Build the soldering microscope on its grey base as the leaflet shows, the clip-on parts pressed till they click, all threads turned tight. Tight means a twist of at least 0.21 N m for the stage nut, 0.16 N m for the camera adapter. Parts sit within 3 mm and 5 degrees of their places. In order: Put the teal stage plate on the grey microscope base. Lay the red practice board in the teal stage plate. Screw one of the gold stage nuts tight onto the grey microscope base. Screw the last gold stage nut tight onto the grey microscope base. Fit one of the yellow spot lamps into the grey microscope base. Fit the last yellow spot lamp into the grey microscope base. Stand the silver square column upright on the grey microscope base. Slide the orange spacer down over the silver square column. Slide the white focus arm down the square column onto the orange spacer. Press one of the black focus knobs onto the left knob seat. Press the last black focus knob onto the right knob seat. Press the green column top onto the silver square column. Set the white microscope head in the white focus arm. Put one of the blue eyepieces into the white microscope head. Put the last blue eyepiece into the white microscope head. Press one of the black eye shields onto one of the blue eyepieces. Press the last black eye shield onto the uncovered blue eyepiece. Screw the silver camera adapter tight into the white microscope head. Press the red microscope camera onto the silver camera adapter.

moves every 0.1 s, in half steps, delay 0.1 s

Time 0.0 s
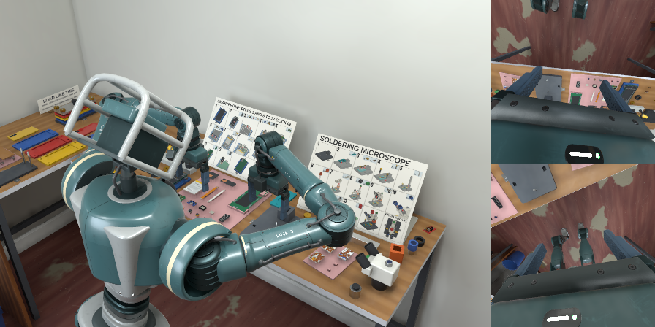C533 R512720525500600500572500431110e548682462 L454714553500600501428500569110e392671593

hold
B502499502
B506495507
B511490515
B517484523
B523480530
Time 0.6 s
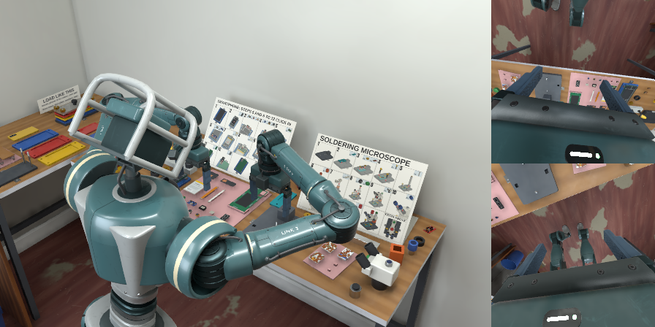C533 R515720529500600500575500434110e553682467 L456714554500600501425500566110e393671593

B528475536
B532472541
B536469546
B538468549
B541466552
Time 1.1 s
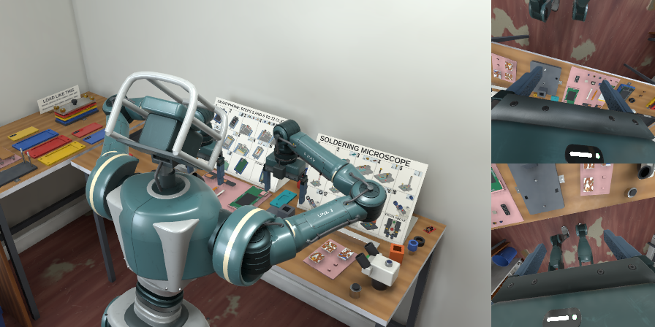C533 R528720546500600500584500446110e575682490 L465714561500600501416500554110e397671589

B542465554
B543464555
B542464554
B540466551
B538468549
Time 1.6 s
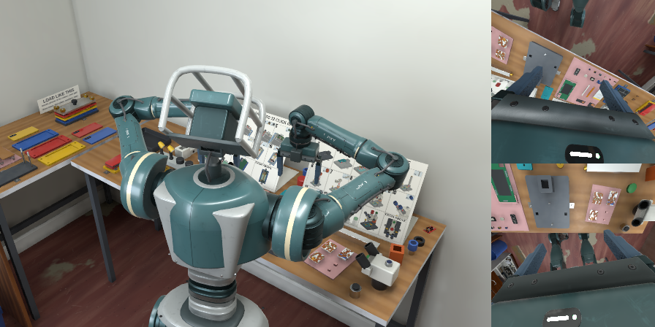C533 R540720569500600500593500464110e597682524 L475714573500600501407500536110e403671587

B535470546
B531473540
B527477534
B522481528
B516485522
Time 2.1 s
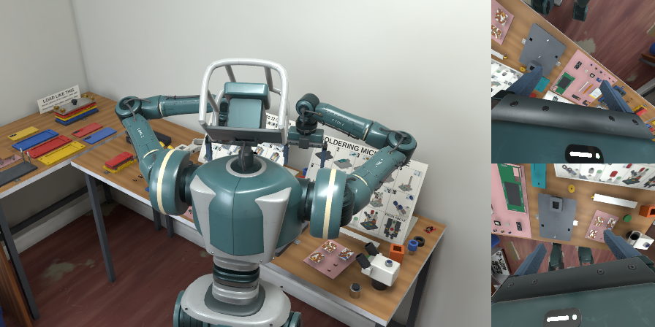C533 R545721588500600500597500477110e608682551 L481714582500600501403500523110e407671585

B511490515
hold
hold
hold
hold
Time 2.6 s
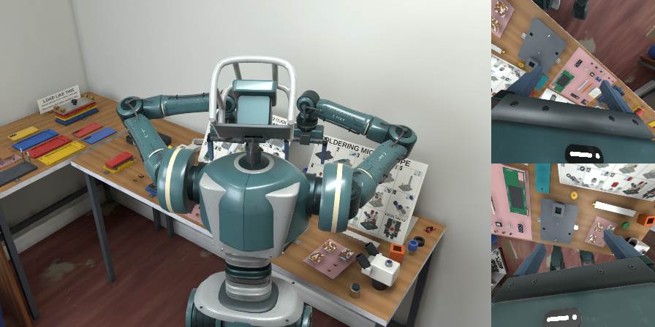C533 R545720591500600500598500480110e609682556 L481714583500600501402500520110e408671585

hold
hold
hold
R496518513500504500460
R492540528500508500460
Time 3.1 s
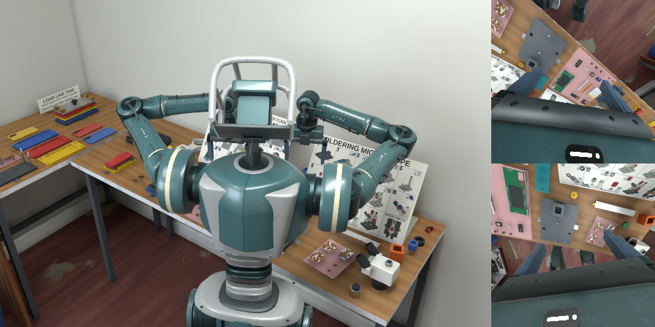C533 R545722592500600500598500479110e609683556 L482714583500600501402500520110e408671585

R487566548500514500460
R482582563500518500468
R477594570500520500500
R477598573500520500500
R479600574501522501500
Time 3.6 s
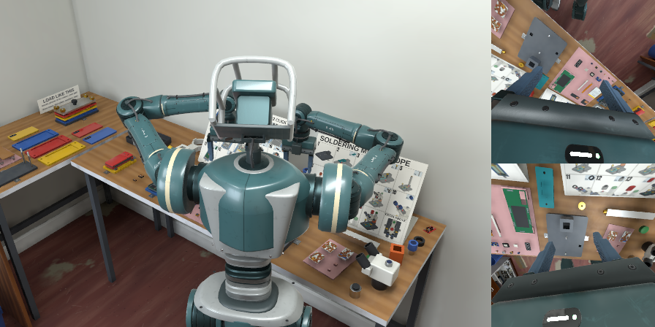C533 R541743608500600499593499464069e600693563 L482714583500600501402500520110e408671585

R479598574503522500500
R479600574503522500500
R476600574500520500500
R477598573500520500500
R479590568503520500500
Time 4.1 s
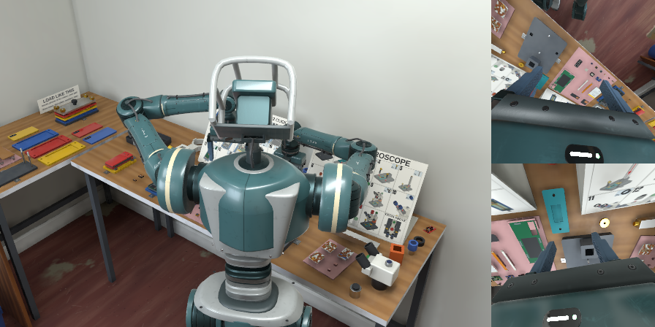C533 R535769627500600499585499447069e583705570 L482714583500600501402499520110e408671585

R484572554503516500500
R488550538503512500500
R493526521
R497510509
hold
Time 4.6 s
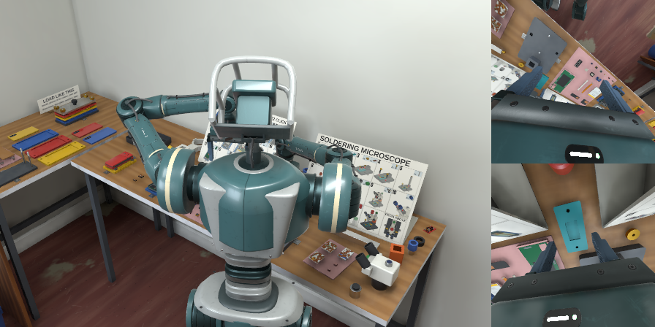C533 R533781635501600500579500439069e570710572 L482714583500600501402500520110e408671585

hold
R503516500
R504532501500500503500
R501546501
R501550501
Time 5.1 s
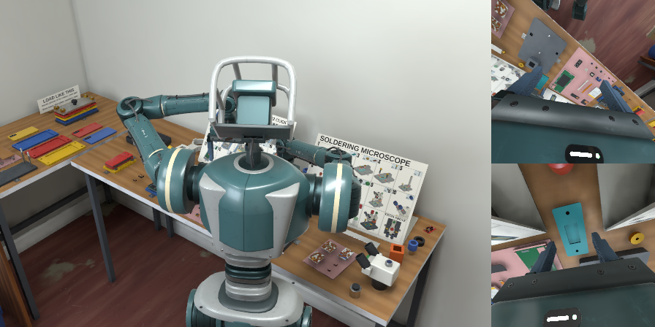C533 R533785636499600500579501439069e569712572 L482714583500600501402500520110e408671585

R500544500
R500532500
R500516500
hold
R500500500
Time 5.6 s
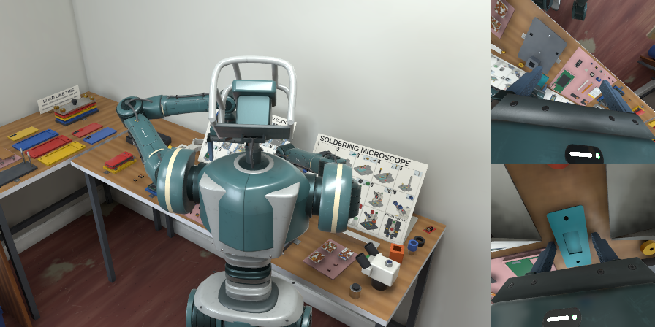C533 R533793636499600500580501439069e565716571 L482714583500600501402500520110e408671585

R500500500500500500460
R500500500500500500460
R500500500500500500460
R500500500500500500460
R500500500500500500490
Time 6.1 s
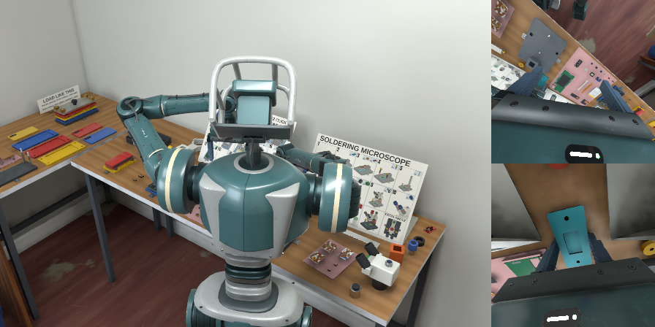C533 R533793636499600500580501439056e565716571 L482714583500600501402500520110e408671585

R500500500500500500490
R500500500500500500490
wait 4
R500480500
R500458500
R499430499
R497414492
R490406473
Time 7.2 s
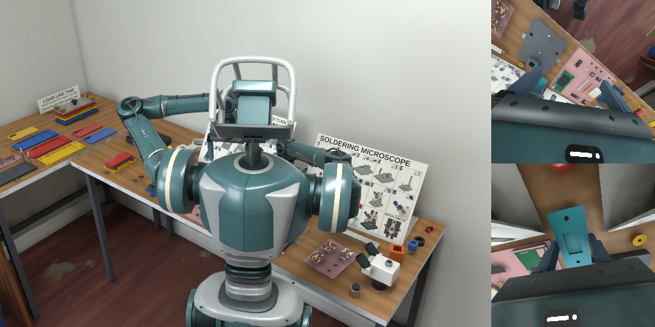C533 R533780635499600501580501439056e572710572 L482714583500600501402500520110e408671585

R481412451
R470424424499500499500
R463442403
R458464388
R458484379
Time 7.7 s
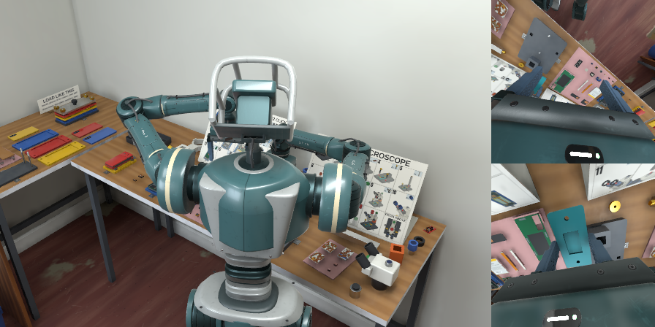C533 R525763615500600501580501439056e585702570 L482714583500600501402500520110e408671585

R461508376497498500500
R464530379
R471552389
R483566408
R492564434
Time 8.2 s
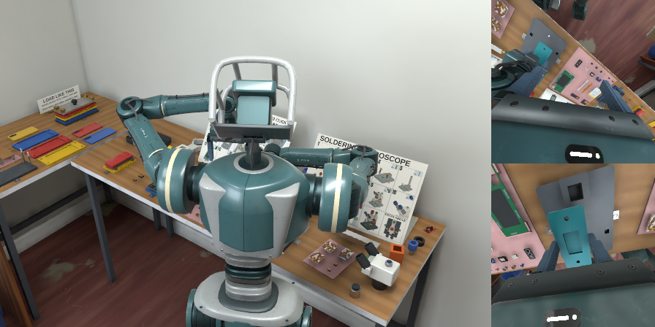C533 R517772585500600500580500440056e589709567 L482714583500600501402500520110e408671585

R496552458
R500530480
hold
hold
hold
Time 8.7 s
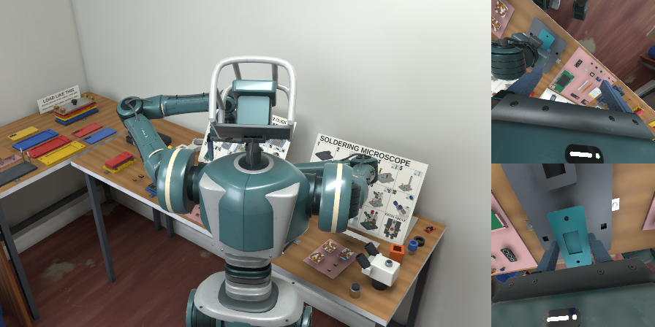C533 R517779580500600500580500440056e589713566 L482714583500600501402500520110e408671585

hold
R499500501
R500504500
R500510500
R501512501
R501508501
R501508499
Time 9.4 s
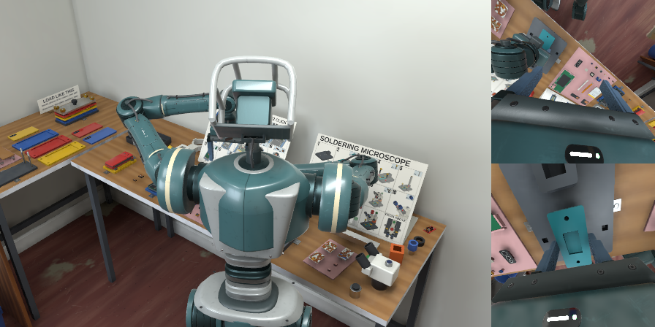C533 R517781580500600500580500440056e589714565 L482714583500600501402500520110e408671585

R501508499
R500510500
R500510500
R500510500
R500510500
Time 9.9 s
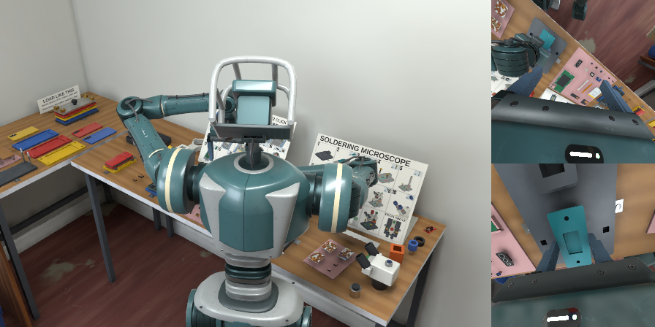C533 R517783580500600500580500440056e589715565 L482714583500600501402500520110e408671585

R500510500
R500510500
R500510500
R500510500
R500510500
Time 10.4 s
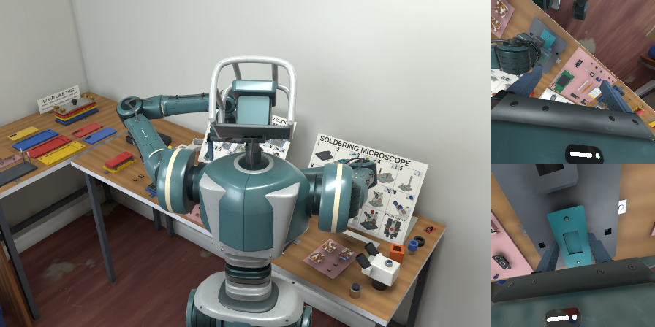C533 R517786580500600500580500440056e589717565 L482714583500600501402500520110e408671585

R500510500
R500510500
R500510500
R500510500
hold
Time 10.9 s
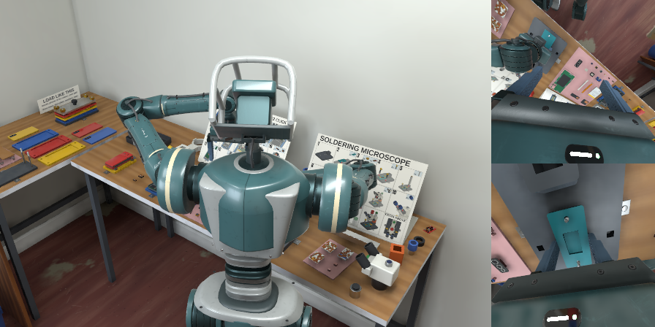C533 R517788580499600500580500440056e588718564 L482714583500600501402500520110e408671585

R500500500
hold
hold
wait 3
R500500500501500499510
hold
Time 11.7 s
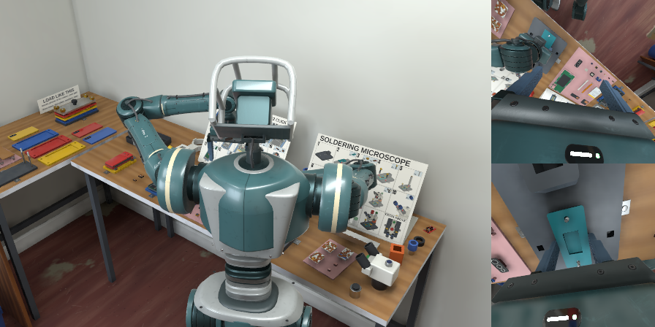C533 R517788580500600500580500440056e588718565 L482714583500600501402500520110e408671585

hold
hold
hold
hold
hold
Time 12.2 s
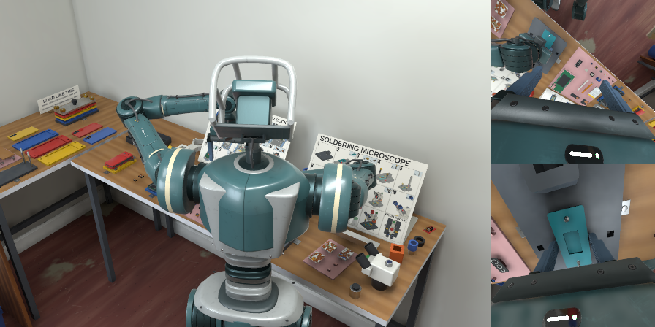C533 R517788580500600500580500440064e588718565 L482714583500600501402500520110e408671585

hold
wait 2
R500480500
R500462500
R506450500
R517446502500500500503
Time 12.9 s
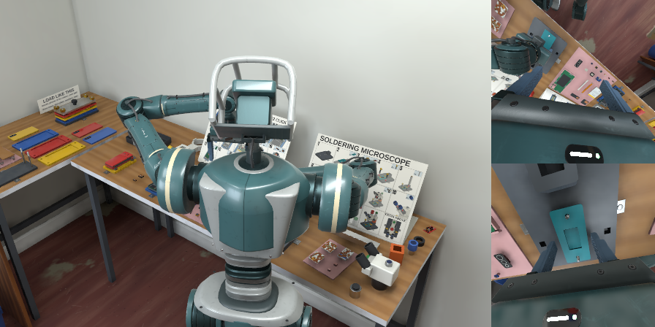C533 R517782580500600500580500440066e589714565 L482714583500600501402500520110e408671585

R545446508
R577450513
R602452512
R616452509
R623456504
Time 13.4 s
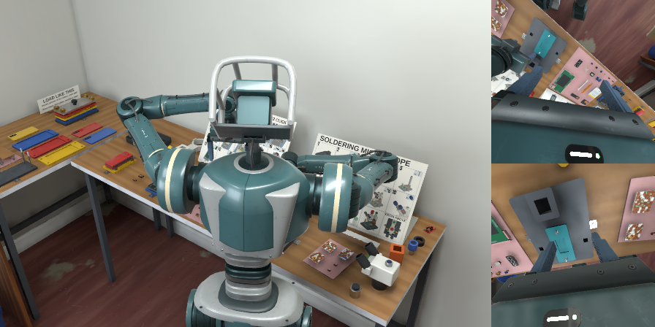C533 R534770582500600501580500440069e602707560 L482714583500600501402500520110e408671585

R624460500500504500500
R626464496499520499500
R626466493499540499500
R624468489500558500500
R626470485500570500500
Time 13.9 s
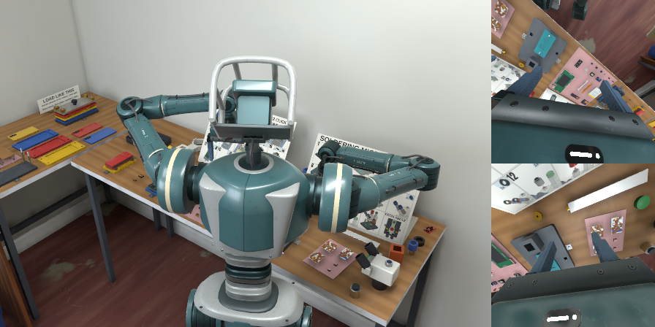C533 R567759581500600500567500426069e625698538 L482714583500600501402500520110e408671585

R628474482499572499500
R628476479499574499500
R624478478500572500500
R624478475500572500500
R627482472499572499500
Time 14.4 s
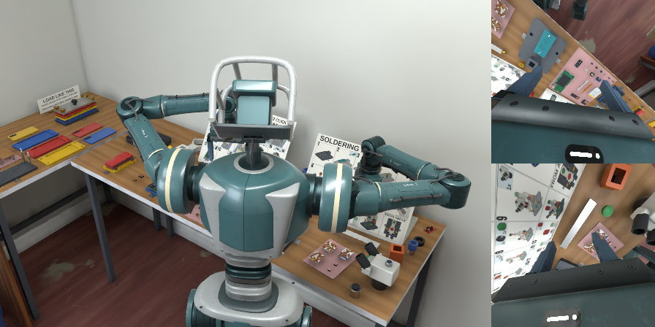C533 R604752575499600500500500400069e636693507 L482714583500600501402500520110e408671585

R627484469499572499500
R624486469500572500500
R624488466500572500500
R628492465499572499500
R625496465499568499500
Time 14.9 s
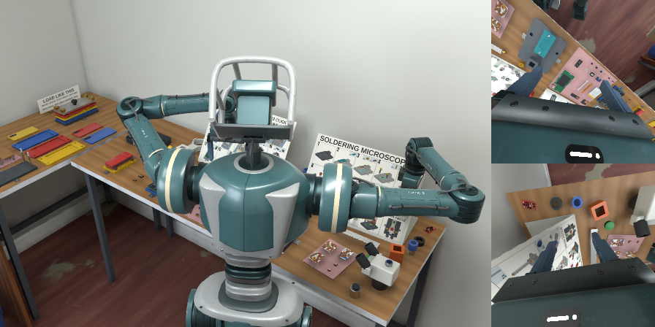C533 R637748566499600500438500421069e636691491 L482714583500600501402500520110e408671585

R624498463499552499500
R624502463500532500500
R625508465
R624516466
R615528475500498497500
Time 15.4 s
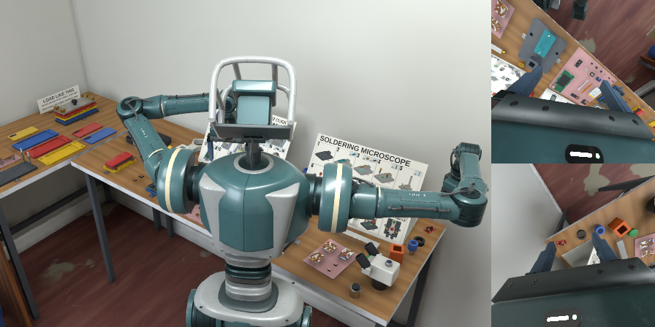C533 R670750556499600500419499441069e636691490 L482714583500600501402500520110e408671585

R600538488e505506549
R572546506e504508559
R542552526
R508560552
R482566571
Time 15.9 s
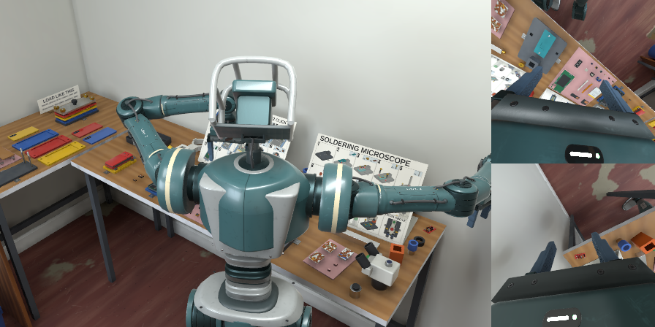C533 R686762559499600500419499441069e636695506 L482714583500600501402500520110e408671585

R457566586
R441562590
R428556589
R427548582
R435536565
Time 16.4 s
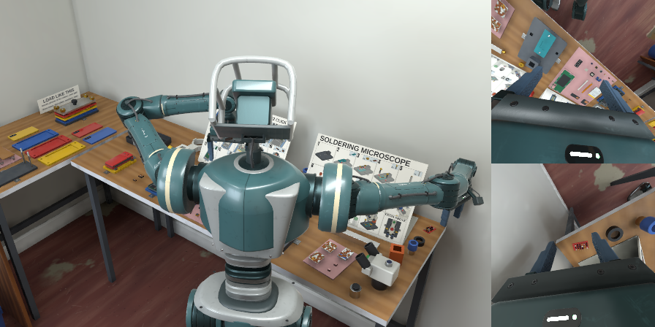C533 R671778581500600499420500440069e632702522 L482714583500600501402500520110e408671585

R449526542
R474512519
R492504506
R500500500
hold
R500502500500502500500
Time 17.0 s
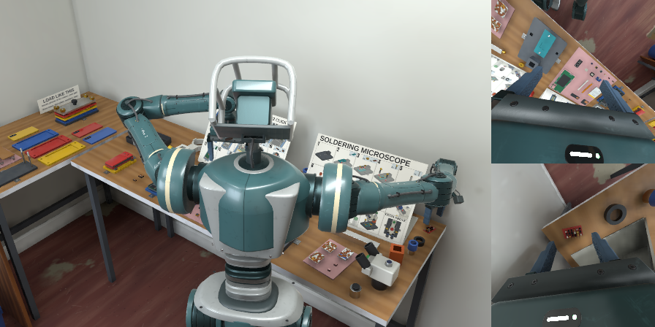C533 R665781587500600500420500440069e630703525 L482714583500600501402500520110e408671585

R501514501500504500500
R500530503500504500500
R501544501
R500548500
R500542500
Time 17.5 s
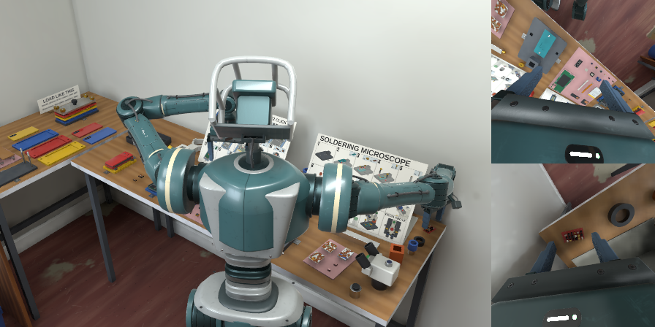C533 R665788587500600500418500442069e629706527 L482714583500600501402500520110e408671585

R499530501501502499500
R500516500
hold
hold
R500500500500500500460
R500500500500500500460
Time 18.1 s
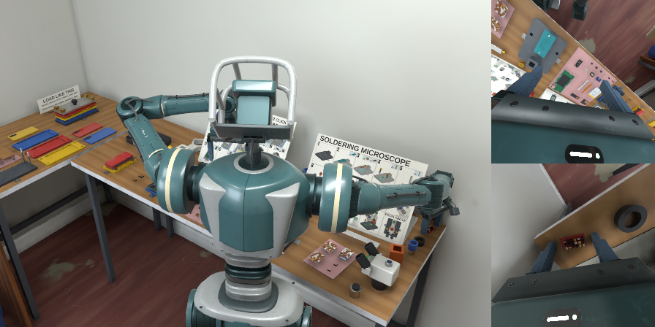C533 R665793587501600500418501443069e627710529 L482714583500600501402500520110e408671585

R500500500500500500460
R500500500500500500460
R500500500500500500460
R500500500500500500490
R500500500500500500490
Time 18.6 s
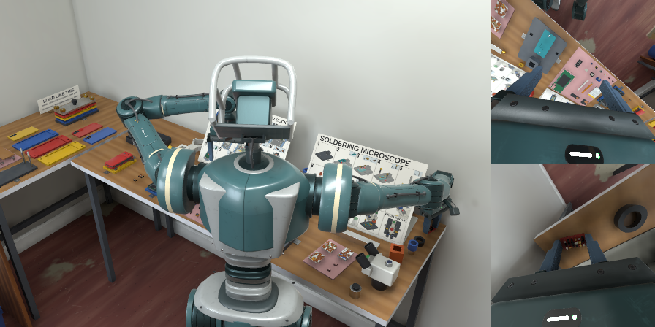C533 R665793587501600500418501443045e627710529 L482714583500600501402500520110e408671585

R500500500500500500490
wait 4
R500480500
R501458499
R510448493500498500500
R522446483499494501500
R546440464499492501500
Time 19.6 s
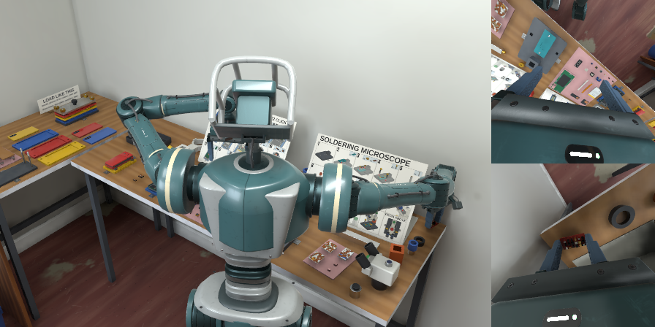C533 R667784586501600500419500441045e630705525 L482714583500600501402500520110e408671585

R562436444500490500500
R561428431500488500500
R541424431500488500500
R513422440500490500500
R481426454500490500500
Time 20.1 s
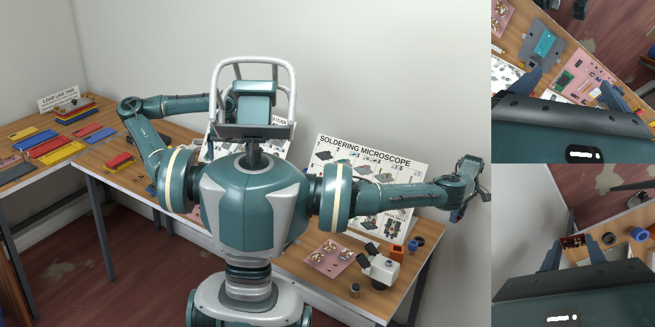C533 R678767571501600500424500435045e634698514 L482714583500600501402500520110e408671585

R444430469499490501500
R415432482499488501500
R394442495499488501500
R381454505499488501500
R373464514499486501500
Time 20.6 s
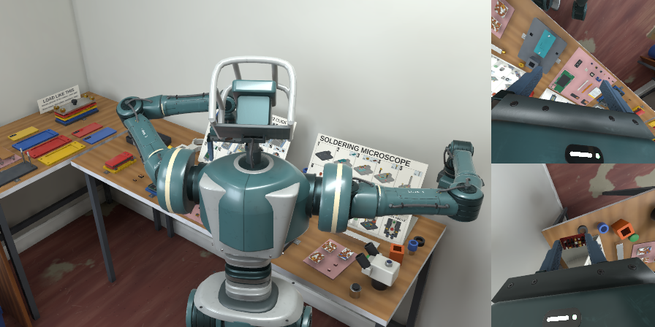C533 R659750565501600500432500427045e636692495 L482714583500600501402500520110e408671585

R370472517499486501500
R370476520500488503500
R366482524500490503500
R366486527499492501500e500494544 Le500500500
R369492527
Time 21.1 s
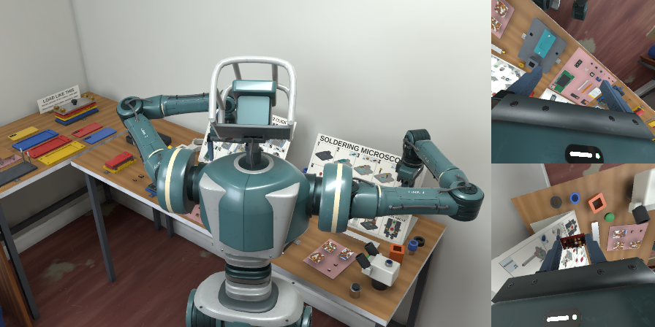C533 R622743571501600500441500420045e636691498 L482714583500600501402500520110e408671585

R372494527
R369500527
R368502528
R369506527e478496595 Le500500500
R370510525
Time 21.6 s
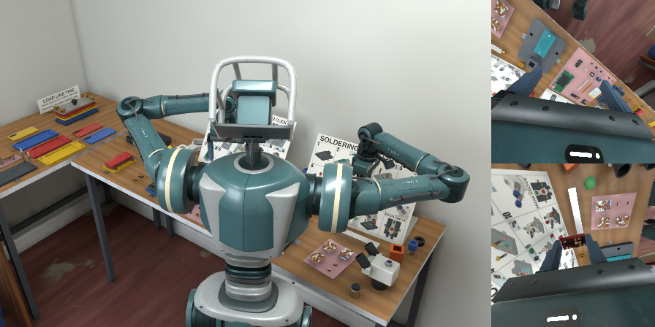C533 R588742578500600499441500419045e633691520 L482714583500600501402499520110e408671585

R369512524
R370518523
R375524524
R375530521e433512596
R374538518
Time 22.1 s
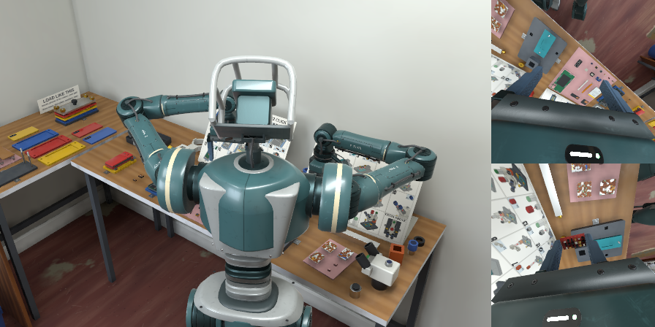C533 R553748585500600499441499419045e618693548 L482714583500600501402499520110e408671585

R380546515
R383556510501500501500
R391570501
R405582492
R429592479
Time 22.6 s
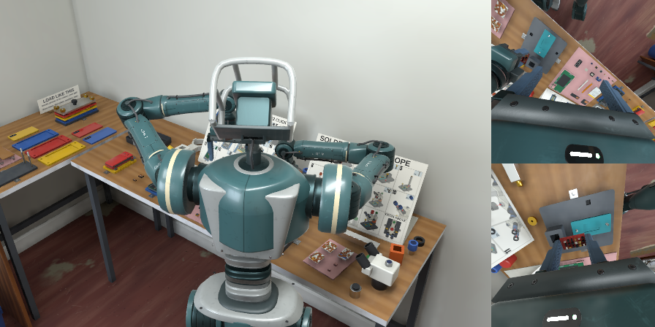C533 R524764586500600500441500419045e595702565 L481714583500600501402500520110e408671585

R453596468
R472582465
R487558471
R495530482
hold
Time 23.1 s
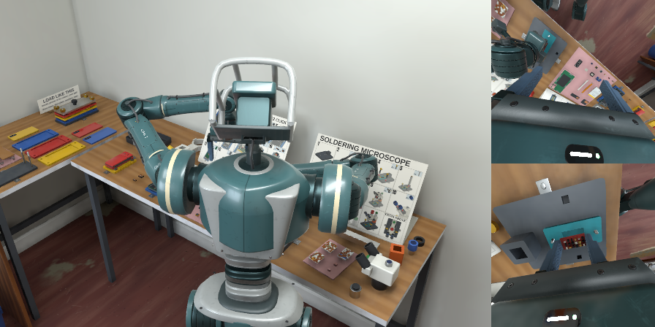C533 R517782579500600500441500419045e589713566 L482714583500600501402500520110e408671585

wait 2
R500500500
hold
R500504500496502499500
R501508499490502496500
R501510499489502495500
R501510499490500496500
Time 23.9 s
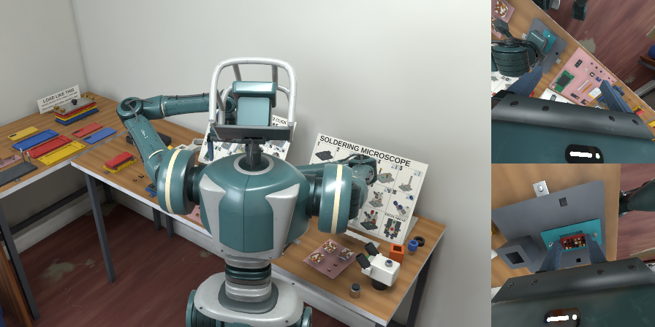C533 R517783579501600497440498420045e588714566 L482714583500600501402500520110e408671585

R501508499490500496500
R500508500491502495500
R500508500
R500508500499500499500
R500508500
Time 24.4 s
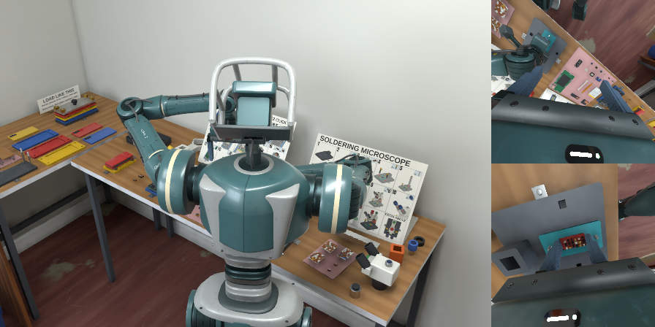C533 R517786578505599489439494421045e585715567 L481714583500600501402500520110e408671585

R500506500
R500504503
R499502507
R499502510
R500502508503500503500
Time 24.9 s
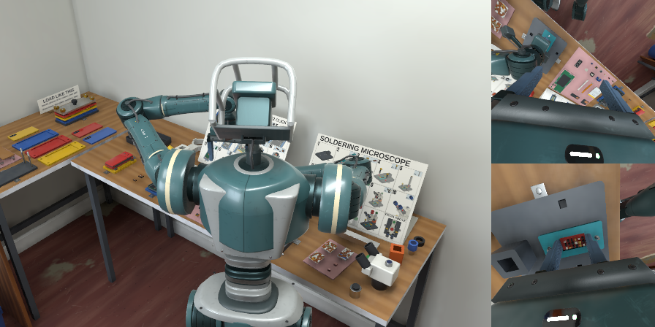C533 R517786579505599489439494421045e585715567 L482714583500600501402500520110e408671585

R500504506507500504500
R500504503514500505500
R500506503514500505500
R500504503513500507500
R500504500
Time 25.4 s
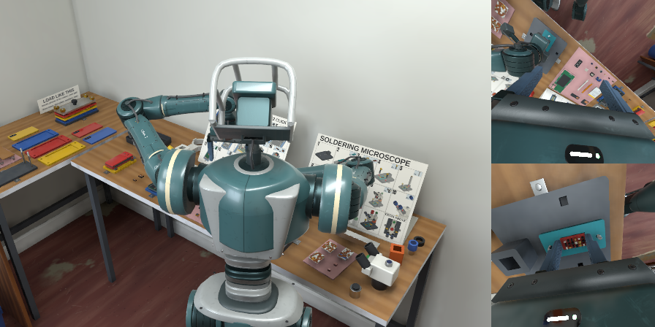C533 R517787580502600497439499421045e588716566 L482714583500600501402500520110e408671585

hold
R501502499
hold
hold
R501502499500500500511
hold
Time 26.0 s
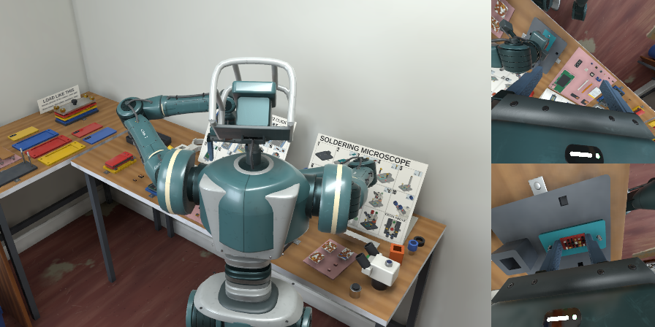C533 R517787580500600500439500420045e588716565 L482714583500600501402500520110e408671585

hold
hold
hold
hold
R497486497
R497468497
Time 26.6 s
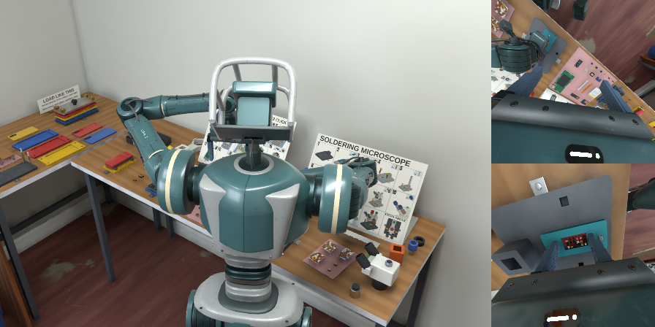C533 R517786579500600500439500420056e589715565 L482714583500600501402500520110e408671585

R499456501500496500500
R500458500500488500494
R500470500500472500500
R499482501500454500500e496474507
R500488500500440500500
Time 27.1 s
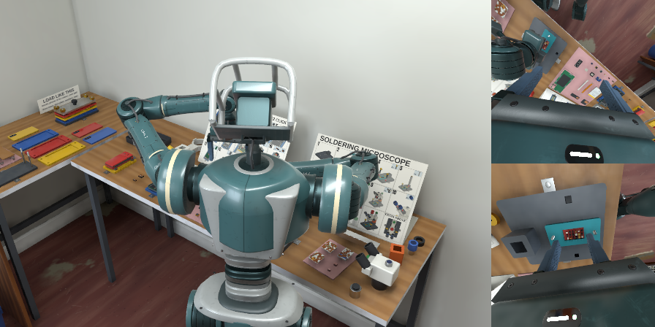C533 R517778579500600500456500410050e589709567 L482714583500600501402500520110e408671585

R499486501500432500500
R500488500500428500500
R500486500500428500500
R500486500499428501500
R500486500499428501500
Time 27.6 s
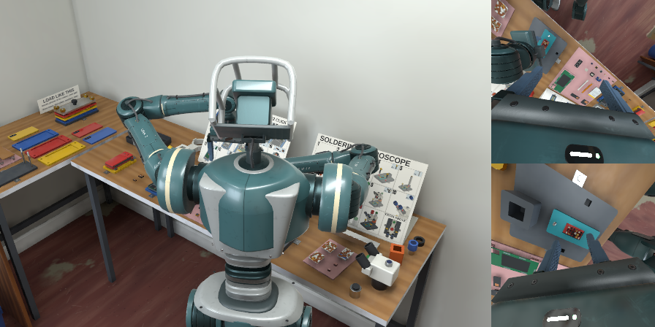C533 R517774579500600500519500402050e589704568 L482714583500600501402500520110e408671585

R501488501500436500500
R500488500500448500500
R500482500500466500500
R500476500500484500500
R500482500
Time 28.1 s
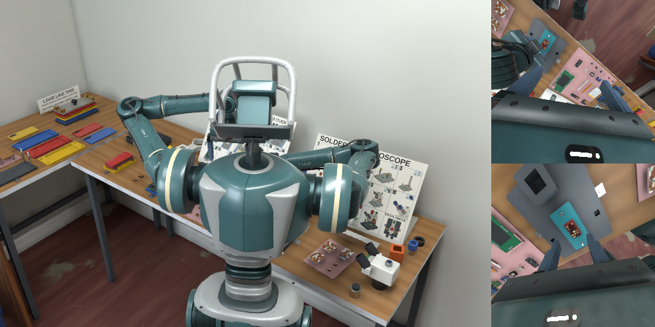C533 R517769579500600500556500417050e589700569 L482714583500600501402500520110e408671585

hold
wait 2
B500501499
B500504495
B501509490
B502515485
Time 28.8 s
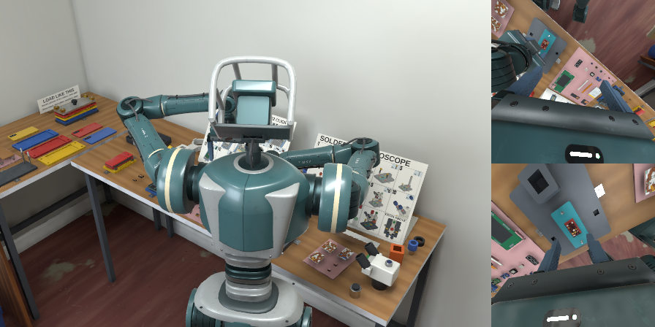C533 R517769580500600500555500416050e589699568 L481714584500600501402499521110e407671587

B503520480
B503523475
B503527470
B504531466
B504533464
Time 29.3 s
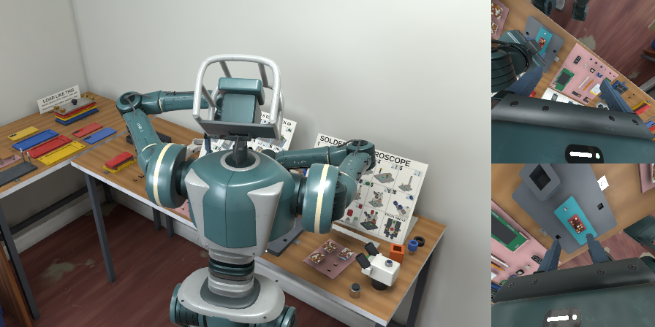C533 R513769582500600500548500412050e585699565 L478714588500600501404499528110e405671596

B504535463
B505537460
B505538459
B505537459
B505537459
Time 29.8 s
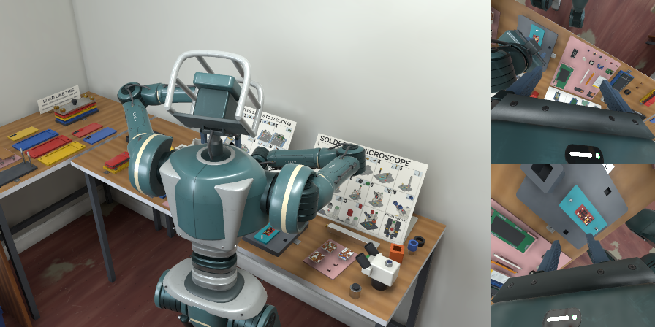C533 R507769586500600500535500406050e575699559 L474714597500600501409500542110e402671616

B505536461
B505535463
B505533465
B504529468
B503526471
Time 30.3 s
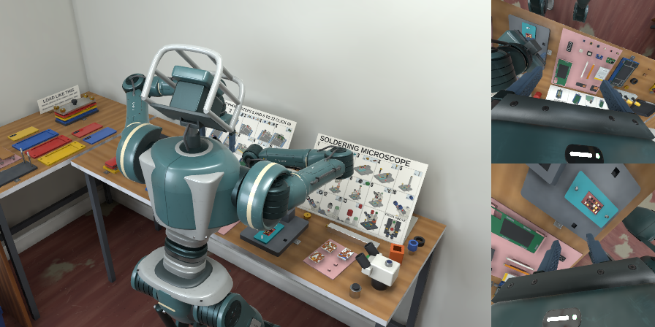C533 R501769591500600500521500402050e564699554 L470714608500600501417500555110e403671638

B502522476
B502518481
B502512487
B501507492
hold
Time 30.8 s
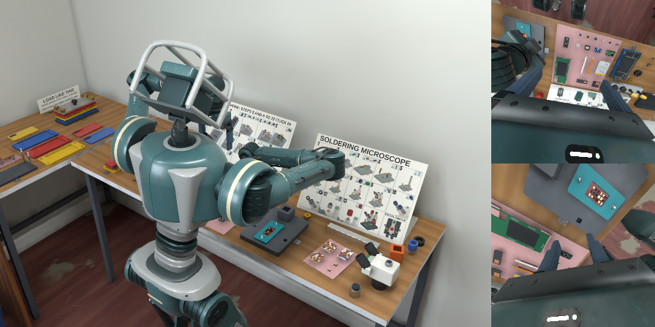C533 R499769594500600500513500401050e560699552 L469714613500600501421500561110e404671647

hold
hold
hold
hold
R503500500
R523496505500494500500
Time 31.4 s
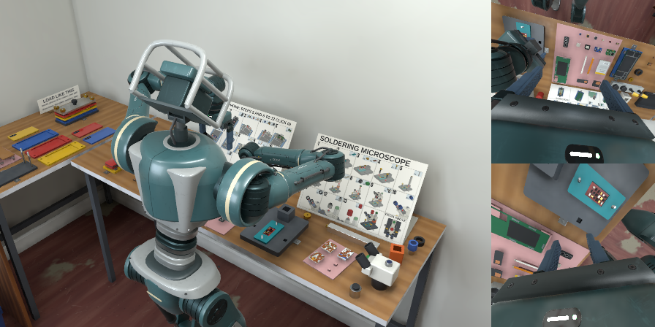C533 R499769594500600500513500401050e560699552 L469714613500600501421500561110e404671647

R547490512500488500500
R577476518500480500500
R598466522500474500500
R614472526500472500500
R618492527500470500500
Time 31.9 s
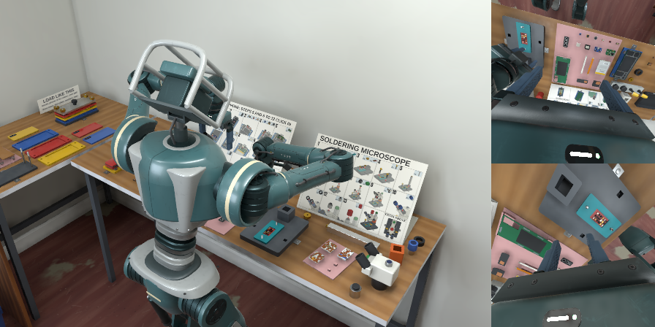C533 R517763598500600500529500404050e567695542 L469714613500600501421500561110e404671647

R619516529500470500500
R615536527500470500500
R605556523501470499500
R588568521501470499500
R565564516501476499500
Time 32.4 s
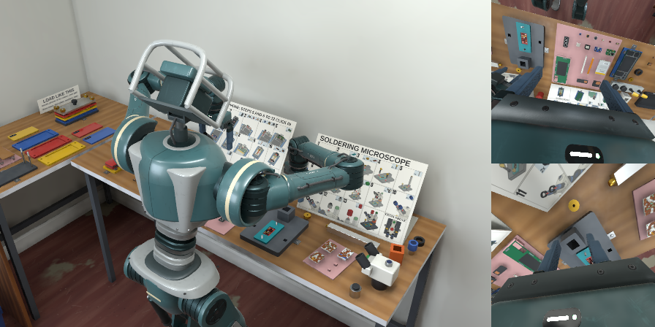C533 R547771605499600500553500415050e570699536 L469714613500600501421500561110e404671647

R541552509501484499500
R518528504501490499500
hold
R499500501500500500500
hold
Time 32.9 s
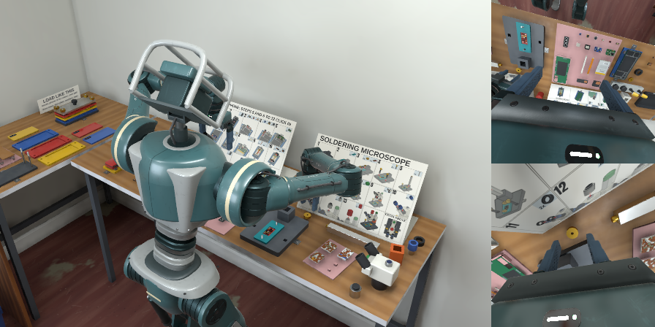C533 R554780606500600500562500422050e569703537 L469714613500600501421500561110e404671647

hold
R499516501
R497532503
R497546503
R499550501
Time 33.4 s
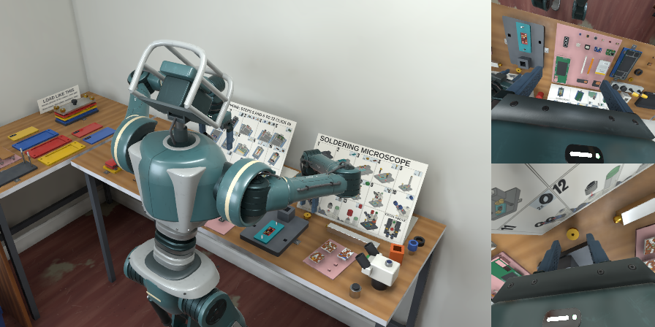C533 R554785607500600500562500421050e568706538 L469714613500600501421500561110e404671647

R500544500
R500530500
R500516500
hold
hold
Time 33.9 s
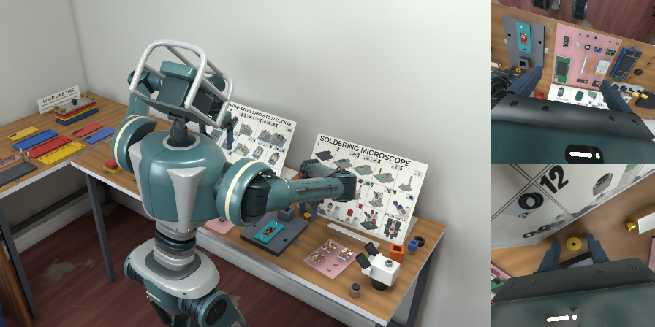C533 R554793607500600500562500421050e567709539 L469714613500600501421500561110e404671647

R500498500500500500460
R500498500500500500460
R500500500500500500460
R501500499500500500464
hold
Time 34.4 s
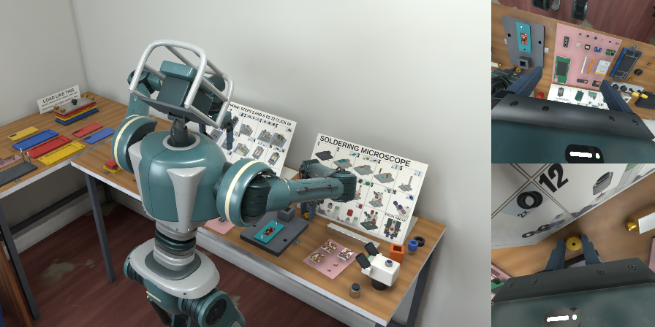C533 R554793607500600500562500421027e567709539 L469714613500600501421500561110e404671647

R500500500
hold
hold
R500482500
R500460500500498500500
R496434499500492500500
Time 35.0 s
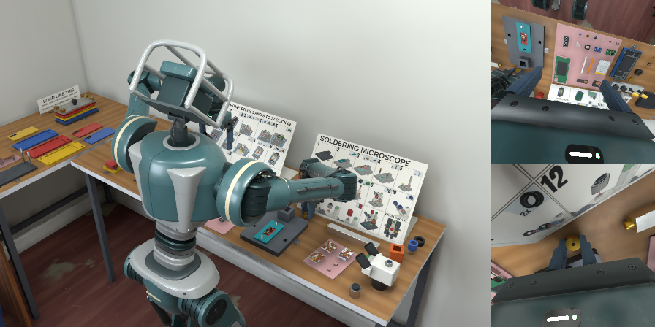C533 R554789607500600500562500422025e568707538 L469714613500600501421500561110e404671647

R489416495500486500500
R477408486500478500500e517444486
R461410477499472501500e514450486
R447432466499472501500e512462481
R437458462499474501500
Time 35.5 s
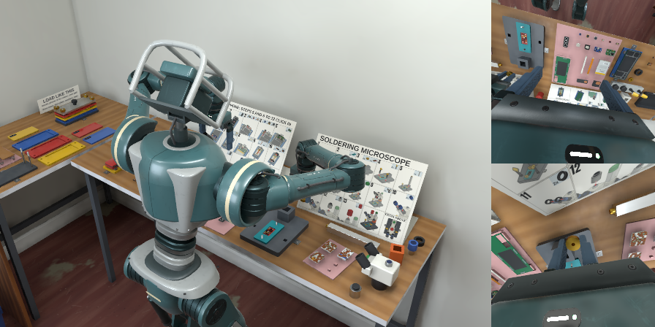C533 R546768602500600500577501436025e571695534 L469714613500600501421500561110e404671647

R427490455499474499500
R418514449500472500500
R420540451500472500500
R431552459499474501500
R454554473499478501500
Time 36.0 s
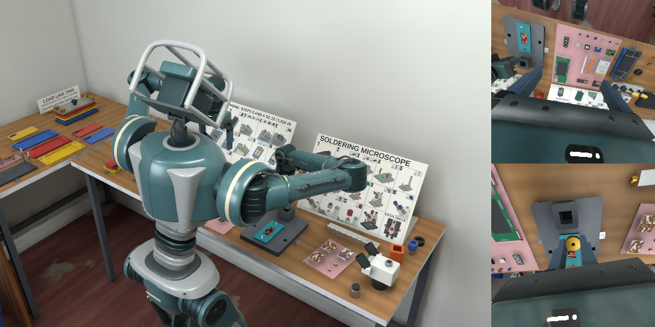C533 R526773590500600500590500456025e571698534 L469714613500600501421500561110e404671647

R477544486500484500500
R493526496
R497508500
hold
hold
R500502500
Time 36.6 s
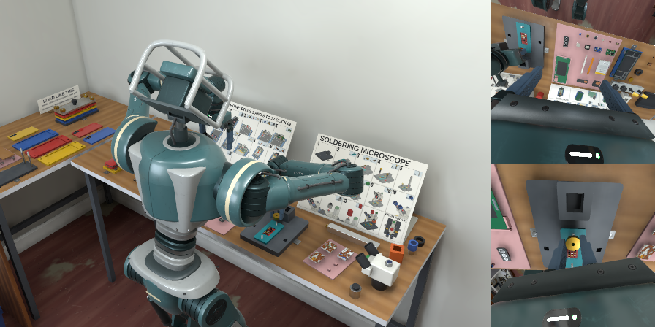C533 R523779588500600500593500463025e570701535 L469714613500600501421500561110e404671647

R500506500
R500510500
R500510500
R500510500501500501500
R500508500
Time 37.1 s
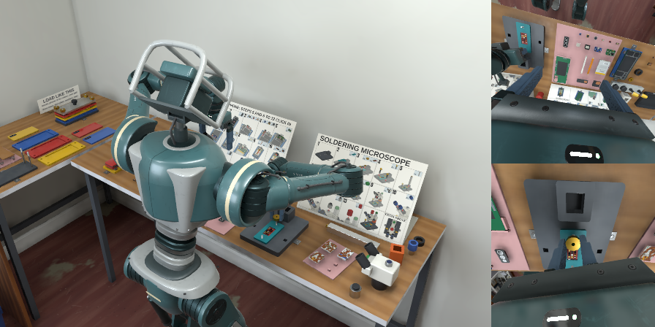C533 R523781589500600500593500463025e570702535 L469714613500600501421500561110e404671647

R501508499
R500510500
R500512500
R500510500
R500510500
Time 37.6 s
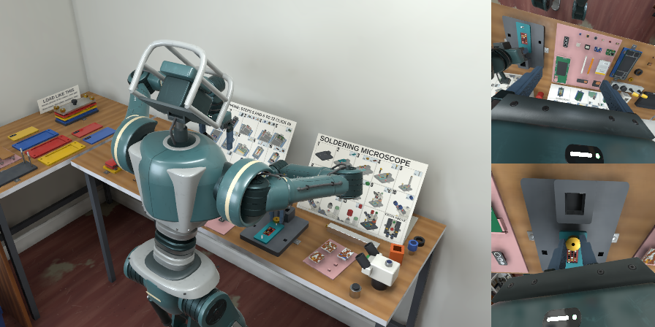C533 R523784588499600500593501463025e570704535 L469714613500600501421500561110e404671647

R500510500
R500510500
hold
hold
R500504500499508501504
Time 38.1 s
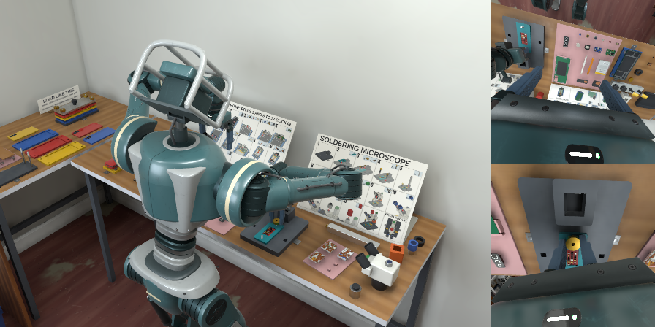C533 R523785588500600500593500463025e570705535 L469714613500600501421500561110e404671647

R500506500499548501500
R500506500500594500500
R500506500500618500500
R499506499499624501500
R497506500499622501500e497518494
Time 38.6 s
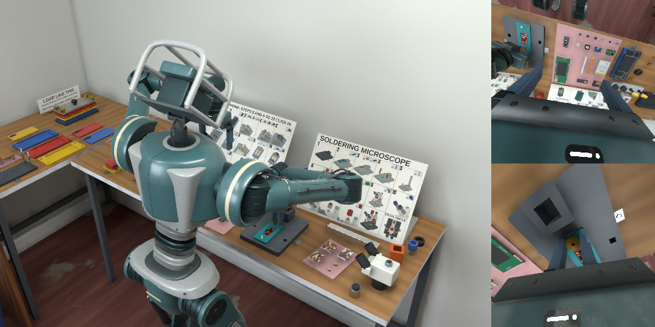C533 R524785588500600500540500408026e570709533 L469714613500600501421500561110e404671647

R497506500499622501500
R499506501499622501500
R499506501499622501500
R499506501499624501500
R499506501500624500500
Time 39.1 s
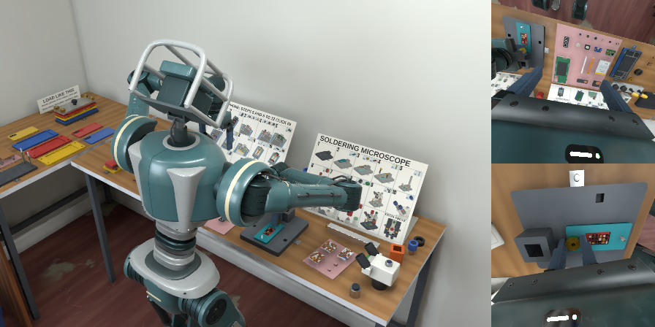C533 R524785588500600500437500422026e569714531 L469714613500600501421500561110e404671647

R499506501500624500500
R499506501500624500500
R499506501500624500500e494522494
R500506503499622501500
R500506503499622501500
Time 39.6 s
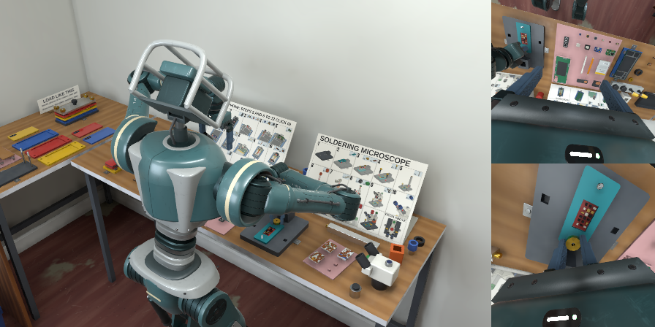C533 R523785588500600500401500511026e568719529 L469714613500600501421500561110e404671647

R500506503500624500500
R500506503500622500500
R500506503500624500500
R500506503500626500500
R501506501499624501500
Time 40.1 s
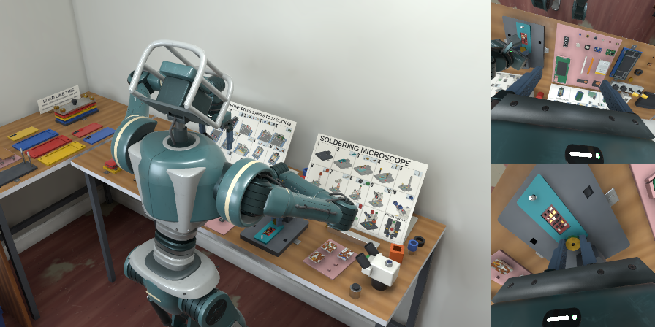C533 R523785588500600500464500593026e566726527 L469714613500600501421500561110e404671647

R501506501499624501500
R501506501497616500500e487524493
R501506501497576500500
hold
R500506500500506500500
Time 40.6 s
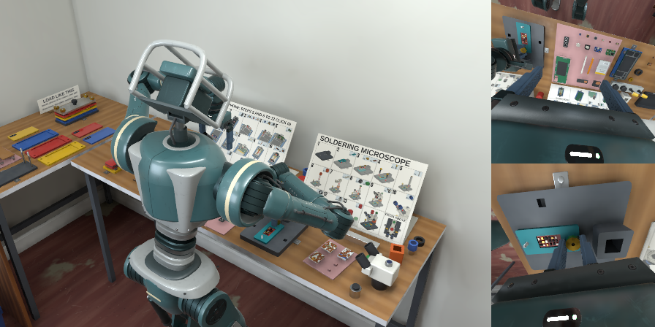C533 R523785588499600500550500587026e562732525 L469714613500600501421500561110e404671647

hold
hold
R500500500
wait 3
R500500500500500500510
R500500500500500500509
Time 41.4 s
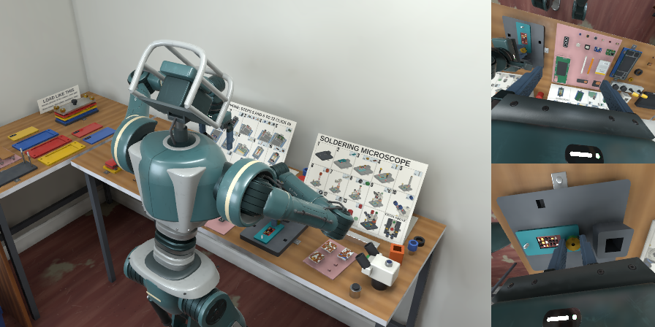C533 R523785588499600500550500586026e562732525 L469714613500600501421500561110e404671647

hold
hold
R500500500500496500500
R500502500500462500500
R501504501500418500500
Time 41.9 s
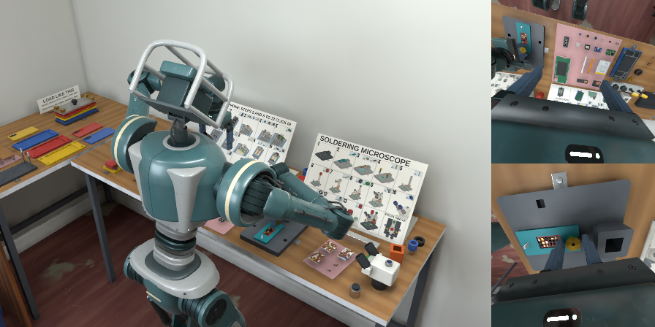C533 R523785588499600500547500588035e563732525 L469714613500600501421500561110e404671647

R503504500500390500500
R500502500500382500500
R500500500500382500500
R500500500501382501500
R500500500501384501500
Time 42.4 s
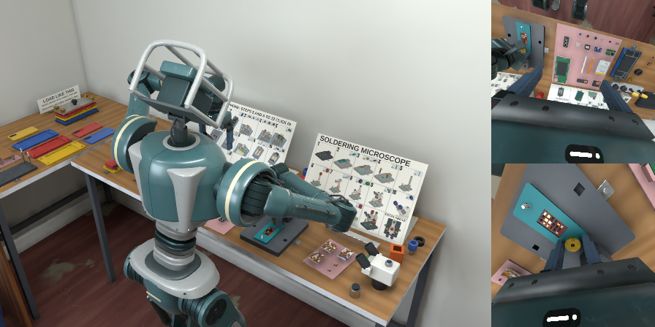C533 R523786588500600499451500587035e566725527 L469714613500600501421500561110e404671647

R500500500503382500500
R500500500503382500500e510470510
R501500499500380500500
R500500500500382500500
R499500501500382500500
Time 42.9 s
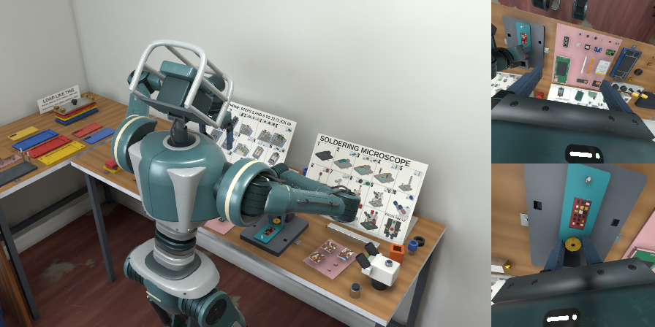C533 R523786588499600500400499499035e568718530 L469714613500600501421500561110e404671647

R500500500500382500500
R500500500501382501500
R500500500501380501500
R500500500500382500500
R500500500500382500500
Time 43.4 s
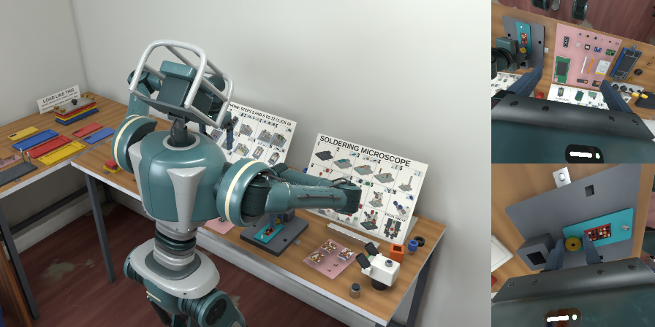C533 R523786588499600500454499411035e569713532 L469714613500600501421500561110e404671647

R501500501501384501500e503472511
R500500500501380501500
R500500500501382499500
R499500499500382500500
R500500500500382500500
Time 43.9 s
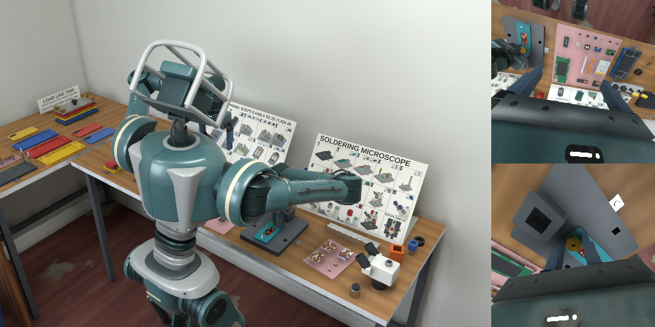C533 R523786588500600500555500416035e569707535 L469714613500600501421500561110e404671647

R500500500500380500500
R500500500500380500500
R500498500500382500500
R500500500501386501493
R500500500500420500500
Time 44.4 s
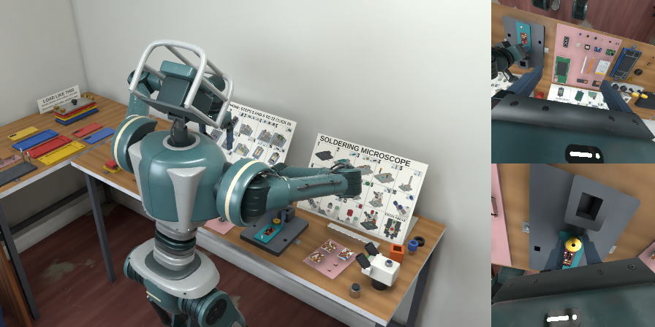C533 R523786588500600500600500508035e569702537 L469714613500600501421500561110e404671647

R500500500500464500493
R501500501500494500493
R500500500
hold
R500500500500504500493
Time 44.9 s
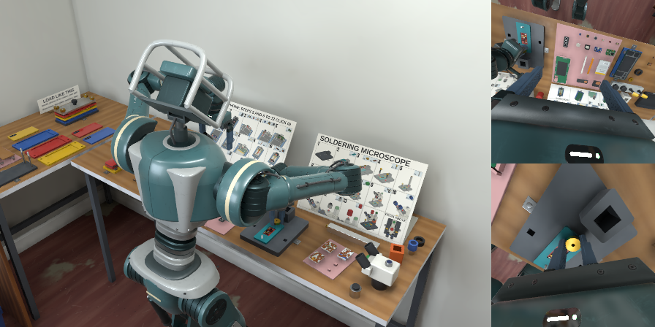C533 R523786588499600500594501533026e569702537 L469714613500600501421500561110e404671647

R500500500500540500504
R500500500500586500500
R500500500500614500500e501512493
R500500500500622500500
R500500500500622500500
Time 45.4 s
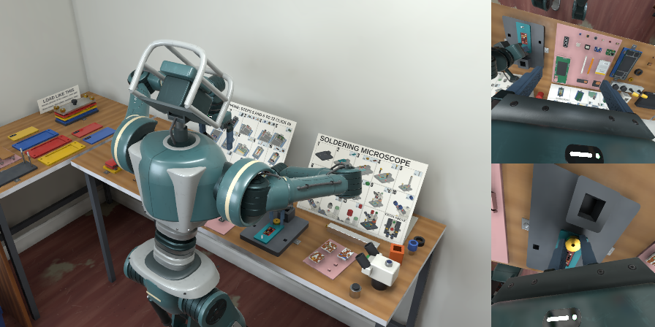C533 R523786588499600500596501471026e569705535 L469714613500600501421500561110e404671647

R500500500500622500500
R500500500499622501500
R500500500499622501500
R500498500497622500500
R500498500499622501500
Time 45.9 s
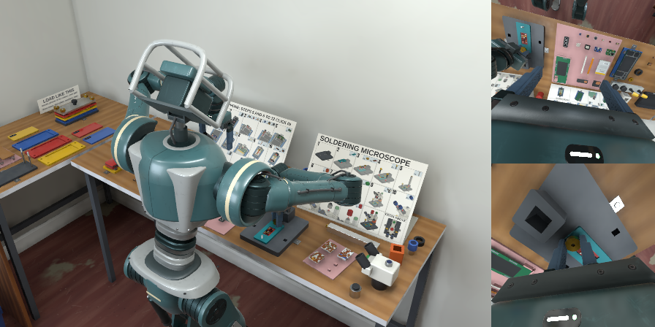C533 R523786588499600500518500402026e569711533 L469714613500600501421500561110e404671647

R499498501500622500500e497516494
R499498501499622499500
R499498501499624501500
R499498501499624501500
R499498501500622500500
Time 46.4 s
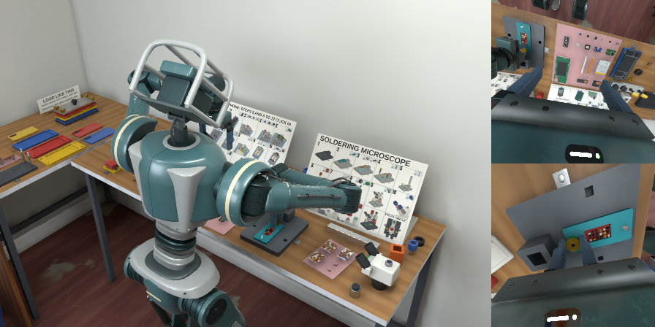C533 R523786588500600500419500441026e568716530 L469714613500600501421500561110e404671647

R499498501500622500500
R499498501499620501500e496518493
R499498501499620501500
R500498503499622501500
R500498503500622500500
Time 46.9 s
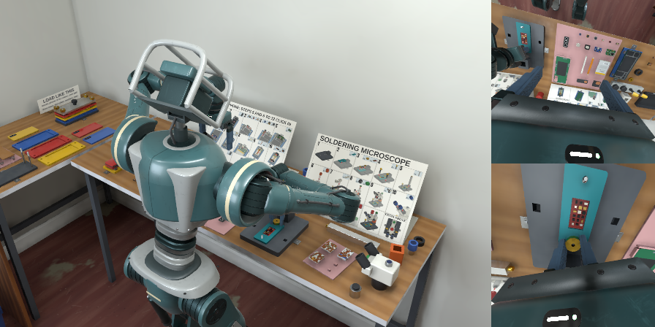C533 R523786588500600500411500545026e567722528 L469714613500600501421500561110e404671647

R501498501500622500500
R501498501500622500500
R501498501500622500500
R501498501499624501500
R500498500497622500500e489524495
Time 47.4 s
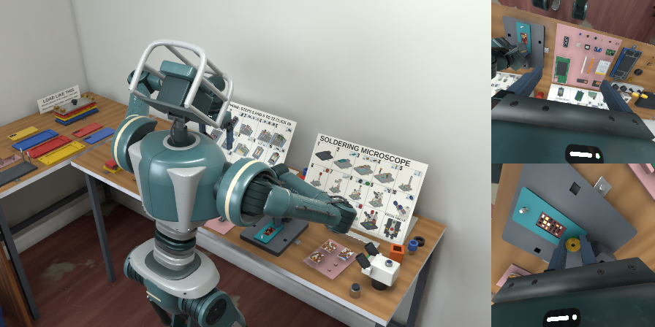C533 R523786588500600500501500600026e563730525 L469714613500600501421500561110e404671647

R500498500497618500500
R500498500497584500500
R500498500500536500500
hold
hold
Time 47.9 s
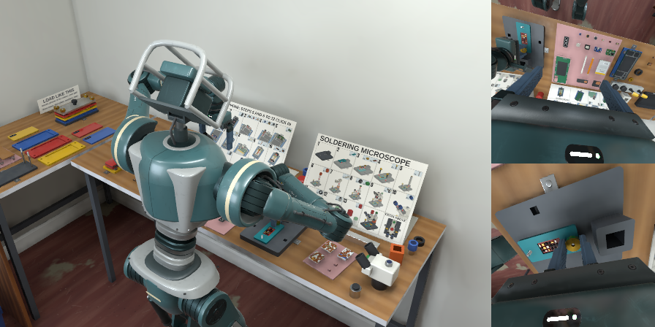C533 R523786588500600500566500575026e562734524 L469714613500600501421500561110e404671647

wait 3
R500496500
hold
hold
R500496500500500500510
R500496500500500500509
hold
hold
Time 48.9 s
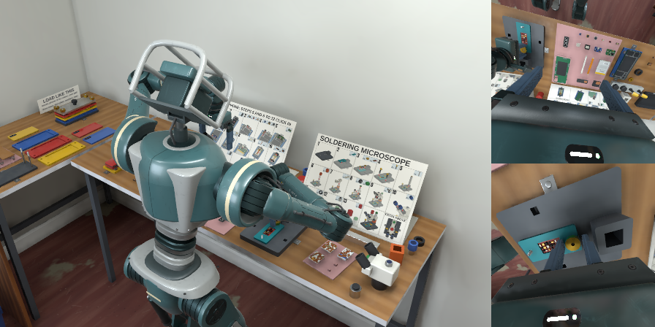C533 R523785588500600500566500576035e562734524 L469714613500600501421500561110e404671647

R500500500499480501500
R500500500500436500500
R500500500500398500500
R500500500500380500500
R500500500500378500500
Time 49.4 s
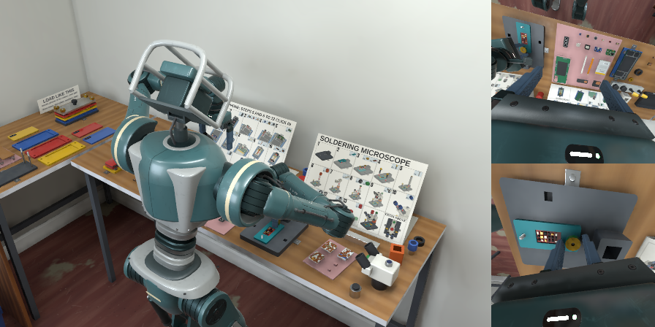C533 R523785588499600500519500598035e563731525 L469714613500600501421500561110e404671647

R501500499503378500500
R500500500501378501500e514468508
R500500500500378500500
R500500500500378500500
R500500500501380501500
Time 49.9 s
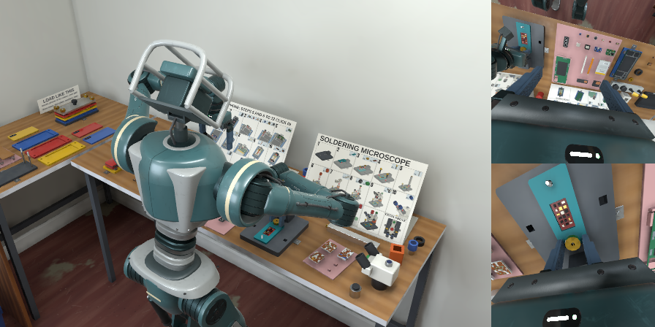C533 R523786588500600499414500552035e567722528 L469714613500600501421500561110e404671647

R501500501501378501500
R500500500501378499500
R500500500501378499500
R500498500500380500500
R500500500501380501500e506470511
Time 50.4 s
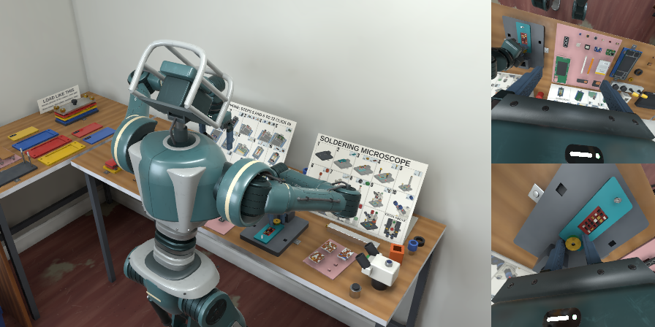C533 R523786588500600500415500447035e568716531 L469714613500600501421500561110e404671647

R500500500501378501500
R500500500500376500500
R500498500500376500500
R500500500500380500500
R500500500500380500500
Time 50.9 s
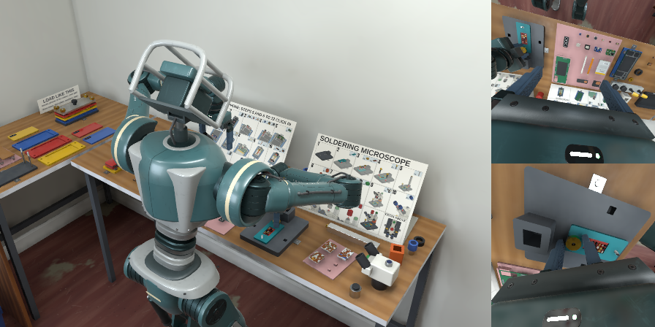C533 R523786588499600500510500400035e569710533 L469714613500600501421500561110e404671647

R500500500500380500500
R500500500500380500500
R500500500500378500500
R499500501501378501500
R500500500501380501500
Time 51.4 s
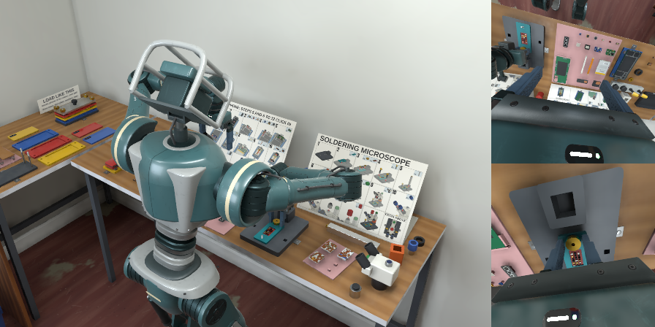C533 R523786588499600500594500465035e570705535 L469714613500600501421500561110e404671647

R500500500500380500500e500478508
R500500500500396500493
R500500500500440500500
R500500500500482500493
R500498500500498500493
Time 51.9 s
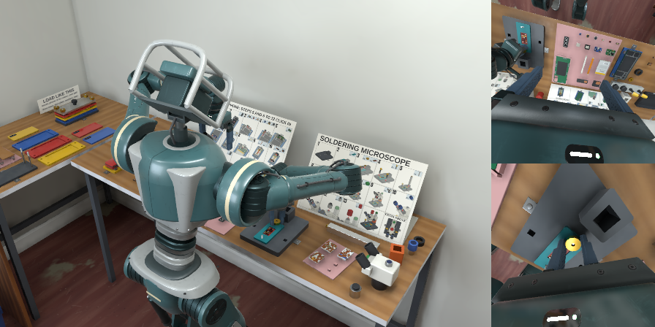C533 R523786588499600500594501533028e569702537 L469714613500600501421500561110e404671647

hold
R500498500500502500493
R500498500500520500504
R500498500500564500500
R500498500499602499500
R500498500499618499500
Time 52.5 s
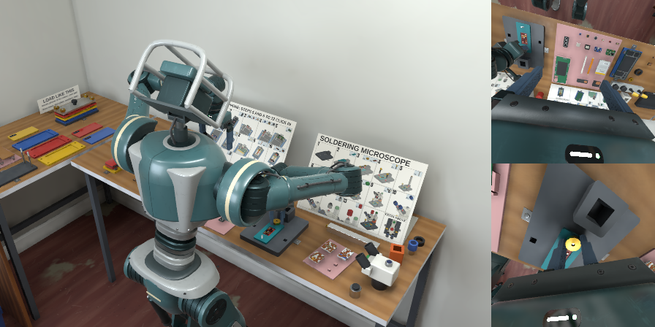C533 R523786588499600500600501492027e569704536 L469714613500600501421500561110e404671647

R500498500500622500500e501512493
R500498500500620500500
R500498500500622500500
R500498500500622500500
R500498500500622500500
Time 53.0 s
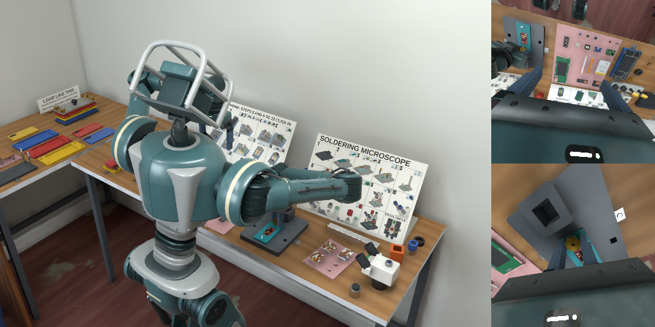C533 R524786588500600500537500407027e569708534 L469714613500600501421500561110e404671647

R499498501500620500500
R499498501500622500500
R499498501499622501500
R499498501499624501500
R499498501500622500500e497516494
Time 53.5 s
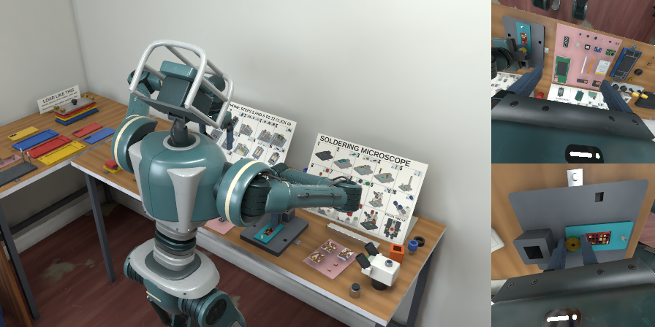C533 R523786588499600500443499418027e569713532 L469714613500600501421500561110e404671647

R499498501500622500500
R499498501500622500500
R500498503500624500500
R500498503500624500500
R500498503500624500500
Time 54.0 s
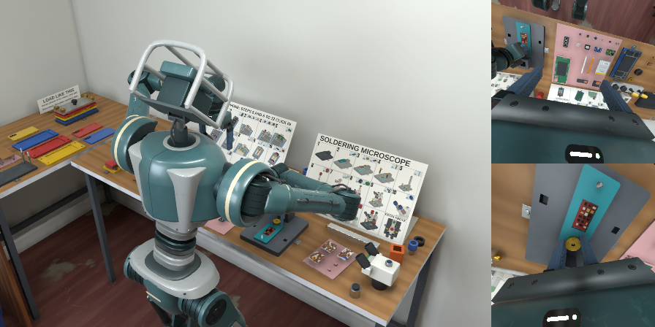C533 R523786588499600500403499526027e567720529 L469714613500600501421500561110e404671647

R500498503500620500500
R500498503500622500500
R501498501500622500500e491520495
R500498500499620501500
R497498500499622501504
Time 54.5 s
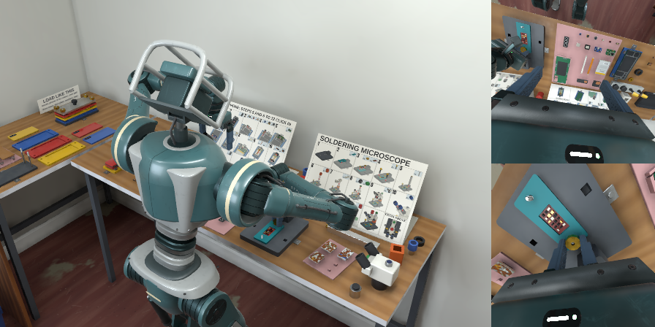C533 R524786588500600500480500598026e565727526 L469714613500600501421500561110e404671647

R497498500499622501500
R497498500497622500500
R499498501497604500500
R499498501499560501500
hold
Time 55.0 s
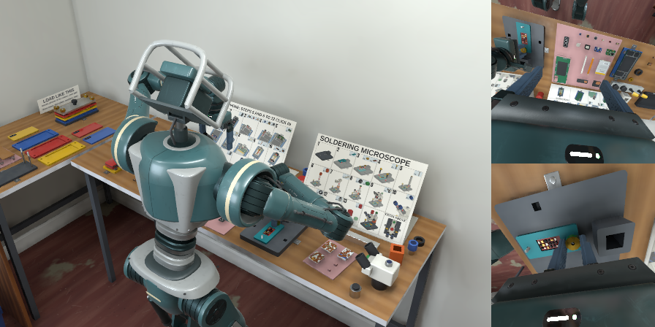C533 R524786588500600500565500576026e562734524 L469714613500600501421500561110e404671647

hold
hold
hold
R499498501500498500510
R499498501500498500509
hold
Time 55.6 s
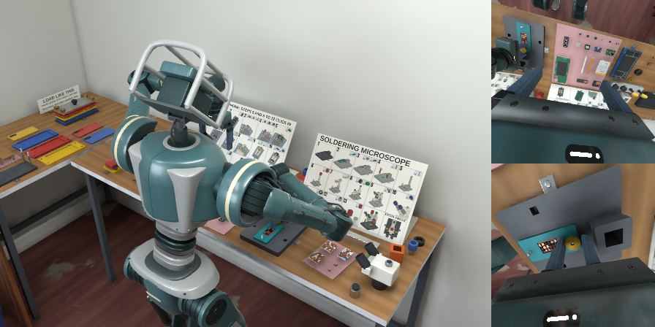C533 R524785588500600500566500575035e562733524 L469714613500600501421500561110e404671647

hold
R500502500500482500500
R500500500500436500500
R500500500501398501500
R500500500501380501500
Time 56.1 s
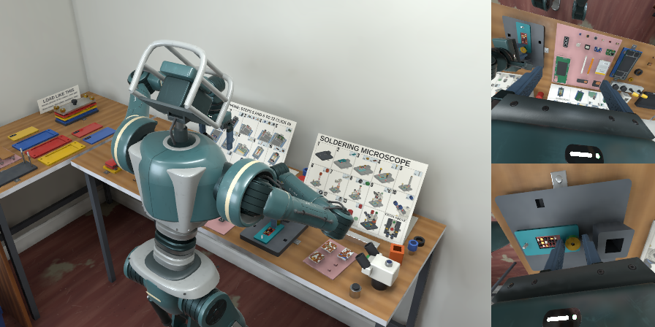C533 R523786588499600500530500595035e563731525 L469714613500600501421500561110e404671647

R500500500500378500500
R500500500500380500500e513466512
R500500500500378500500
R500500500503376500500
R500500500501378501500
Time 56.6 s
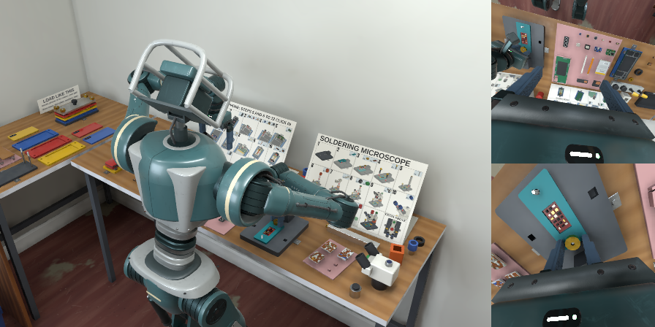C533 R523786588500600500429500570035e566723528 L469714613500600501421500561110e404671647

R500498500500378500500
R500498500500378500500
R500500500501378501500
R500500500501376501500
R500500500500380500500
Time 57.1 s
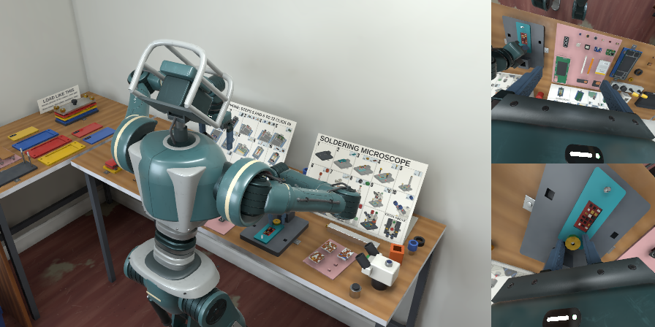C533 R523786588499600500406499467035e568717530 L469714613500600501421500561110e404671647

R500500500501378499500e505474513
R500500500501378501500
R500500500501378501500
R501500501500378500500
R500500500500378500500
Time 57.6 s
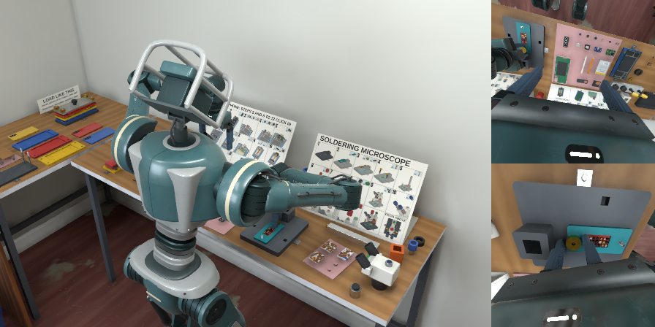C533 R523786588500600500488500401035e569711533 L469714613500600501421500561110e404671647

R500500500500380500500
R500500500501380501500e502474510
R500500500501378501500
R500498500500378500500
R500500500501378499500
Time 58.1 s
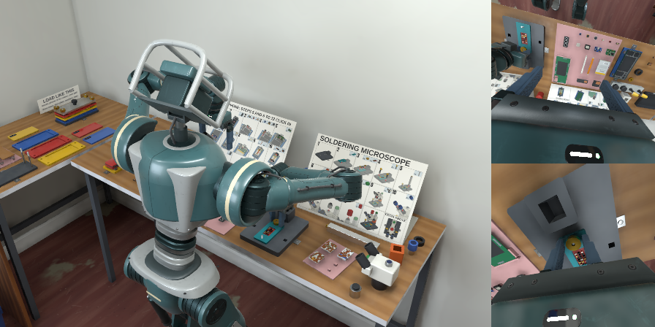C533 R523786588499600500583500444035e570705535 L469714613500600501421500561110e404671647

R500500500500376500500
R499500499500378500500
R500498500500396500493
R500500500500442500500
R501500501500480500493
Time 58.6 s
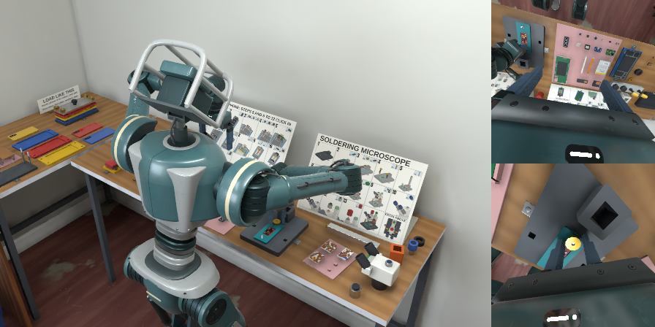C533 R523785588499600500595501530029e569702537 L469714613500600501421500561110e404671647

R500500500500498500493
hold
R500500500500500500493
R500500500500518500500
R500500500500564500500
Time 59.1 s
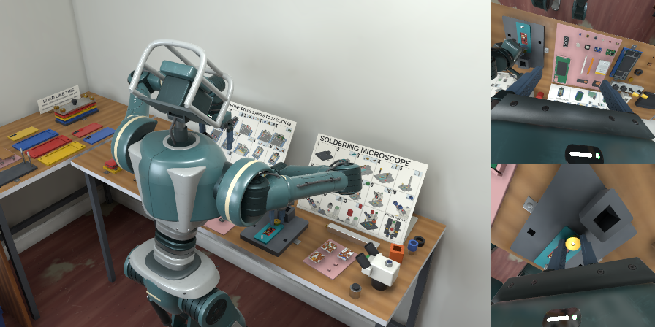C533 R523785588499600500596501528027e569702537 L469714613500600501421500561110e404671647

R500500500500604500500
R500500500500620500500e501514493
R500500500500622500500
R500500500500620500500
R500500500499622501500
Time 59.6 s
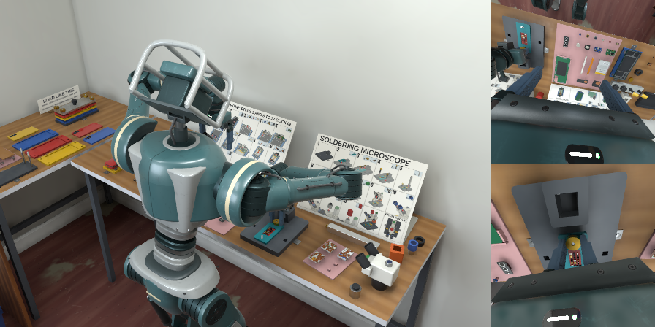C533 R523785588499600500574501433027e570706535 L469714613500600501421500561110e404671647

R500500500499622501500
R500500500499624499500
R499500501499622499500
R499500501500622500500e497518494
R499500501499620501500
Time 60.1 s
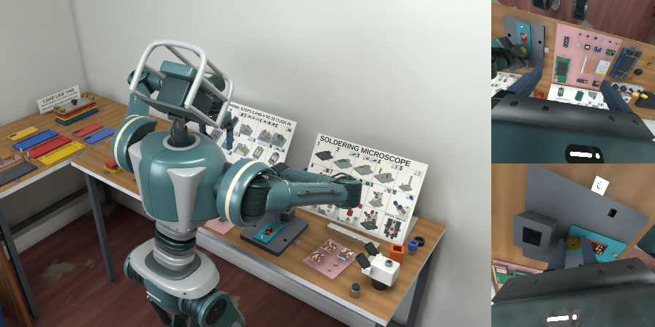C533 R523786588500600500472500404027e569712532 L469714613500600501421500561110e404671647

R499500501499620501500
R499500501500624500500
R499500501500624500500
R499500501500622500500
R499500501500622500500e496518493
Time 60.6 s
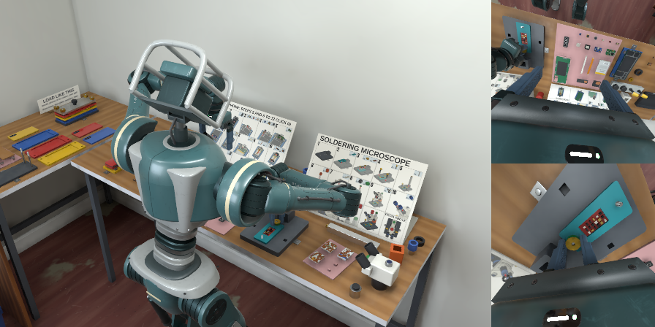C533 R523786588500600500404500471027e568716530 L469714613500600501421500561110e404671647

R500500503500622500500
R500500503500622500500
R500500503500622500500
R500500503500620500500
R500500503500622500500
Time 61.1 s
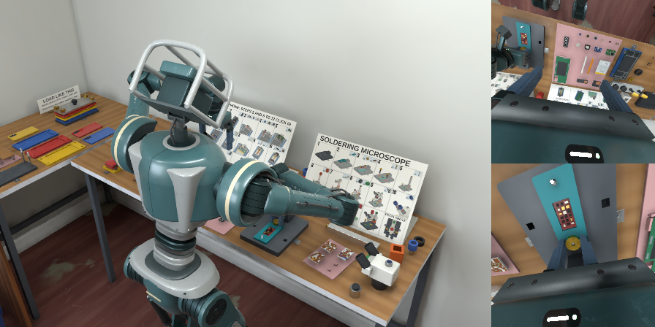C533 R523786588499600500439500579027e566724527 L469714613500600501421500561110e404671647

R501500501500622500500
R501500501500624500500
R501500501499624501500e489524495
R501500501497620500500
R500500500497604500500
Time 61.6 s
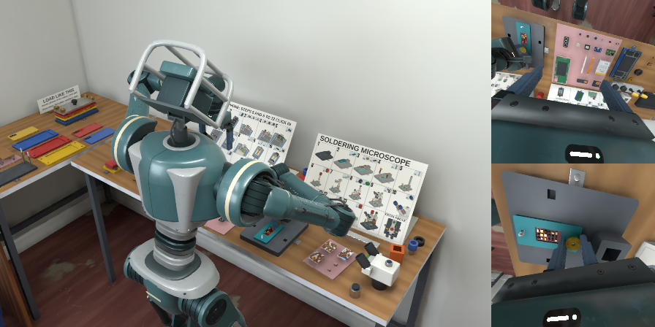C533 R523786588499600500544500590027e563731525 L469714613500600501421500561110e404671647

R500500500499558499500
R500500500500518500500
hold
hold
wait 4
R500500500500500500510
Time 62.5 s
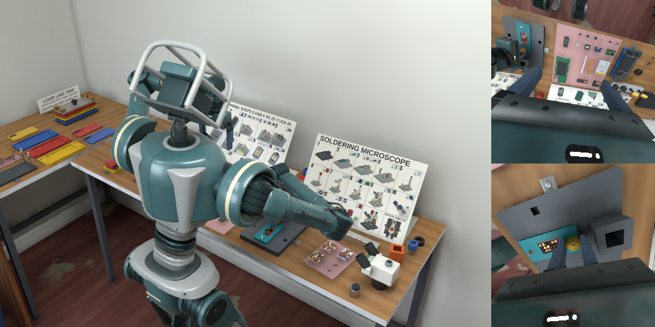C533 R523786588499600500566500576027e562733524 L469714613500600501421500561110e404671647

R500502500500500500507
hold
R500500500
R500500500500482500500
R500500500500436500500
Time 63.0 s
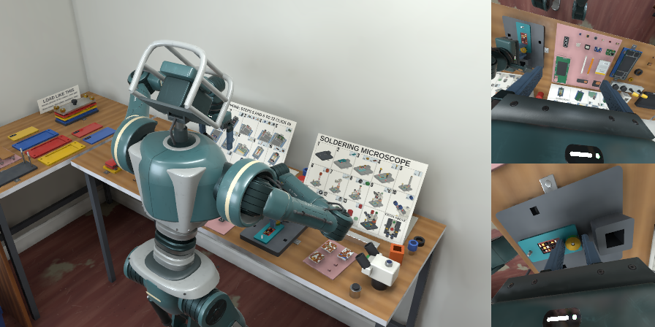C533 R523786588499600500562500578034e562733524 L469714613500600501421500561110e404671647

R500500500500396500500
R500500500500380500500
R500500500501380501500
R500500500503378500500
R500500500501378499500e513468510
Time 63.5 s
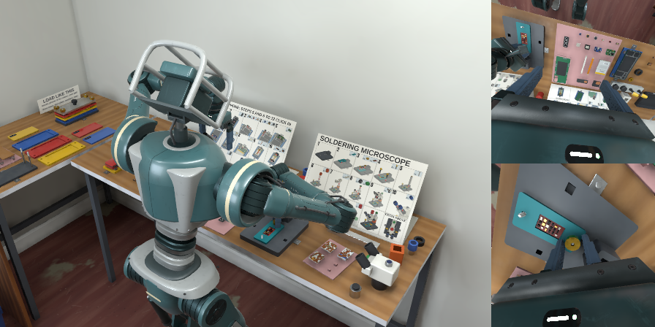C533 R523786588499600500465500594034e565726527 L469714613500600501421500561110e404671647

R500500500500378500500
R500498500500380500500
R500500500501378501500
R500500500501376501500
R500500500500380500500
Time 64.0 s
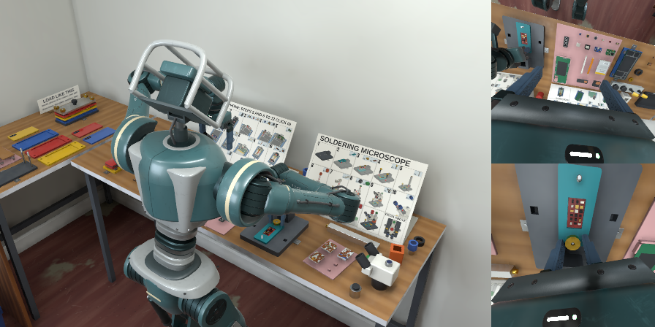C533 R523786588499600500401499510034e568719529 L469714613500600501421500561110e404671647

R500500500501380499500
R500500500501378501500
R500500500500376500500e506470511
R501500501500378500500
R500500500500380500500
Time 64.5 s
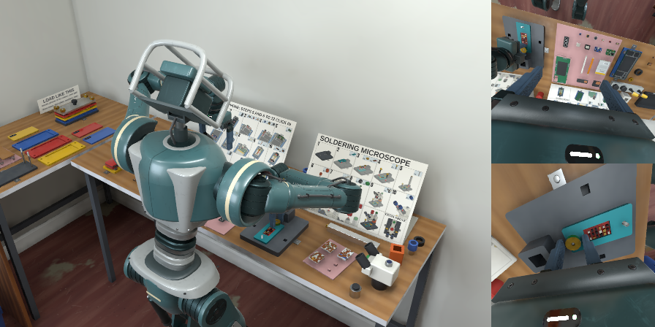C533 R523786588500600500446500416034e569712532 L469714613500600501421500561110e404671647

R500500500501380501500
R500498500501376501500
R500500500500378500500
R500500500500376500500
R500500500500378500500
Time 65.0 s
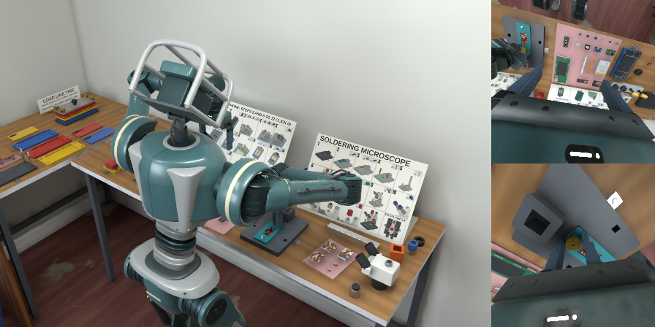C533 R523786588499600500551500414034e569708534 L469714613500600501421500561110e404671647

R500500500500378500500
R500500500501378501500e500474511
R500500500501378501500
R500500500500378500500
R500500500501394499493
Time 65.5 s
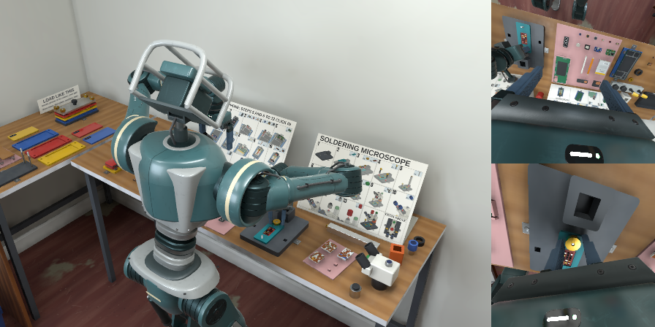C533 R523786588499600500600501496034e569703536 L469714613500600501421500561110e404671647

R500498500500440500500
R499500499500482500500
R500500500500498500493
hold
R500500500500502500493
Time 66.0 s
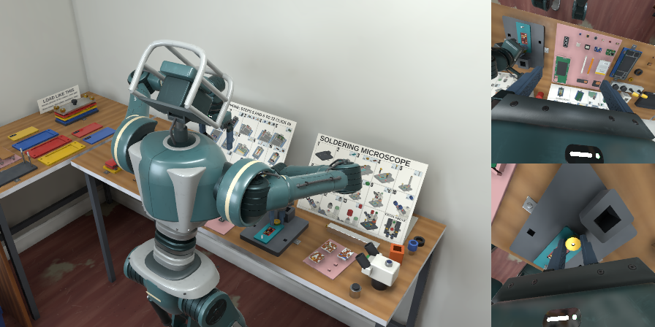C533 R523786588499600500594501533027e569701537 L469714613500600501421500561110e404671647

R500500500500520500504
R500500500500564500500
R500500500500604500500
R500500500500620500500
R500500500499620501500
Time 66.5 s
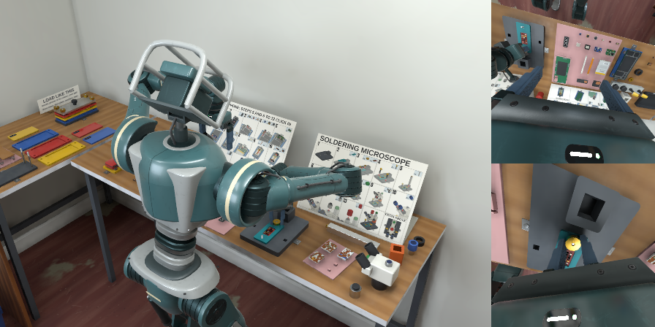C533 R523786588500600500596500470027e569704536 L469714613500600501421500561110e404671647

R500500500499620501500
R500500500500624500500e500512494
R500500500500622500500
R500500500500622500500
R499500501499622501500
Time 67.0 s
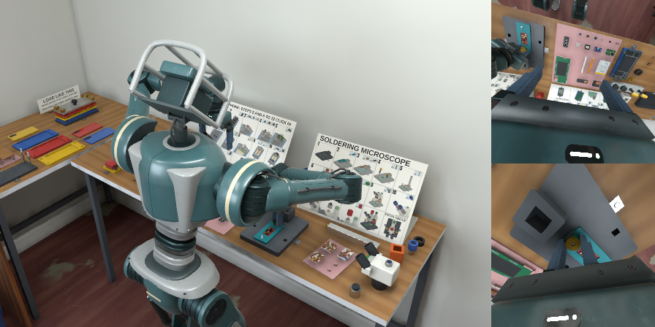C533 R523786588500600500528500404027e570707534 L469714613500600501421500561110e404671647

R499500501499622501500
R499498501499622501500
R499498501499622501500
R499498501499622501500
R499498501500622500500
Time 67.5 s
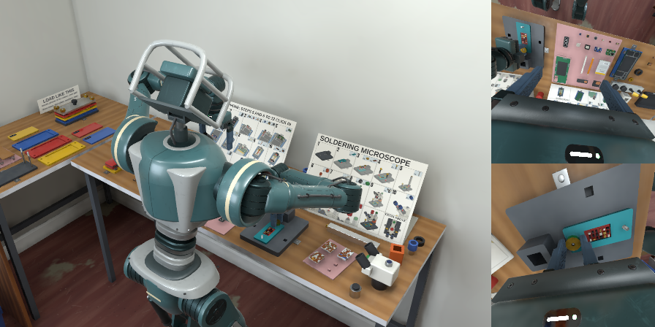C533 R523786588499600500419500441027e569715531 L469714613500600501421500561110e404671647

R499498501500620500500
R499498501499622501500e494518494
R500498503499622501500
R500498503500610500500
R500500500499582499500
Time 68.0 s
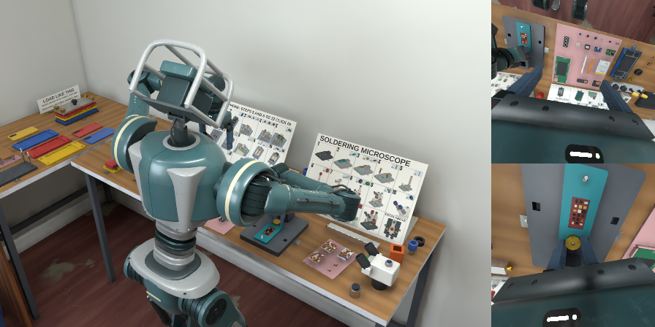C533 R524786589500600500410500543026e567721529 L469714613500600501421500561110e404671647

R499500499499554501504
R499500499499544501500
R500500500500484500500
hold
R501500501501484499500
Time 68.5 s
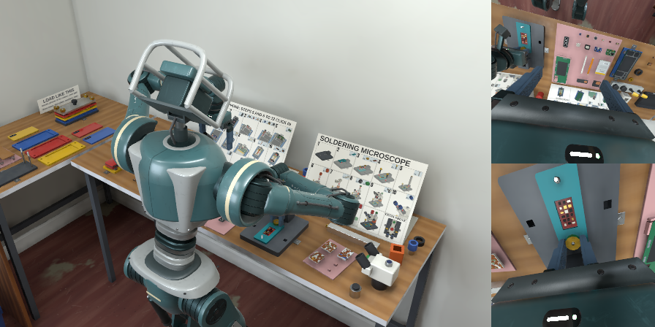C533 R524786588500600500416500555026e567722528 L469714613500600501421500561110e404671647

hold
hold
R500500500500520500500
R500500500500538500500
R500500500500532500500
R500500500500516500500
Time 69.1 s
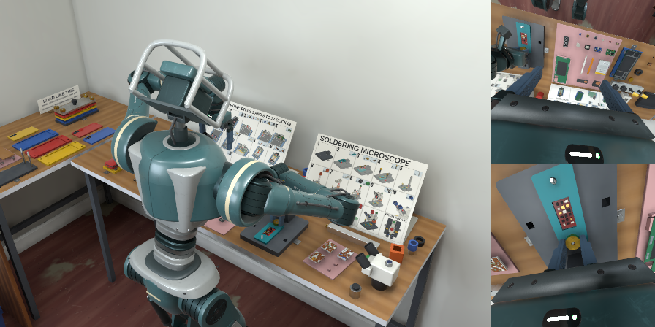C533 R524786588500600500426500567026e567723528 L469714613500600501421500561110e404671647

hold
hold
R500500500500500500490
R500500500500498500510
hold
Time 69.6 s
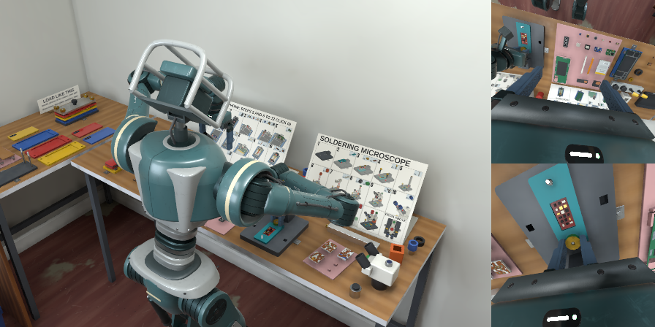C533 R524786588500600500427500568030e567723528 L469714613500600501421500561110e404671647

hold
hold
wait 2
R500480500 L488512516500514500460
R500460500 L472528535500530500460
R503444500498508496500 L453546558500548500460
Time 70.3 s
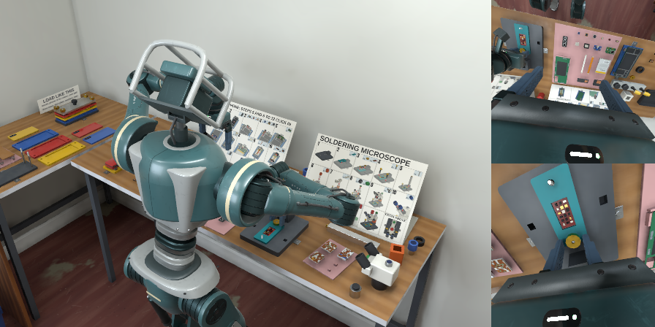C533 R524783588500600500427500568036e567722528 L468715615500600501425500566104e402672647

R513438498496520493511 L442558572500560500460
R535440495493534487500 L435566582500568500460
R563450492490548482500 L434570583500572500460
R592466488490562476500 L432570585501574501468
R610480486491570472500e514470488 L431568586503574500500
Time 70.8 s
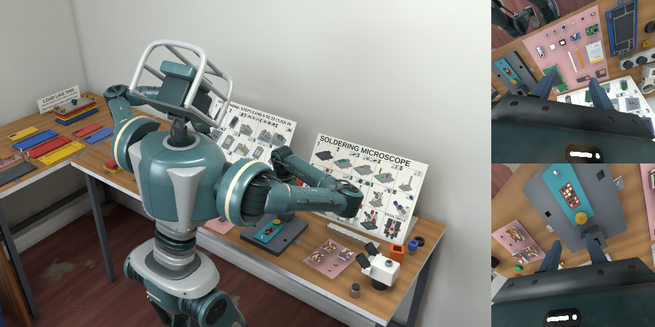C533 R533769587510599493450511586047e569716529 L452732635500600500473500596059e380685644

R616494486494570466500e515460493 L432568585501574501500
R617504485496570463500e511468494 L432570585501574501500
R617518485499570460500 L432570585500574500500
R614528485503568459500 L432568585500574500500
R604542486508564457500 L434568583501574501500
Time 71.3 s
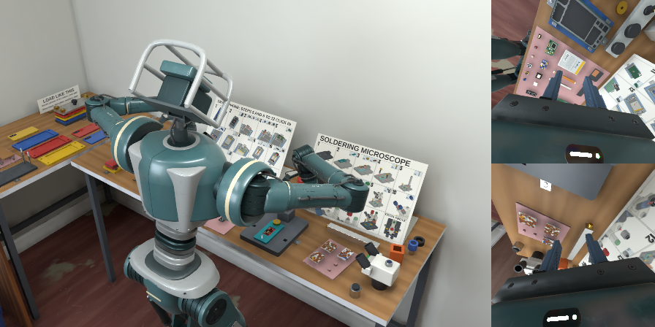C533 R566770583533591475523518596047e572710526 L433752659500600500544500590040e362692634

R596550490509560456500 L432570585503574500500
R572550491509548464500 L432570585500574500500
R547540495508532474500 L432570585500574500500
R520522497504516487500 L438566582500572500500
R506508500 L439566578500570500500e520506517
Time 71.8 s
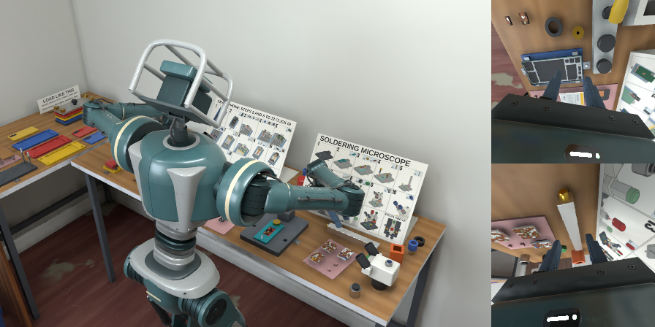C533 R583781580545582465560501580047e570715528 L415770682500600500590500544040e362695633

R499500501501500499500 L452552562501558499500e520508514
L467534546501540499500e517508514
L484520523500522500500
hold
hold
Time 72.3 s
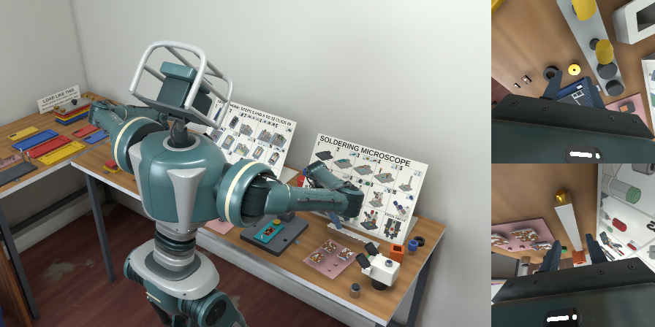C533 R583781580546582466560500580047e570715528 L407778692500600500599500514040e365697636

hold
hold
hold
L503514497501500499500
L504532496
L504546496
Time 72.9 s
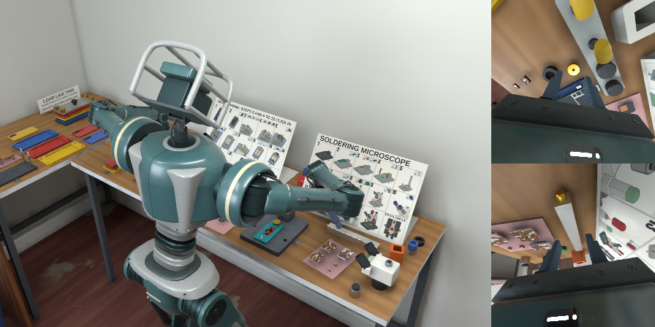C533 R583781580546582466560500580047e570715528 L408780692501600500599499514040e366697636

L504550498
L501544499
L500532500
hold
L500504500
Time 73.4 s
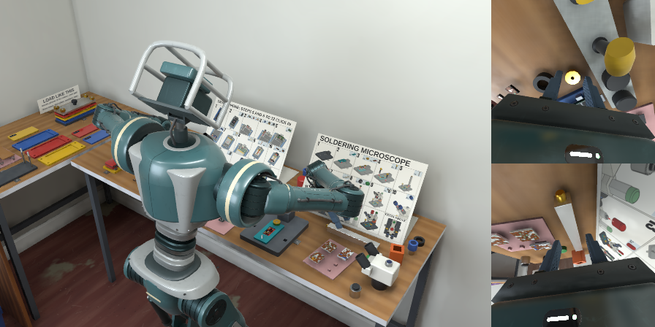C533 R583781580546582466560500580047e570715528 L408791691501600500599499514040e369701638

hold
L500500500500500500460
hold
hold
hold
hold
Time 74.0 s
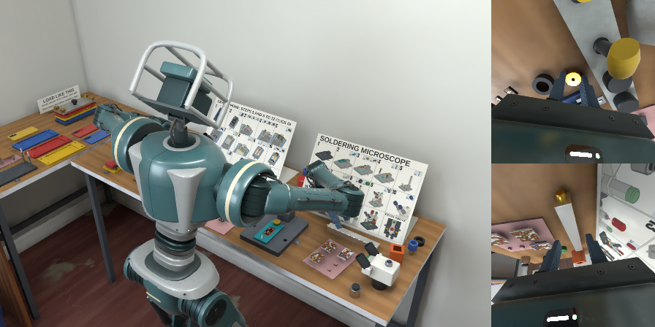C533 R583781580546582466560500580047e570715528 L408791691501600501599499514026e369701638

hold
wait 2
L500478500
L500458500
L506444494501492499500
L515444481500480500500
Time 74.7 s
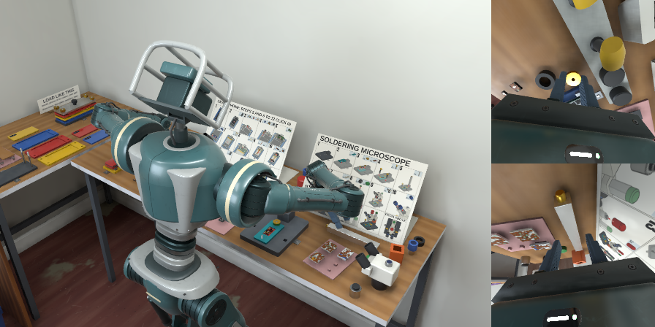C533 R583781580546582466560500580047e570715528 L409784691501600501599498517026e366698636

L536446457500466500500
L558452434500454500500
L573462415500444500500
L581468406499440499500
L583476402499438499500e513494510
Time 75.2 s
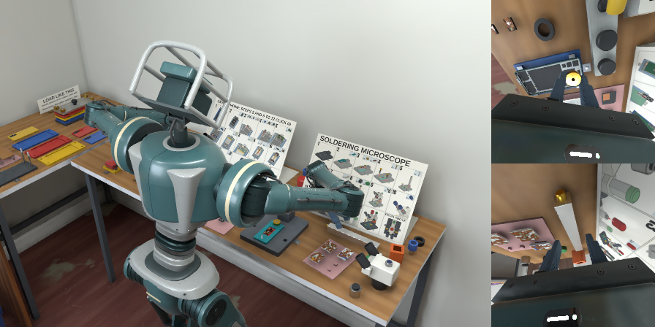C533 R583781580546582466560500580047e570715528 L424772673501600502583498555026e363696634

L584480401499438499500e523496516
L584486401499438499500e537502525
L587490398499436499500
L586492399499438499500
L584494401499438499500
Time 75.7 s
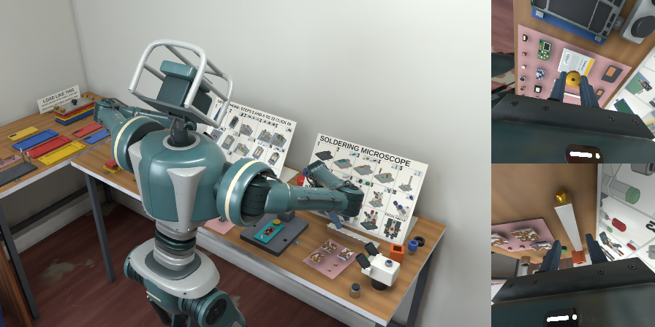C533 R583781580546582466560500580047e570715528 L446769647501600502541498591026e373697640

L586496399497436497500
L586498399496436499500e597518535
L586500399497438500500e612522530
L586500399500438500500e624526521
L584504401499438499500e625532509
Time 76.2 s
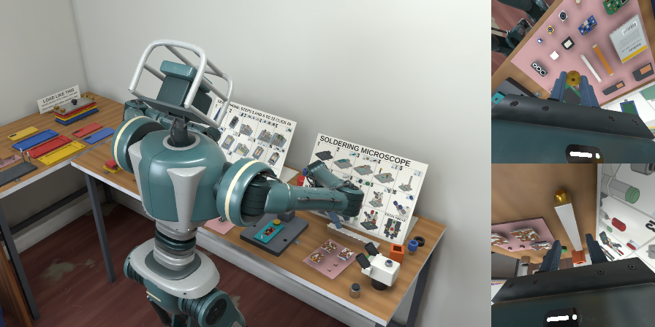C533 R583781580546582466560500580047e570715528 L466768623500600501492499600026e393701647

L586506399499436499500
L584508401499438499500
L584510398499438499500
L584514398499438499500e625540456
L584516401499438499500e619538445
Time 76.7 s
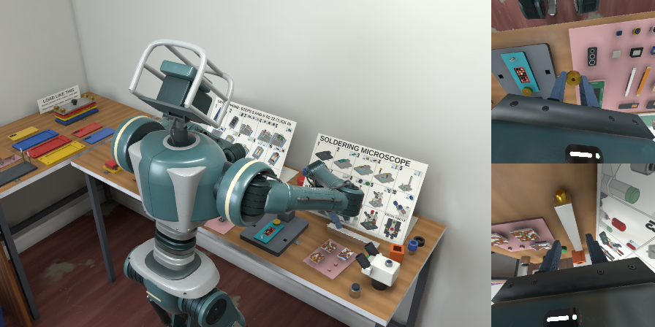C533 R583781580546582466560500580047e570715528 L491771594500600501435499576026e434713642

L583520402497438500500e608540434
L577522408499442499500e593538429
L561522425500454500500
L543518447500466500500
L522510474499482499500
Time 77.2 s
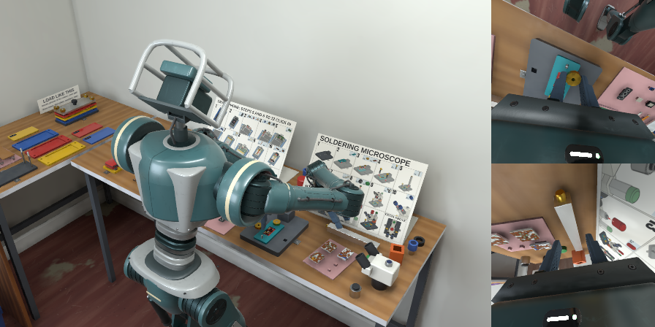C533 R583781580546582466560500580047e570715528 L508776572500600501408499540026e457722626

R500500500
hold
L499500501500500500500
hold
L501504501
L500508503
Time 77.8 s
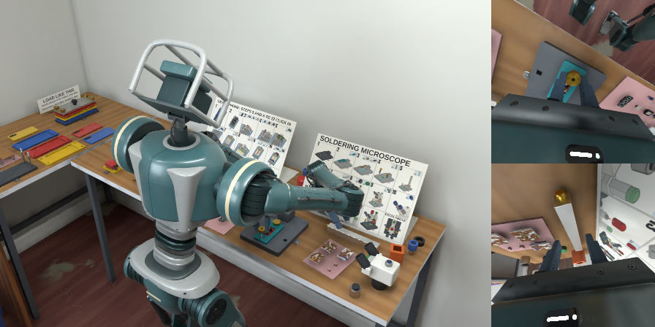C533 R583781580546582466560500580047e570715528 L509777571501600501407500537026e457723625

L500512503501500501500
L499512504
L500510503
L500510503
L501510501
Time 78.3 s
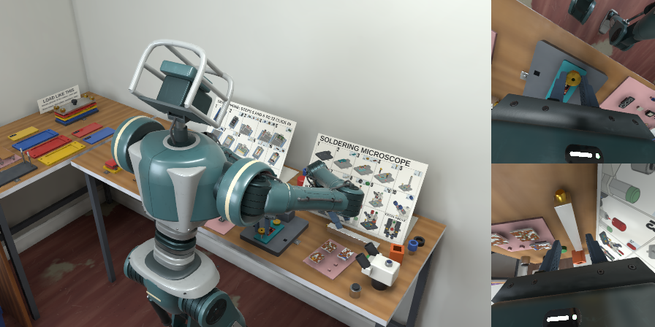C533 R583781580546582466560500580047e570715528 L509780572500600501407499537026e457724624

L500510500
L500508500
L500510500
L500510500
L500510500
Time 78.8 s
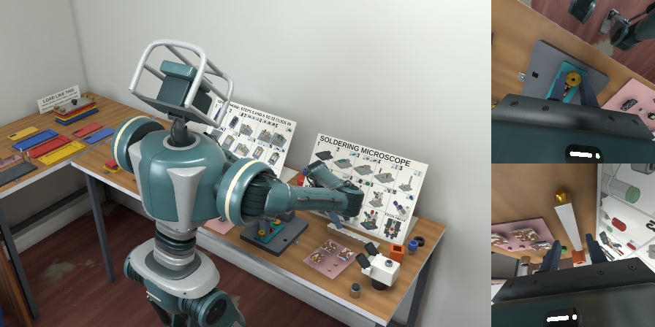C533 R583781580546582466560500580047e570715528 L509783572500600501407500537025e456725624

L500510500
L500508500
L497506500
hold
L500500500
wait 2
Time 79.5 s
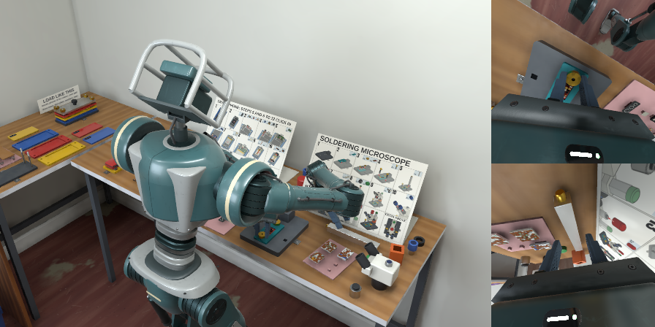C533 R583781580546582466560500580047e570715528 L510784572500600501407500537025e456726624

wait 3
L499500501500550500504
L497500500500598500500
L497500500500620500500
L497500500500626500500e514464508
L496500502501624501500
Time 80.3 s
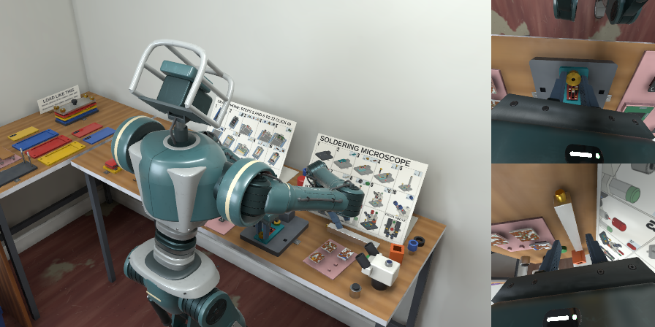C533 R583781580546582466560500580047e570715528 L510784572500600501450499587025e459720625

L496500502501624501500
L494500503501624501500
L496500504501624501500e511468503
L496500504501626501500
L496500504503624500500
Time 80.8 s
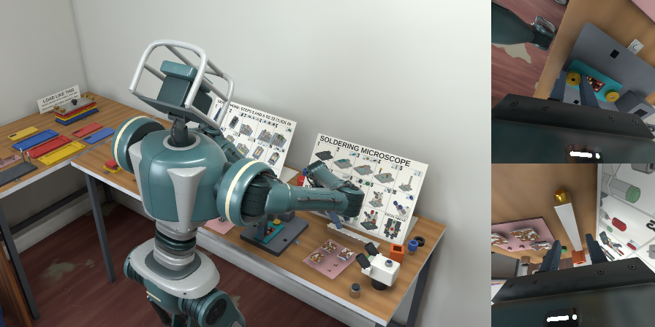C533 R583781580546582466560500580047e570715528 L510784572500600501557499582025e462712626

L497500506503622500500
L497500506501626499500e510470501
L497500506501624499500
L499500507503624500500
L499502507501624499500
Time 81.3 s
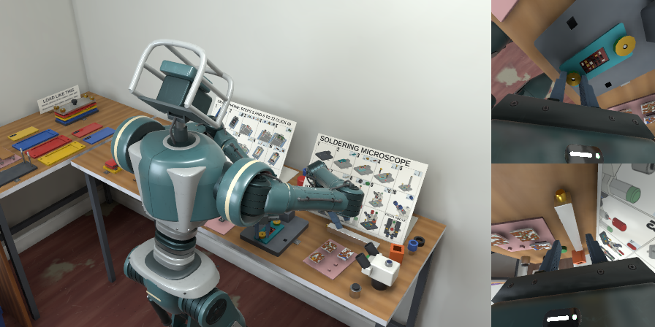C533 R583781580546582466560500580047e570715528 L509784571500600500599500485025e464706626

L499502507501622499500
L500502506501624499500e508476497
L500502506501626499500
L502502504501626499500
L502502504501622499500
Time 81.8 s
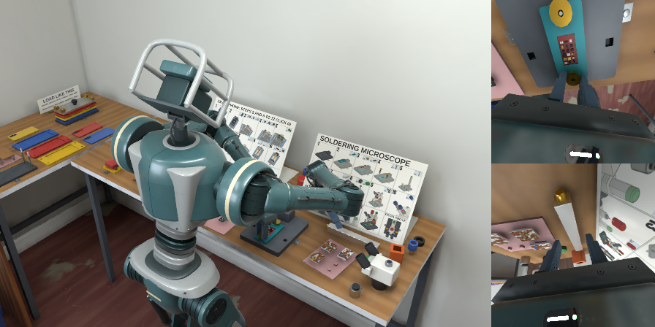C533 R583781580546582466560500580047e570715528 L509784572499600501541501409025e466702625

L502502504500624497500
L503502503500618497500
L503502503501576499500
hold
L501502501500504500500
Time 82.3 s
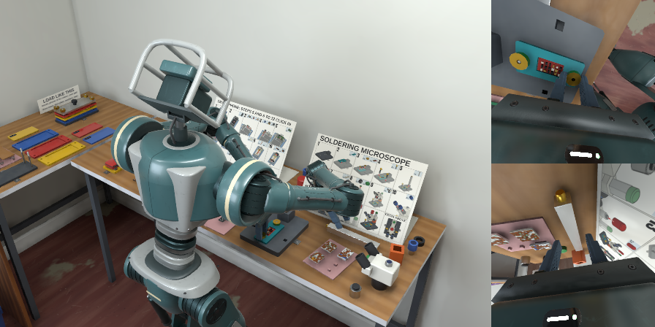C533 R583781580546582466560500580047e570715528 L509784572499600501446501416025e467699624

hold
hold
L500500500500500500500
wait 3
L500500500500500500510
L500500500500500500509
hold
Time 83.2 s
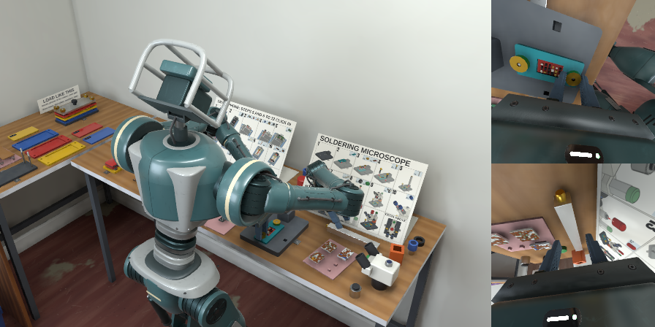C533 R583781580546582466560500580047e570715528 L509784572499600501445501416031e467699624

hold
L500500500500496500500
L501500501500460500500
L501502501500416500500
L501502501501390499500
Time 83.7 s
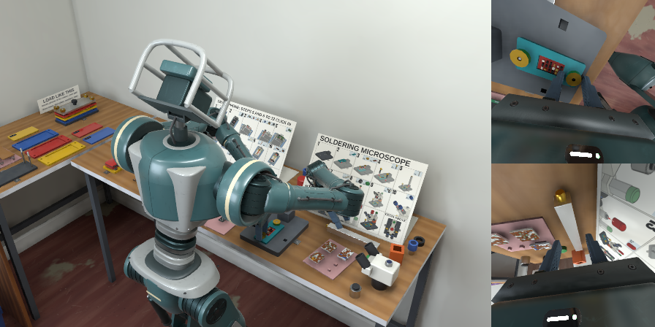C533 R583781580546582466560500580047e570715528 L509784572499600501472501404034e466700625

L500500500501382499500e496512502
L500500497500380500500
L500500500500382500500
L501500501500380500500e493514504
L500500500500380500500
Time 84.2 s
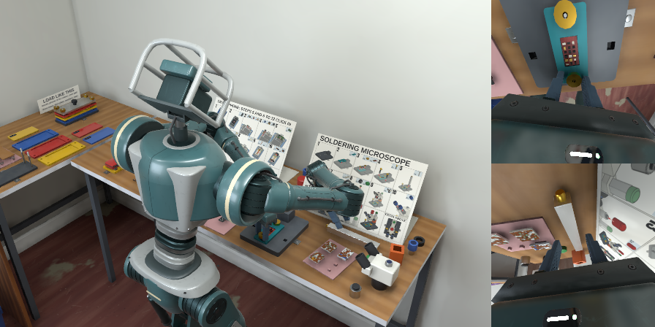C533 R583781580546582466560500580047e570715528 L509784572500600501571501430034e464705626

L500500500500380500500
L500500500500380500500
L500500500500382500500
L500500500500380500500e492522500
L500500500500380500500
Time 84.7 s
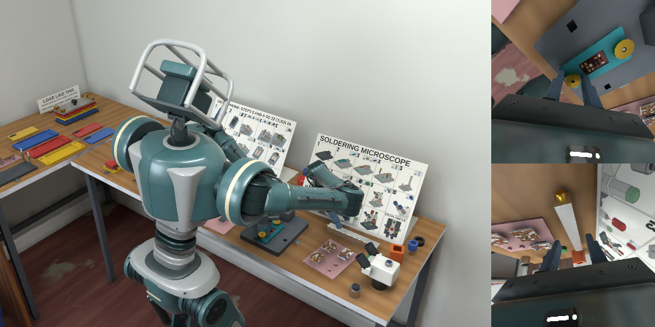C533 R583781580546582466560500580047e570715528 L509784572500600501595500530034e462711626

L500500500500380500500
L500500500500378500500e490524499
L500500500500380500500
L500500500500382500500
L500500500500380500500e489528497
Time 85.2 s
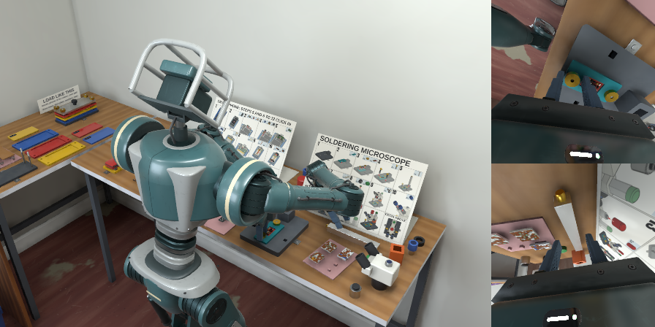C533 R583781580546582466560500580047e570715528 L509784572500600502518498598034e459718625

L500500500500382500500
L500500500500380500500
L500500500500380500500e486532492
L499502501500382500500
L501502501500380500500
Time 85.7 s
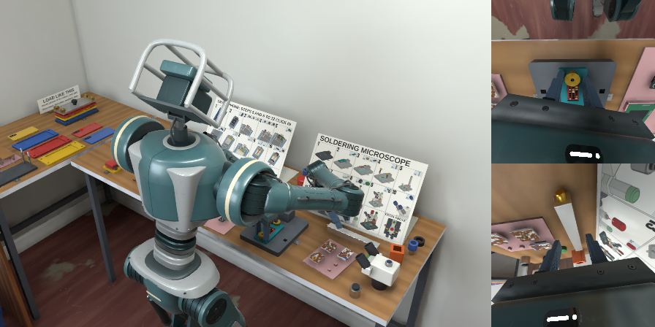C533 R583781580546582466560500580047e570715528 L509784572500600502421499562034e456726624

L500500500500380500500e486534489
L500498500500382500500
L500500500500384500493
L500502500501420499500
L500500500501466499493
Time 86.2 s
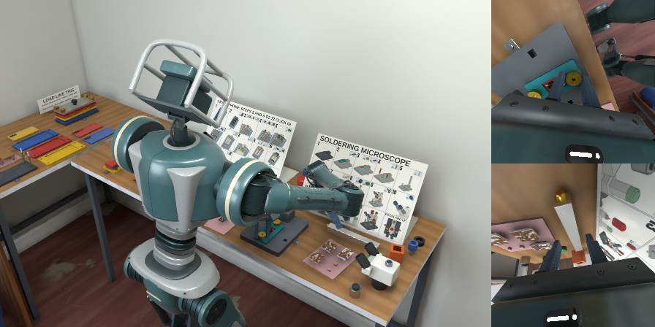C533 R583781580546582466560500580047e570715528 L509784572500600501405500469027e452735620

hold
L501500499500500500493
hold
L500500500500504500493e502492504
L500500500500540500500e506480511
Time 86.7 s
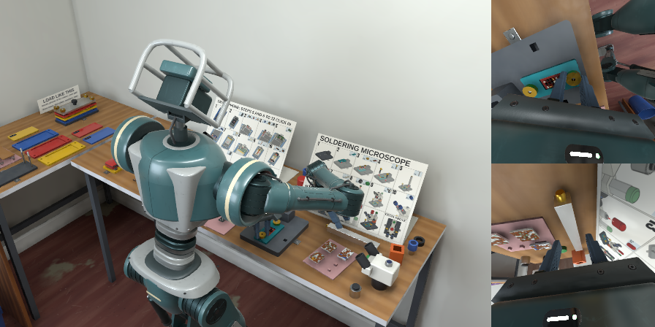C533 R583781580546582466560500580047e570715528 L509784572500600502406500466025e452736619

L500500500500588500500
L500500500500614500500
L500500500500622500500
L499500499500620500500e516460515
L497500500500622500500
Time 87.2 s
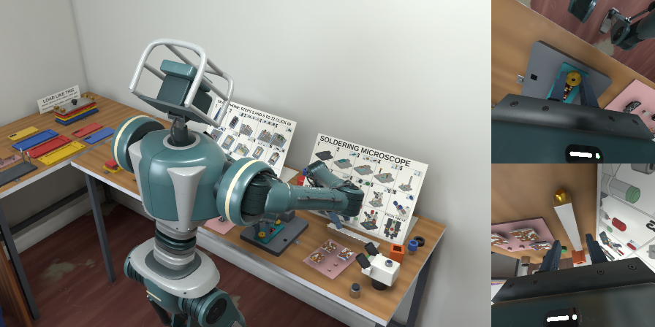C533 R583781580546582466560500580047e570715528 L510784572500600501412499548025e455728623

L497500500500622500500
L496500502500622500500
L496500502500624500500
L494500503501624501500e514462508
L494500503501622501500
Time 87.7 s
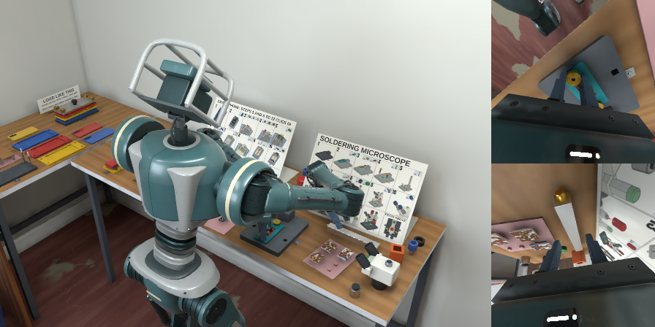C533 R583781580546582466560500580047e570715528 L510784572501600501516499599025e460717625

L494500503501620501500
L494500506501620501500
L494500506503620500500
L496498507503622500500
L496498507503620500500e510470501
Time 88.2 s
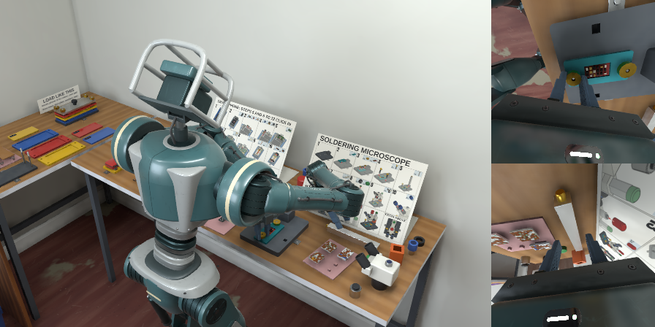C533 R583781580546582466560500580047e570715528 L510784571500600500595500531025e462711626

L497498509503624500500e511468500
L499498507503624500500e508472500
L500498508501620499500
L500498508501622499500
L502498507501622499500
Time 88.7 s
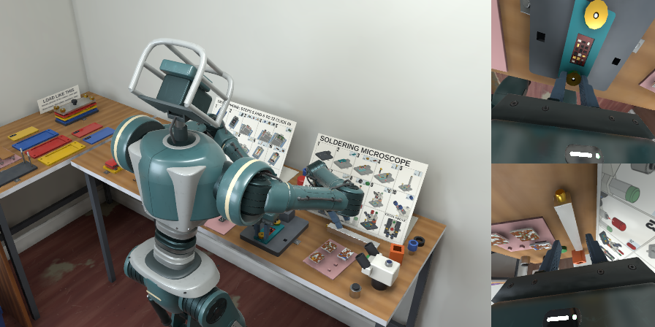C533 R583781580546582466560500580047e569714528 L509784571499600500571501429025e464705625

L502498507501624499500e510472498
L503498506500622497500
L503498506500622497500
L504498504500622497500
L503498503500620497500
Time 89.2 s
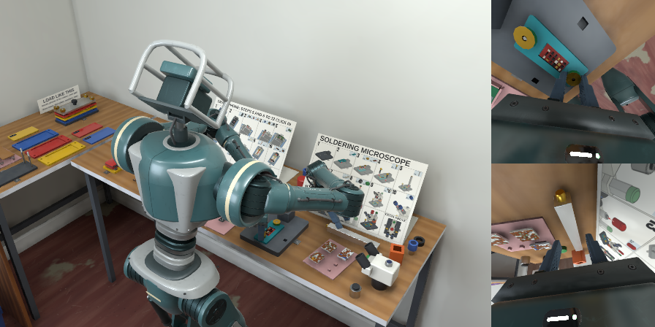C533 R583781580546582466560500580047e570715528 L509784572499600501478501402025e466701625

L504498501500582497500
L503498500499534499500
hold
hold
L503498500499500499510
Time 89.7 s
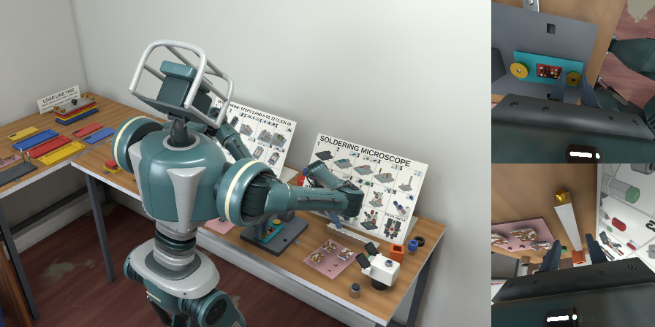C533 R583781580546582466560500580047e570715528 L509784572499600502436501424025e467699624

L503498500499500499509
hold
hold
L499500499500496500500
L500500500500460500500e500496500
L500500500500414500500
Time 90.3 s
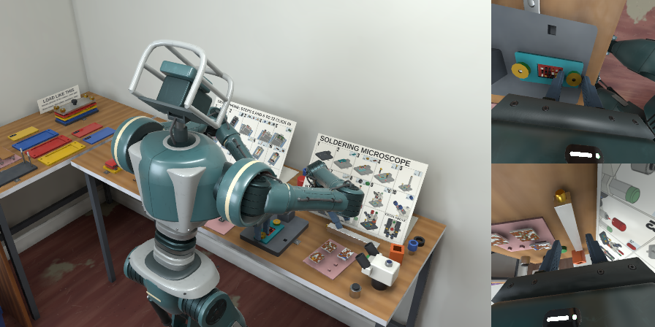C533 R583781580546582466560500580047e570715528 L509784572500600501438501421034e467699625

L500500500500386500500
L500502500500376500500
L500500500500378500500e494514503
L500500500500378500500
L500500500500378500500
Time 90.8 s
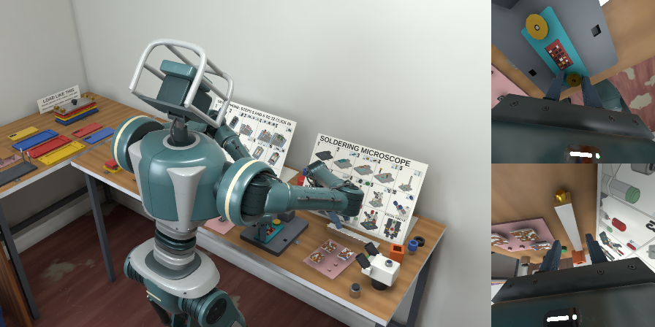C533 R583781580546582466560500580047e570715528 L509784572500600501536501407034e465703625

L500500500500378500500
L500500500500378500500e494518500
L500500500500378500500
L500500500500378500500
L500500500500378500500e493520502
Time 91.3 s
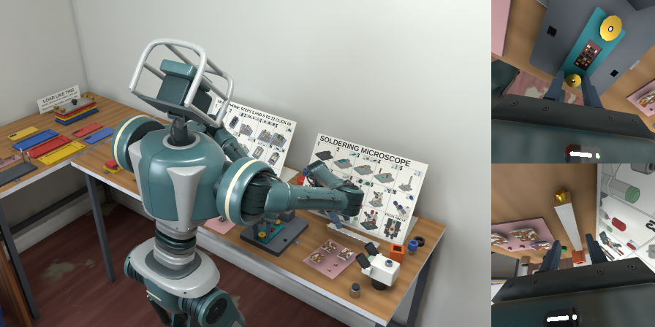C533 R583781580546582466560500580047e570714528 L509784572500600501598500480034e463707626

L500500500499378501500
L500500500499380501500
L500500500500378500500
L500500500500378500500e491522497
L500500500500378500500
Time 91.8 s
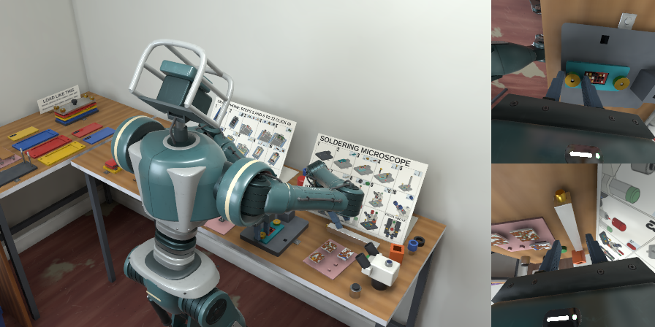C533 R583781580546582466560500580047e570715528 L509784572500600501552499585034e460715626

L500500500500380500500
L501500501500380500500
L500500500500378500500e489530495
L499500501500378500500
L500500500500378500500
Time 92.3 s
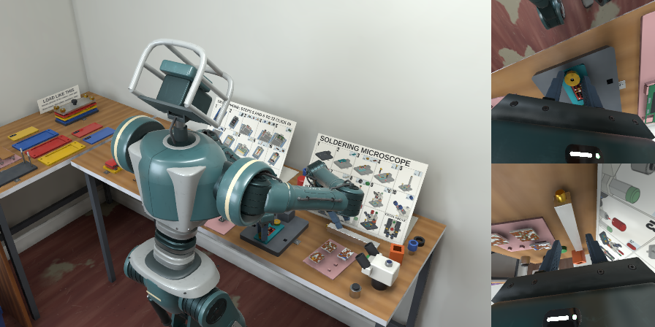C533 R583781580546582466560500580047e570715528 L509784572500600501448499585034e457723625

L500500500500380500500e486532489
L500500500500378500500
L500500500500376500500
L500502500500382500493e487536485
L500500500500420500500
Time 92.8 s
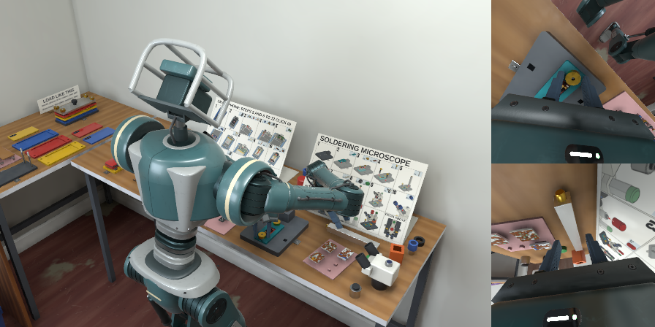C533 R583781580546582466560500580047e570715528 L509784572500600501400500492034e453733621

L501500501500466500500
L500500500500492500493
hold
L500500500500500500493
L500500500500504500500
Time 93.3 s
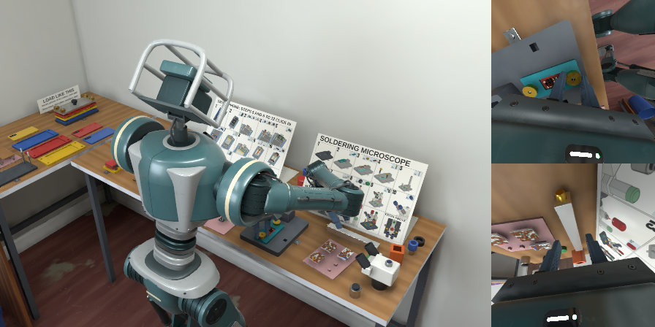C533 R583781580546582466560500580047e570715528 L509784572500600501406500466027e453734620

L500500500500542500500
L501500499500588500500
L500500500500616500500e516460518
L500500500500622500500
L499500499500622500500
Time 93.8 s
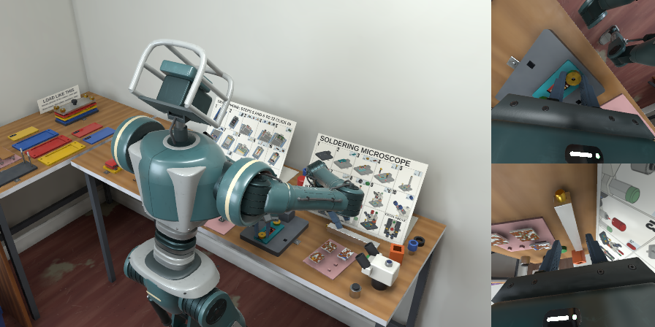C533 R583781580546582466560500580047e570715528 L510784572500600501402499518027e455729622

L497500500500622500500
L497500500500622500500e514462511
L496500502500622500500
L496500502500622500500
L494500503501622501500
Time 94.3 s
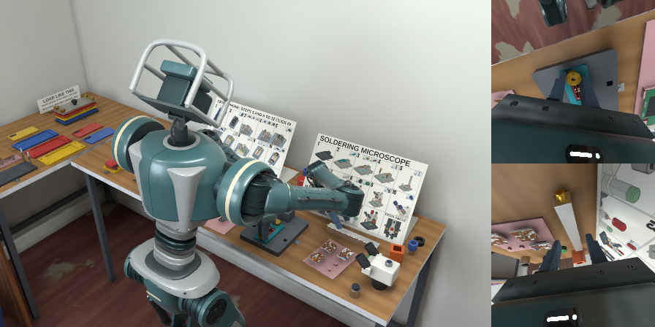C533 R583781580546582466560500580047e570715528 L510784572501600501482499598027e459719625

L494500503501622501500
L496500504501624501500e513466504
L499500504503622500500
L499500504503620500500
L499500504501620499500
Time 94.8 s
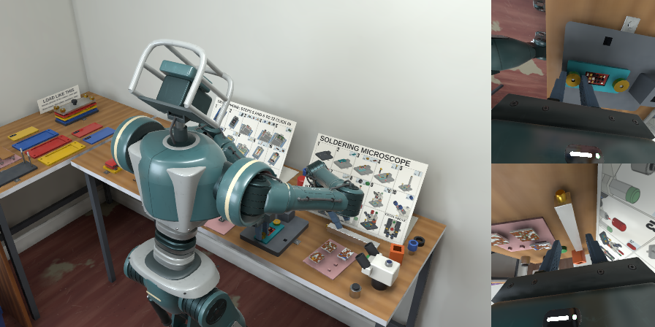C533 R583781580546582466560500580047e570715528 L509784572500600501581500559025e462711626

L499500504501622499500
L499500504501622499500
L499500504501620499500e511472497
L500500503501620499500
L500500503501624499500
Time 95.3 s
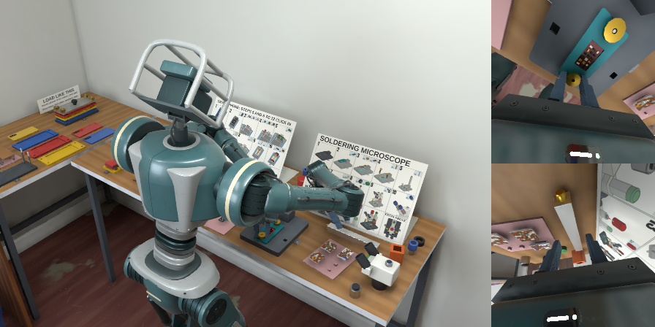C533 R583781580546582466560500580047e570715528 L510784572499600500589501455025e464705625

L500498503501622499500
L499498504501622499500
L500498503501622499500
L500498503500622497500e506476500
L500498503500622497500
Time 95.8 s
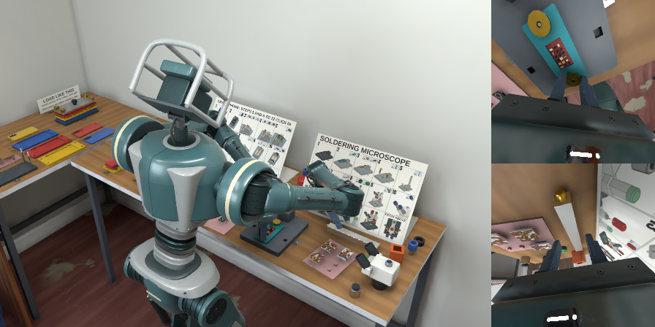C533 R583781580546582466560500580047e570715528 L510784572499600501500501400025e466700625

L499498504500618500500
L497498503500582500500
L497498503500534500500
hold
hold
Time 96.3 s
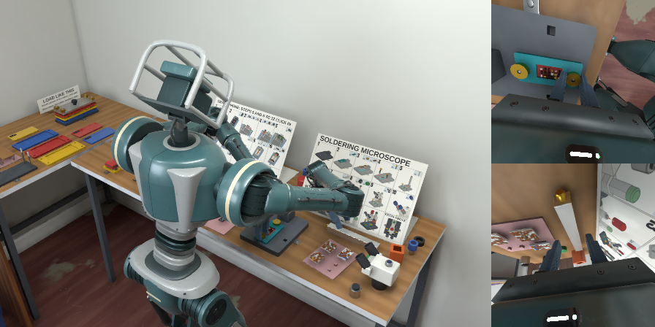C533 R583781580546582466560500580047e570715528 L510784572500600501435501424025e467699624

L500500500500500500500
hold
hold
hold
L499500501500500500510
L500500500500500500509
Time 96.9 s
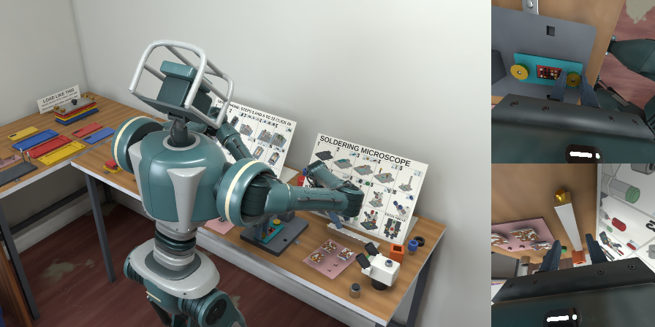C533 R583781580546582466560500580047e570715528 L509784572500600501435501424030e467699624

L500500500
hold
L500500500500488500500
L499498501500446500500
L499498501501402501500
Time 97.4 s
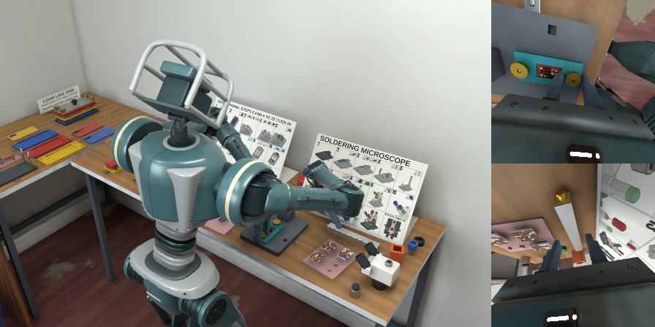C533 R583781580546582466560500580047e570715528 L509784572500600501448501415034e467699625

L499500501501382501500e497512500
L501500501500378500500
L501500501500378500500
L500502500500376500500e494518503
L500500500500378500500
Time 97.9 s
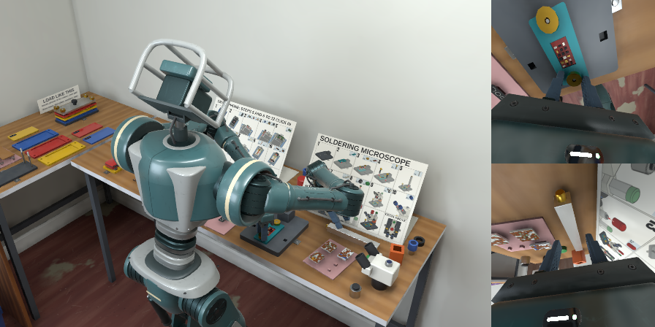C533 R583781580546582466560500580047e570715528 L509784572500600501542501409034e465703625

L500498500500378500500
L500500500500378500500e493518502
L500500500500378500500
L500500500500378500500
L500500500500378500500e494518500
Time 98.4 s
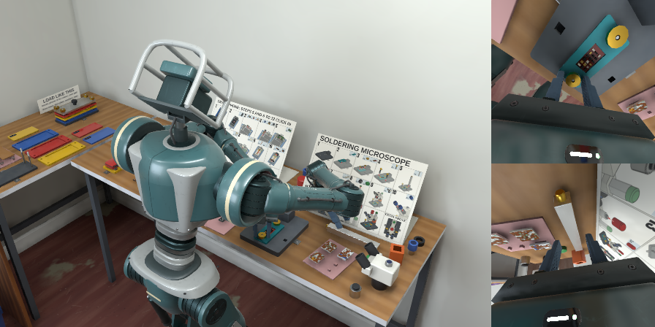C533 R583781580546582466560500580047e570715528 L509784572500600501600500507034e463709626

L500500500500376500500
L500500500500378500500
L500500500500376500500
L500500500499378501500e491524497
L500500500500378500500
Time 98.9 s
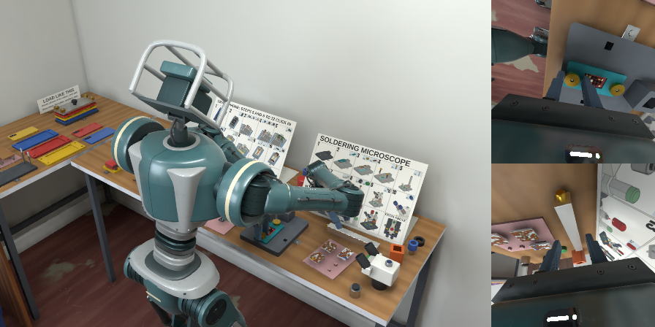C533 R583781580546582466560500580047e570715528 L509784572500600501538499593034e460715626

L500500500500378500500
L500500500500378500500
L500502500500378500500e489530495
L500502500500378500500
L500500500500376500500
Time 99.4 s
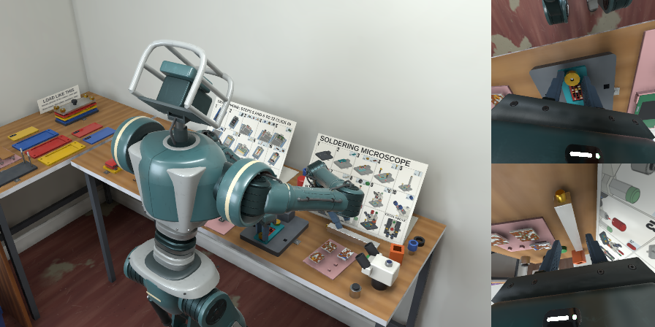C533 R583781580546582466560500580047e570715528 L509784572500600502443499582034e458722625

L499500501500378500500e487532490
L500500500500378500500
L500500500500378500500
L500500500500390500493e486532486
L500500500500430500500
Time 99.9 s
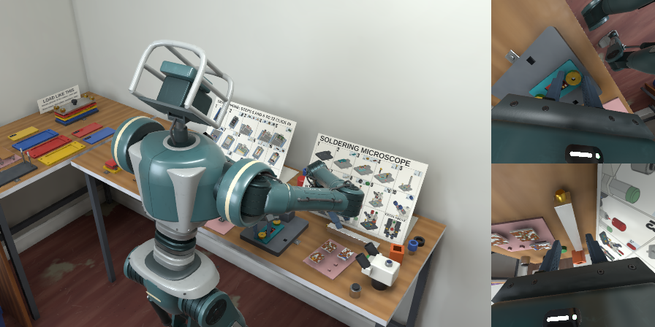C533 R583781580546582466560500580047e570715528 L509784572500600501403500477034e453733621

hold
L500500500501498499493
hold
L500500500500500500493
L500500500500512500500
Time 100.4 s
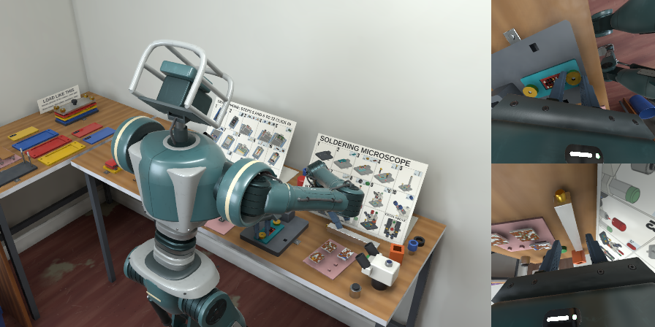C533 R583781580546582466560500580047e570715528 L509784572500600501406500467027e453733621

L500500500500554500500
L501500499500598500500
L500500500500618500500e514462517
L499500499500620500500
L499500499500620500500
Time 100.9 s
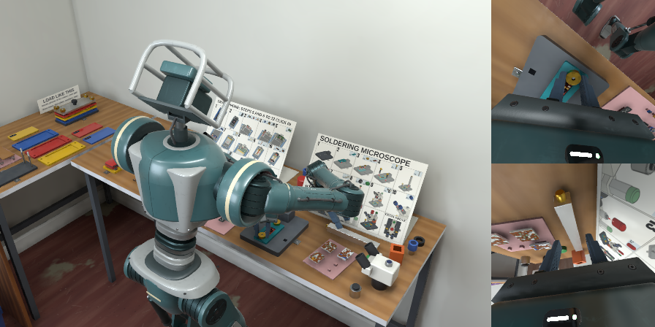C533 R583781580546582466560500580047e570715528 L510784572500600501411499545027e456726624

L497500500500622500500e514464511
L497500500500624500500
L496500502501622501500
L496500502501622501500
L494500503501622501500e511466505
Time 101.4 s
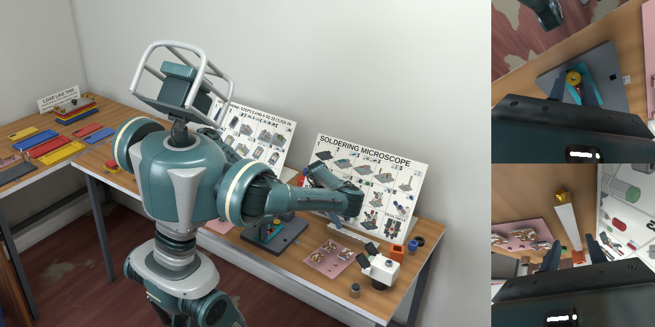C533 R583781580546582466560500580047e570715528 L510784572501600501501499600027e459718626

L494500503501622501500
L493500504501622501500
L494500506501620501500
L497500506503622500500
L500500503503624500500e513470498
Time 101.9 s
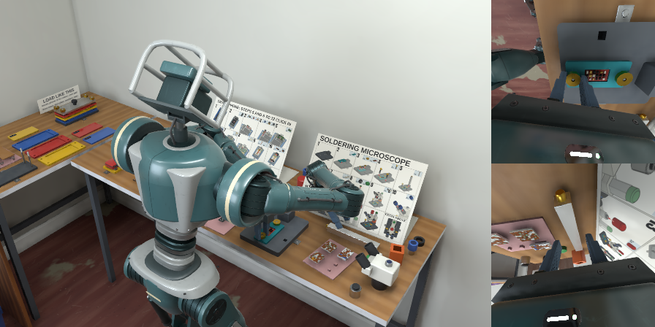C533 R583781580546582466560500580047e570715528 L509784572500600500590500544025e462711626

L500500503503620500500
L500500503501622499493
L500500503501622499504
L499500501501622499500
L499500501501622499500e508478497
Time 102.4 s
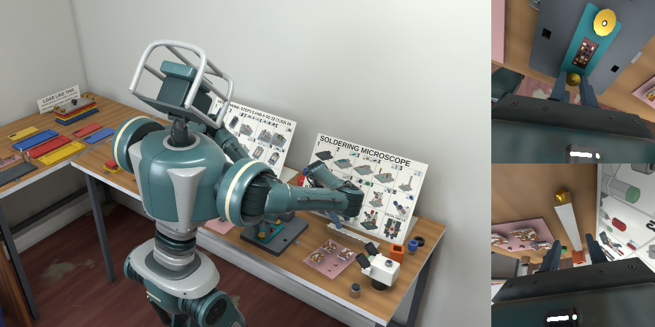C533 R583781580546582466560500580047e570715528 L510784572500600501580501439025e464705626

L497500503501620499500
L497500503500622500500
L497500503500622500500
L497500503500624500500e508482494
L497500503500624500500
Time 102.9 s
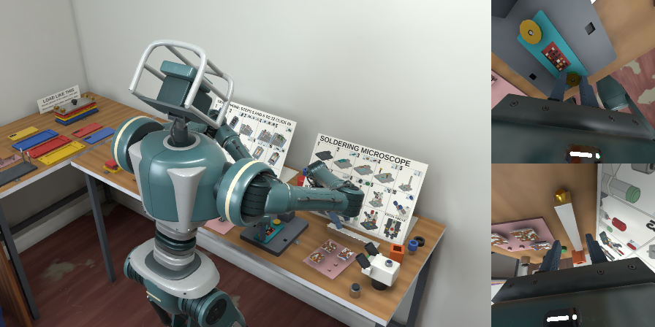C533 R583781580546582466560500580047e570715528 L510784572500600501482501402025e466700625

L497500503500610500500
L497500503500568500500
L497500503500526500500
hold
hold
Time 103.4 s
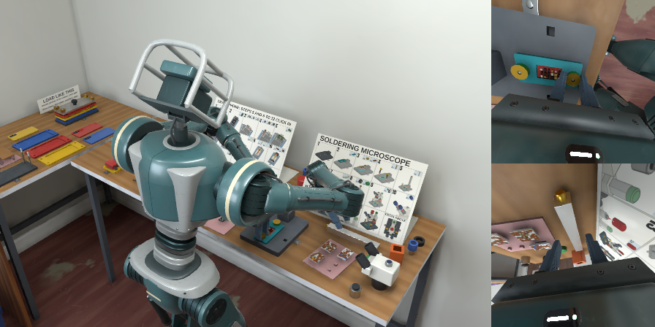C533 R583781580546582466560500580047e570715528 L510784572500600501434501425025e467699624

L500500500500500500500
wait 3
L500500500500500500510
L500500500500500500509
hold
hold
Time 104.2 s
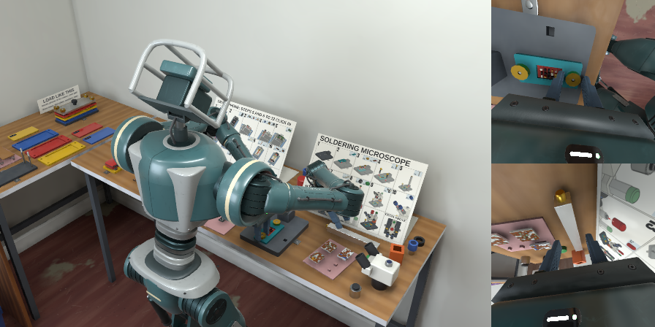C533 R583781580546582466560500580047e570715528 L510784572500600501434501425034e467699624

L500500500500494500500
L499500501501454501500
L497500503501408501500
L500500503500384500500e493512504
L501500501500378500500
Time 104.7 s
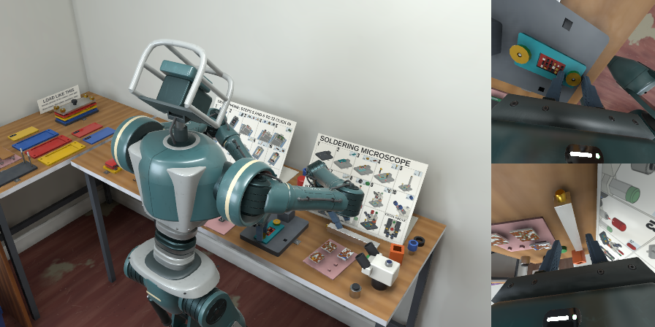C533 R583781580546582466560500580047e570715528 L509784572500600501483501402034e466701625

L500498500500376500500
L499500499500376500500e494516503
L500500500500378500500
L500500500500378500500
L500500500500378500500
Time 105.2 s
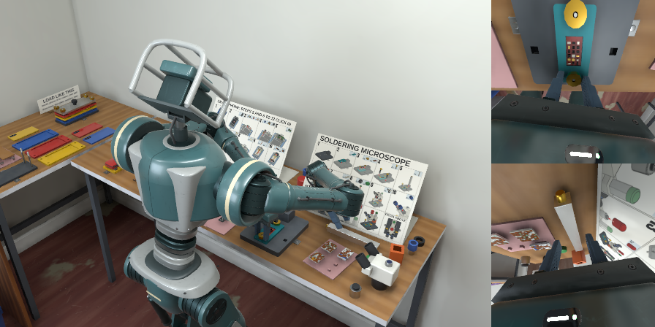C533 R583781580546582466560500580047e570715528 L509784572500600501581501441034e464706626

L500500500500378500500e494518500
L500500500500376500500
L500500500500378500500
L500500500500378500500e492522500
L501500501500378500500
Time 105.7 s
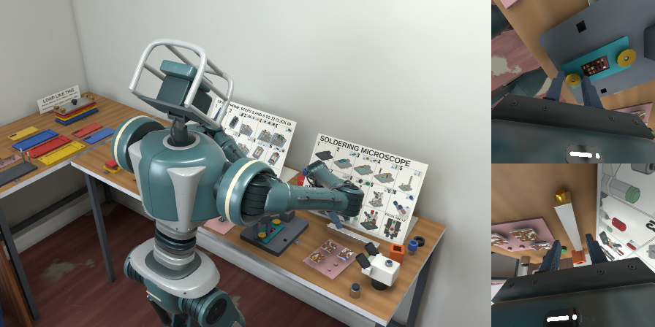C533 R583781580546582466560500580047e570715528 L509784572500600501589499546034e462711626

L501500501500378500500
L500500500499380501500e490526499
L500500500499378501500
L500500500500378500500
L500500500500378500500
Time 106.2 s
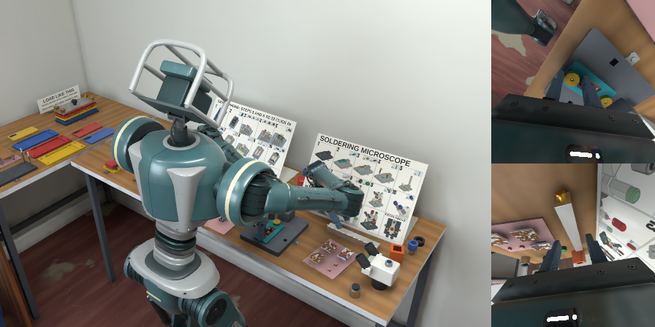C533 R583781580546582466560500580047e570715528 L509784572500600501498499600034e459719626

L500500500500378500500e489528495
L499502501500376500500
L500500500500378500500
L500500500500378500500e487534488
L500500500500378500500
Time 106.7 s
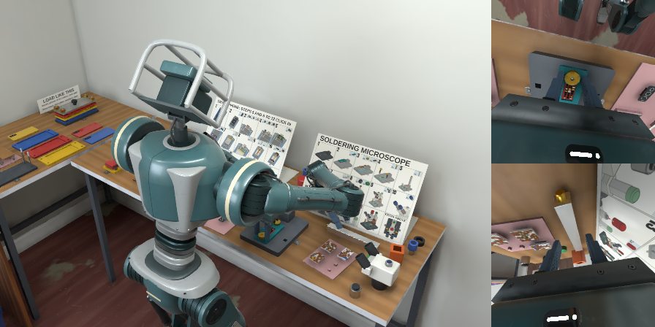C533 R583781580546582466560500580047e570715528 L509784572500600501410499543034e455727623

L500500500500376500500
L500500500500384500493e486534483
L500500500500422500500
L500500500500470500500
L500500500500494500493
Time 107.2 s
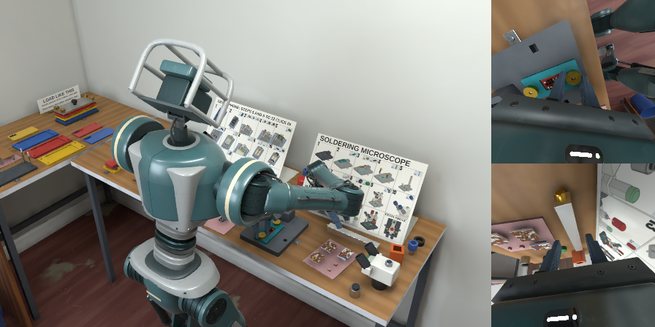C533 R583781580546582466560500580047e570715528 L509784572500600501406500466028e452734620

hold
L500500500500500500493
L500500500500506500500
L501500499500546500500
L501500499500592500500
L501500499500616500500e516462518
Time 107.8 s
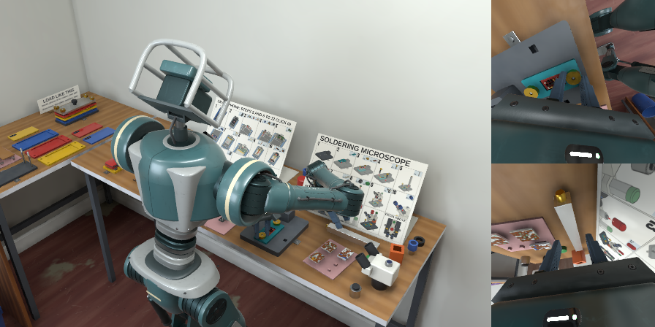C533 R583781580546582466560500580047e570715528 L509784572500600501401500487027e453732621

L500500500500620500500
L499500499500622500500
L497500500500624500500e514462514
L497500500500624500500
L494500500500622500500
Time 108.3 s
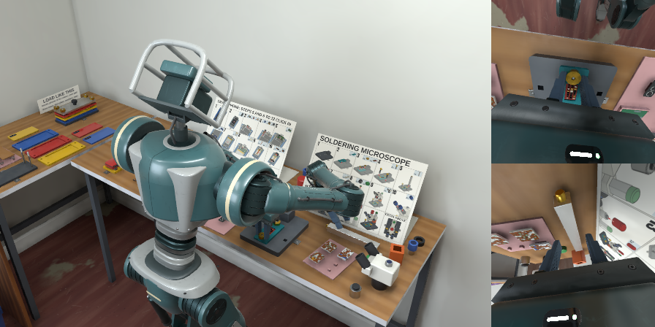C533 R583781580546582466560500580047e570715528 L510784572500600501444499583027e458722625

L496500502500622500500
L494500503501620501500
L494500503501620501500e513466504
L496500504501622501500
L496500504503622500500
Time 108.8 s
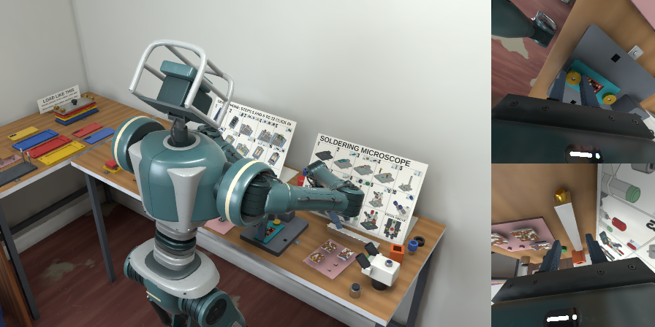C533 R583781580546582466560500580047e570715528 L510784572500600500549499587026e461714626

L499500504503622500500
L499500504503622500500
L499500504503622500493e511470500
L499500504501622499504
L499500504501620499500
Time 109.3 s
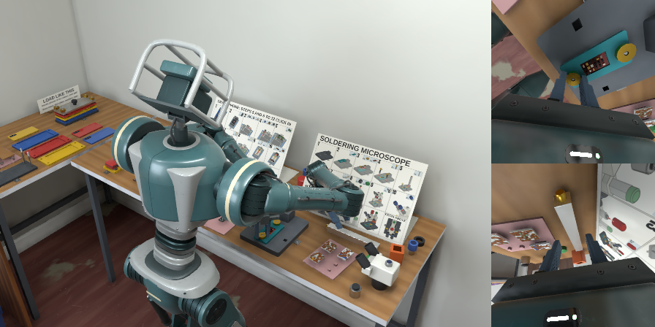C533 R583781580546582466560500580047e570715528 L509784572500600501600500507025e463709626

L499500504501622499500
L499500504501622499500
L500500503503624500500
L499500499500464500504
L497500500499416501504
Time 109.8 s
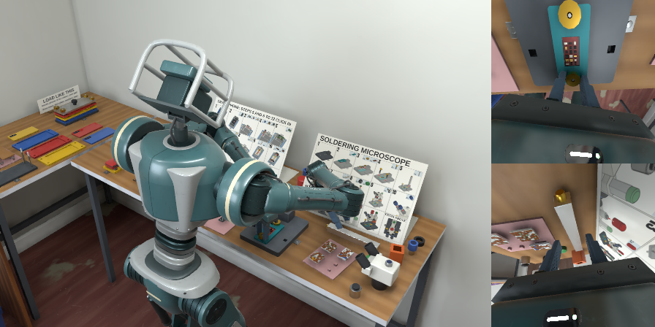C533 R583781580546582466560500580047e570715528 L510784572500600501549501413028e465704625

L500500500497434500500
L501500501500486500504
hold
L501500501500506500500
L501500501500526500500e504490498
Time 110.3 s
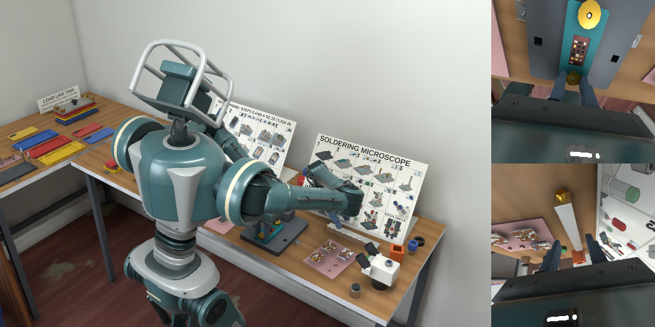C533 R583781580546582466560500580047e570715528 L509784572500600500579500439025e464706626

L501500501501538499500
L500500500501528499500
hold
hold
L499500499500500500490
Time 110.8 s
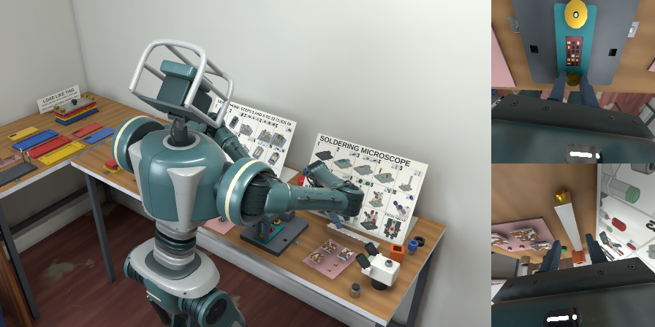C533 R583781580546582466560500580047e570715528 L510784572500600501567500426026e465704626

L499500499500498500510
hold
hold
hold
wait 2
L501480501
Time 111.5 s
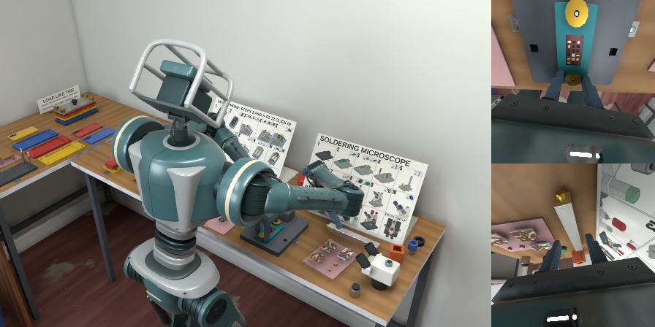C533 R583781580546582466560500580047e570715528 L509784572500600501568500427036e465705626

L500460503
L497448506500492500500
L492446511500480503508
L478450532502460504500
L462456555504440504500e458464540
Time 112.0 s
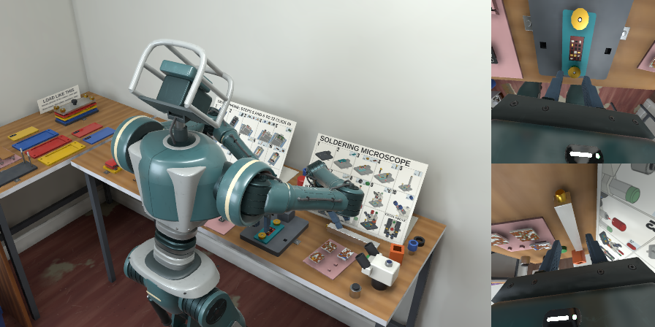C533 R583781580546582466560500580047e570715528 L509774573500600501572501431037e463699628

L449464570506428506500
L442468580509422505500
L439472580509420505500
L439474580510420504500
L441476582510420504500
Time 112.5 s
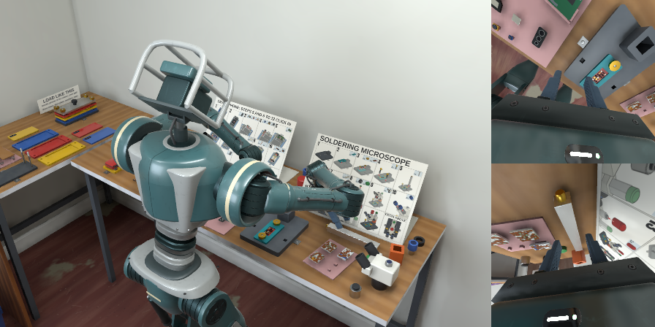C533 R583781580546582466560500580047e570715528 L494764593494600505600506496044e444691642

L438478585513420504500e420472531
L438478585514420503500e421470524
L440480583514420503500
L438482585516420501500
L438482585517420500500
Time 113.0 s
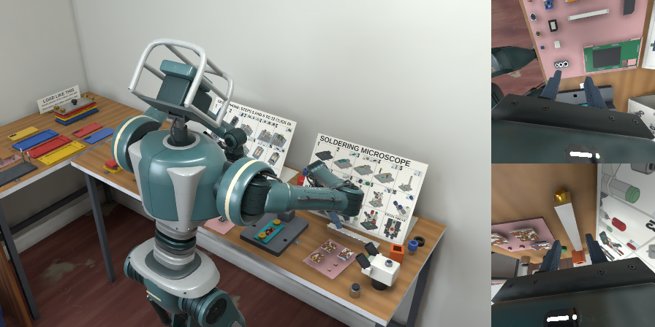C533 R583781580546582466560500580047e570715528 L478758615488599510576503564044e421685649

L438482585517422500500
L437484583518422498500
L438486585520422497500e421488496
L438488585520420497500e431488492
L440488583521422495500
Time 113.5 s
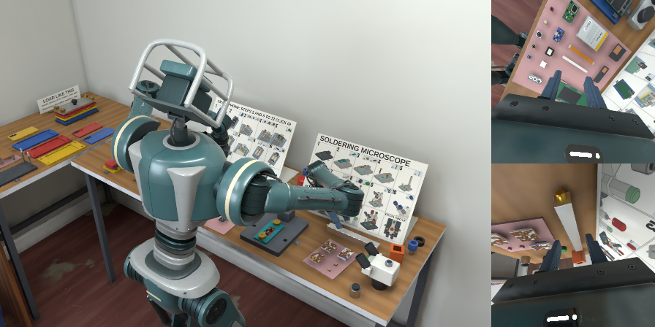C533 R583781580546582466560500580047e570715528 L463754635482597514521490597044e403683649

L437490586524422495500
L437492583524424495500
L437494583524424495500
L435496585525424494500
L437498586527424492500e456502485
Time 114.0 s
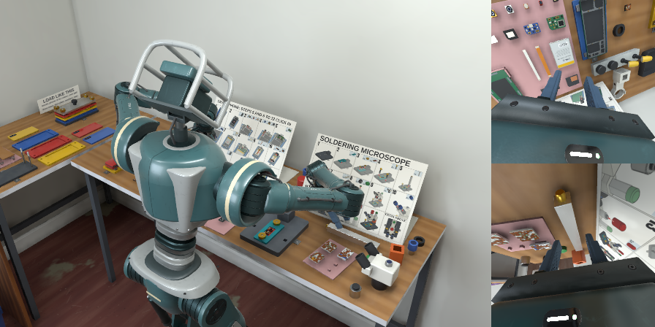C533 R583781580546582466560500580047e570715528 L445751659475595519447470579044e384684645

L438500585528426491500e466500487
L440504583528426491500
L437508583529426489500
L437510583531428488500
L438514582532428489500
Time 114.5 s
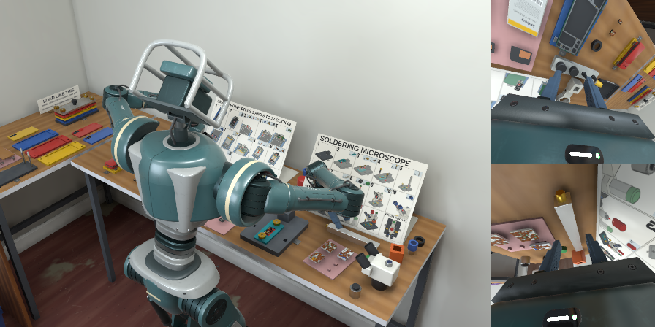C533 R583781580546582466560500580047e570715528 L428752682469592523408465518044e376686642

L439518580532428489500
L438524582535426487500e500506500
L439530580535428484500
L444536576535430484500
L449542570532434487500
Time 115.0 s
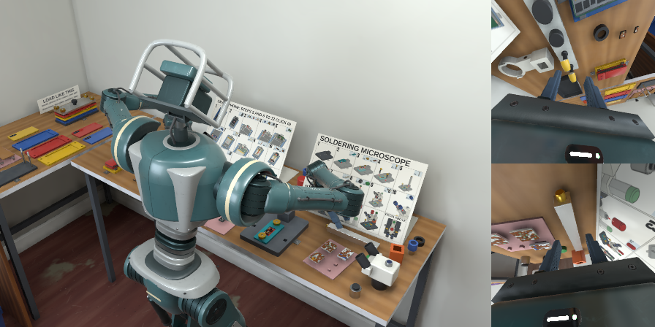C533 R583781580546582466560500580047e570715528 L412758703464589527417482448044e377689642

L460540556528448488500
L474532536522464491500
L489518517513480495500
L497506506
hold
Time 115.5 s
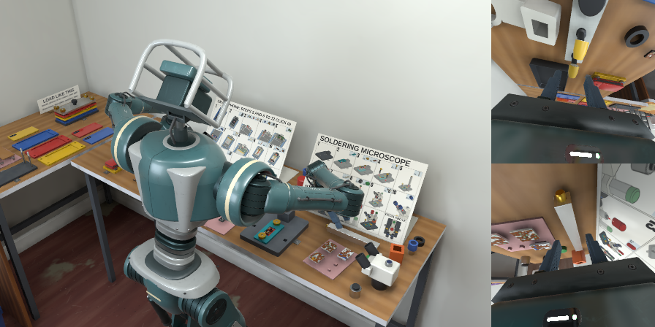C533 R583781580546582466560500580047e570715528 L404766714460587530441500419044e380693644

hold
L493512502500502500500
L485524507501504499500
L478536512
L479542513
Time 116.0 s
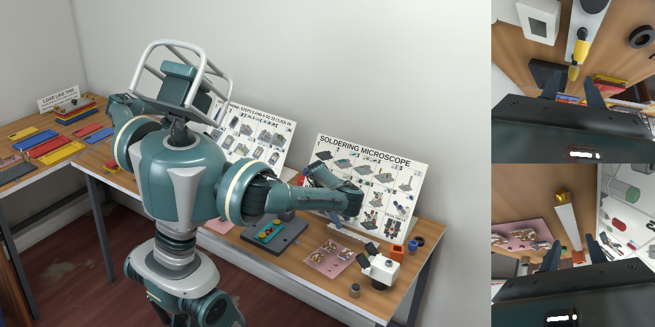C533 R583781580546582466560500580047e570715528 L402769715461587531439501420044e380694644

L485536510
L490526507
L496512504
L499504501
hold
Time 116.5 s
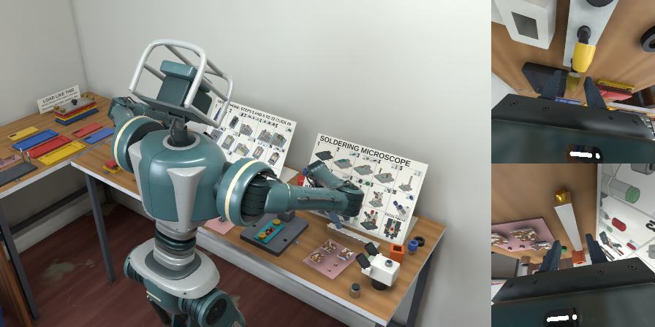C533 R583781580546582466560500580047e570715528 L399776717461587531439501421044e381697644

L499500499499500499460
L500500500499500499460
L500500500500500500460
L500500500500500500466
hold
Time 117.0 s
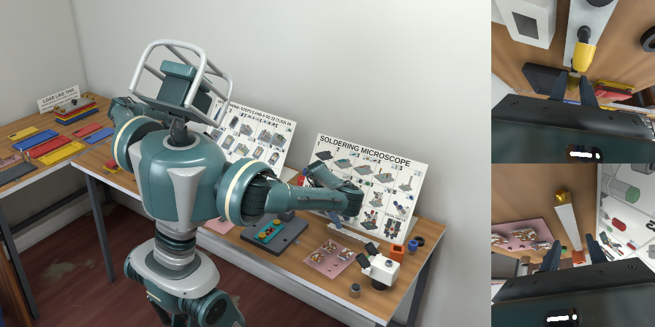C533 R583781580546582466560500580047e570715528 L399776717462587531439501421021e381697644

hold
hold
hold
L500482500e499486501
L500460500
L497434497
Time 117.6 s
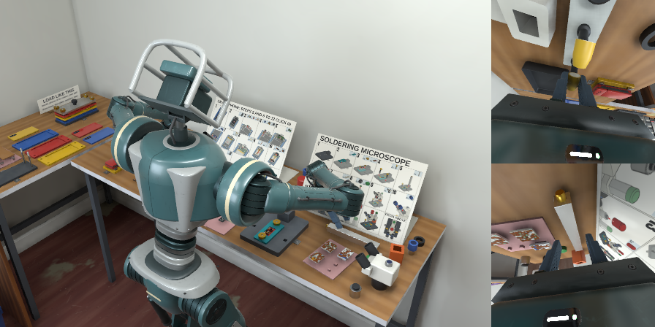C533 R583781580546582466560500580047e570715528 L399772717462587530439501420020e380695644

L496422490501500501500
L495410470
L502406449499502501500
L521412429487518502500
L543426414475536501500
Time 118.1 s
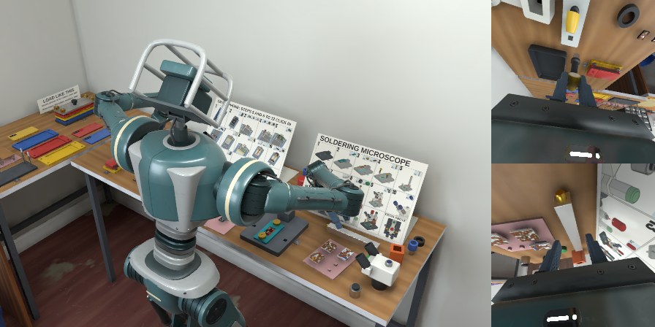C533 R583781580546582466560500580047e570715528 L399750707463588530435499424020e368688638

L564444404468550502500
L576460401466556501500e491484492
L586472402466560498500
L593482403467562496500
L598490403469564495500
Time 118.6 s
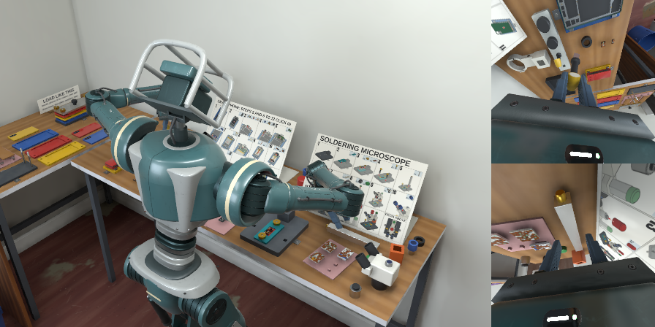C533 R583781580546582466560500580047e570715528 L417740684475594522409484462020e365686635

L603496404470564494500
L603502404472564492500e539488523
L603506407476564491500e546484525
L604510409479566488500
L606512407480568486500
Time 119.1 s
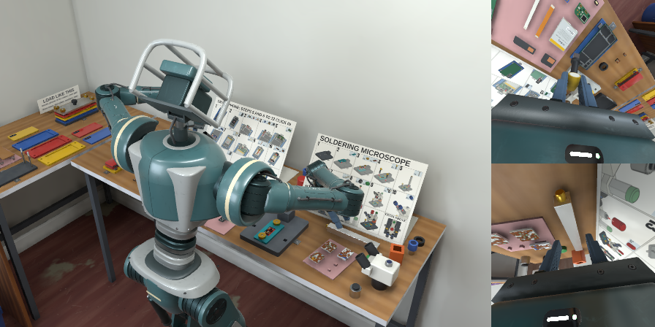C533 R583781580546582466560500580047e570715528 L445739657491599509405489529020e376682642

L607514409481566485500
L606516410483566483500e570496525
L604518409485566481500
L604520409490566479500
L604522409491566478500
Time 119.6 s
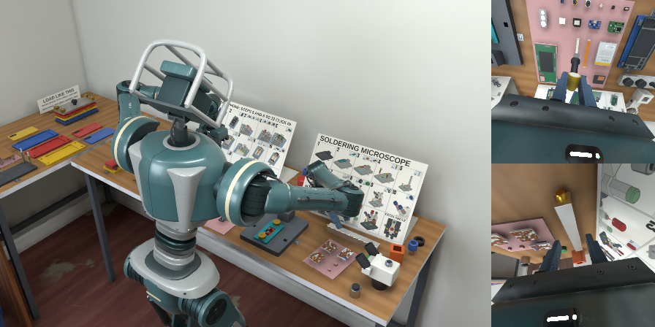C533 R583781580546582466560500580047e570715528 L472743634507600497437507578020e394683648

L606524410492566476500
L606524410494566475500e589518508
L603526410497564475500
L599528409499564472500
L600530407501564470500
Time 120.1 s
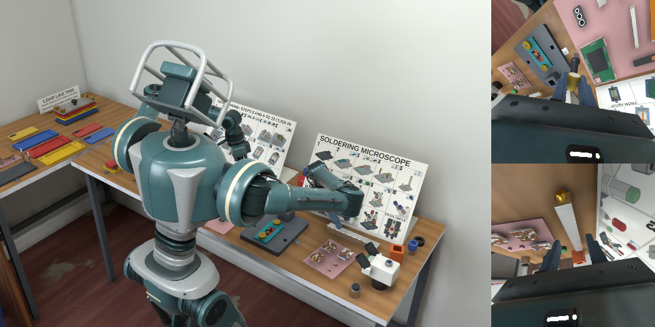C533 R583781580546582466560500580047e570715528 L498750611522596485494517598020e418689649

L597530407502562469500e592538483
L596532406505562466500e589534477
L591536405506560465500
L588540402508556466500
L576546404508540474500
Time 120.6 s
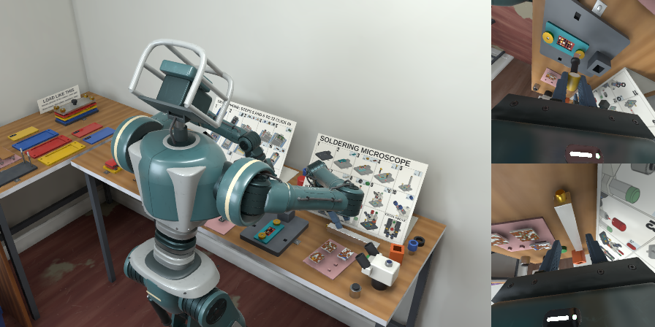C533 R583781580546582466560500580047e570715528 L522759586536589473550506586020e441699643

L560550408504524484500
L534548430501510493500
L512540456
L502524480
hold
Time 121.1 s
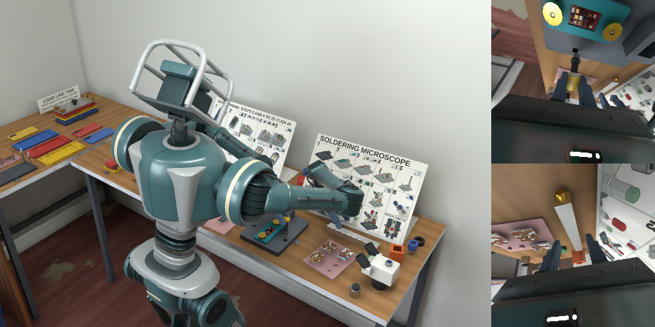C533 R583781580546582466560500580047e570715528 L530769571539587471560500580020e452707635

hold
hold
L499504499
L499508499500502500500e504496498
L500510497
L501508499503502500500
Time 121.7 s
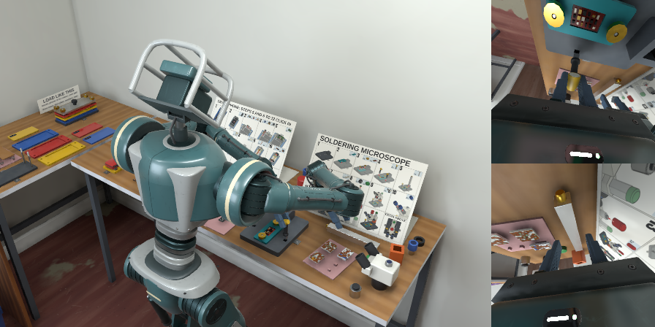C533 R583781580546582466560500580047e570715528 L530771571539587471560500580020e453708634

L500508497
L500508500
L500508500
L500506500
L499504499
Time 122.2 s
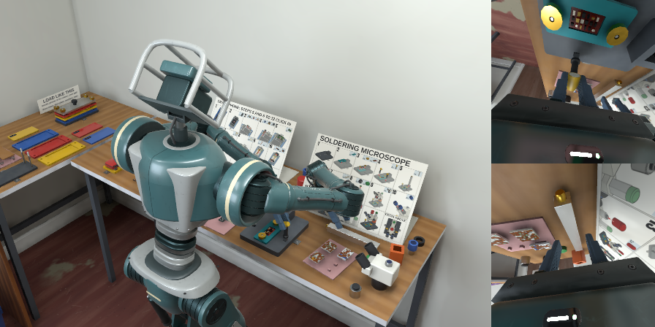C533 R583781580546582466560500580047e570715528 L530773571539588471561499579020e454708634

L500504500
L500506500
L500508500
L500510500
L500510500
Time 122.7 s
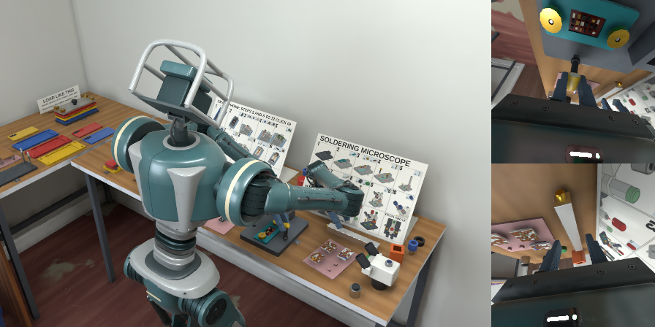C533 R583781580546582466560500580047e570715528 L530775571539588471561499579020e454710633

L500510500
L500510500
L500510500
L500510500
L500508500
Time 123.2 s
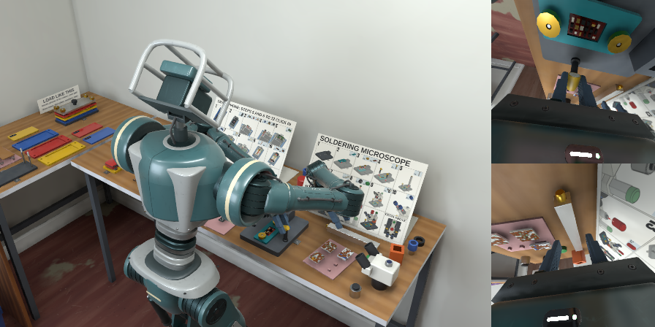C533 R583781580546582466560500580047e570715528 L530777571539588471561499579020e454711633

L500500500
hold
hold
hold
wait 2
L500500500500500500511
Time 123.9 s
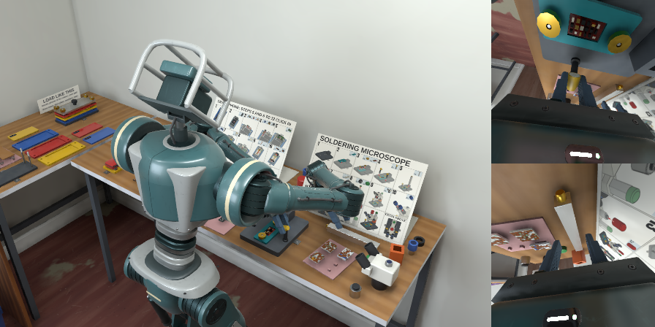C533 R583781580546582466560500580047e570715528 L530777571539588471561499579020e454711633

hold
hold
hold
hold
hold
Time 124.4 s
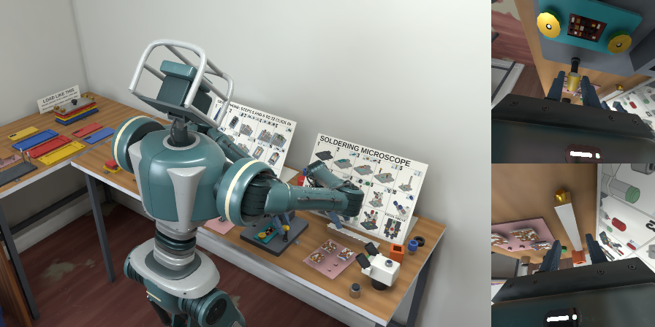C533 R583781580546582466560500580047e570715528 L530777571539588471561499579031e454711633

hold
L493482504
L483464512
L476450519
L469448529500500503513
L456454546
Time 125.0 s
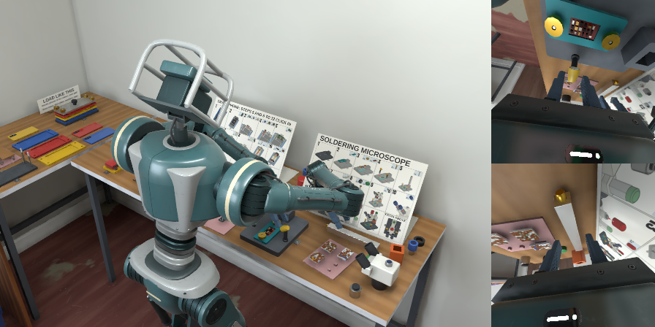C533 R583781580546582466560500580047e570715528 L526768574539588472561499580034e449705638

L439466566503500503500
L424476585503500503500e403468546
L417484595502500504500e392466540
L414490601503500506500
L412494601504500504500
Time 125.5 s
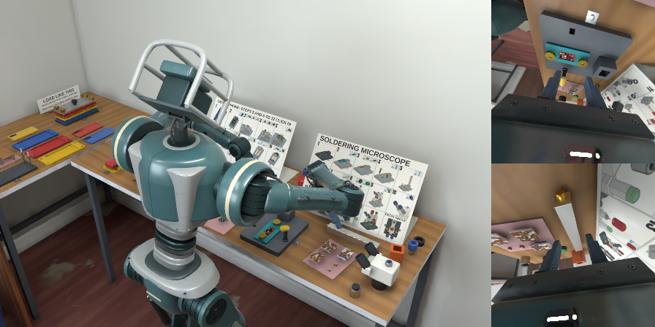C533 R583781580546582466560500580047e570715528 L506761596536589473560499580044e423697648

L413496599504500504500
L413498602503500506500
L414498601503500506500
L414500601503500506500e401482485
L414500601506500506500
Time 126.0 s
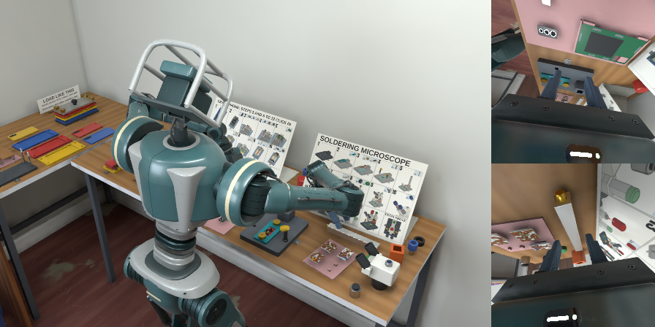C533 R583781580546582466560500580047e570715528 L483760622533591476560499580044e393694648

L414500601506500506500
L414500601503500506500
L414502601503500506500
L416502602503500506500
L413502602503500506500e459490480
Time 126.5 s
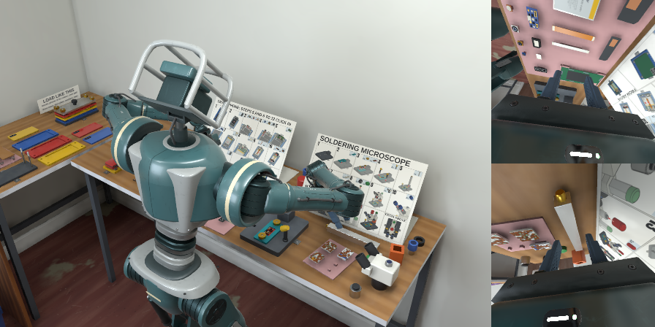C533 R583781580546582466560500580047e570715528 L461760649530593478560500580044e374693641

L413500602504500504500
L416500599504500504500
L416502599503500506500
L416502602503500506500
L414502601504500504500
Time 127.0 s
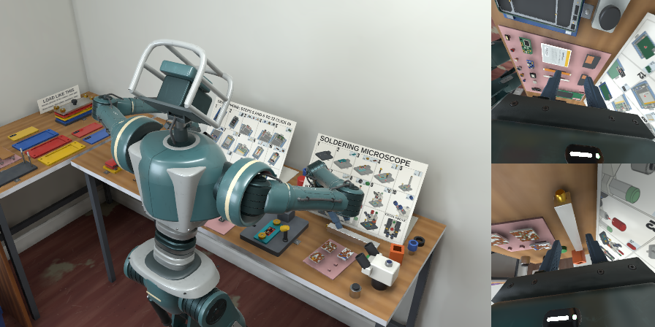C533 R583781580546582466560500580047e570715528 L438760675526594480560500580044e369692638

L413502602506500506500
L416502599504500507500e527496518
L417502601503500506500
L426504592504500504500
L436510575
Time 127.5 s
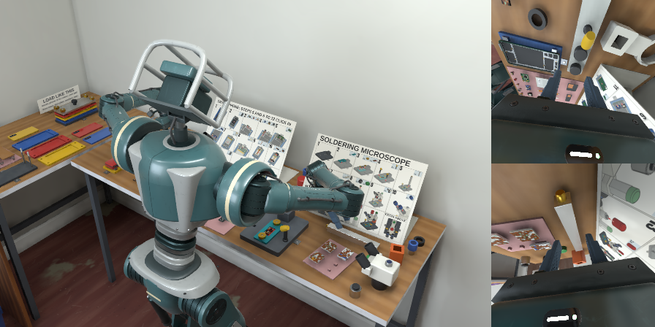C533 R583781580546582466560500580047e570715528 L416760701523596483560499580044e376693642

L457518550503500503500
L478522529
L493518510
hold
L500502500501500501500
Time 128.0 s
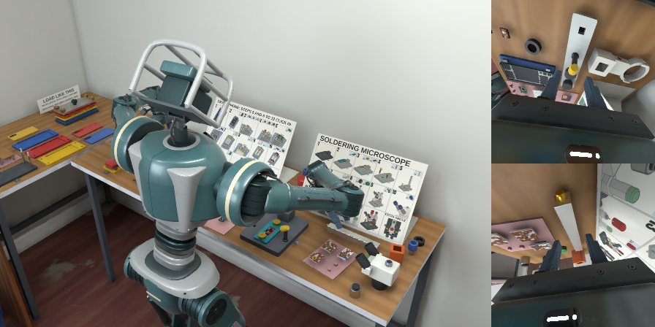C533 R583781580546582466560500580047e570715528 L410764709523596484560499580044e384697645

hold
L501502501
L504514498500504500500
L510530496500506500500
L513542493500506500500
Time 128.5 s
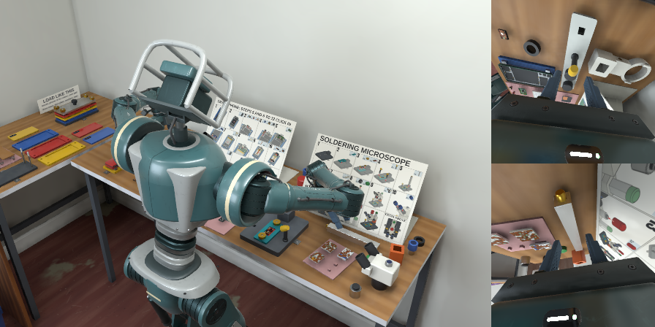C533 R583781580546582466560500580047e570715528 L411766708522596484561499579044e384697645

L511548491
L510542493
L508530494
L503516497
hold
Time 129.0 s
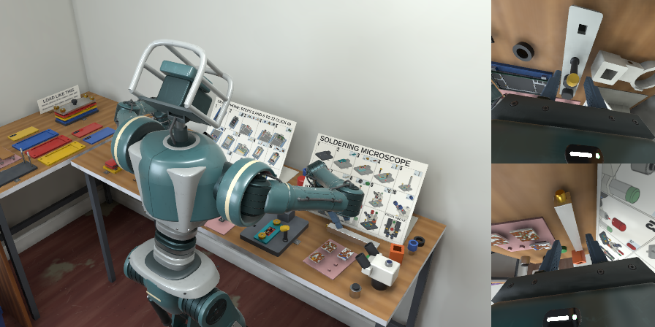C533 R583781580546582466560500580047e570715528 L413776707521596484563499578044e386702645

L500500500
L500500500500500500460
L500500500500500500460
L500500500500500500460
L500500500500500500465
hold
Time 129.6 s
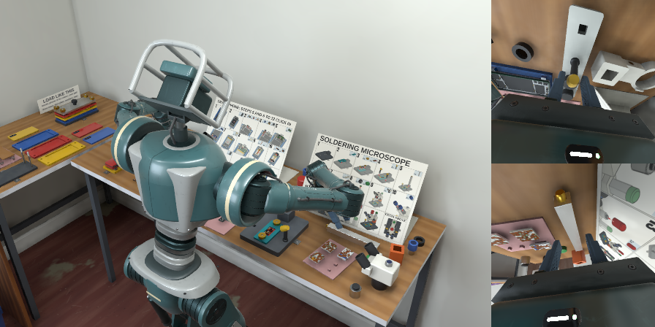C533 R583781580546582466560500580047e570715528 L413776707522596484563499578022e386702645

hold
hold
hold
L500480500
L500458500
L501438499e477466495
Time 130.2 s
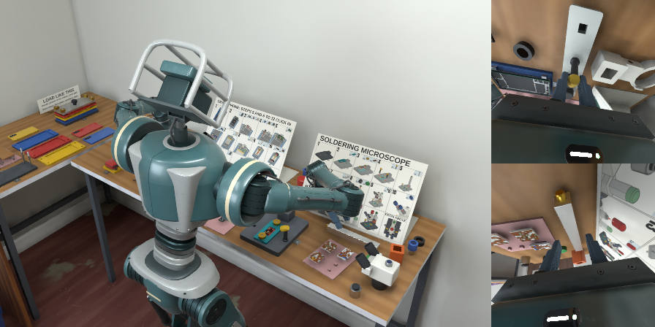C533 R583781580546582466560500580047e570715528 L413772707521596484563499578020e384700645

L507434493501500501500e472462492
L521438473e457460484
L540448450
L559456427
L572464411499498499500
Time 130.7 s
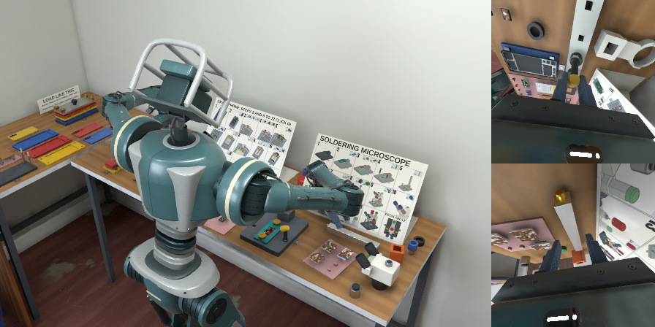C533 R583781580546582466560500580047e570715528 L421757697520597485563499578020e373692641

L580470399
L583474396
L584480395
Re501500499 L584484395500500497500e499492499
L583488396e509490505
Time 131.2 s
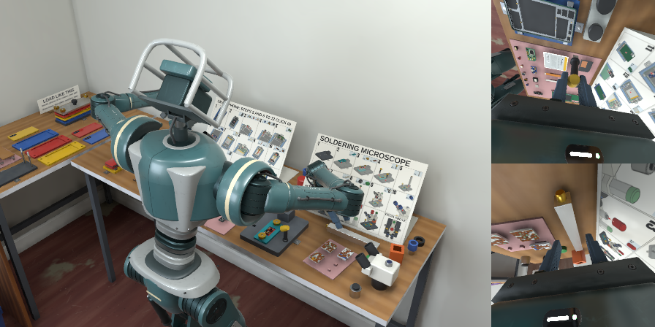C533 R583781580546582466560500580047e570715528 L441751670521597485562499579020e368690637

L584490395
L584494395
L583498396499498501500
L583502394e560494530
L581506395499498499500e566492530
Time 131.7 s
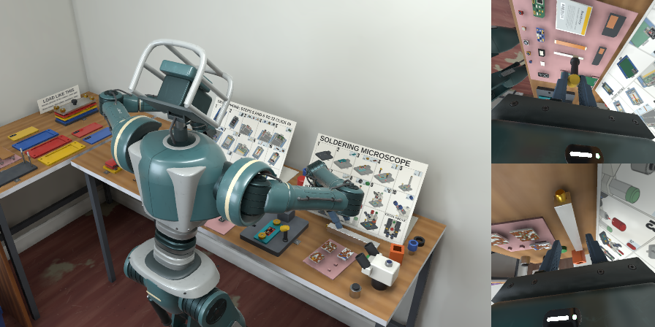C533 R583781580546582466560500580047e570714528 L463750643520597486561499579020e378689643

L581508395e580494529
L580512399
L583518396
L581524398
L577530399499498499500
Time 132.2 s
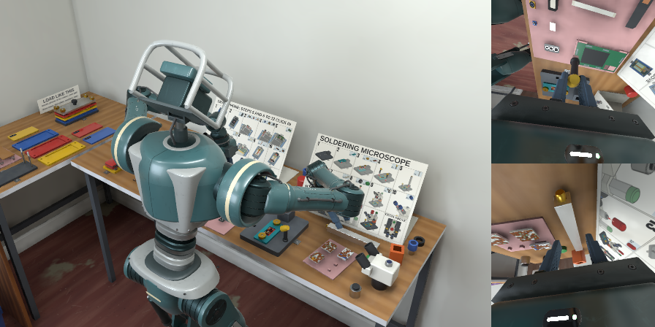C533 R583781580546582466560500580047e570715528 L484755615520597486561499579020e404689650

Re499500499 L576536401e624518497
L574546405e624524486
L568554415e614532476
L552554434
L533542457
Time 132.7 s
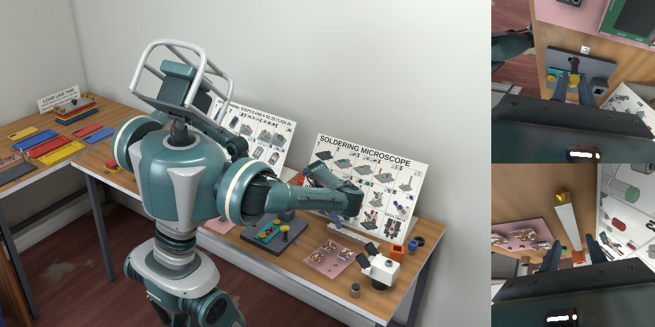C533 R583781580546582466560500580047e570715528 L502767592521597486560499580020e434697646

L517524480
hold
hold
hold
hold
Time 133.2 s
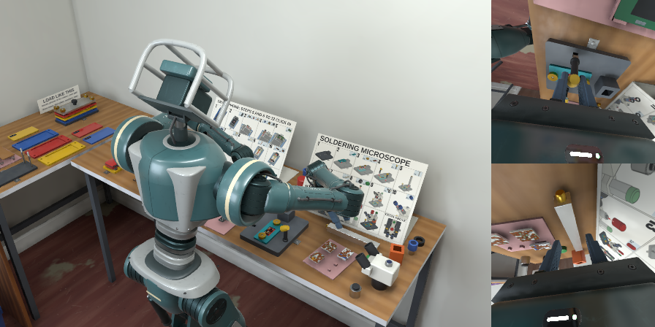C533 R583781580546582466560500580047e570715528 L504770590521597486560499580020e437699644

L500500500
L500504500
L501510499501500501500
L501510499
L501506499501500501500
L500506500
L499508499
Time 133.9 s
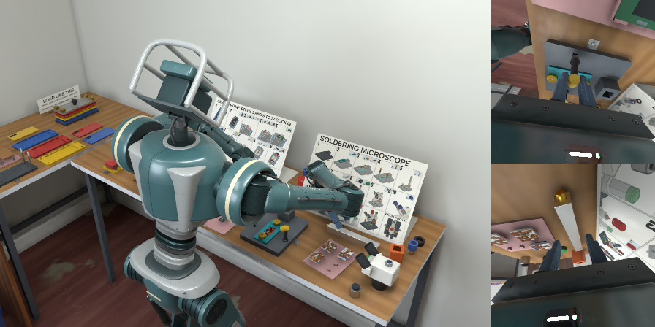C533 R583781580546582466560500580047e570715528 L505772590520597487560498580020e439700644

L499508499
L500506500
hold
L500504500
L500506500
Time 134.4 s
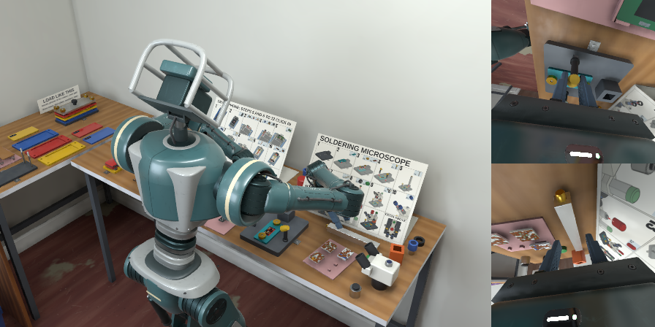C533 R583781580546582466560500580047e570715528 L505774590520597487560498580020e439701644

L500510500
L500500500
hold
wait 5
L500500503
L502502504
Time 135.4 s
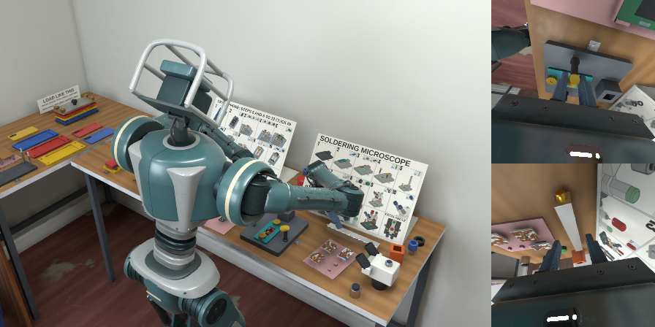C533 R583781580546582466560500580047e570715528 L505774590520597487560498580020e439701644

L500504503
L499504501
L497502500
hold
L497504497
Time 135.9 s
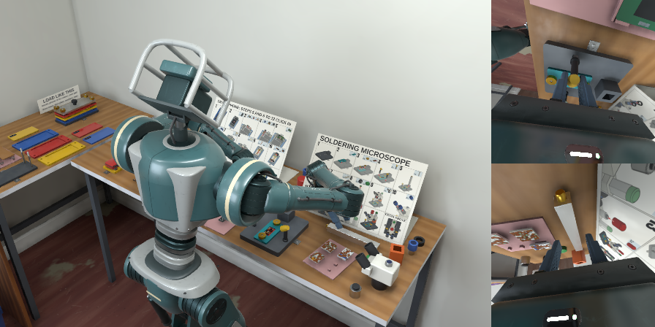C533 R583781580546582466560500580047e570715528 L505774590521597487560498580020e438701644

hold
L498502496
hold
L501502496499500501500
L503504497
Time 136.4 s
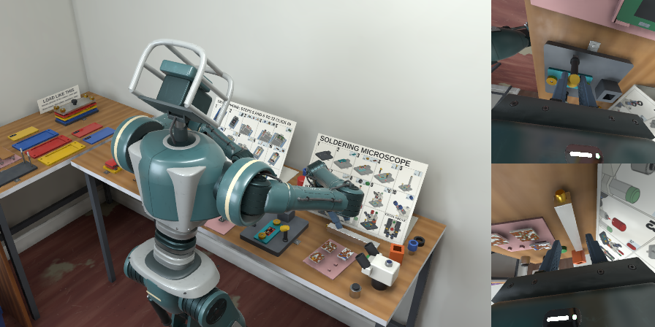C533 R583781580546582466560500580047e570715528 L504774590520597487560498580020e439701644

L503502500
hold
L503502503
hold
L500502503
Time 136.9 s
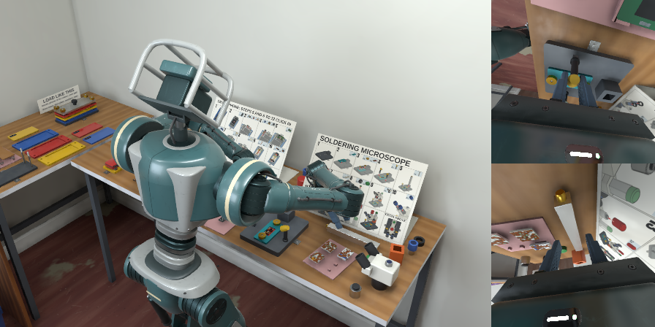C533 R583781580546582466560500580047e570715528 L505774590520597487560499580020e439701643

hold
L499502501
L497504500
hold
hold
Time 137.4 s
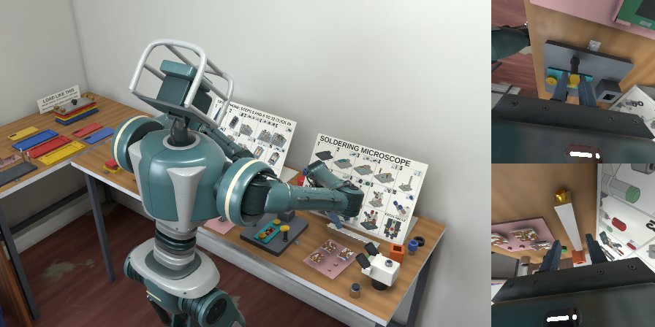C533 R583781580546582466560500580047e570715528 L505774590521597486560498580020e438701644

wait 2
L499504501
L499508501
L499510501
L499510501
L497510500
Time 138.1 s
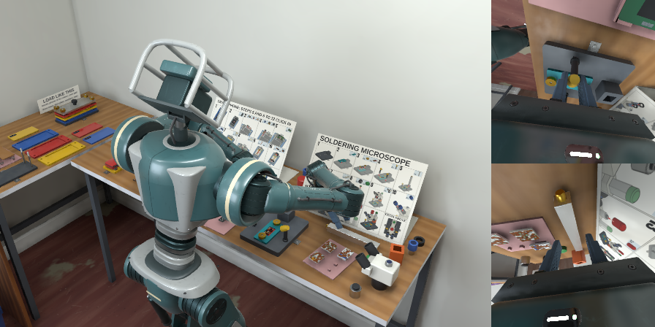C533 R583781580546582466560500580047e570715528 L505776590521597486560498580020e438703643

L497510500
L497510500
L499510501
hold
L500500500500500500500
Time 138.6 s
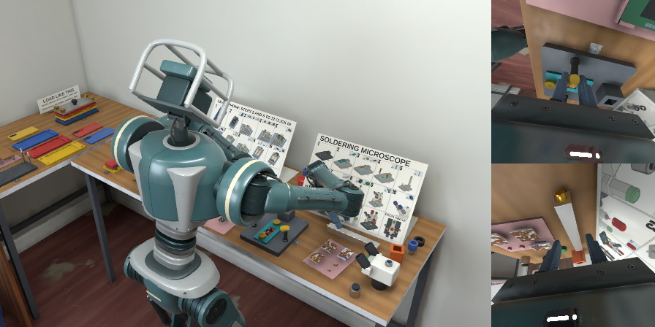C533 R583781580546582466560500580047e570715528 L505778590521597486560498580020e439704643

L499500501
hold
L500500500501500501500
hold
hold
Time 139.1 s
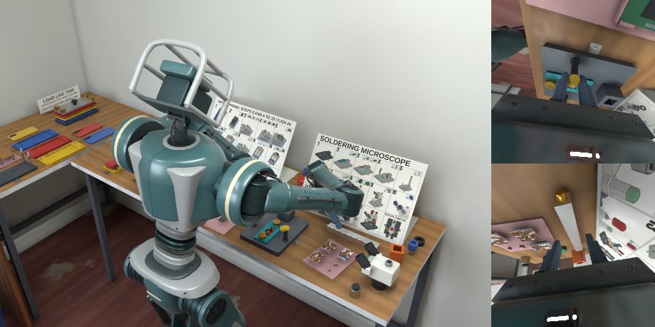C533 R583781580546582466560500580047e570715528 L505778590521597486560498580020e438704643

L499500501501500501511
hold
hold
hold
hold
hold
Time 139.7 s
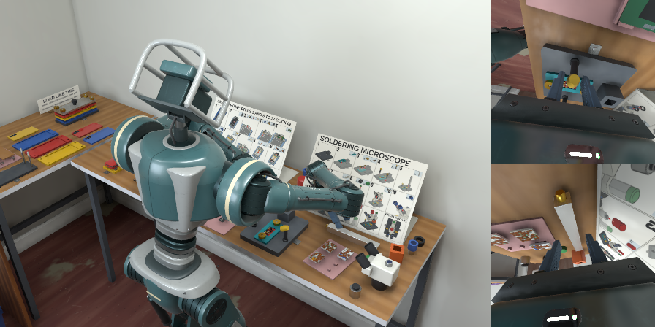C533 R583781580546582466560500580047e570715528 L505778590520597487560498580031e439704643

hold
L496482502
L492462506
L487446510499496501500
L483440514497492503535
L472448529494482506500
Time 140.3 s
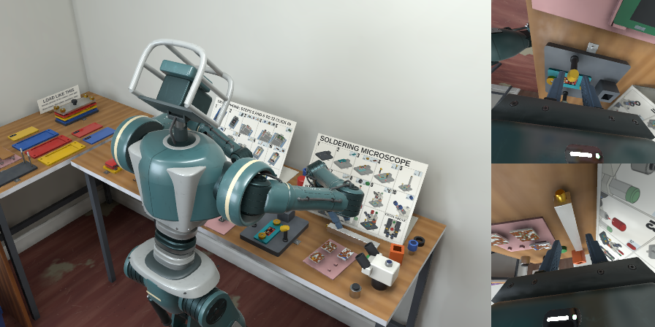C533 R583781580546582466560500580047e570715528 L503769591520597487559499581031e435698645

L460460545493474507500
L442478569490464510500
L430496588489456514500e397484518
L423510598489452517500
L424518599490452516500
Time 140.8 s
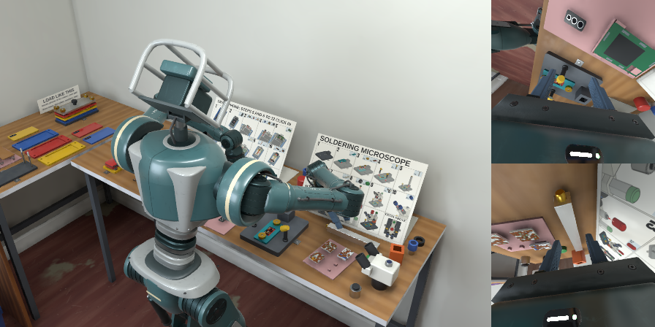C533 R583781580546582466560500580047e569715528 L489762607516598484531510595066e412694650

L423526598490450516500
L423528598492452517500
L424526596492452517500
L430520591493456516500e440496487
L441512573495464514500e457492490
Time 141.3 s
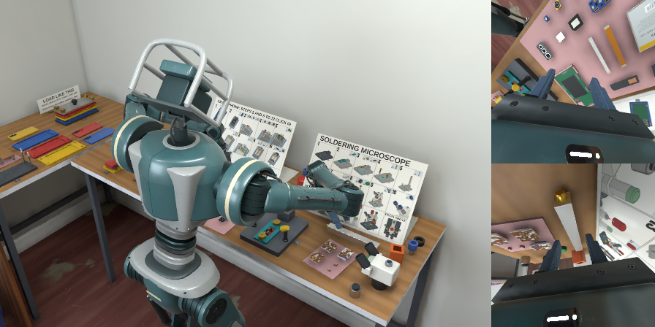C533 R583781580546582466560500580047e570715528 L469768633510598481485520597066e390695647

L459506552499474510500
L479502527500486506500
hold
L500500500
hold
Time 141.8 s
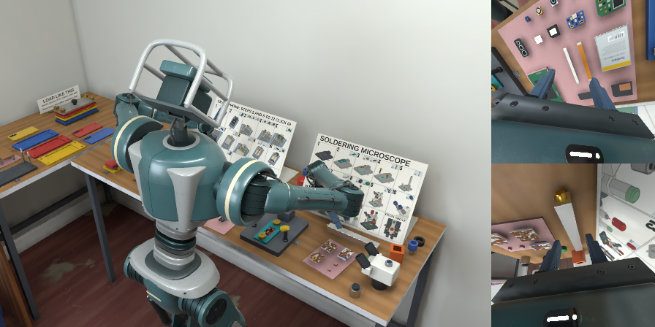C533 R583781580546582466560500580047e570715528 L461769642507598481469521593066e386694646

R500502500
R504514496
R511528491499500499500
R518538487
R519540485
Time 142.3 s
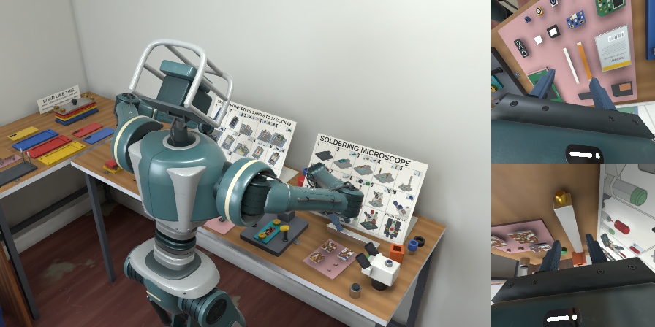C533 R585785579546582465560500580047e569717528 L461769642507598481469520593066e386694646

R519534485
R514524488
R507512496
hold
hold
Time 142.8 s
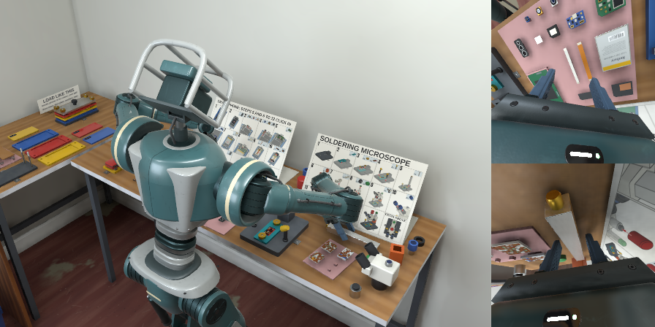C533 R588791576546582465560500580047e569719526 L461769642507598481469520593066e386694646

R500500500500500500460
R500500500500500500460
R500500500500500500460
R500500500500500500464
hold
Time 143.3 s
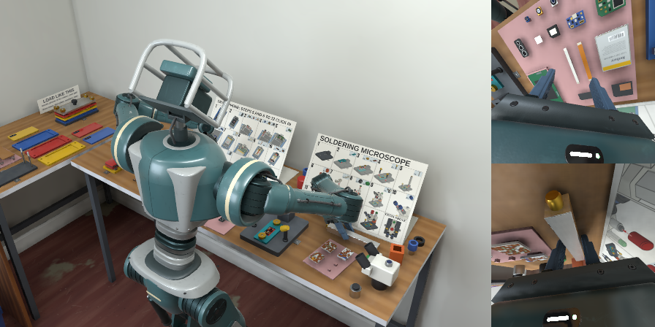C533 R588791576546582465560500580025e569719526 L461769642507598481469520593066e386694646

hold
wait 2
R499480501
R497456503501500501500
R490432507509500508500
R478420515515500519500
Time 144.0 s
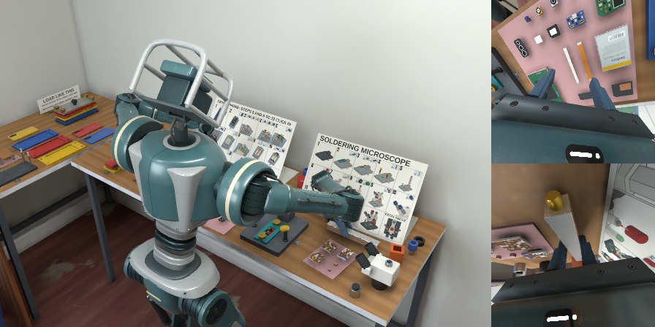C533 R588786577545583466560500580025e571715524 L462769642507598481469520593066e386694646

R451416531522500529500
R423420548528500538500
R401428560532500542500
R392436566533502543500
R390442569533502543500e497498511
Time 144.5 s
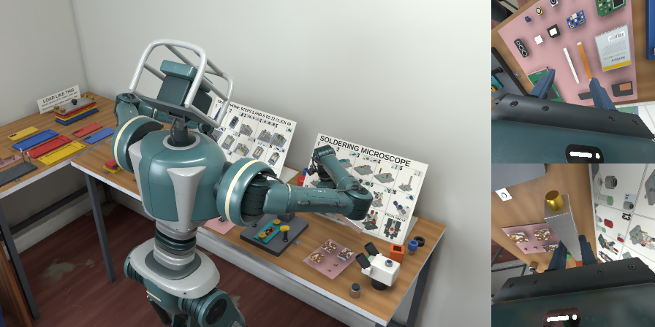C533 R573767586521597485560499580025e573711521 L462769642507598481469520593066e386694646

R394444564531500540500e496498516
R413450553525500535500
R437462537517500525500
R468478519510500513500
R489490509504500504500
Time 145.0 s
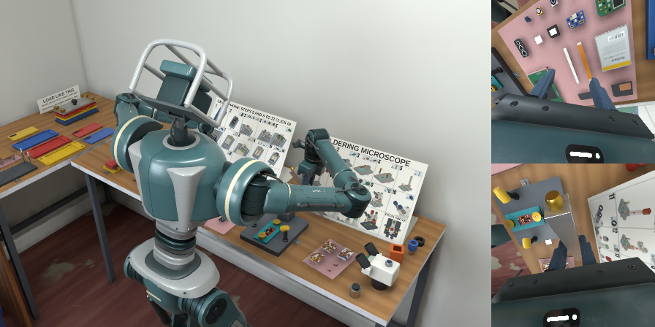C533 R548754601487599510561500580025e572711524 L462769642507598481469520593066e386694646

hold
hold
hold
B501497500
B503490500
B506483500
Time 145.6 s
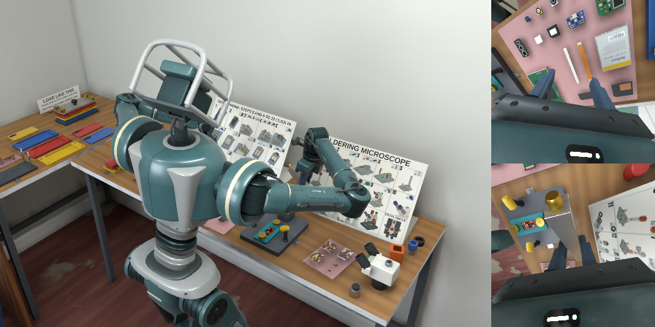C533 R548753602487599511561499579025e574711523 L462770642507598481469520593066e388694646

B508477500
B509472500
B510468500
B511466500
B512465499
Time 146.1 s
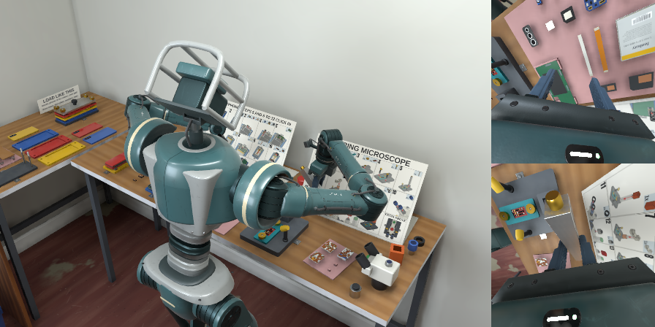C533 R562753596487598511561499579025e589711518 L476769637507598481469520593066e403694640

B511465499
B511467500
B510470500
B508475500
B506481500
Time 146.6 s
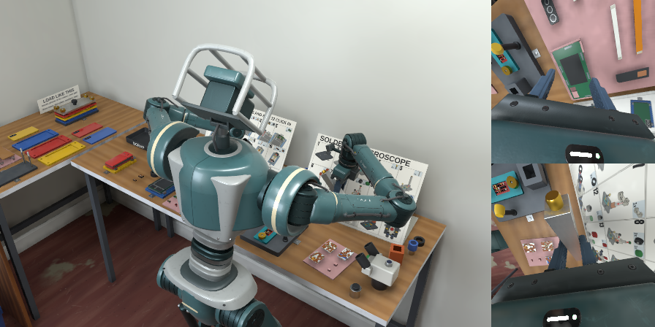C533 R580753590487598511561499579025e605711512 L494769631507598481469520593066e419694635

B504487500
hold
hold
hold
hold
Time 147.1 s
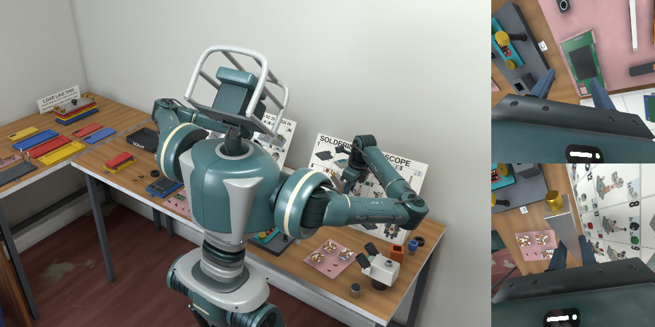C533 R584754589487598511561499579025e608711511 L498769629507598481469520593066e423694633

hold
R479496505504500507500
R452492512512500517500
R421488519519500526500
R399484525526500533500
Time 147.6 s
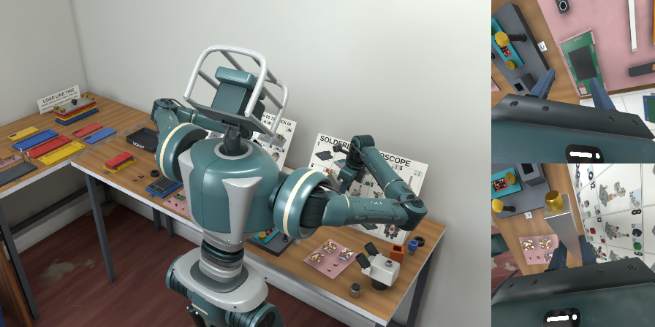C533 R577753590479596517561500579025e608714510 L498769629507598481469520593066e423694633

R382482528529500539500
R380478529531500540500
R382476528532498542500
R385474528531498540500
R403480523525500535500
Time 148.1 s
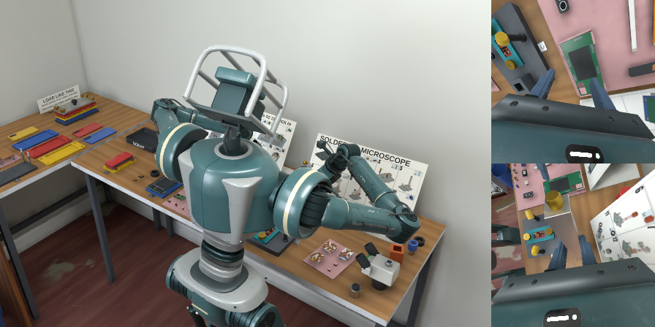C533 R547748598448575540560499580025e602726509 L498769629507598481469520593066e423694633

R425490517520500528500
R456504511515500519500
R483512506509500511500
R499510501506500506500
hold
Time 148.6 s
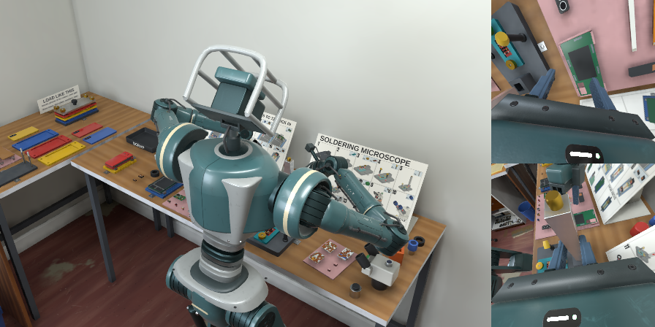C533 R533748602435558549560500580025e598734508 L498769629507598481469520593066e423694633

hold
hold
hold
R499500499
R497504500499500501500
R496508499
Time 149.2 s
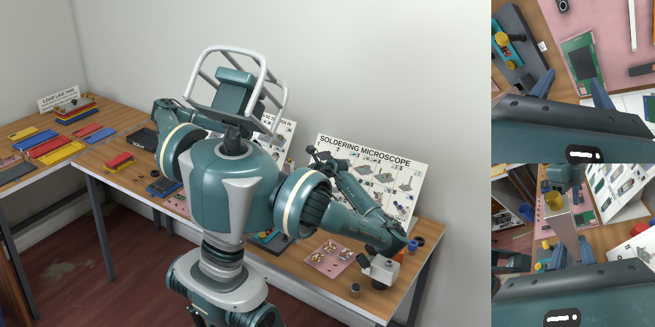C533 R533748601435557550560499580025e598734507 L498769629507598481469520593066e423694633

R496508499
R499506499
R499506499500500500500
R500508500
R500508500
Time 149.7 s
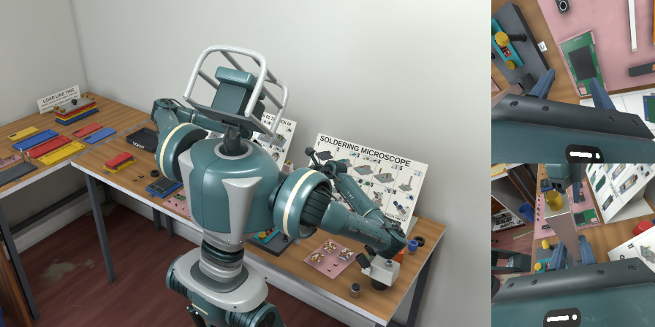C533 R533751601435558549561500580025e597735507 L498769629507598481469520593066e423694633

R500508500
R499508499
R499510499
R499512499
R500510500
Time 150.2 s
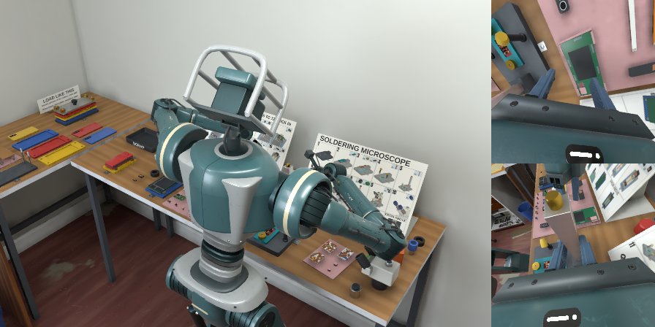C533 R533754601435558550561500580025e597736506 L498769629507598481469520593066e423694633

R500508500
R500508500
R499510499
R499510499
R500508500
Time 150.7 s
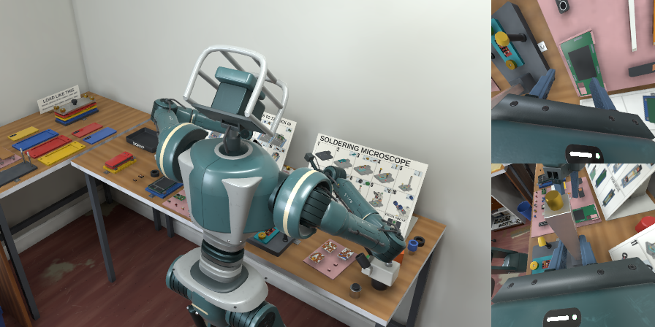C533 R533756601435558550561500580025e596737506 L498769629507598481469520593066e423694633

R500508500
R500508500
R499510499
R499510499
R499510499
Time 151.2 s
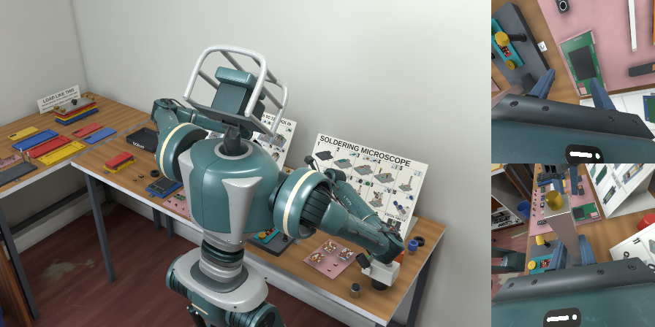C533 R533759601435558549561500580025e595738505 L498769629507598481469520593066e423694633

R500510500
R500508500
R500508500
R499508499
R499506499
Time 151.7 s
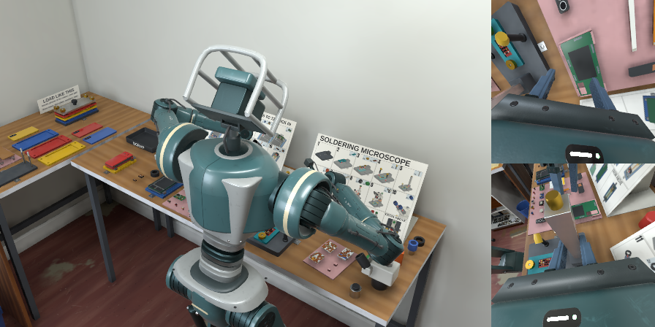C533 R533761601435558550561500580025e595739505 L498769629507598481469520593066e423694633

R500498500
hold
hold
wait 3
R499500499500500500511
hold
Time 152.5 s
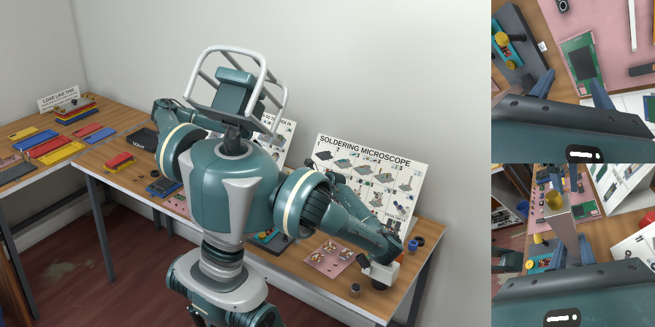C533 R533761601435558549560500580026e595739505 L498769629507598481469520593066e423694633

hold
hold
hold
hold
hold
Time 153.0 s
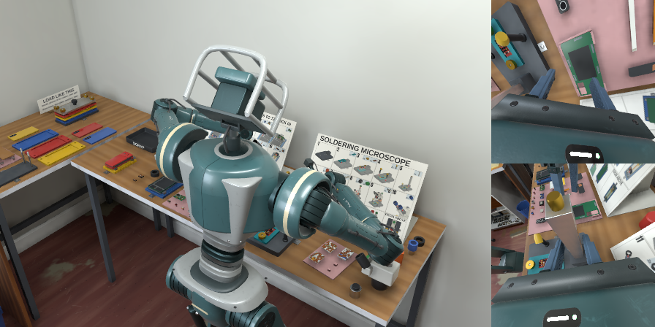C533 R532761601435558549560500580036e595739505 L498769629507598481469520593066e423694633

hold
hold
hold
R513490490
R528478480
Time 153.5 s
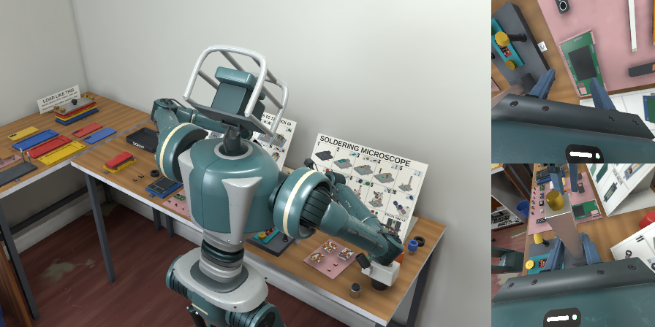C533 R533761601435558549560500580036e595739504 L498769629507598481469520593066e423694633

R543468469499498499500
R559466459499496499530
R582476449498492496500
R601490438497490494500
R612500435497488494500
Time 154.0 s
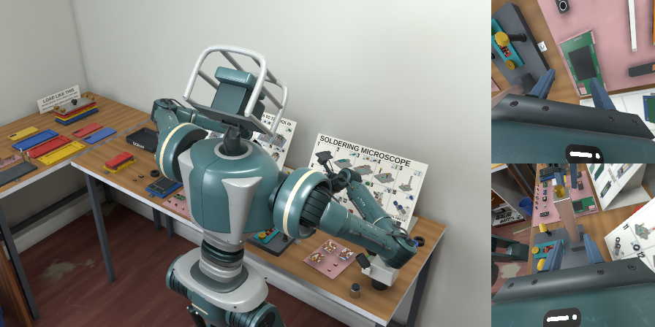C533 R549754590435560546557500582049e603731491 L498769629507598481469520593066e423694633

R612508435497488494500
R613512437497488494500
R616516437497488494500
R615520438497488494500
R615524438497488494500
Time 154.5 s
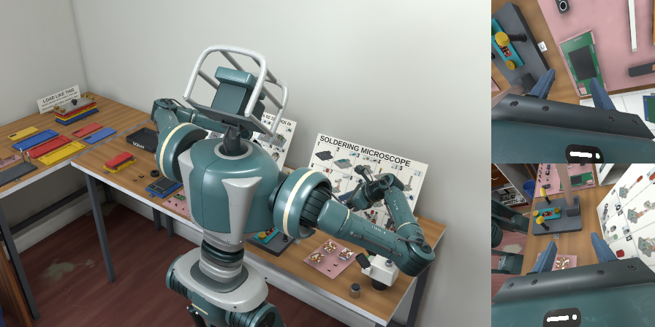C533 R579757573433564538549499587066e606723477 L498769629507598481469520593066e423694633

R613526440497488494500
R613530440497488494500
R610536440497488494500
R612542438496488493500
R606548441496488493500
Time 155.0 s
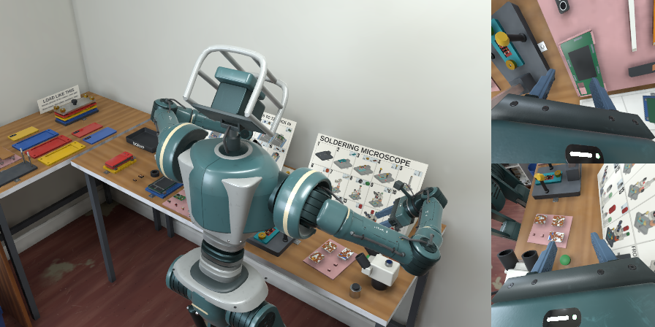C533 R609764556433568529539499592066e607720478 L498769629507598481469520593066e423694633

R597552448497488494500
R576546459496490496500
R553538471496492496500
R528522485
hold
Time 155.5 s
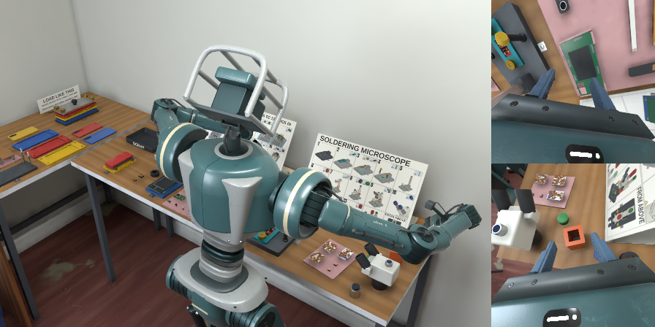C533 R629775545432571522531501595066e608720489 L498769629507598481469520593066e423694633

hold
R500502503
hold
hold
R489512506
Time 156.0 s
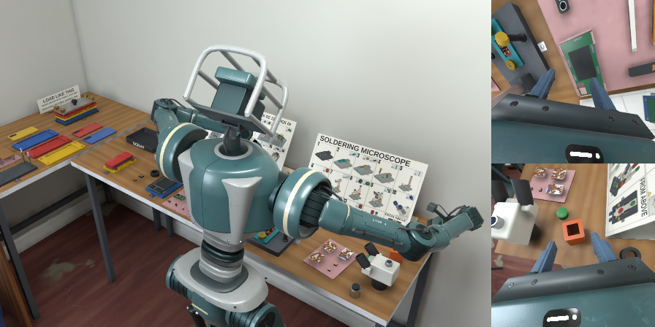C533 R630776545433571521531501595066e608720489 L498769629507598481469520593066e423694633

R479524510501498499500
R469532512
R465536513
R469532509
R477524506
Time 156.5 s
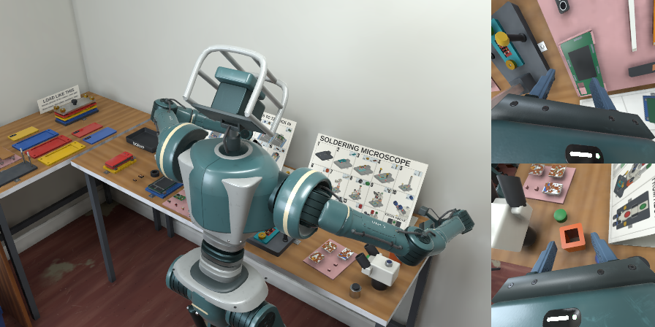C533 R623783548433571521530500595066e606724487 L498769629507598481469520593066e423694633

R489512503
hold
hold
R500498500500500500460
R500498500500500500460
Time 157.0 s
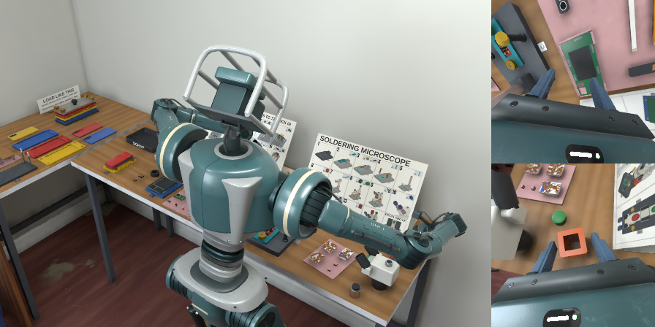C533 R621785548433571521530500595061e606725487 L498769629507598481469520593066e423694633

R500500500500500500460
R500500500500500500460
R500500500500500500460
R500500500500500500490
R500500500500500500490
R500500500500500500490
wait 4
R500480500
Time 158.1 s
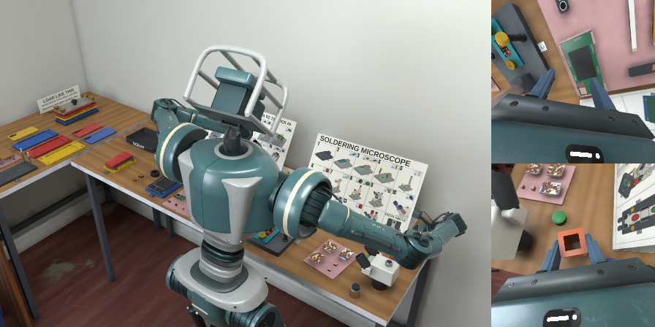C533 R621785548433571521530500595044e606725487 L498769629507598481469520593066e423694633

R499456499
R491424497
R481402493501498501500
R466390489
R450384488500498503500
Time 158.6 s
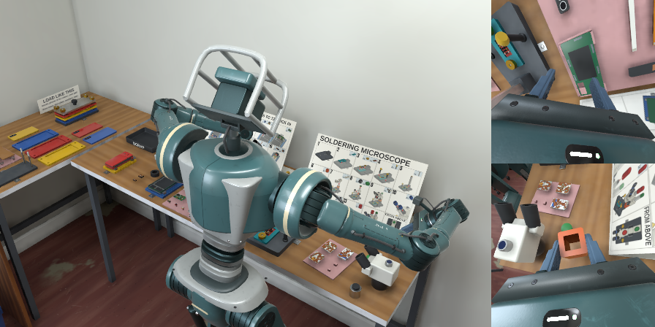C533 R617765547433572521529500596044e608718477 L498769629507598481469520593066e423694633

R435390493
R426402502500498503500
R428432514
R437460528500498500500
R451494548
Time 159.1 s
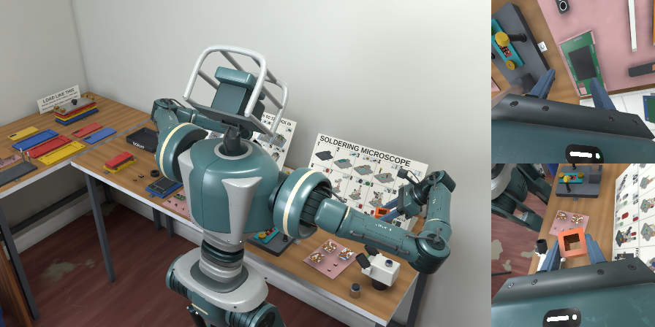C533 R601745548433571520528500596044e608711469 L498769629507598481469520593066e423694633

R466518564501498501500
R490534582500498503500
R510540593
R522528582500498500500
R524514562
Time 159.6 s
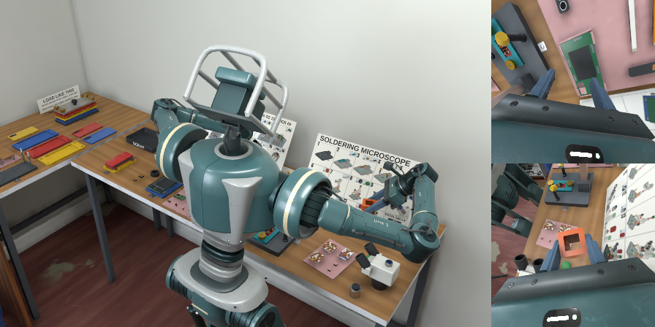C533 R598751569431570518526501597044e609719490 L498769629507598481469520593066e423694633

R518502534
hold
hold
hold
B500501499
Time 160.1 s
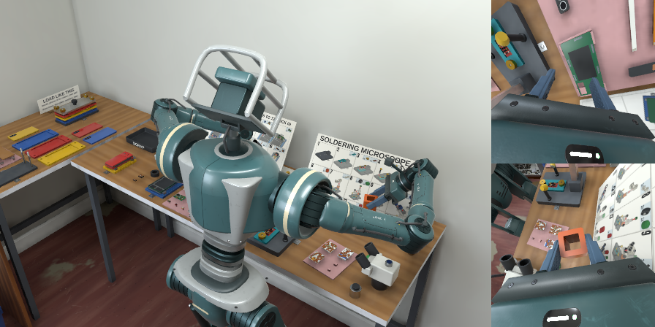C533 R600752574432571518526500597044e609719495 L498769629507598481469520593066e423694633

B499504497
B498508494
B496512490
B495517486
B494521483
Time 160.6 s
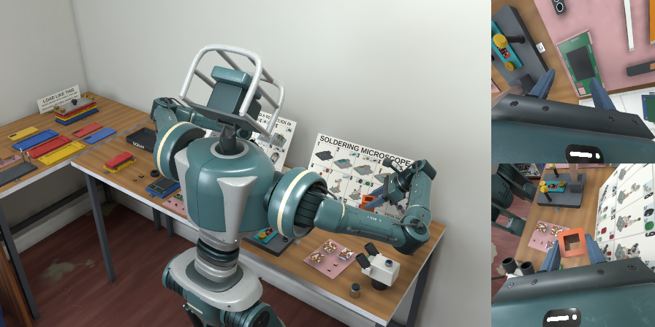C533 R597752573432571520528500596044e605719494 L497769631506598481471520594066e422694636

B494524481
B493527478
B492530476
B492533473
B491536471
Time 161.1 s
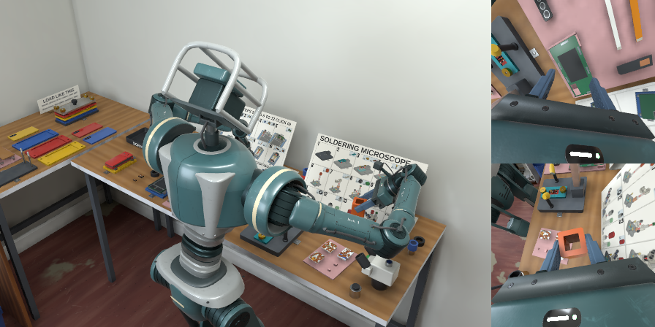C533 R587752569434571526536500593044e587719490 L492769636505598480480520596066e418694648

B490538470
B490538470
B490539469
B490540468
B490539468
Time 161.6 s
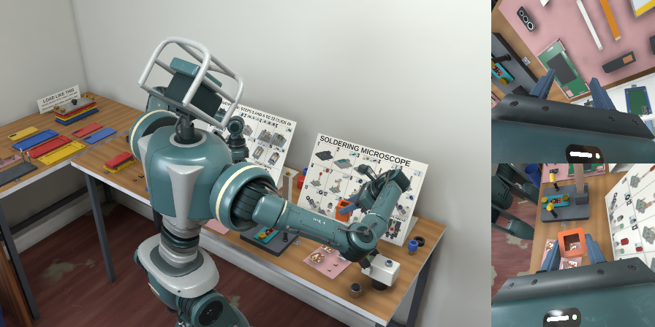C533 R575752566437571532546500589044e569719487 L487769642502598480490520597066e415694660

B491538469
B491537470
B491536471
B491534473
B492531475
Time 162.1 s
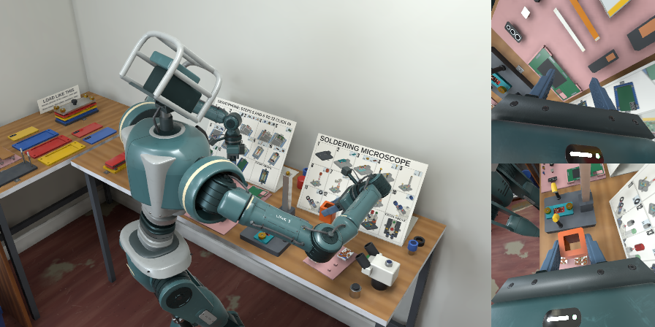C533 R562752564441571539555500583044e547719487 L483769650500598480501520598066e413694676

B493528477
B493526479
B494522483
B495518486
B497513489
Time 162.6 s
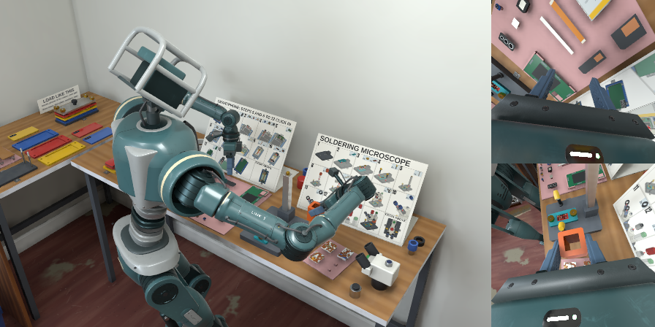C533 R552752564444571543562500579044e531719488 L480769655499598480508520598066e413694688

B498509492
B499505496
hold
hold
hold
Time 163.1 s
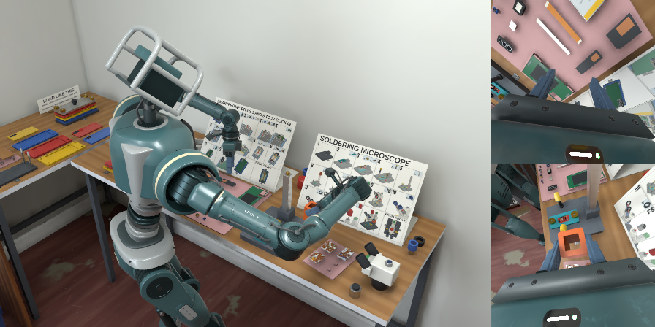C533 R550752564445571544563500578044e526719489 L480769657498598480510520597066e413694691

R492480514
R484456531
R478426549500498500500
R473404557
R467394566500496500500
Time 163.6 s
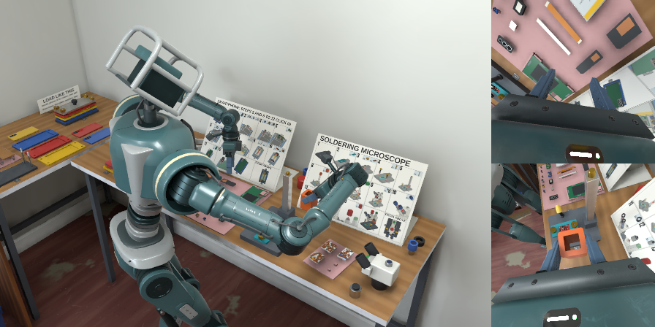C533 R546738573445571544563501578044e529715493 L480769657498598480510520597066e413694691

R463396570
R462414574
R463438576501498501500
R465474574
R467506569
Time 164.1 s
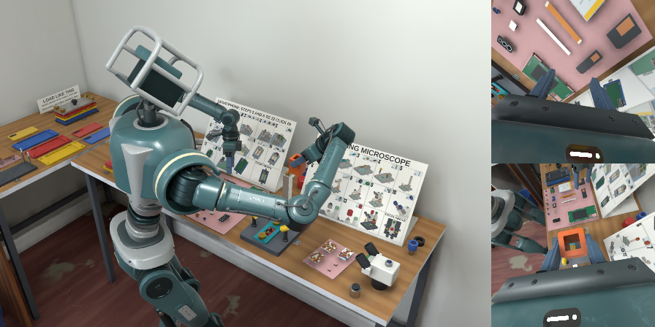C533 R536719593443571543561501580044e533708509 L480769657498598480510520597066e413694691

R473530554
R480536541501498499500
R489526523
hold
hold
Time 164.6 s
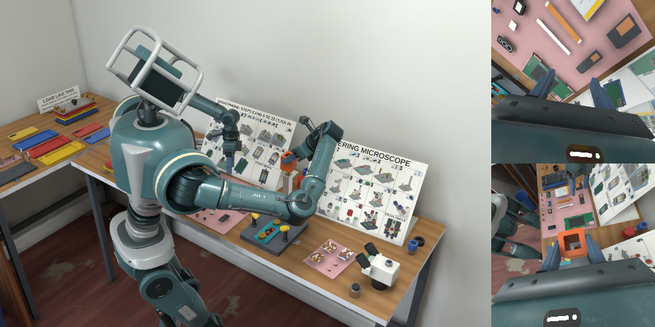C533 R532725602443571542560500580044e533711515 L480769657498598480510520597066e413694691

hold
R500502500
R500506500
R500510500500502500500
R500510500
R499510499
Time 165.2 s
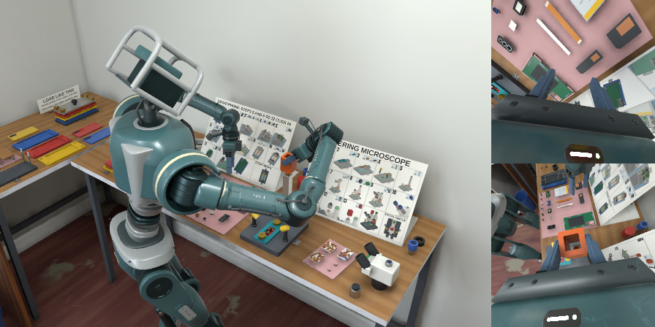C533 R532727602444571543560500580044e533712514 L480769657498598480510520597066e413694691

R499512499499500499500
R500512500
R500510500
R500508500
R501508499
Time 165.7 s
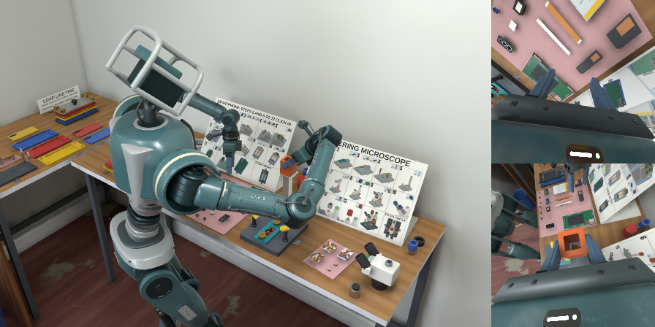C533 R532730602444571542561500580044e532713514 L480769657498598480510520597066e413694691

R501508499
R500508500
R500508500
R500508500
R500508500
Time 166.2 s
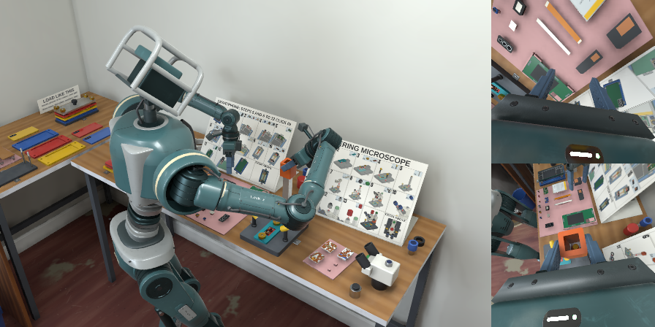C533 R532732602444571542561500580044e532714513 L480769657498598480510520597066e413694691

hold
hold
hold
R500506500
R500526500
R500548500
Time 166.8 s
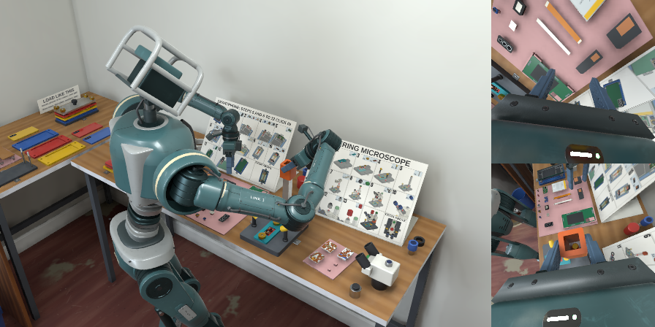C533 R532734602444571543561500580044e531715513 L480769657498598480510520597066e413694691

R501562499
R501566499
R500568497
R500568500
R500570500
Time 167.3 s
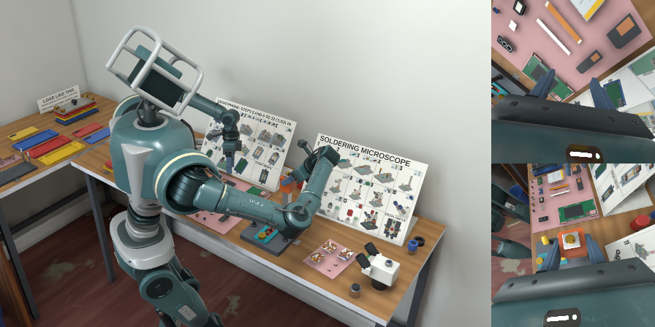C533 R532749602444571543561500580044e529721512 L480769657498598480510520597066e413694691

R500568500
R499566499
R500560497
R501544499
R501526499
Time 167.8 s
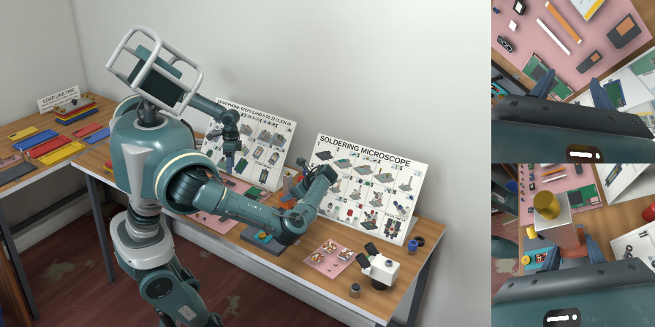C533 R532768602444571543560500580044e526728513 L480769657498598480510520597066e413694691

hold
hold
R501502499497502500511
hold
R500500500500500500500
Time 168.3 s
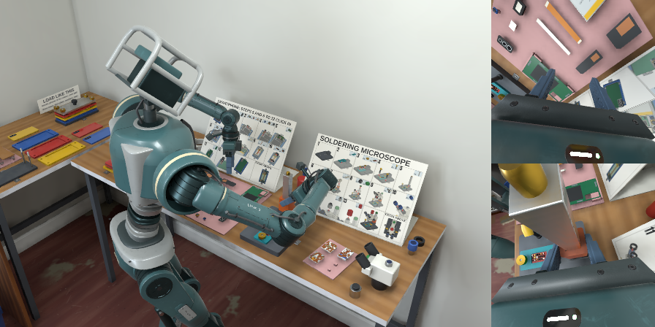C533 R532771601444572542561501579051e526728513 L480769657498598480510520597066e413694691

R500498500
hold
hold
hold
R510488493 L481502517500490503500
R521474484 L460502539500476508500
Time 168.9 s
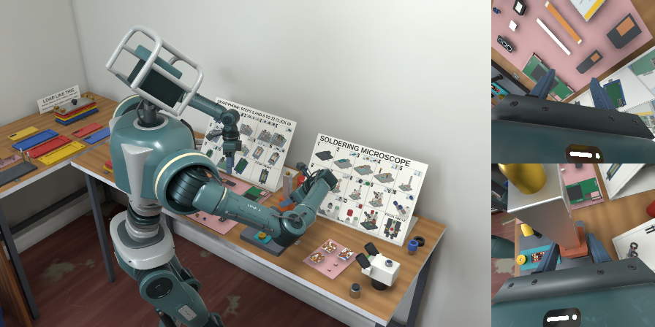C533 R533770601444571542561500579055e526728513 L479770658498598480507520598066e411694691

R532456475 L431502561502460516500
R536444468500500500503 L414502575505450518500
R540426452 L400500587505444521500
R536414443 L403496590505444521500
R533406434 L407494597508444521500
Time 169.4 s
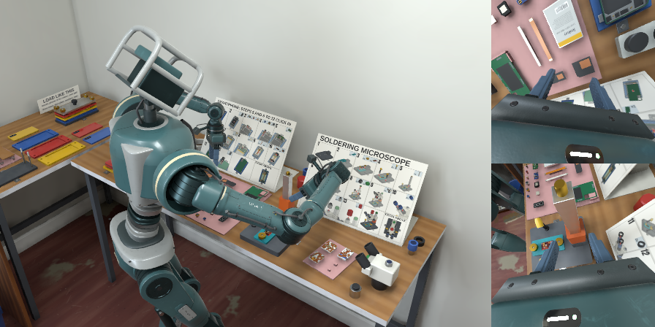C533 R542753590445572543561500579058e529720506 L456770678492598480461516591066e390693690

R525406433 L412492601508444521500
R520404430 L416492605508444521500
R517406430 L423494606509450520500
R518406432 L429498615507468513500
R518414437 L439502616503488506500
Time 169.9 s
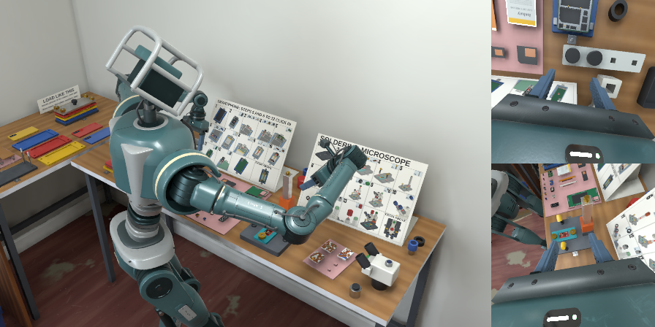C533 R548728572445572543561500579058e531709494 L435768706485597480424502565066e378692687

R515432450 L453512613e521500509
R511452466e502466483 L468524605e546502513
R507474481e503474489 L491538588e561508514
L510546562
L526538539
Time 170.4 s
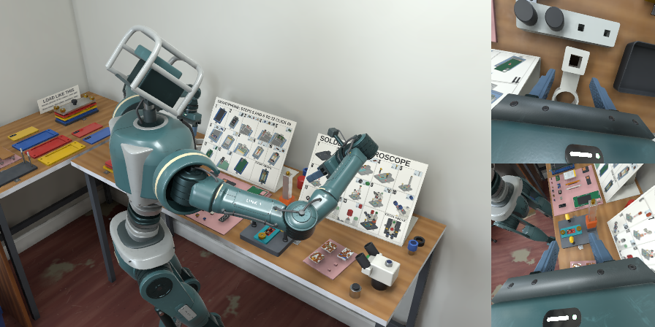C533 R550717564445572543561500579058e531702490 L428775730485597479423502564066e389694690

L532526525
L521512512
L507504504
hold
hold
L500516497500502500500
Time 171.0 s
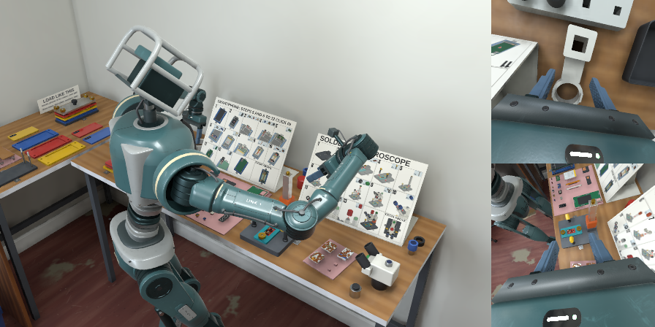C533 R550717564444571542561500579058e531702490 L433778733485597480424501565066e397697691

L498532496499502499500
L494544492
L493548490
L493542490
L496530493
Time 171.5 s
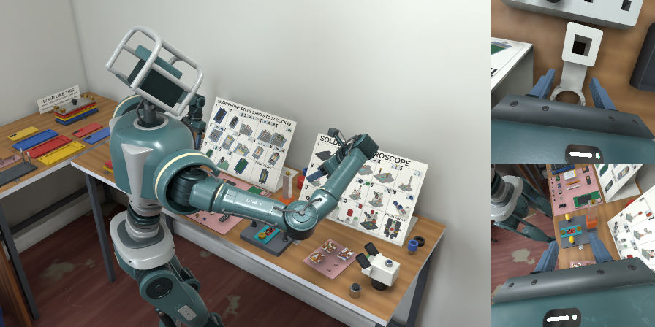C533 R550717564444571542561500579058e531702490 L431788732485597480424502565066e399701691

L497514497
hold
L500500500
L500500500500500500460
L500500500500500500460
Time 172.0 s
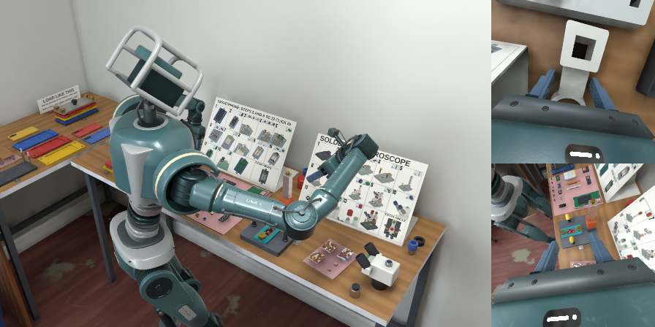C533 R550717564444571542561500579058e531702490 L431791731485597480424502565066e399702691

L500500500500500500460
L500500500500500500460
L500500500500500500460
L500500500500500500490
L500500500500500500490
L500500500500500500490
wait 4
L501480501
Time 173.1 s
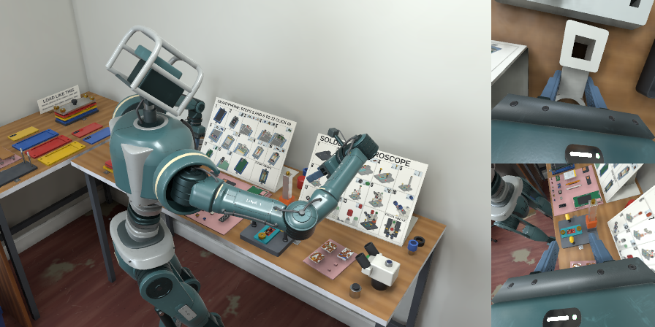C533 R550717564444571542561500579058e531702490 L431791731485597480424502565044e399702691

L499458501
L494428500
L486406497
L477386495
L473378491
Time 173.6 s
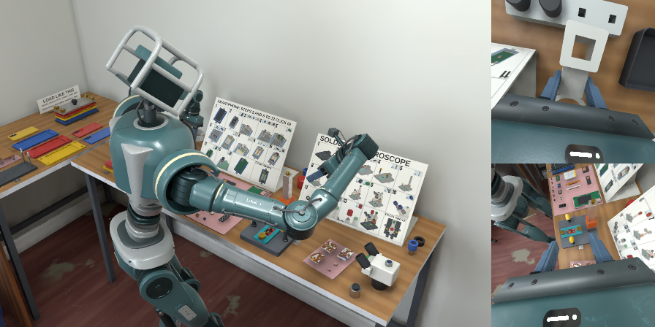C533 R550717564444571542561500579058e531702490 L428772731485597480424502565044e388694690

L478372482
L488374475
L501378465
L515380456
L530386446
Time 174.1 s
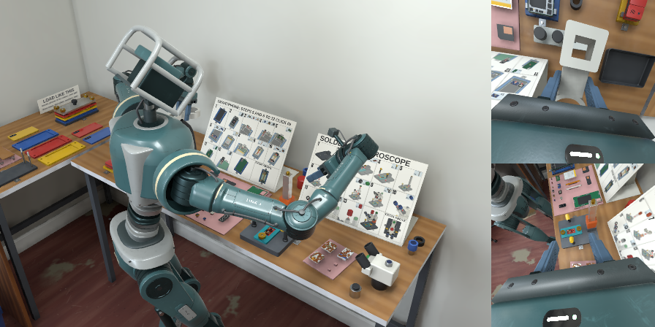C533 R550717564444571542561500579058e531702490 L425740723485597480424502565044e376690686

L547398437500504500500
L565412429498526493500
L576424423498550484500e528480508
L585442420498566482500e536476509
L590454417498572482500e544474512
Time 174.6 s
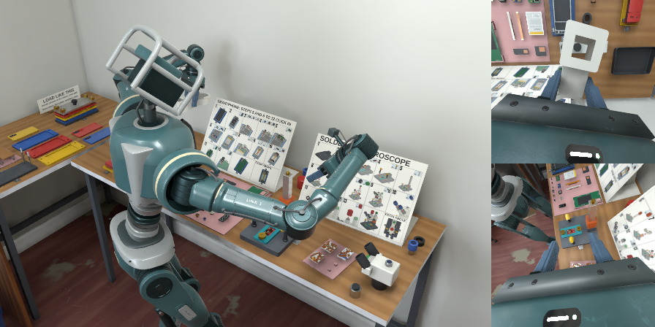C533 R550717564444571542561500579058e531702490 L441719705488598485448507585044e380686688

L594466416500574483500
L597474416501574484500
R500500500 L597484413503574486500
L599490412503574486500
L596496415504574487500e581476503
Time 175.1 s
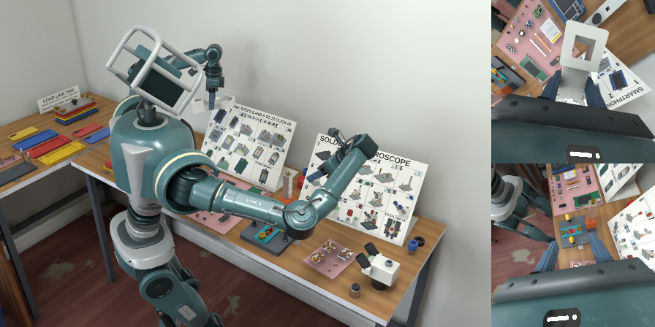C533 R550717564444571542561500579058e531702490 L466713683495600494514507599044e397680691

L596500412505576489500e589472497
L594502413507574490500
L593506412508574491500
L590510412508572494500
L589512410510572496500e603488471
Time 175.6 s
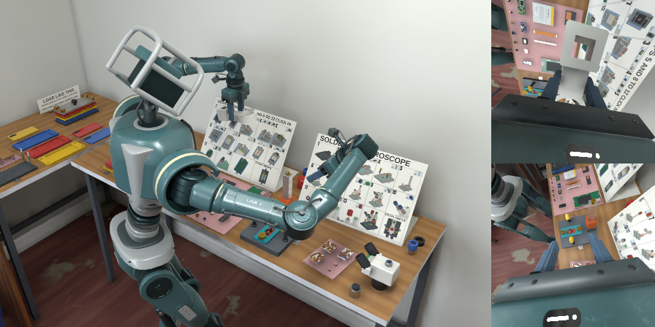C533 R550717564444572542561500579058e531702490 L490715660501600503574497567044e423675688

L587516409511574494500e604488461
L584516406513574495500e604492453
L581518404514574497500e599494446
L579520404516572498500e598496436
L574522399516574501500e595500427
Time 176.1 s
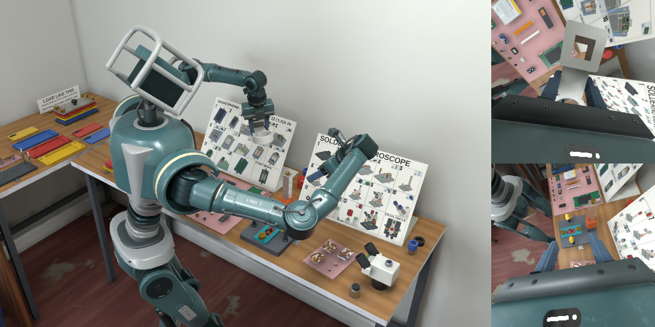C533 R550717564444572542561500579058e531702490 L510719637508599511599491512044e444674678

L569522397517572502500e587500420
L560522394517572502500e580498413
L551524389518570504500
L534524389516552501500
L517524389510534501500
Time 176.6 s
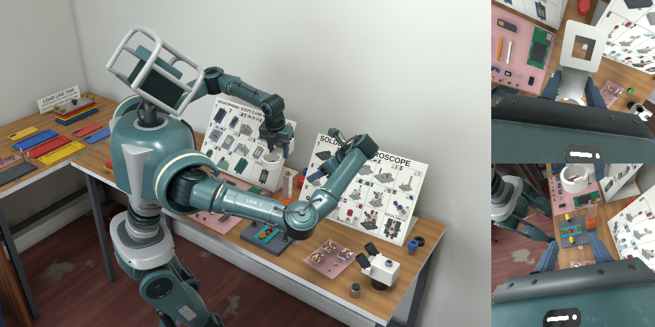C533 R550717564444571542561500579058e531702490 L526726609514597519586498449044e466674657

L498520412506516500500
L487516441
L488510472
hold
L500498500500500500500
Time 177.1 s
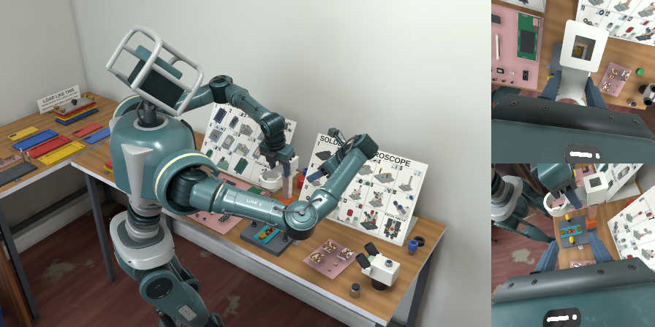C533 R550717564444571542561500579058e531702490 L525731592516596521580500440044e475676643

hold
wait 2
L499500501
L499506501
L499510501
L500508500
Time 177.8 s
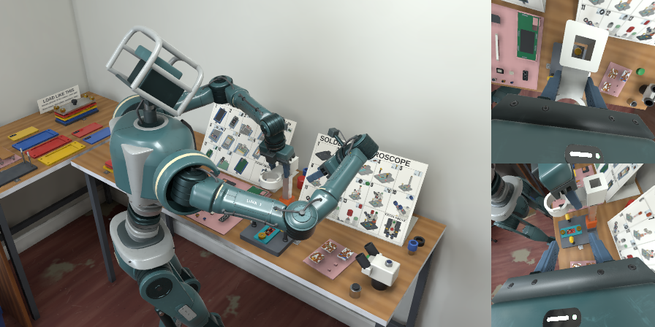C533 R550717564444571542561500579058e531702490 L525732593516596521580500440044e475677643

L499508499
L499508499
L499510499503498500500
L500508500
L500506500500500500500
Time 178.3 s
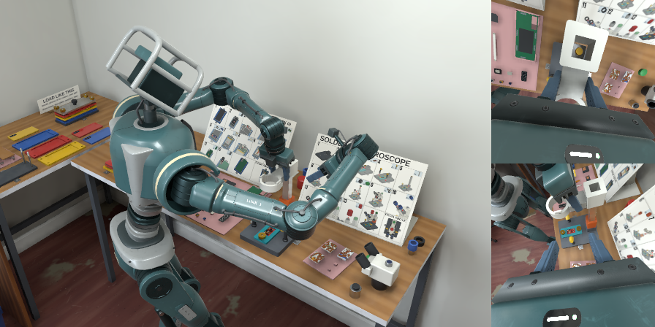C533 R550717564444571542561500579058e531702490 L525735593515596522580501440044e475679642

L500504500
L499506501
L499506501
L500506500
L499506499e501494496
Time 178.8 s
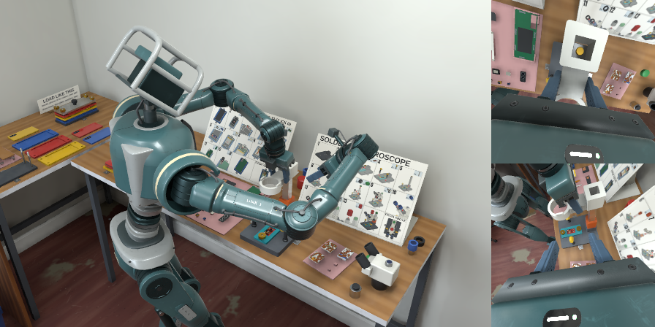C533 R550717564444571542561500579058e531702490 L525738593516596522580501440044e475680643

L499506499
hold
hold
hold
L500506500
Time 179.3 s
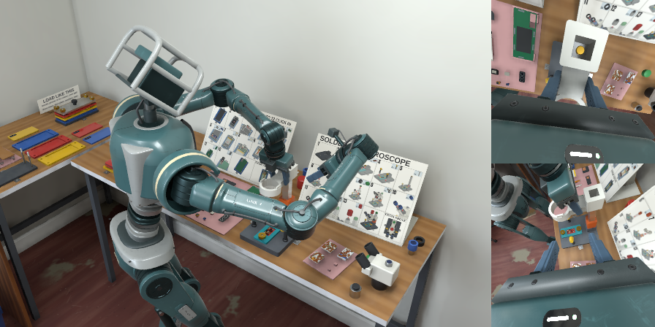C533 R550717564444571542561500579058e531702490 L525739593515596522580501440044e475680643

L500528500
L499550501
L497562500
L499566499
L499568499
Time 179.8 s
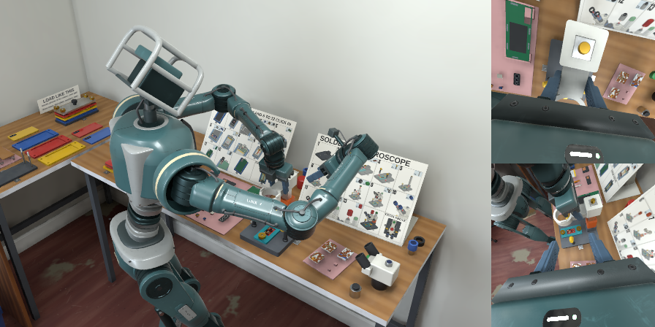C533 R550717564444571542561500579058e531702490 L525752593515596522580501440044e476687642

L497560500
L499540499
L499524499
hold
hold
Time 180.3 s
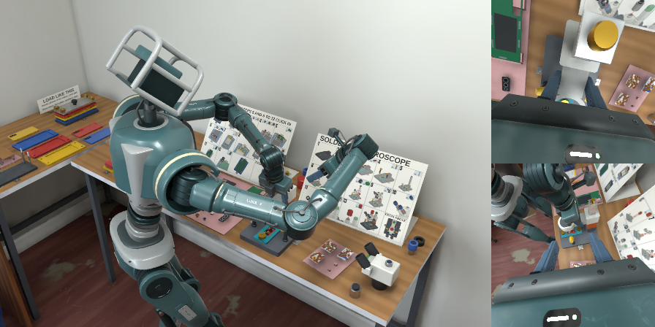C533 R550717564444571542561500579058e531702490 L525762593516596522580501440044e477693641

hold
L500498500500500500500
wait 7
L500500500500500500510
hold
hold
hold
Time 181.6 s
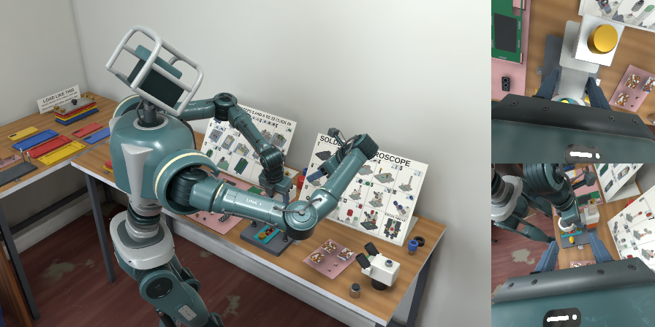C533 R550717564444571542561500579058e531702490 L526762593516596522580501440054e477693641

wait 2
L497484497
L493468493
L490454490499498499500
L484452493497494500503
L465458502496488502500
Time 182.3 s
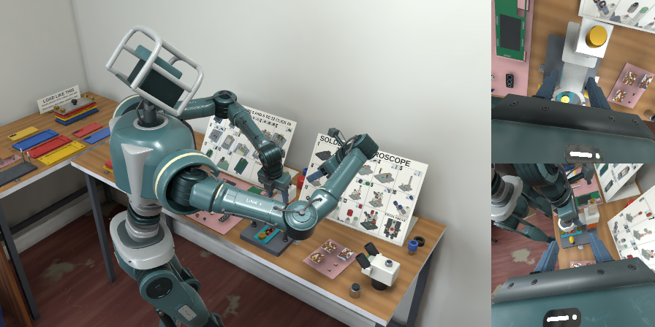C533 R550717564444571543561500579058e531702490 L524755591516596521581500441054e476689642

L444466515494480500500
L422482536490472499500
L405494553489466497500e452494584
L402506564489464500500e441500590
L407516574489464500500e430506591
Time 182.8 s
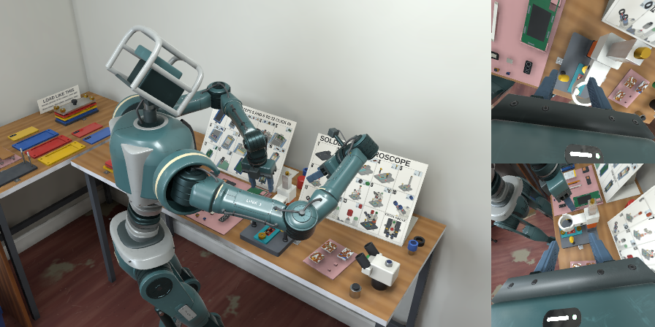C533 R550717564444571543561500579058e531702490 L505750599513598517592495461057e466686660

L415526585490462502500
L427534591490464502500
L447544593493472502500
L469550593496482502500
L498554586
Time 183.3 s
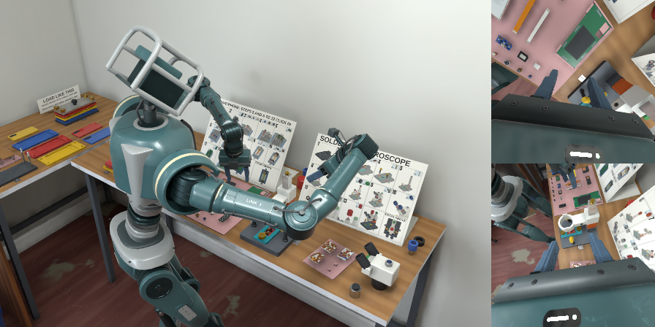C533 R550717564444571543561500579058e531702490 L488757620509599512599492488057e448691678

L519554573
L529548553
L530536535
L520520517
hold
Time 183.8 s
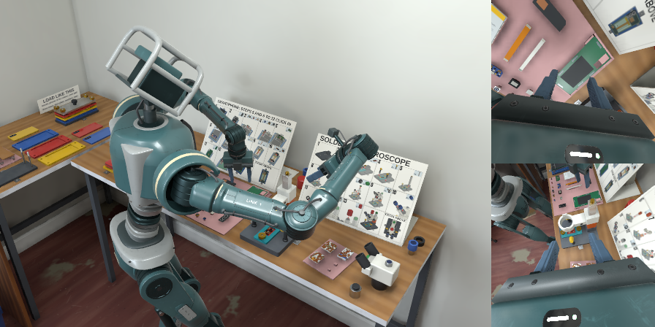C533 R550717564444571543561500579058e531702490 L492770637508599511599493492057e438697683

L500500500
hold
L500500500500498500500 B500500501
B500503509
B499509523
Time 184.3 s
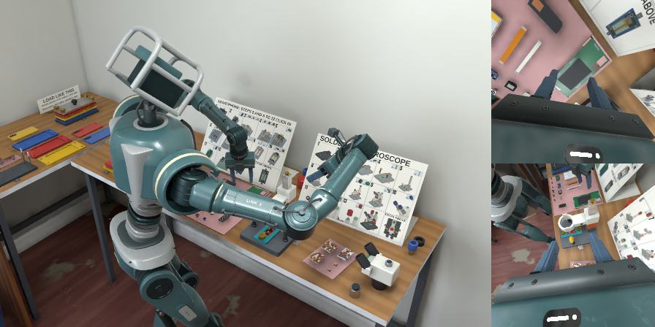C533 R550717565444571542561500579058e532702491 L492770638508599511599493493057e437697684

B499516539
B498522553
B497526564
B496528570
B497528572
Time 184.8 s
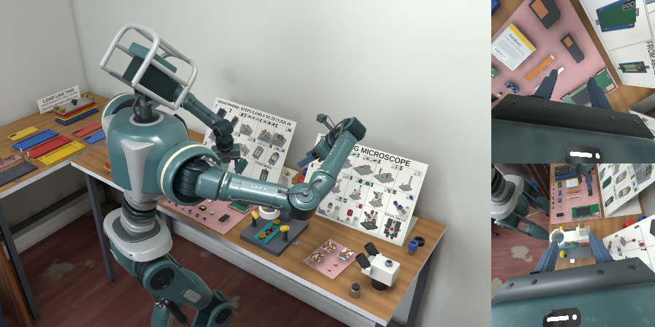C533 R541717595438571532546500589058e535702524 L471770657506599513599493510057e405697694

B497527569
B497524561
B498519550
B499514537
B499508520
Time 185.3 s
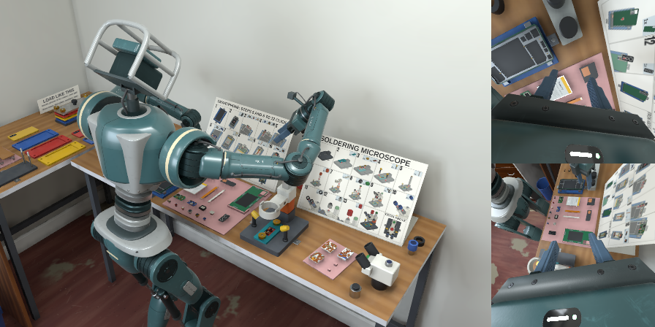C533 R521717632432572517525500597058e533702558 L440770676503599514594492532057e370697697

hold
hold
hold
hold
L499500501
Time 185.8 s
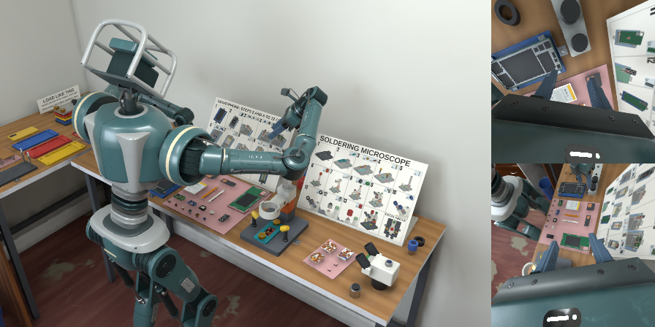C533 R519717634432571516523500597058e533702559 L437770677503599514594493534057e368697697

hold
hold
L485502522496484499500
L468506547491466497500
L449510576487446499500
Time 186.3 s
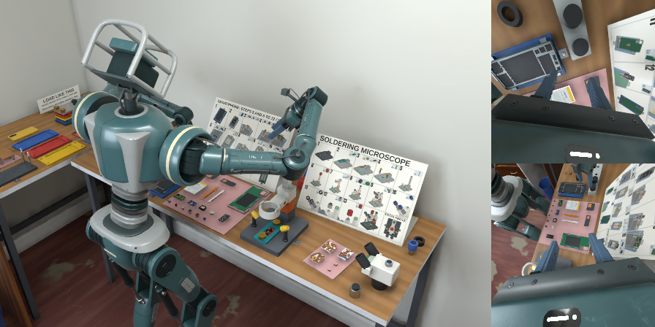C533 R519717635432571516523500597058e533702559 L434771682502599511589493545057e363697697

L440512592484434499500
L447510582486440500500
L459508560489454500500
L478506532494476500500
hold
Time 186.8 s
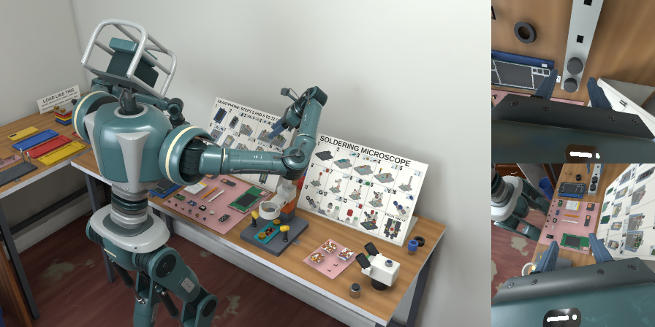C533 R519717635432571516523500597058e532702559 L422773700501600500560500580057e349698695

hold
hold
hold
L500514500
L503530500e510506501
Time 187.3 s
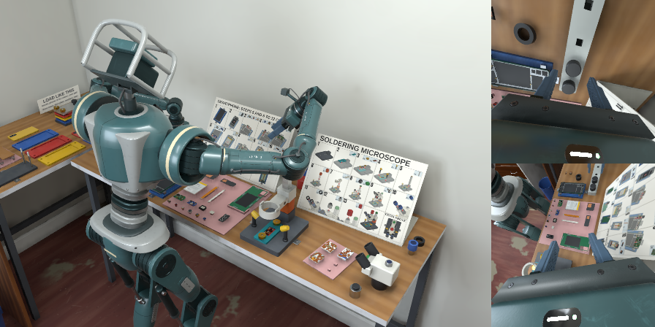C533 R519717635432571516523500597058e532702560 L422774700501600500560499580057e350699695

L501546499
L501550499
L499542499
L500530500
L500516500
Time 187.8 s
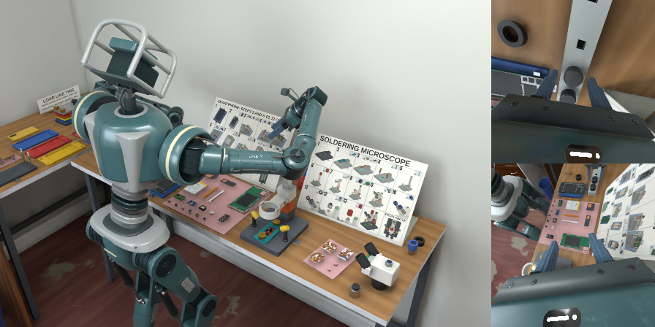C533 R519717635432571516523500597058e532702559 L422785700500600500560499580057e352703695

L500506500
hold
L500498500501500501460
L500500500501500501460
L500500500500500500460
L500500500500500500460
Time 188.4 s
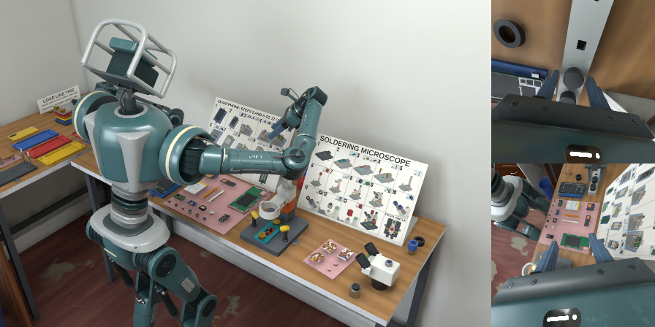C533 R519717635432571516523500597058e532702559 L422785700500600501560499580044e353703695

L500500500500500500461
L500500500
hold
hold
L500482500
L500462500500500497500
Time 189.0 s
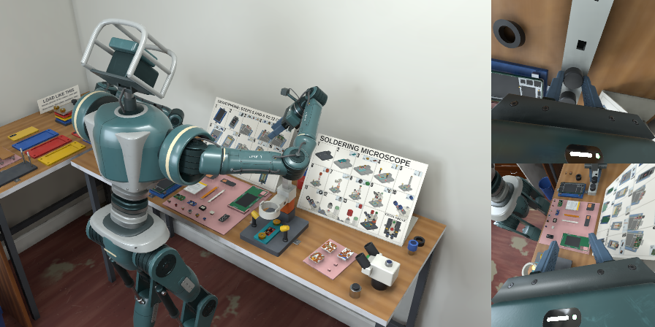C533 R519717635432571516523500597058e532702559 L422784700500600501560499580034e352703695

L501446493497504494500
L505440480493512490500
L515440450487522482500
L525444422484530473500e467486494
L539450399484536468500e477492495
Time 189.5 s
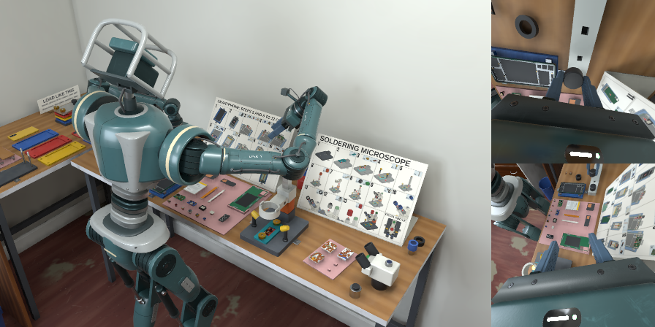C533 R519717635432571516523500597058e532702559 L425769690513599492571496570034e345698694

L551458389484540462500e491498497
L561466387485540461500
L568472388488538458500
L577478388488536455500
L580482391492536453500
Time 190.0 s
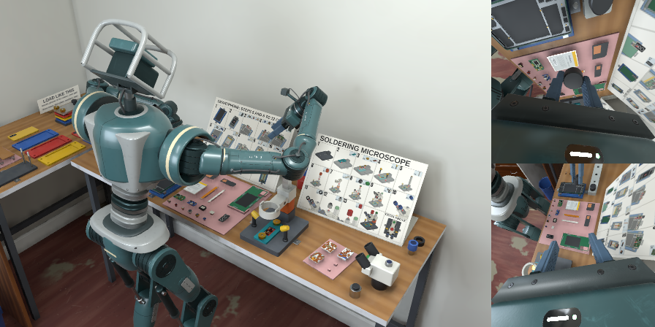C533 R519717635432571516523500597058e532702560 L439761663538589474586477546034e346699694

L583484396495534453500
L587486398495532451500e564542500
L593490403497530448500
L594492407500528448500
L597496410503524448500
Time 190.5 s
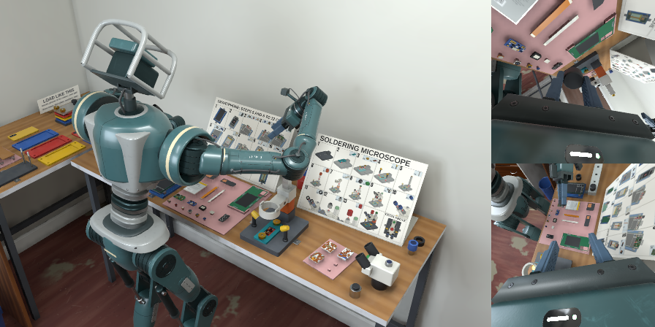C533 R519717635432571516523500597058e533702560 L464758635563563454576438519034e364713694

L600498413503522445500
L602500420503520445500
L603502424506516445500
L605506428509514445500
L607510431507512443500
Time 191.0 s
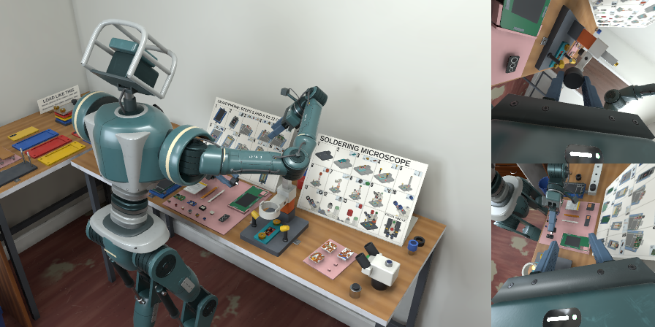C533 R519717635432572516523500597058e532702560 L491758613577530443540408505034e386729684

L610512440509508445500
L604514447509504447500
L581514462508502457500
L559512476505500469500
L532508489504498484500
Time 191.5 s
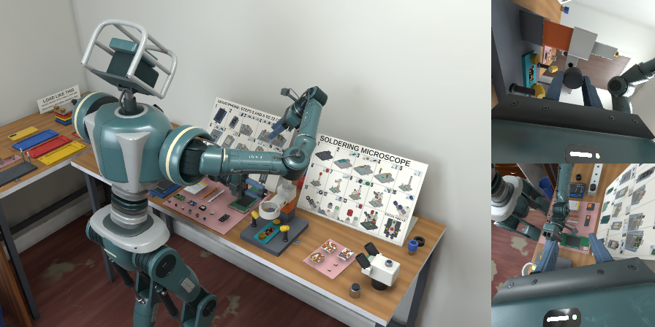C533 R519717635432571516523500597058e533702560 L514760601580500440499400498034e408734668

hold
hold
hold
L501504499
L506506497
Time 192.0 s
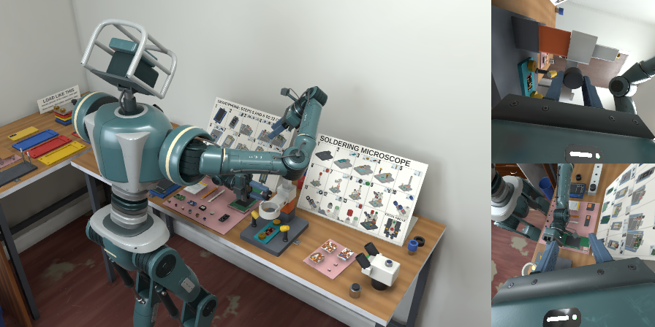C533 R519717635432571516523500597058e532702560 L516761601581499441497400497034e409735666

L507506496501500501500
L506506497
L504504496
L506502494
L508500494
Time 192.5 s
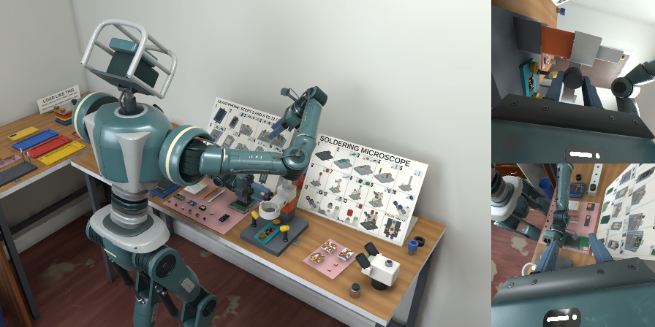C533 R519717635432571516523500597058e532702560 L517762600581500441497400496034e411735664

L508500494
L508500494
L508500494e511494494
L508502494e511494494
L508502494
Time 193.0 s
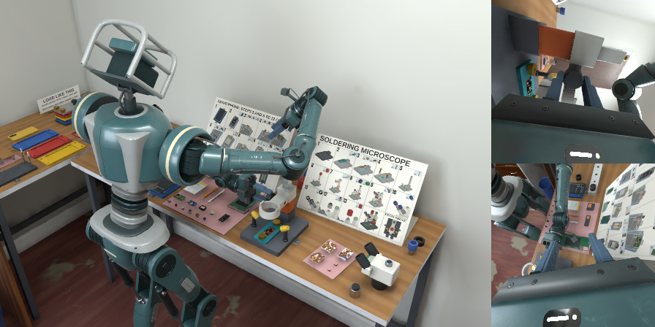C533 R519717635432571516523500597058e532702560 L520762598581500441497400496034e413734662

L508502494
hold
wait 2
L506502497
L508502494
L511502491
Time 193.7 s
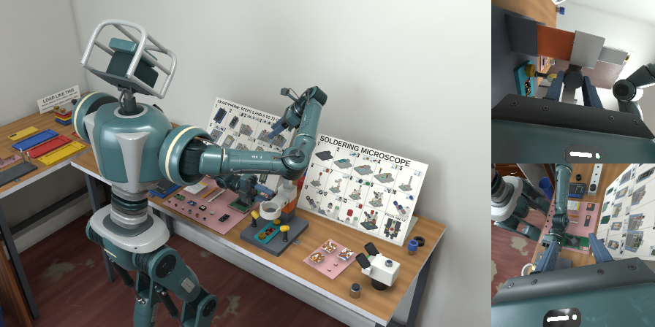C533 R519717635432572516523500597058e532702560 L520762597581500441497400496034e414734661

L514502491
L517502488
L519502485
L522502485
L524504484
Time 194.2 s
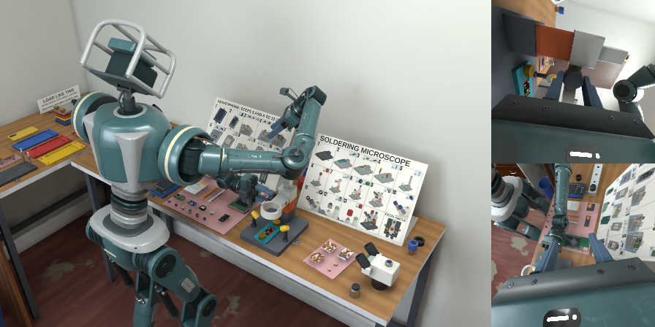C533 R518717635432572516523500597058e532702560 L521761597581500441497400496034e415734660

L528504482
L531504480
L504504498
hold
hold
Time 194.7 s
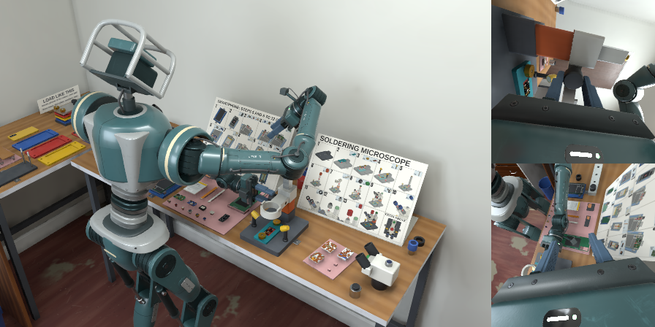C533 R519717634432571516523500597058e533703559 L521761597581499441496400496034e415735661

hold
hold
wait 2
L504504498
L501504499
L499504501
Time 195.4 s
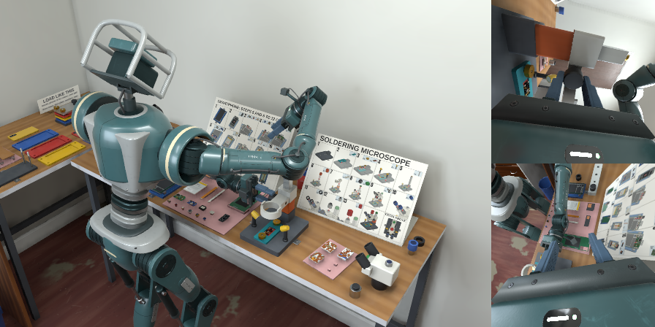C533 R519717635432572516523500597058e533703560 L521761597581499441496400497034e415735661

L497504503
L494504506
L493504504
hold
L496502504
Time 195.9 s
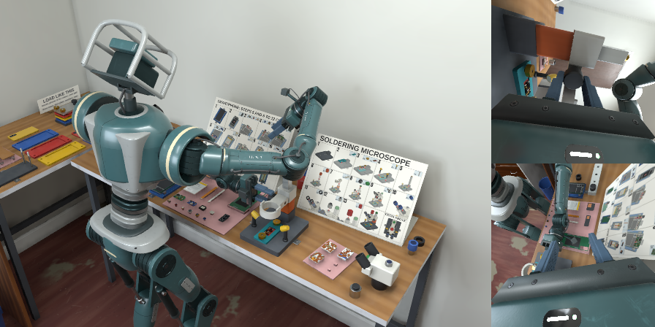C533 R519717635432571516523500597058e533703559 L520762597580499441496400496034e414735661

hold
hold
hold
L501502499
L506502497500498503511
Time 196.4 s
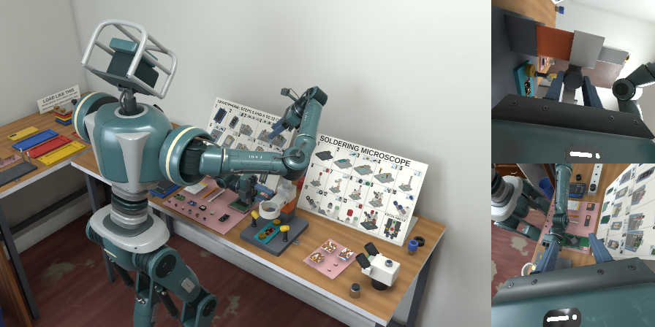C533 R519717635432571516523500597058e532702560 L520762597580499441496400496034e414735661

hold
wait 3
L500500500
hold
hold
L485500510
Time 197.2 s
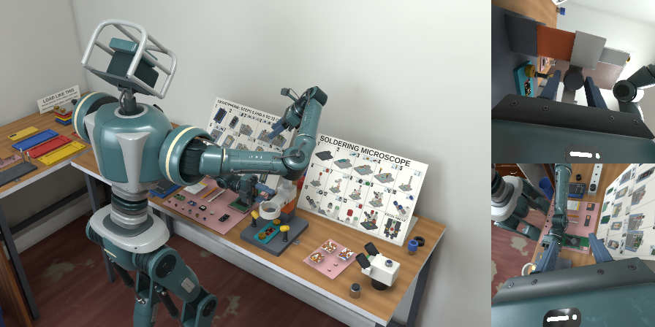C533 R519717635432571516523500597058e533702560 L521762597581500441498400496045e414735661

L469500523
L451498539502500507500
L437496551503500514460
L428492569505500524460
L421488582505500532460
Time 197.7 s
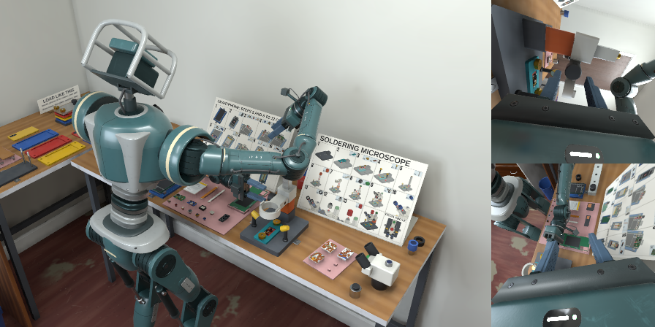C533 R519717635432571516523500597058e532703560 L509761606581507442505400495037e401732675

L417484589505498538467
R499502501501498499500 L418484591506496539500
R486510509510490496500 L420484592506496539500
R471522519520480491500 L423482589506496539500e480318544
R450536532531468485500 L420482592508494541500e495302517
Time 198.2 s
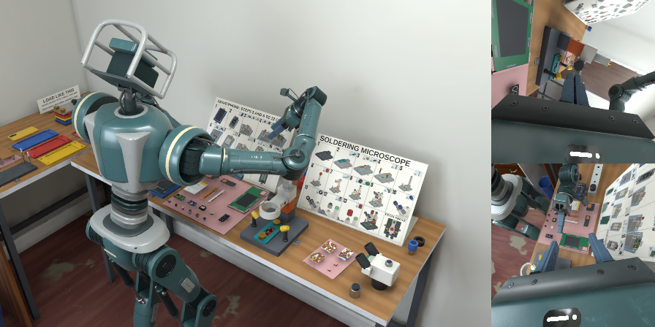C533 R517718636433572516518495598058e532704560 L488757630576537446538408491000e388699694

R434546542541458481500 L421482594509492539500e503298489
R436544541538458481500 L432484582508492532500e505334472
R450534532529466484500 L448486566506494525500e502384469
R458530526525470485500 L457490556506496523500e490428479
R459528525524472487500 L459492552506496523500e472460492
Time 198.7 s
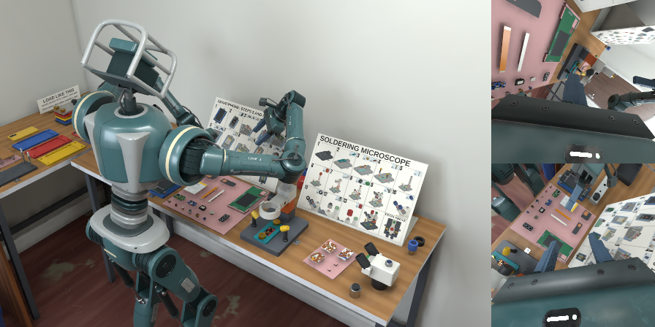C533 R503728645439577517482466592058e530710566 L470752650565560454563423489000e386663690

R458530526524470487500 L459490552505494521500e455476501
R457530528524470487500 L456490555505494521500e449482504
R460528528524470487500 L457490553506494520500e451486502
R455532529525466485500 L453488558509492522500e446486501
R443540537529458481500 L441486571509490528500e441484498
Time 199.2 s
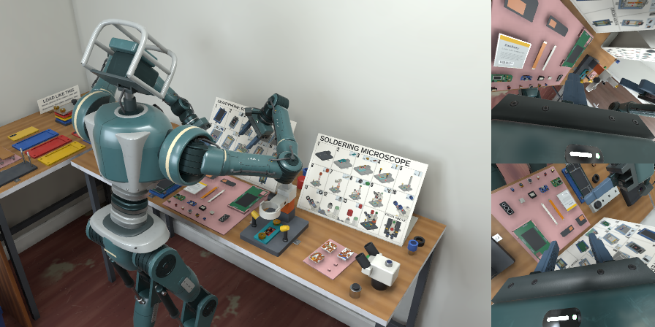C533 R492736652444581518453452574058e527714572 L459749664556573460576436490000e373659690

R430548544536448477500 L428482589512486534500e432484496
R423554548538442475500 L420480598513484535500e432488493
R422556550538440475500 L419478599515484534500e439492491
R420556551538438472500 L416476602516484535500e446496493
R420556551538436472500 L416476602516482535500e448508497
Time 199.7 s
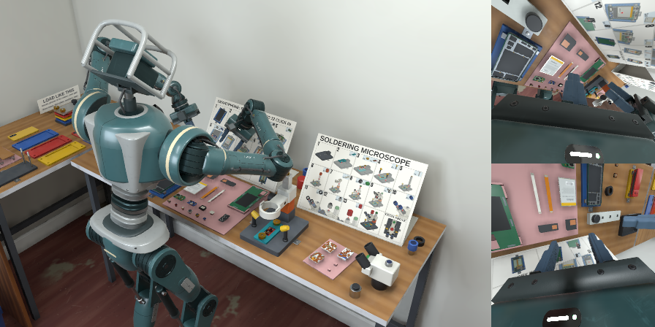C533 R473750664453586518417450524058e518720586 L440744687537589475592460495000e356656689

R419556553535434472500 L414474604516482535500e452520501
R420556551532434472500 L416476602518482534500e458528504
R423554551529434473500 L417476598519482532500e466528504
R422554550529434473500 L421476594519482529500e473528505
R422554550529434473500 L435480576516486524500e482524505
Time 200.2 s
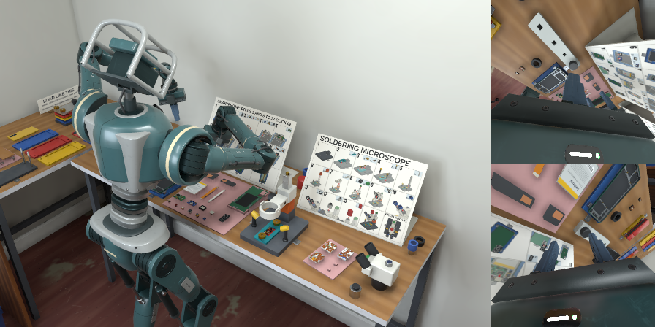C533 R452765678464591519413475458058e504722603 L418737713512599494599488508000e344663689

R427550547525438474500 L454488550510492518500e493518504
R441542538518448478500 L477494527504496510500
R457528528512462484500
R478514515507480493500
hold
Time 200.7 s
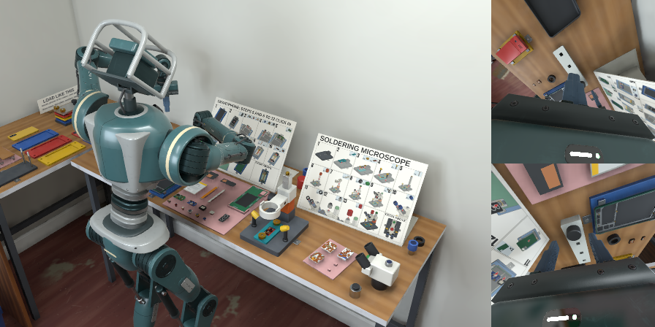C533 R436775688473594520439500420058e490721613 L410734723502600500599498513000e343665690

hold
hold
R496514504
R493530507501502499500
R489542509
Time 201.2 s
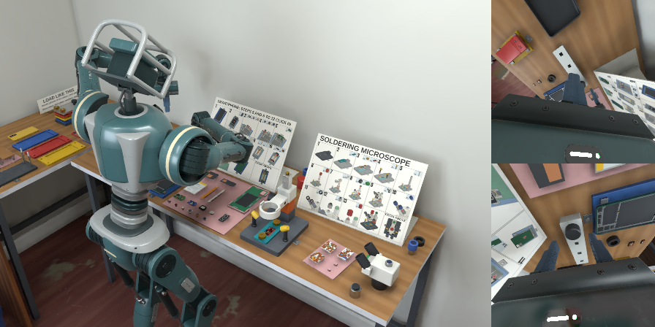C533 R436777689473594520440500420058e488722613 L410734722502600500599498513000e343665690

R486546509
R489540509
R492528506
R497514503
hold
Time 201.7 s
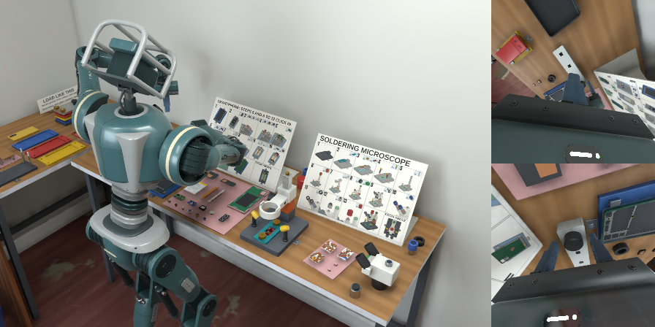C533 R433787691474594521439501420058e483725614 L410734722502600500599498513000e343665690

R500500500
R500500500500500500460
R500500500500500500460
R500500500500500500460
R500500500500500500460
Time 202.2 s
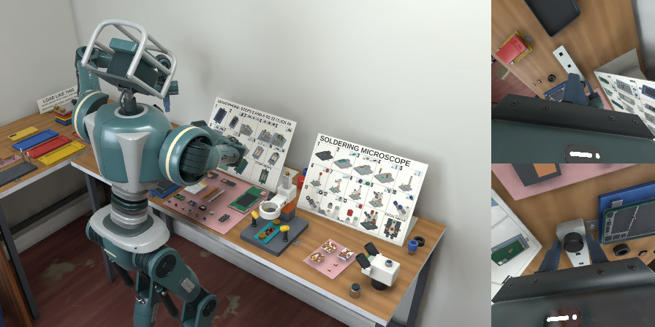C533 R433787691474594521439501420039e483725614 L410734722502600500599498513000e343665690

R500500500500500500464
hold
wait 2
R500482500
R500464500
R500442500
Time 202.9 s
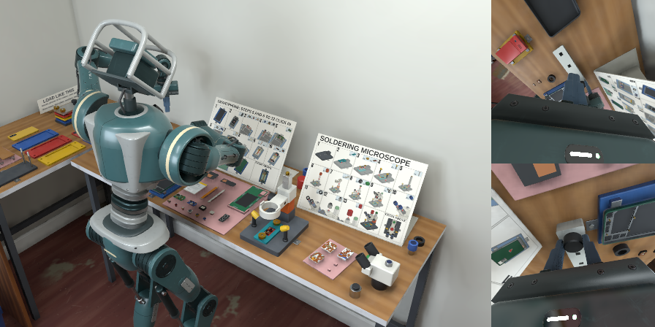C533 R433786691474594521439501420035e483725614 L410734722502600500599498513000e343665690

R500432500
R500434500
R500450500
R500472500
hold
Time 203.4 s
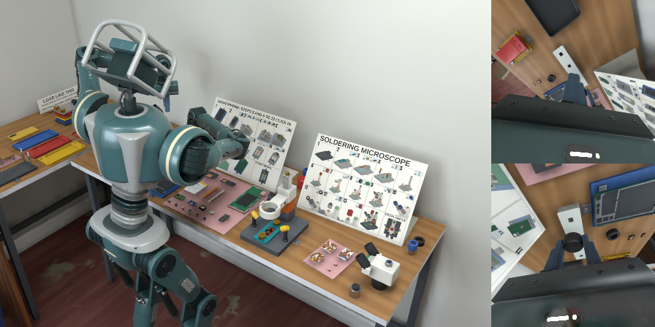C533 R433770691474594521439501421035e487718616 L410734722502600500599498513000e343665690

R500500500
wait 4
R499500501
hold
hold
R500500500
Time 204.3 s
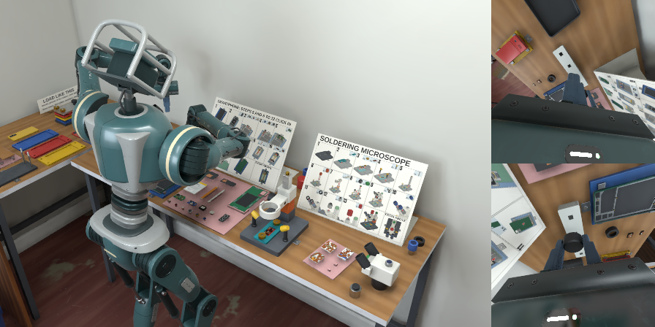C533 R433770691474594521439501421035e487718616 L410734722502600500599498513000e343665690

hold
B500499499
B500495494
B501489486
R501500499 L501498499501500501500 B502483478
B502478471
B502474466
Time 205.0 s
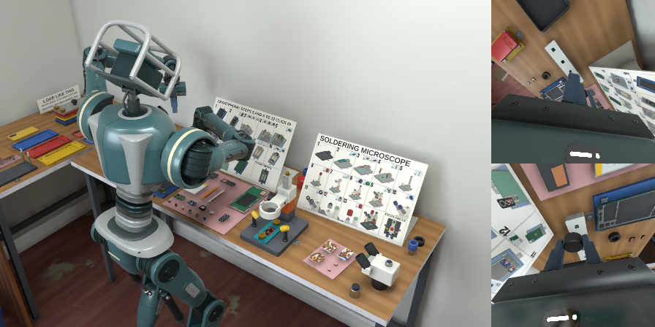C533 R445770686475594523435501424035e495718608 L424734718502600501600498507000e356665689

B503469461
L501500499 B503466458
B503464454
B502463452
B502463451
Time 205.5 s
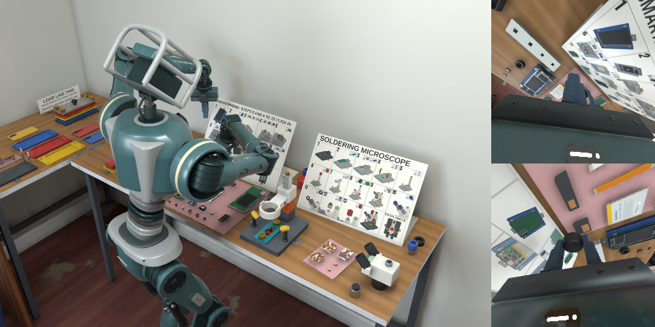C533 R477770667479594526423501436035e513718582 L461734703502600500600498491000e389665685

B502464454
B503465455
B503468458
B502471463
B502475468
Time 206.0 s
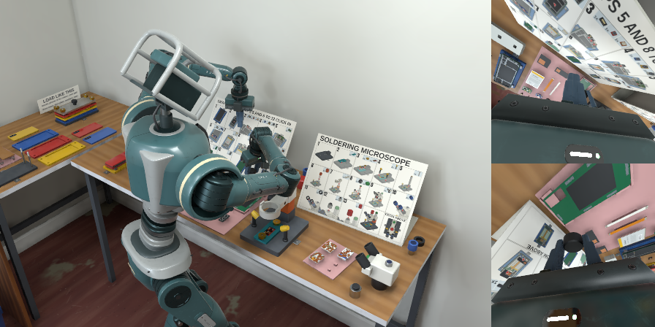C533 R505770644483594529414501449035e528718554 L496734681502600500597498475000e422665676

B502480474
B502486481
B501491488
hold
hold
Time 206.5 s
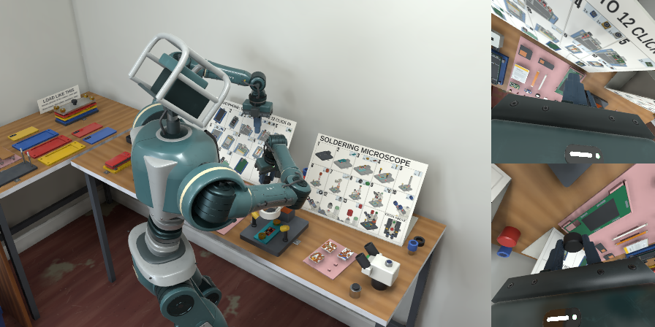C533 R515770634485594530411501454035e532718543 L508734672502600500595498469000e433665671

hold
hold
hold
hold
hold
R508484489
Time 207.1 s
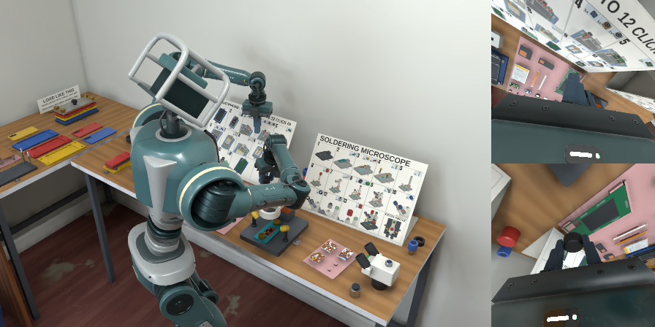C533 R515770634485594530411501454035e532718543 L507734672502600500595498469000e433665671

R516462477501502501500
R525426474506510508500
R526400475510518518500
R531382471518532534500
R533378465522544546500
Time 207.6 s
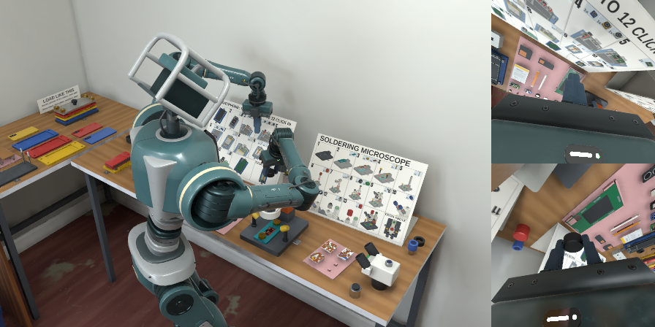C533 R520752628480590538407495463035e541714532 L507734672502600500595498469000e433665671

R536384454524546556500
R538394440522544560500
R541420426520540560500
R541444414517536560500
R538478406515530562500
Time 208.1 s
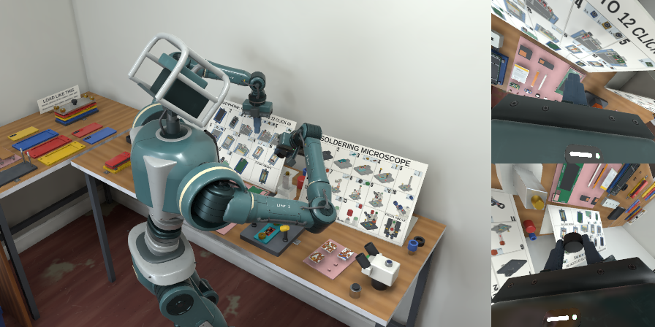C533 R530726613461565566412452495035e547721505 L507734672502600500595498469000e433665671

R533508402513526565500
R528542402513522570500e444584382
R519566408511518575500
R510588426510514576500
R503602442510510573500
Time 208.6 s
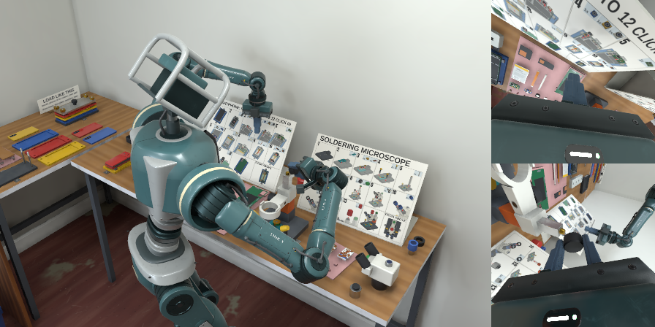C533 R537733588448527581457410502035e532741477 L507734672502600500595498469000e433665671

R498612465508506563500
R494614486505502547500
R495592509502500524500
R498570517
R499536513500500500500
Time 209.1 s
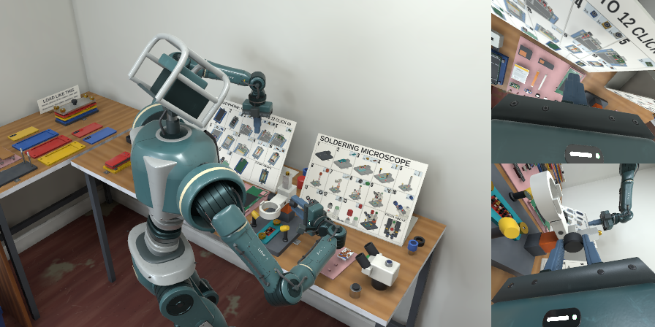C533 R536760583446499584499400498035e520753479 L507734672502600500595498469000e433665671

hold
hold
hold
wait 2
R501498501
hold
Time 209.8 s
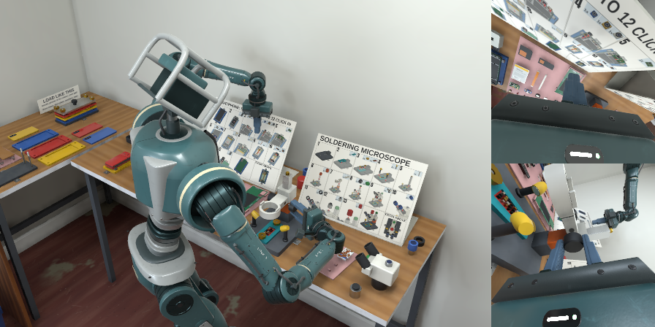C533 R536763584446499584498400498035e520753480 L507734672502600500595498469000e433665671

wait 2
R497500500
R494502503
R492502503
R490502504
R490502504
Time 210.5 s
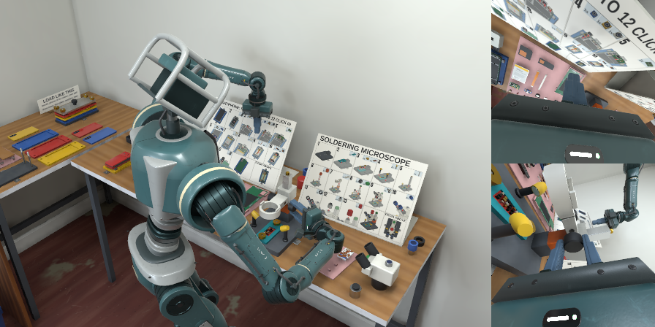C533 R535763584446499584498400498035e519753480 L507734672502600500595498469000e433665671

R493500504
R492500506
R492500506
R492500506
R492500506
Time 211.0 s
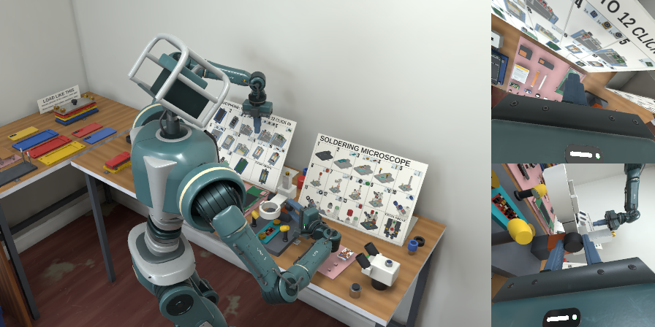C533 R533763586446499584498400498035e519754480 L507734672502600500595498469000e433665671

R490500507
R487500507
R487500507
R492500503
hold
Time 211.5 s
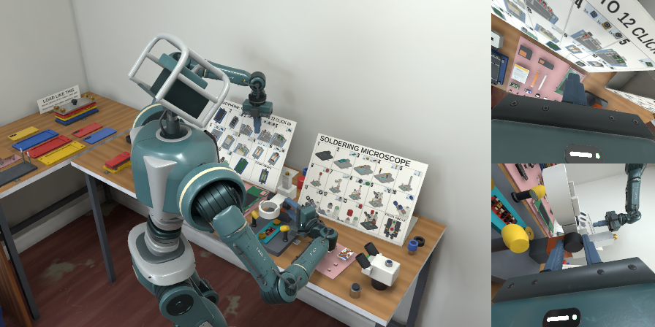C533 R531763587446499584498400498035e518754480 L507734672502600500595498469000e433665671

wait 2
R492502503
R489502506
R486502509
R482502510
R479502513
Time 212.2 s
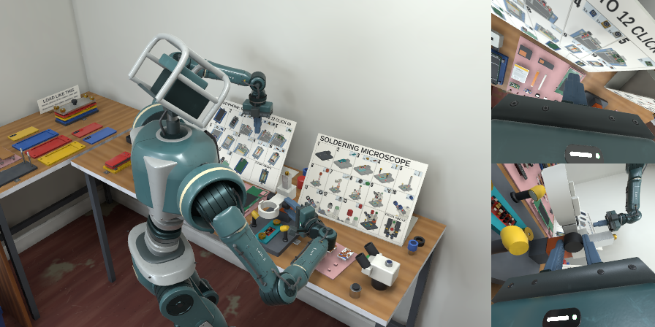C533 R531763588447499585498400498035e518754480 L508734672502600500595498469000e433665671

R476502516
R472502518
R471502519
R468502522
R464502523
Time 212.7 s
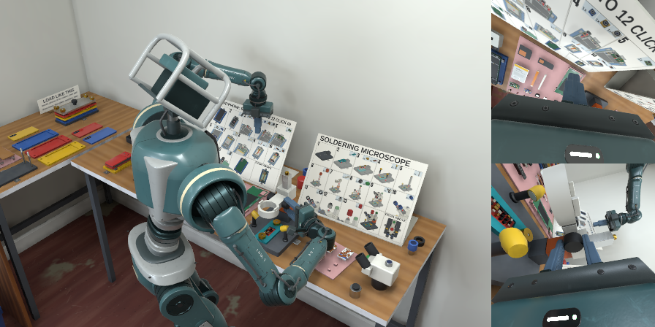C533 R530763588448499585498400498035e517755480 L508734671502600500595498469000e433665671

R461502526
R460502528
R497500503500498500500
R497502503500496500500
hold
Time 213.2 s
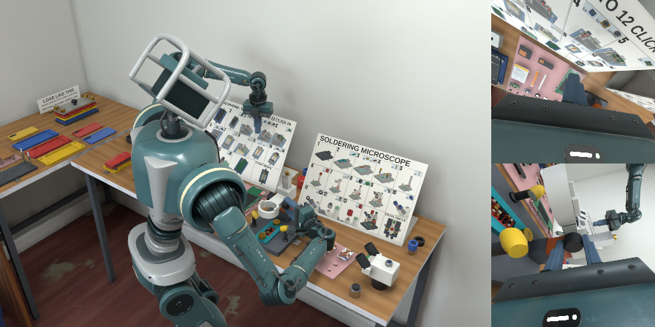C533 R531763588447499585498400498035e518754480 L507734672502600500595498470000e433665671

R492500506500498500500
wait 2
R492502503500496500500
hold
R494502503
R497502500
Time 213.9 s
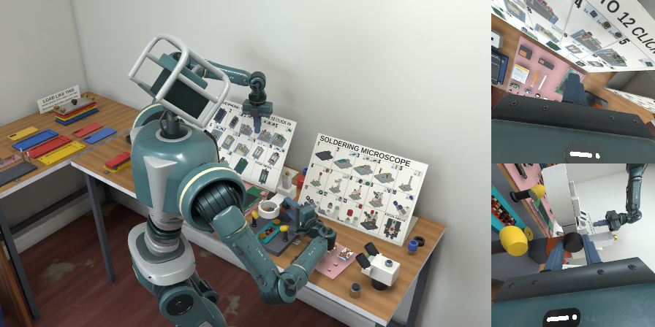C533 R531763588447499585497400498035e518754480 L507734672502600500595498469000e433665671

R500502497
R501502496
R504502496499498501500
hold
hold
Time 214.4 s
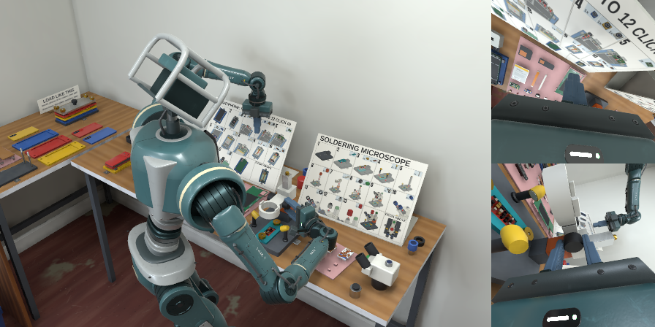C533 R531763587446499584498400497035e518754481 L507734672502600500595498469000e433665671

hold
R504502496
R507502493
R508502491
hold
R500500500500500500500
hold
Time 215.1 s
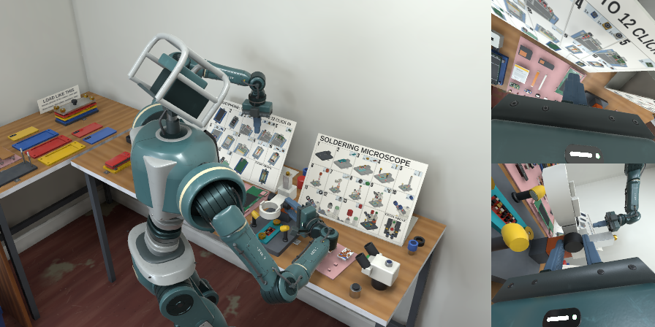C533 R531763587445499584498400497035e518754481 L507734672502600500595498469000e433665671

hold
hold
R500500497
hold
R500502497499500501511
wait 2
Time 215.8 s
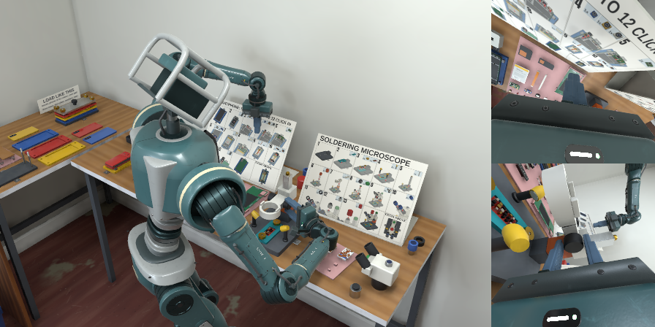C533 R531763587445499584498400498046e518754480 L507734672502600500595498469000e433665671

hold
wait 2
R510500484
R522500468500500497500
R530500457497500489500
R532500453494500477511
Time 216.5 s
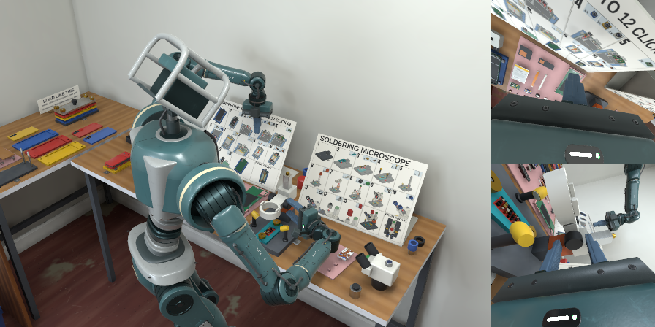C533 R534763583445500584497400498046e519752477 L507734672502600500595498469000e433665671

R540494452488498458500
R549488455482494438500
R559486462479490427500
R564490468476484424500
R570496470473478427500
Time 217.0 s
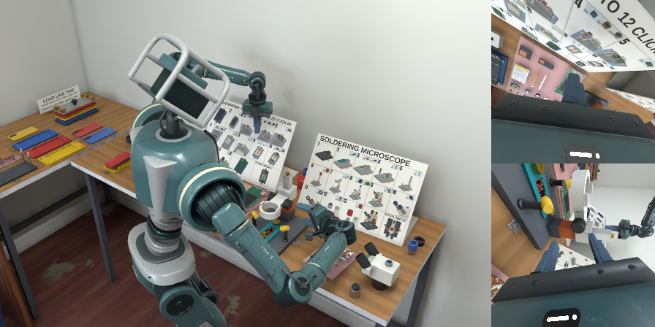C533 R547761571451538578450414510057e530739468 L507734672502600500595498469000e433665671

R577502472473474430500
R577510472470468433500
R577514472468464436500
R579518473466460440500
R577522472465458444500
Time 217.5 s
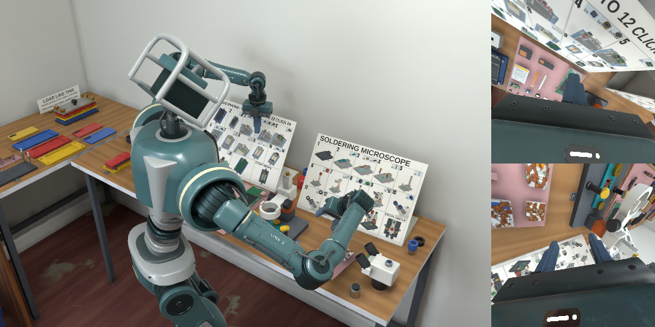C533 R567762563470581550407463506057e542726476 L507734672502600500595498469000e433665671

R576526470461456448500
R576530470458452451500
R573536470454450456500
R570540470451450461500
R563544472450452466500
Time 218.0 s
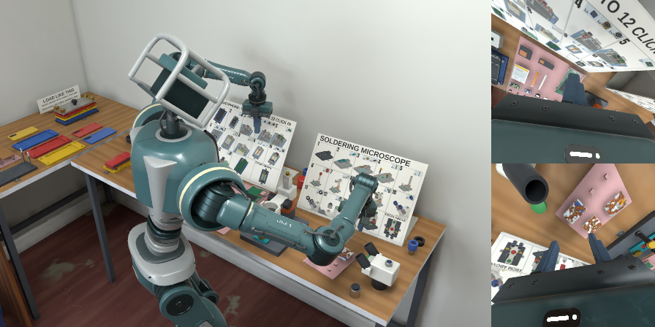C533 R587770555498600507405501469057e549718489 L507734672502600500595498469000e433665671

R556546473450454471500
R542540479457464478500
R528530485469474487500
R513516493484486493500
hold
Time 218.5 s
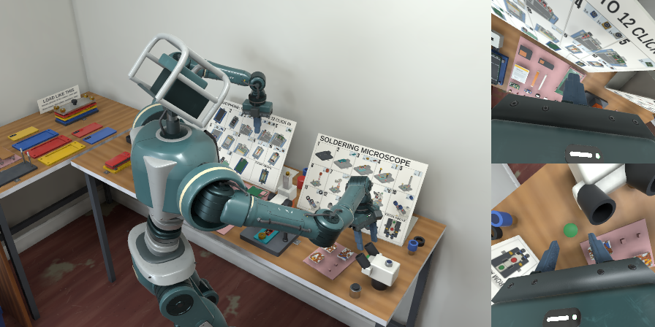C533 R598780549521594473421500439057e549716501 L507734672502600500595498469000e433665671

R500502500500500500500
hold
hold
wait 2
R497500500
hold
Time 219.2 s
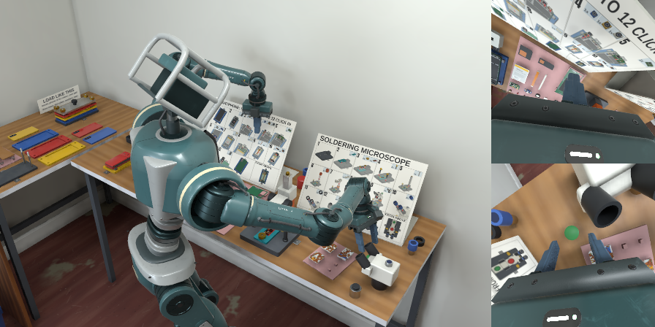C533 R598780549521594473421500439057e549717501 L507734672502600500595498469000e433665671

hold
hold
R507514498
R513530495
R514544491
R514548488500498500500
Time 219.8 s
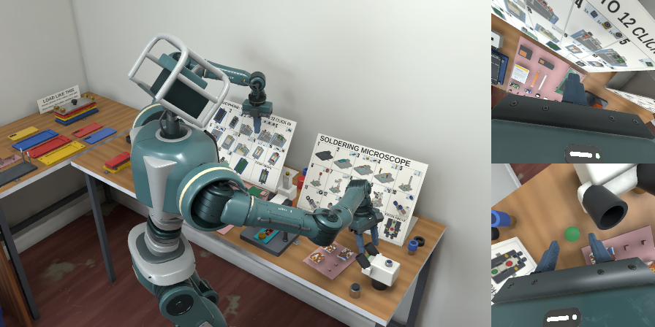C533 R600784549521594473421500439057e548718502 L507734672502600500595498469000e433665671

R510540490
R505528491
R504514496500500500500
hold
hold
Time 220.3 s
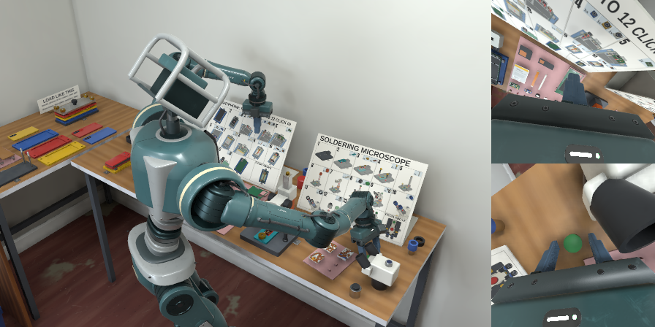C533 R602792546521594473422500438057e547721503 L507734672502600500595498469000e433665671

R500500500500500500460
R500500500500500500460
R500500500500500500460
R499500501500500500460
R500500500500500500462
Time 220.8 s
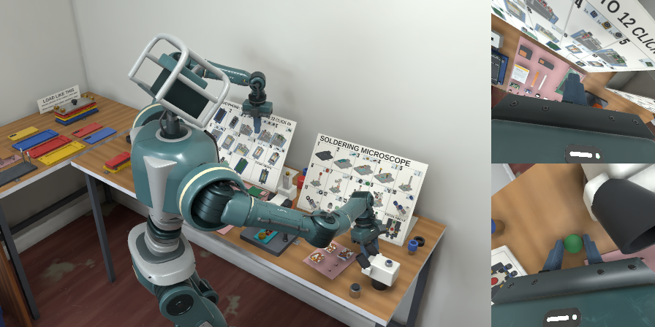C533 R602792547521594473422500438034e547721503 L507734672502600500595498469000e433665671

R500500500
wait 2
R500478500
R499458501
R493450507500498500500
R483452514500492503500
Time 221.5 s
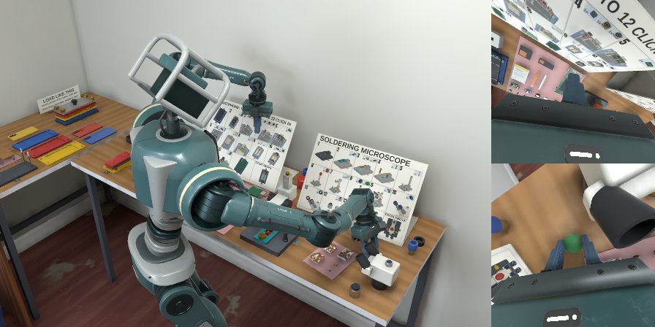C533 R602787547521594473422500438033e549718501 L507734672502600500595498469000e433665671

R458456535502472507500
R433456552504452510500
R415448563506436511500e504492479
R409436563506426514500
R411422558506422511500
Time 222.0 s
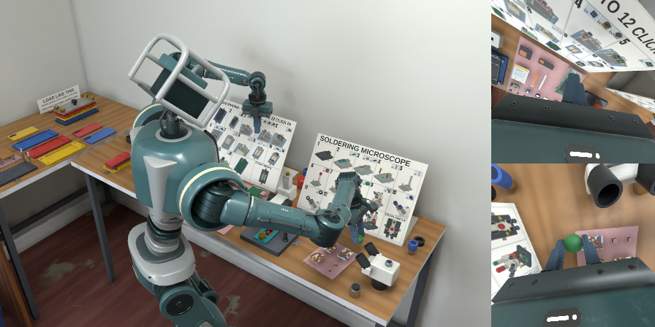C533 R586774559523596485451498413033e550714496 L507734672502600500595498469000e433665671

R415412554507420507500
R419404553506420503500
R423402554506420500500
R423400557506418497500
R423406560506420494500
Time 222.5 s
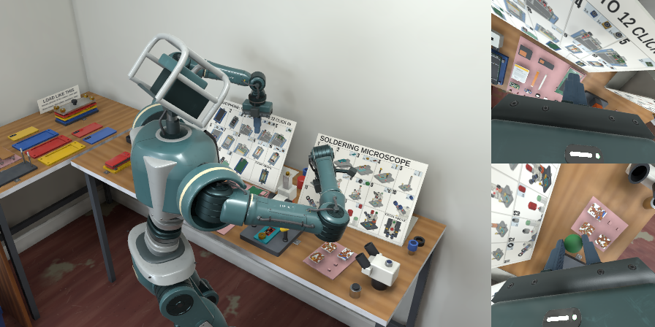C533 R565750573523597507521502402033e553704496 L507734672502600500595498469000e433665671

R421414568507422490500
R415430577507426487500
R411454584505440489500
R410478583504456490500
R425498564503476494500
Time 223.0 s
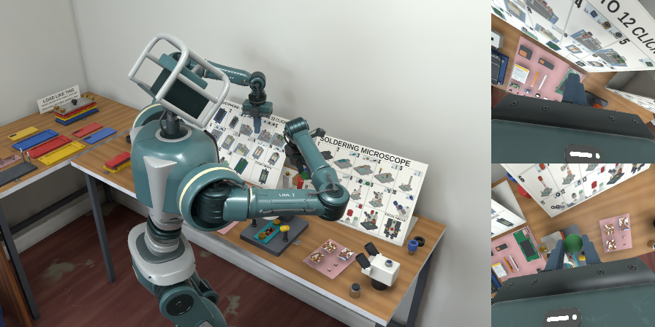C533 R543732593521594526576501435033e552697511 L507734672502600500595498469000e433665671

R446508542e487506551
R469508520e491510530
hold
R500500500
hold
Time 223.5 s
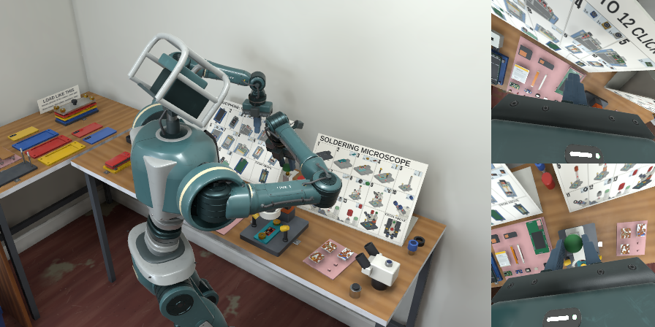C533 R533733601521594528580500440033e550698518 L507734672502600500595498469000e433665671

hold
R501504501
R503508503
R504508504
R503506503
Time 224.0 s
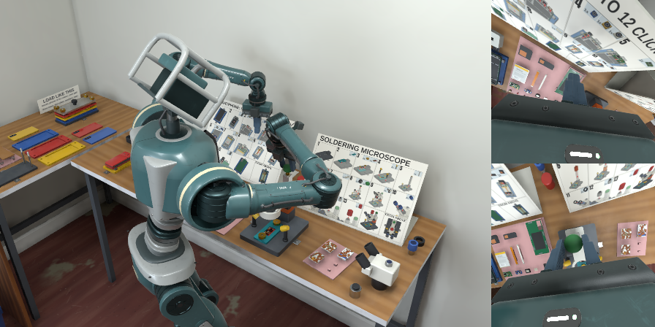C533 R533734601521594528580500440033e550698518 L507734672502600500595498469000e433665671

R501508501503500500500
R500510500
R500510500500500500500
R500510500
R500512500
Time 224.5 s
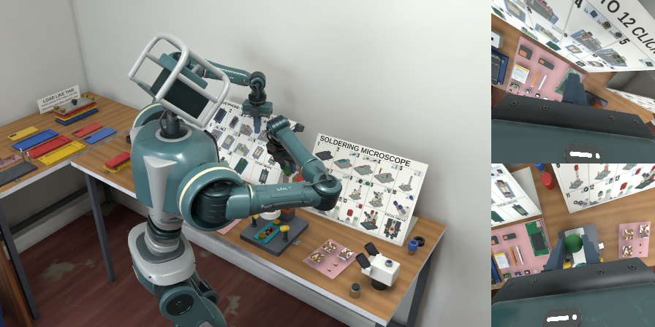C533 R534736601521593529580500440033e550700518 L507734672502600500595498469000e433665671

R500512500
R500510500
R500510500
hold
hold
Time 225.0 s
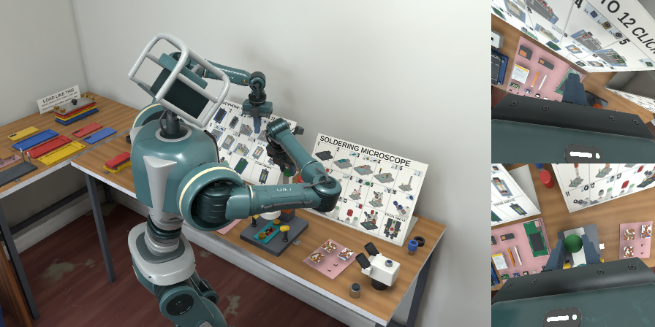C533 R533738601521593529580500440033e550701518 L507734672502600500595498469000e433665671

hold
R501506501
R500510500
R500514500
R500518500
R500522500
R501526499
R501530499
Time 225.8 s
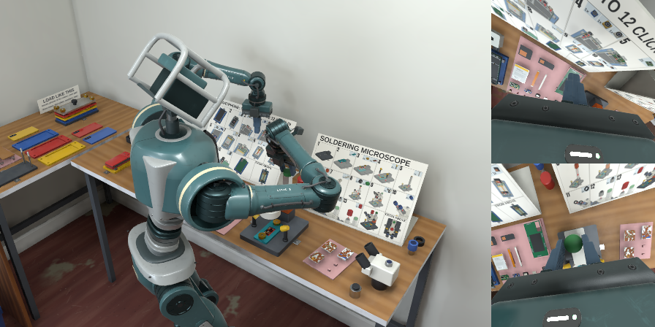C533 R533738602522593530580500440033e550701518 L507734672502600500595498469000e433665671

R501534499
R501538499
R501542499
R500546497
R500548497
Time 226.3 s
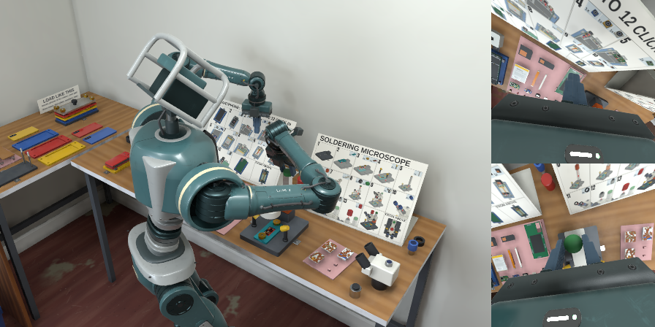C533 R534739602523592531580501440034e550702517 L507734672502600500595498469000e433665671

R500546497
hold
hold
hold
R500530497
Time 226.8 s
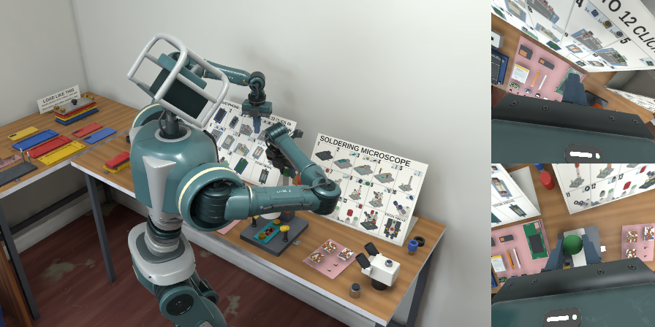C533 R533741602523592531580500440033e550702517 L507734672502600500595498469000e433665671

R500524497
R501518499
R501512499
R501506499
R501502499497500503511
R501500499
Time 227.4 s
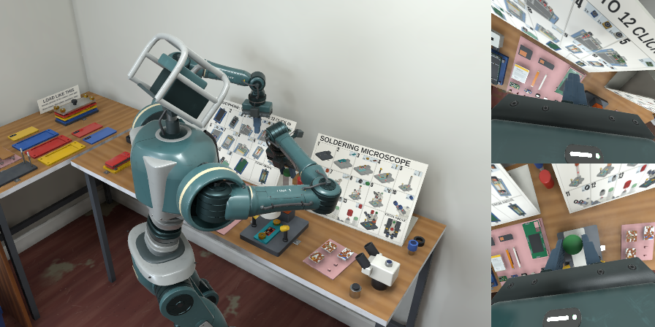C533 R534741602522593530580501440033e550702517 L507734672502600500595498469000e433665671

hold
hold
hold
hold
R496482493
R491464486500502500500
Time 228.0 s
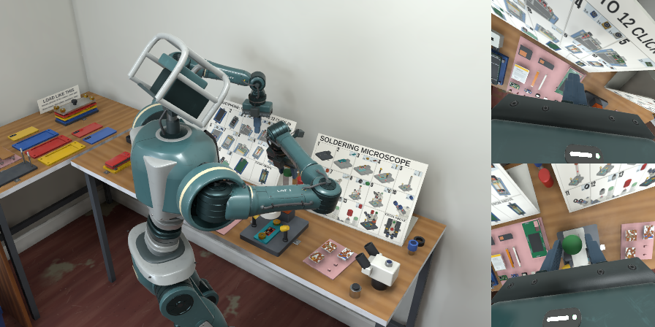C533 R534741602521593529580501440044e550701517 L507734672502600500595498469000e433665671

R491452480499506501500
R497450475499510504536
R516462457500518508500
R541478437502528513500e512506442
R566494417500540517500
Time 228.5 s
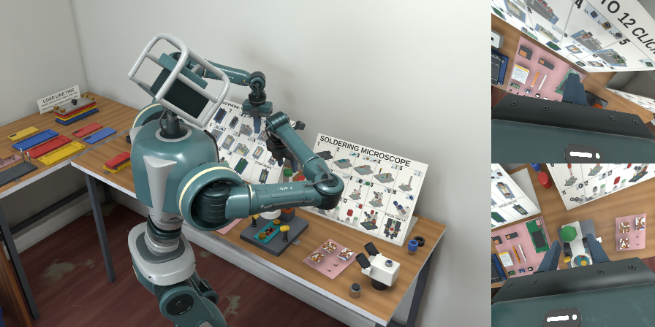C533 R535730593520594527573504432059e552697510 L507734672502600500595498469000e433665671

R579504406499546518500
R588514402499548518500
R590518403498548517500
R590522406496550516500
R590526406495552517500
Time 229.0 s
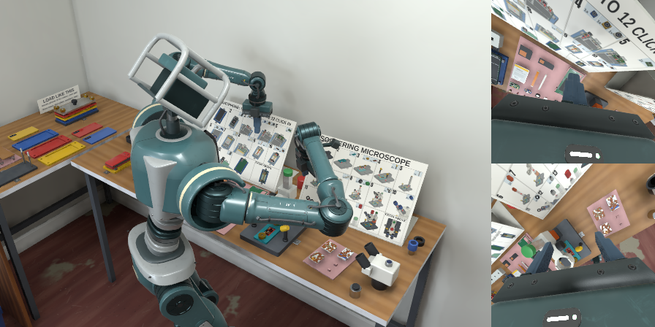C533 R556732569514597519538513408080e552701485 L507734672502600500595498469000e433665671

R590532406496550516500
R590534406495550514500
R587538409495550511500
R587540409495552511500
R584546412493550510500
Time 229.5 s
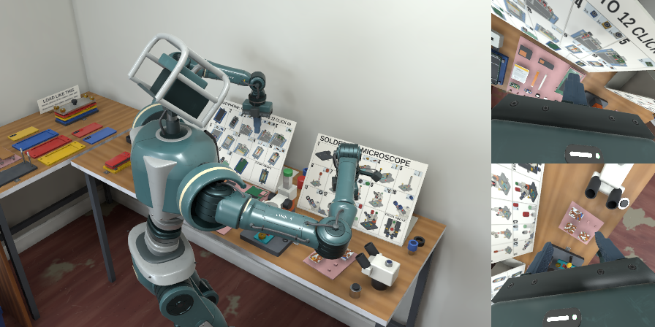C533 R577739546508599511495511401080e549702472 L507734672502600500595498469000e433665671

R585552415493550510500
R579560418492550509500
R572562422492548509500
R557556438492538506500
R539546460494528503500
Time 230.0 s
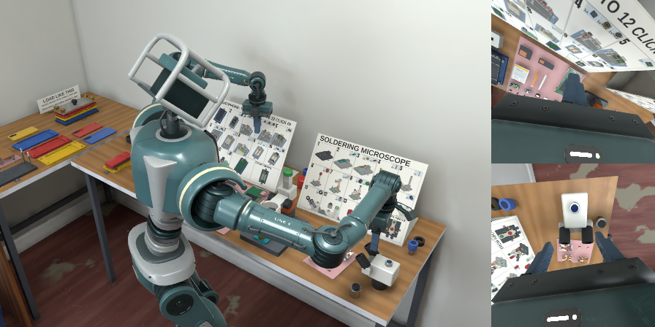C533 R598753524501600502451503413080e547705468 L507734672502600500595498469000e433665671

R518524481497514500500
hold
hold
R500500503
R501504501
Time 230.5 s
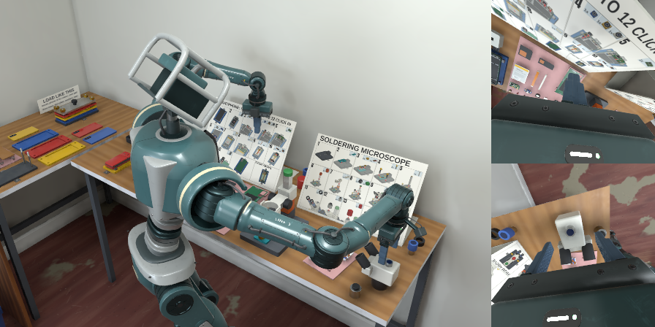C533 R603759518500600500440500420080e547706469 L507734672502600500595498469000e433665671

R503522503
R503546506
R503564506
R503570503
R501562501
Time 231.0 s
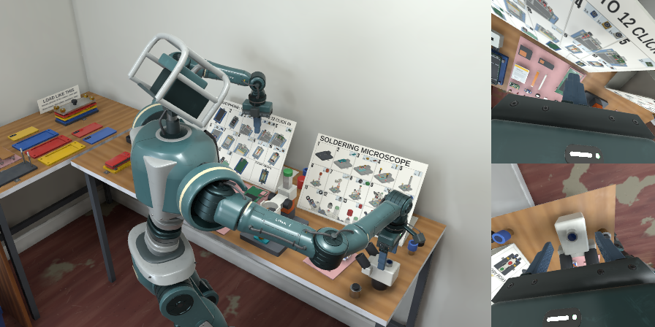C533 R604768519500600500440500420080e547709471 L507734672502600500595498469000e433665671

R501544501
R500524500
hold
hold
R500500500500500500460
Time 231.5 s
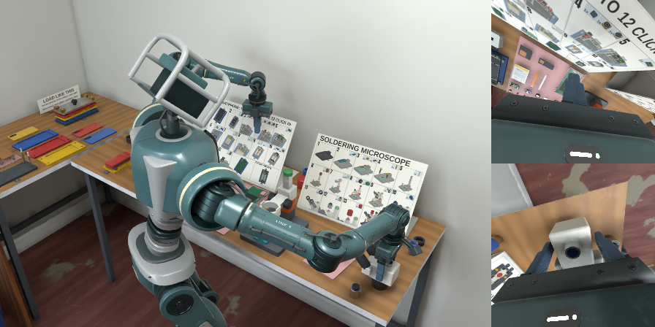C533 R604778519500600500440500420080e546713472 L507734672502600500595498469000e433665671

R500500500500500500460
R500500500500500500460
R500500500500500500460
R500500500500500500460
R501500501500500500490
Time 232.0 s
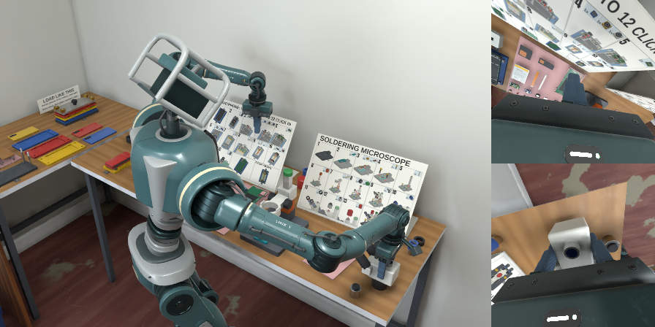C533 R604778519500600500440500420058e546713472 L507734672502600500595498469000e433665671

R501500501500500500490
R501500501500500500490
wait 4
R501480501
R499458501
R494430506501492499500
R482408513501480499500
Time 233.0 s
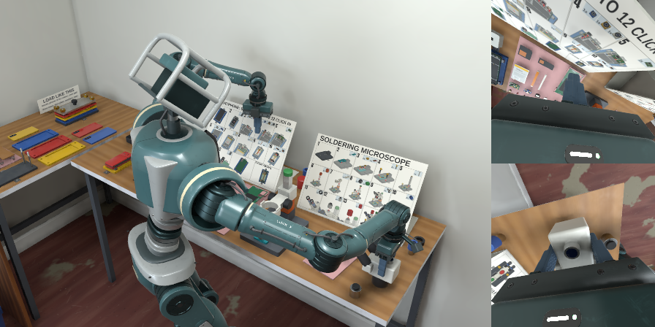C533 R604771519500600499442500419058e547711471 L508734672502600500595498469000e433665671

R462398528501468499500
R441398541500458500500
R423404554501452501500
R415414560501452501500
R409426563501452501500
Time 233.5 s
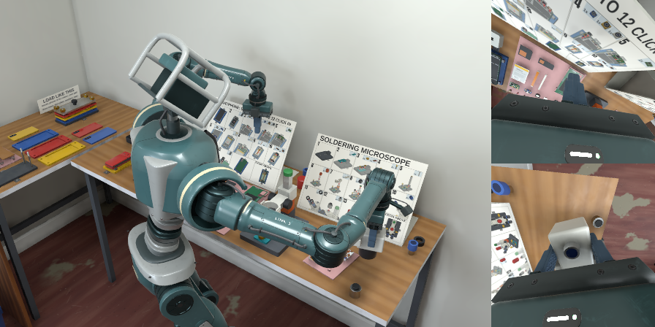C533 R588748530501600500475500403058e547703468 L508734672502600500595498469000e433665671

R405436564500452500500
R400444570501452499500
R397452573503452500500e515476536
R395460574501450501500e518464545
R394468573500450500500e518458553
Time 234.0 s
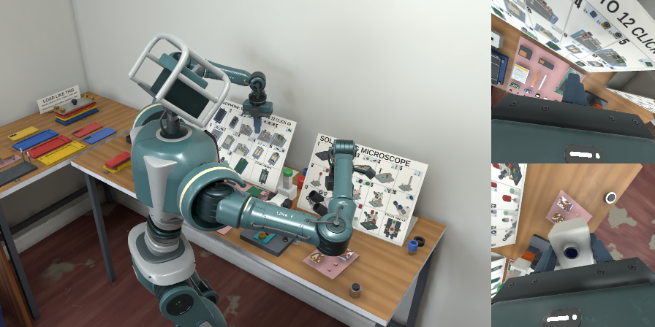C533 R563735548502600501519501402058e551698476 L508734672502600500595498469000e433665671

R393476574500452500500e516474568
R393482574500452500500e514480577
R390494574500450500500e510472585
R391506573499450499500e506478592
R395508574500454500500e499488599
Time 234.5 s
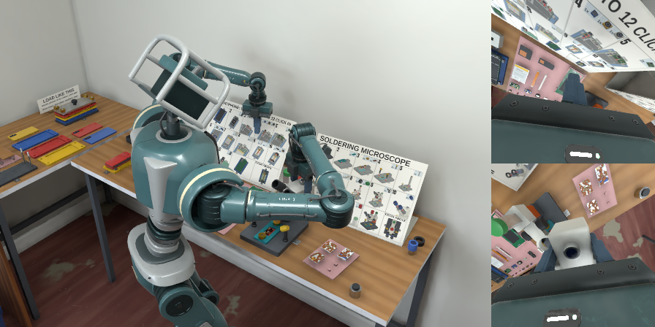C533 R538733566503600502556500417058e554693491 L508734672502600500595498469000e433666671

R400520567499456501500e492504598
R423520554500464500500
R446518539500474500500
R472510518500488500500
hold
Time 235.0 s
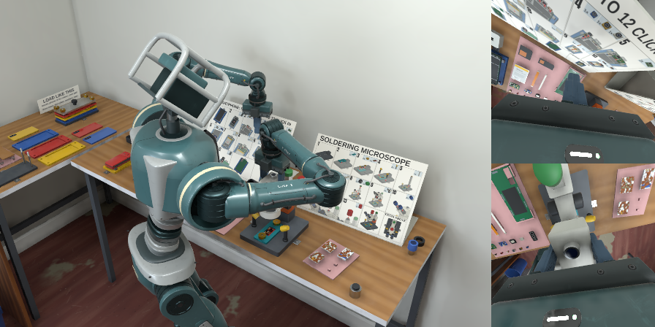C533 R517739580503600502580499439058e552693514 L507734672502600500595498469000e433665671

hold
R500494500499500501500
hold
hold
hold
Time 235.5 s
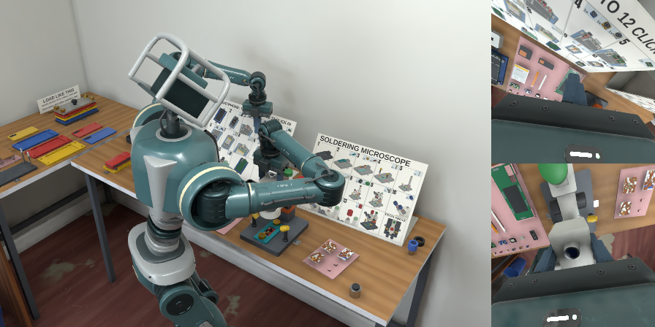C533 R517739580503600502580499440058e552693514 L508734672502600500595498469000e433665671

R500498500
R500504500
R500506500500498503500
R500506500
R500506500
R499506501
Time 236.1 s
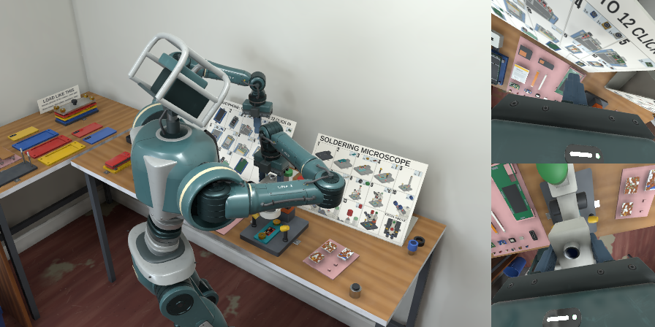C533 R517741580502600503580500440058e552695513 L508734672502600500595498469000e433665671

R499504501
R500504500
R499504499
R499504499
R500504500
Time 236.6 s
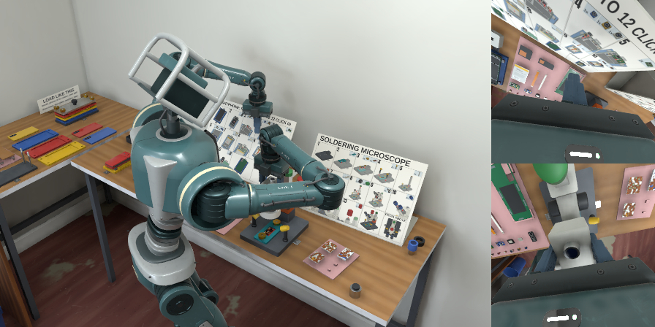C533 R517744580502600503580500440058e552696513 L508734672502600500595498469000e433665671

R500506500
R500506500
R500506500
R500506500
R500504500
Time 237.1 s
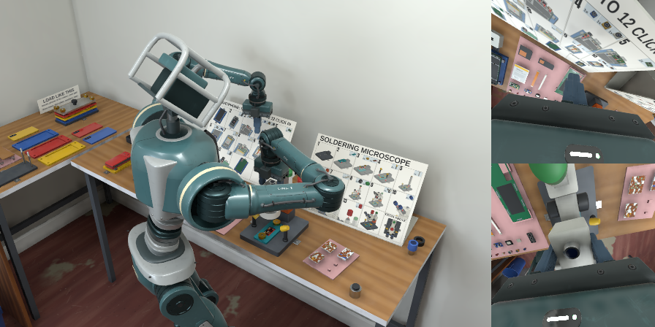C533 R517747581502600503580500440058e551698513 L508734672502600500595498469000e433665671

R500504500
R500504500
R499506499
R499504499
R499504499
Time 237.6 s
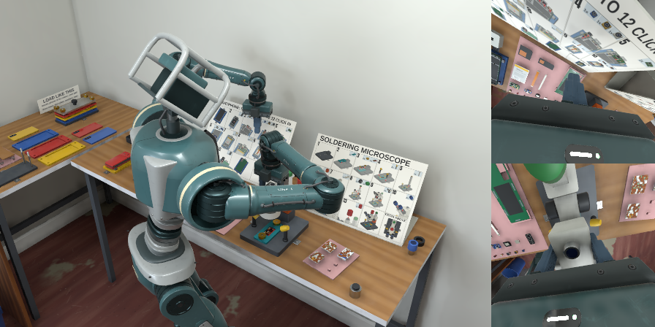C533 R517749581502600503580500440058e551699513 L508734672502600500595498469000e433665671

R499506501
R499506501
R500504500
R500504500
R500506500
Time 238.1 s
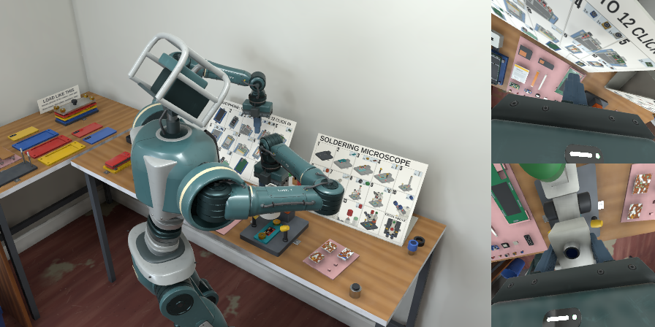C533 R517753581502600503580500440058e551701513 L508734672502600500595498469000e433665671

R500504500
R500504500
hold
hold
hold
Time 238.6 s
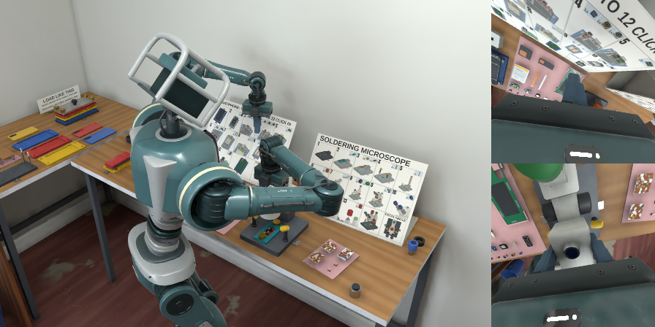C533 R517754581502600502580500440058e551701513 L507734672502600500595498469000e433665671

R499498501
R499500501500500500511
hold
hold
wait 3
R500482497 L518512490508506494500e507508501
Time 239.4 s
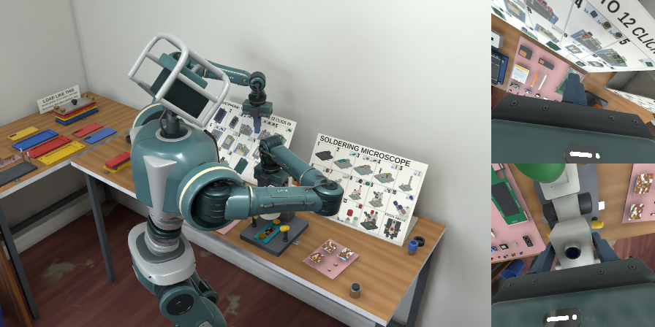C533 R517754581502600502580500440069e551701513 L507734672502600500595498469000e433665671

R500462497 L541526478521514487500e520518502
R499446499 L567544465534522479500e538532503
R499440499 L585554457542526474500e559536499
R501434496500506500500 L594558451548528474500e580524486
R508436489499510501485 L592554450549528475500e593522475
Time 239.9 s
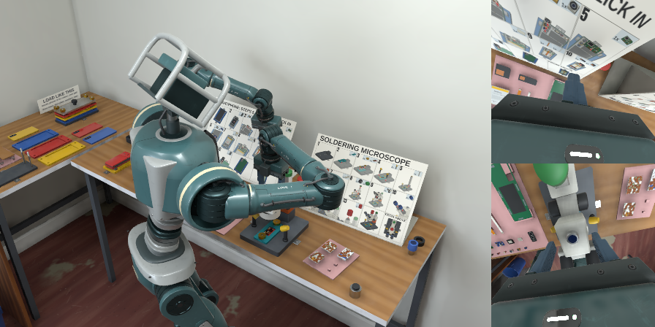C533 R517740580502600502579500439069e552694514 L525746663522593529587495451000e446671670

R524456475500514503500 L574544455541524481500e584524473
R543478461500518503500 L554532466531516485500
R565504441499524501500 L529516484517508491500
R581520428499528501500
R583534425499530501500 L500500500
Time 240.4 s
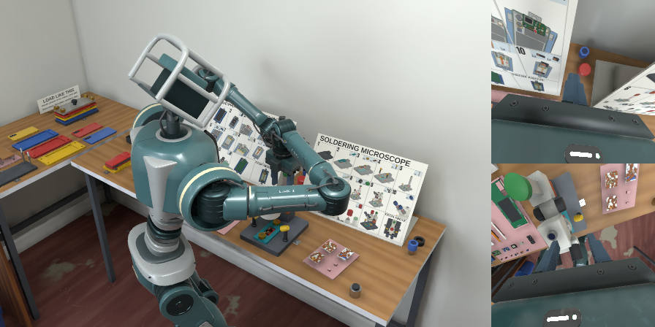C533 R530736568501600502567501425054e554693497 L537753656535582546580499440000e460675665

R578544430499528501500
R560554446496526502500
R539560465497522500500
R518560484497518500500
R507554493500514500500
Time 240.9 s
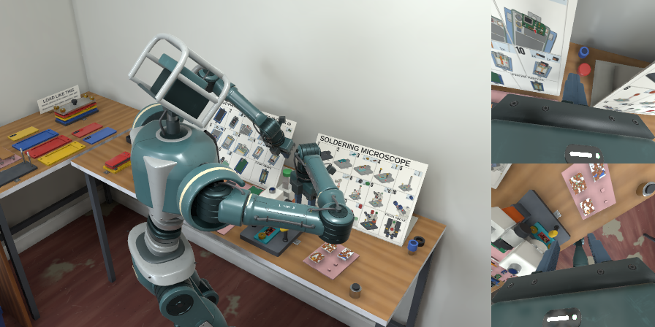C533 R543750556499600500549500413054e552700482 L537753656535582545580499440000e460675665

R501532499500508500500
R500512500
hold
hold
R500498500
L503504503
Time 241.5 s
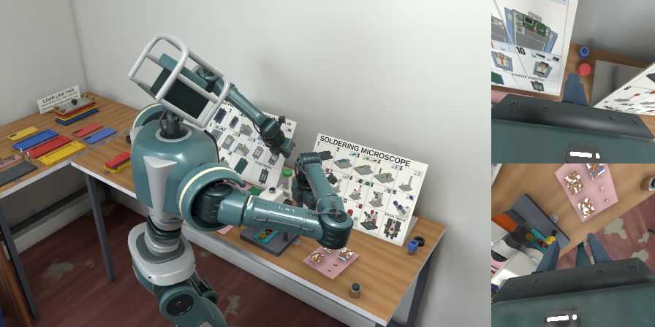C533 R544754555499600500546500411054e551702481 L537753656535582545580499440000e460675665

L503508506
L503510506501500501500
L503510506
L504510507
L504510507
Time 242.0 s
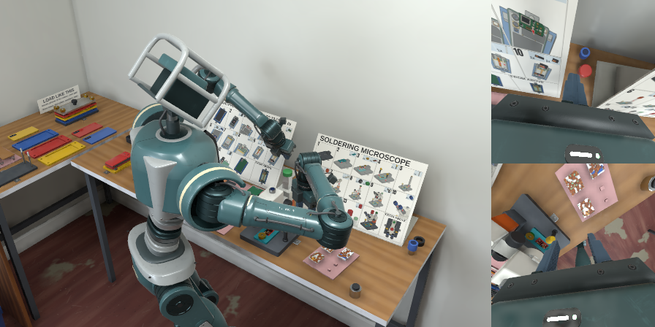C533 R544754555499600500546500411054e551702481 L538755658535582546580499440000e461677665

L504510504
L504510504
L503510506
L503510506
L503510506e500514503
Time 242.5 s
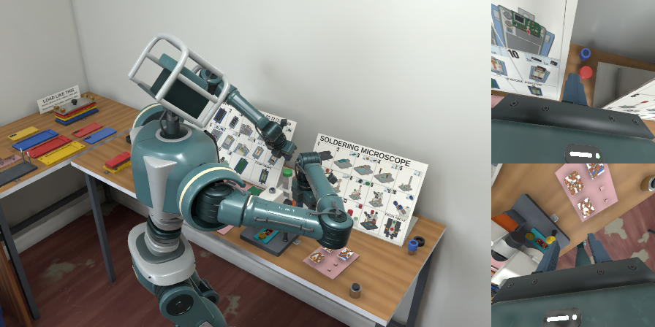C533 R544754555499600500546500411054e551702481 L539758659535582546580499440000e461678665

L503508506e500518503
L503508506e501516501
L504508507e503512500
L503510506e503510500
L500510506501500501500e503510500
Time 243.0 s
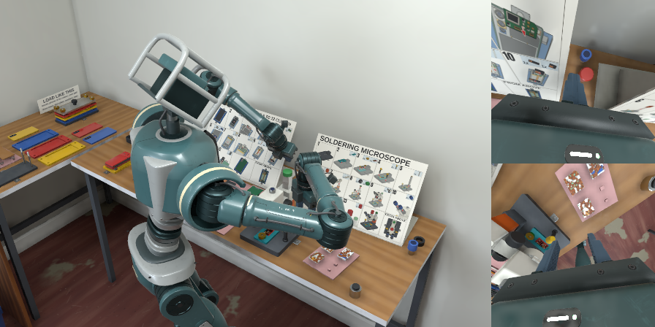C533 R544754555499600500546500411054e551702481 L540760661535582546580500440000e461682665

L502508507
L502508507
L499508507
L494504506
L492500506
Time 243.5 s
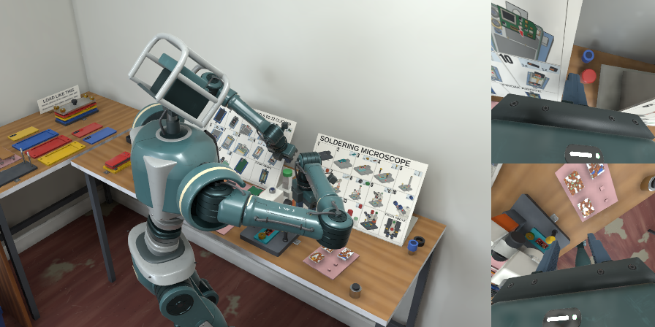C533 R544754555499600500546500411054e551702481 L539762663534582547580500440000e461683666

L490500507
L489500509
L489500509
L490500507
L490500507
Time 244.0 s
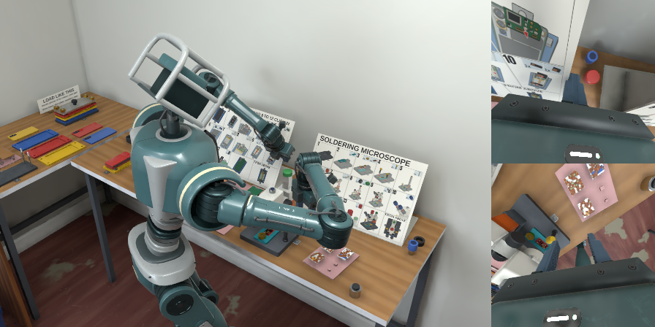C533 R544754555499600500546500411054e551702481 L537762664535582546580500440000e458683667

L489500509
L489500509
L490500507
L490500507
L490500510
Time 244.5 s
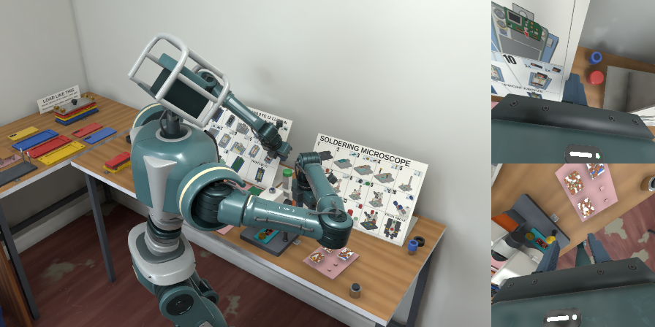C533 R544754555499600500546500411054e551702481 L535762666535582546580500440000e456683668

L489500509
L490500507
L490500507
L490500507
L490500507
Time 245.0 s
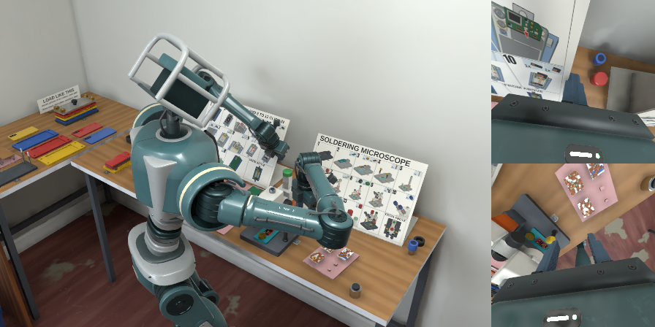C533 R544754555499600500546500411054e551702481 L532762668534582546580500440000e453683670

L492500506
L496500504
hold
hold
L497484489
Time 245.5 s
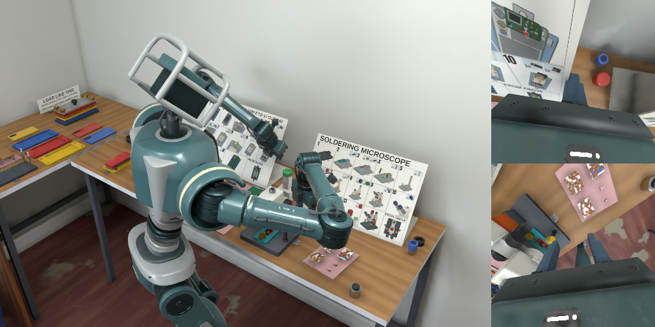C533 R544754555499600500546500411054e551702481 L531762669534582547580500440000e451683670

L494468477e496478499
L492452468e493470499
L495446465500500500540e498470496
L513442469500500500540
L532446472500500500540
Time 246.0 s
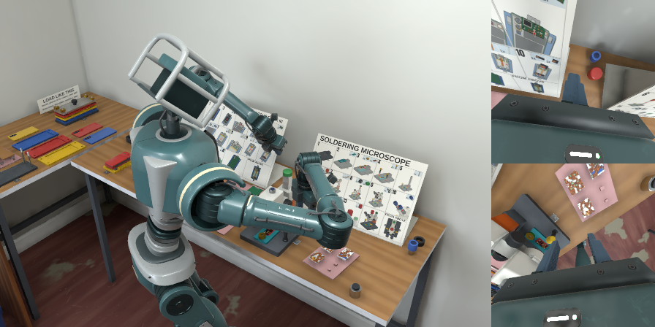C533 R544754555499600500546500411054e551701481 L530750661535581547580500440007e451676669

L542472479500500500540
L542502482500500500538
L535526487502506504500
L525536494503514508500
L517532500509532517500
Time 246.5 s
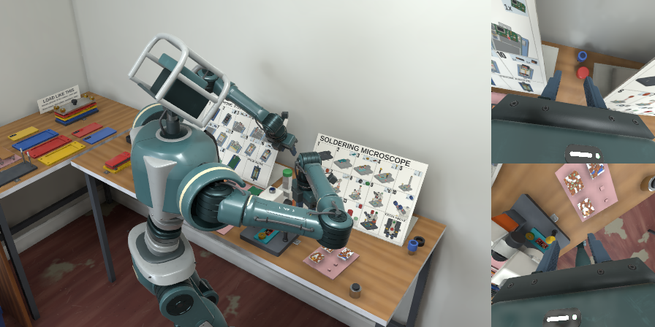C533 R544754555499600500546500411054e551702481 L540750657534582546577503437052e460677665

L513526501516548527500e514496491
L510522501519560532500e517490488
L511522503519566535500e511504494
L511524505519570538500e506516500
L511526505521570536500
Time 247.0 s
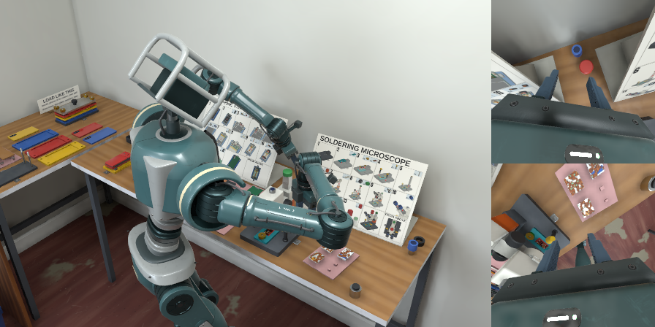C533 R544754555499600500546500411054e551702481 L543757658534585542530532410054e464678663

L511522505519570535500
L510522507519570535500e506520500
L511520508519572532500e501516501
L512522511519574532500
L514520511518574531500e510510496
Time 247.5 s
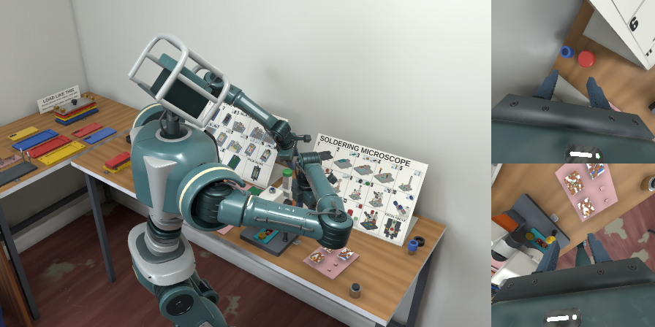C533 R544754556499600500546500411054e551702481 L546763660532587536460547421054e466681662

L514520511519572529500e506524500
L513518512519572529500
L512518514519574529500
L516516512518576528500
L516516512516576527500
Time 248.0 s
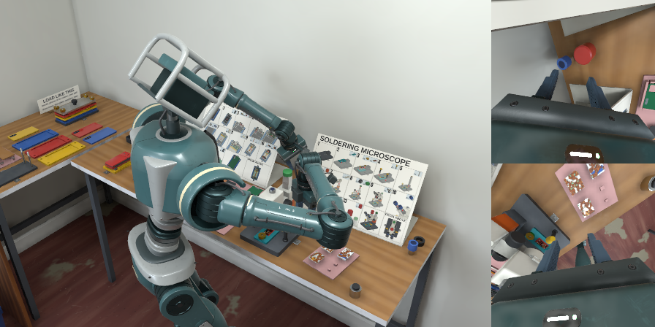C533 R544754555499600500546500411054e551702481 L550767664531590531412539474054e468685661

L514516514517574525500
L513514515517576525500
L516512515517576525500
L517510514517576522500
L516510515516574521500
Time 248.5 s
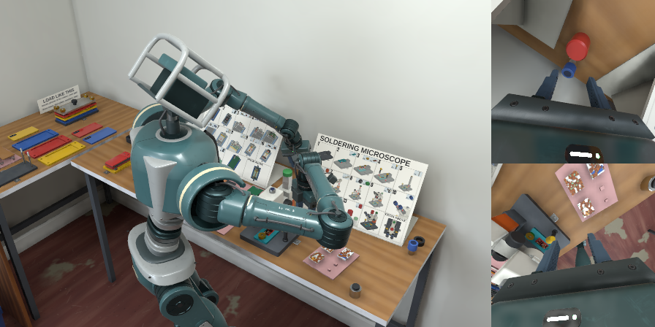C533 R544754555499600500546500411054e551702481 L554771667529592525411517542054e471688659

L514508517515570519500
L513506512512560517500
L510504510509544511500
L504502504506524506500
hold
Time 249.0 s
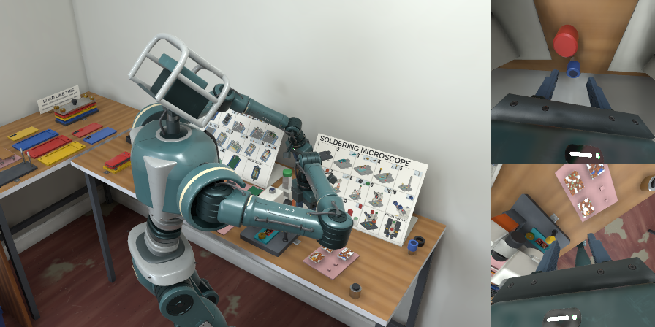C533 R544754555499600500546500411054e551702481 L557772670528594521437502578054e473691658

hold
hold
L506512506500498500500
L512526511
L513540512
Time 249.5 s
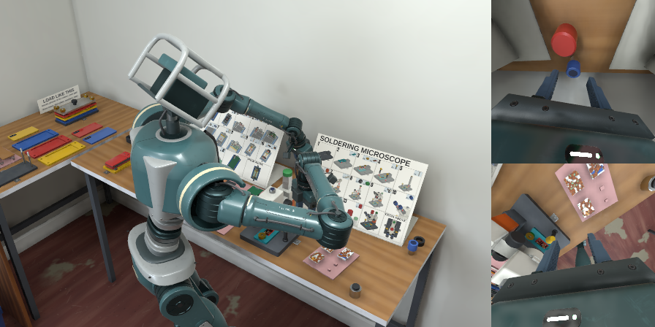C533 R544754555499600500546500411054e551702481 L559775671528594521438501578054e475694657

L513546510
L511540508
L509528505
L504514504
hold
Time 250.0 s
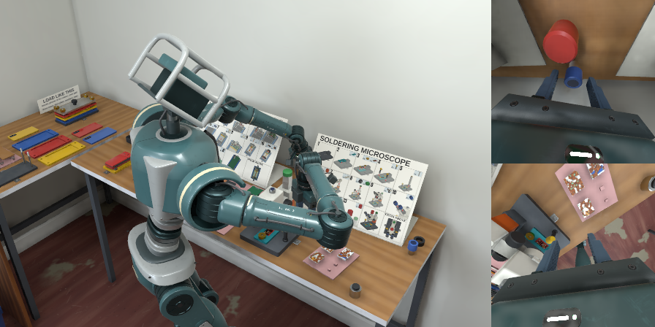C533 R544754555499600500546500411054e551702481 L561783673528594521438501578054e478702653

hold
L500500500500500500460
L500500500500500500460
L500500500500500500460
L500500500500500500460
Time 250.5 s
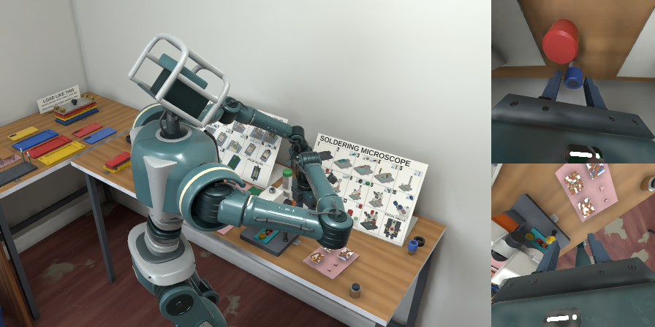C533 R544754555499600500546500411054e551702481 L561783674528593521438501578037e478702652

L500500500500500500467
hold
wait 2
L500480500
L499460499
R500500500 L493444496
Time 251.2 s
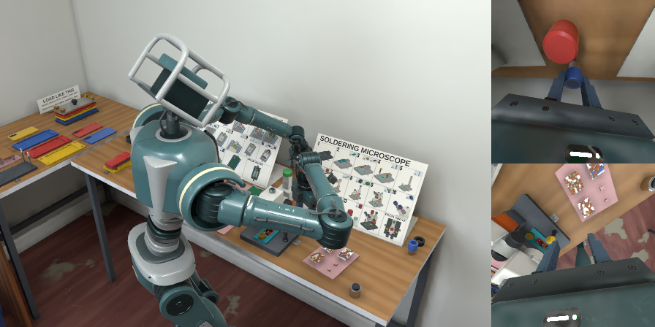C533 R544754555499600500546500411054e551702481 L561781673529593521438501578030e477699654

L483440486
Re500498500 L463430470e464428532
L445426453499498499500
L444428452494488497500
L452434460489476495500
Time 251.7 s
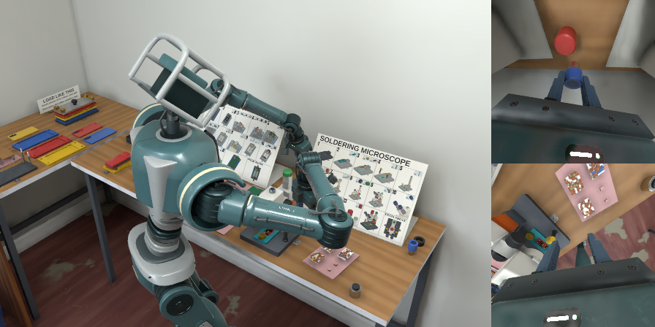C533 R544754555499600500546500411054e552701481 L552763666529593521437502577030e467682662

L463438470480458489500
L470436474474442484500
L477430478468432481500
L481426482467430482500e458468512
L488424486466430484500e465470508
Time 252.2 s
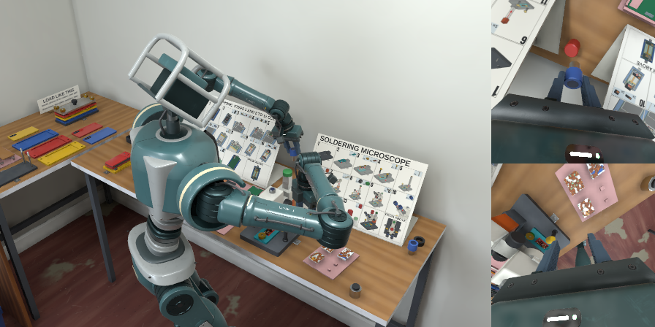C533 R544754555499600500546500411054e552701481 L543746658533593515411525539030e455673667

L491424489464430485500e468470505
L494428492466434487500e470478505
L494432494467438488500
L484450499470446491500
L475472503476454493500
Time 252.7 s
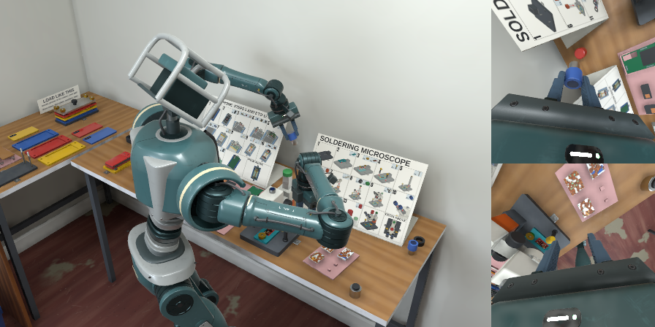C533 R544754555499600500546500411054e552701481 L541729656538592507410538479030e448668668

L469492509479462496500
L473502513482470496500
L483506509490482499500
hold
hold
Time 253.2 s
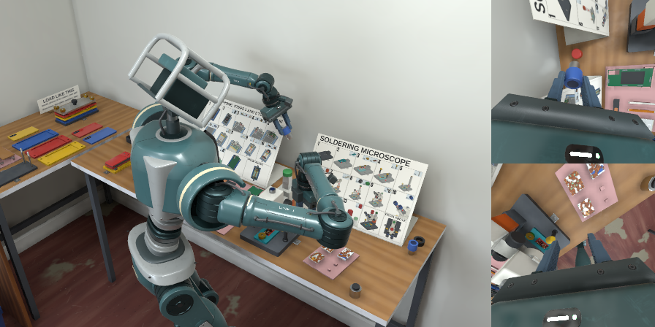C533 R544754556499600500546500411054e552701481 L534726658540592502424535445030e440669671

hold
hold
B500499502
B499496504
B498493508
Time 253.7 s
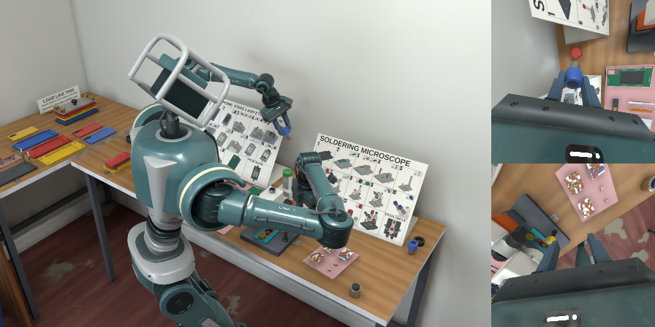C533 R544754556499600500546500411054e552701481 L534726658540592503424535445030e439669670

B498490511
B497487514
B496484517
B496481520
B496479523
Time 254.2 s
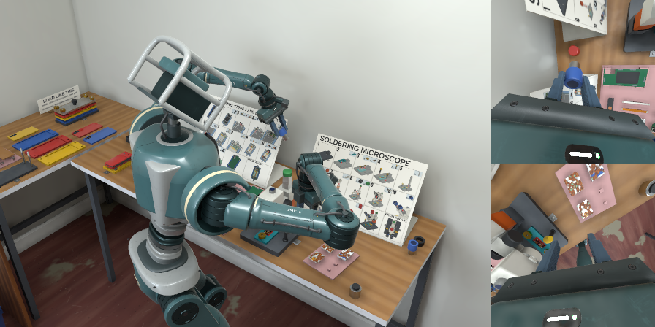C533 R545754554499600500551500414054e557701480 L529726656539592505427535441030e434669663

B495476526
B494474528
B494471531
B494470533
B494467536
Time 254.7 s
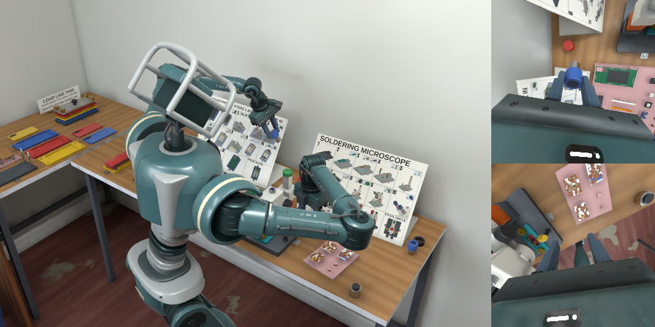C533 R547754551499600500560500420054e567701480 L521726651539592509434535434030e426669648

B493466537
B493464539
B493463540
B493461542
B492460543
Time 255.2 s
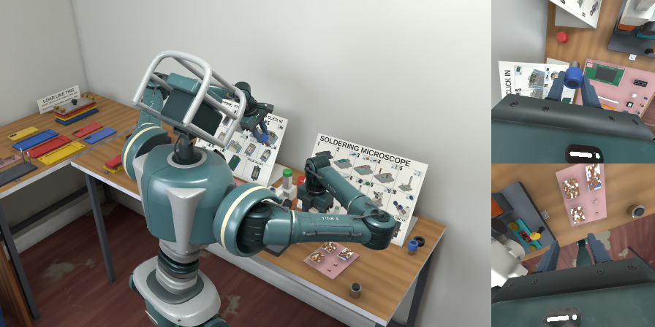C533 R551754549499600500571500429054e581701480 L511726643537592515444535425030e417669626

B492459544
B492460544
B492459545
B492459545
B492458545
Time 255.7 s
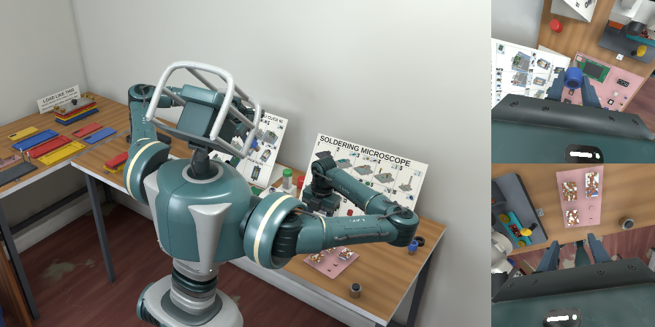C533 R555754546500600499581500442054e596701483 L500726633534592521457535417030e410669601

B492459544
B492459544
B492461542
B493461542
B493463540
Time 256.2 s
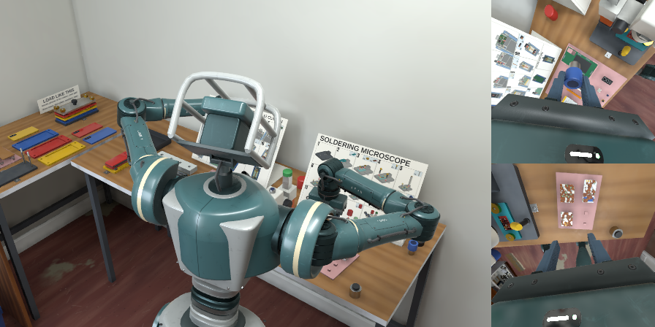C533 R560754544500600499590500455054e610701489 L492726620530592526471535411030e408669575

B493464539
B493466537
B493467535
B494469533
B494472531
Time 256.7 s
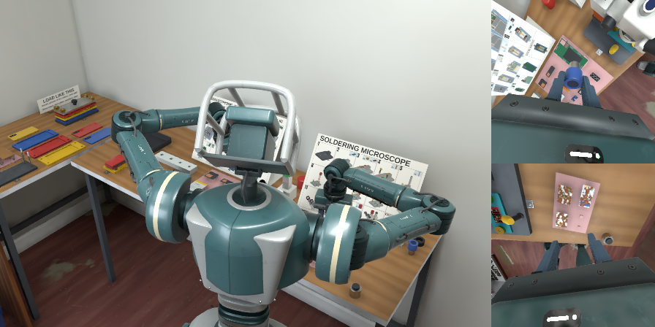C533 R564754543500600499595500468054e622701495 L486726609526592530483535408030e409669553

B495474529
B495476526
L500500500501500499500 B496479523
B496482520
B496484518
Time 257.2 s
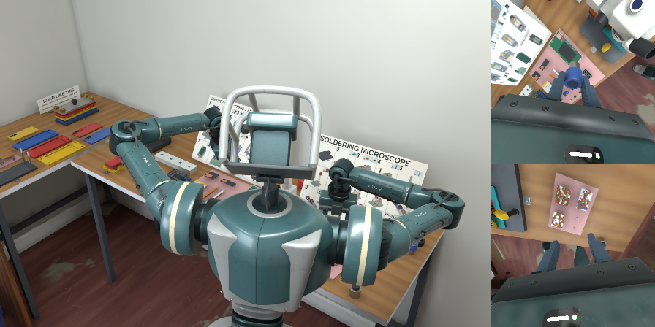C533 R567754542500600499597500477054e628701500 L483726602524591533492535407030e412669538

B497487514
B498489511
B498493508
B499496505
hold
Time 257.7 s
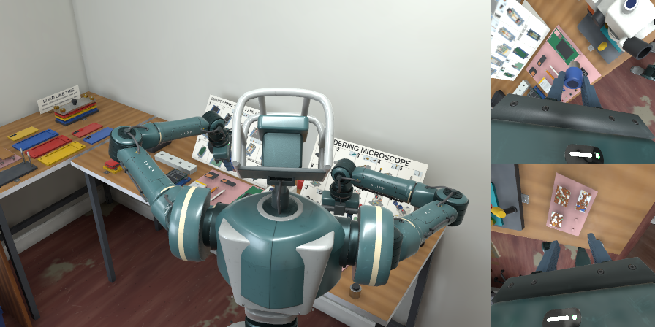C533 R568754542500600499598500481054e631701502 L482726598523591533495535407030e413669532

hold
hold
hold
L505502486497488494500
L509504470494474486500
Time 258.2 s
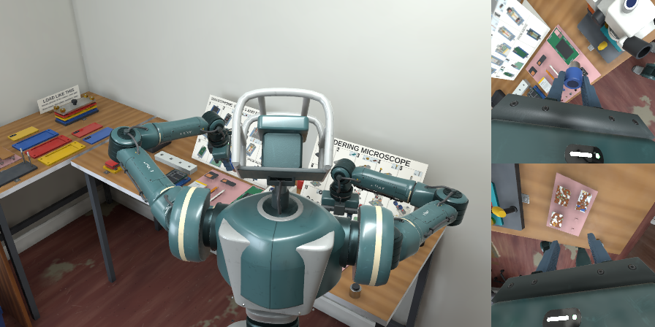C533 R568754542500600499598500481054e631701503 L483726598523591533499534406030e413669532

L515502450488458478500
L520498439484446471500
L523494430479438466500
L524492429477438467500e477496475
L524492426475436468500
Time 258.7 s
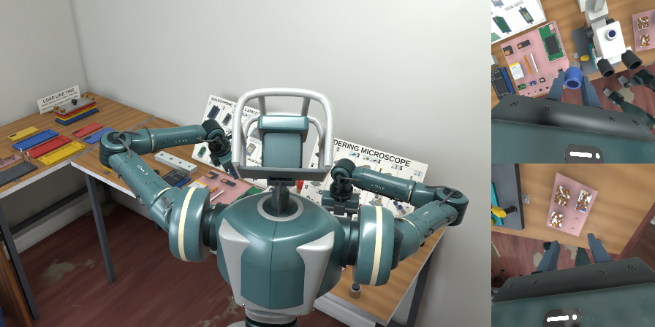C533 R568754542500600499598500481054e631701502 L488726582531589532549513414030e406670526

L525492427474436467500
L523494430475440468500
L520502436474442469500
L516518454474448472500
L512534470477454475500e493512496
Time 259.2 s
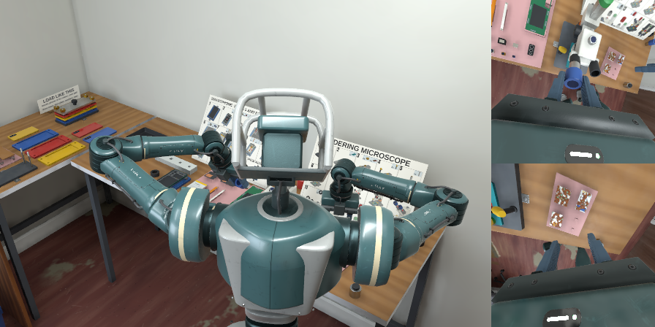C533 R568754542500600499598500481054e631701503 L493726565540587530585477452030e402671522

L505540486480462481500
L503534494484470485500
L501520499491482492500
L500506500497494497500
hold
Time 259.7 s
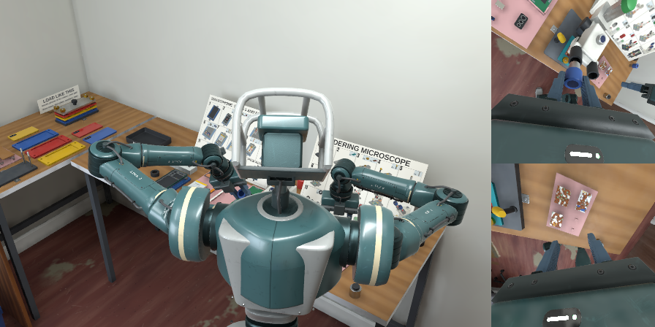C533 R568754542500600499598500481054e631701502 L494733563543585529590463475030e401674522

hold
L500500500
L503504500
L504508501
L506508503503498500500
hold
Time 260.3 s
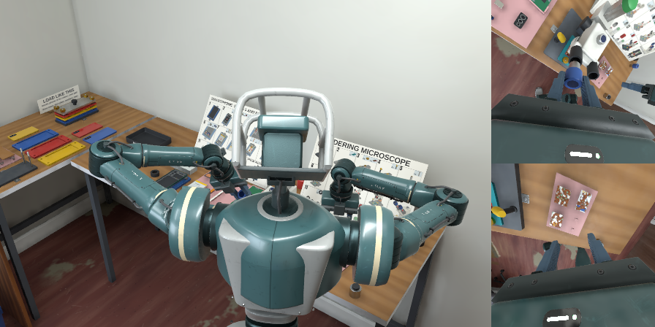C533 R568754542500600499598500481054e631701502 L495735563543585529590463475030e402674523

L503504503
L503506506
L504506507
L506506506
L504506504
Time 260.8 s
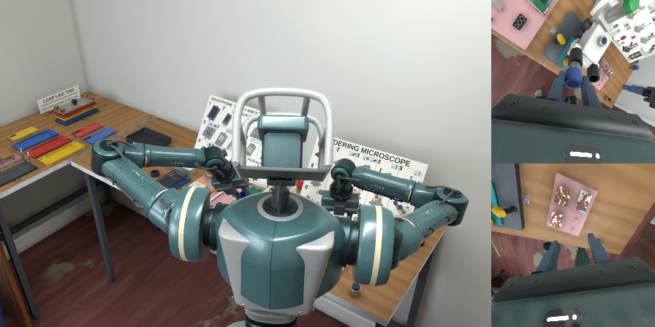C533 R568754542500600499598500481054e631701502 L496736564543585531590463476030e403674524

L503506506
L503506506
L504506507
L506506506
L504506504
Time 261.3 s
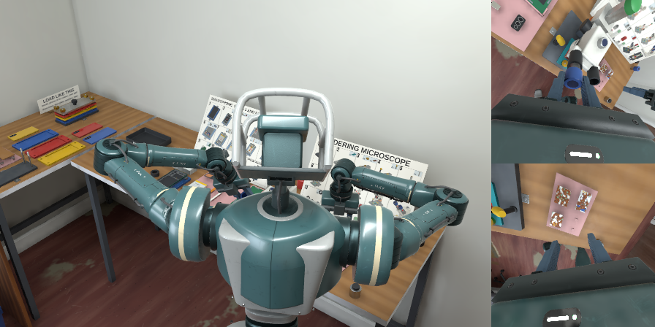C533 R568754542500600499598500481054e631701502 L497738566543585531590463476030e404674526

L504506504
L503506506
L504506507
L504506507
L504506507
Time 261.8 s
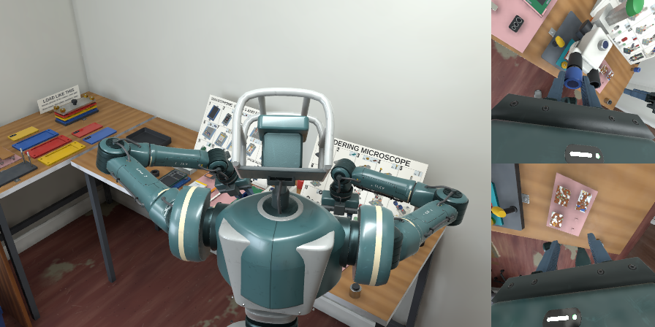C533 R568754542500600499598500481054e631701502 L498739567543585531590463476030e406675528

L504506504
L503504503
L500500500
hold
hold
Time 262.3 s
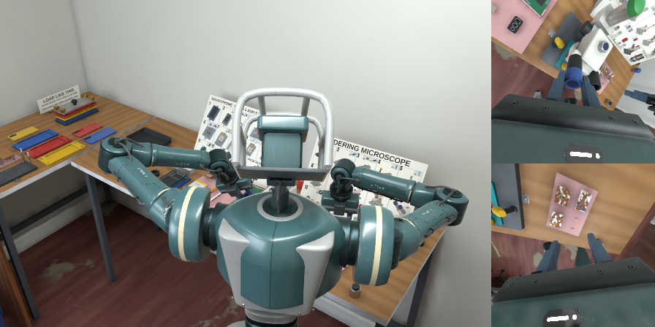C533 R568754542500600499598500481054e631701502 L498740568543585531590463476030e406675528

hold
hold
hold
L500500500500500500511
hold
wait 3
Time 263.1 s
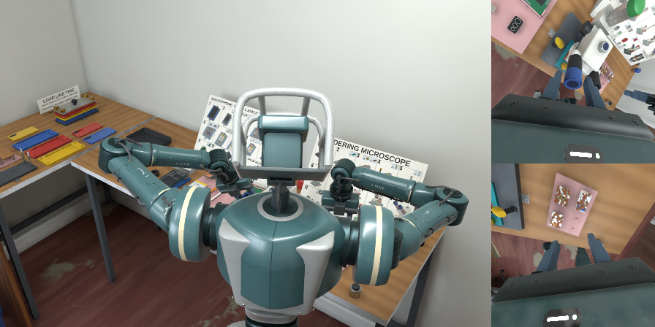C533 R568754542500600499598500481054e631701502 L498740568543585531590463476041e406675528

hold
R520504502502512504500 L491484495
R544508506503528511500 L483468489
R575508511505546518500 L476456485
R597506515503560523500 L470456488500500500519
R611508517502568527500 L455472498
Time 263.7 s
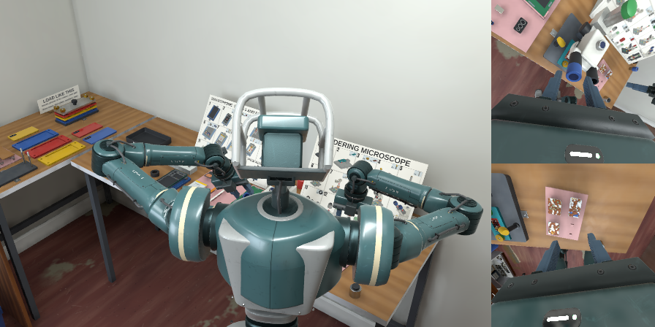C533 R582756545488599504587512452054e640702489 L494732565543585531590463475042e401675522

R611510517499568530500 L439494508
R615512519495570531500 L418520524
R612516519491568533500 L406544535500504503500
R611522517488566533500 L399562542499516516500
R608528518487564534500 L400570543499530530500e500508500
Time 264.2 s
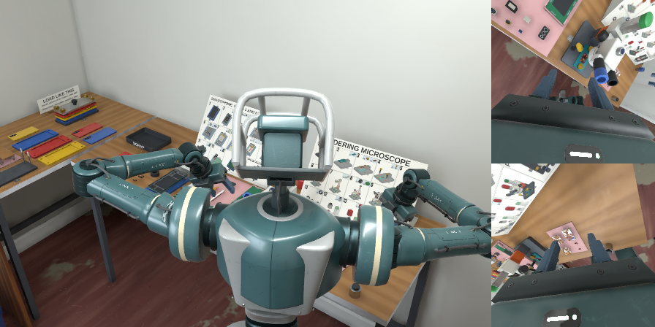C533 R612759549465593513536526410054e648702469 L472739572541586529590467471060e392683510

R608534518482564536500 L403572543498542537500e509498517
R605542518480562536500 L405572544497548538500e515504528
R597550515478558537500 L403576543494548538500
R588554515478554534500 L405574544492550537500
R568550513481542529500 L405570542489550534500
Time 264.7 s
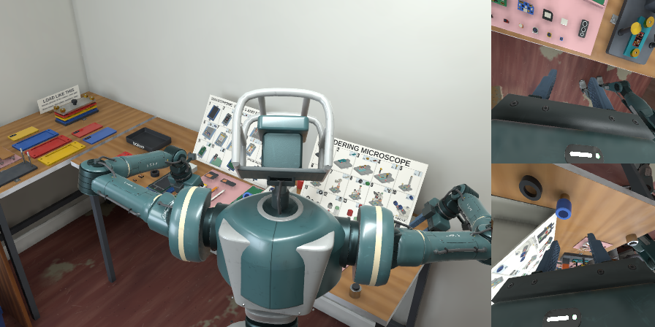C533 R639771553445581522476510403054e646708472 L447758584518597513577494437060e396684518

R545540508486530520500 L410564539488546530500
R523522502490516510500 L424550530488538524500
R507508501 L445532522492528517500
L472514512497514509500
R500500500501500499500 L490504504
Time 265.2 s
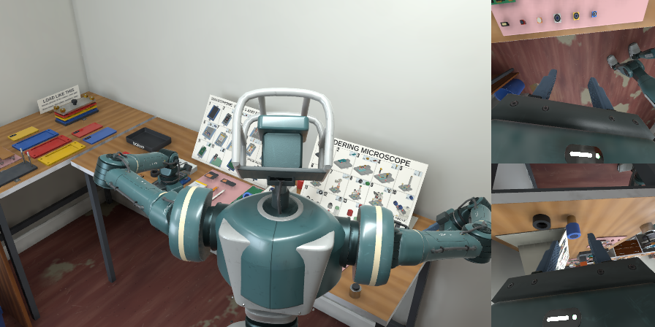C533 R645776554441577524463500407054e643712478 L430770591502600501556500417060e403687526

hold
L500500500500500500500
L500500500
hold
R499502499
R493512502
R485526505
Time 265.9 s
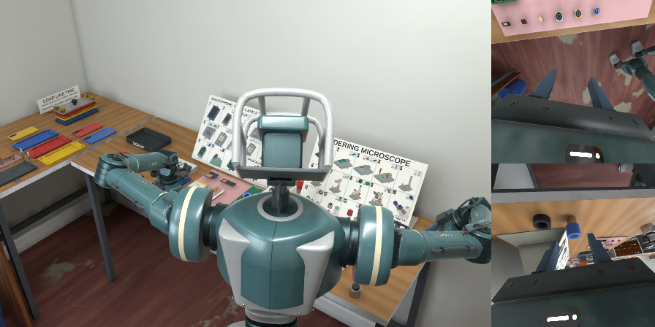C533 R644776554441577524463500407054e643712478 L429770591502600501556500417060e403687526

R475536509
R471540511
R475532509
R482524507
R492512503
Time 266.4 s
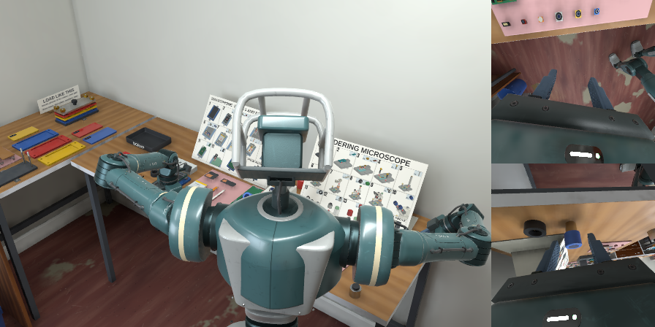C533 R638785556441577524463500407054e641716480 L430770591502600501556500417060e403687526

hold
hold
R500500500499500501460
R499500501499500501460
R499500501500500500460
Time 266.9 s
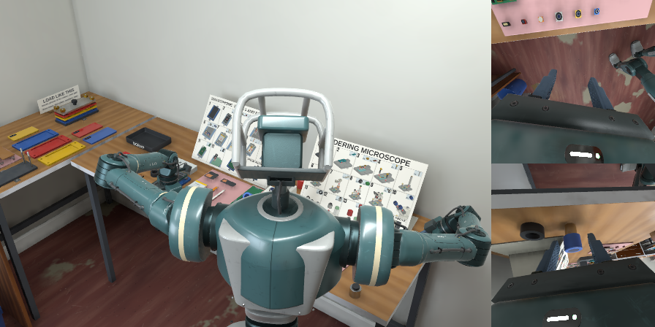C533 R638786556440577524463500407047e640717480 L430770591502600501556500417060e403687526

R500498500500500500460
R501500499500500500467
hold
hold
hold
R500480500e507482496
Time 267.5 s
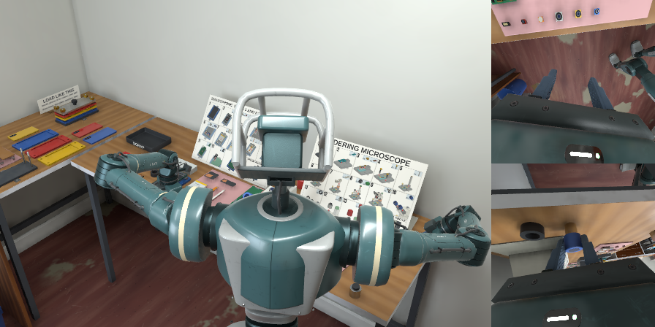C533 R638786556441577524463500407031e641717480 L430770591502600501556500417060e403687526

R500458500
R493444496503498497500
R481442488506494494500
R456438477508488489500
R427436466512484484500
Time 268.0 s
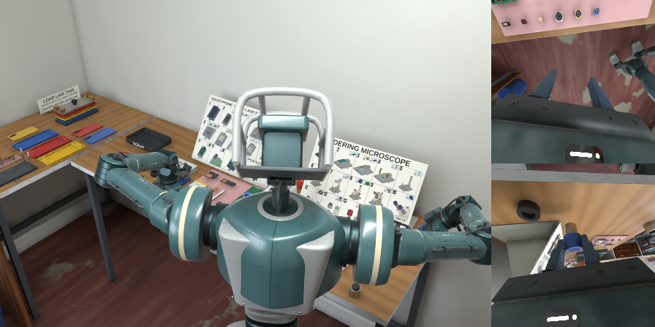C533 R633773554443579524467505406031e646708471 L430770591502600501556500417060e403687526

R406442460512482481500
R394446460512480481500
R385450464512478481500
R385456467512478481500
R383458471511476480500
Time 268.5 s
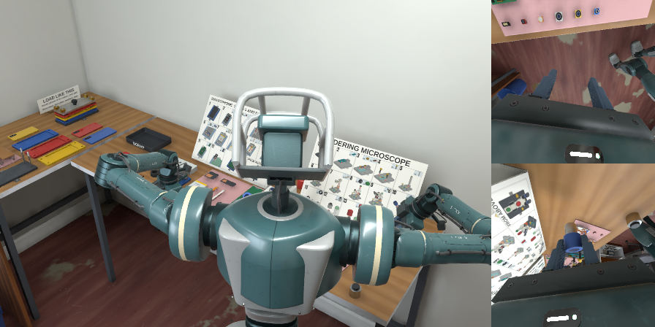C533 R606759545454585525486521403031e649700460 L429770591502600501556500417060e403687526

R381460474510476481500
R379462478510478481500
R381464480508478480500e487504568
R379464481508476480500
R378464486508476480500
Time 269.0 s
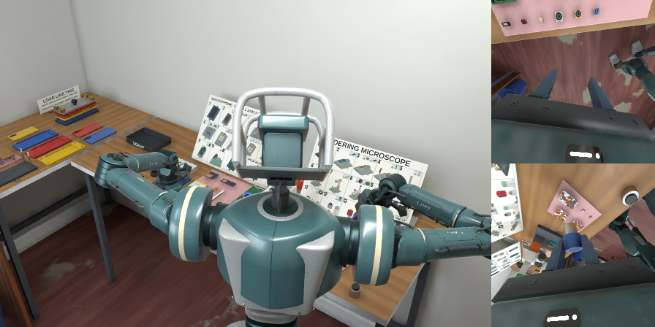C533 R574749539466591524512529405031e647701474 L430770591502600501556500417060e403687526

R380466490507478481500
R380468493505478480500
R377468496505476480500e407486638
R374468501505476480500e390474632
R378470505504476482500e375466616
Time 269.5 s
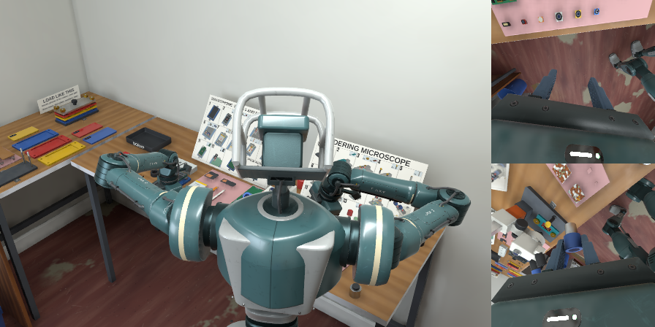C533 R542740538478595523536530412031e626699509 L430770591502600502556500417060e403687526

R379470511504476482500
R379470520504474482500
R383472529504474482500
R402480539501478484500
R426490548501482487500
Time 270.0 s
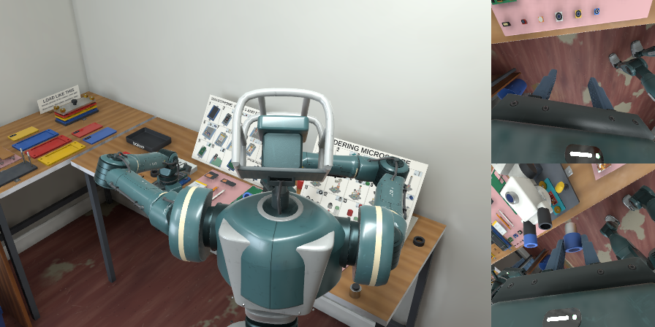C533 R512733544490597521559523423031e591689528 L429770591502600502556500417060e403687526

R460504550501486490500
R483514544501488493500
R496514527
hold
R501500501500500500500
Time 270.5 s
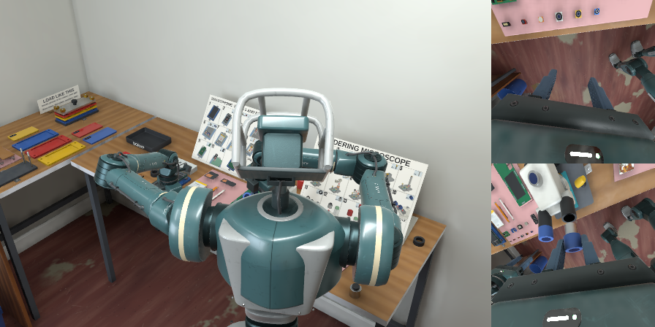C533 R506735553494598521566520428031e583689530 L430770591502600501556500417060e403687526

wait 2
R500502503
R503506506
R506508506
R506508506
R504506504501498501500
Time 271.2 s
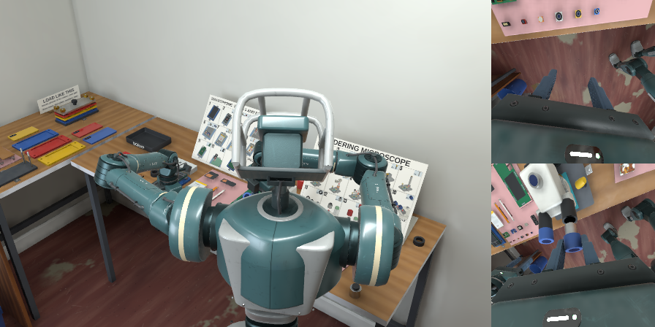C533 R507736554494598521566519428031e584689529 L430770591502600501556500417060e403687526

R504506504
R504506504
R504506504
R504506507
R504506507
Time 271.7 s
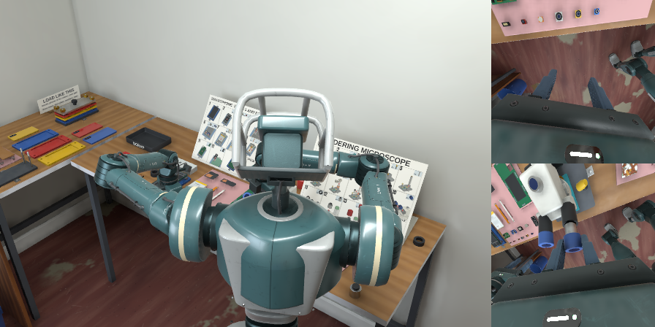C533 R508738555493597521567520429031e585690529 L429770591502600501556500417060e403687526

R504506507
R504506507
R504506507501500499500
R504506507
R504506507
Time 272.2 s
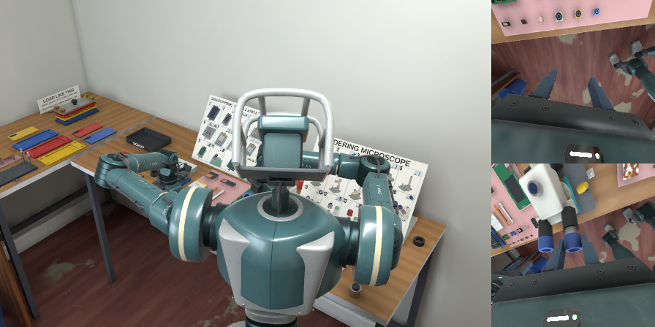C533 R509740557494597521567520429031e585691529 L430770591502600501556500417060e403687526

R504506507
R504506507
R506506506
R506506506
R504506507
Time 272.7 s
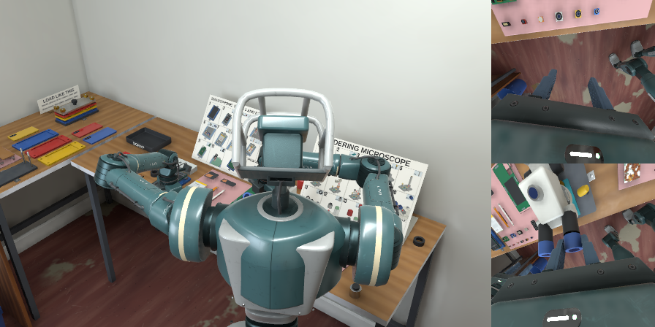C533 R510742559494597522567520429031e586692529 L429770591502600501556500417060e403687526

R503506506
R500500500
hold
hold
hold
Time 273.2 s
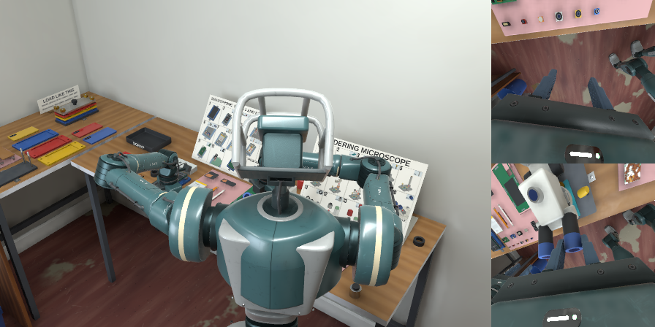C533 R511742559494597522567520429031e586692529 L430770591502600501556500417060e403687526

hold
hold
R500500500500500500511
hold
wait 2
R500500500
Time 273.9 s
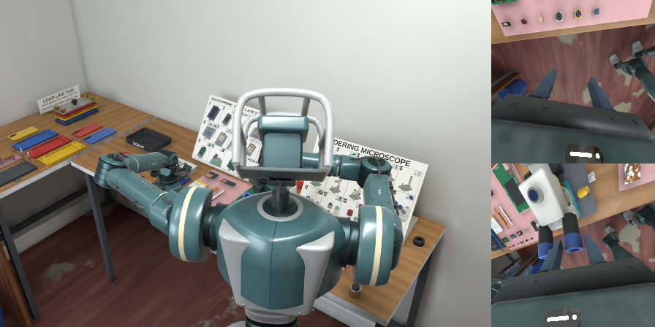C533 R511742559494597522567520429042e586692529 L430770591502600501556500417060e403687526

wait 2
R501480496
R503462491500502500500
R504448487499510501500
R507448481499518504520
R523458470497534509500
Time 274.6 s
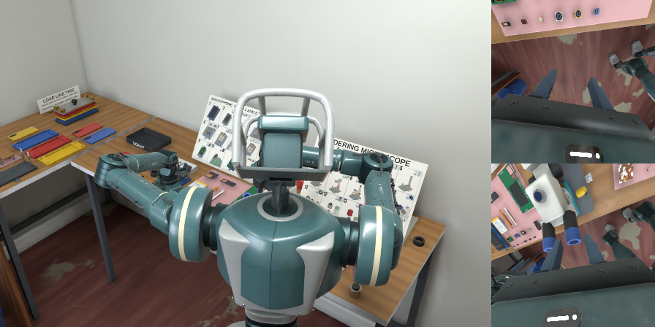C533 R511733556494597522562521424047e587688529 L429770591502600501556500417060e403687526

R540470461497550514500
R563486463496564516500
R581500467495572517500
R590508473495578520500
R592512480493578521500
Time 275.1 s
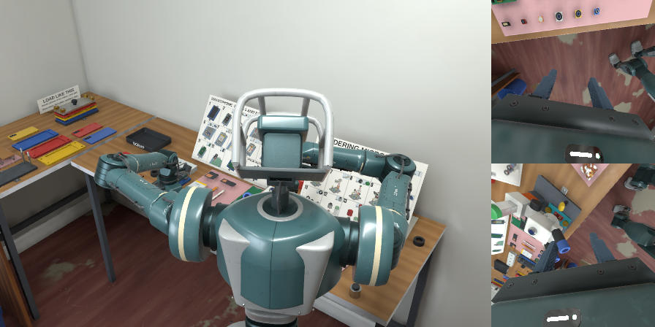C533 R526729548492597522514523404062e601688525 L429770591502600501556500417060e403687526

R592514485492576520500
R592516488492576520500
R593518492492578520500
R593520495493576519500
R592522497492576520500
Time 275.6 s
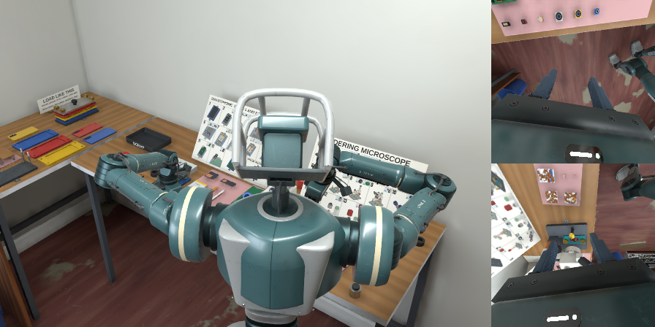C533 R553734544490597523438512422062e628696507 L430770591502600501556500417060e403687526

R592522499492576520500
R593522501492576520500
R592522502492576520500
R592522505491576521500
R593524507491576521500
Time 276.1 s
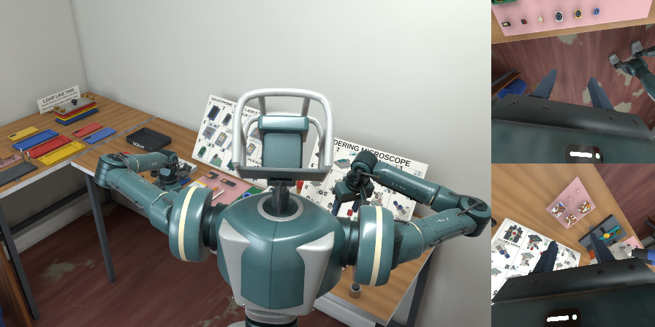C533 R578740544487596524402492481062e643700485 L430770591502600501556500417060e403687526

R592526508491576521500
R589526508489576520500
R589528511489576520500
R588528512491574521500
R591530512489576523500
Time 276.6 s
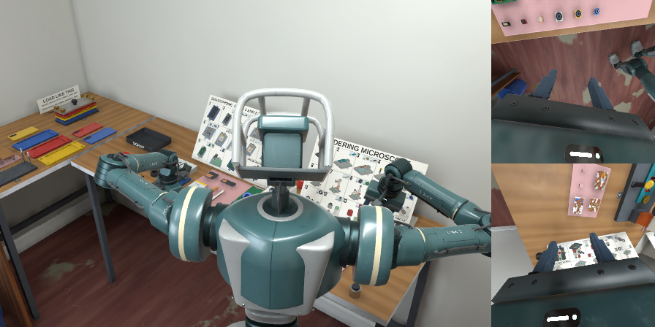C533 R602747546485596525416474549062e648700469 L429770591502600501556500417060e403687526

R589530514488576521500e506492470
R587532517488574521500
R588532521488574521500
R585536521488574521500
R583538524488574521500
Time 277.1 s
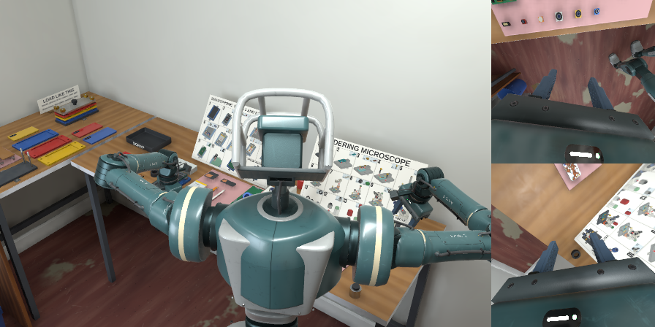C533 R623754550483595525466470589062e649700464 L430770591502600501556500417060e403687526

R581542525488576521500
R578544528488574521500
R574550532485574522500
R567554537485574522500
R555560541486574523500
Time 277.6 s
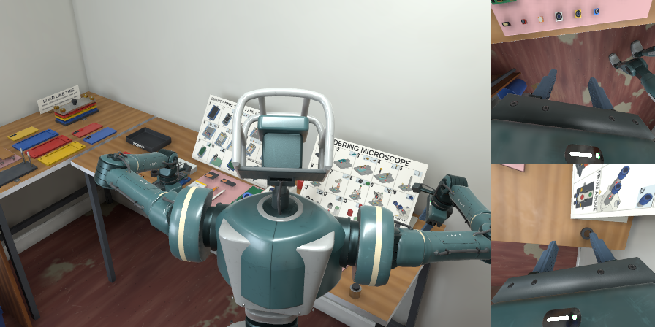C533 R645768559480595526543485589062e647705471 L430770591502600502556500417060e403687526

R542564540486570520500
R523558531489556517500
R509544522492540511500
R503524511496522504500
hold
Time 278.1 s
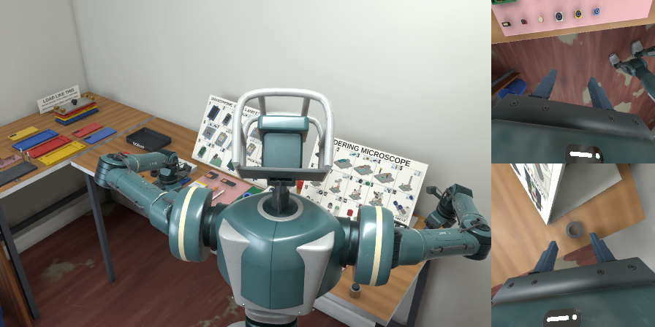C533 R651780566479594526579500562062e642712481 L430770591502600501556500417060e403687526

R500500500500500500500
hold
hold
hold
hold
R497514506
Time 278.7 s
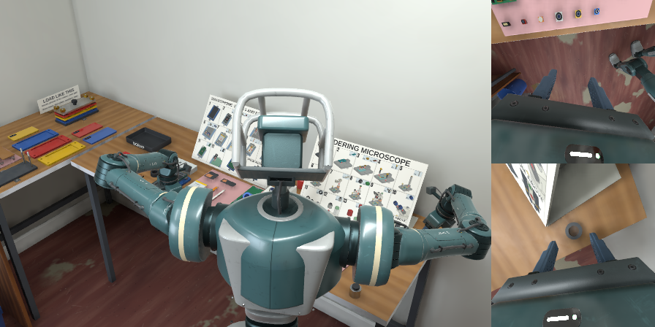C533 R651780566479594526579500561062e642712482 L430770591502600501556500417060e403687526

R493530513501500499500
R489542517
R490546516
R492542511
R495530509
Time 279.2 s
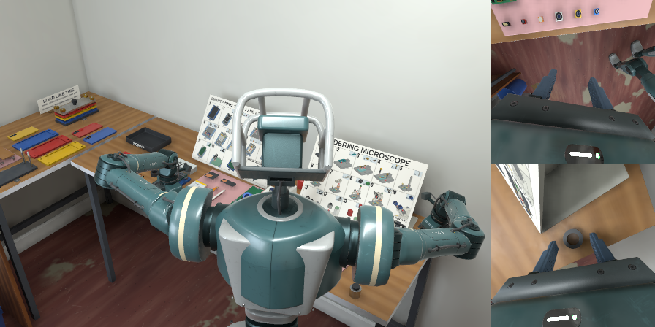C533 R649790569480594527579500562062e637717487 L430770591502600501556500417060e403687526

R496514504
hold
hold
R503500500500500500460
R501500501500500500460
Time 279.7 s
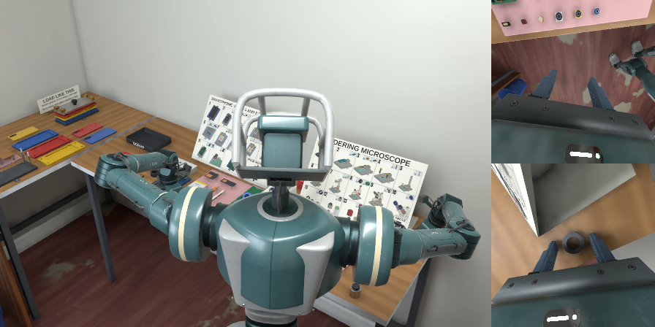C533 R649792570480594527579499562062e637718488 L430770591502600501556500417060e403687526

R500500500500500500460
hold
hold
R500500500500500500460
R500500500500500500460
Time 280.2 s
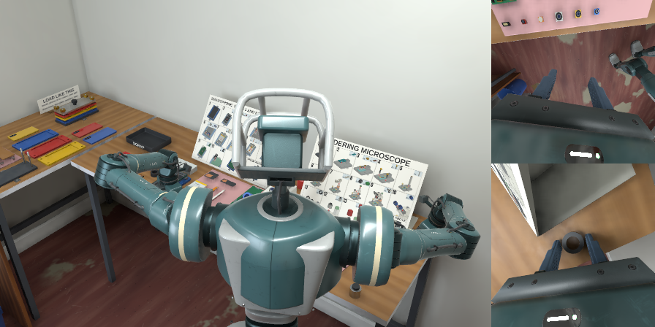C533 R649792570480594527579499562039e637718488 L430770591502600501556500417060e403687526

R500500500500500500462
hold
hold
R500480500
R500460500
R506450497
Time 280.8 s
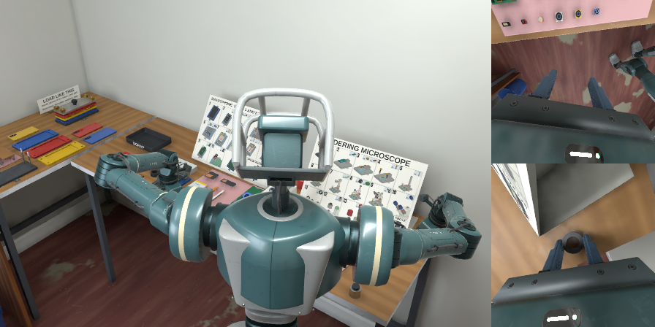C533 R649790570480594527579499561037e637717487 L430770591502600501556500417060e403687526

R508456489500498500500
R508462474503494497500
R501466459507486493500
R475464448511474486500
R447454446512464479500
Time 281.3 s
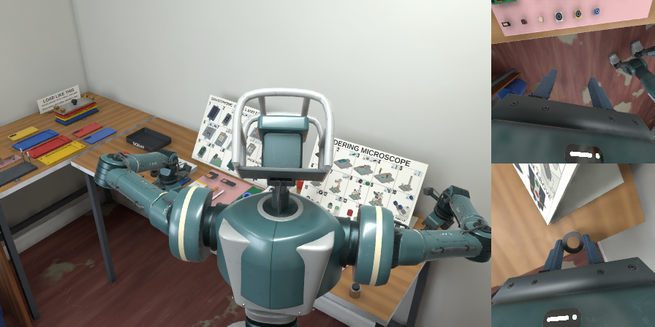C533 R648778562483594530572491569037e645710474 L430770591502600501556500417060e403687526

R421448449514458474500
R404442455515454470500
R396442464515452470500
R390440467515450467500e505474480
R391442473511450466500
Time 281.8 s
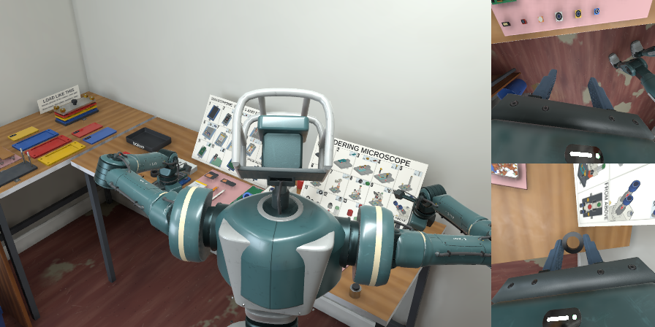C533 R627765552494593536538468587037e649702461 L429770591502600501556500417060e403687526

R389444477509450464500
R386446480509452464500
R388446484508454463500
R388448487505454463500e481506587
R387448488505456463500e467506607
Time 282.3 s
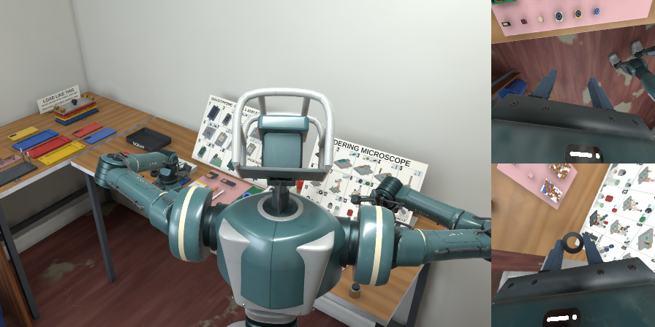C533 R597750546507589544485457589037e648702468 L430770591502600501556500417060e403687526

R385450490502460466500e453504621
R382452493502468472500e429500634
R382458495501482482500e414496633
R380460495e406478624
R378462497e400440610
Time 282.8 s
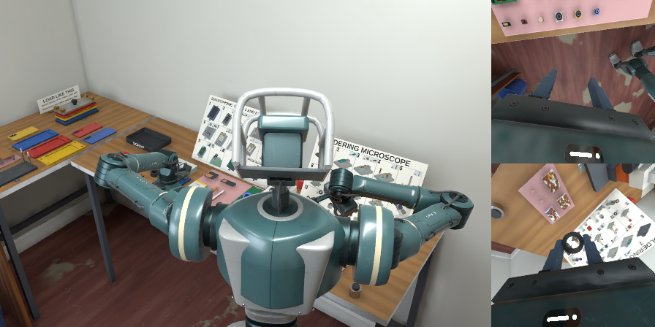C533 R563736544516586549451463579037e628700506 L430770591502600501556500417060e403687526

R377462501499498501500e392410593 Le503494503
R376468505e386412576
R374474507e378432561
R374480513e374458548
R374488518e373478537
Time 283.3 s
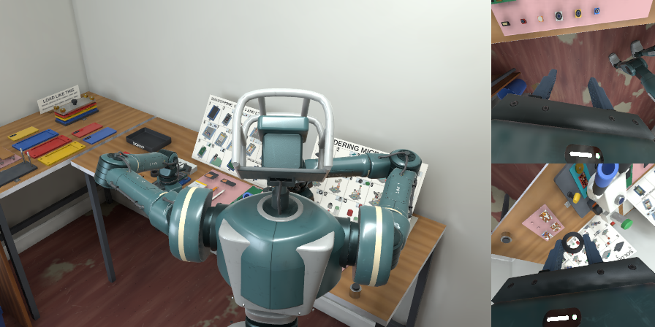C533 R531728546515586549451464579037e597682526 L429769591502600502556500417060e403686527

R382504525
R393516531
R423530528501500501500
R454534522
R481526515
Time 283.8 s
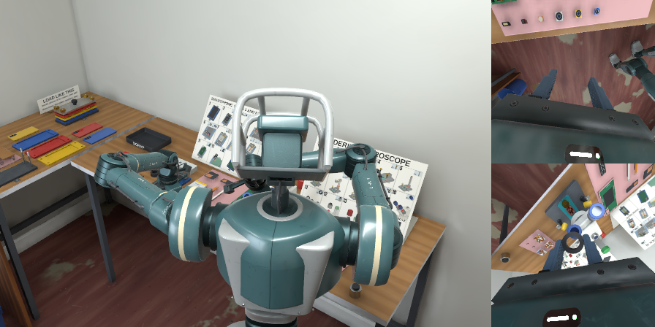C533 R507733553516586549452464580037e573683530 L429770591502600501556500417060e403686527

hold
hold
hold
hold
R501504501
R503508503
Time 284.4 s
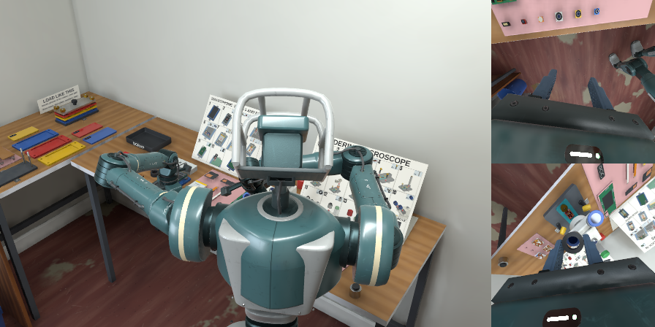C533 R507734554515586549451463579037e573684530 L430770591502600501556500417060e403686527

R504510504
R503508503
R503506503
R503506503501498499500
R504506504
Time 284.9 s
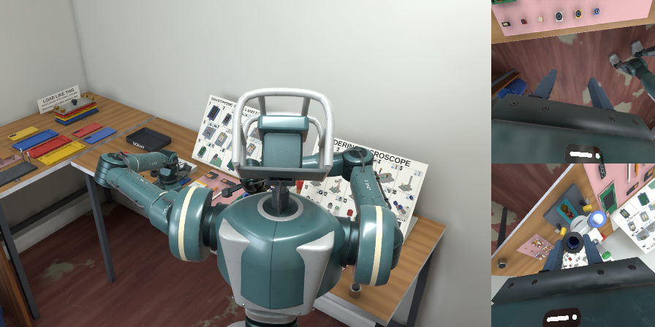C533 R508736554515586549451463579037e574685530 L430770591502600501556500417060e403686527

R504506504500500500500
R504506507
R503506506
R503506506
R503506506
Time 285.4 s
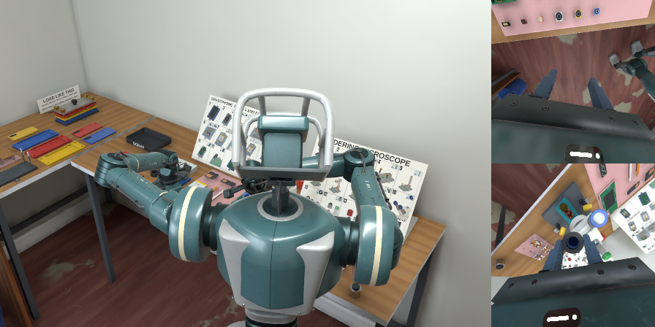C533 R509738556515586549451463579037e575686530 L430770591502600501556500417060e403686527

R503504506
R503502503
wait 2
R503504503
R503506506
R506508508
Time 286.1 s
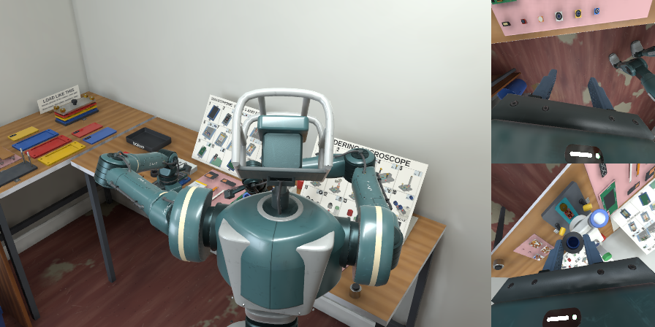C533 R509738556515586550451463579037e575686530 L429769591502600502556500417060e403686527

R507510510
R510514513
R510516515
R512518517
R513520518
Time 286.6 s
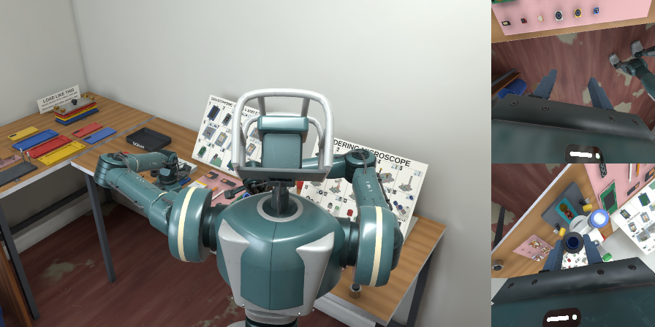C533 R509739556514586550451463578037e576687530 L429769591502600502556501417060e403686527

R516522521
R517524525
R502502504500500500500
R503502506
R502504504
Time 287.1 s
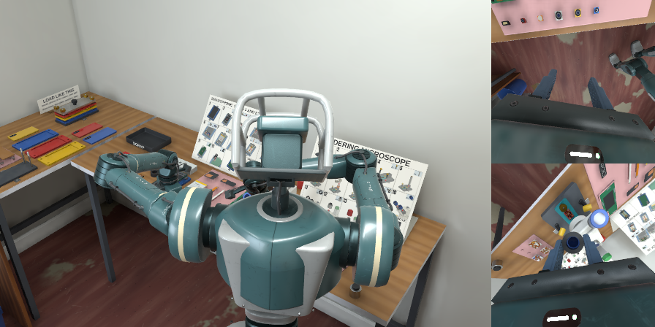C533 R509739556513586549450463578038e576687530 L430770592502600501556500417060e403686527

R504504504501502499500
hold
hold
R504502504
R503502503500502497511
hold
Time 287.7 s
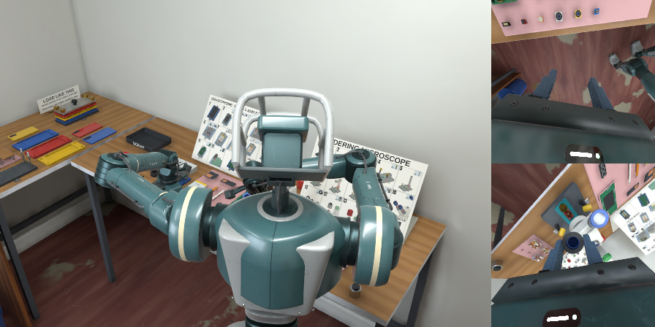C533 R509739556514586550450463578038e576687530 L429769591502600502556500417060e403686527

hold
hold
hold
hold
R497484492
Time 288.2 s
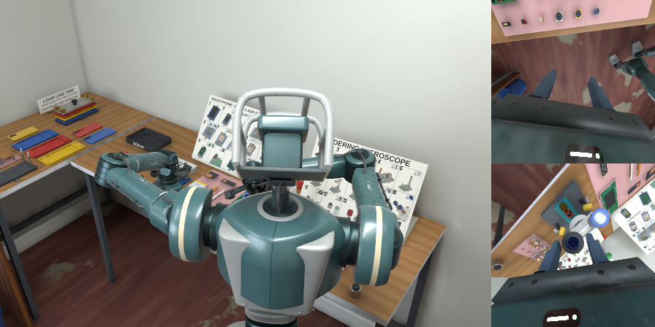C533 R509739557515586550451463579049e575687530 L430770591502600501556500417060e403686527

R494466480
R492452470497492497500
R498450468494482492510
R516458474491472486500
R539474482487462482500e542456491
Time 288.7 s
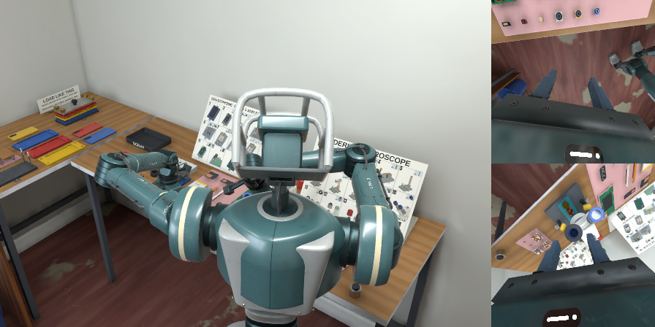C533 R509728550514586548440469573059e576680529 L429770591502600501556500417060e403686527

R565492490481450476500e569458486
R588502495480438472500e594472480
R598512499478432471500
R599518501478430471500
R598524502478428474500
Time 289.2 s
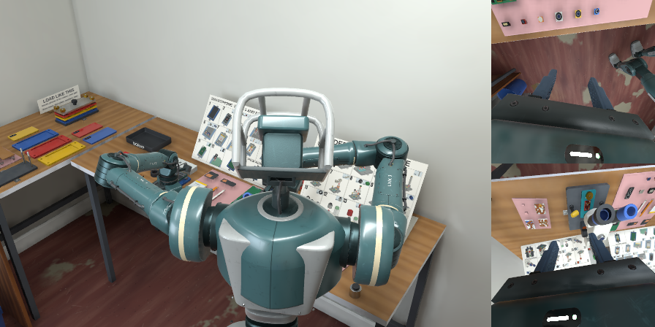C533 R529728549511591540408495538059e594675525 L430770591502600501556500417060e403686527

R598526502480426475500
R595526502481426476500
R595528502480426478500
R595532502481426479500
R595534502483424481500
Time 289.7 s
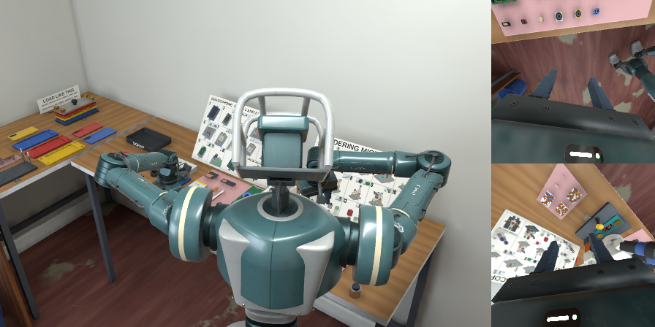C533 R557736549508596528408517465059e623680510 L430770591502600501556500417060e403686527

R593536504481422482500
R593538504481422485500
R592540502483422486500
R592542502484422488500
R591546501484420490500
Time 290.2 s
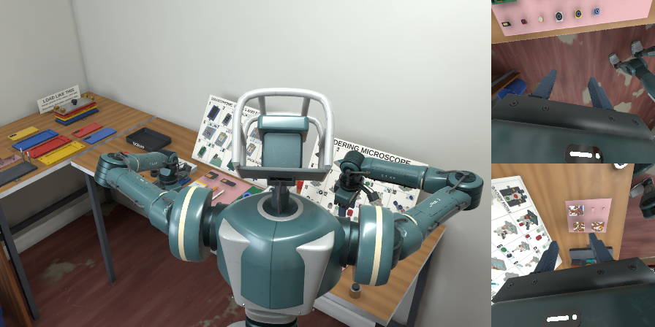C533 R581747549504599517455517412059e638686495 L430770591502600501556500417060e403686527

R586548502486420492500
R585554501486420495500
R582556501487422496500
R578560500487422496500
R568562499487426499500
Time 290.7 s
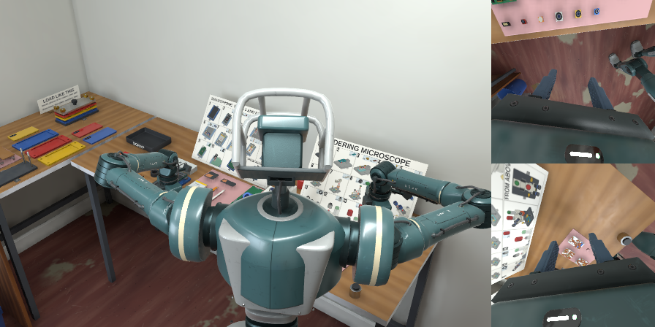C533 R603761550501600506524505403059e643691485 L430770591502600501556500417060e403686527

R552554500490438502500
R535540501494456500500e500506500
R517520500497476500500
R504506501
R500500500
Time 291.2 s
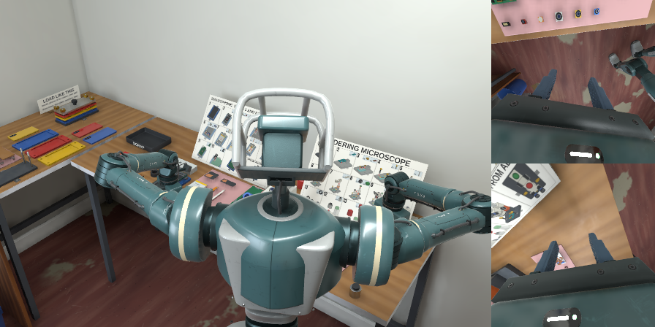C533 R612770549499600500556501417059e643694485 L429770591502600501556500417060e403686527

hold
hold
B500502499
B500504497
B501508495
B501511494
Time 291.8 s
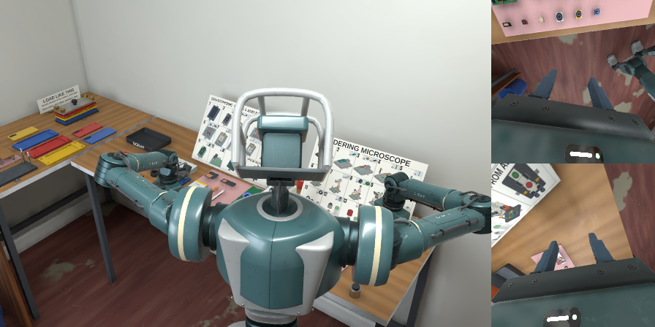C533 R611770549499600500555501417059e642694484 L429770592502600501555500417060e402686528

B502515492
B502518489
B502520487
B502523486
B503526485
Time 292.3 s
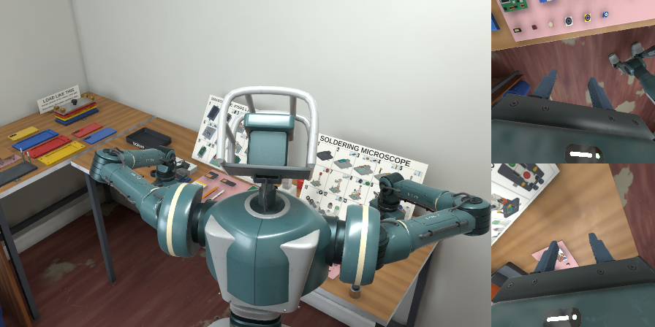C533 R606770548499600500552501415059e634694482 L426770598502600501552500415060e396686535

B503529483
B504530481
B504532480
B504534479
B504536478
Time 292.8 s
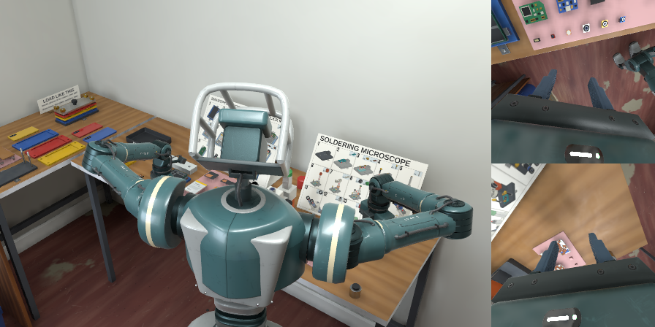C533 R597770547499600500546501411059e620694479 L421769609502600501546500411060e386686549

B504538477
B505538477
B505540476
B505540476
B505541475
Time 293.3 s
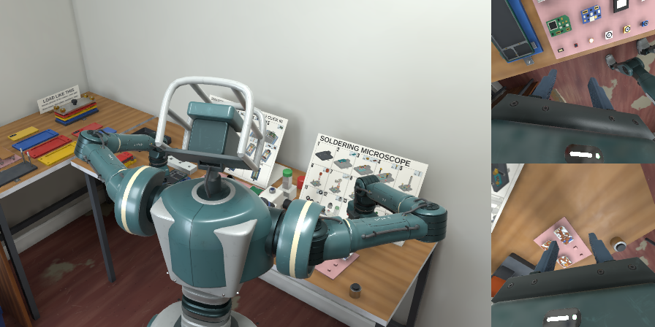C533 R586770546499600500538501408059e602694476 L415770623502600501539500408060e376686566

B505540476
B504539476
B504539476
B505539476
B505538477
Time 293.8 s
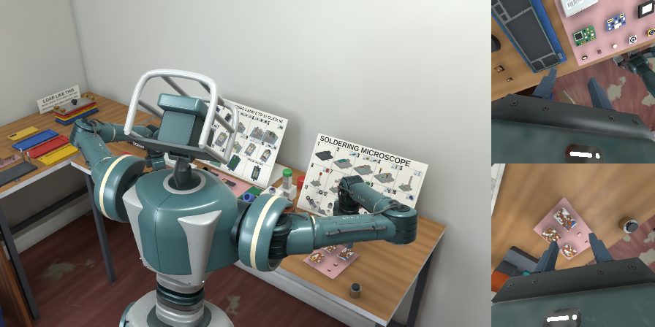C533 R574770546499600500530501405059e584694475 L411769638502600501530500405060e366686585

B504536478
B504535479
B504533480
B504531481
B503529482
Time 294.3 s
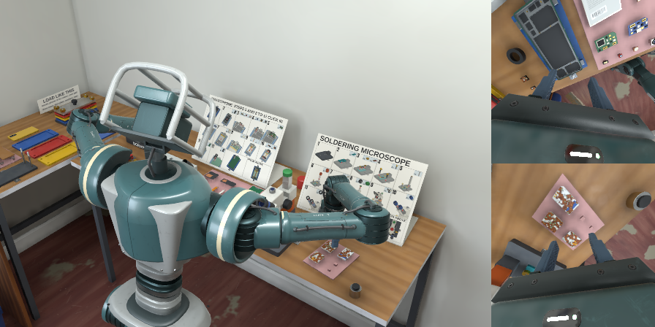C533 R563770547499600500522501403059e569694476 L408770652502600501523500403060e360686602

B503527483
B503524485
B502522487
B502519489
B502515491
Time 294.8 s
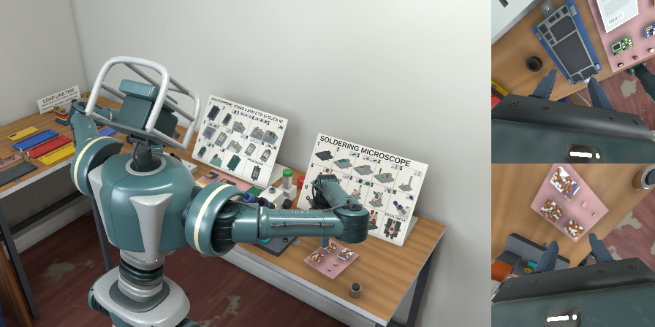C533 R557770548499600500517501401059e560694476 L407770661502600501517500402060e357686612

B501512492
B501509494
B500506497
hold
hold
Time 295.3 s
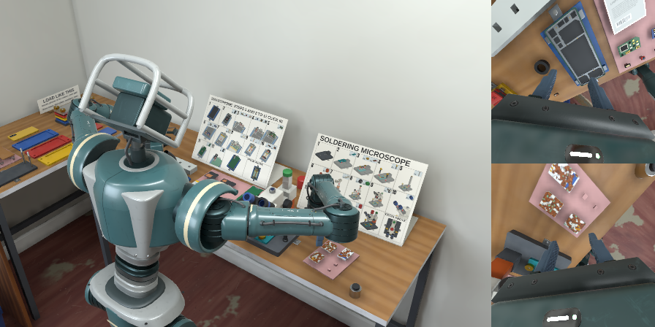C533 R553770549499600500515501401059e554694477 L407770665502600501515500401060e355686618

hold
hold
hold
L486510517501500490500
L470520537504500479500
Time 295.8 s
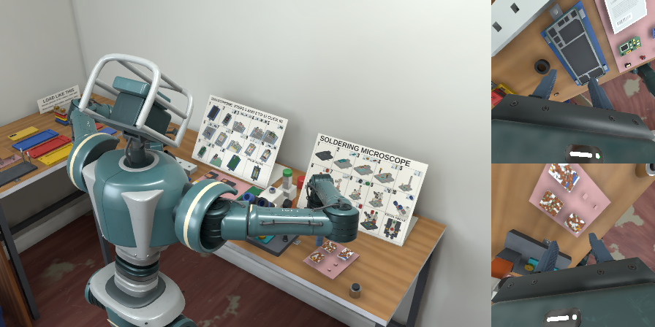C533 R553770549499600500515501401059e554694477 L407770665502600501515500401060e355686618

L452532559504500467500
L443536570505500460500
L446534568508500463500
L460524550507500473500
L478512529505500486500
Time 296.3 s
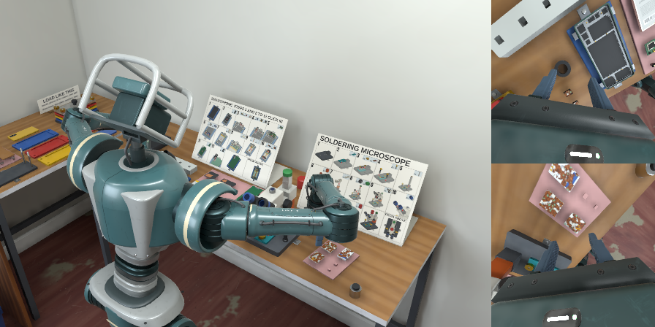C533 R553770549499600500515501401059e554694477 L394777681532595506515501401060e349696615

hold
hold
hold
L503516500499502499500
L508532500
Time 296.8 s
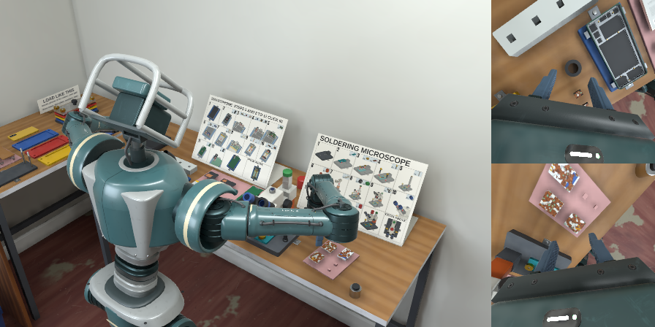C533 R553770549499600500515501401059e554694477 L392778683535593507515502401060e350698615

L516544501
L518546501
L516540501
L510530501
L506516500
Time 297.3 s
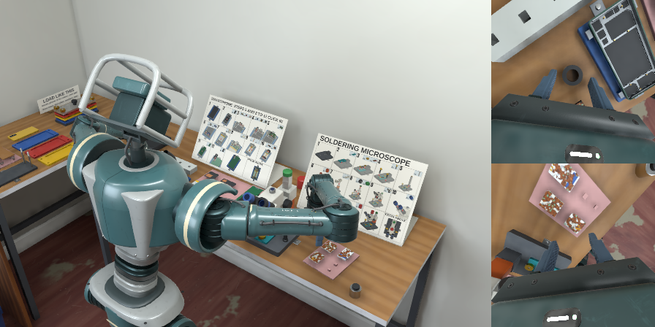C533 R553770549499600500515501401059e554694477 L396789684536593506514501401060e356704617

hold
hold
L500500500500500500460
L501500501500500500460
L500500500500500500460
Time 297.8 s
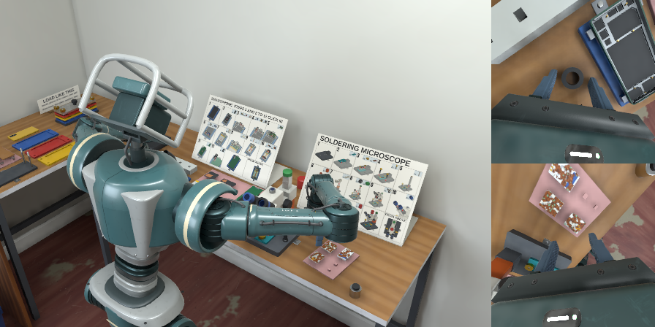C533 R553770549499600500515501401059e554694477 L397790684536593506514501401051e357704617

L500500500500500500460
L500500500500500500460
L500500500500500500490
L500500500499500501490
L500500500500500500490
L500500500500500500500
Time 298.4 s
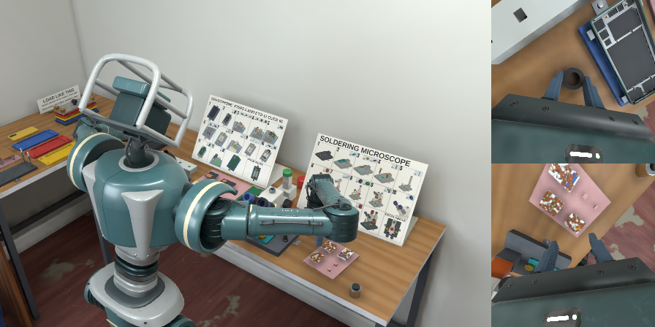C533 R553770549499600500515501401059e554694477 L397790684536593506514501401037e357704617

hold
hold
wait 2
L500478500
L501456499500502500500
L507436493503508500500
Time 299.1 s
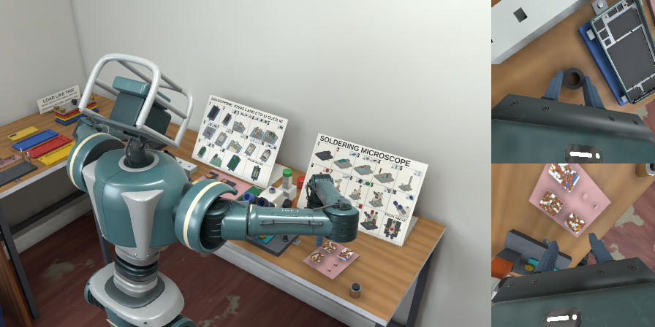C533 R553770549499600500515501401059e554694477 L397787684536593506514501401037e355702617

L514426483508514500500e459454488
L529414464513524501500e447446477
L546408444516532501500
L557408432518536501500
L564412425518538501500
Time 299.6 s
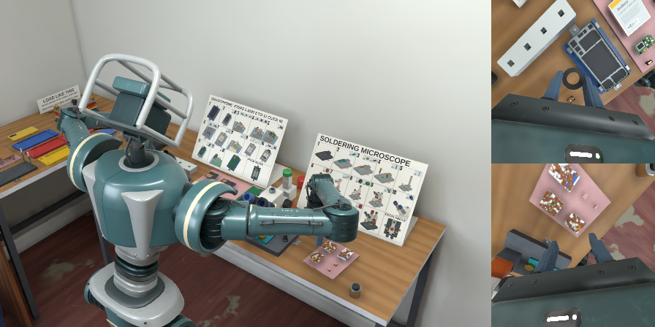C533 R553770549499600500515501401059e554694477 L404766674536593509494512401037e342690611

L566418422518536501500
L569422419518536501500
L569428417518536501500
L570432415518536504500
L573436415518536504500e510480507
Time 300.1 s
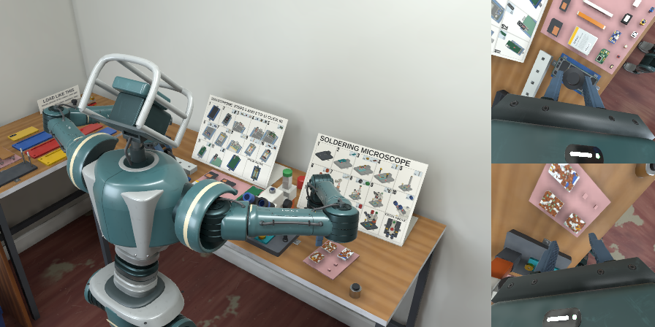C533 R553770549499600500515501401059e554694477 L421745653538591514463529412037e337687607

L577438411518538504500e520472514
L576444409518536504500e533472521
L576448409518536504500e543468525
L577452408518536504500e556462529
L580456405520536505500e570454531
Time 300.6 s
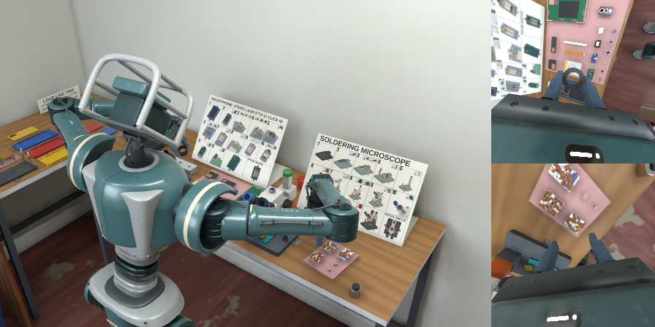C533 R553770549499600500515501401059e554694477 L441730629539590518435541436037e347678613

L581462404520534505500e587452531
L583466402520536505500e600448526
L583474402520536505500e609446519
L584480401520536505500e623448510
L584490398520536505500e633450497
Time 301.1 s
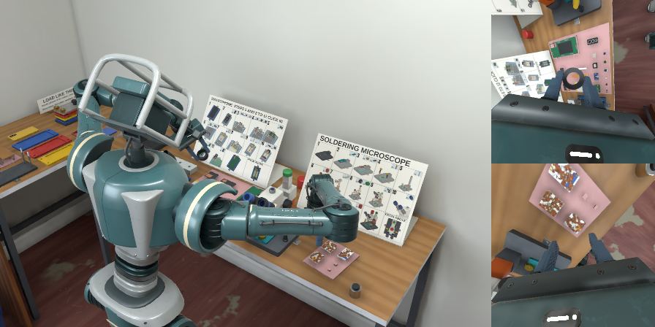C533 R553770549499600500515500401059e554694477 L462721603540589522417546468037e374665618

L583498399520534505500e635454486
L583508399520534505500e644464472
L581520401521534507500
L577536405520534508500
L570546412520532508500
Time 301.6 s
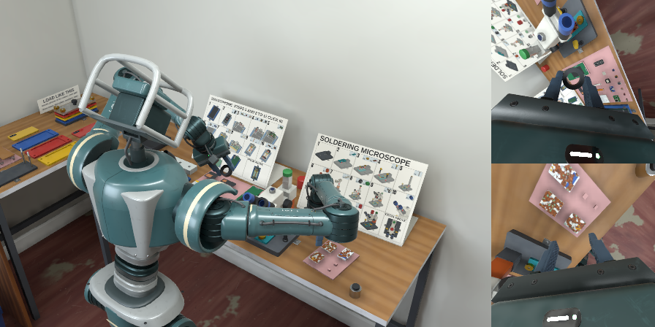C533 R553770549499600500515501401059e554694477 L484724576542587527410542505037e412657610

L552546434516526507500
L536538454510520504500
L518522476504512501500
hold
hold
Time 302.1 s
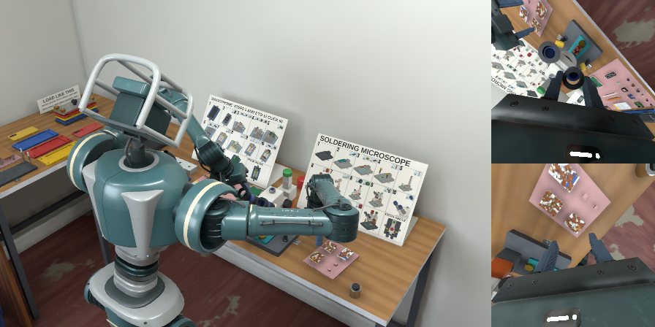C533 R553770549499600500515501401059e554694477 L494733563543586529410537525037e428659602

hold
L500502503
L502506504
L502508504501498501500
L503510503
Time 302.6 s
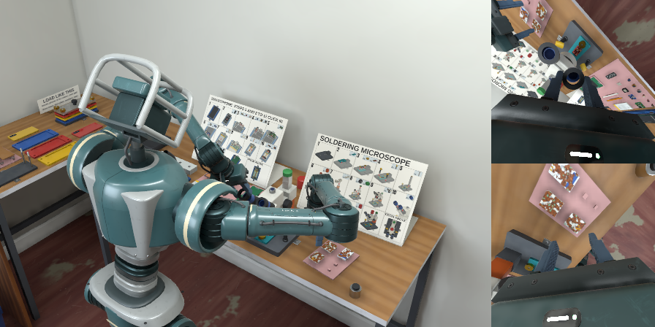C533 R553770549499600500515501401059e554694477 L494734564543586529410537525037e428660603

L503508503
L503506503501500499500
L503506506
L504508504
L504506504
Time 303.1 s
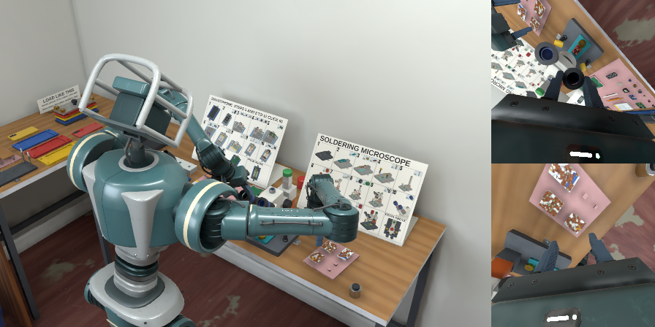C533 R553770549499600500515501401059e554694477 L495735565543585530410536525037e428661603

L503506506
L503506506
L503506506
L504506504
L504504504
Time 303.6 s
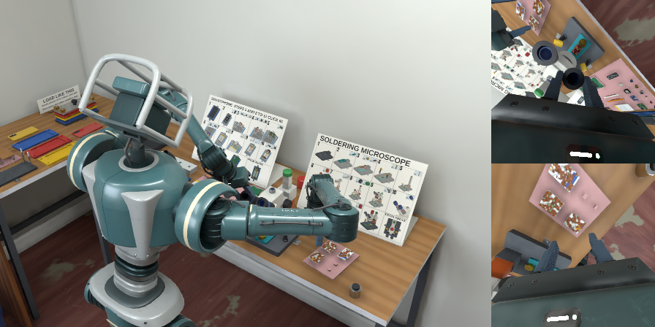C533 R553770549499600500515501401059e554694477 L496737566543585530410536525037e429662603

hold
L501500501
hold
hold
hold
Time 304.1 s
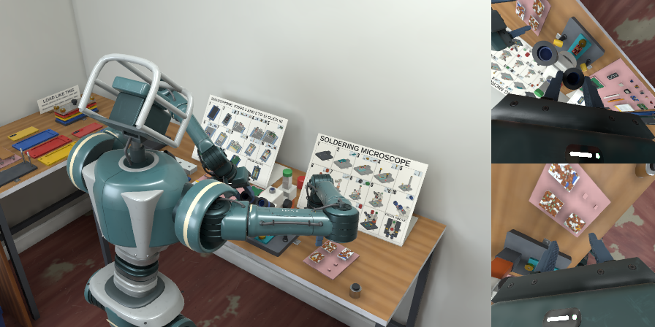C533 R553770549499600500515501401059e554694477 L496737566543585530410536525037e429662603

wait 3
L503504503
L503506506
L506508508
L507512510
L509514514
L510516515
L512518517
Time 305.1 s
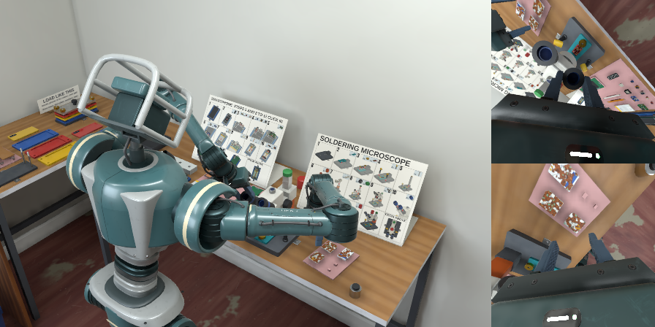C533 R553770549499600501515501401059e554694477 L496737566543585530410536525037e429662603

L515522519
L516524521
L504502504500500500500
hold
hold
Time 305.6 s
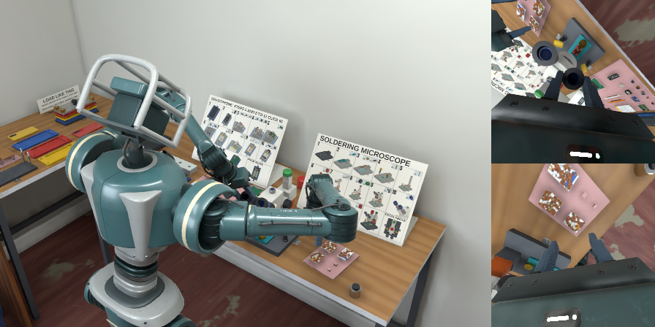C533 R553770549499600501515501401059e554694477 L496737566543585529410537525037e428663604

hold
hold
hold
L502504504501498501500
L502502504501498501510
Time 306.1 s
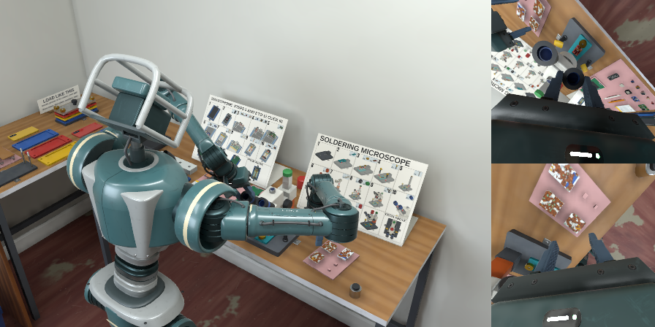C533 R553770549499600501515501401059e554694477 L496737566543586529410536525037e429663603

hold
hold
hold
hold
L499500499
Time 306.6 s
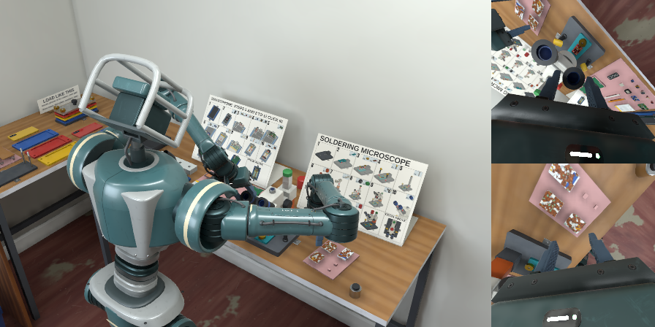C533 R553770549499600500515501401059e554694477 L497738567542586530410536525047e429663603

hold
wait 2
L491484495
L483466489499498499500
L476452485496494499500
L470450488493488499518
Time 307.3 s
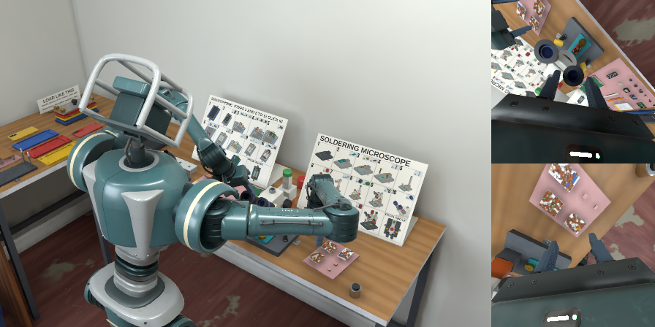C533 R553770549499600500515501401059e554694477 L494733565542586529410537523047e426659603

L466462506489482497500
L461480529484474499500
L450504560476462499500
L444524585472452501500e413530556
L440538600469444501500e399536556
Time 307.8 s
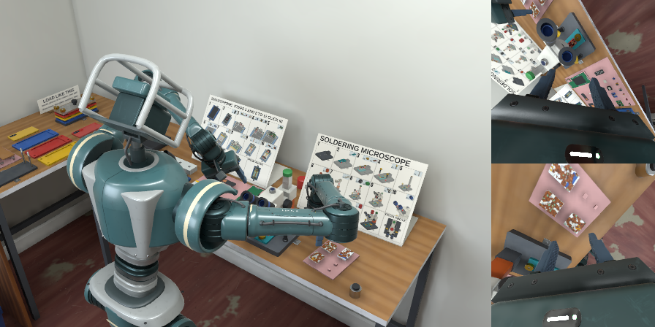C533 R553770549499600501515501401059e554694477 L483727572537589526408540495065e411660612

L440542603469442501500
L440546603472440501500
L443548603475440503500
L443550603476440505500
L443552603476438505500e427536510
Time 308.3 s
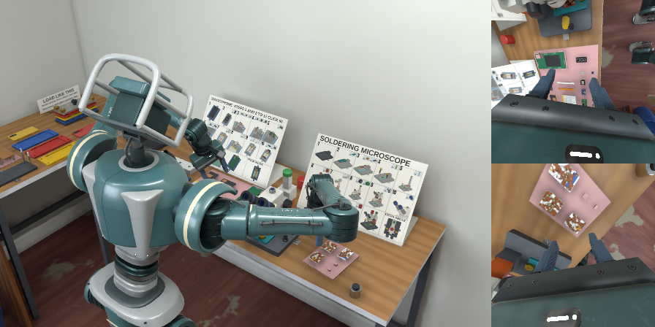C533 R553770549499600500515501401059e554694477 L468739600525595517426530439065e386673621

L443554603477436506500e439534506
L444554599479438508500e456532502
L445558597482438510500
L445560597482436510500
L447562593485438510500
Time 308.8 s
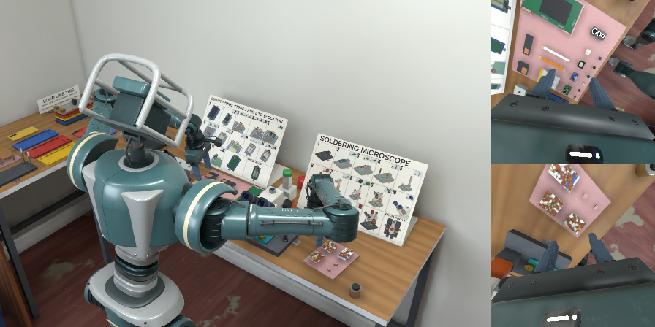C533 R553770549499600500515501401059e554694477 L454753626512599507472510405065e374682622

L449560585489442512500
L460552564493452510500
L473540546496466507500
L486522523497484503500
L496506507499494501500
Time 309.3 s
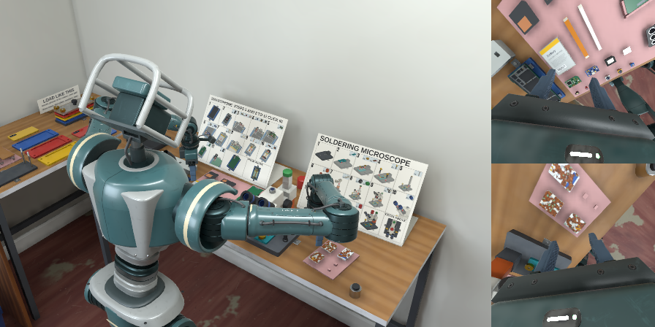C533 R553770549499600500515501401059e554694477 L443767644502600501514501401065e375688623

hold
hold
hold
hold
B501500496
B507501485
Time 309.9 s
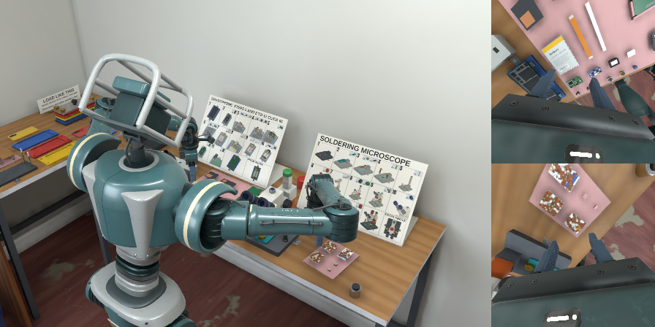C533 R553770549499600500515501401059e554694477 L443767645502600500516500401065e375688623

B514501470
B522501454
B527501441
B531502432
B533502429
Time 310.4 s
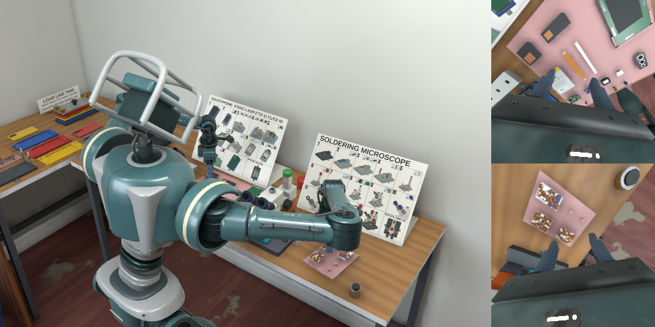C533 R565770537499600501500501400059e555694464 L470767648502600500500500400065e404688639

B533501429
B531501433
B527501441
B521501453
B514501468
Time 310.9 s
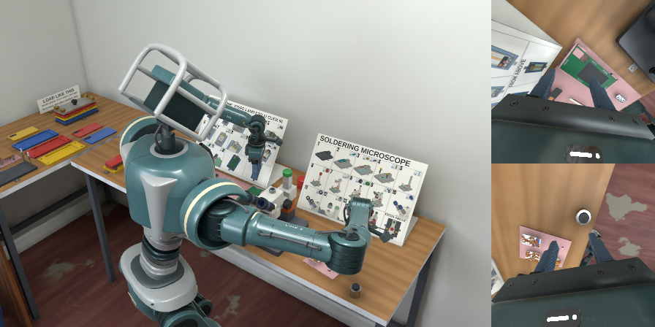C533 R579770515499600501476501403059e552694447 L514767645502600500476500403065e445688652

B507501483
hold
hold
hold
hold
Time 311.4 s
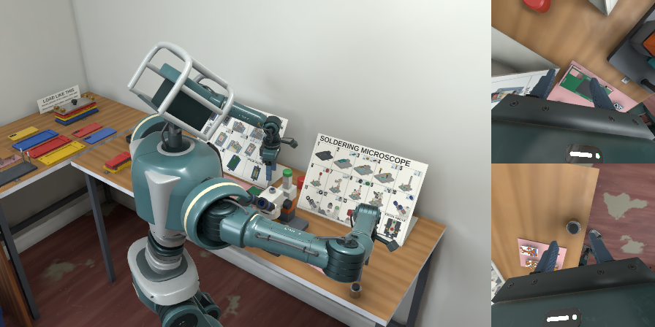C533 R580770511499600501471501404059e551694445 L521767644502600500472500404065e450688653

R500506500500488500500
R500512500500472500500
R501522499500456500500
R503528497500444500500
R501532499499436499500
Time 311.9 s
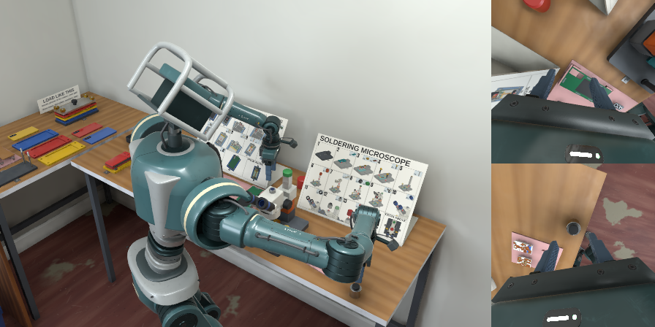C533 R580773510499600501495501400059e551695446 L521767644502600500472500404065e450688653

R501530499499438499500
R501522499500450500500
R501516499500464500500
R501508499500480500500
hold
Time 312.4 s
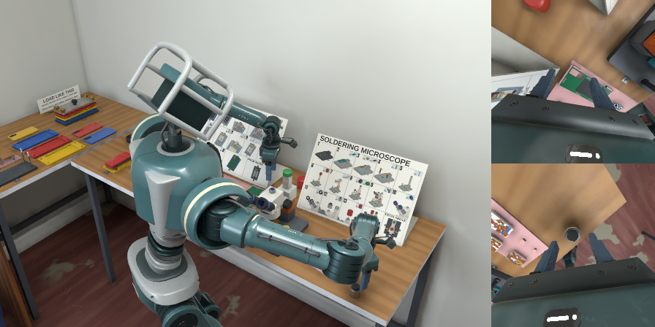C533 R581779510499600500537500407059e551697447 L521767644502600500472500404065e450688653

R500500500
hold
R500502500
R499514501
R497530503501502499500
R499544501
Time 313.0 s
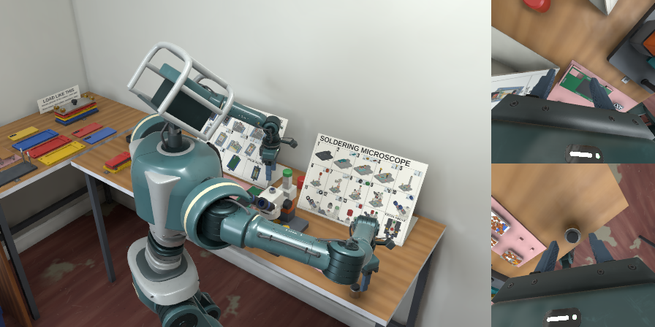C533 R581782510500600500539500408059e552699448 L521767644502600500472500404065e450688653

R500550500
R500542500e506508517
R500530500e505506513
hold
R500504500
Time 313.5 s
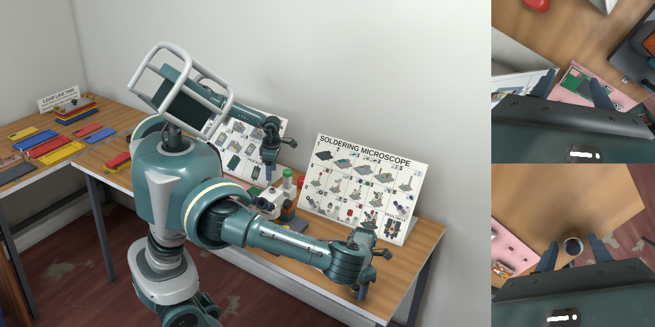C533 R581792510500600500539500408059e552702450 L521767644502600500472500404065e450688653

hold
R500500500500500500460
R500500500500500500460
R500500500500500500460
R500500500500500500460
R500500500500500500463
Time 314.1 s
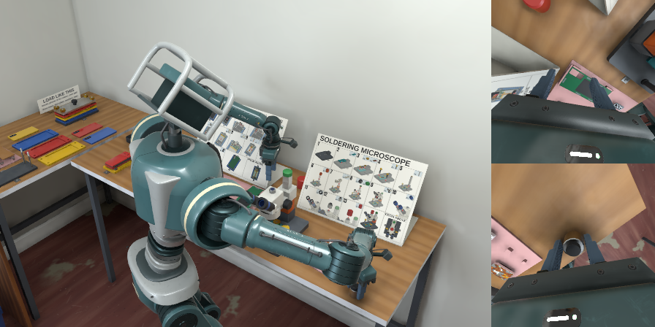C533 R581792510500600500539500408036e552702450 L521767644502600500472500404065e450688653

hold
hold
hold
R500480500
R499458501500498500500
R496434507500492500500
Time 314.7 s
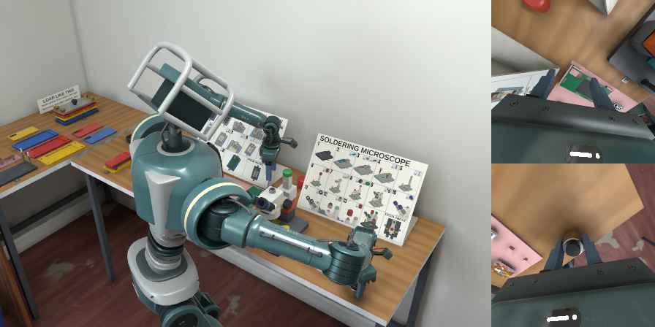C533 R581788510500600500539500408035e552700449 L521767644502600500472500404065e450688653

R485420516500484500500
R470408535500476500500
R454404553500470500500
R441408568500466500500
R434416575500466500500
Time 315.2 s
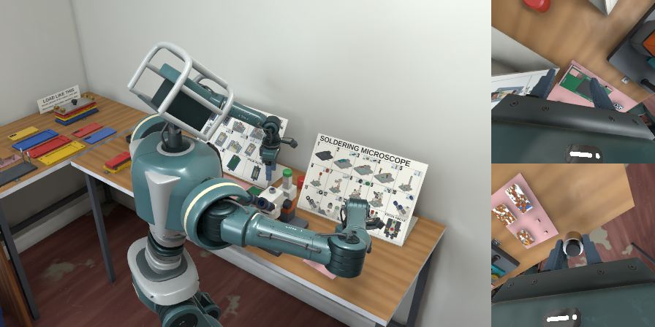C533 R571765521501600501559500419035e553692450 L521767644502600500472500404065e450688653

R431428578500466500500e518466556
R428436581500466500500
R424440585500466500500
R423444586501468499500
R423452589501468499500
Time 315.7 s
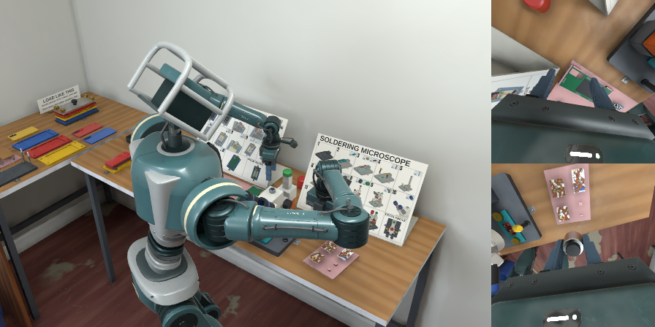C533 R552747543501600501581500441035e558684468 L521767644502600500472500404065e450688653

R421456591500466500500e502472602
R418460591500466500500e495474606
R418462591501466499500e487476606
R417466592501466499500e480480605
R420470592500466500500e470484610
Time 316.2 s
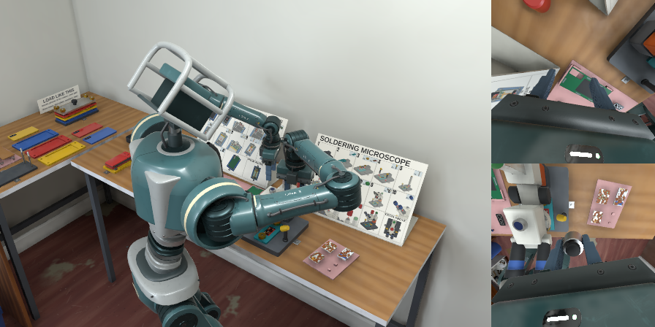C533 R531737567502600501595499468035e556678496 L521767644502600500472500404065e450688653

R427480582500470500500e468490594
R443492565501478499500
R463506542503484500500
R482516522501488501500
R494514506
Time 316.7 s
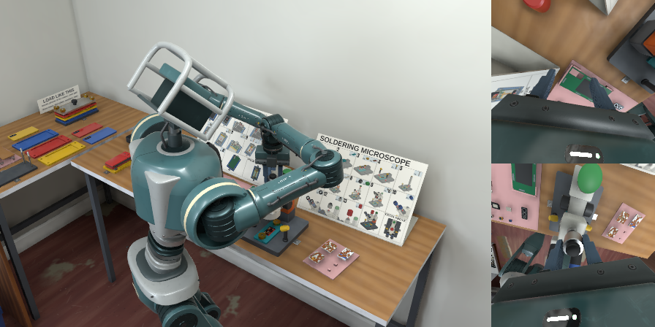C533 R518736582502600502599498488035e549678513 L521767644502600500472500404065e450688653

hold
hold
hold
R503502500
R503508500501500499500
R503510500
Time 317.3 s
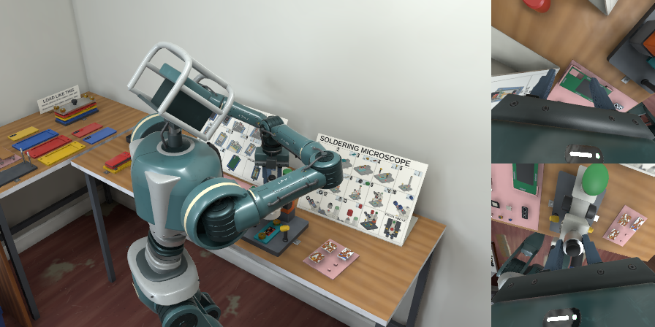C533 R518737582502600502599498488035e549678513 L521767644502600500472500404065e450688653

R503508500
R503506500
R500508500
R500510500
R500510500
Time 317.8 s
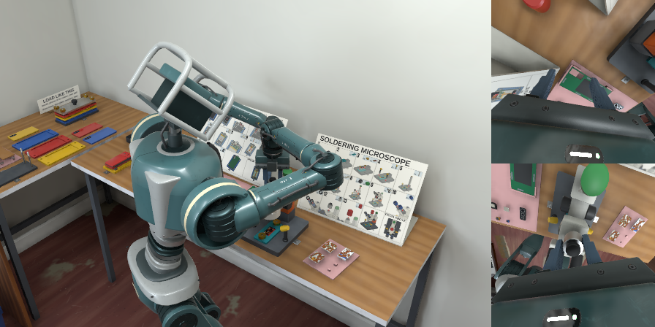C533 R519740582502600503599498488035e550679513 L521767644502600500472500404065e450688653

R500510500
R500510500
R500510500
R500510500
R500510500
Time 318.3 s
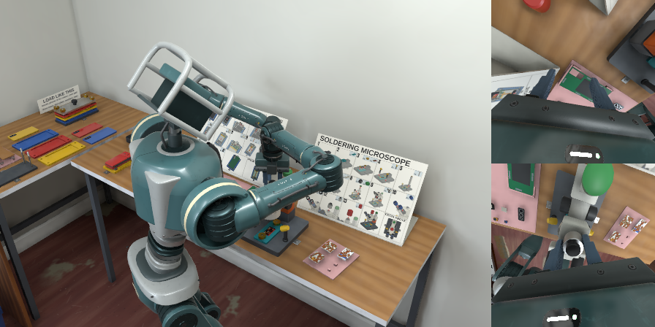C533 R519742582502600503599498488035e550681513 L521767644502600500472500404065e450688653

hold
R501500501
hold
hold
R500500500
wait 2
R500500500501546501504
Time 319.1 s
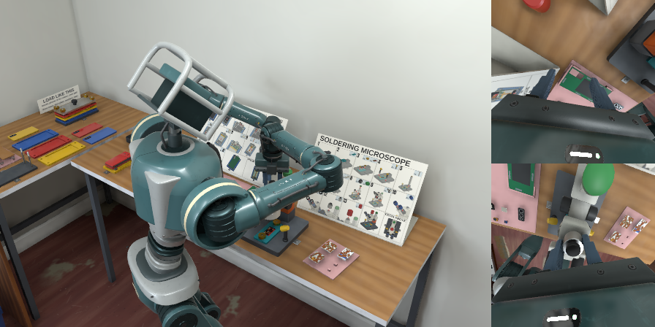C533 R519742582502600503599498488035e550681513 L521767644502600500472500404065e450688653

R500500500503592503500
R500500500504612504500
R500500500504612504500
R500500500504614504500
R499500501504616504500
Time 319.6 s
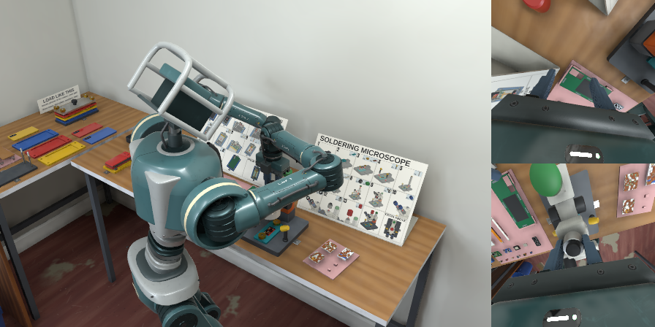C533 R519742582502600503558501419036e550680513 L521767644502600500472500404065e450688653

R499500501504614504500e499488499
R500500503504614504500
R500500503504614504500
R500500503504614504500
R500500503504612504500
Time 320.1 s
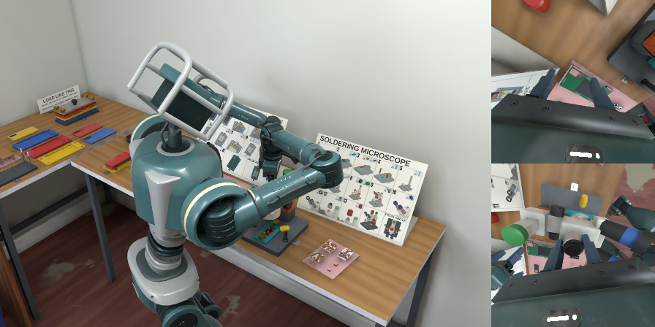C533 R519742582502600503469503405036e549678513 L521767644502600500472500404065e450688653

R500500503504614504500
R500500503504614504500e496484502
R500502503504616504500
R500502503504614504500
R502502504504612504500
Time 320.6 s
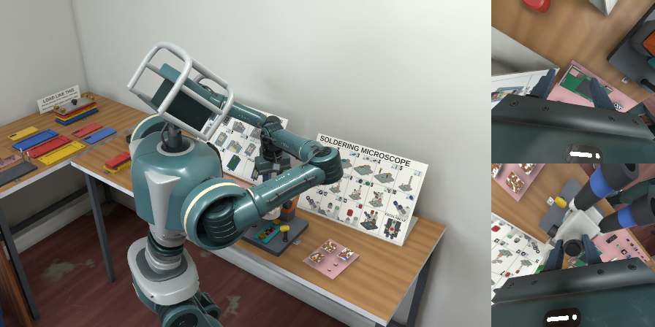C533 R518742582502600503401502488036e548674513 L521767644502600500472500404065e450688653

R502502504503614503500
R502502504503614503500
R503502503504614504500
R503502503504614504500
R503502503503616503500e492478503
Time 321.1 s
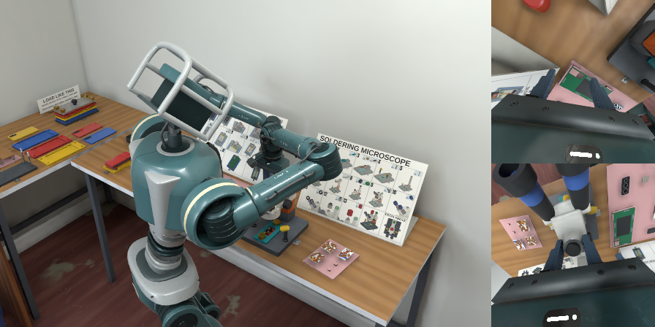C533 R518742582502600503439499579036e547671514 L521767644502600500472500404065e450688653

R503502503503614503500
R503502503504616504500
R503502503504612504500
R503502503503612503500
R501502501503608503500
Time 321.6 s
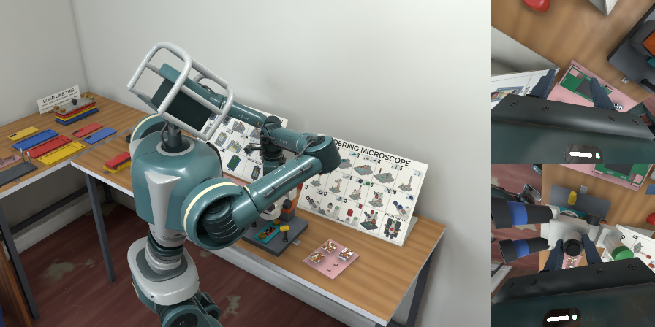C533 R518742582502600503536496593036e545666514 L521767644502600500472500404065e450688653

R501502501503570503500
hold
hold
R503502500500500500500
hold
R501502501500500500510
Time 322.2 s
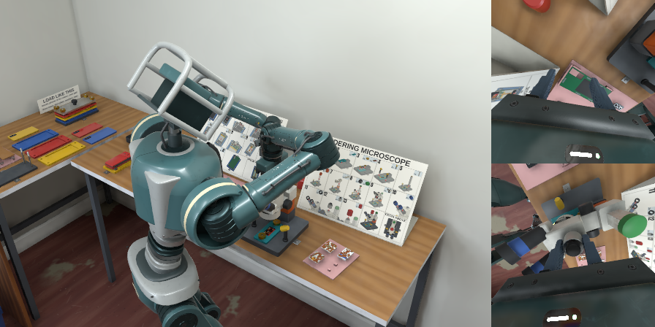C533 R518742582502600503571496570036e545664514 L521767644502600500472500404065e450688653

R501502501500500500507
hold
hold
R500500500500492500500
R500500500499452499500
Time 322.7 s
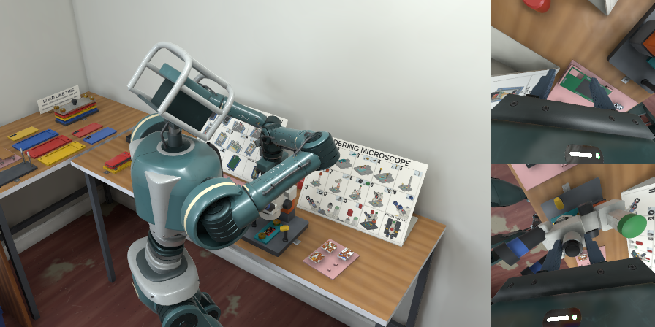C533 R519743582502600503569496572043e545664515 L521767644502600500472500404065e450688653

R500500500497408497500
R500500500498384496500
R500500500498378496500
R501500499497378494500
R500500500496378496500
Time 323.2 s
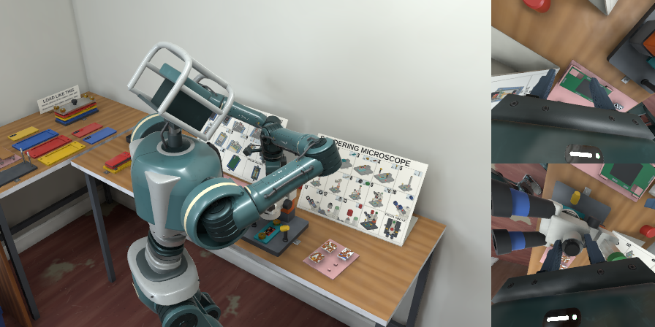C533 R519743582502600503479497598043e547670514 L521767644502600500472500404065e450688653

R500500500497380497500e504512498
R500500500497378497500
R500500500498378496500
R500500500498378496500
R500500500497378497500
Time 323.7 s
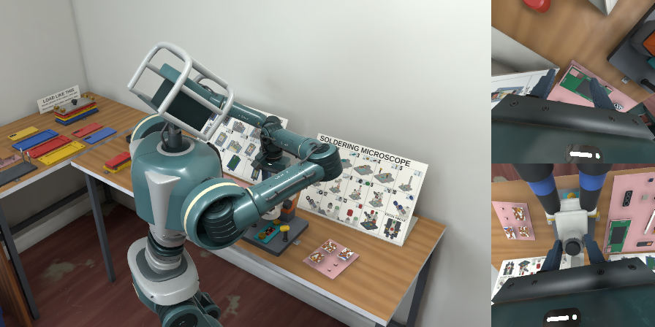C533 R519743582502600503403501526043e548674514 L521767644502600500472500404065e450688653

R500500500497380497500
R500500500498380496500
R500500500498380496500
R500500500497378497500e500506503
R500500500497378497500
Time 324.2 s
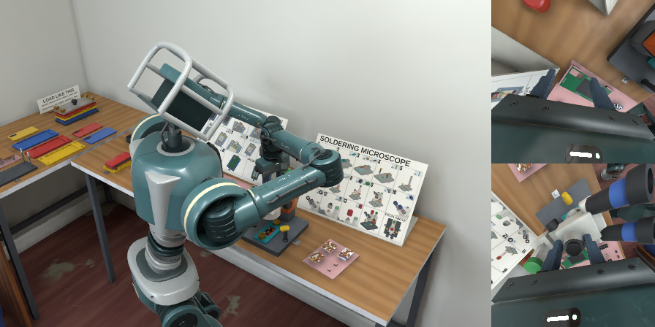C533 R519743582502600503432504427043e549677513 L521767644502600500472500404065e450688653

R500500500498378496500
R500502500498380496500
R500500500497380494500
R500500500497380494500
R499500501497378497500
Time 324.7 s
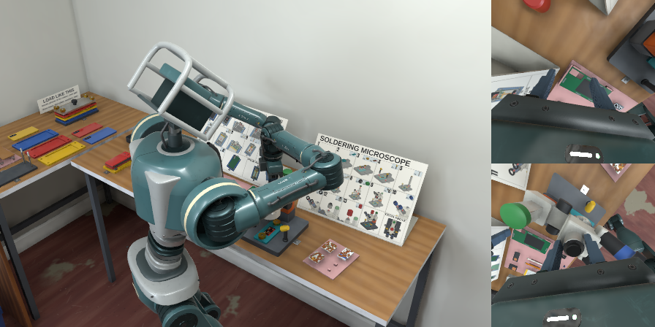C533 R519743582503600503524503403043e550679513 L521767644502600500472500404065e450688653

R500500500497378497500
R500500500497382497500
R499500499498380496500e500500500
R500500500498378496500
R500500500497386494494
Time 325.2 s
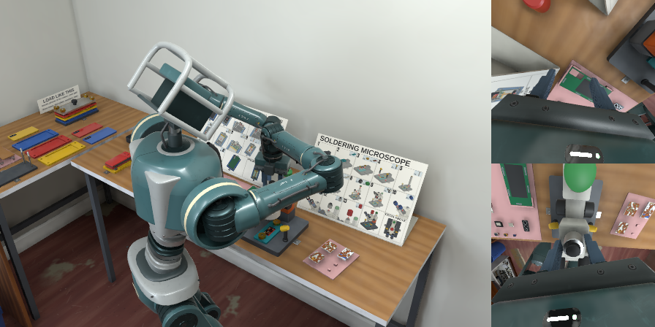C533 R519743582502600504599498489043e550681513 L521767644502600500472500404065e450688653

R500500500497430497500
R500500500499472499494
hold
R500500500500508500494
R501500501501550501500
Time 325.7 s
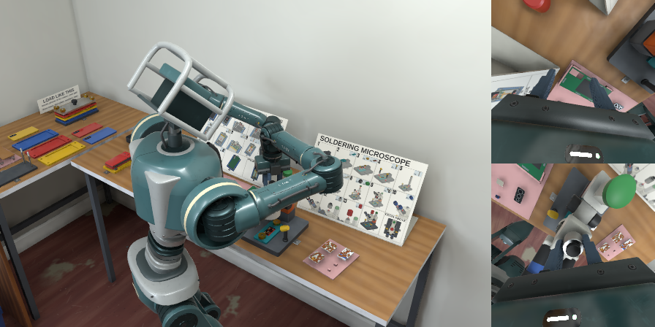C533 R519743582502600503598497519036e550682513 L521767644502600500472500404065e450688653

R500500500503594503500
R500500500503618503500
R500500500502620504500
R500500500503622506500
R500500500504620504500e499486499
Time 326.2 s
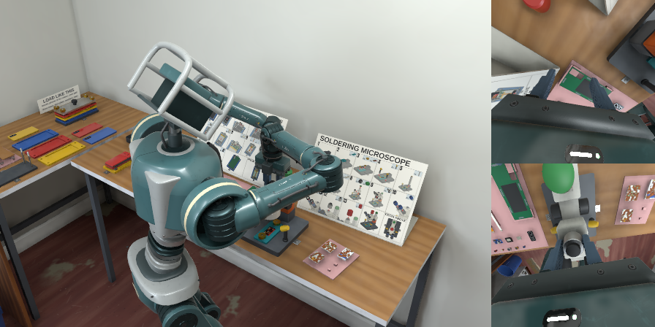C533 R519743582502600503570501428036e550681513 L521767644502600500472500404065e450688653

R500500500503622503500
R499500501504624504500
R499500501504622504500
R499500501504622504500
R499500501504622504500
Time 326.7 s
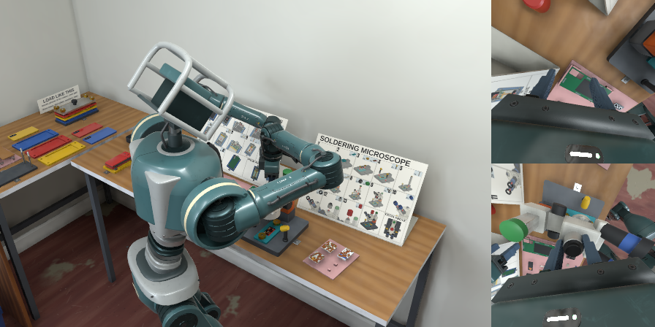C533 R519743582502600503467503406036e549678513 L521767644502600500472500404065e450688653

R500500503504622504500
R500500503504622504500e496484502
R500500503504624504500
R500500503503620503500
R500500503503620503500
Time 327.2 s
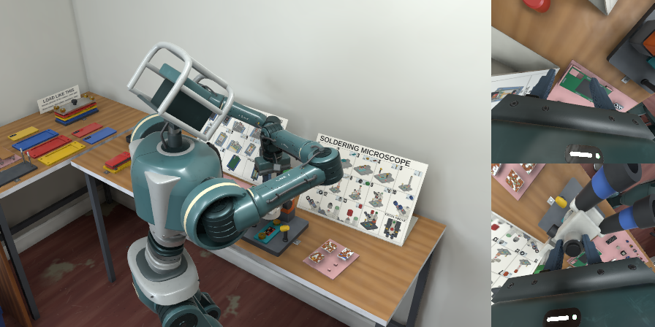C533 R518743582502600503401502487036e548675514 L521767644502600500472500404065e450688653

R502500504504622504500
R502500504504624504500
R503500503503624503500
R503500503503622503500e493478502
R503500503503622503500
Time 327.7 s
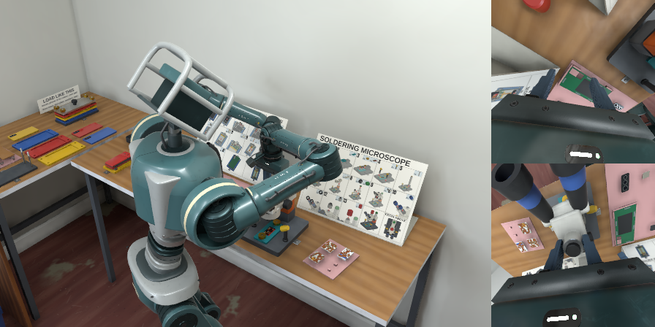C533 R518743582502600503443499582036e547671514 L521767644502600500472500404065e450688653

R503500503503624503500
R503500503503622503500
R503500503503622503500
R504500501503624503500
R503500500503616503500
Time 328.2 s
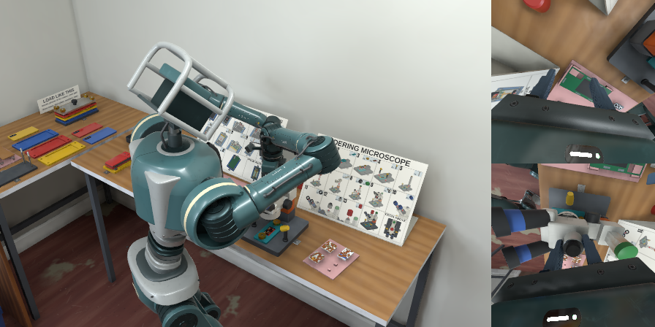C533 R518743582502600503539497592036e546667514 L521767644502600500472500404065e450688653

R503500500501572501500
R503498500500528500500
hold
hold
R503500500500500500510
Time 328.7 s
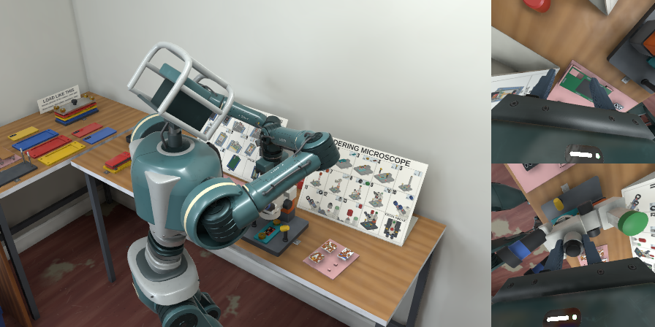C533 R518743582502600503574497567036e545665515 L521767644502600500472500404065e450688653

R503500500500500500507
R500500500
hold
R497500500500492500500
R500500500500450497500
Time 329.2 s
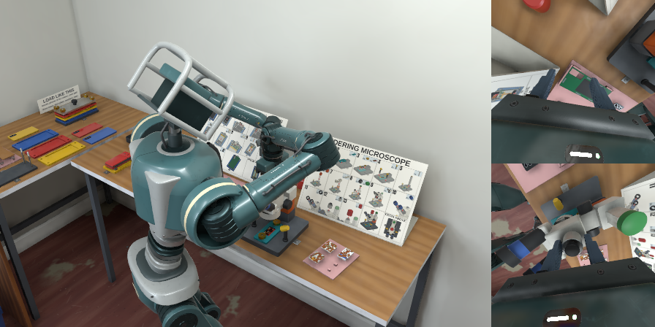C533 R519743582502600503573497568043e545665515 L521767644502600500472500404065e450688653

R500500500498406496500
R500500500497384497500
R500500500497378497500
R500500500498378496500
R500500500498378496500e504512498
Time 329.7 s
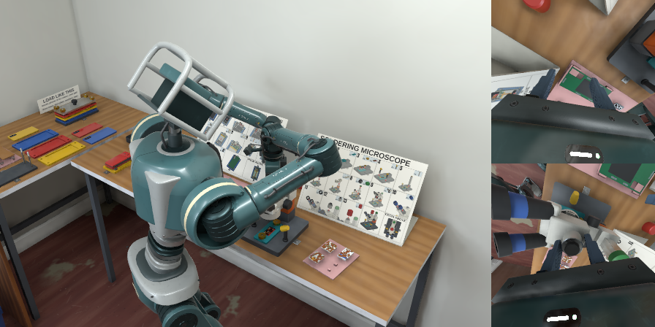C533 R519743582502600503484497599043e547670514 L521767644502600500472500404065e450688653

R500500500497378494500
R500500500496376496500
R500500500497378497500
R500500500497378497500
R500500500498378496500
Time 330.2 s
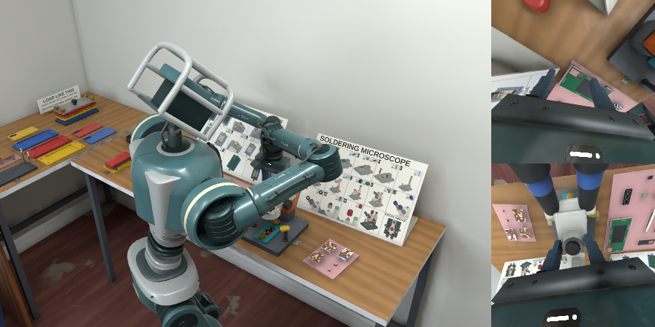C533 R519743582502600503404501529043e548674514 L521767644502600500472500404065e450688653

R500500500498378496500
R500500500498380496500
R500500500497378497500e501508501
R500500500497378497500
R500500500498376496500
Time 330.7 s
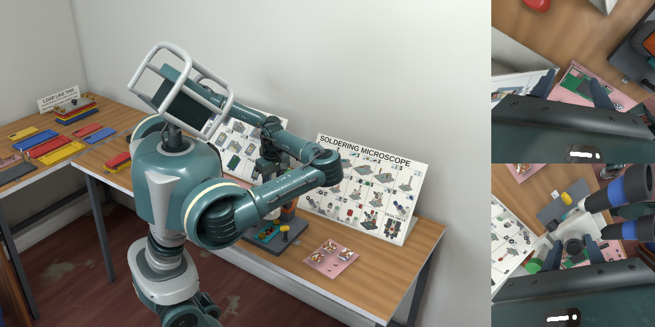C533 R519743582502600503431504428043e549677513 L521767644502600500472500404065e450688653

R500502500498378496500
R500500500497378494500
R500500500496378496500
R500500500497378497500
R500500500497378497500
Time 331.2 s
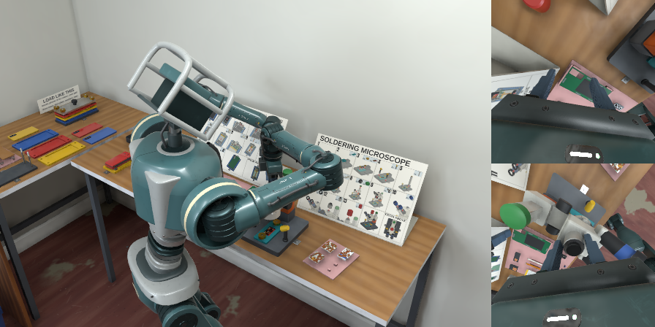C533 R519743582502600503533502406043e550680513 L521767644502600500472500404065e450688653

R500500500498376496500e500500500
R499500501498378496500
R500500500497378494500
R500500500496378496500
R500500500497386497494
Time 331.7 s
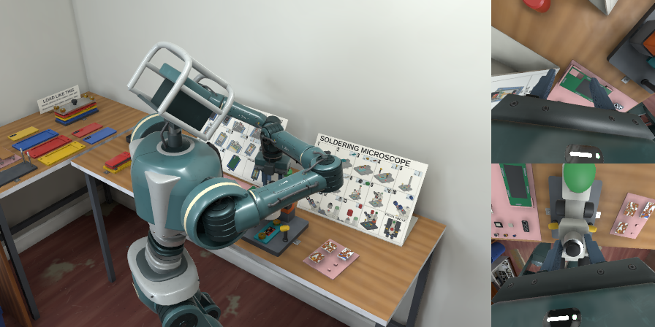C533 R519743582502600503599498488043e550681513 L521767644502600500472500404065e450688653

R500500500499426499500
R500500500500470497494
hold
R501500499500510500494
R501500499501550501500
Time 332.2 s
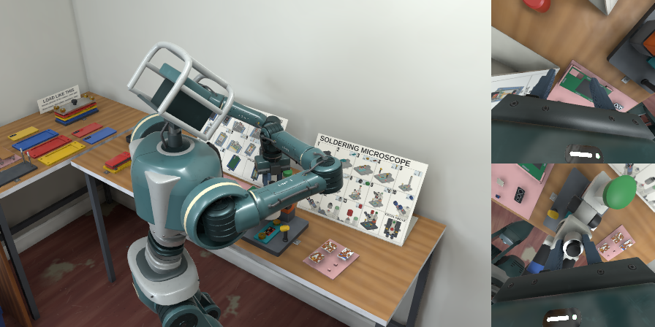C533 R518743582502600503598497519036e550682513 L521767644502600500472500404065e450688653

R501500499503594503500
R501500499502618504500
R500500500502622504500e499486499
R500500500503622503500
R500500500503620503500
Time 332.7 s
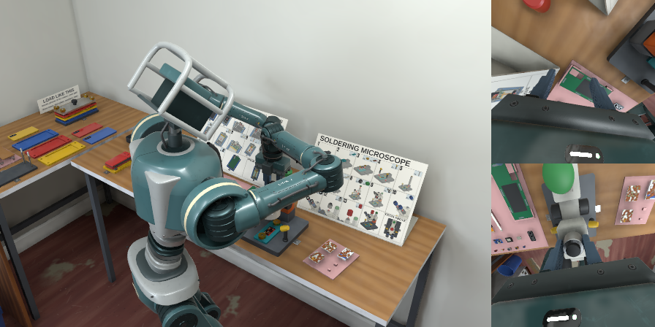C533 R519743582502600503570501428036e550680513 L521767644502600500472500404065e450688653

R499500499502622504500
R499500501503624506500
R499500501504622504500
R499500501503622503500
R499500501504622504500
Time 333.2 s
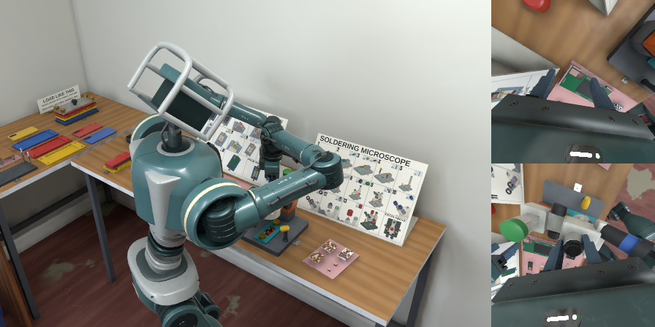C533 R519743582502600503468503405036e549678513 L521767644502600500472500404065e450688653

R499500501504622504500
R500500503504622504500e496484502
R499500504504624504500
R499500504504624504500
R502500504504622504500
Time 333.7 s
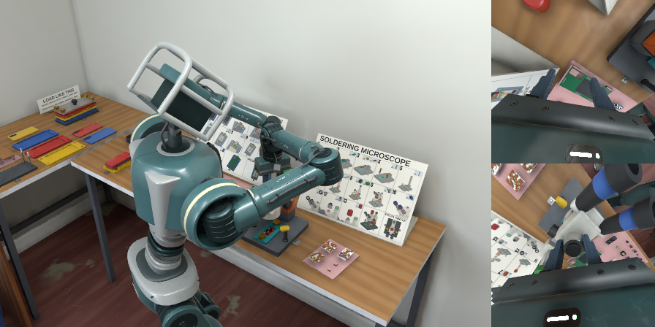C533 R519743581502600503401503487036e549675513 L521767644502600500472500404065e450688653

R502500504504622504500
R502500504504622504500
R502500504503624503500
R502500504503624503500e493478502
R504500504504622504500
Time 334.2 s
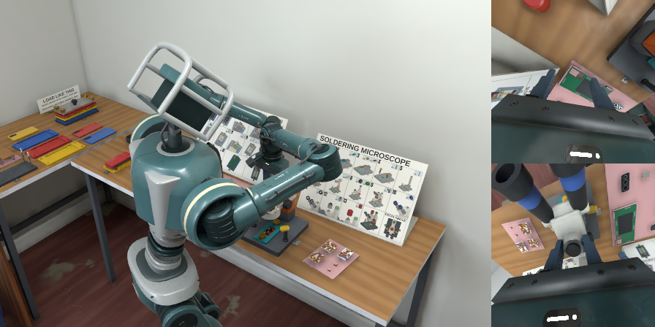C533 R518743582502600503444499583036e547671514 L521767644502600500472500404065e450688653

R504500504504622504500
R503500503503622503500
R503500503503622503500
R504500501503622503500
R504500501503614503500
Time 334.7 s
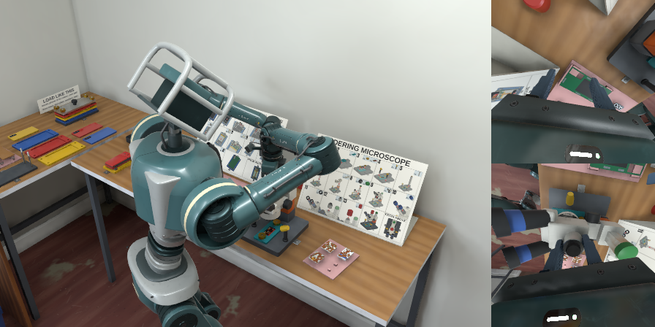C533 R518743582502600503549497587036e546667514 L521767644502600500472500404065e450688653

R504500501501572501500
hold
hold
hold
R503498500501500499510
R503500500501500499507
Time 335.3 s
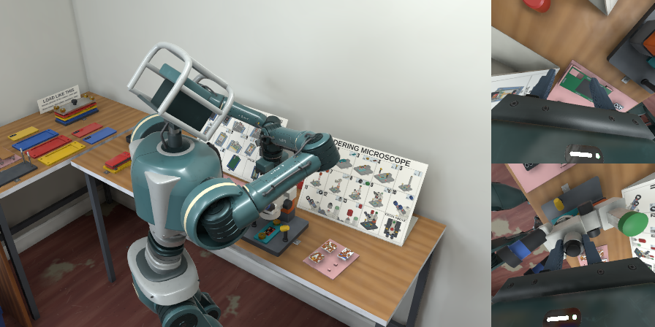C533 R518743582502600503574497567036e545665515 L521767644502600500472500404065e450688653

R501500499500500500500
hold
R500500500499474499500
R500500500497426497500
R500500500497392497500
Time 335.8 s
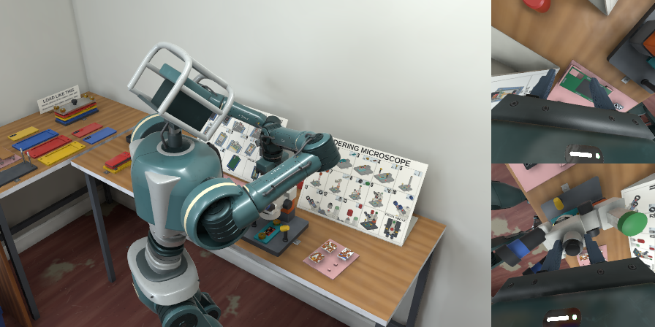C533 R519743582502600503565496576043e545666514 L521767644502600500472500404065e450688653

R500500500497380497500
R500500500498376496500e507516498
R500500500498376496500
R500500500498378496500
R500500500497378497500
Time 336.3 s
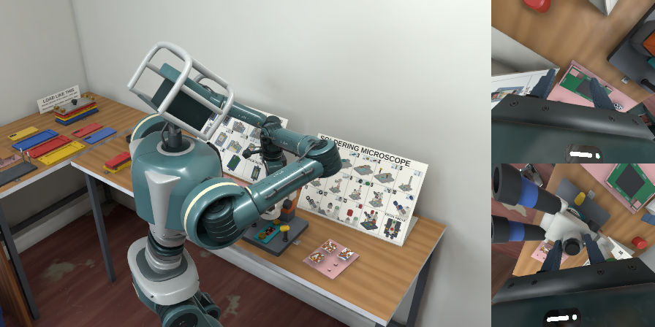C533 R519743582502600503462498592043e548671514 L521767644502600500472500404065e450688653

R500500500497380497500
R500500500497380497500
R500500500498378496500
R500500500498378496500e501504499
R500500500498376496500
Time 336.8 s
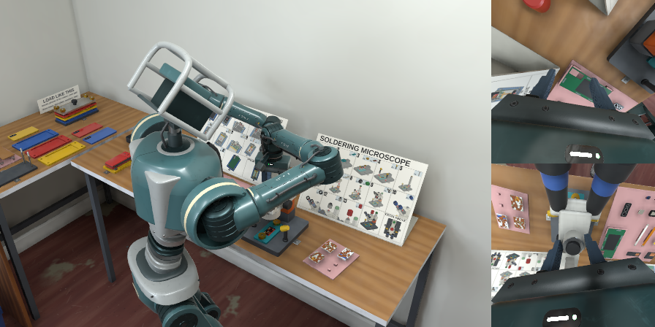C533 R519743582502600503400502508043e549675513 L521767644502600500472500404065e450688653

R500500500497378494500
R500500500496378496500
R499500501497378497500
R499500501497378497500
R500500500498378496500
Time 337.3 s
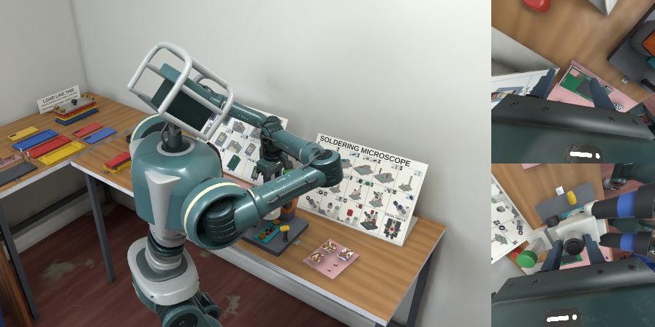C533 R519743582502600503440504420043e549678513 L521767644502600500472500404065e450688653

R500500500498378496500
R500500500497380497500
R500500500496378496500
R500500500498378496500e501504499
R500500500498376496500
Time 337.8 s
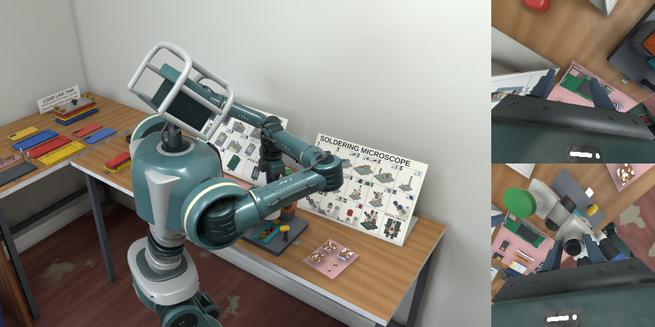C533 R519743582502600503553501415043e550681513 L521767644502600500472500404065e450688653

R501500499497376497500
R500500500496380496500
R500500500498380496500
R500500500498406496494
R500500500499450499500
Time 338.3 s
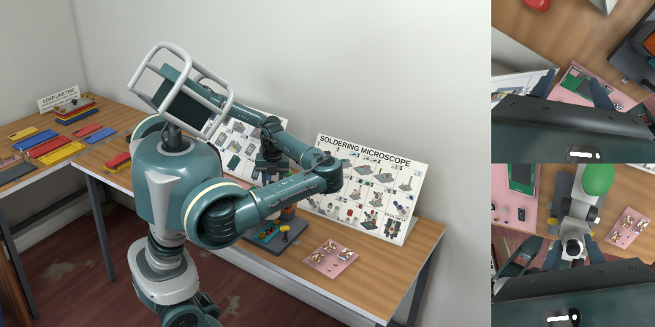C533 R519743582502600504600498509041e550683513 L521767644502600500472500404065e450688653

R500500500500486500494
R500500500500500500500
R500500500500502500494
hold
R501500501500526500500
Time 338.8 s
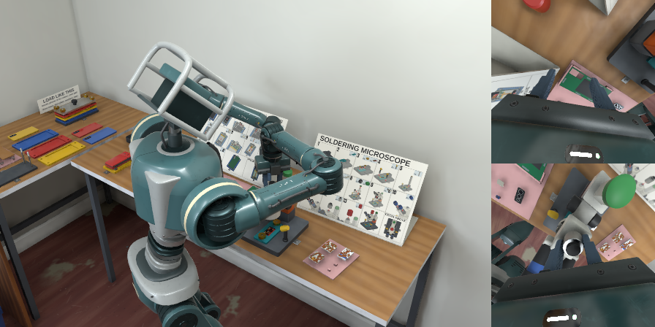C533 R518743582502600503598497521036e550683513 L521767644502600500472500404065e450688653

R501500501501574501500e497490503
R500500500503608503500
R500500500502618504500
R500500500502620504500
R500500500503624503500
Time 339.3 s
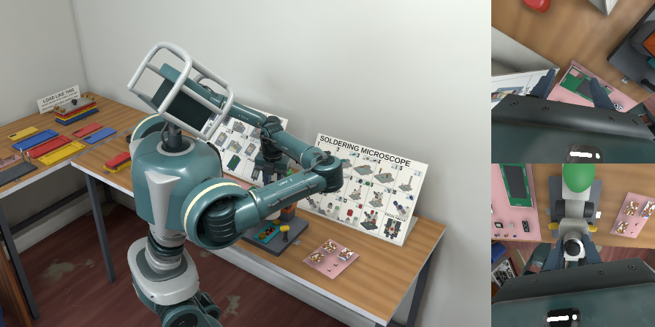C533 R519743582502600503584500446036e550681513 L521767644502600500472500404065e450688653

R500500500503622503500
R500500500504624504500e499488499
R499500501504622504500
R499500501503622506500
R499500501504620504500
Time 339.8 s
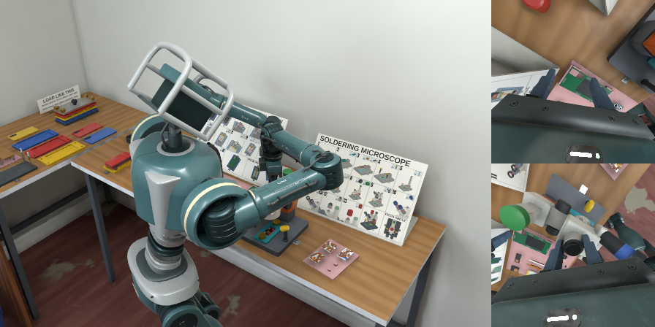C533 R519743582502600503489503401036e549679513 L521767644502600500472500404065e450688653

R500500503504624504500
R500500500499476499500
R501500501499424499500
hold
hold
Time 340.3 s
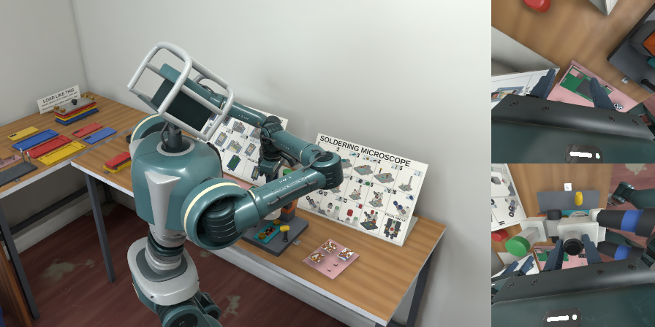C533 R518743582502600503468503405036e549679513 L521767644502600500472500404065e450688653

hold
R500500500500522500500
R500500500500538500500
R500500500500530500500
hold
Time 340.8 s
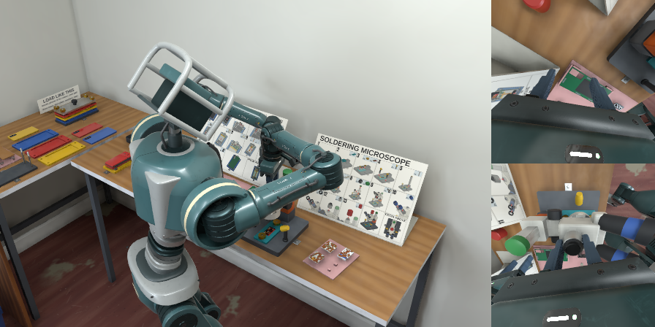C533 R519743582502600503454503411035e549679513 L521767644502600500472500404065e450688653

R500500500500504500500
hold
R501500501500502500490
R501500501500494500500
R500500500500488500511
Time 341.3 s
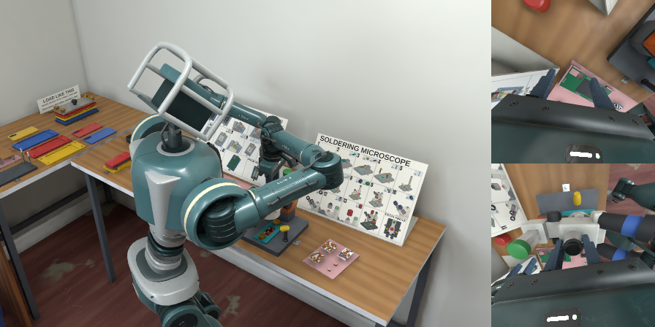C533 R519743582502600503453503412035e549679513 L521767644502600500472500404065e450688653

R499500501500490500500
hold
R500500500
hold
hold
R500482500 L509500503501496496500
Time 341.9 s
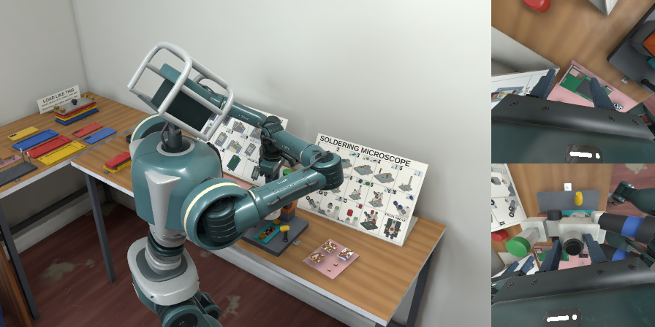C533 R519743582502600503457503410046e550679513 L521767644502600500472500404065e450688653

R499462499 L520502505500490492500
R501444496500498500500 L534508505500482486500
R504440490 L550516509501476482500
R515450476499496501500 L574518524501466470500
R529466456497494500500 L594518538499456463500
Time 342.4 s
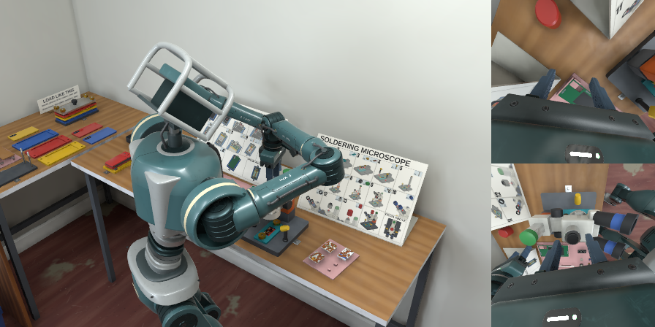C533 R520730579501600503459503409046e550673510 L532769647517598502491503400065e453691652

R548488433497492500500e525492427 L594518546496460466500
R563506414499492501500e531504405 L586520549495468473500
R570522404499492501500e530518390 L560524544498482484500
R570530401497490500500e522522391 L533526532
R569532402497490500500e513526391 L513518518
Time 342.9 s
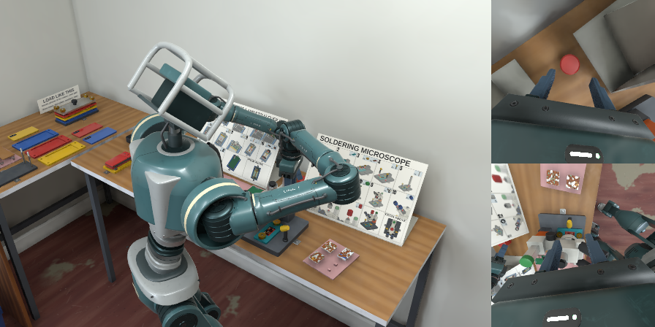C533 R535732557501600502466502406046e557675485 L551775658535594505515500401065e461698648

R566528408496490502500e505524397
R554518427499492501500e497514419
R538510445499494501500e495508442
R519502471e497506472
hold
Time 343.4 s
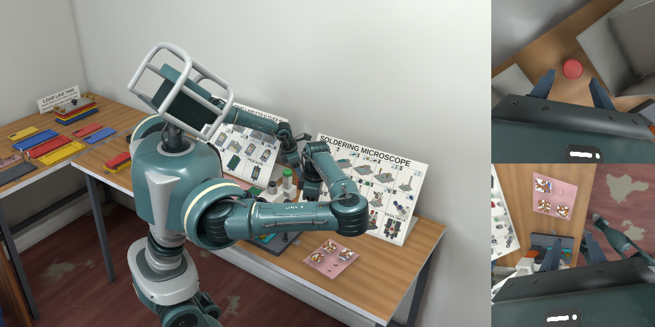C533 R547736540499600500472500404046e557679465 L551775659535593506515500401065e462699648

R501500501
hold
hold
hold
L506514503499500499500
L510530504
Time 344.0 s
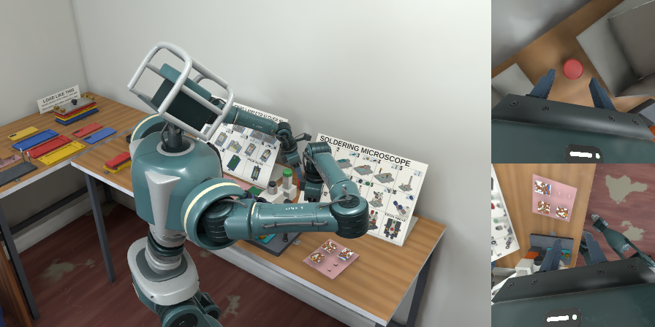C533 R547736540500600500472500404046e557679466 L551776659535593506515500401065e462700647

L514544503
L518546501
L516542501
L510530501
L504514501
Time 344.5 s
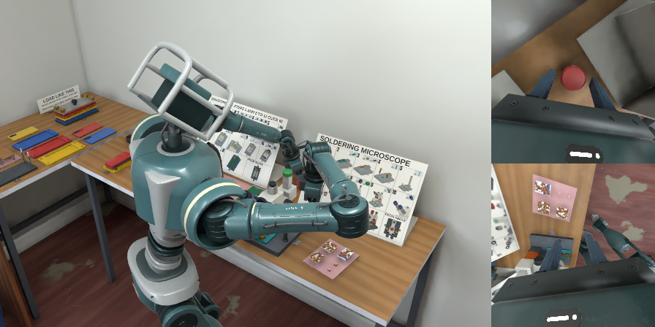C533 R547736540500600500472500404046e557679466 L555786660535593505514500401065e468707643

hold
hold
L500500500500500500460
L500500500500500500460
L500500500500500500460
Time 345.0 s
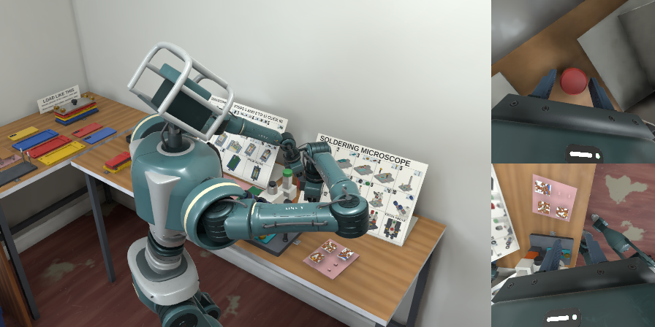C533 R547736540500600500472500404046e557679466 L555787660536593505515500401053e468708642

L501500499500500500460
L500500500500500500460
L500500500500500500490
L500500500500500500490
L500500500500500500490
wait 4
L500480500
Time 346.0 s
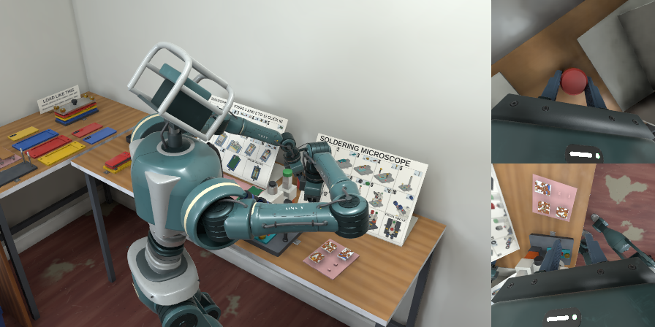C533 R547736540500600500472500404046e557679466 L556787660536593505515500401043e468708642

L499460499
L491444495
L480440486
L455438468
L433436452500500500500e429436540
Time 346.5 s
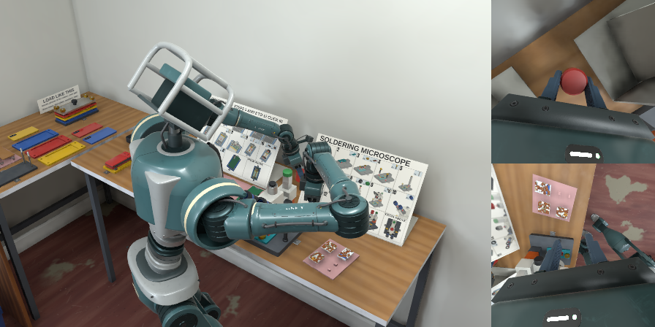C533 R547736540500600500472500404046e557679466 L552776657536593505515500401043e464701646

L415438441
L408438434
L407438430
L407436427500502500500
L411436428500510503500
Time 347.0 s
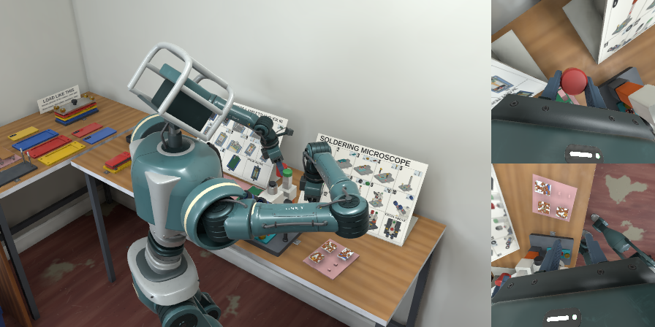C533 R547736540499600500472500404046e557679466 L527758638536593505514500401043e438686656

L414436425500522503500
L416434420500536506500e439476500
L422432414502550507500
L432426409503558506500
L444426405502558504500
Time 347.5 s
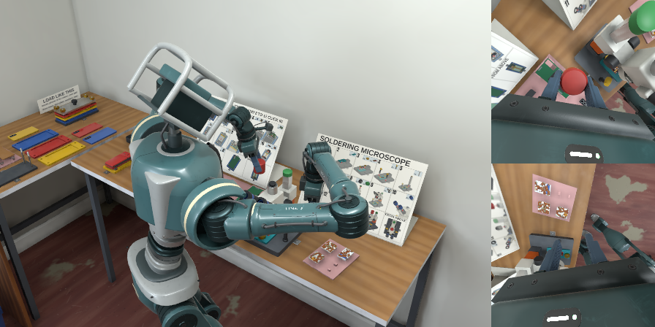C533 R547736540499600500472500404046e557679466 L506741617533594496480502402043e423681656

L464426399500558503500
L487430398499556501500
L516440399499554499500e576454487
L542454404499550499500e597452482
L565474418497548497500e606468477
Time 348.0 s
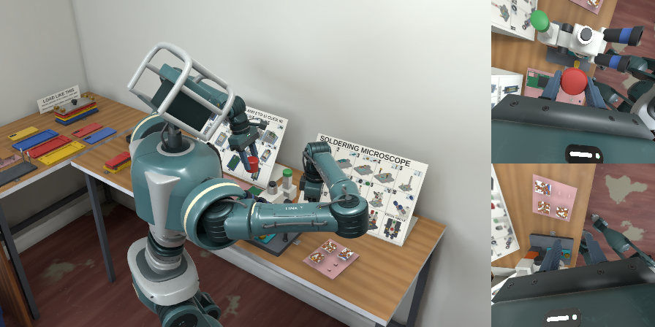C533 R547736540500600500472500404046e557679466 L504724591527595482436503423043e436671654

L574494435497544494500e596488475
L566512458498528496500
L549520478
L527516492
hold
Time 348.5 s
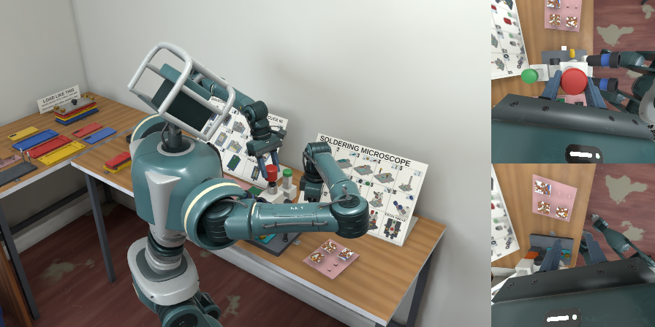C533 R547736540500600500472500404046e557679466 L518726581524594476422504438043e454670649

hold
L500500500
hold
L500504500
L500508500
L500510500
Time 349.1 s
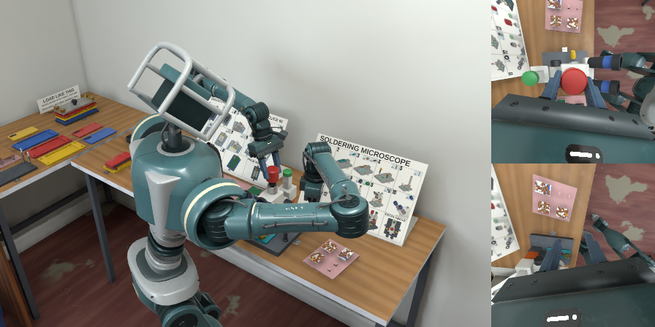C533 R547736540500600500472500404046e557679466 L518727581525594476422504438043e454670649

L500510500
L500508500
L500508500
L500508500
L500508500
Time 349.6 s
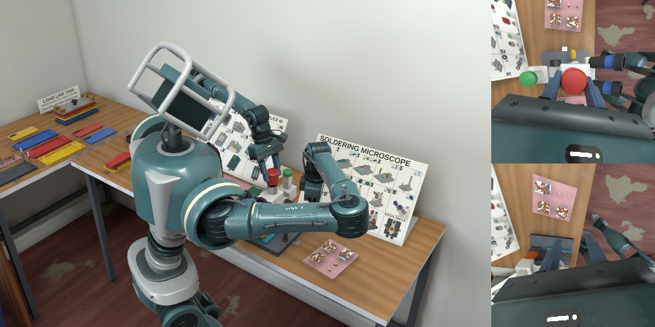C533 R547736540500600500472500404046e557679466 L519730581524594476422504438043e454672649

L500508500
L500510500
L500510500
L500510500
L500508500
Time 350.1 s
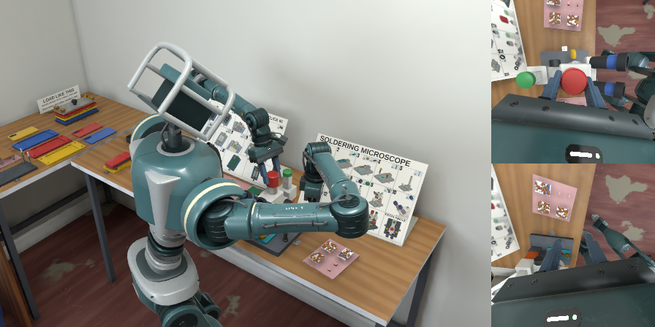C533 R547736540500600500472500404046e557679466 L519732581525594476422504438043e455673649

hold
L500500500
hold
hold
hold
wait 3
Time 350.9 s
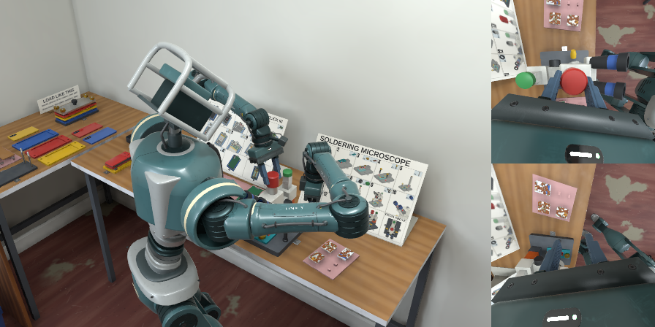C533 R547736540500600500472500404046e557679466 L519732581525594476422504438043e455673649

L500504500
L500508500
L500512500
L500516500
L500520503499500501500
L500524503
L500528503
L500532503
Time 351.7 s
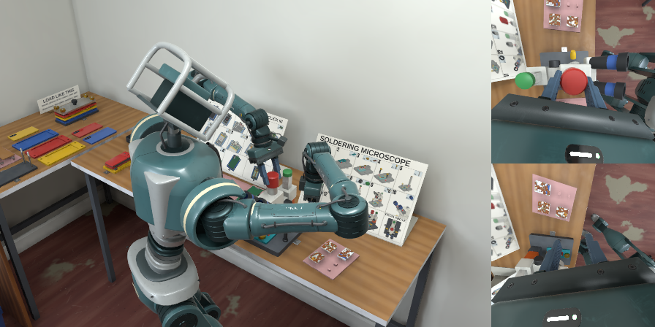C533 R547736540500600500472500404046e557679466 L519732581525593475422505438043e454673649

L501536501
L500540503
L503502503499500501500
L502502504500500503500
hold
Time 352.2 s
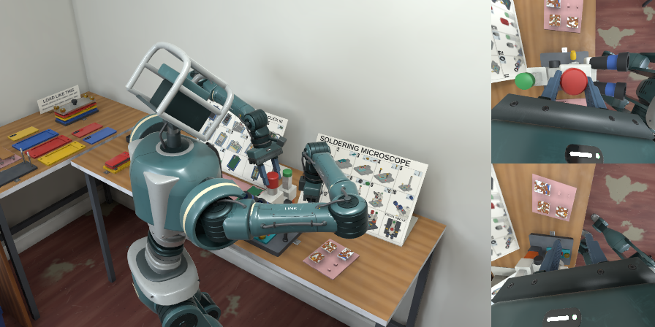C533 R547737540500600500472500404046e557679466 L519732581526593474422505438043e454674650

hold
hold
hold
hold
L500502500502500504500
L499500501
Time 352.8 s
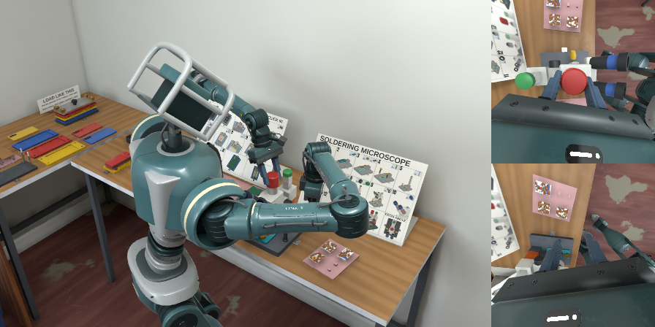C533 R547736540500600500472500404046e557679466 L519732581525593475422505438043e454674650

L499498501
L499494501501500501500
L499490501
L500488500
hold
hold
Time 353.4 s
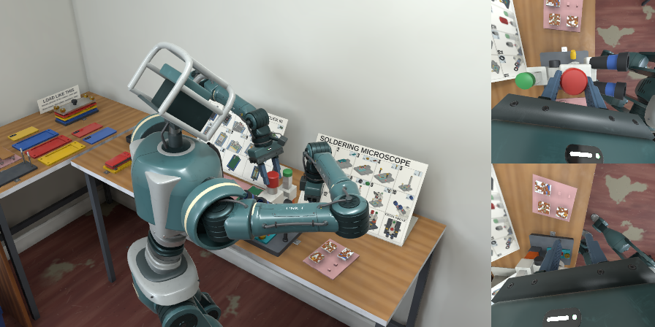C533 R548736540499600500472500404046e557679466 L519732581525594475421504438043e455673649

L500500500
L499500501
hold
hold
hold
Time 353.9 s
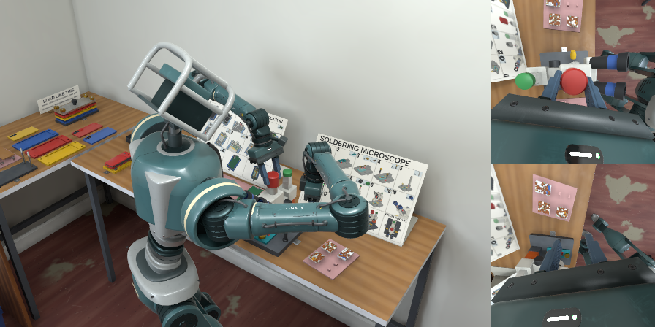C533 R547736540500600500472500404046e557679466 L519732581525594475421504438043e454674649

hold
hold
L499500501501500501511
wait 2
R500500500 L499502499
hold
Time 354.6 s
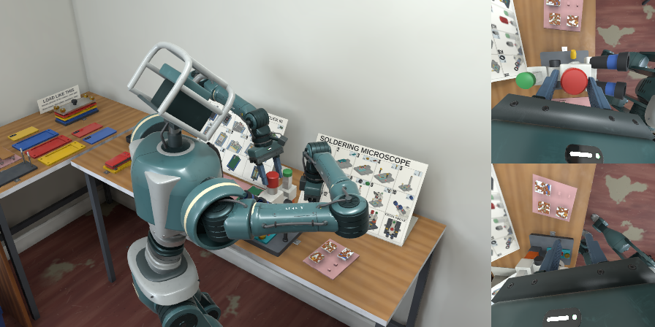C533 R547736540500600500472500404046e557679466 L519732581525594475421504438054e454674649

hold
hold
L496484504
L490464510
L485448516
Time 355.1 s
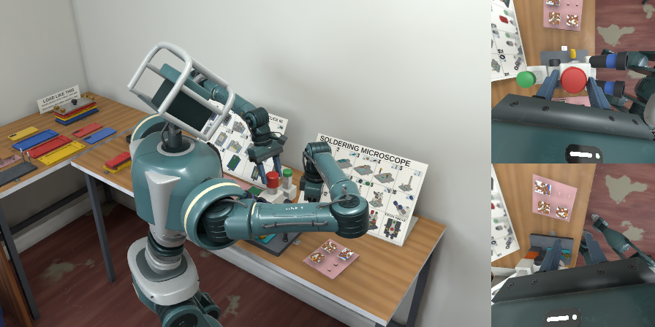C533 R547736540500600500472500404046e557679466 L518729582525594475421504438054e453672650

L478448520
L464460529
L446480539
L425504550
L415522557
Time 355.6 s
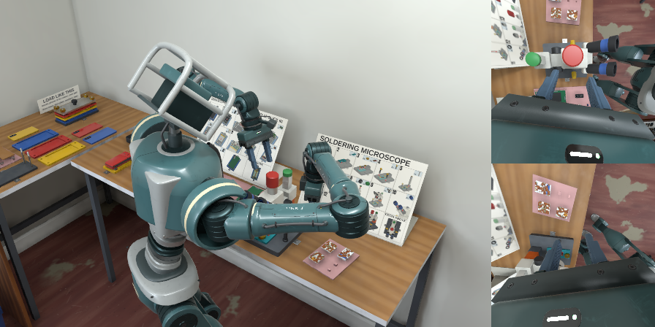C533 R547736540500600500472500404046e557679466 L506721591525594475421504438054e436673654

L425522550
L443514537
L472506518
L492502506
hold
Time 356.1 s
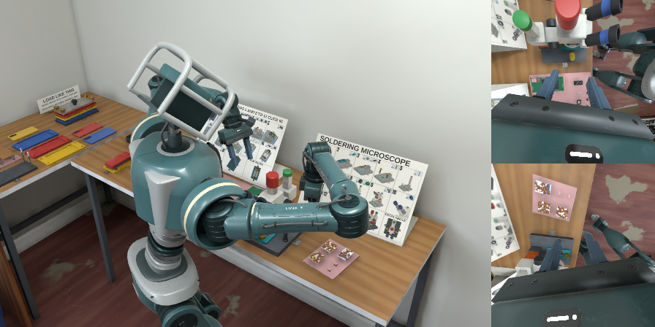C533 R547736540500600500472500404046e557679466 L493724599525594475421504438054e419680656

hold
hold
hold
hold
hold
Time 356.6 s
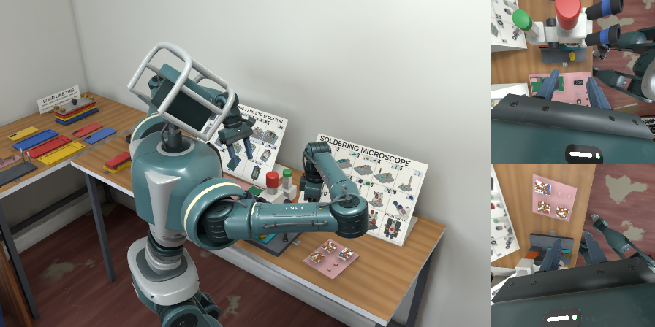C533 R547736540500600500472500404046e557679466 L494724599524594475421504438054e419680656

hold
hold
hold
hold
hold
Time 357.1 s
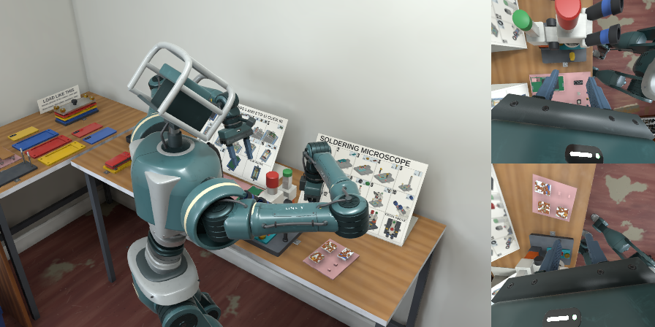C533 R547736540500600500472500404046e557679466 L494724599525594475421504438054e419680656

done
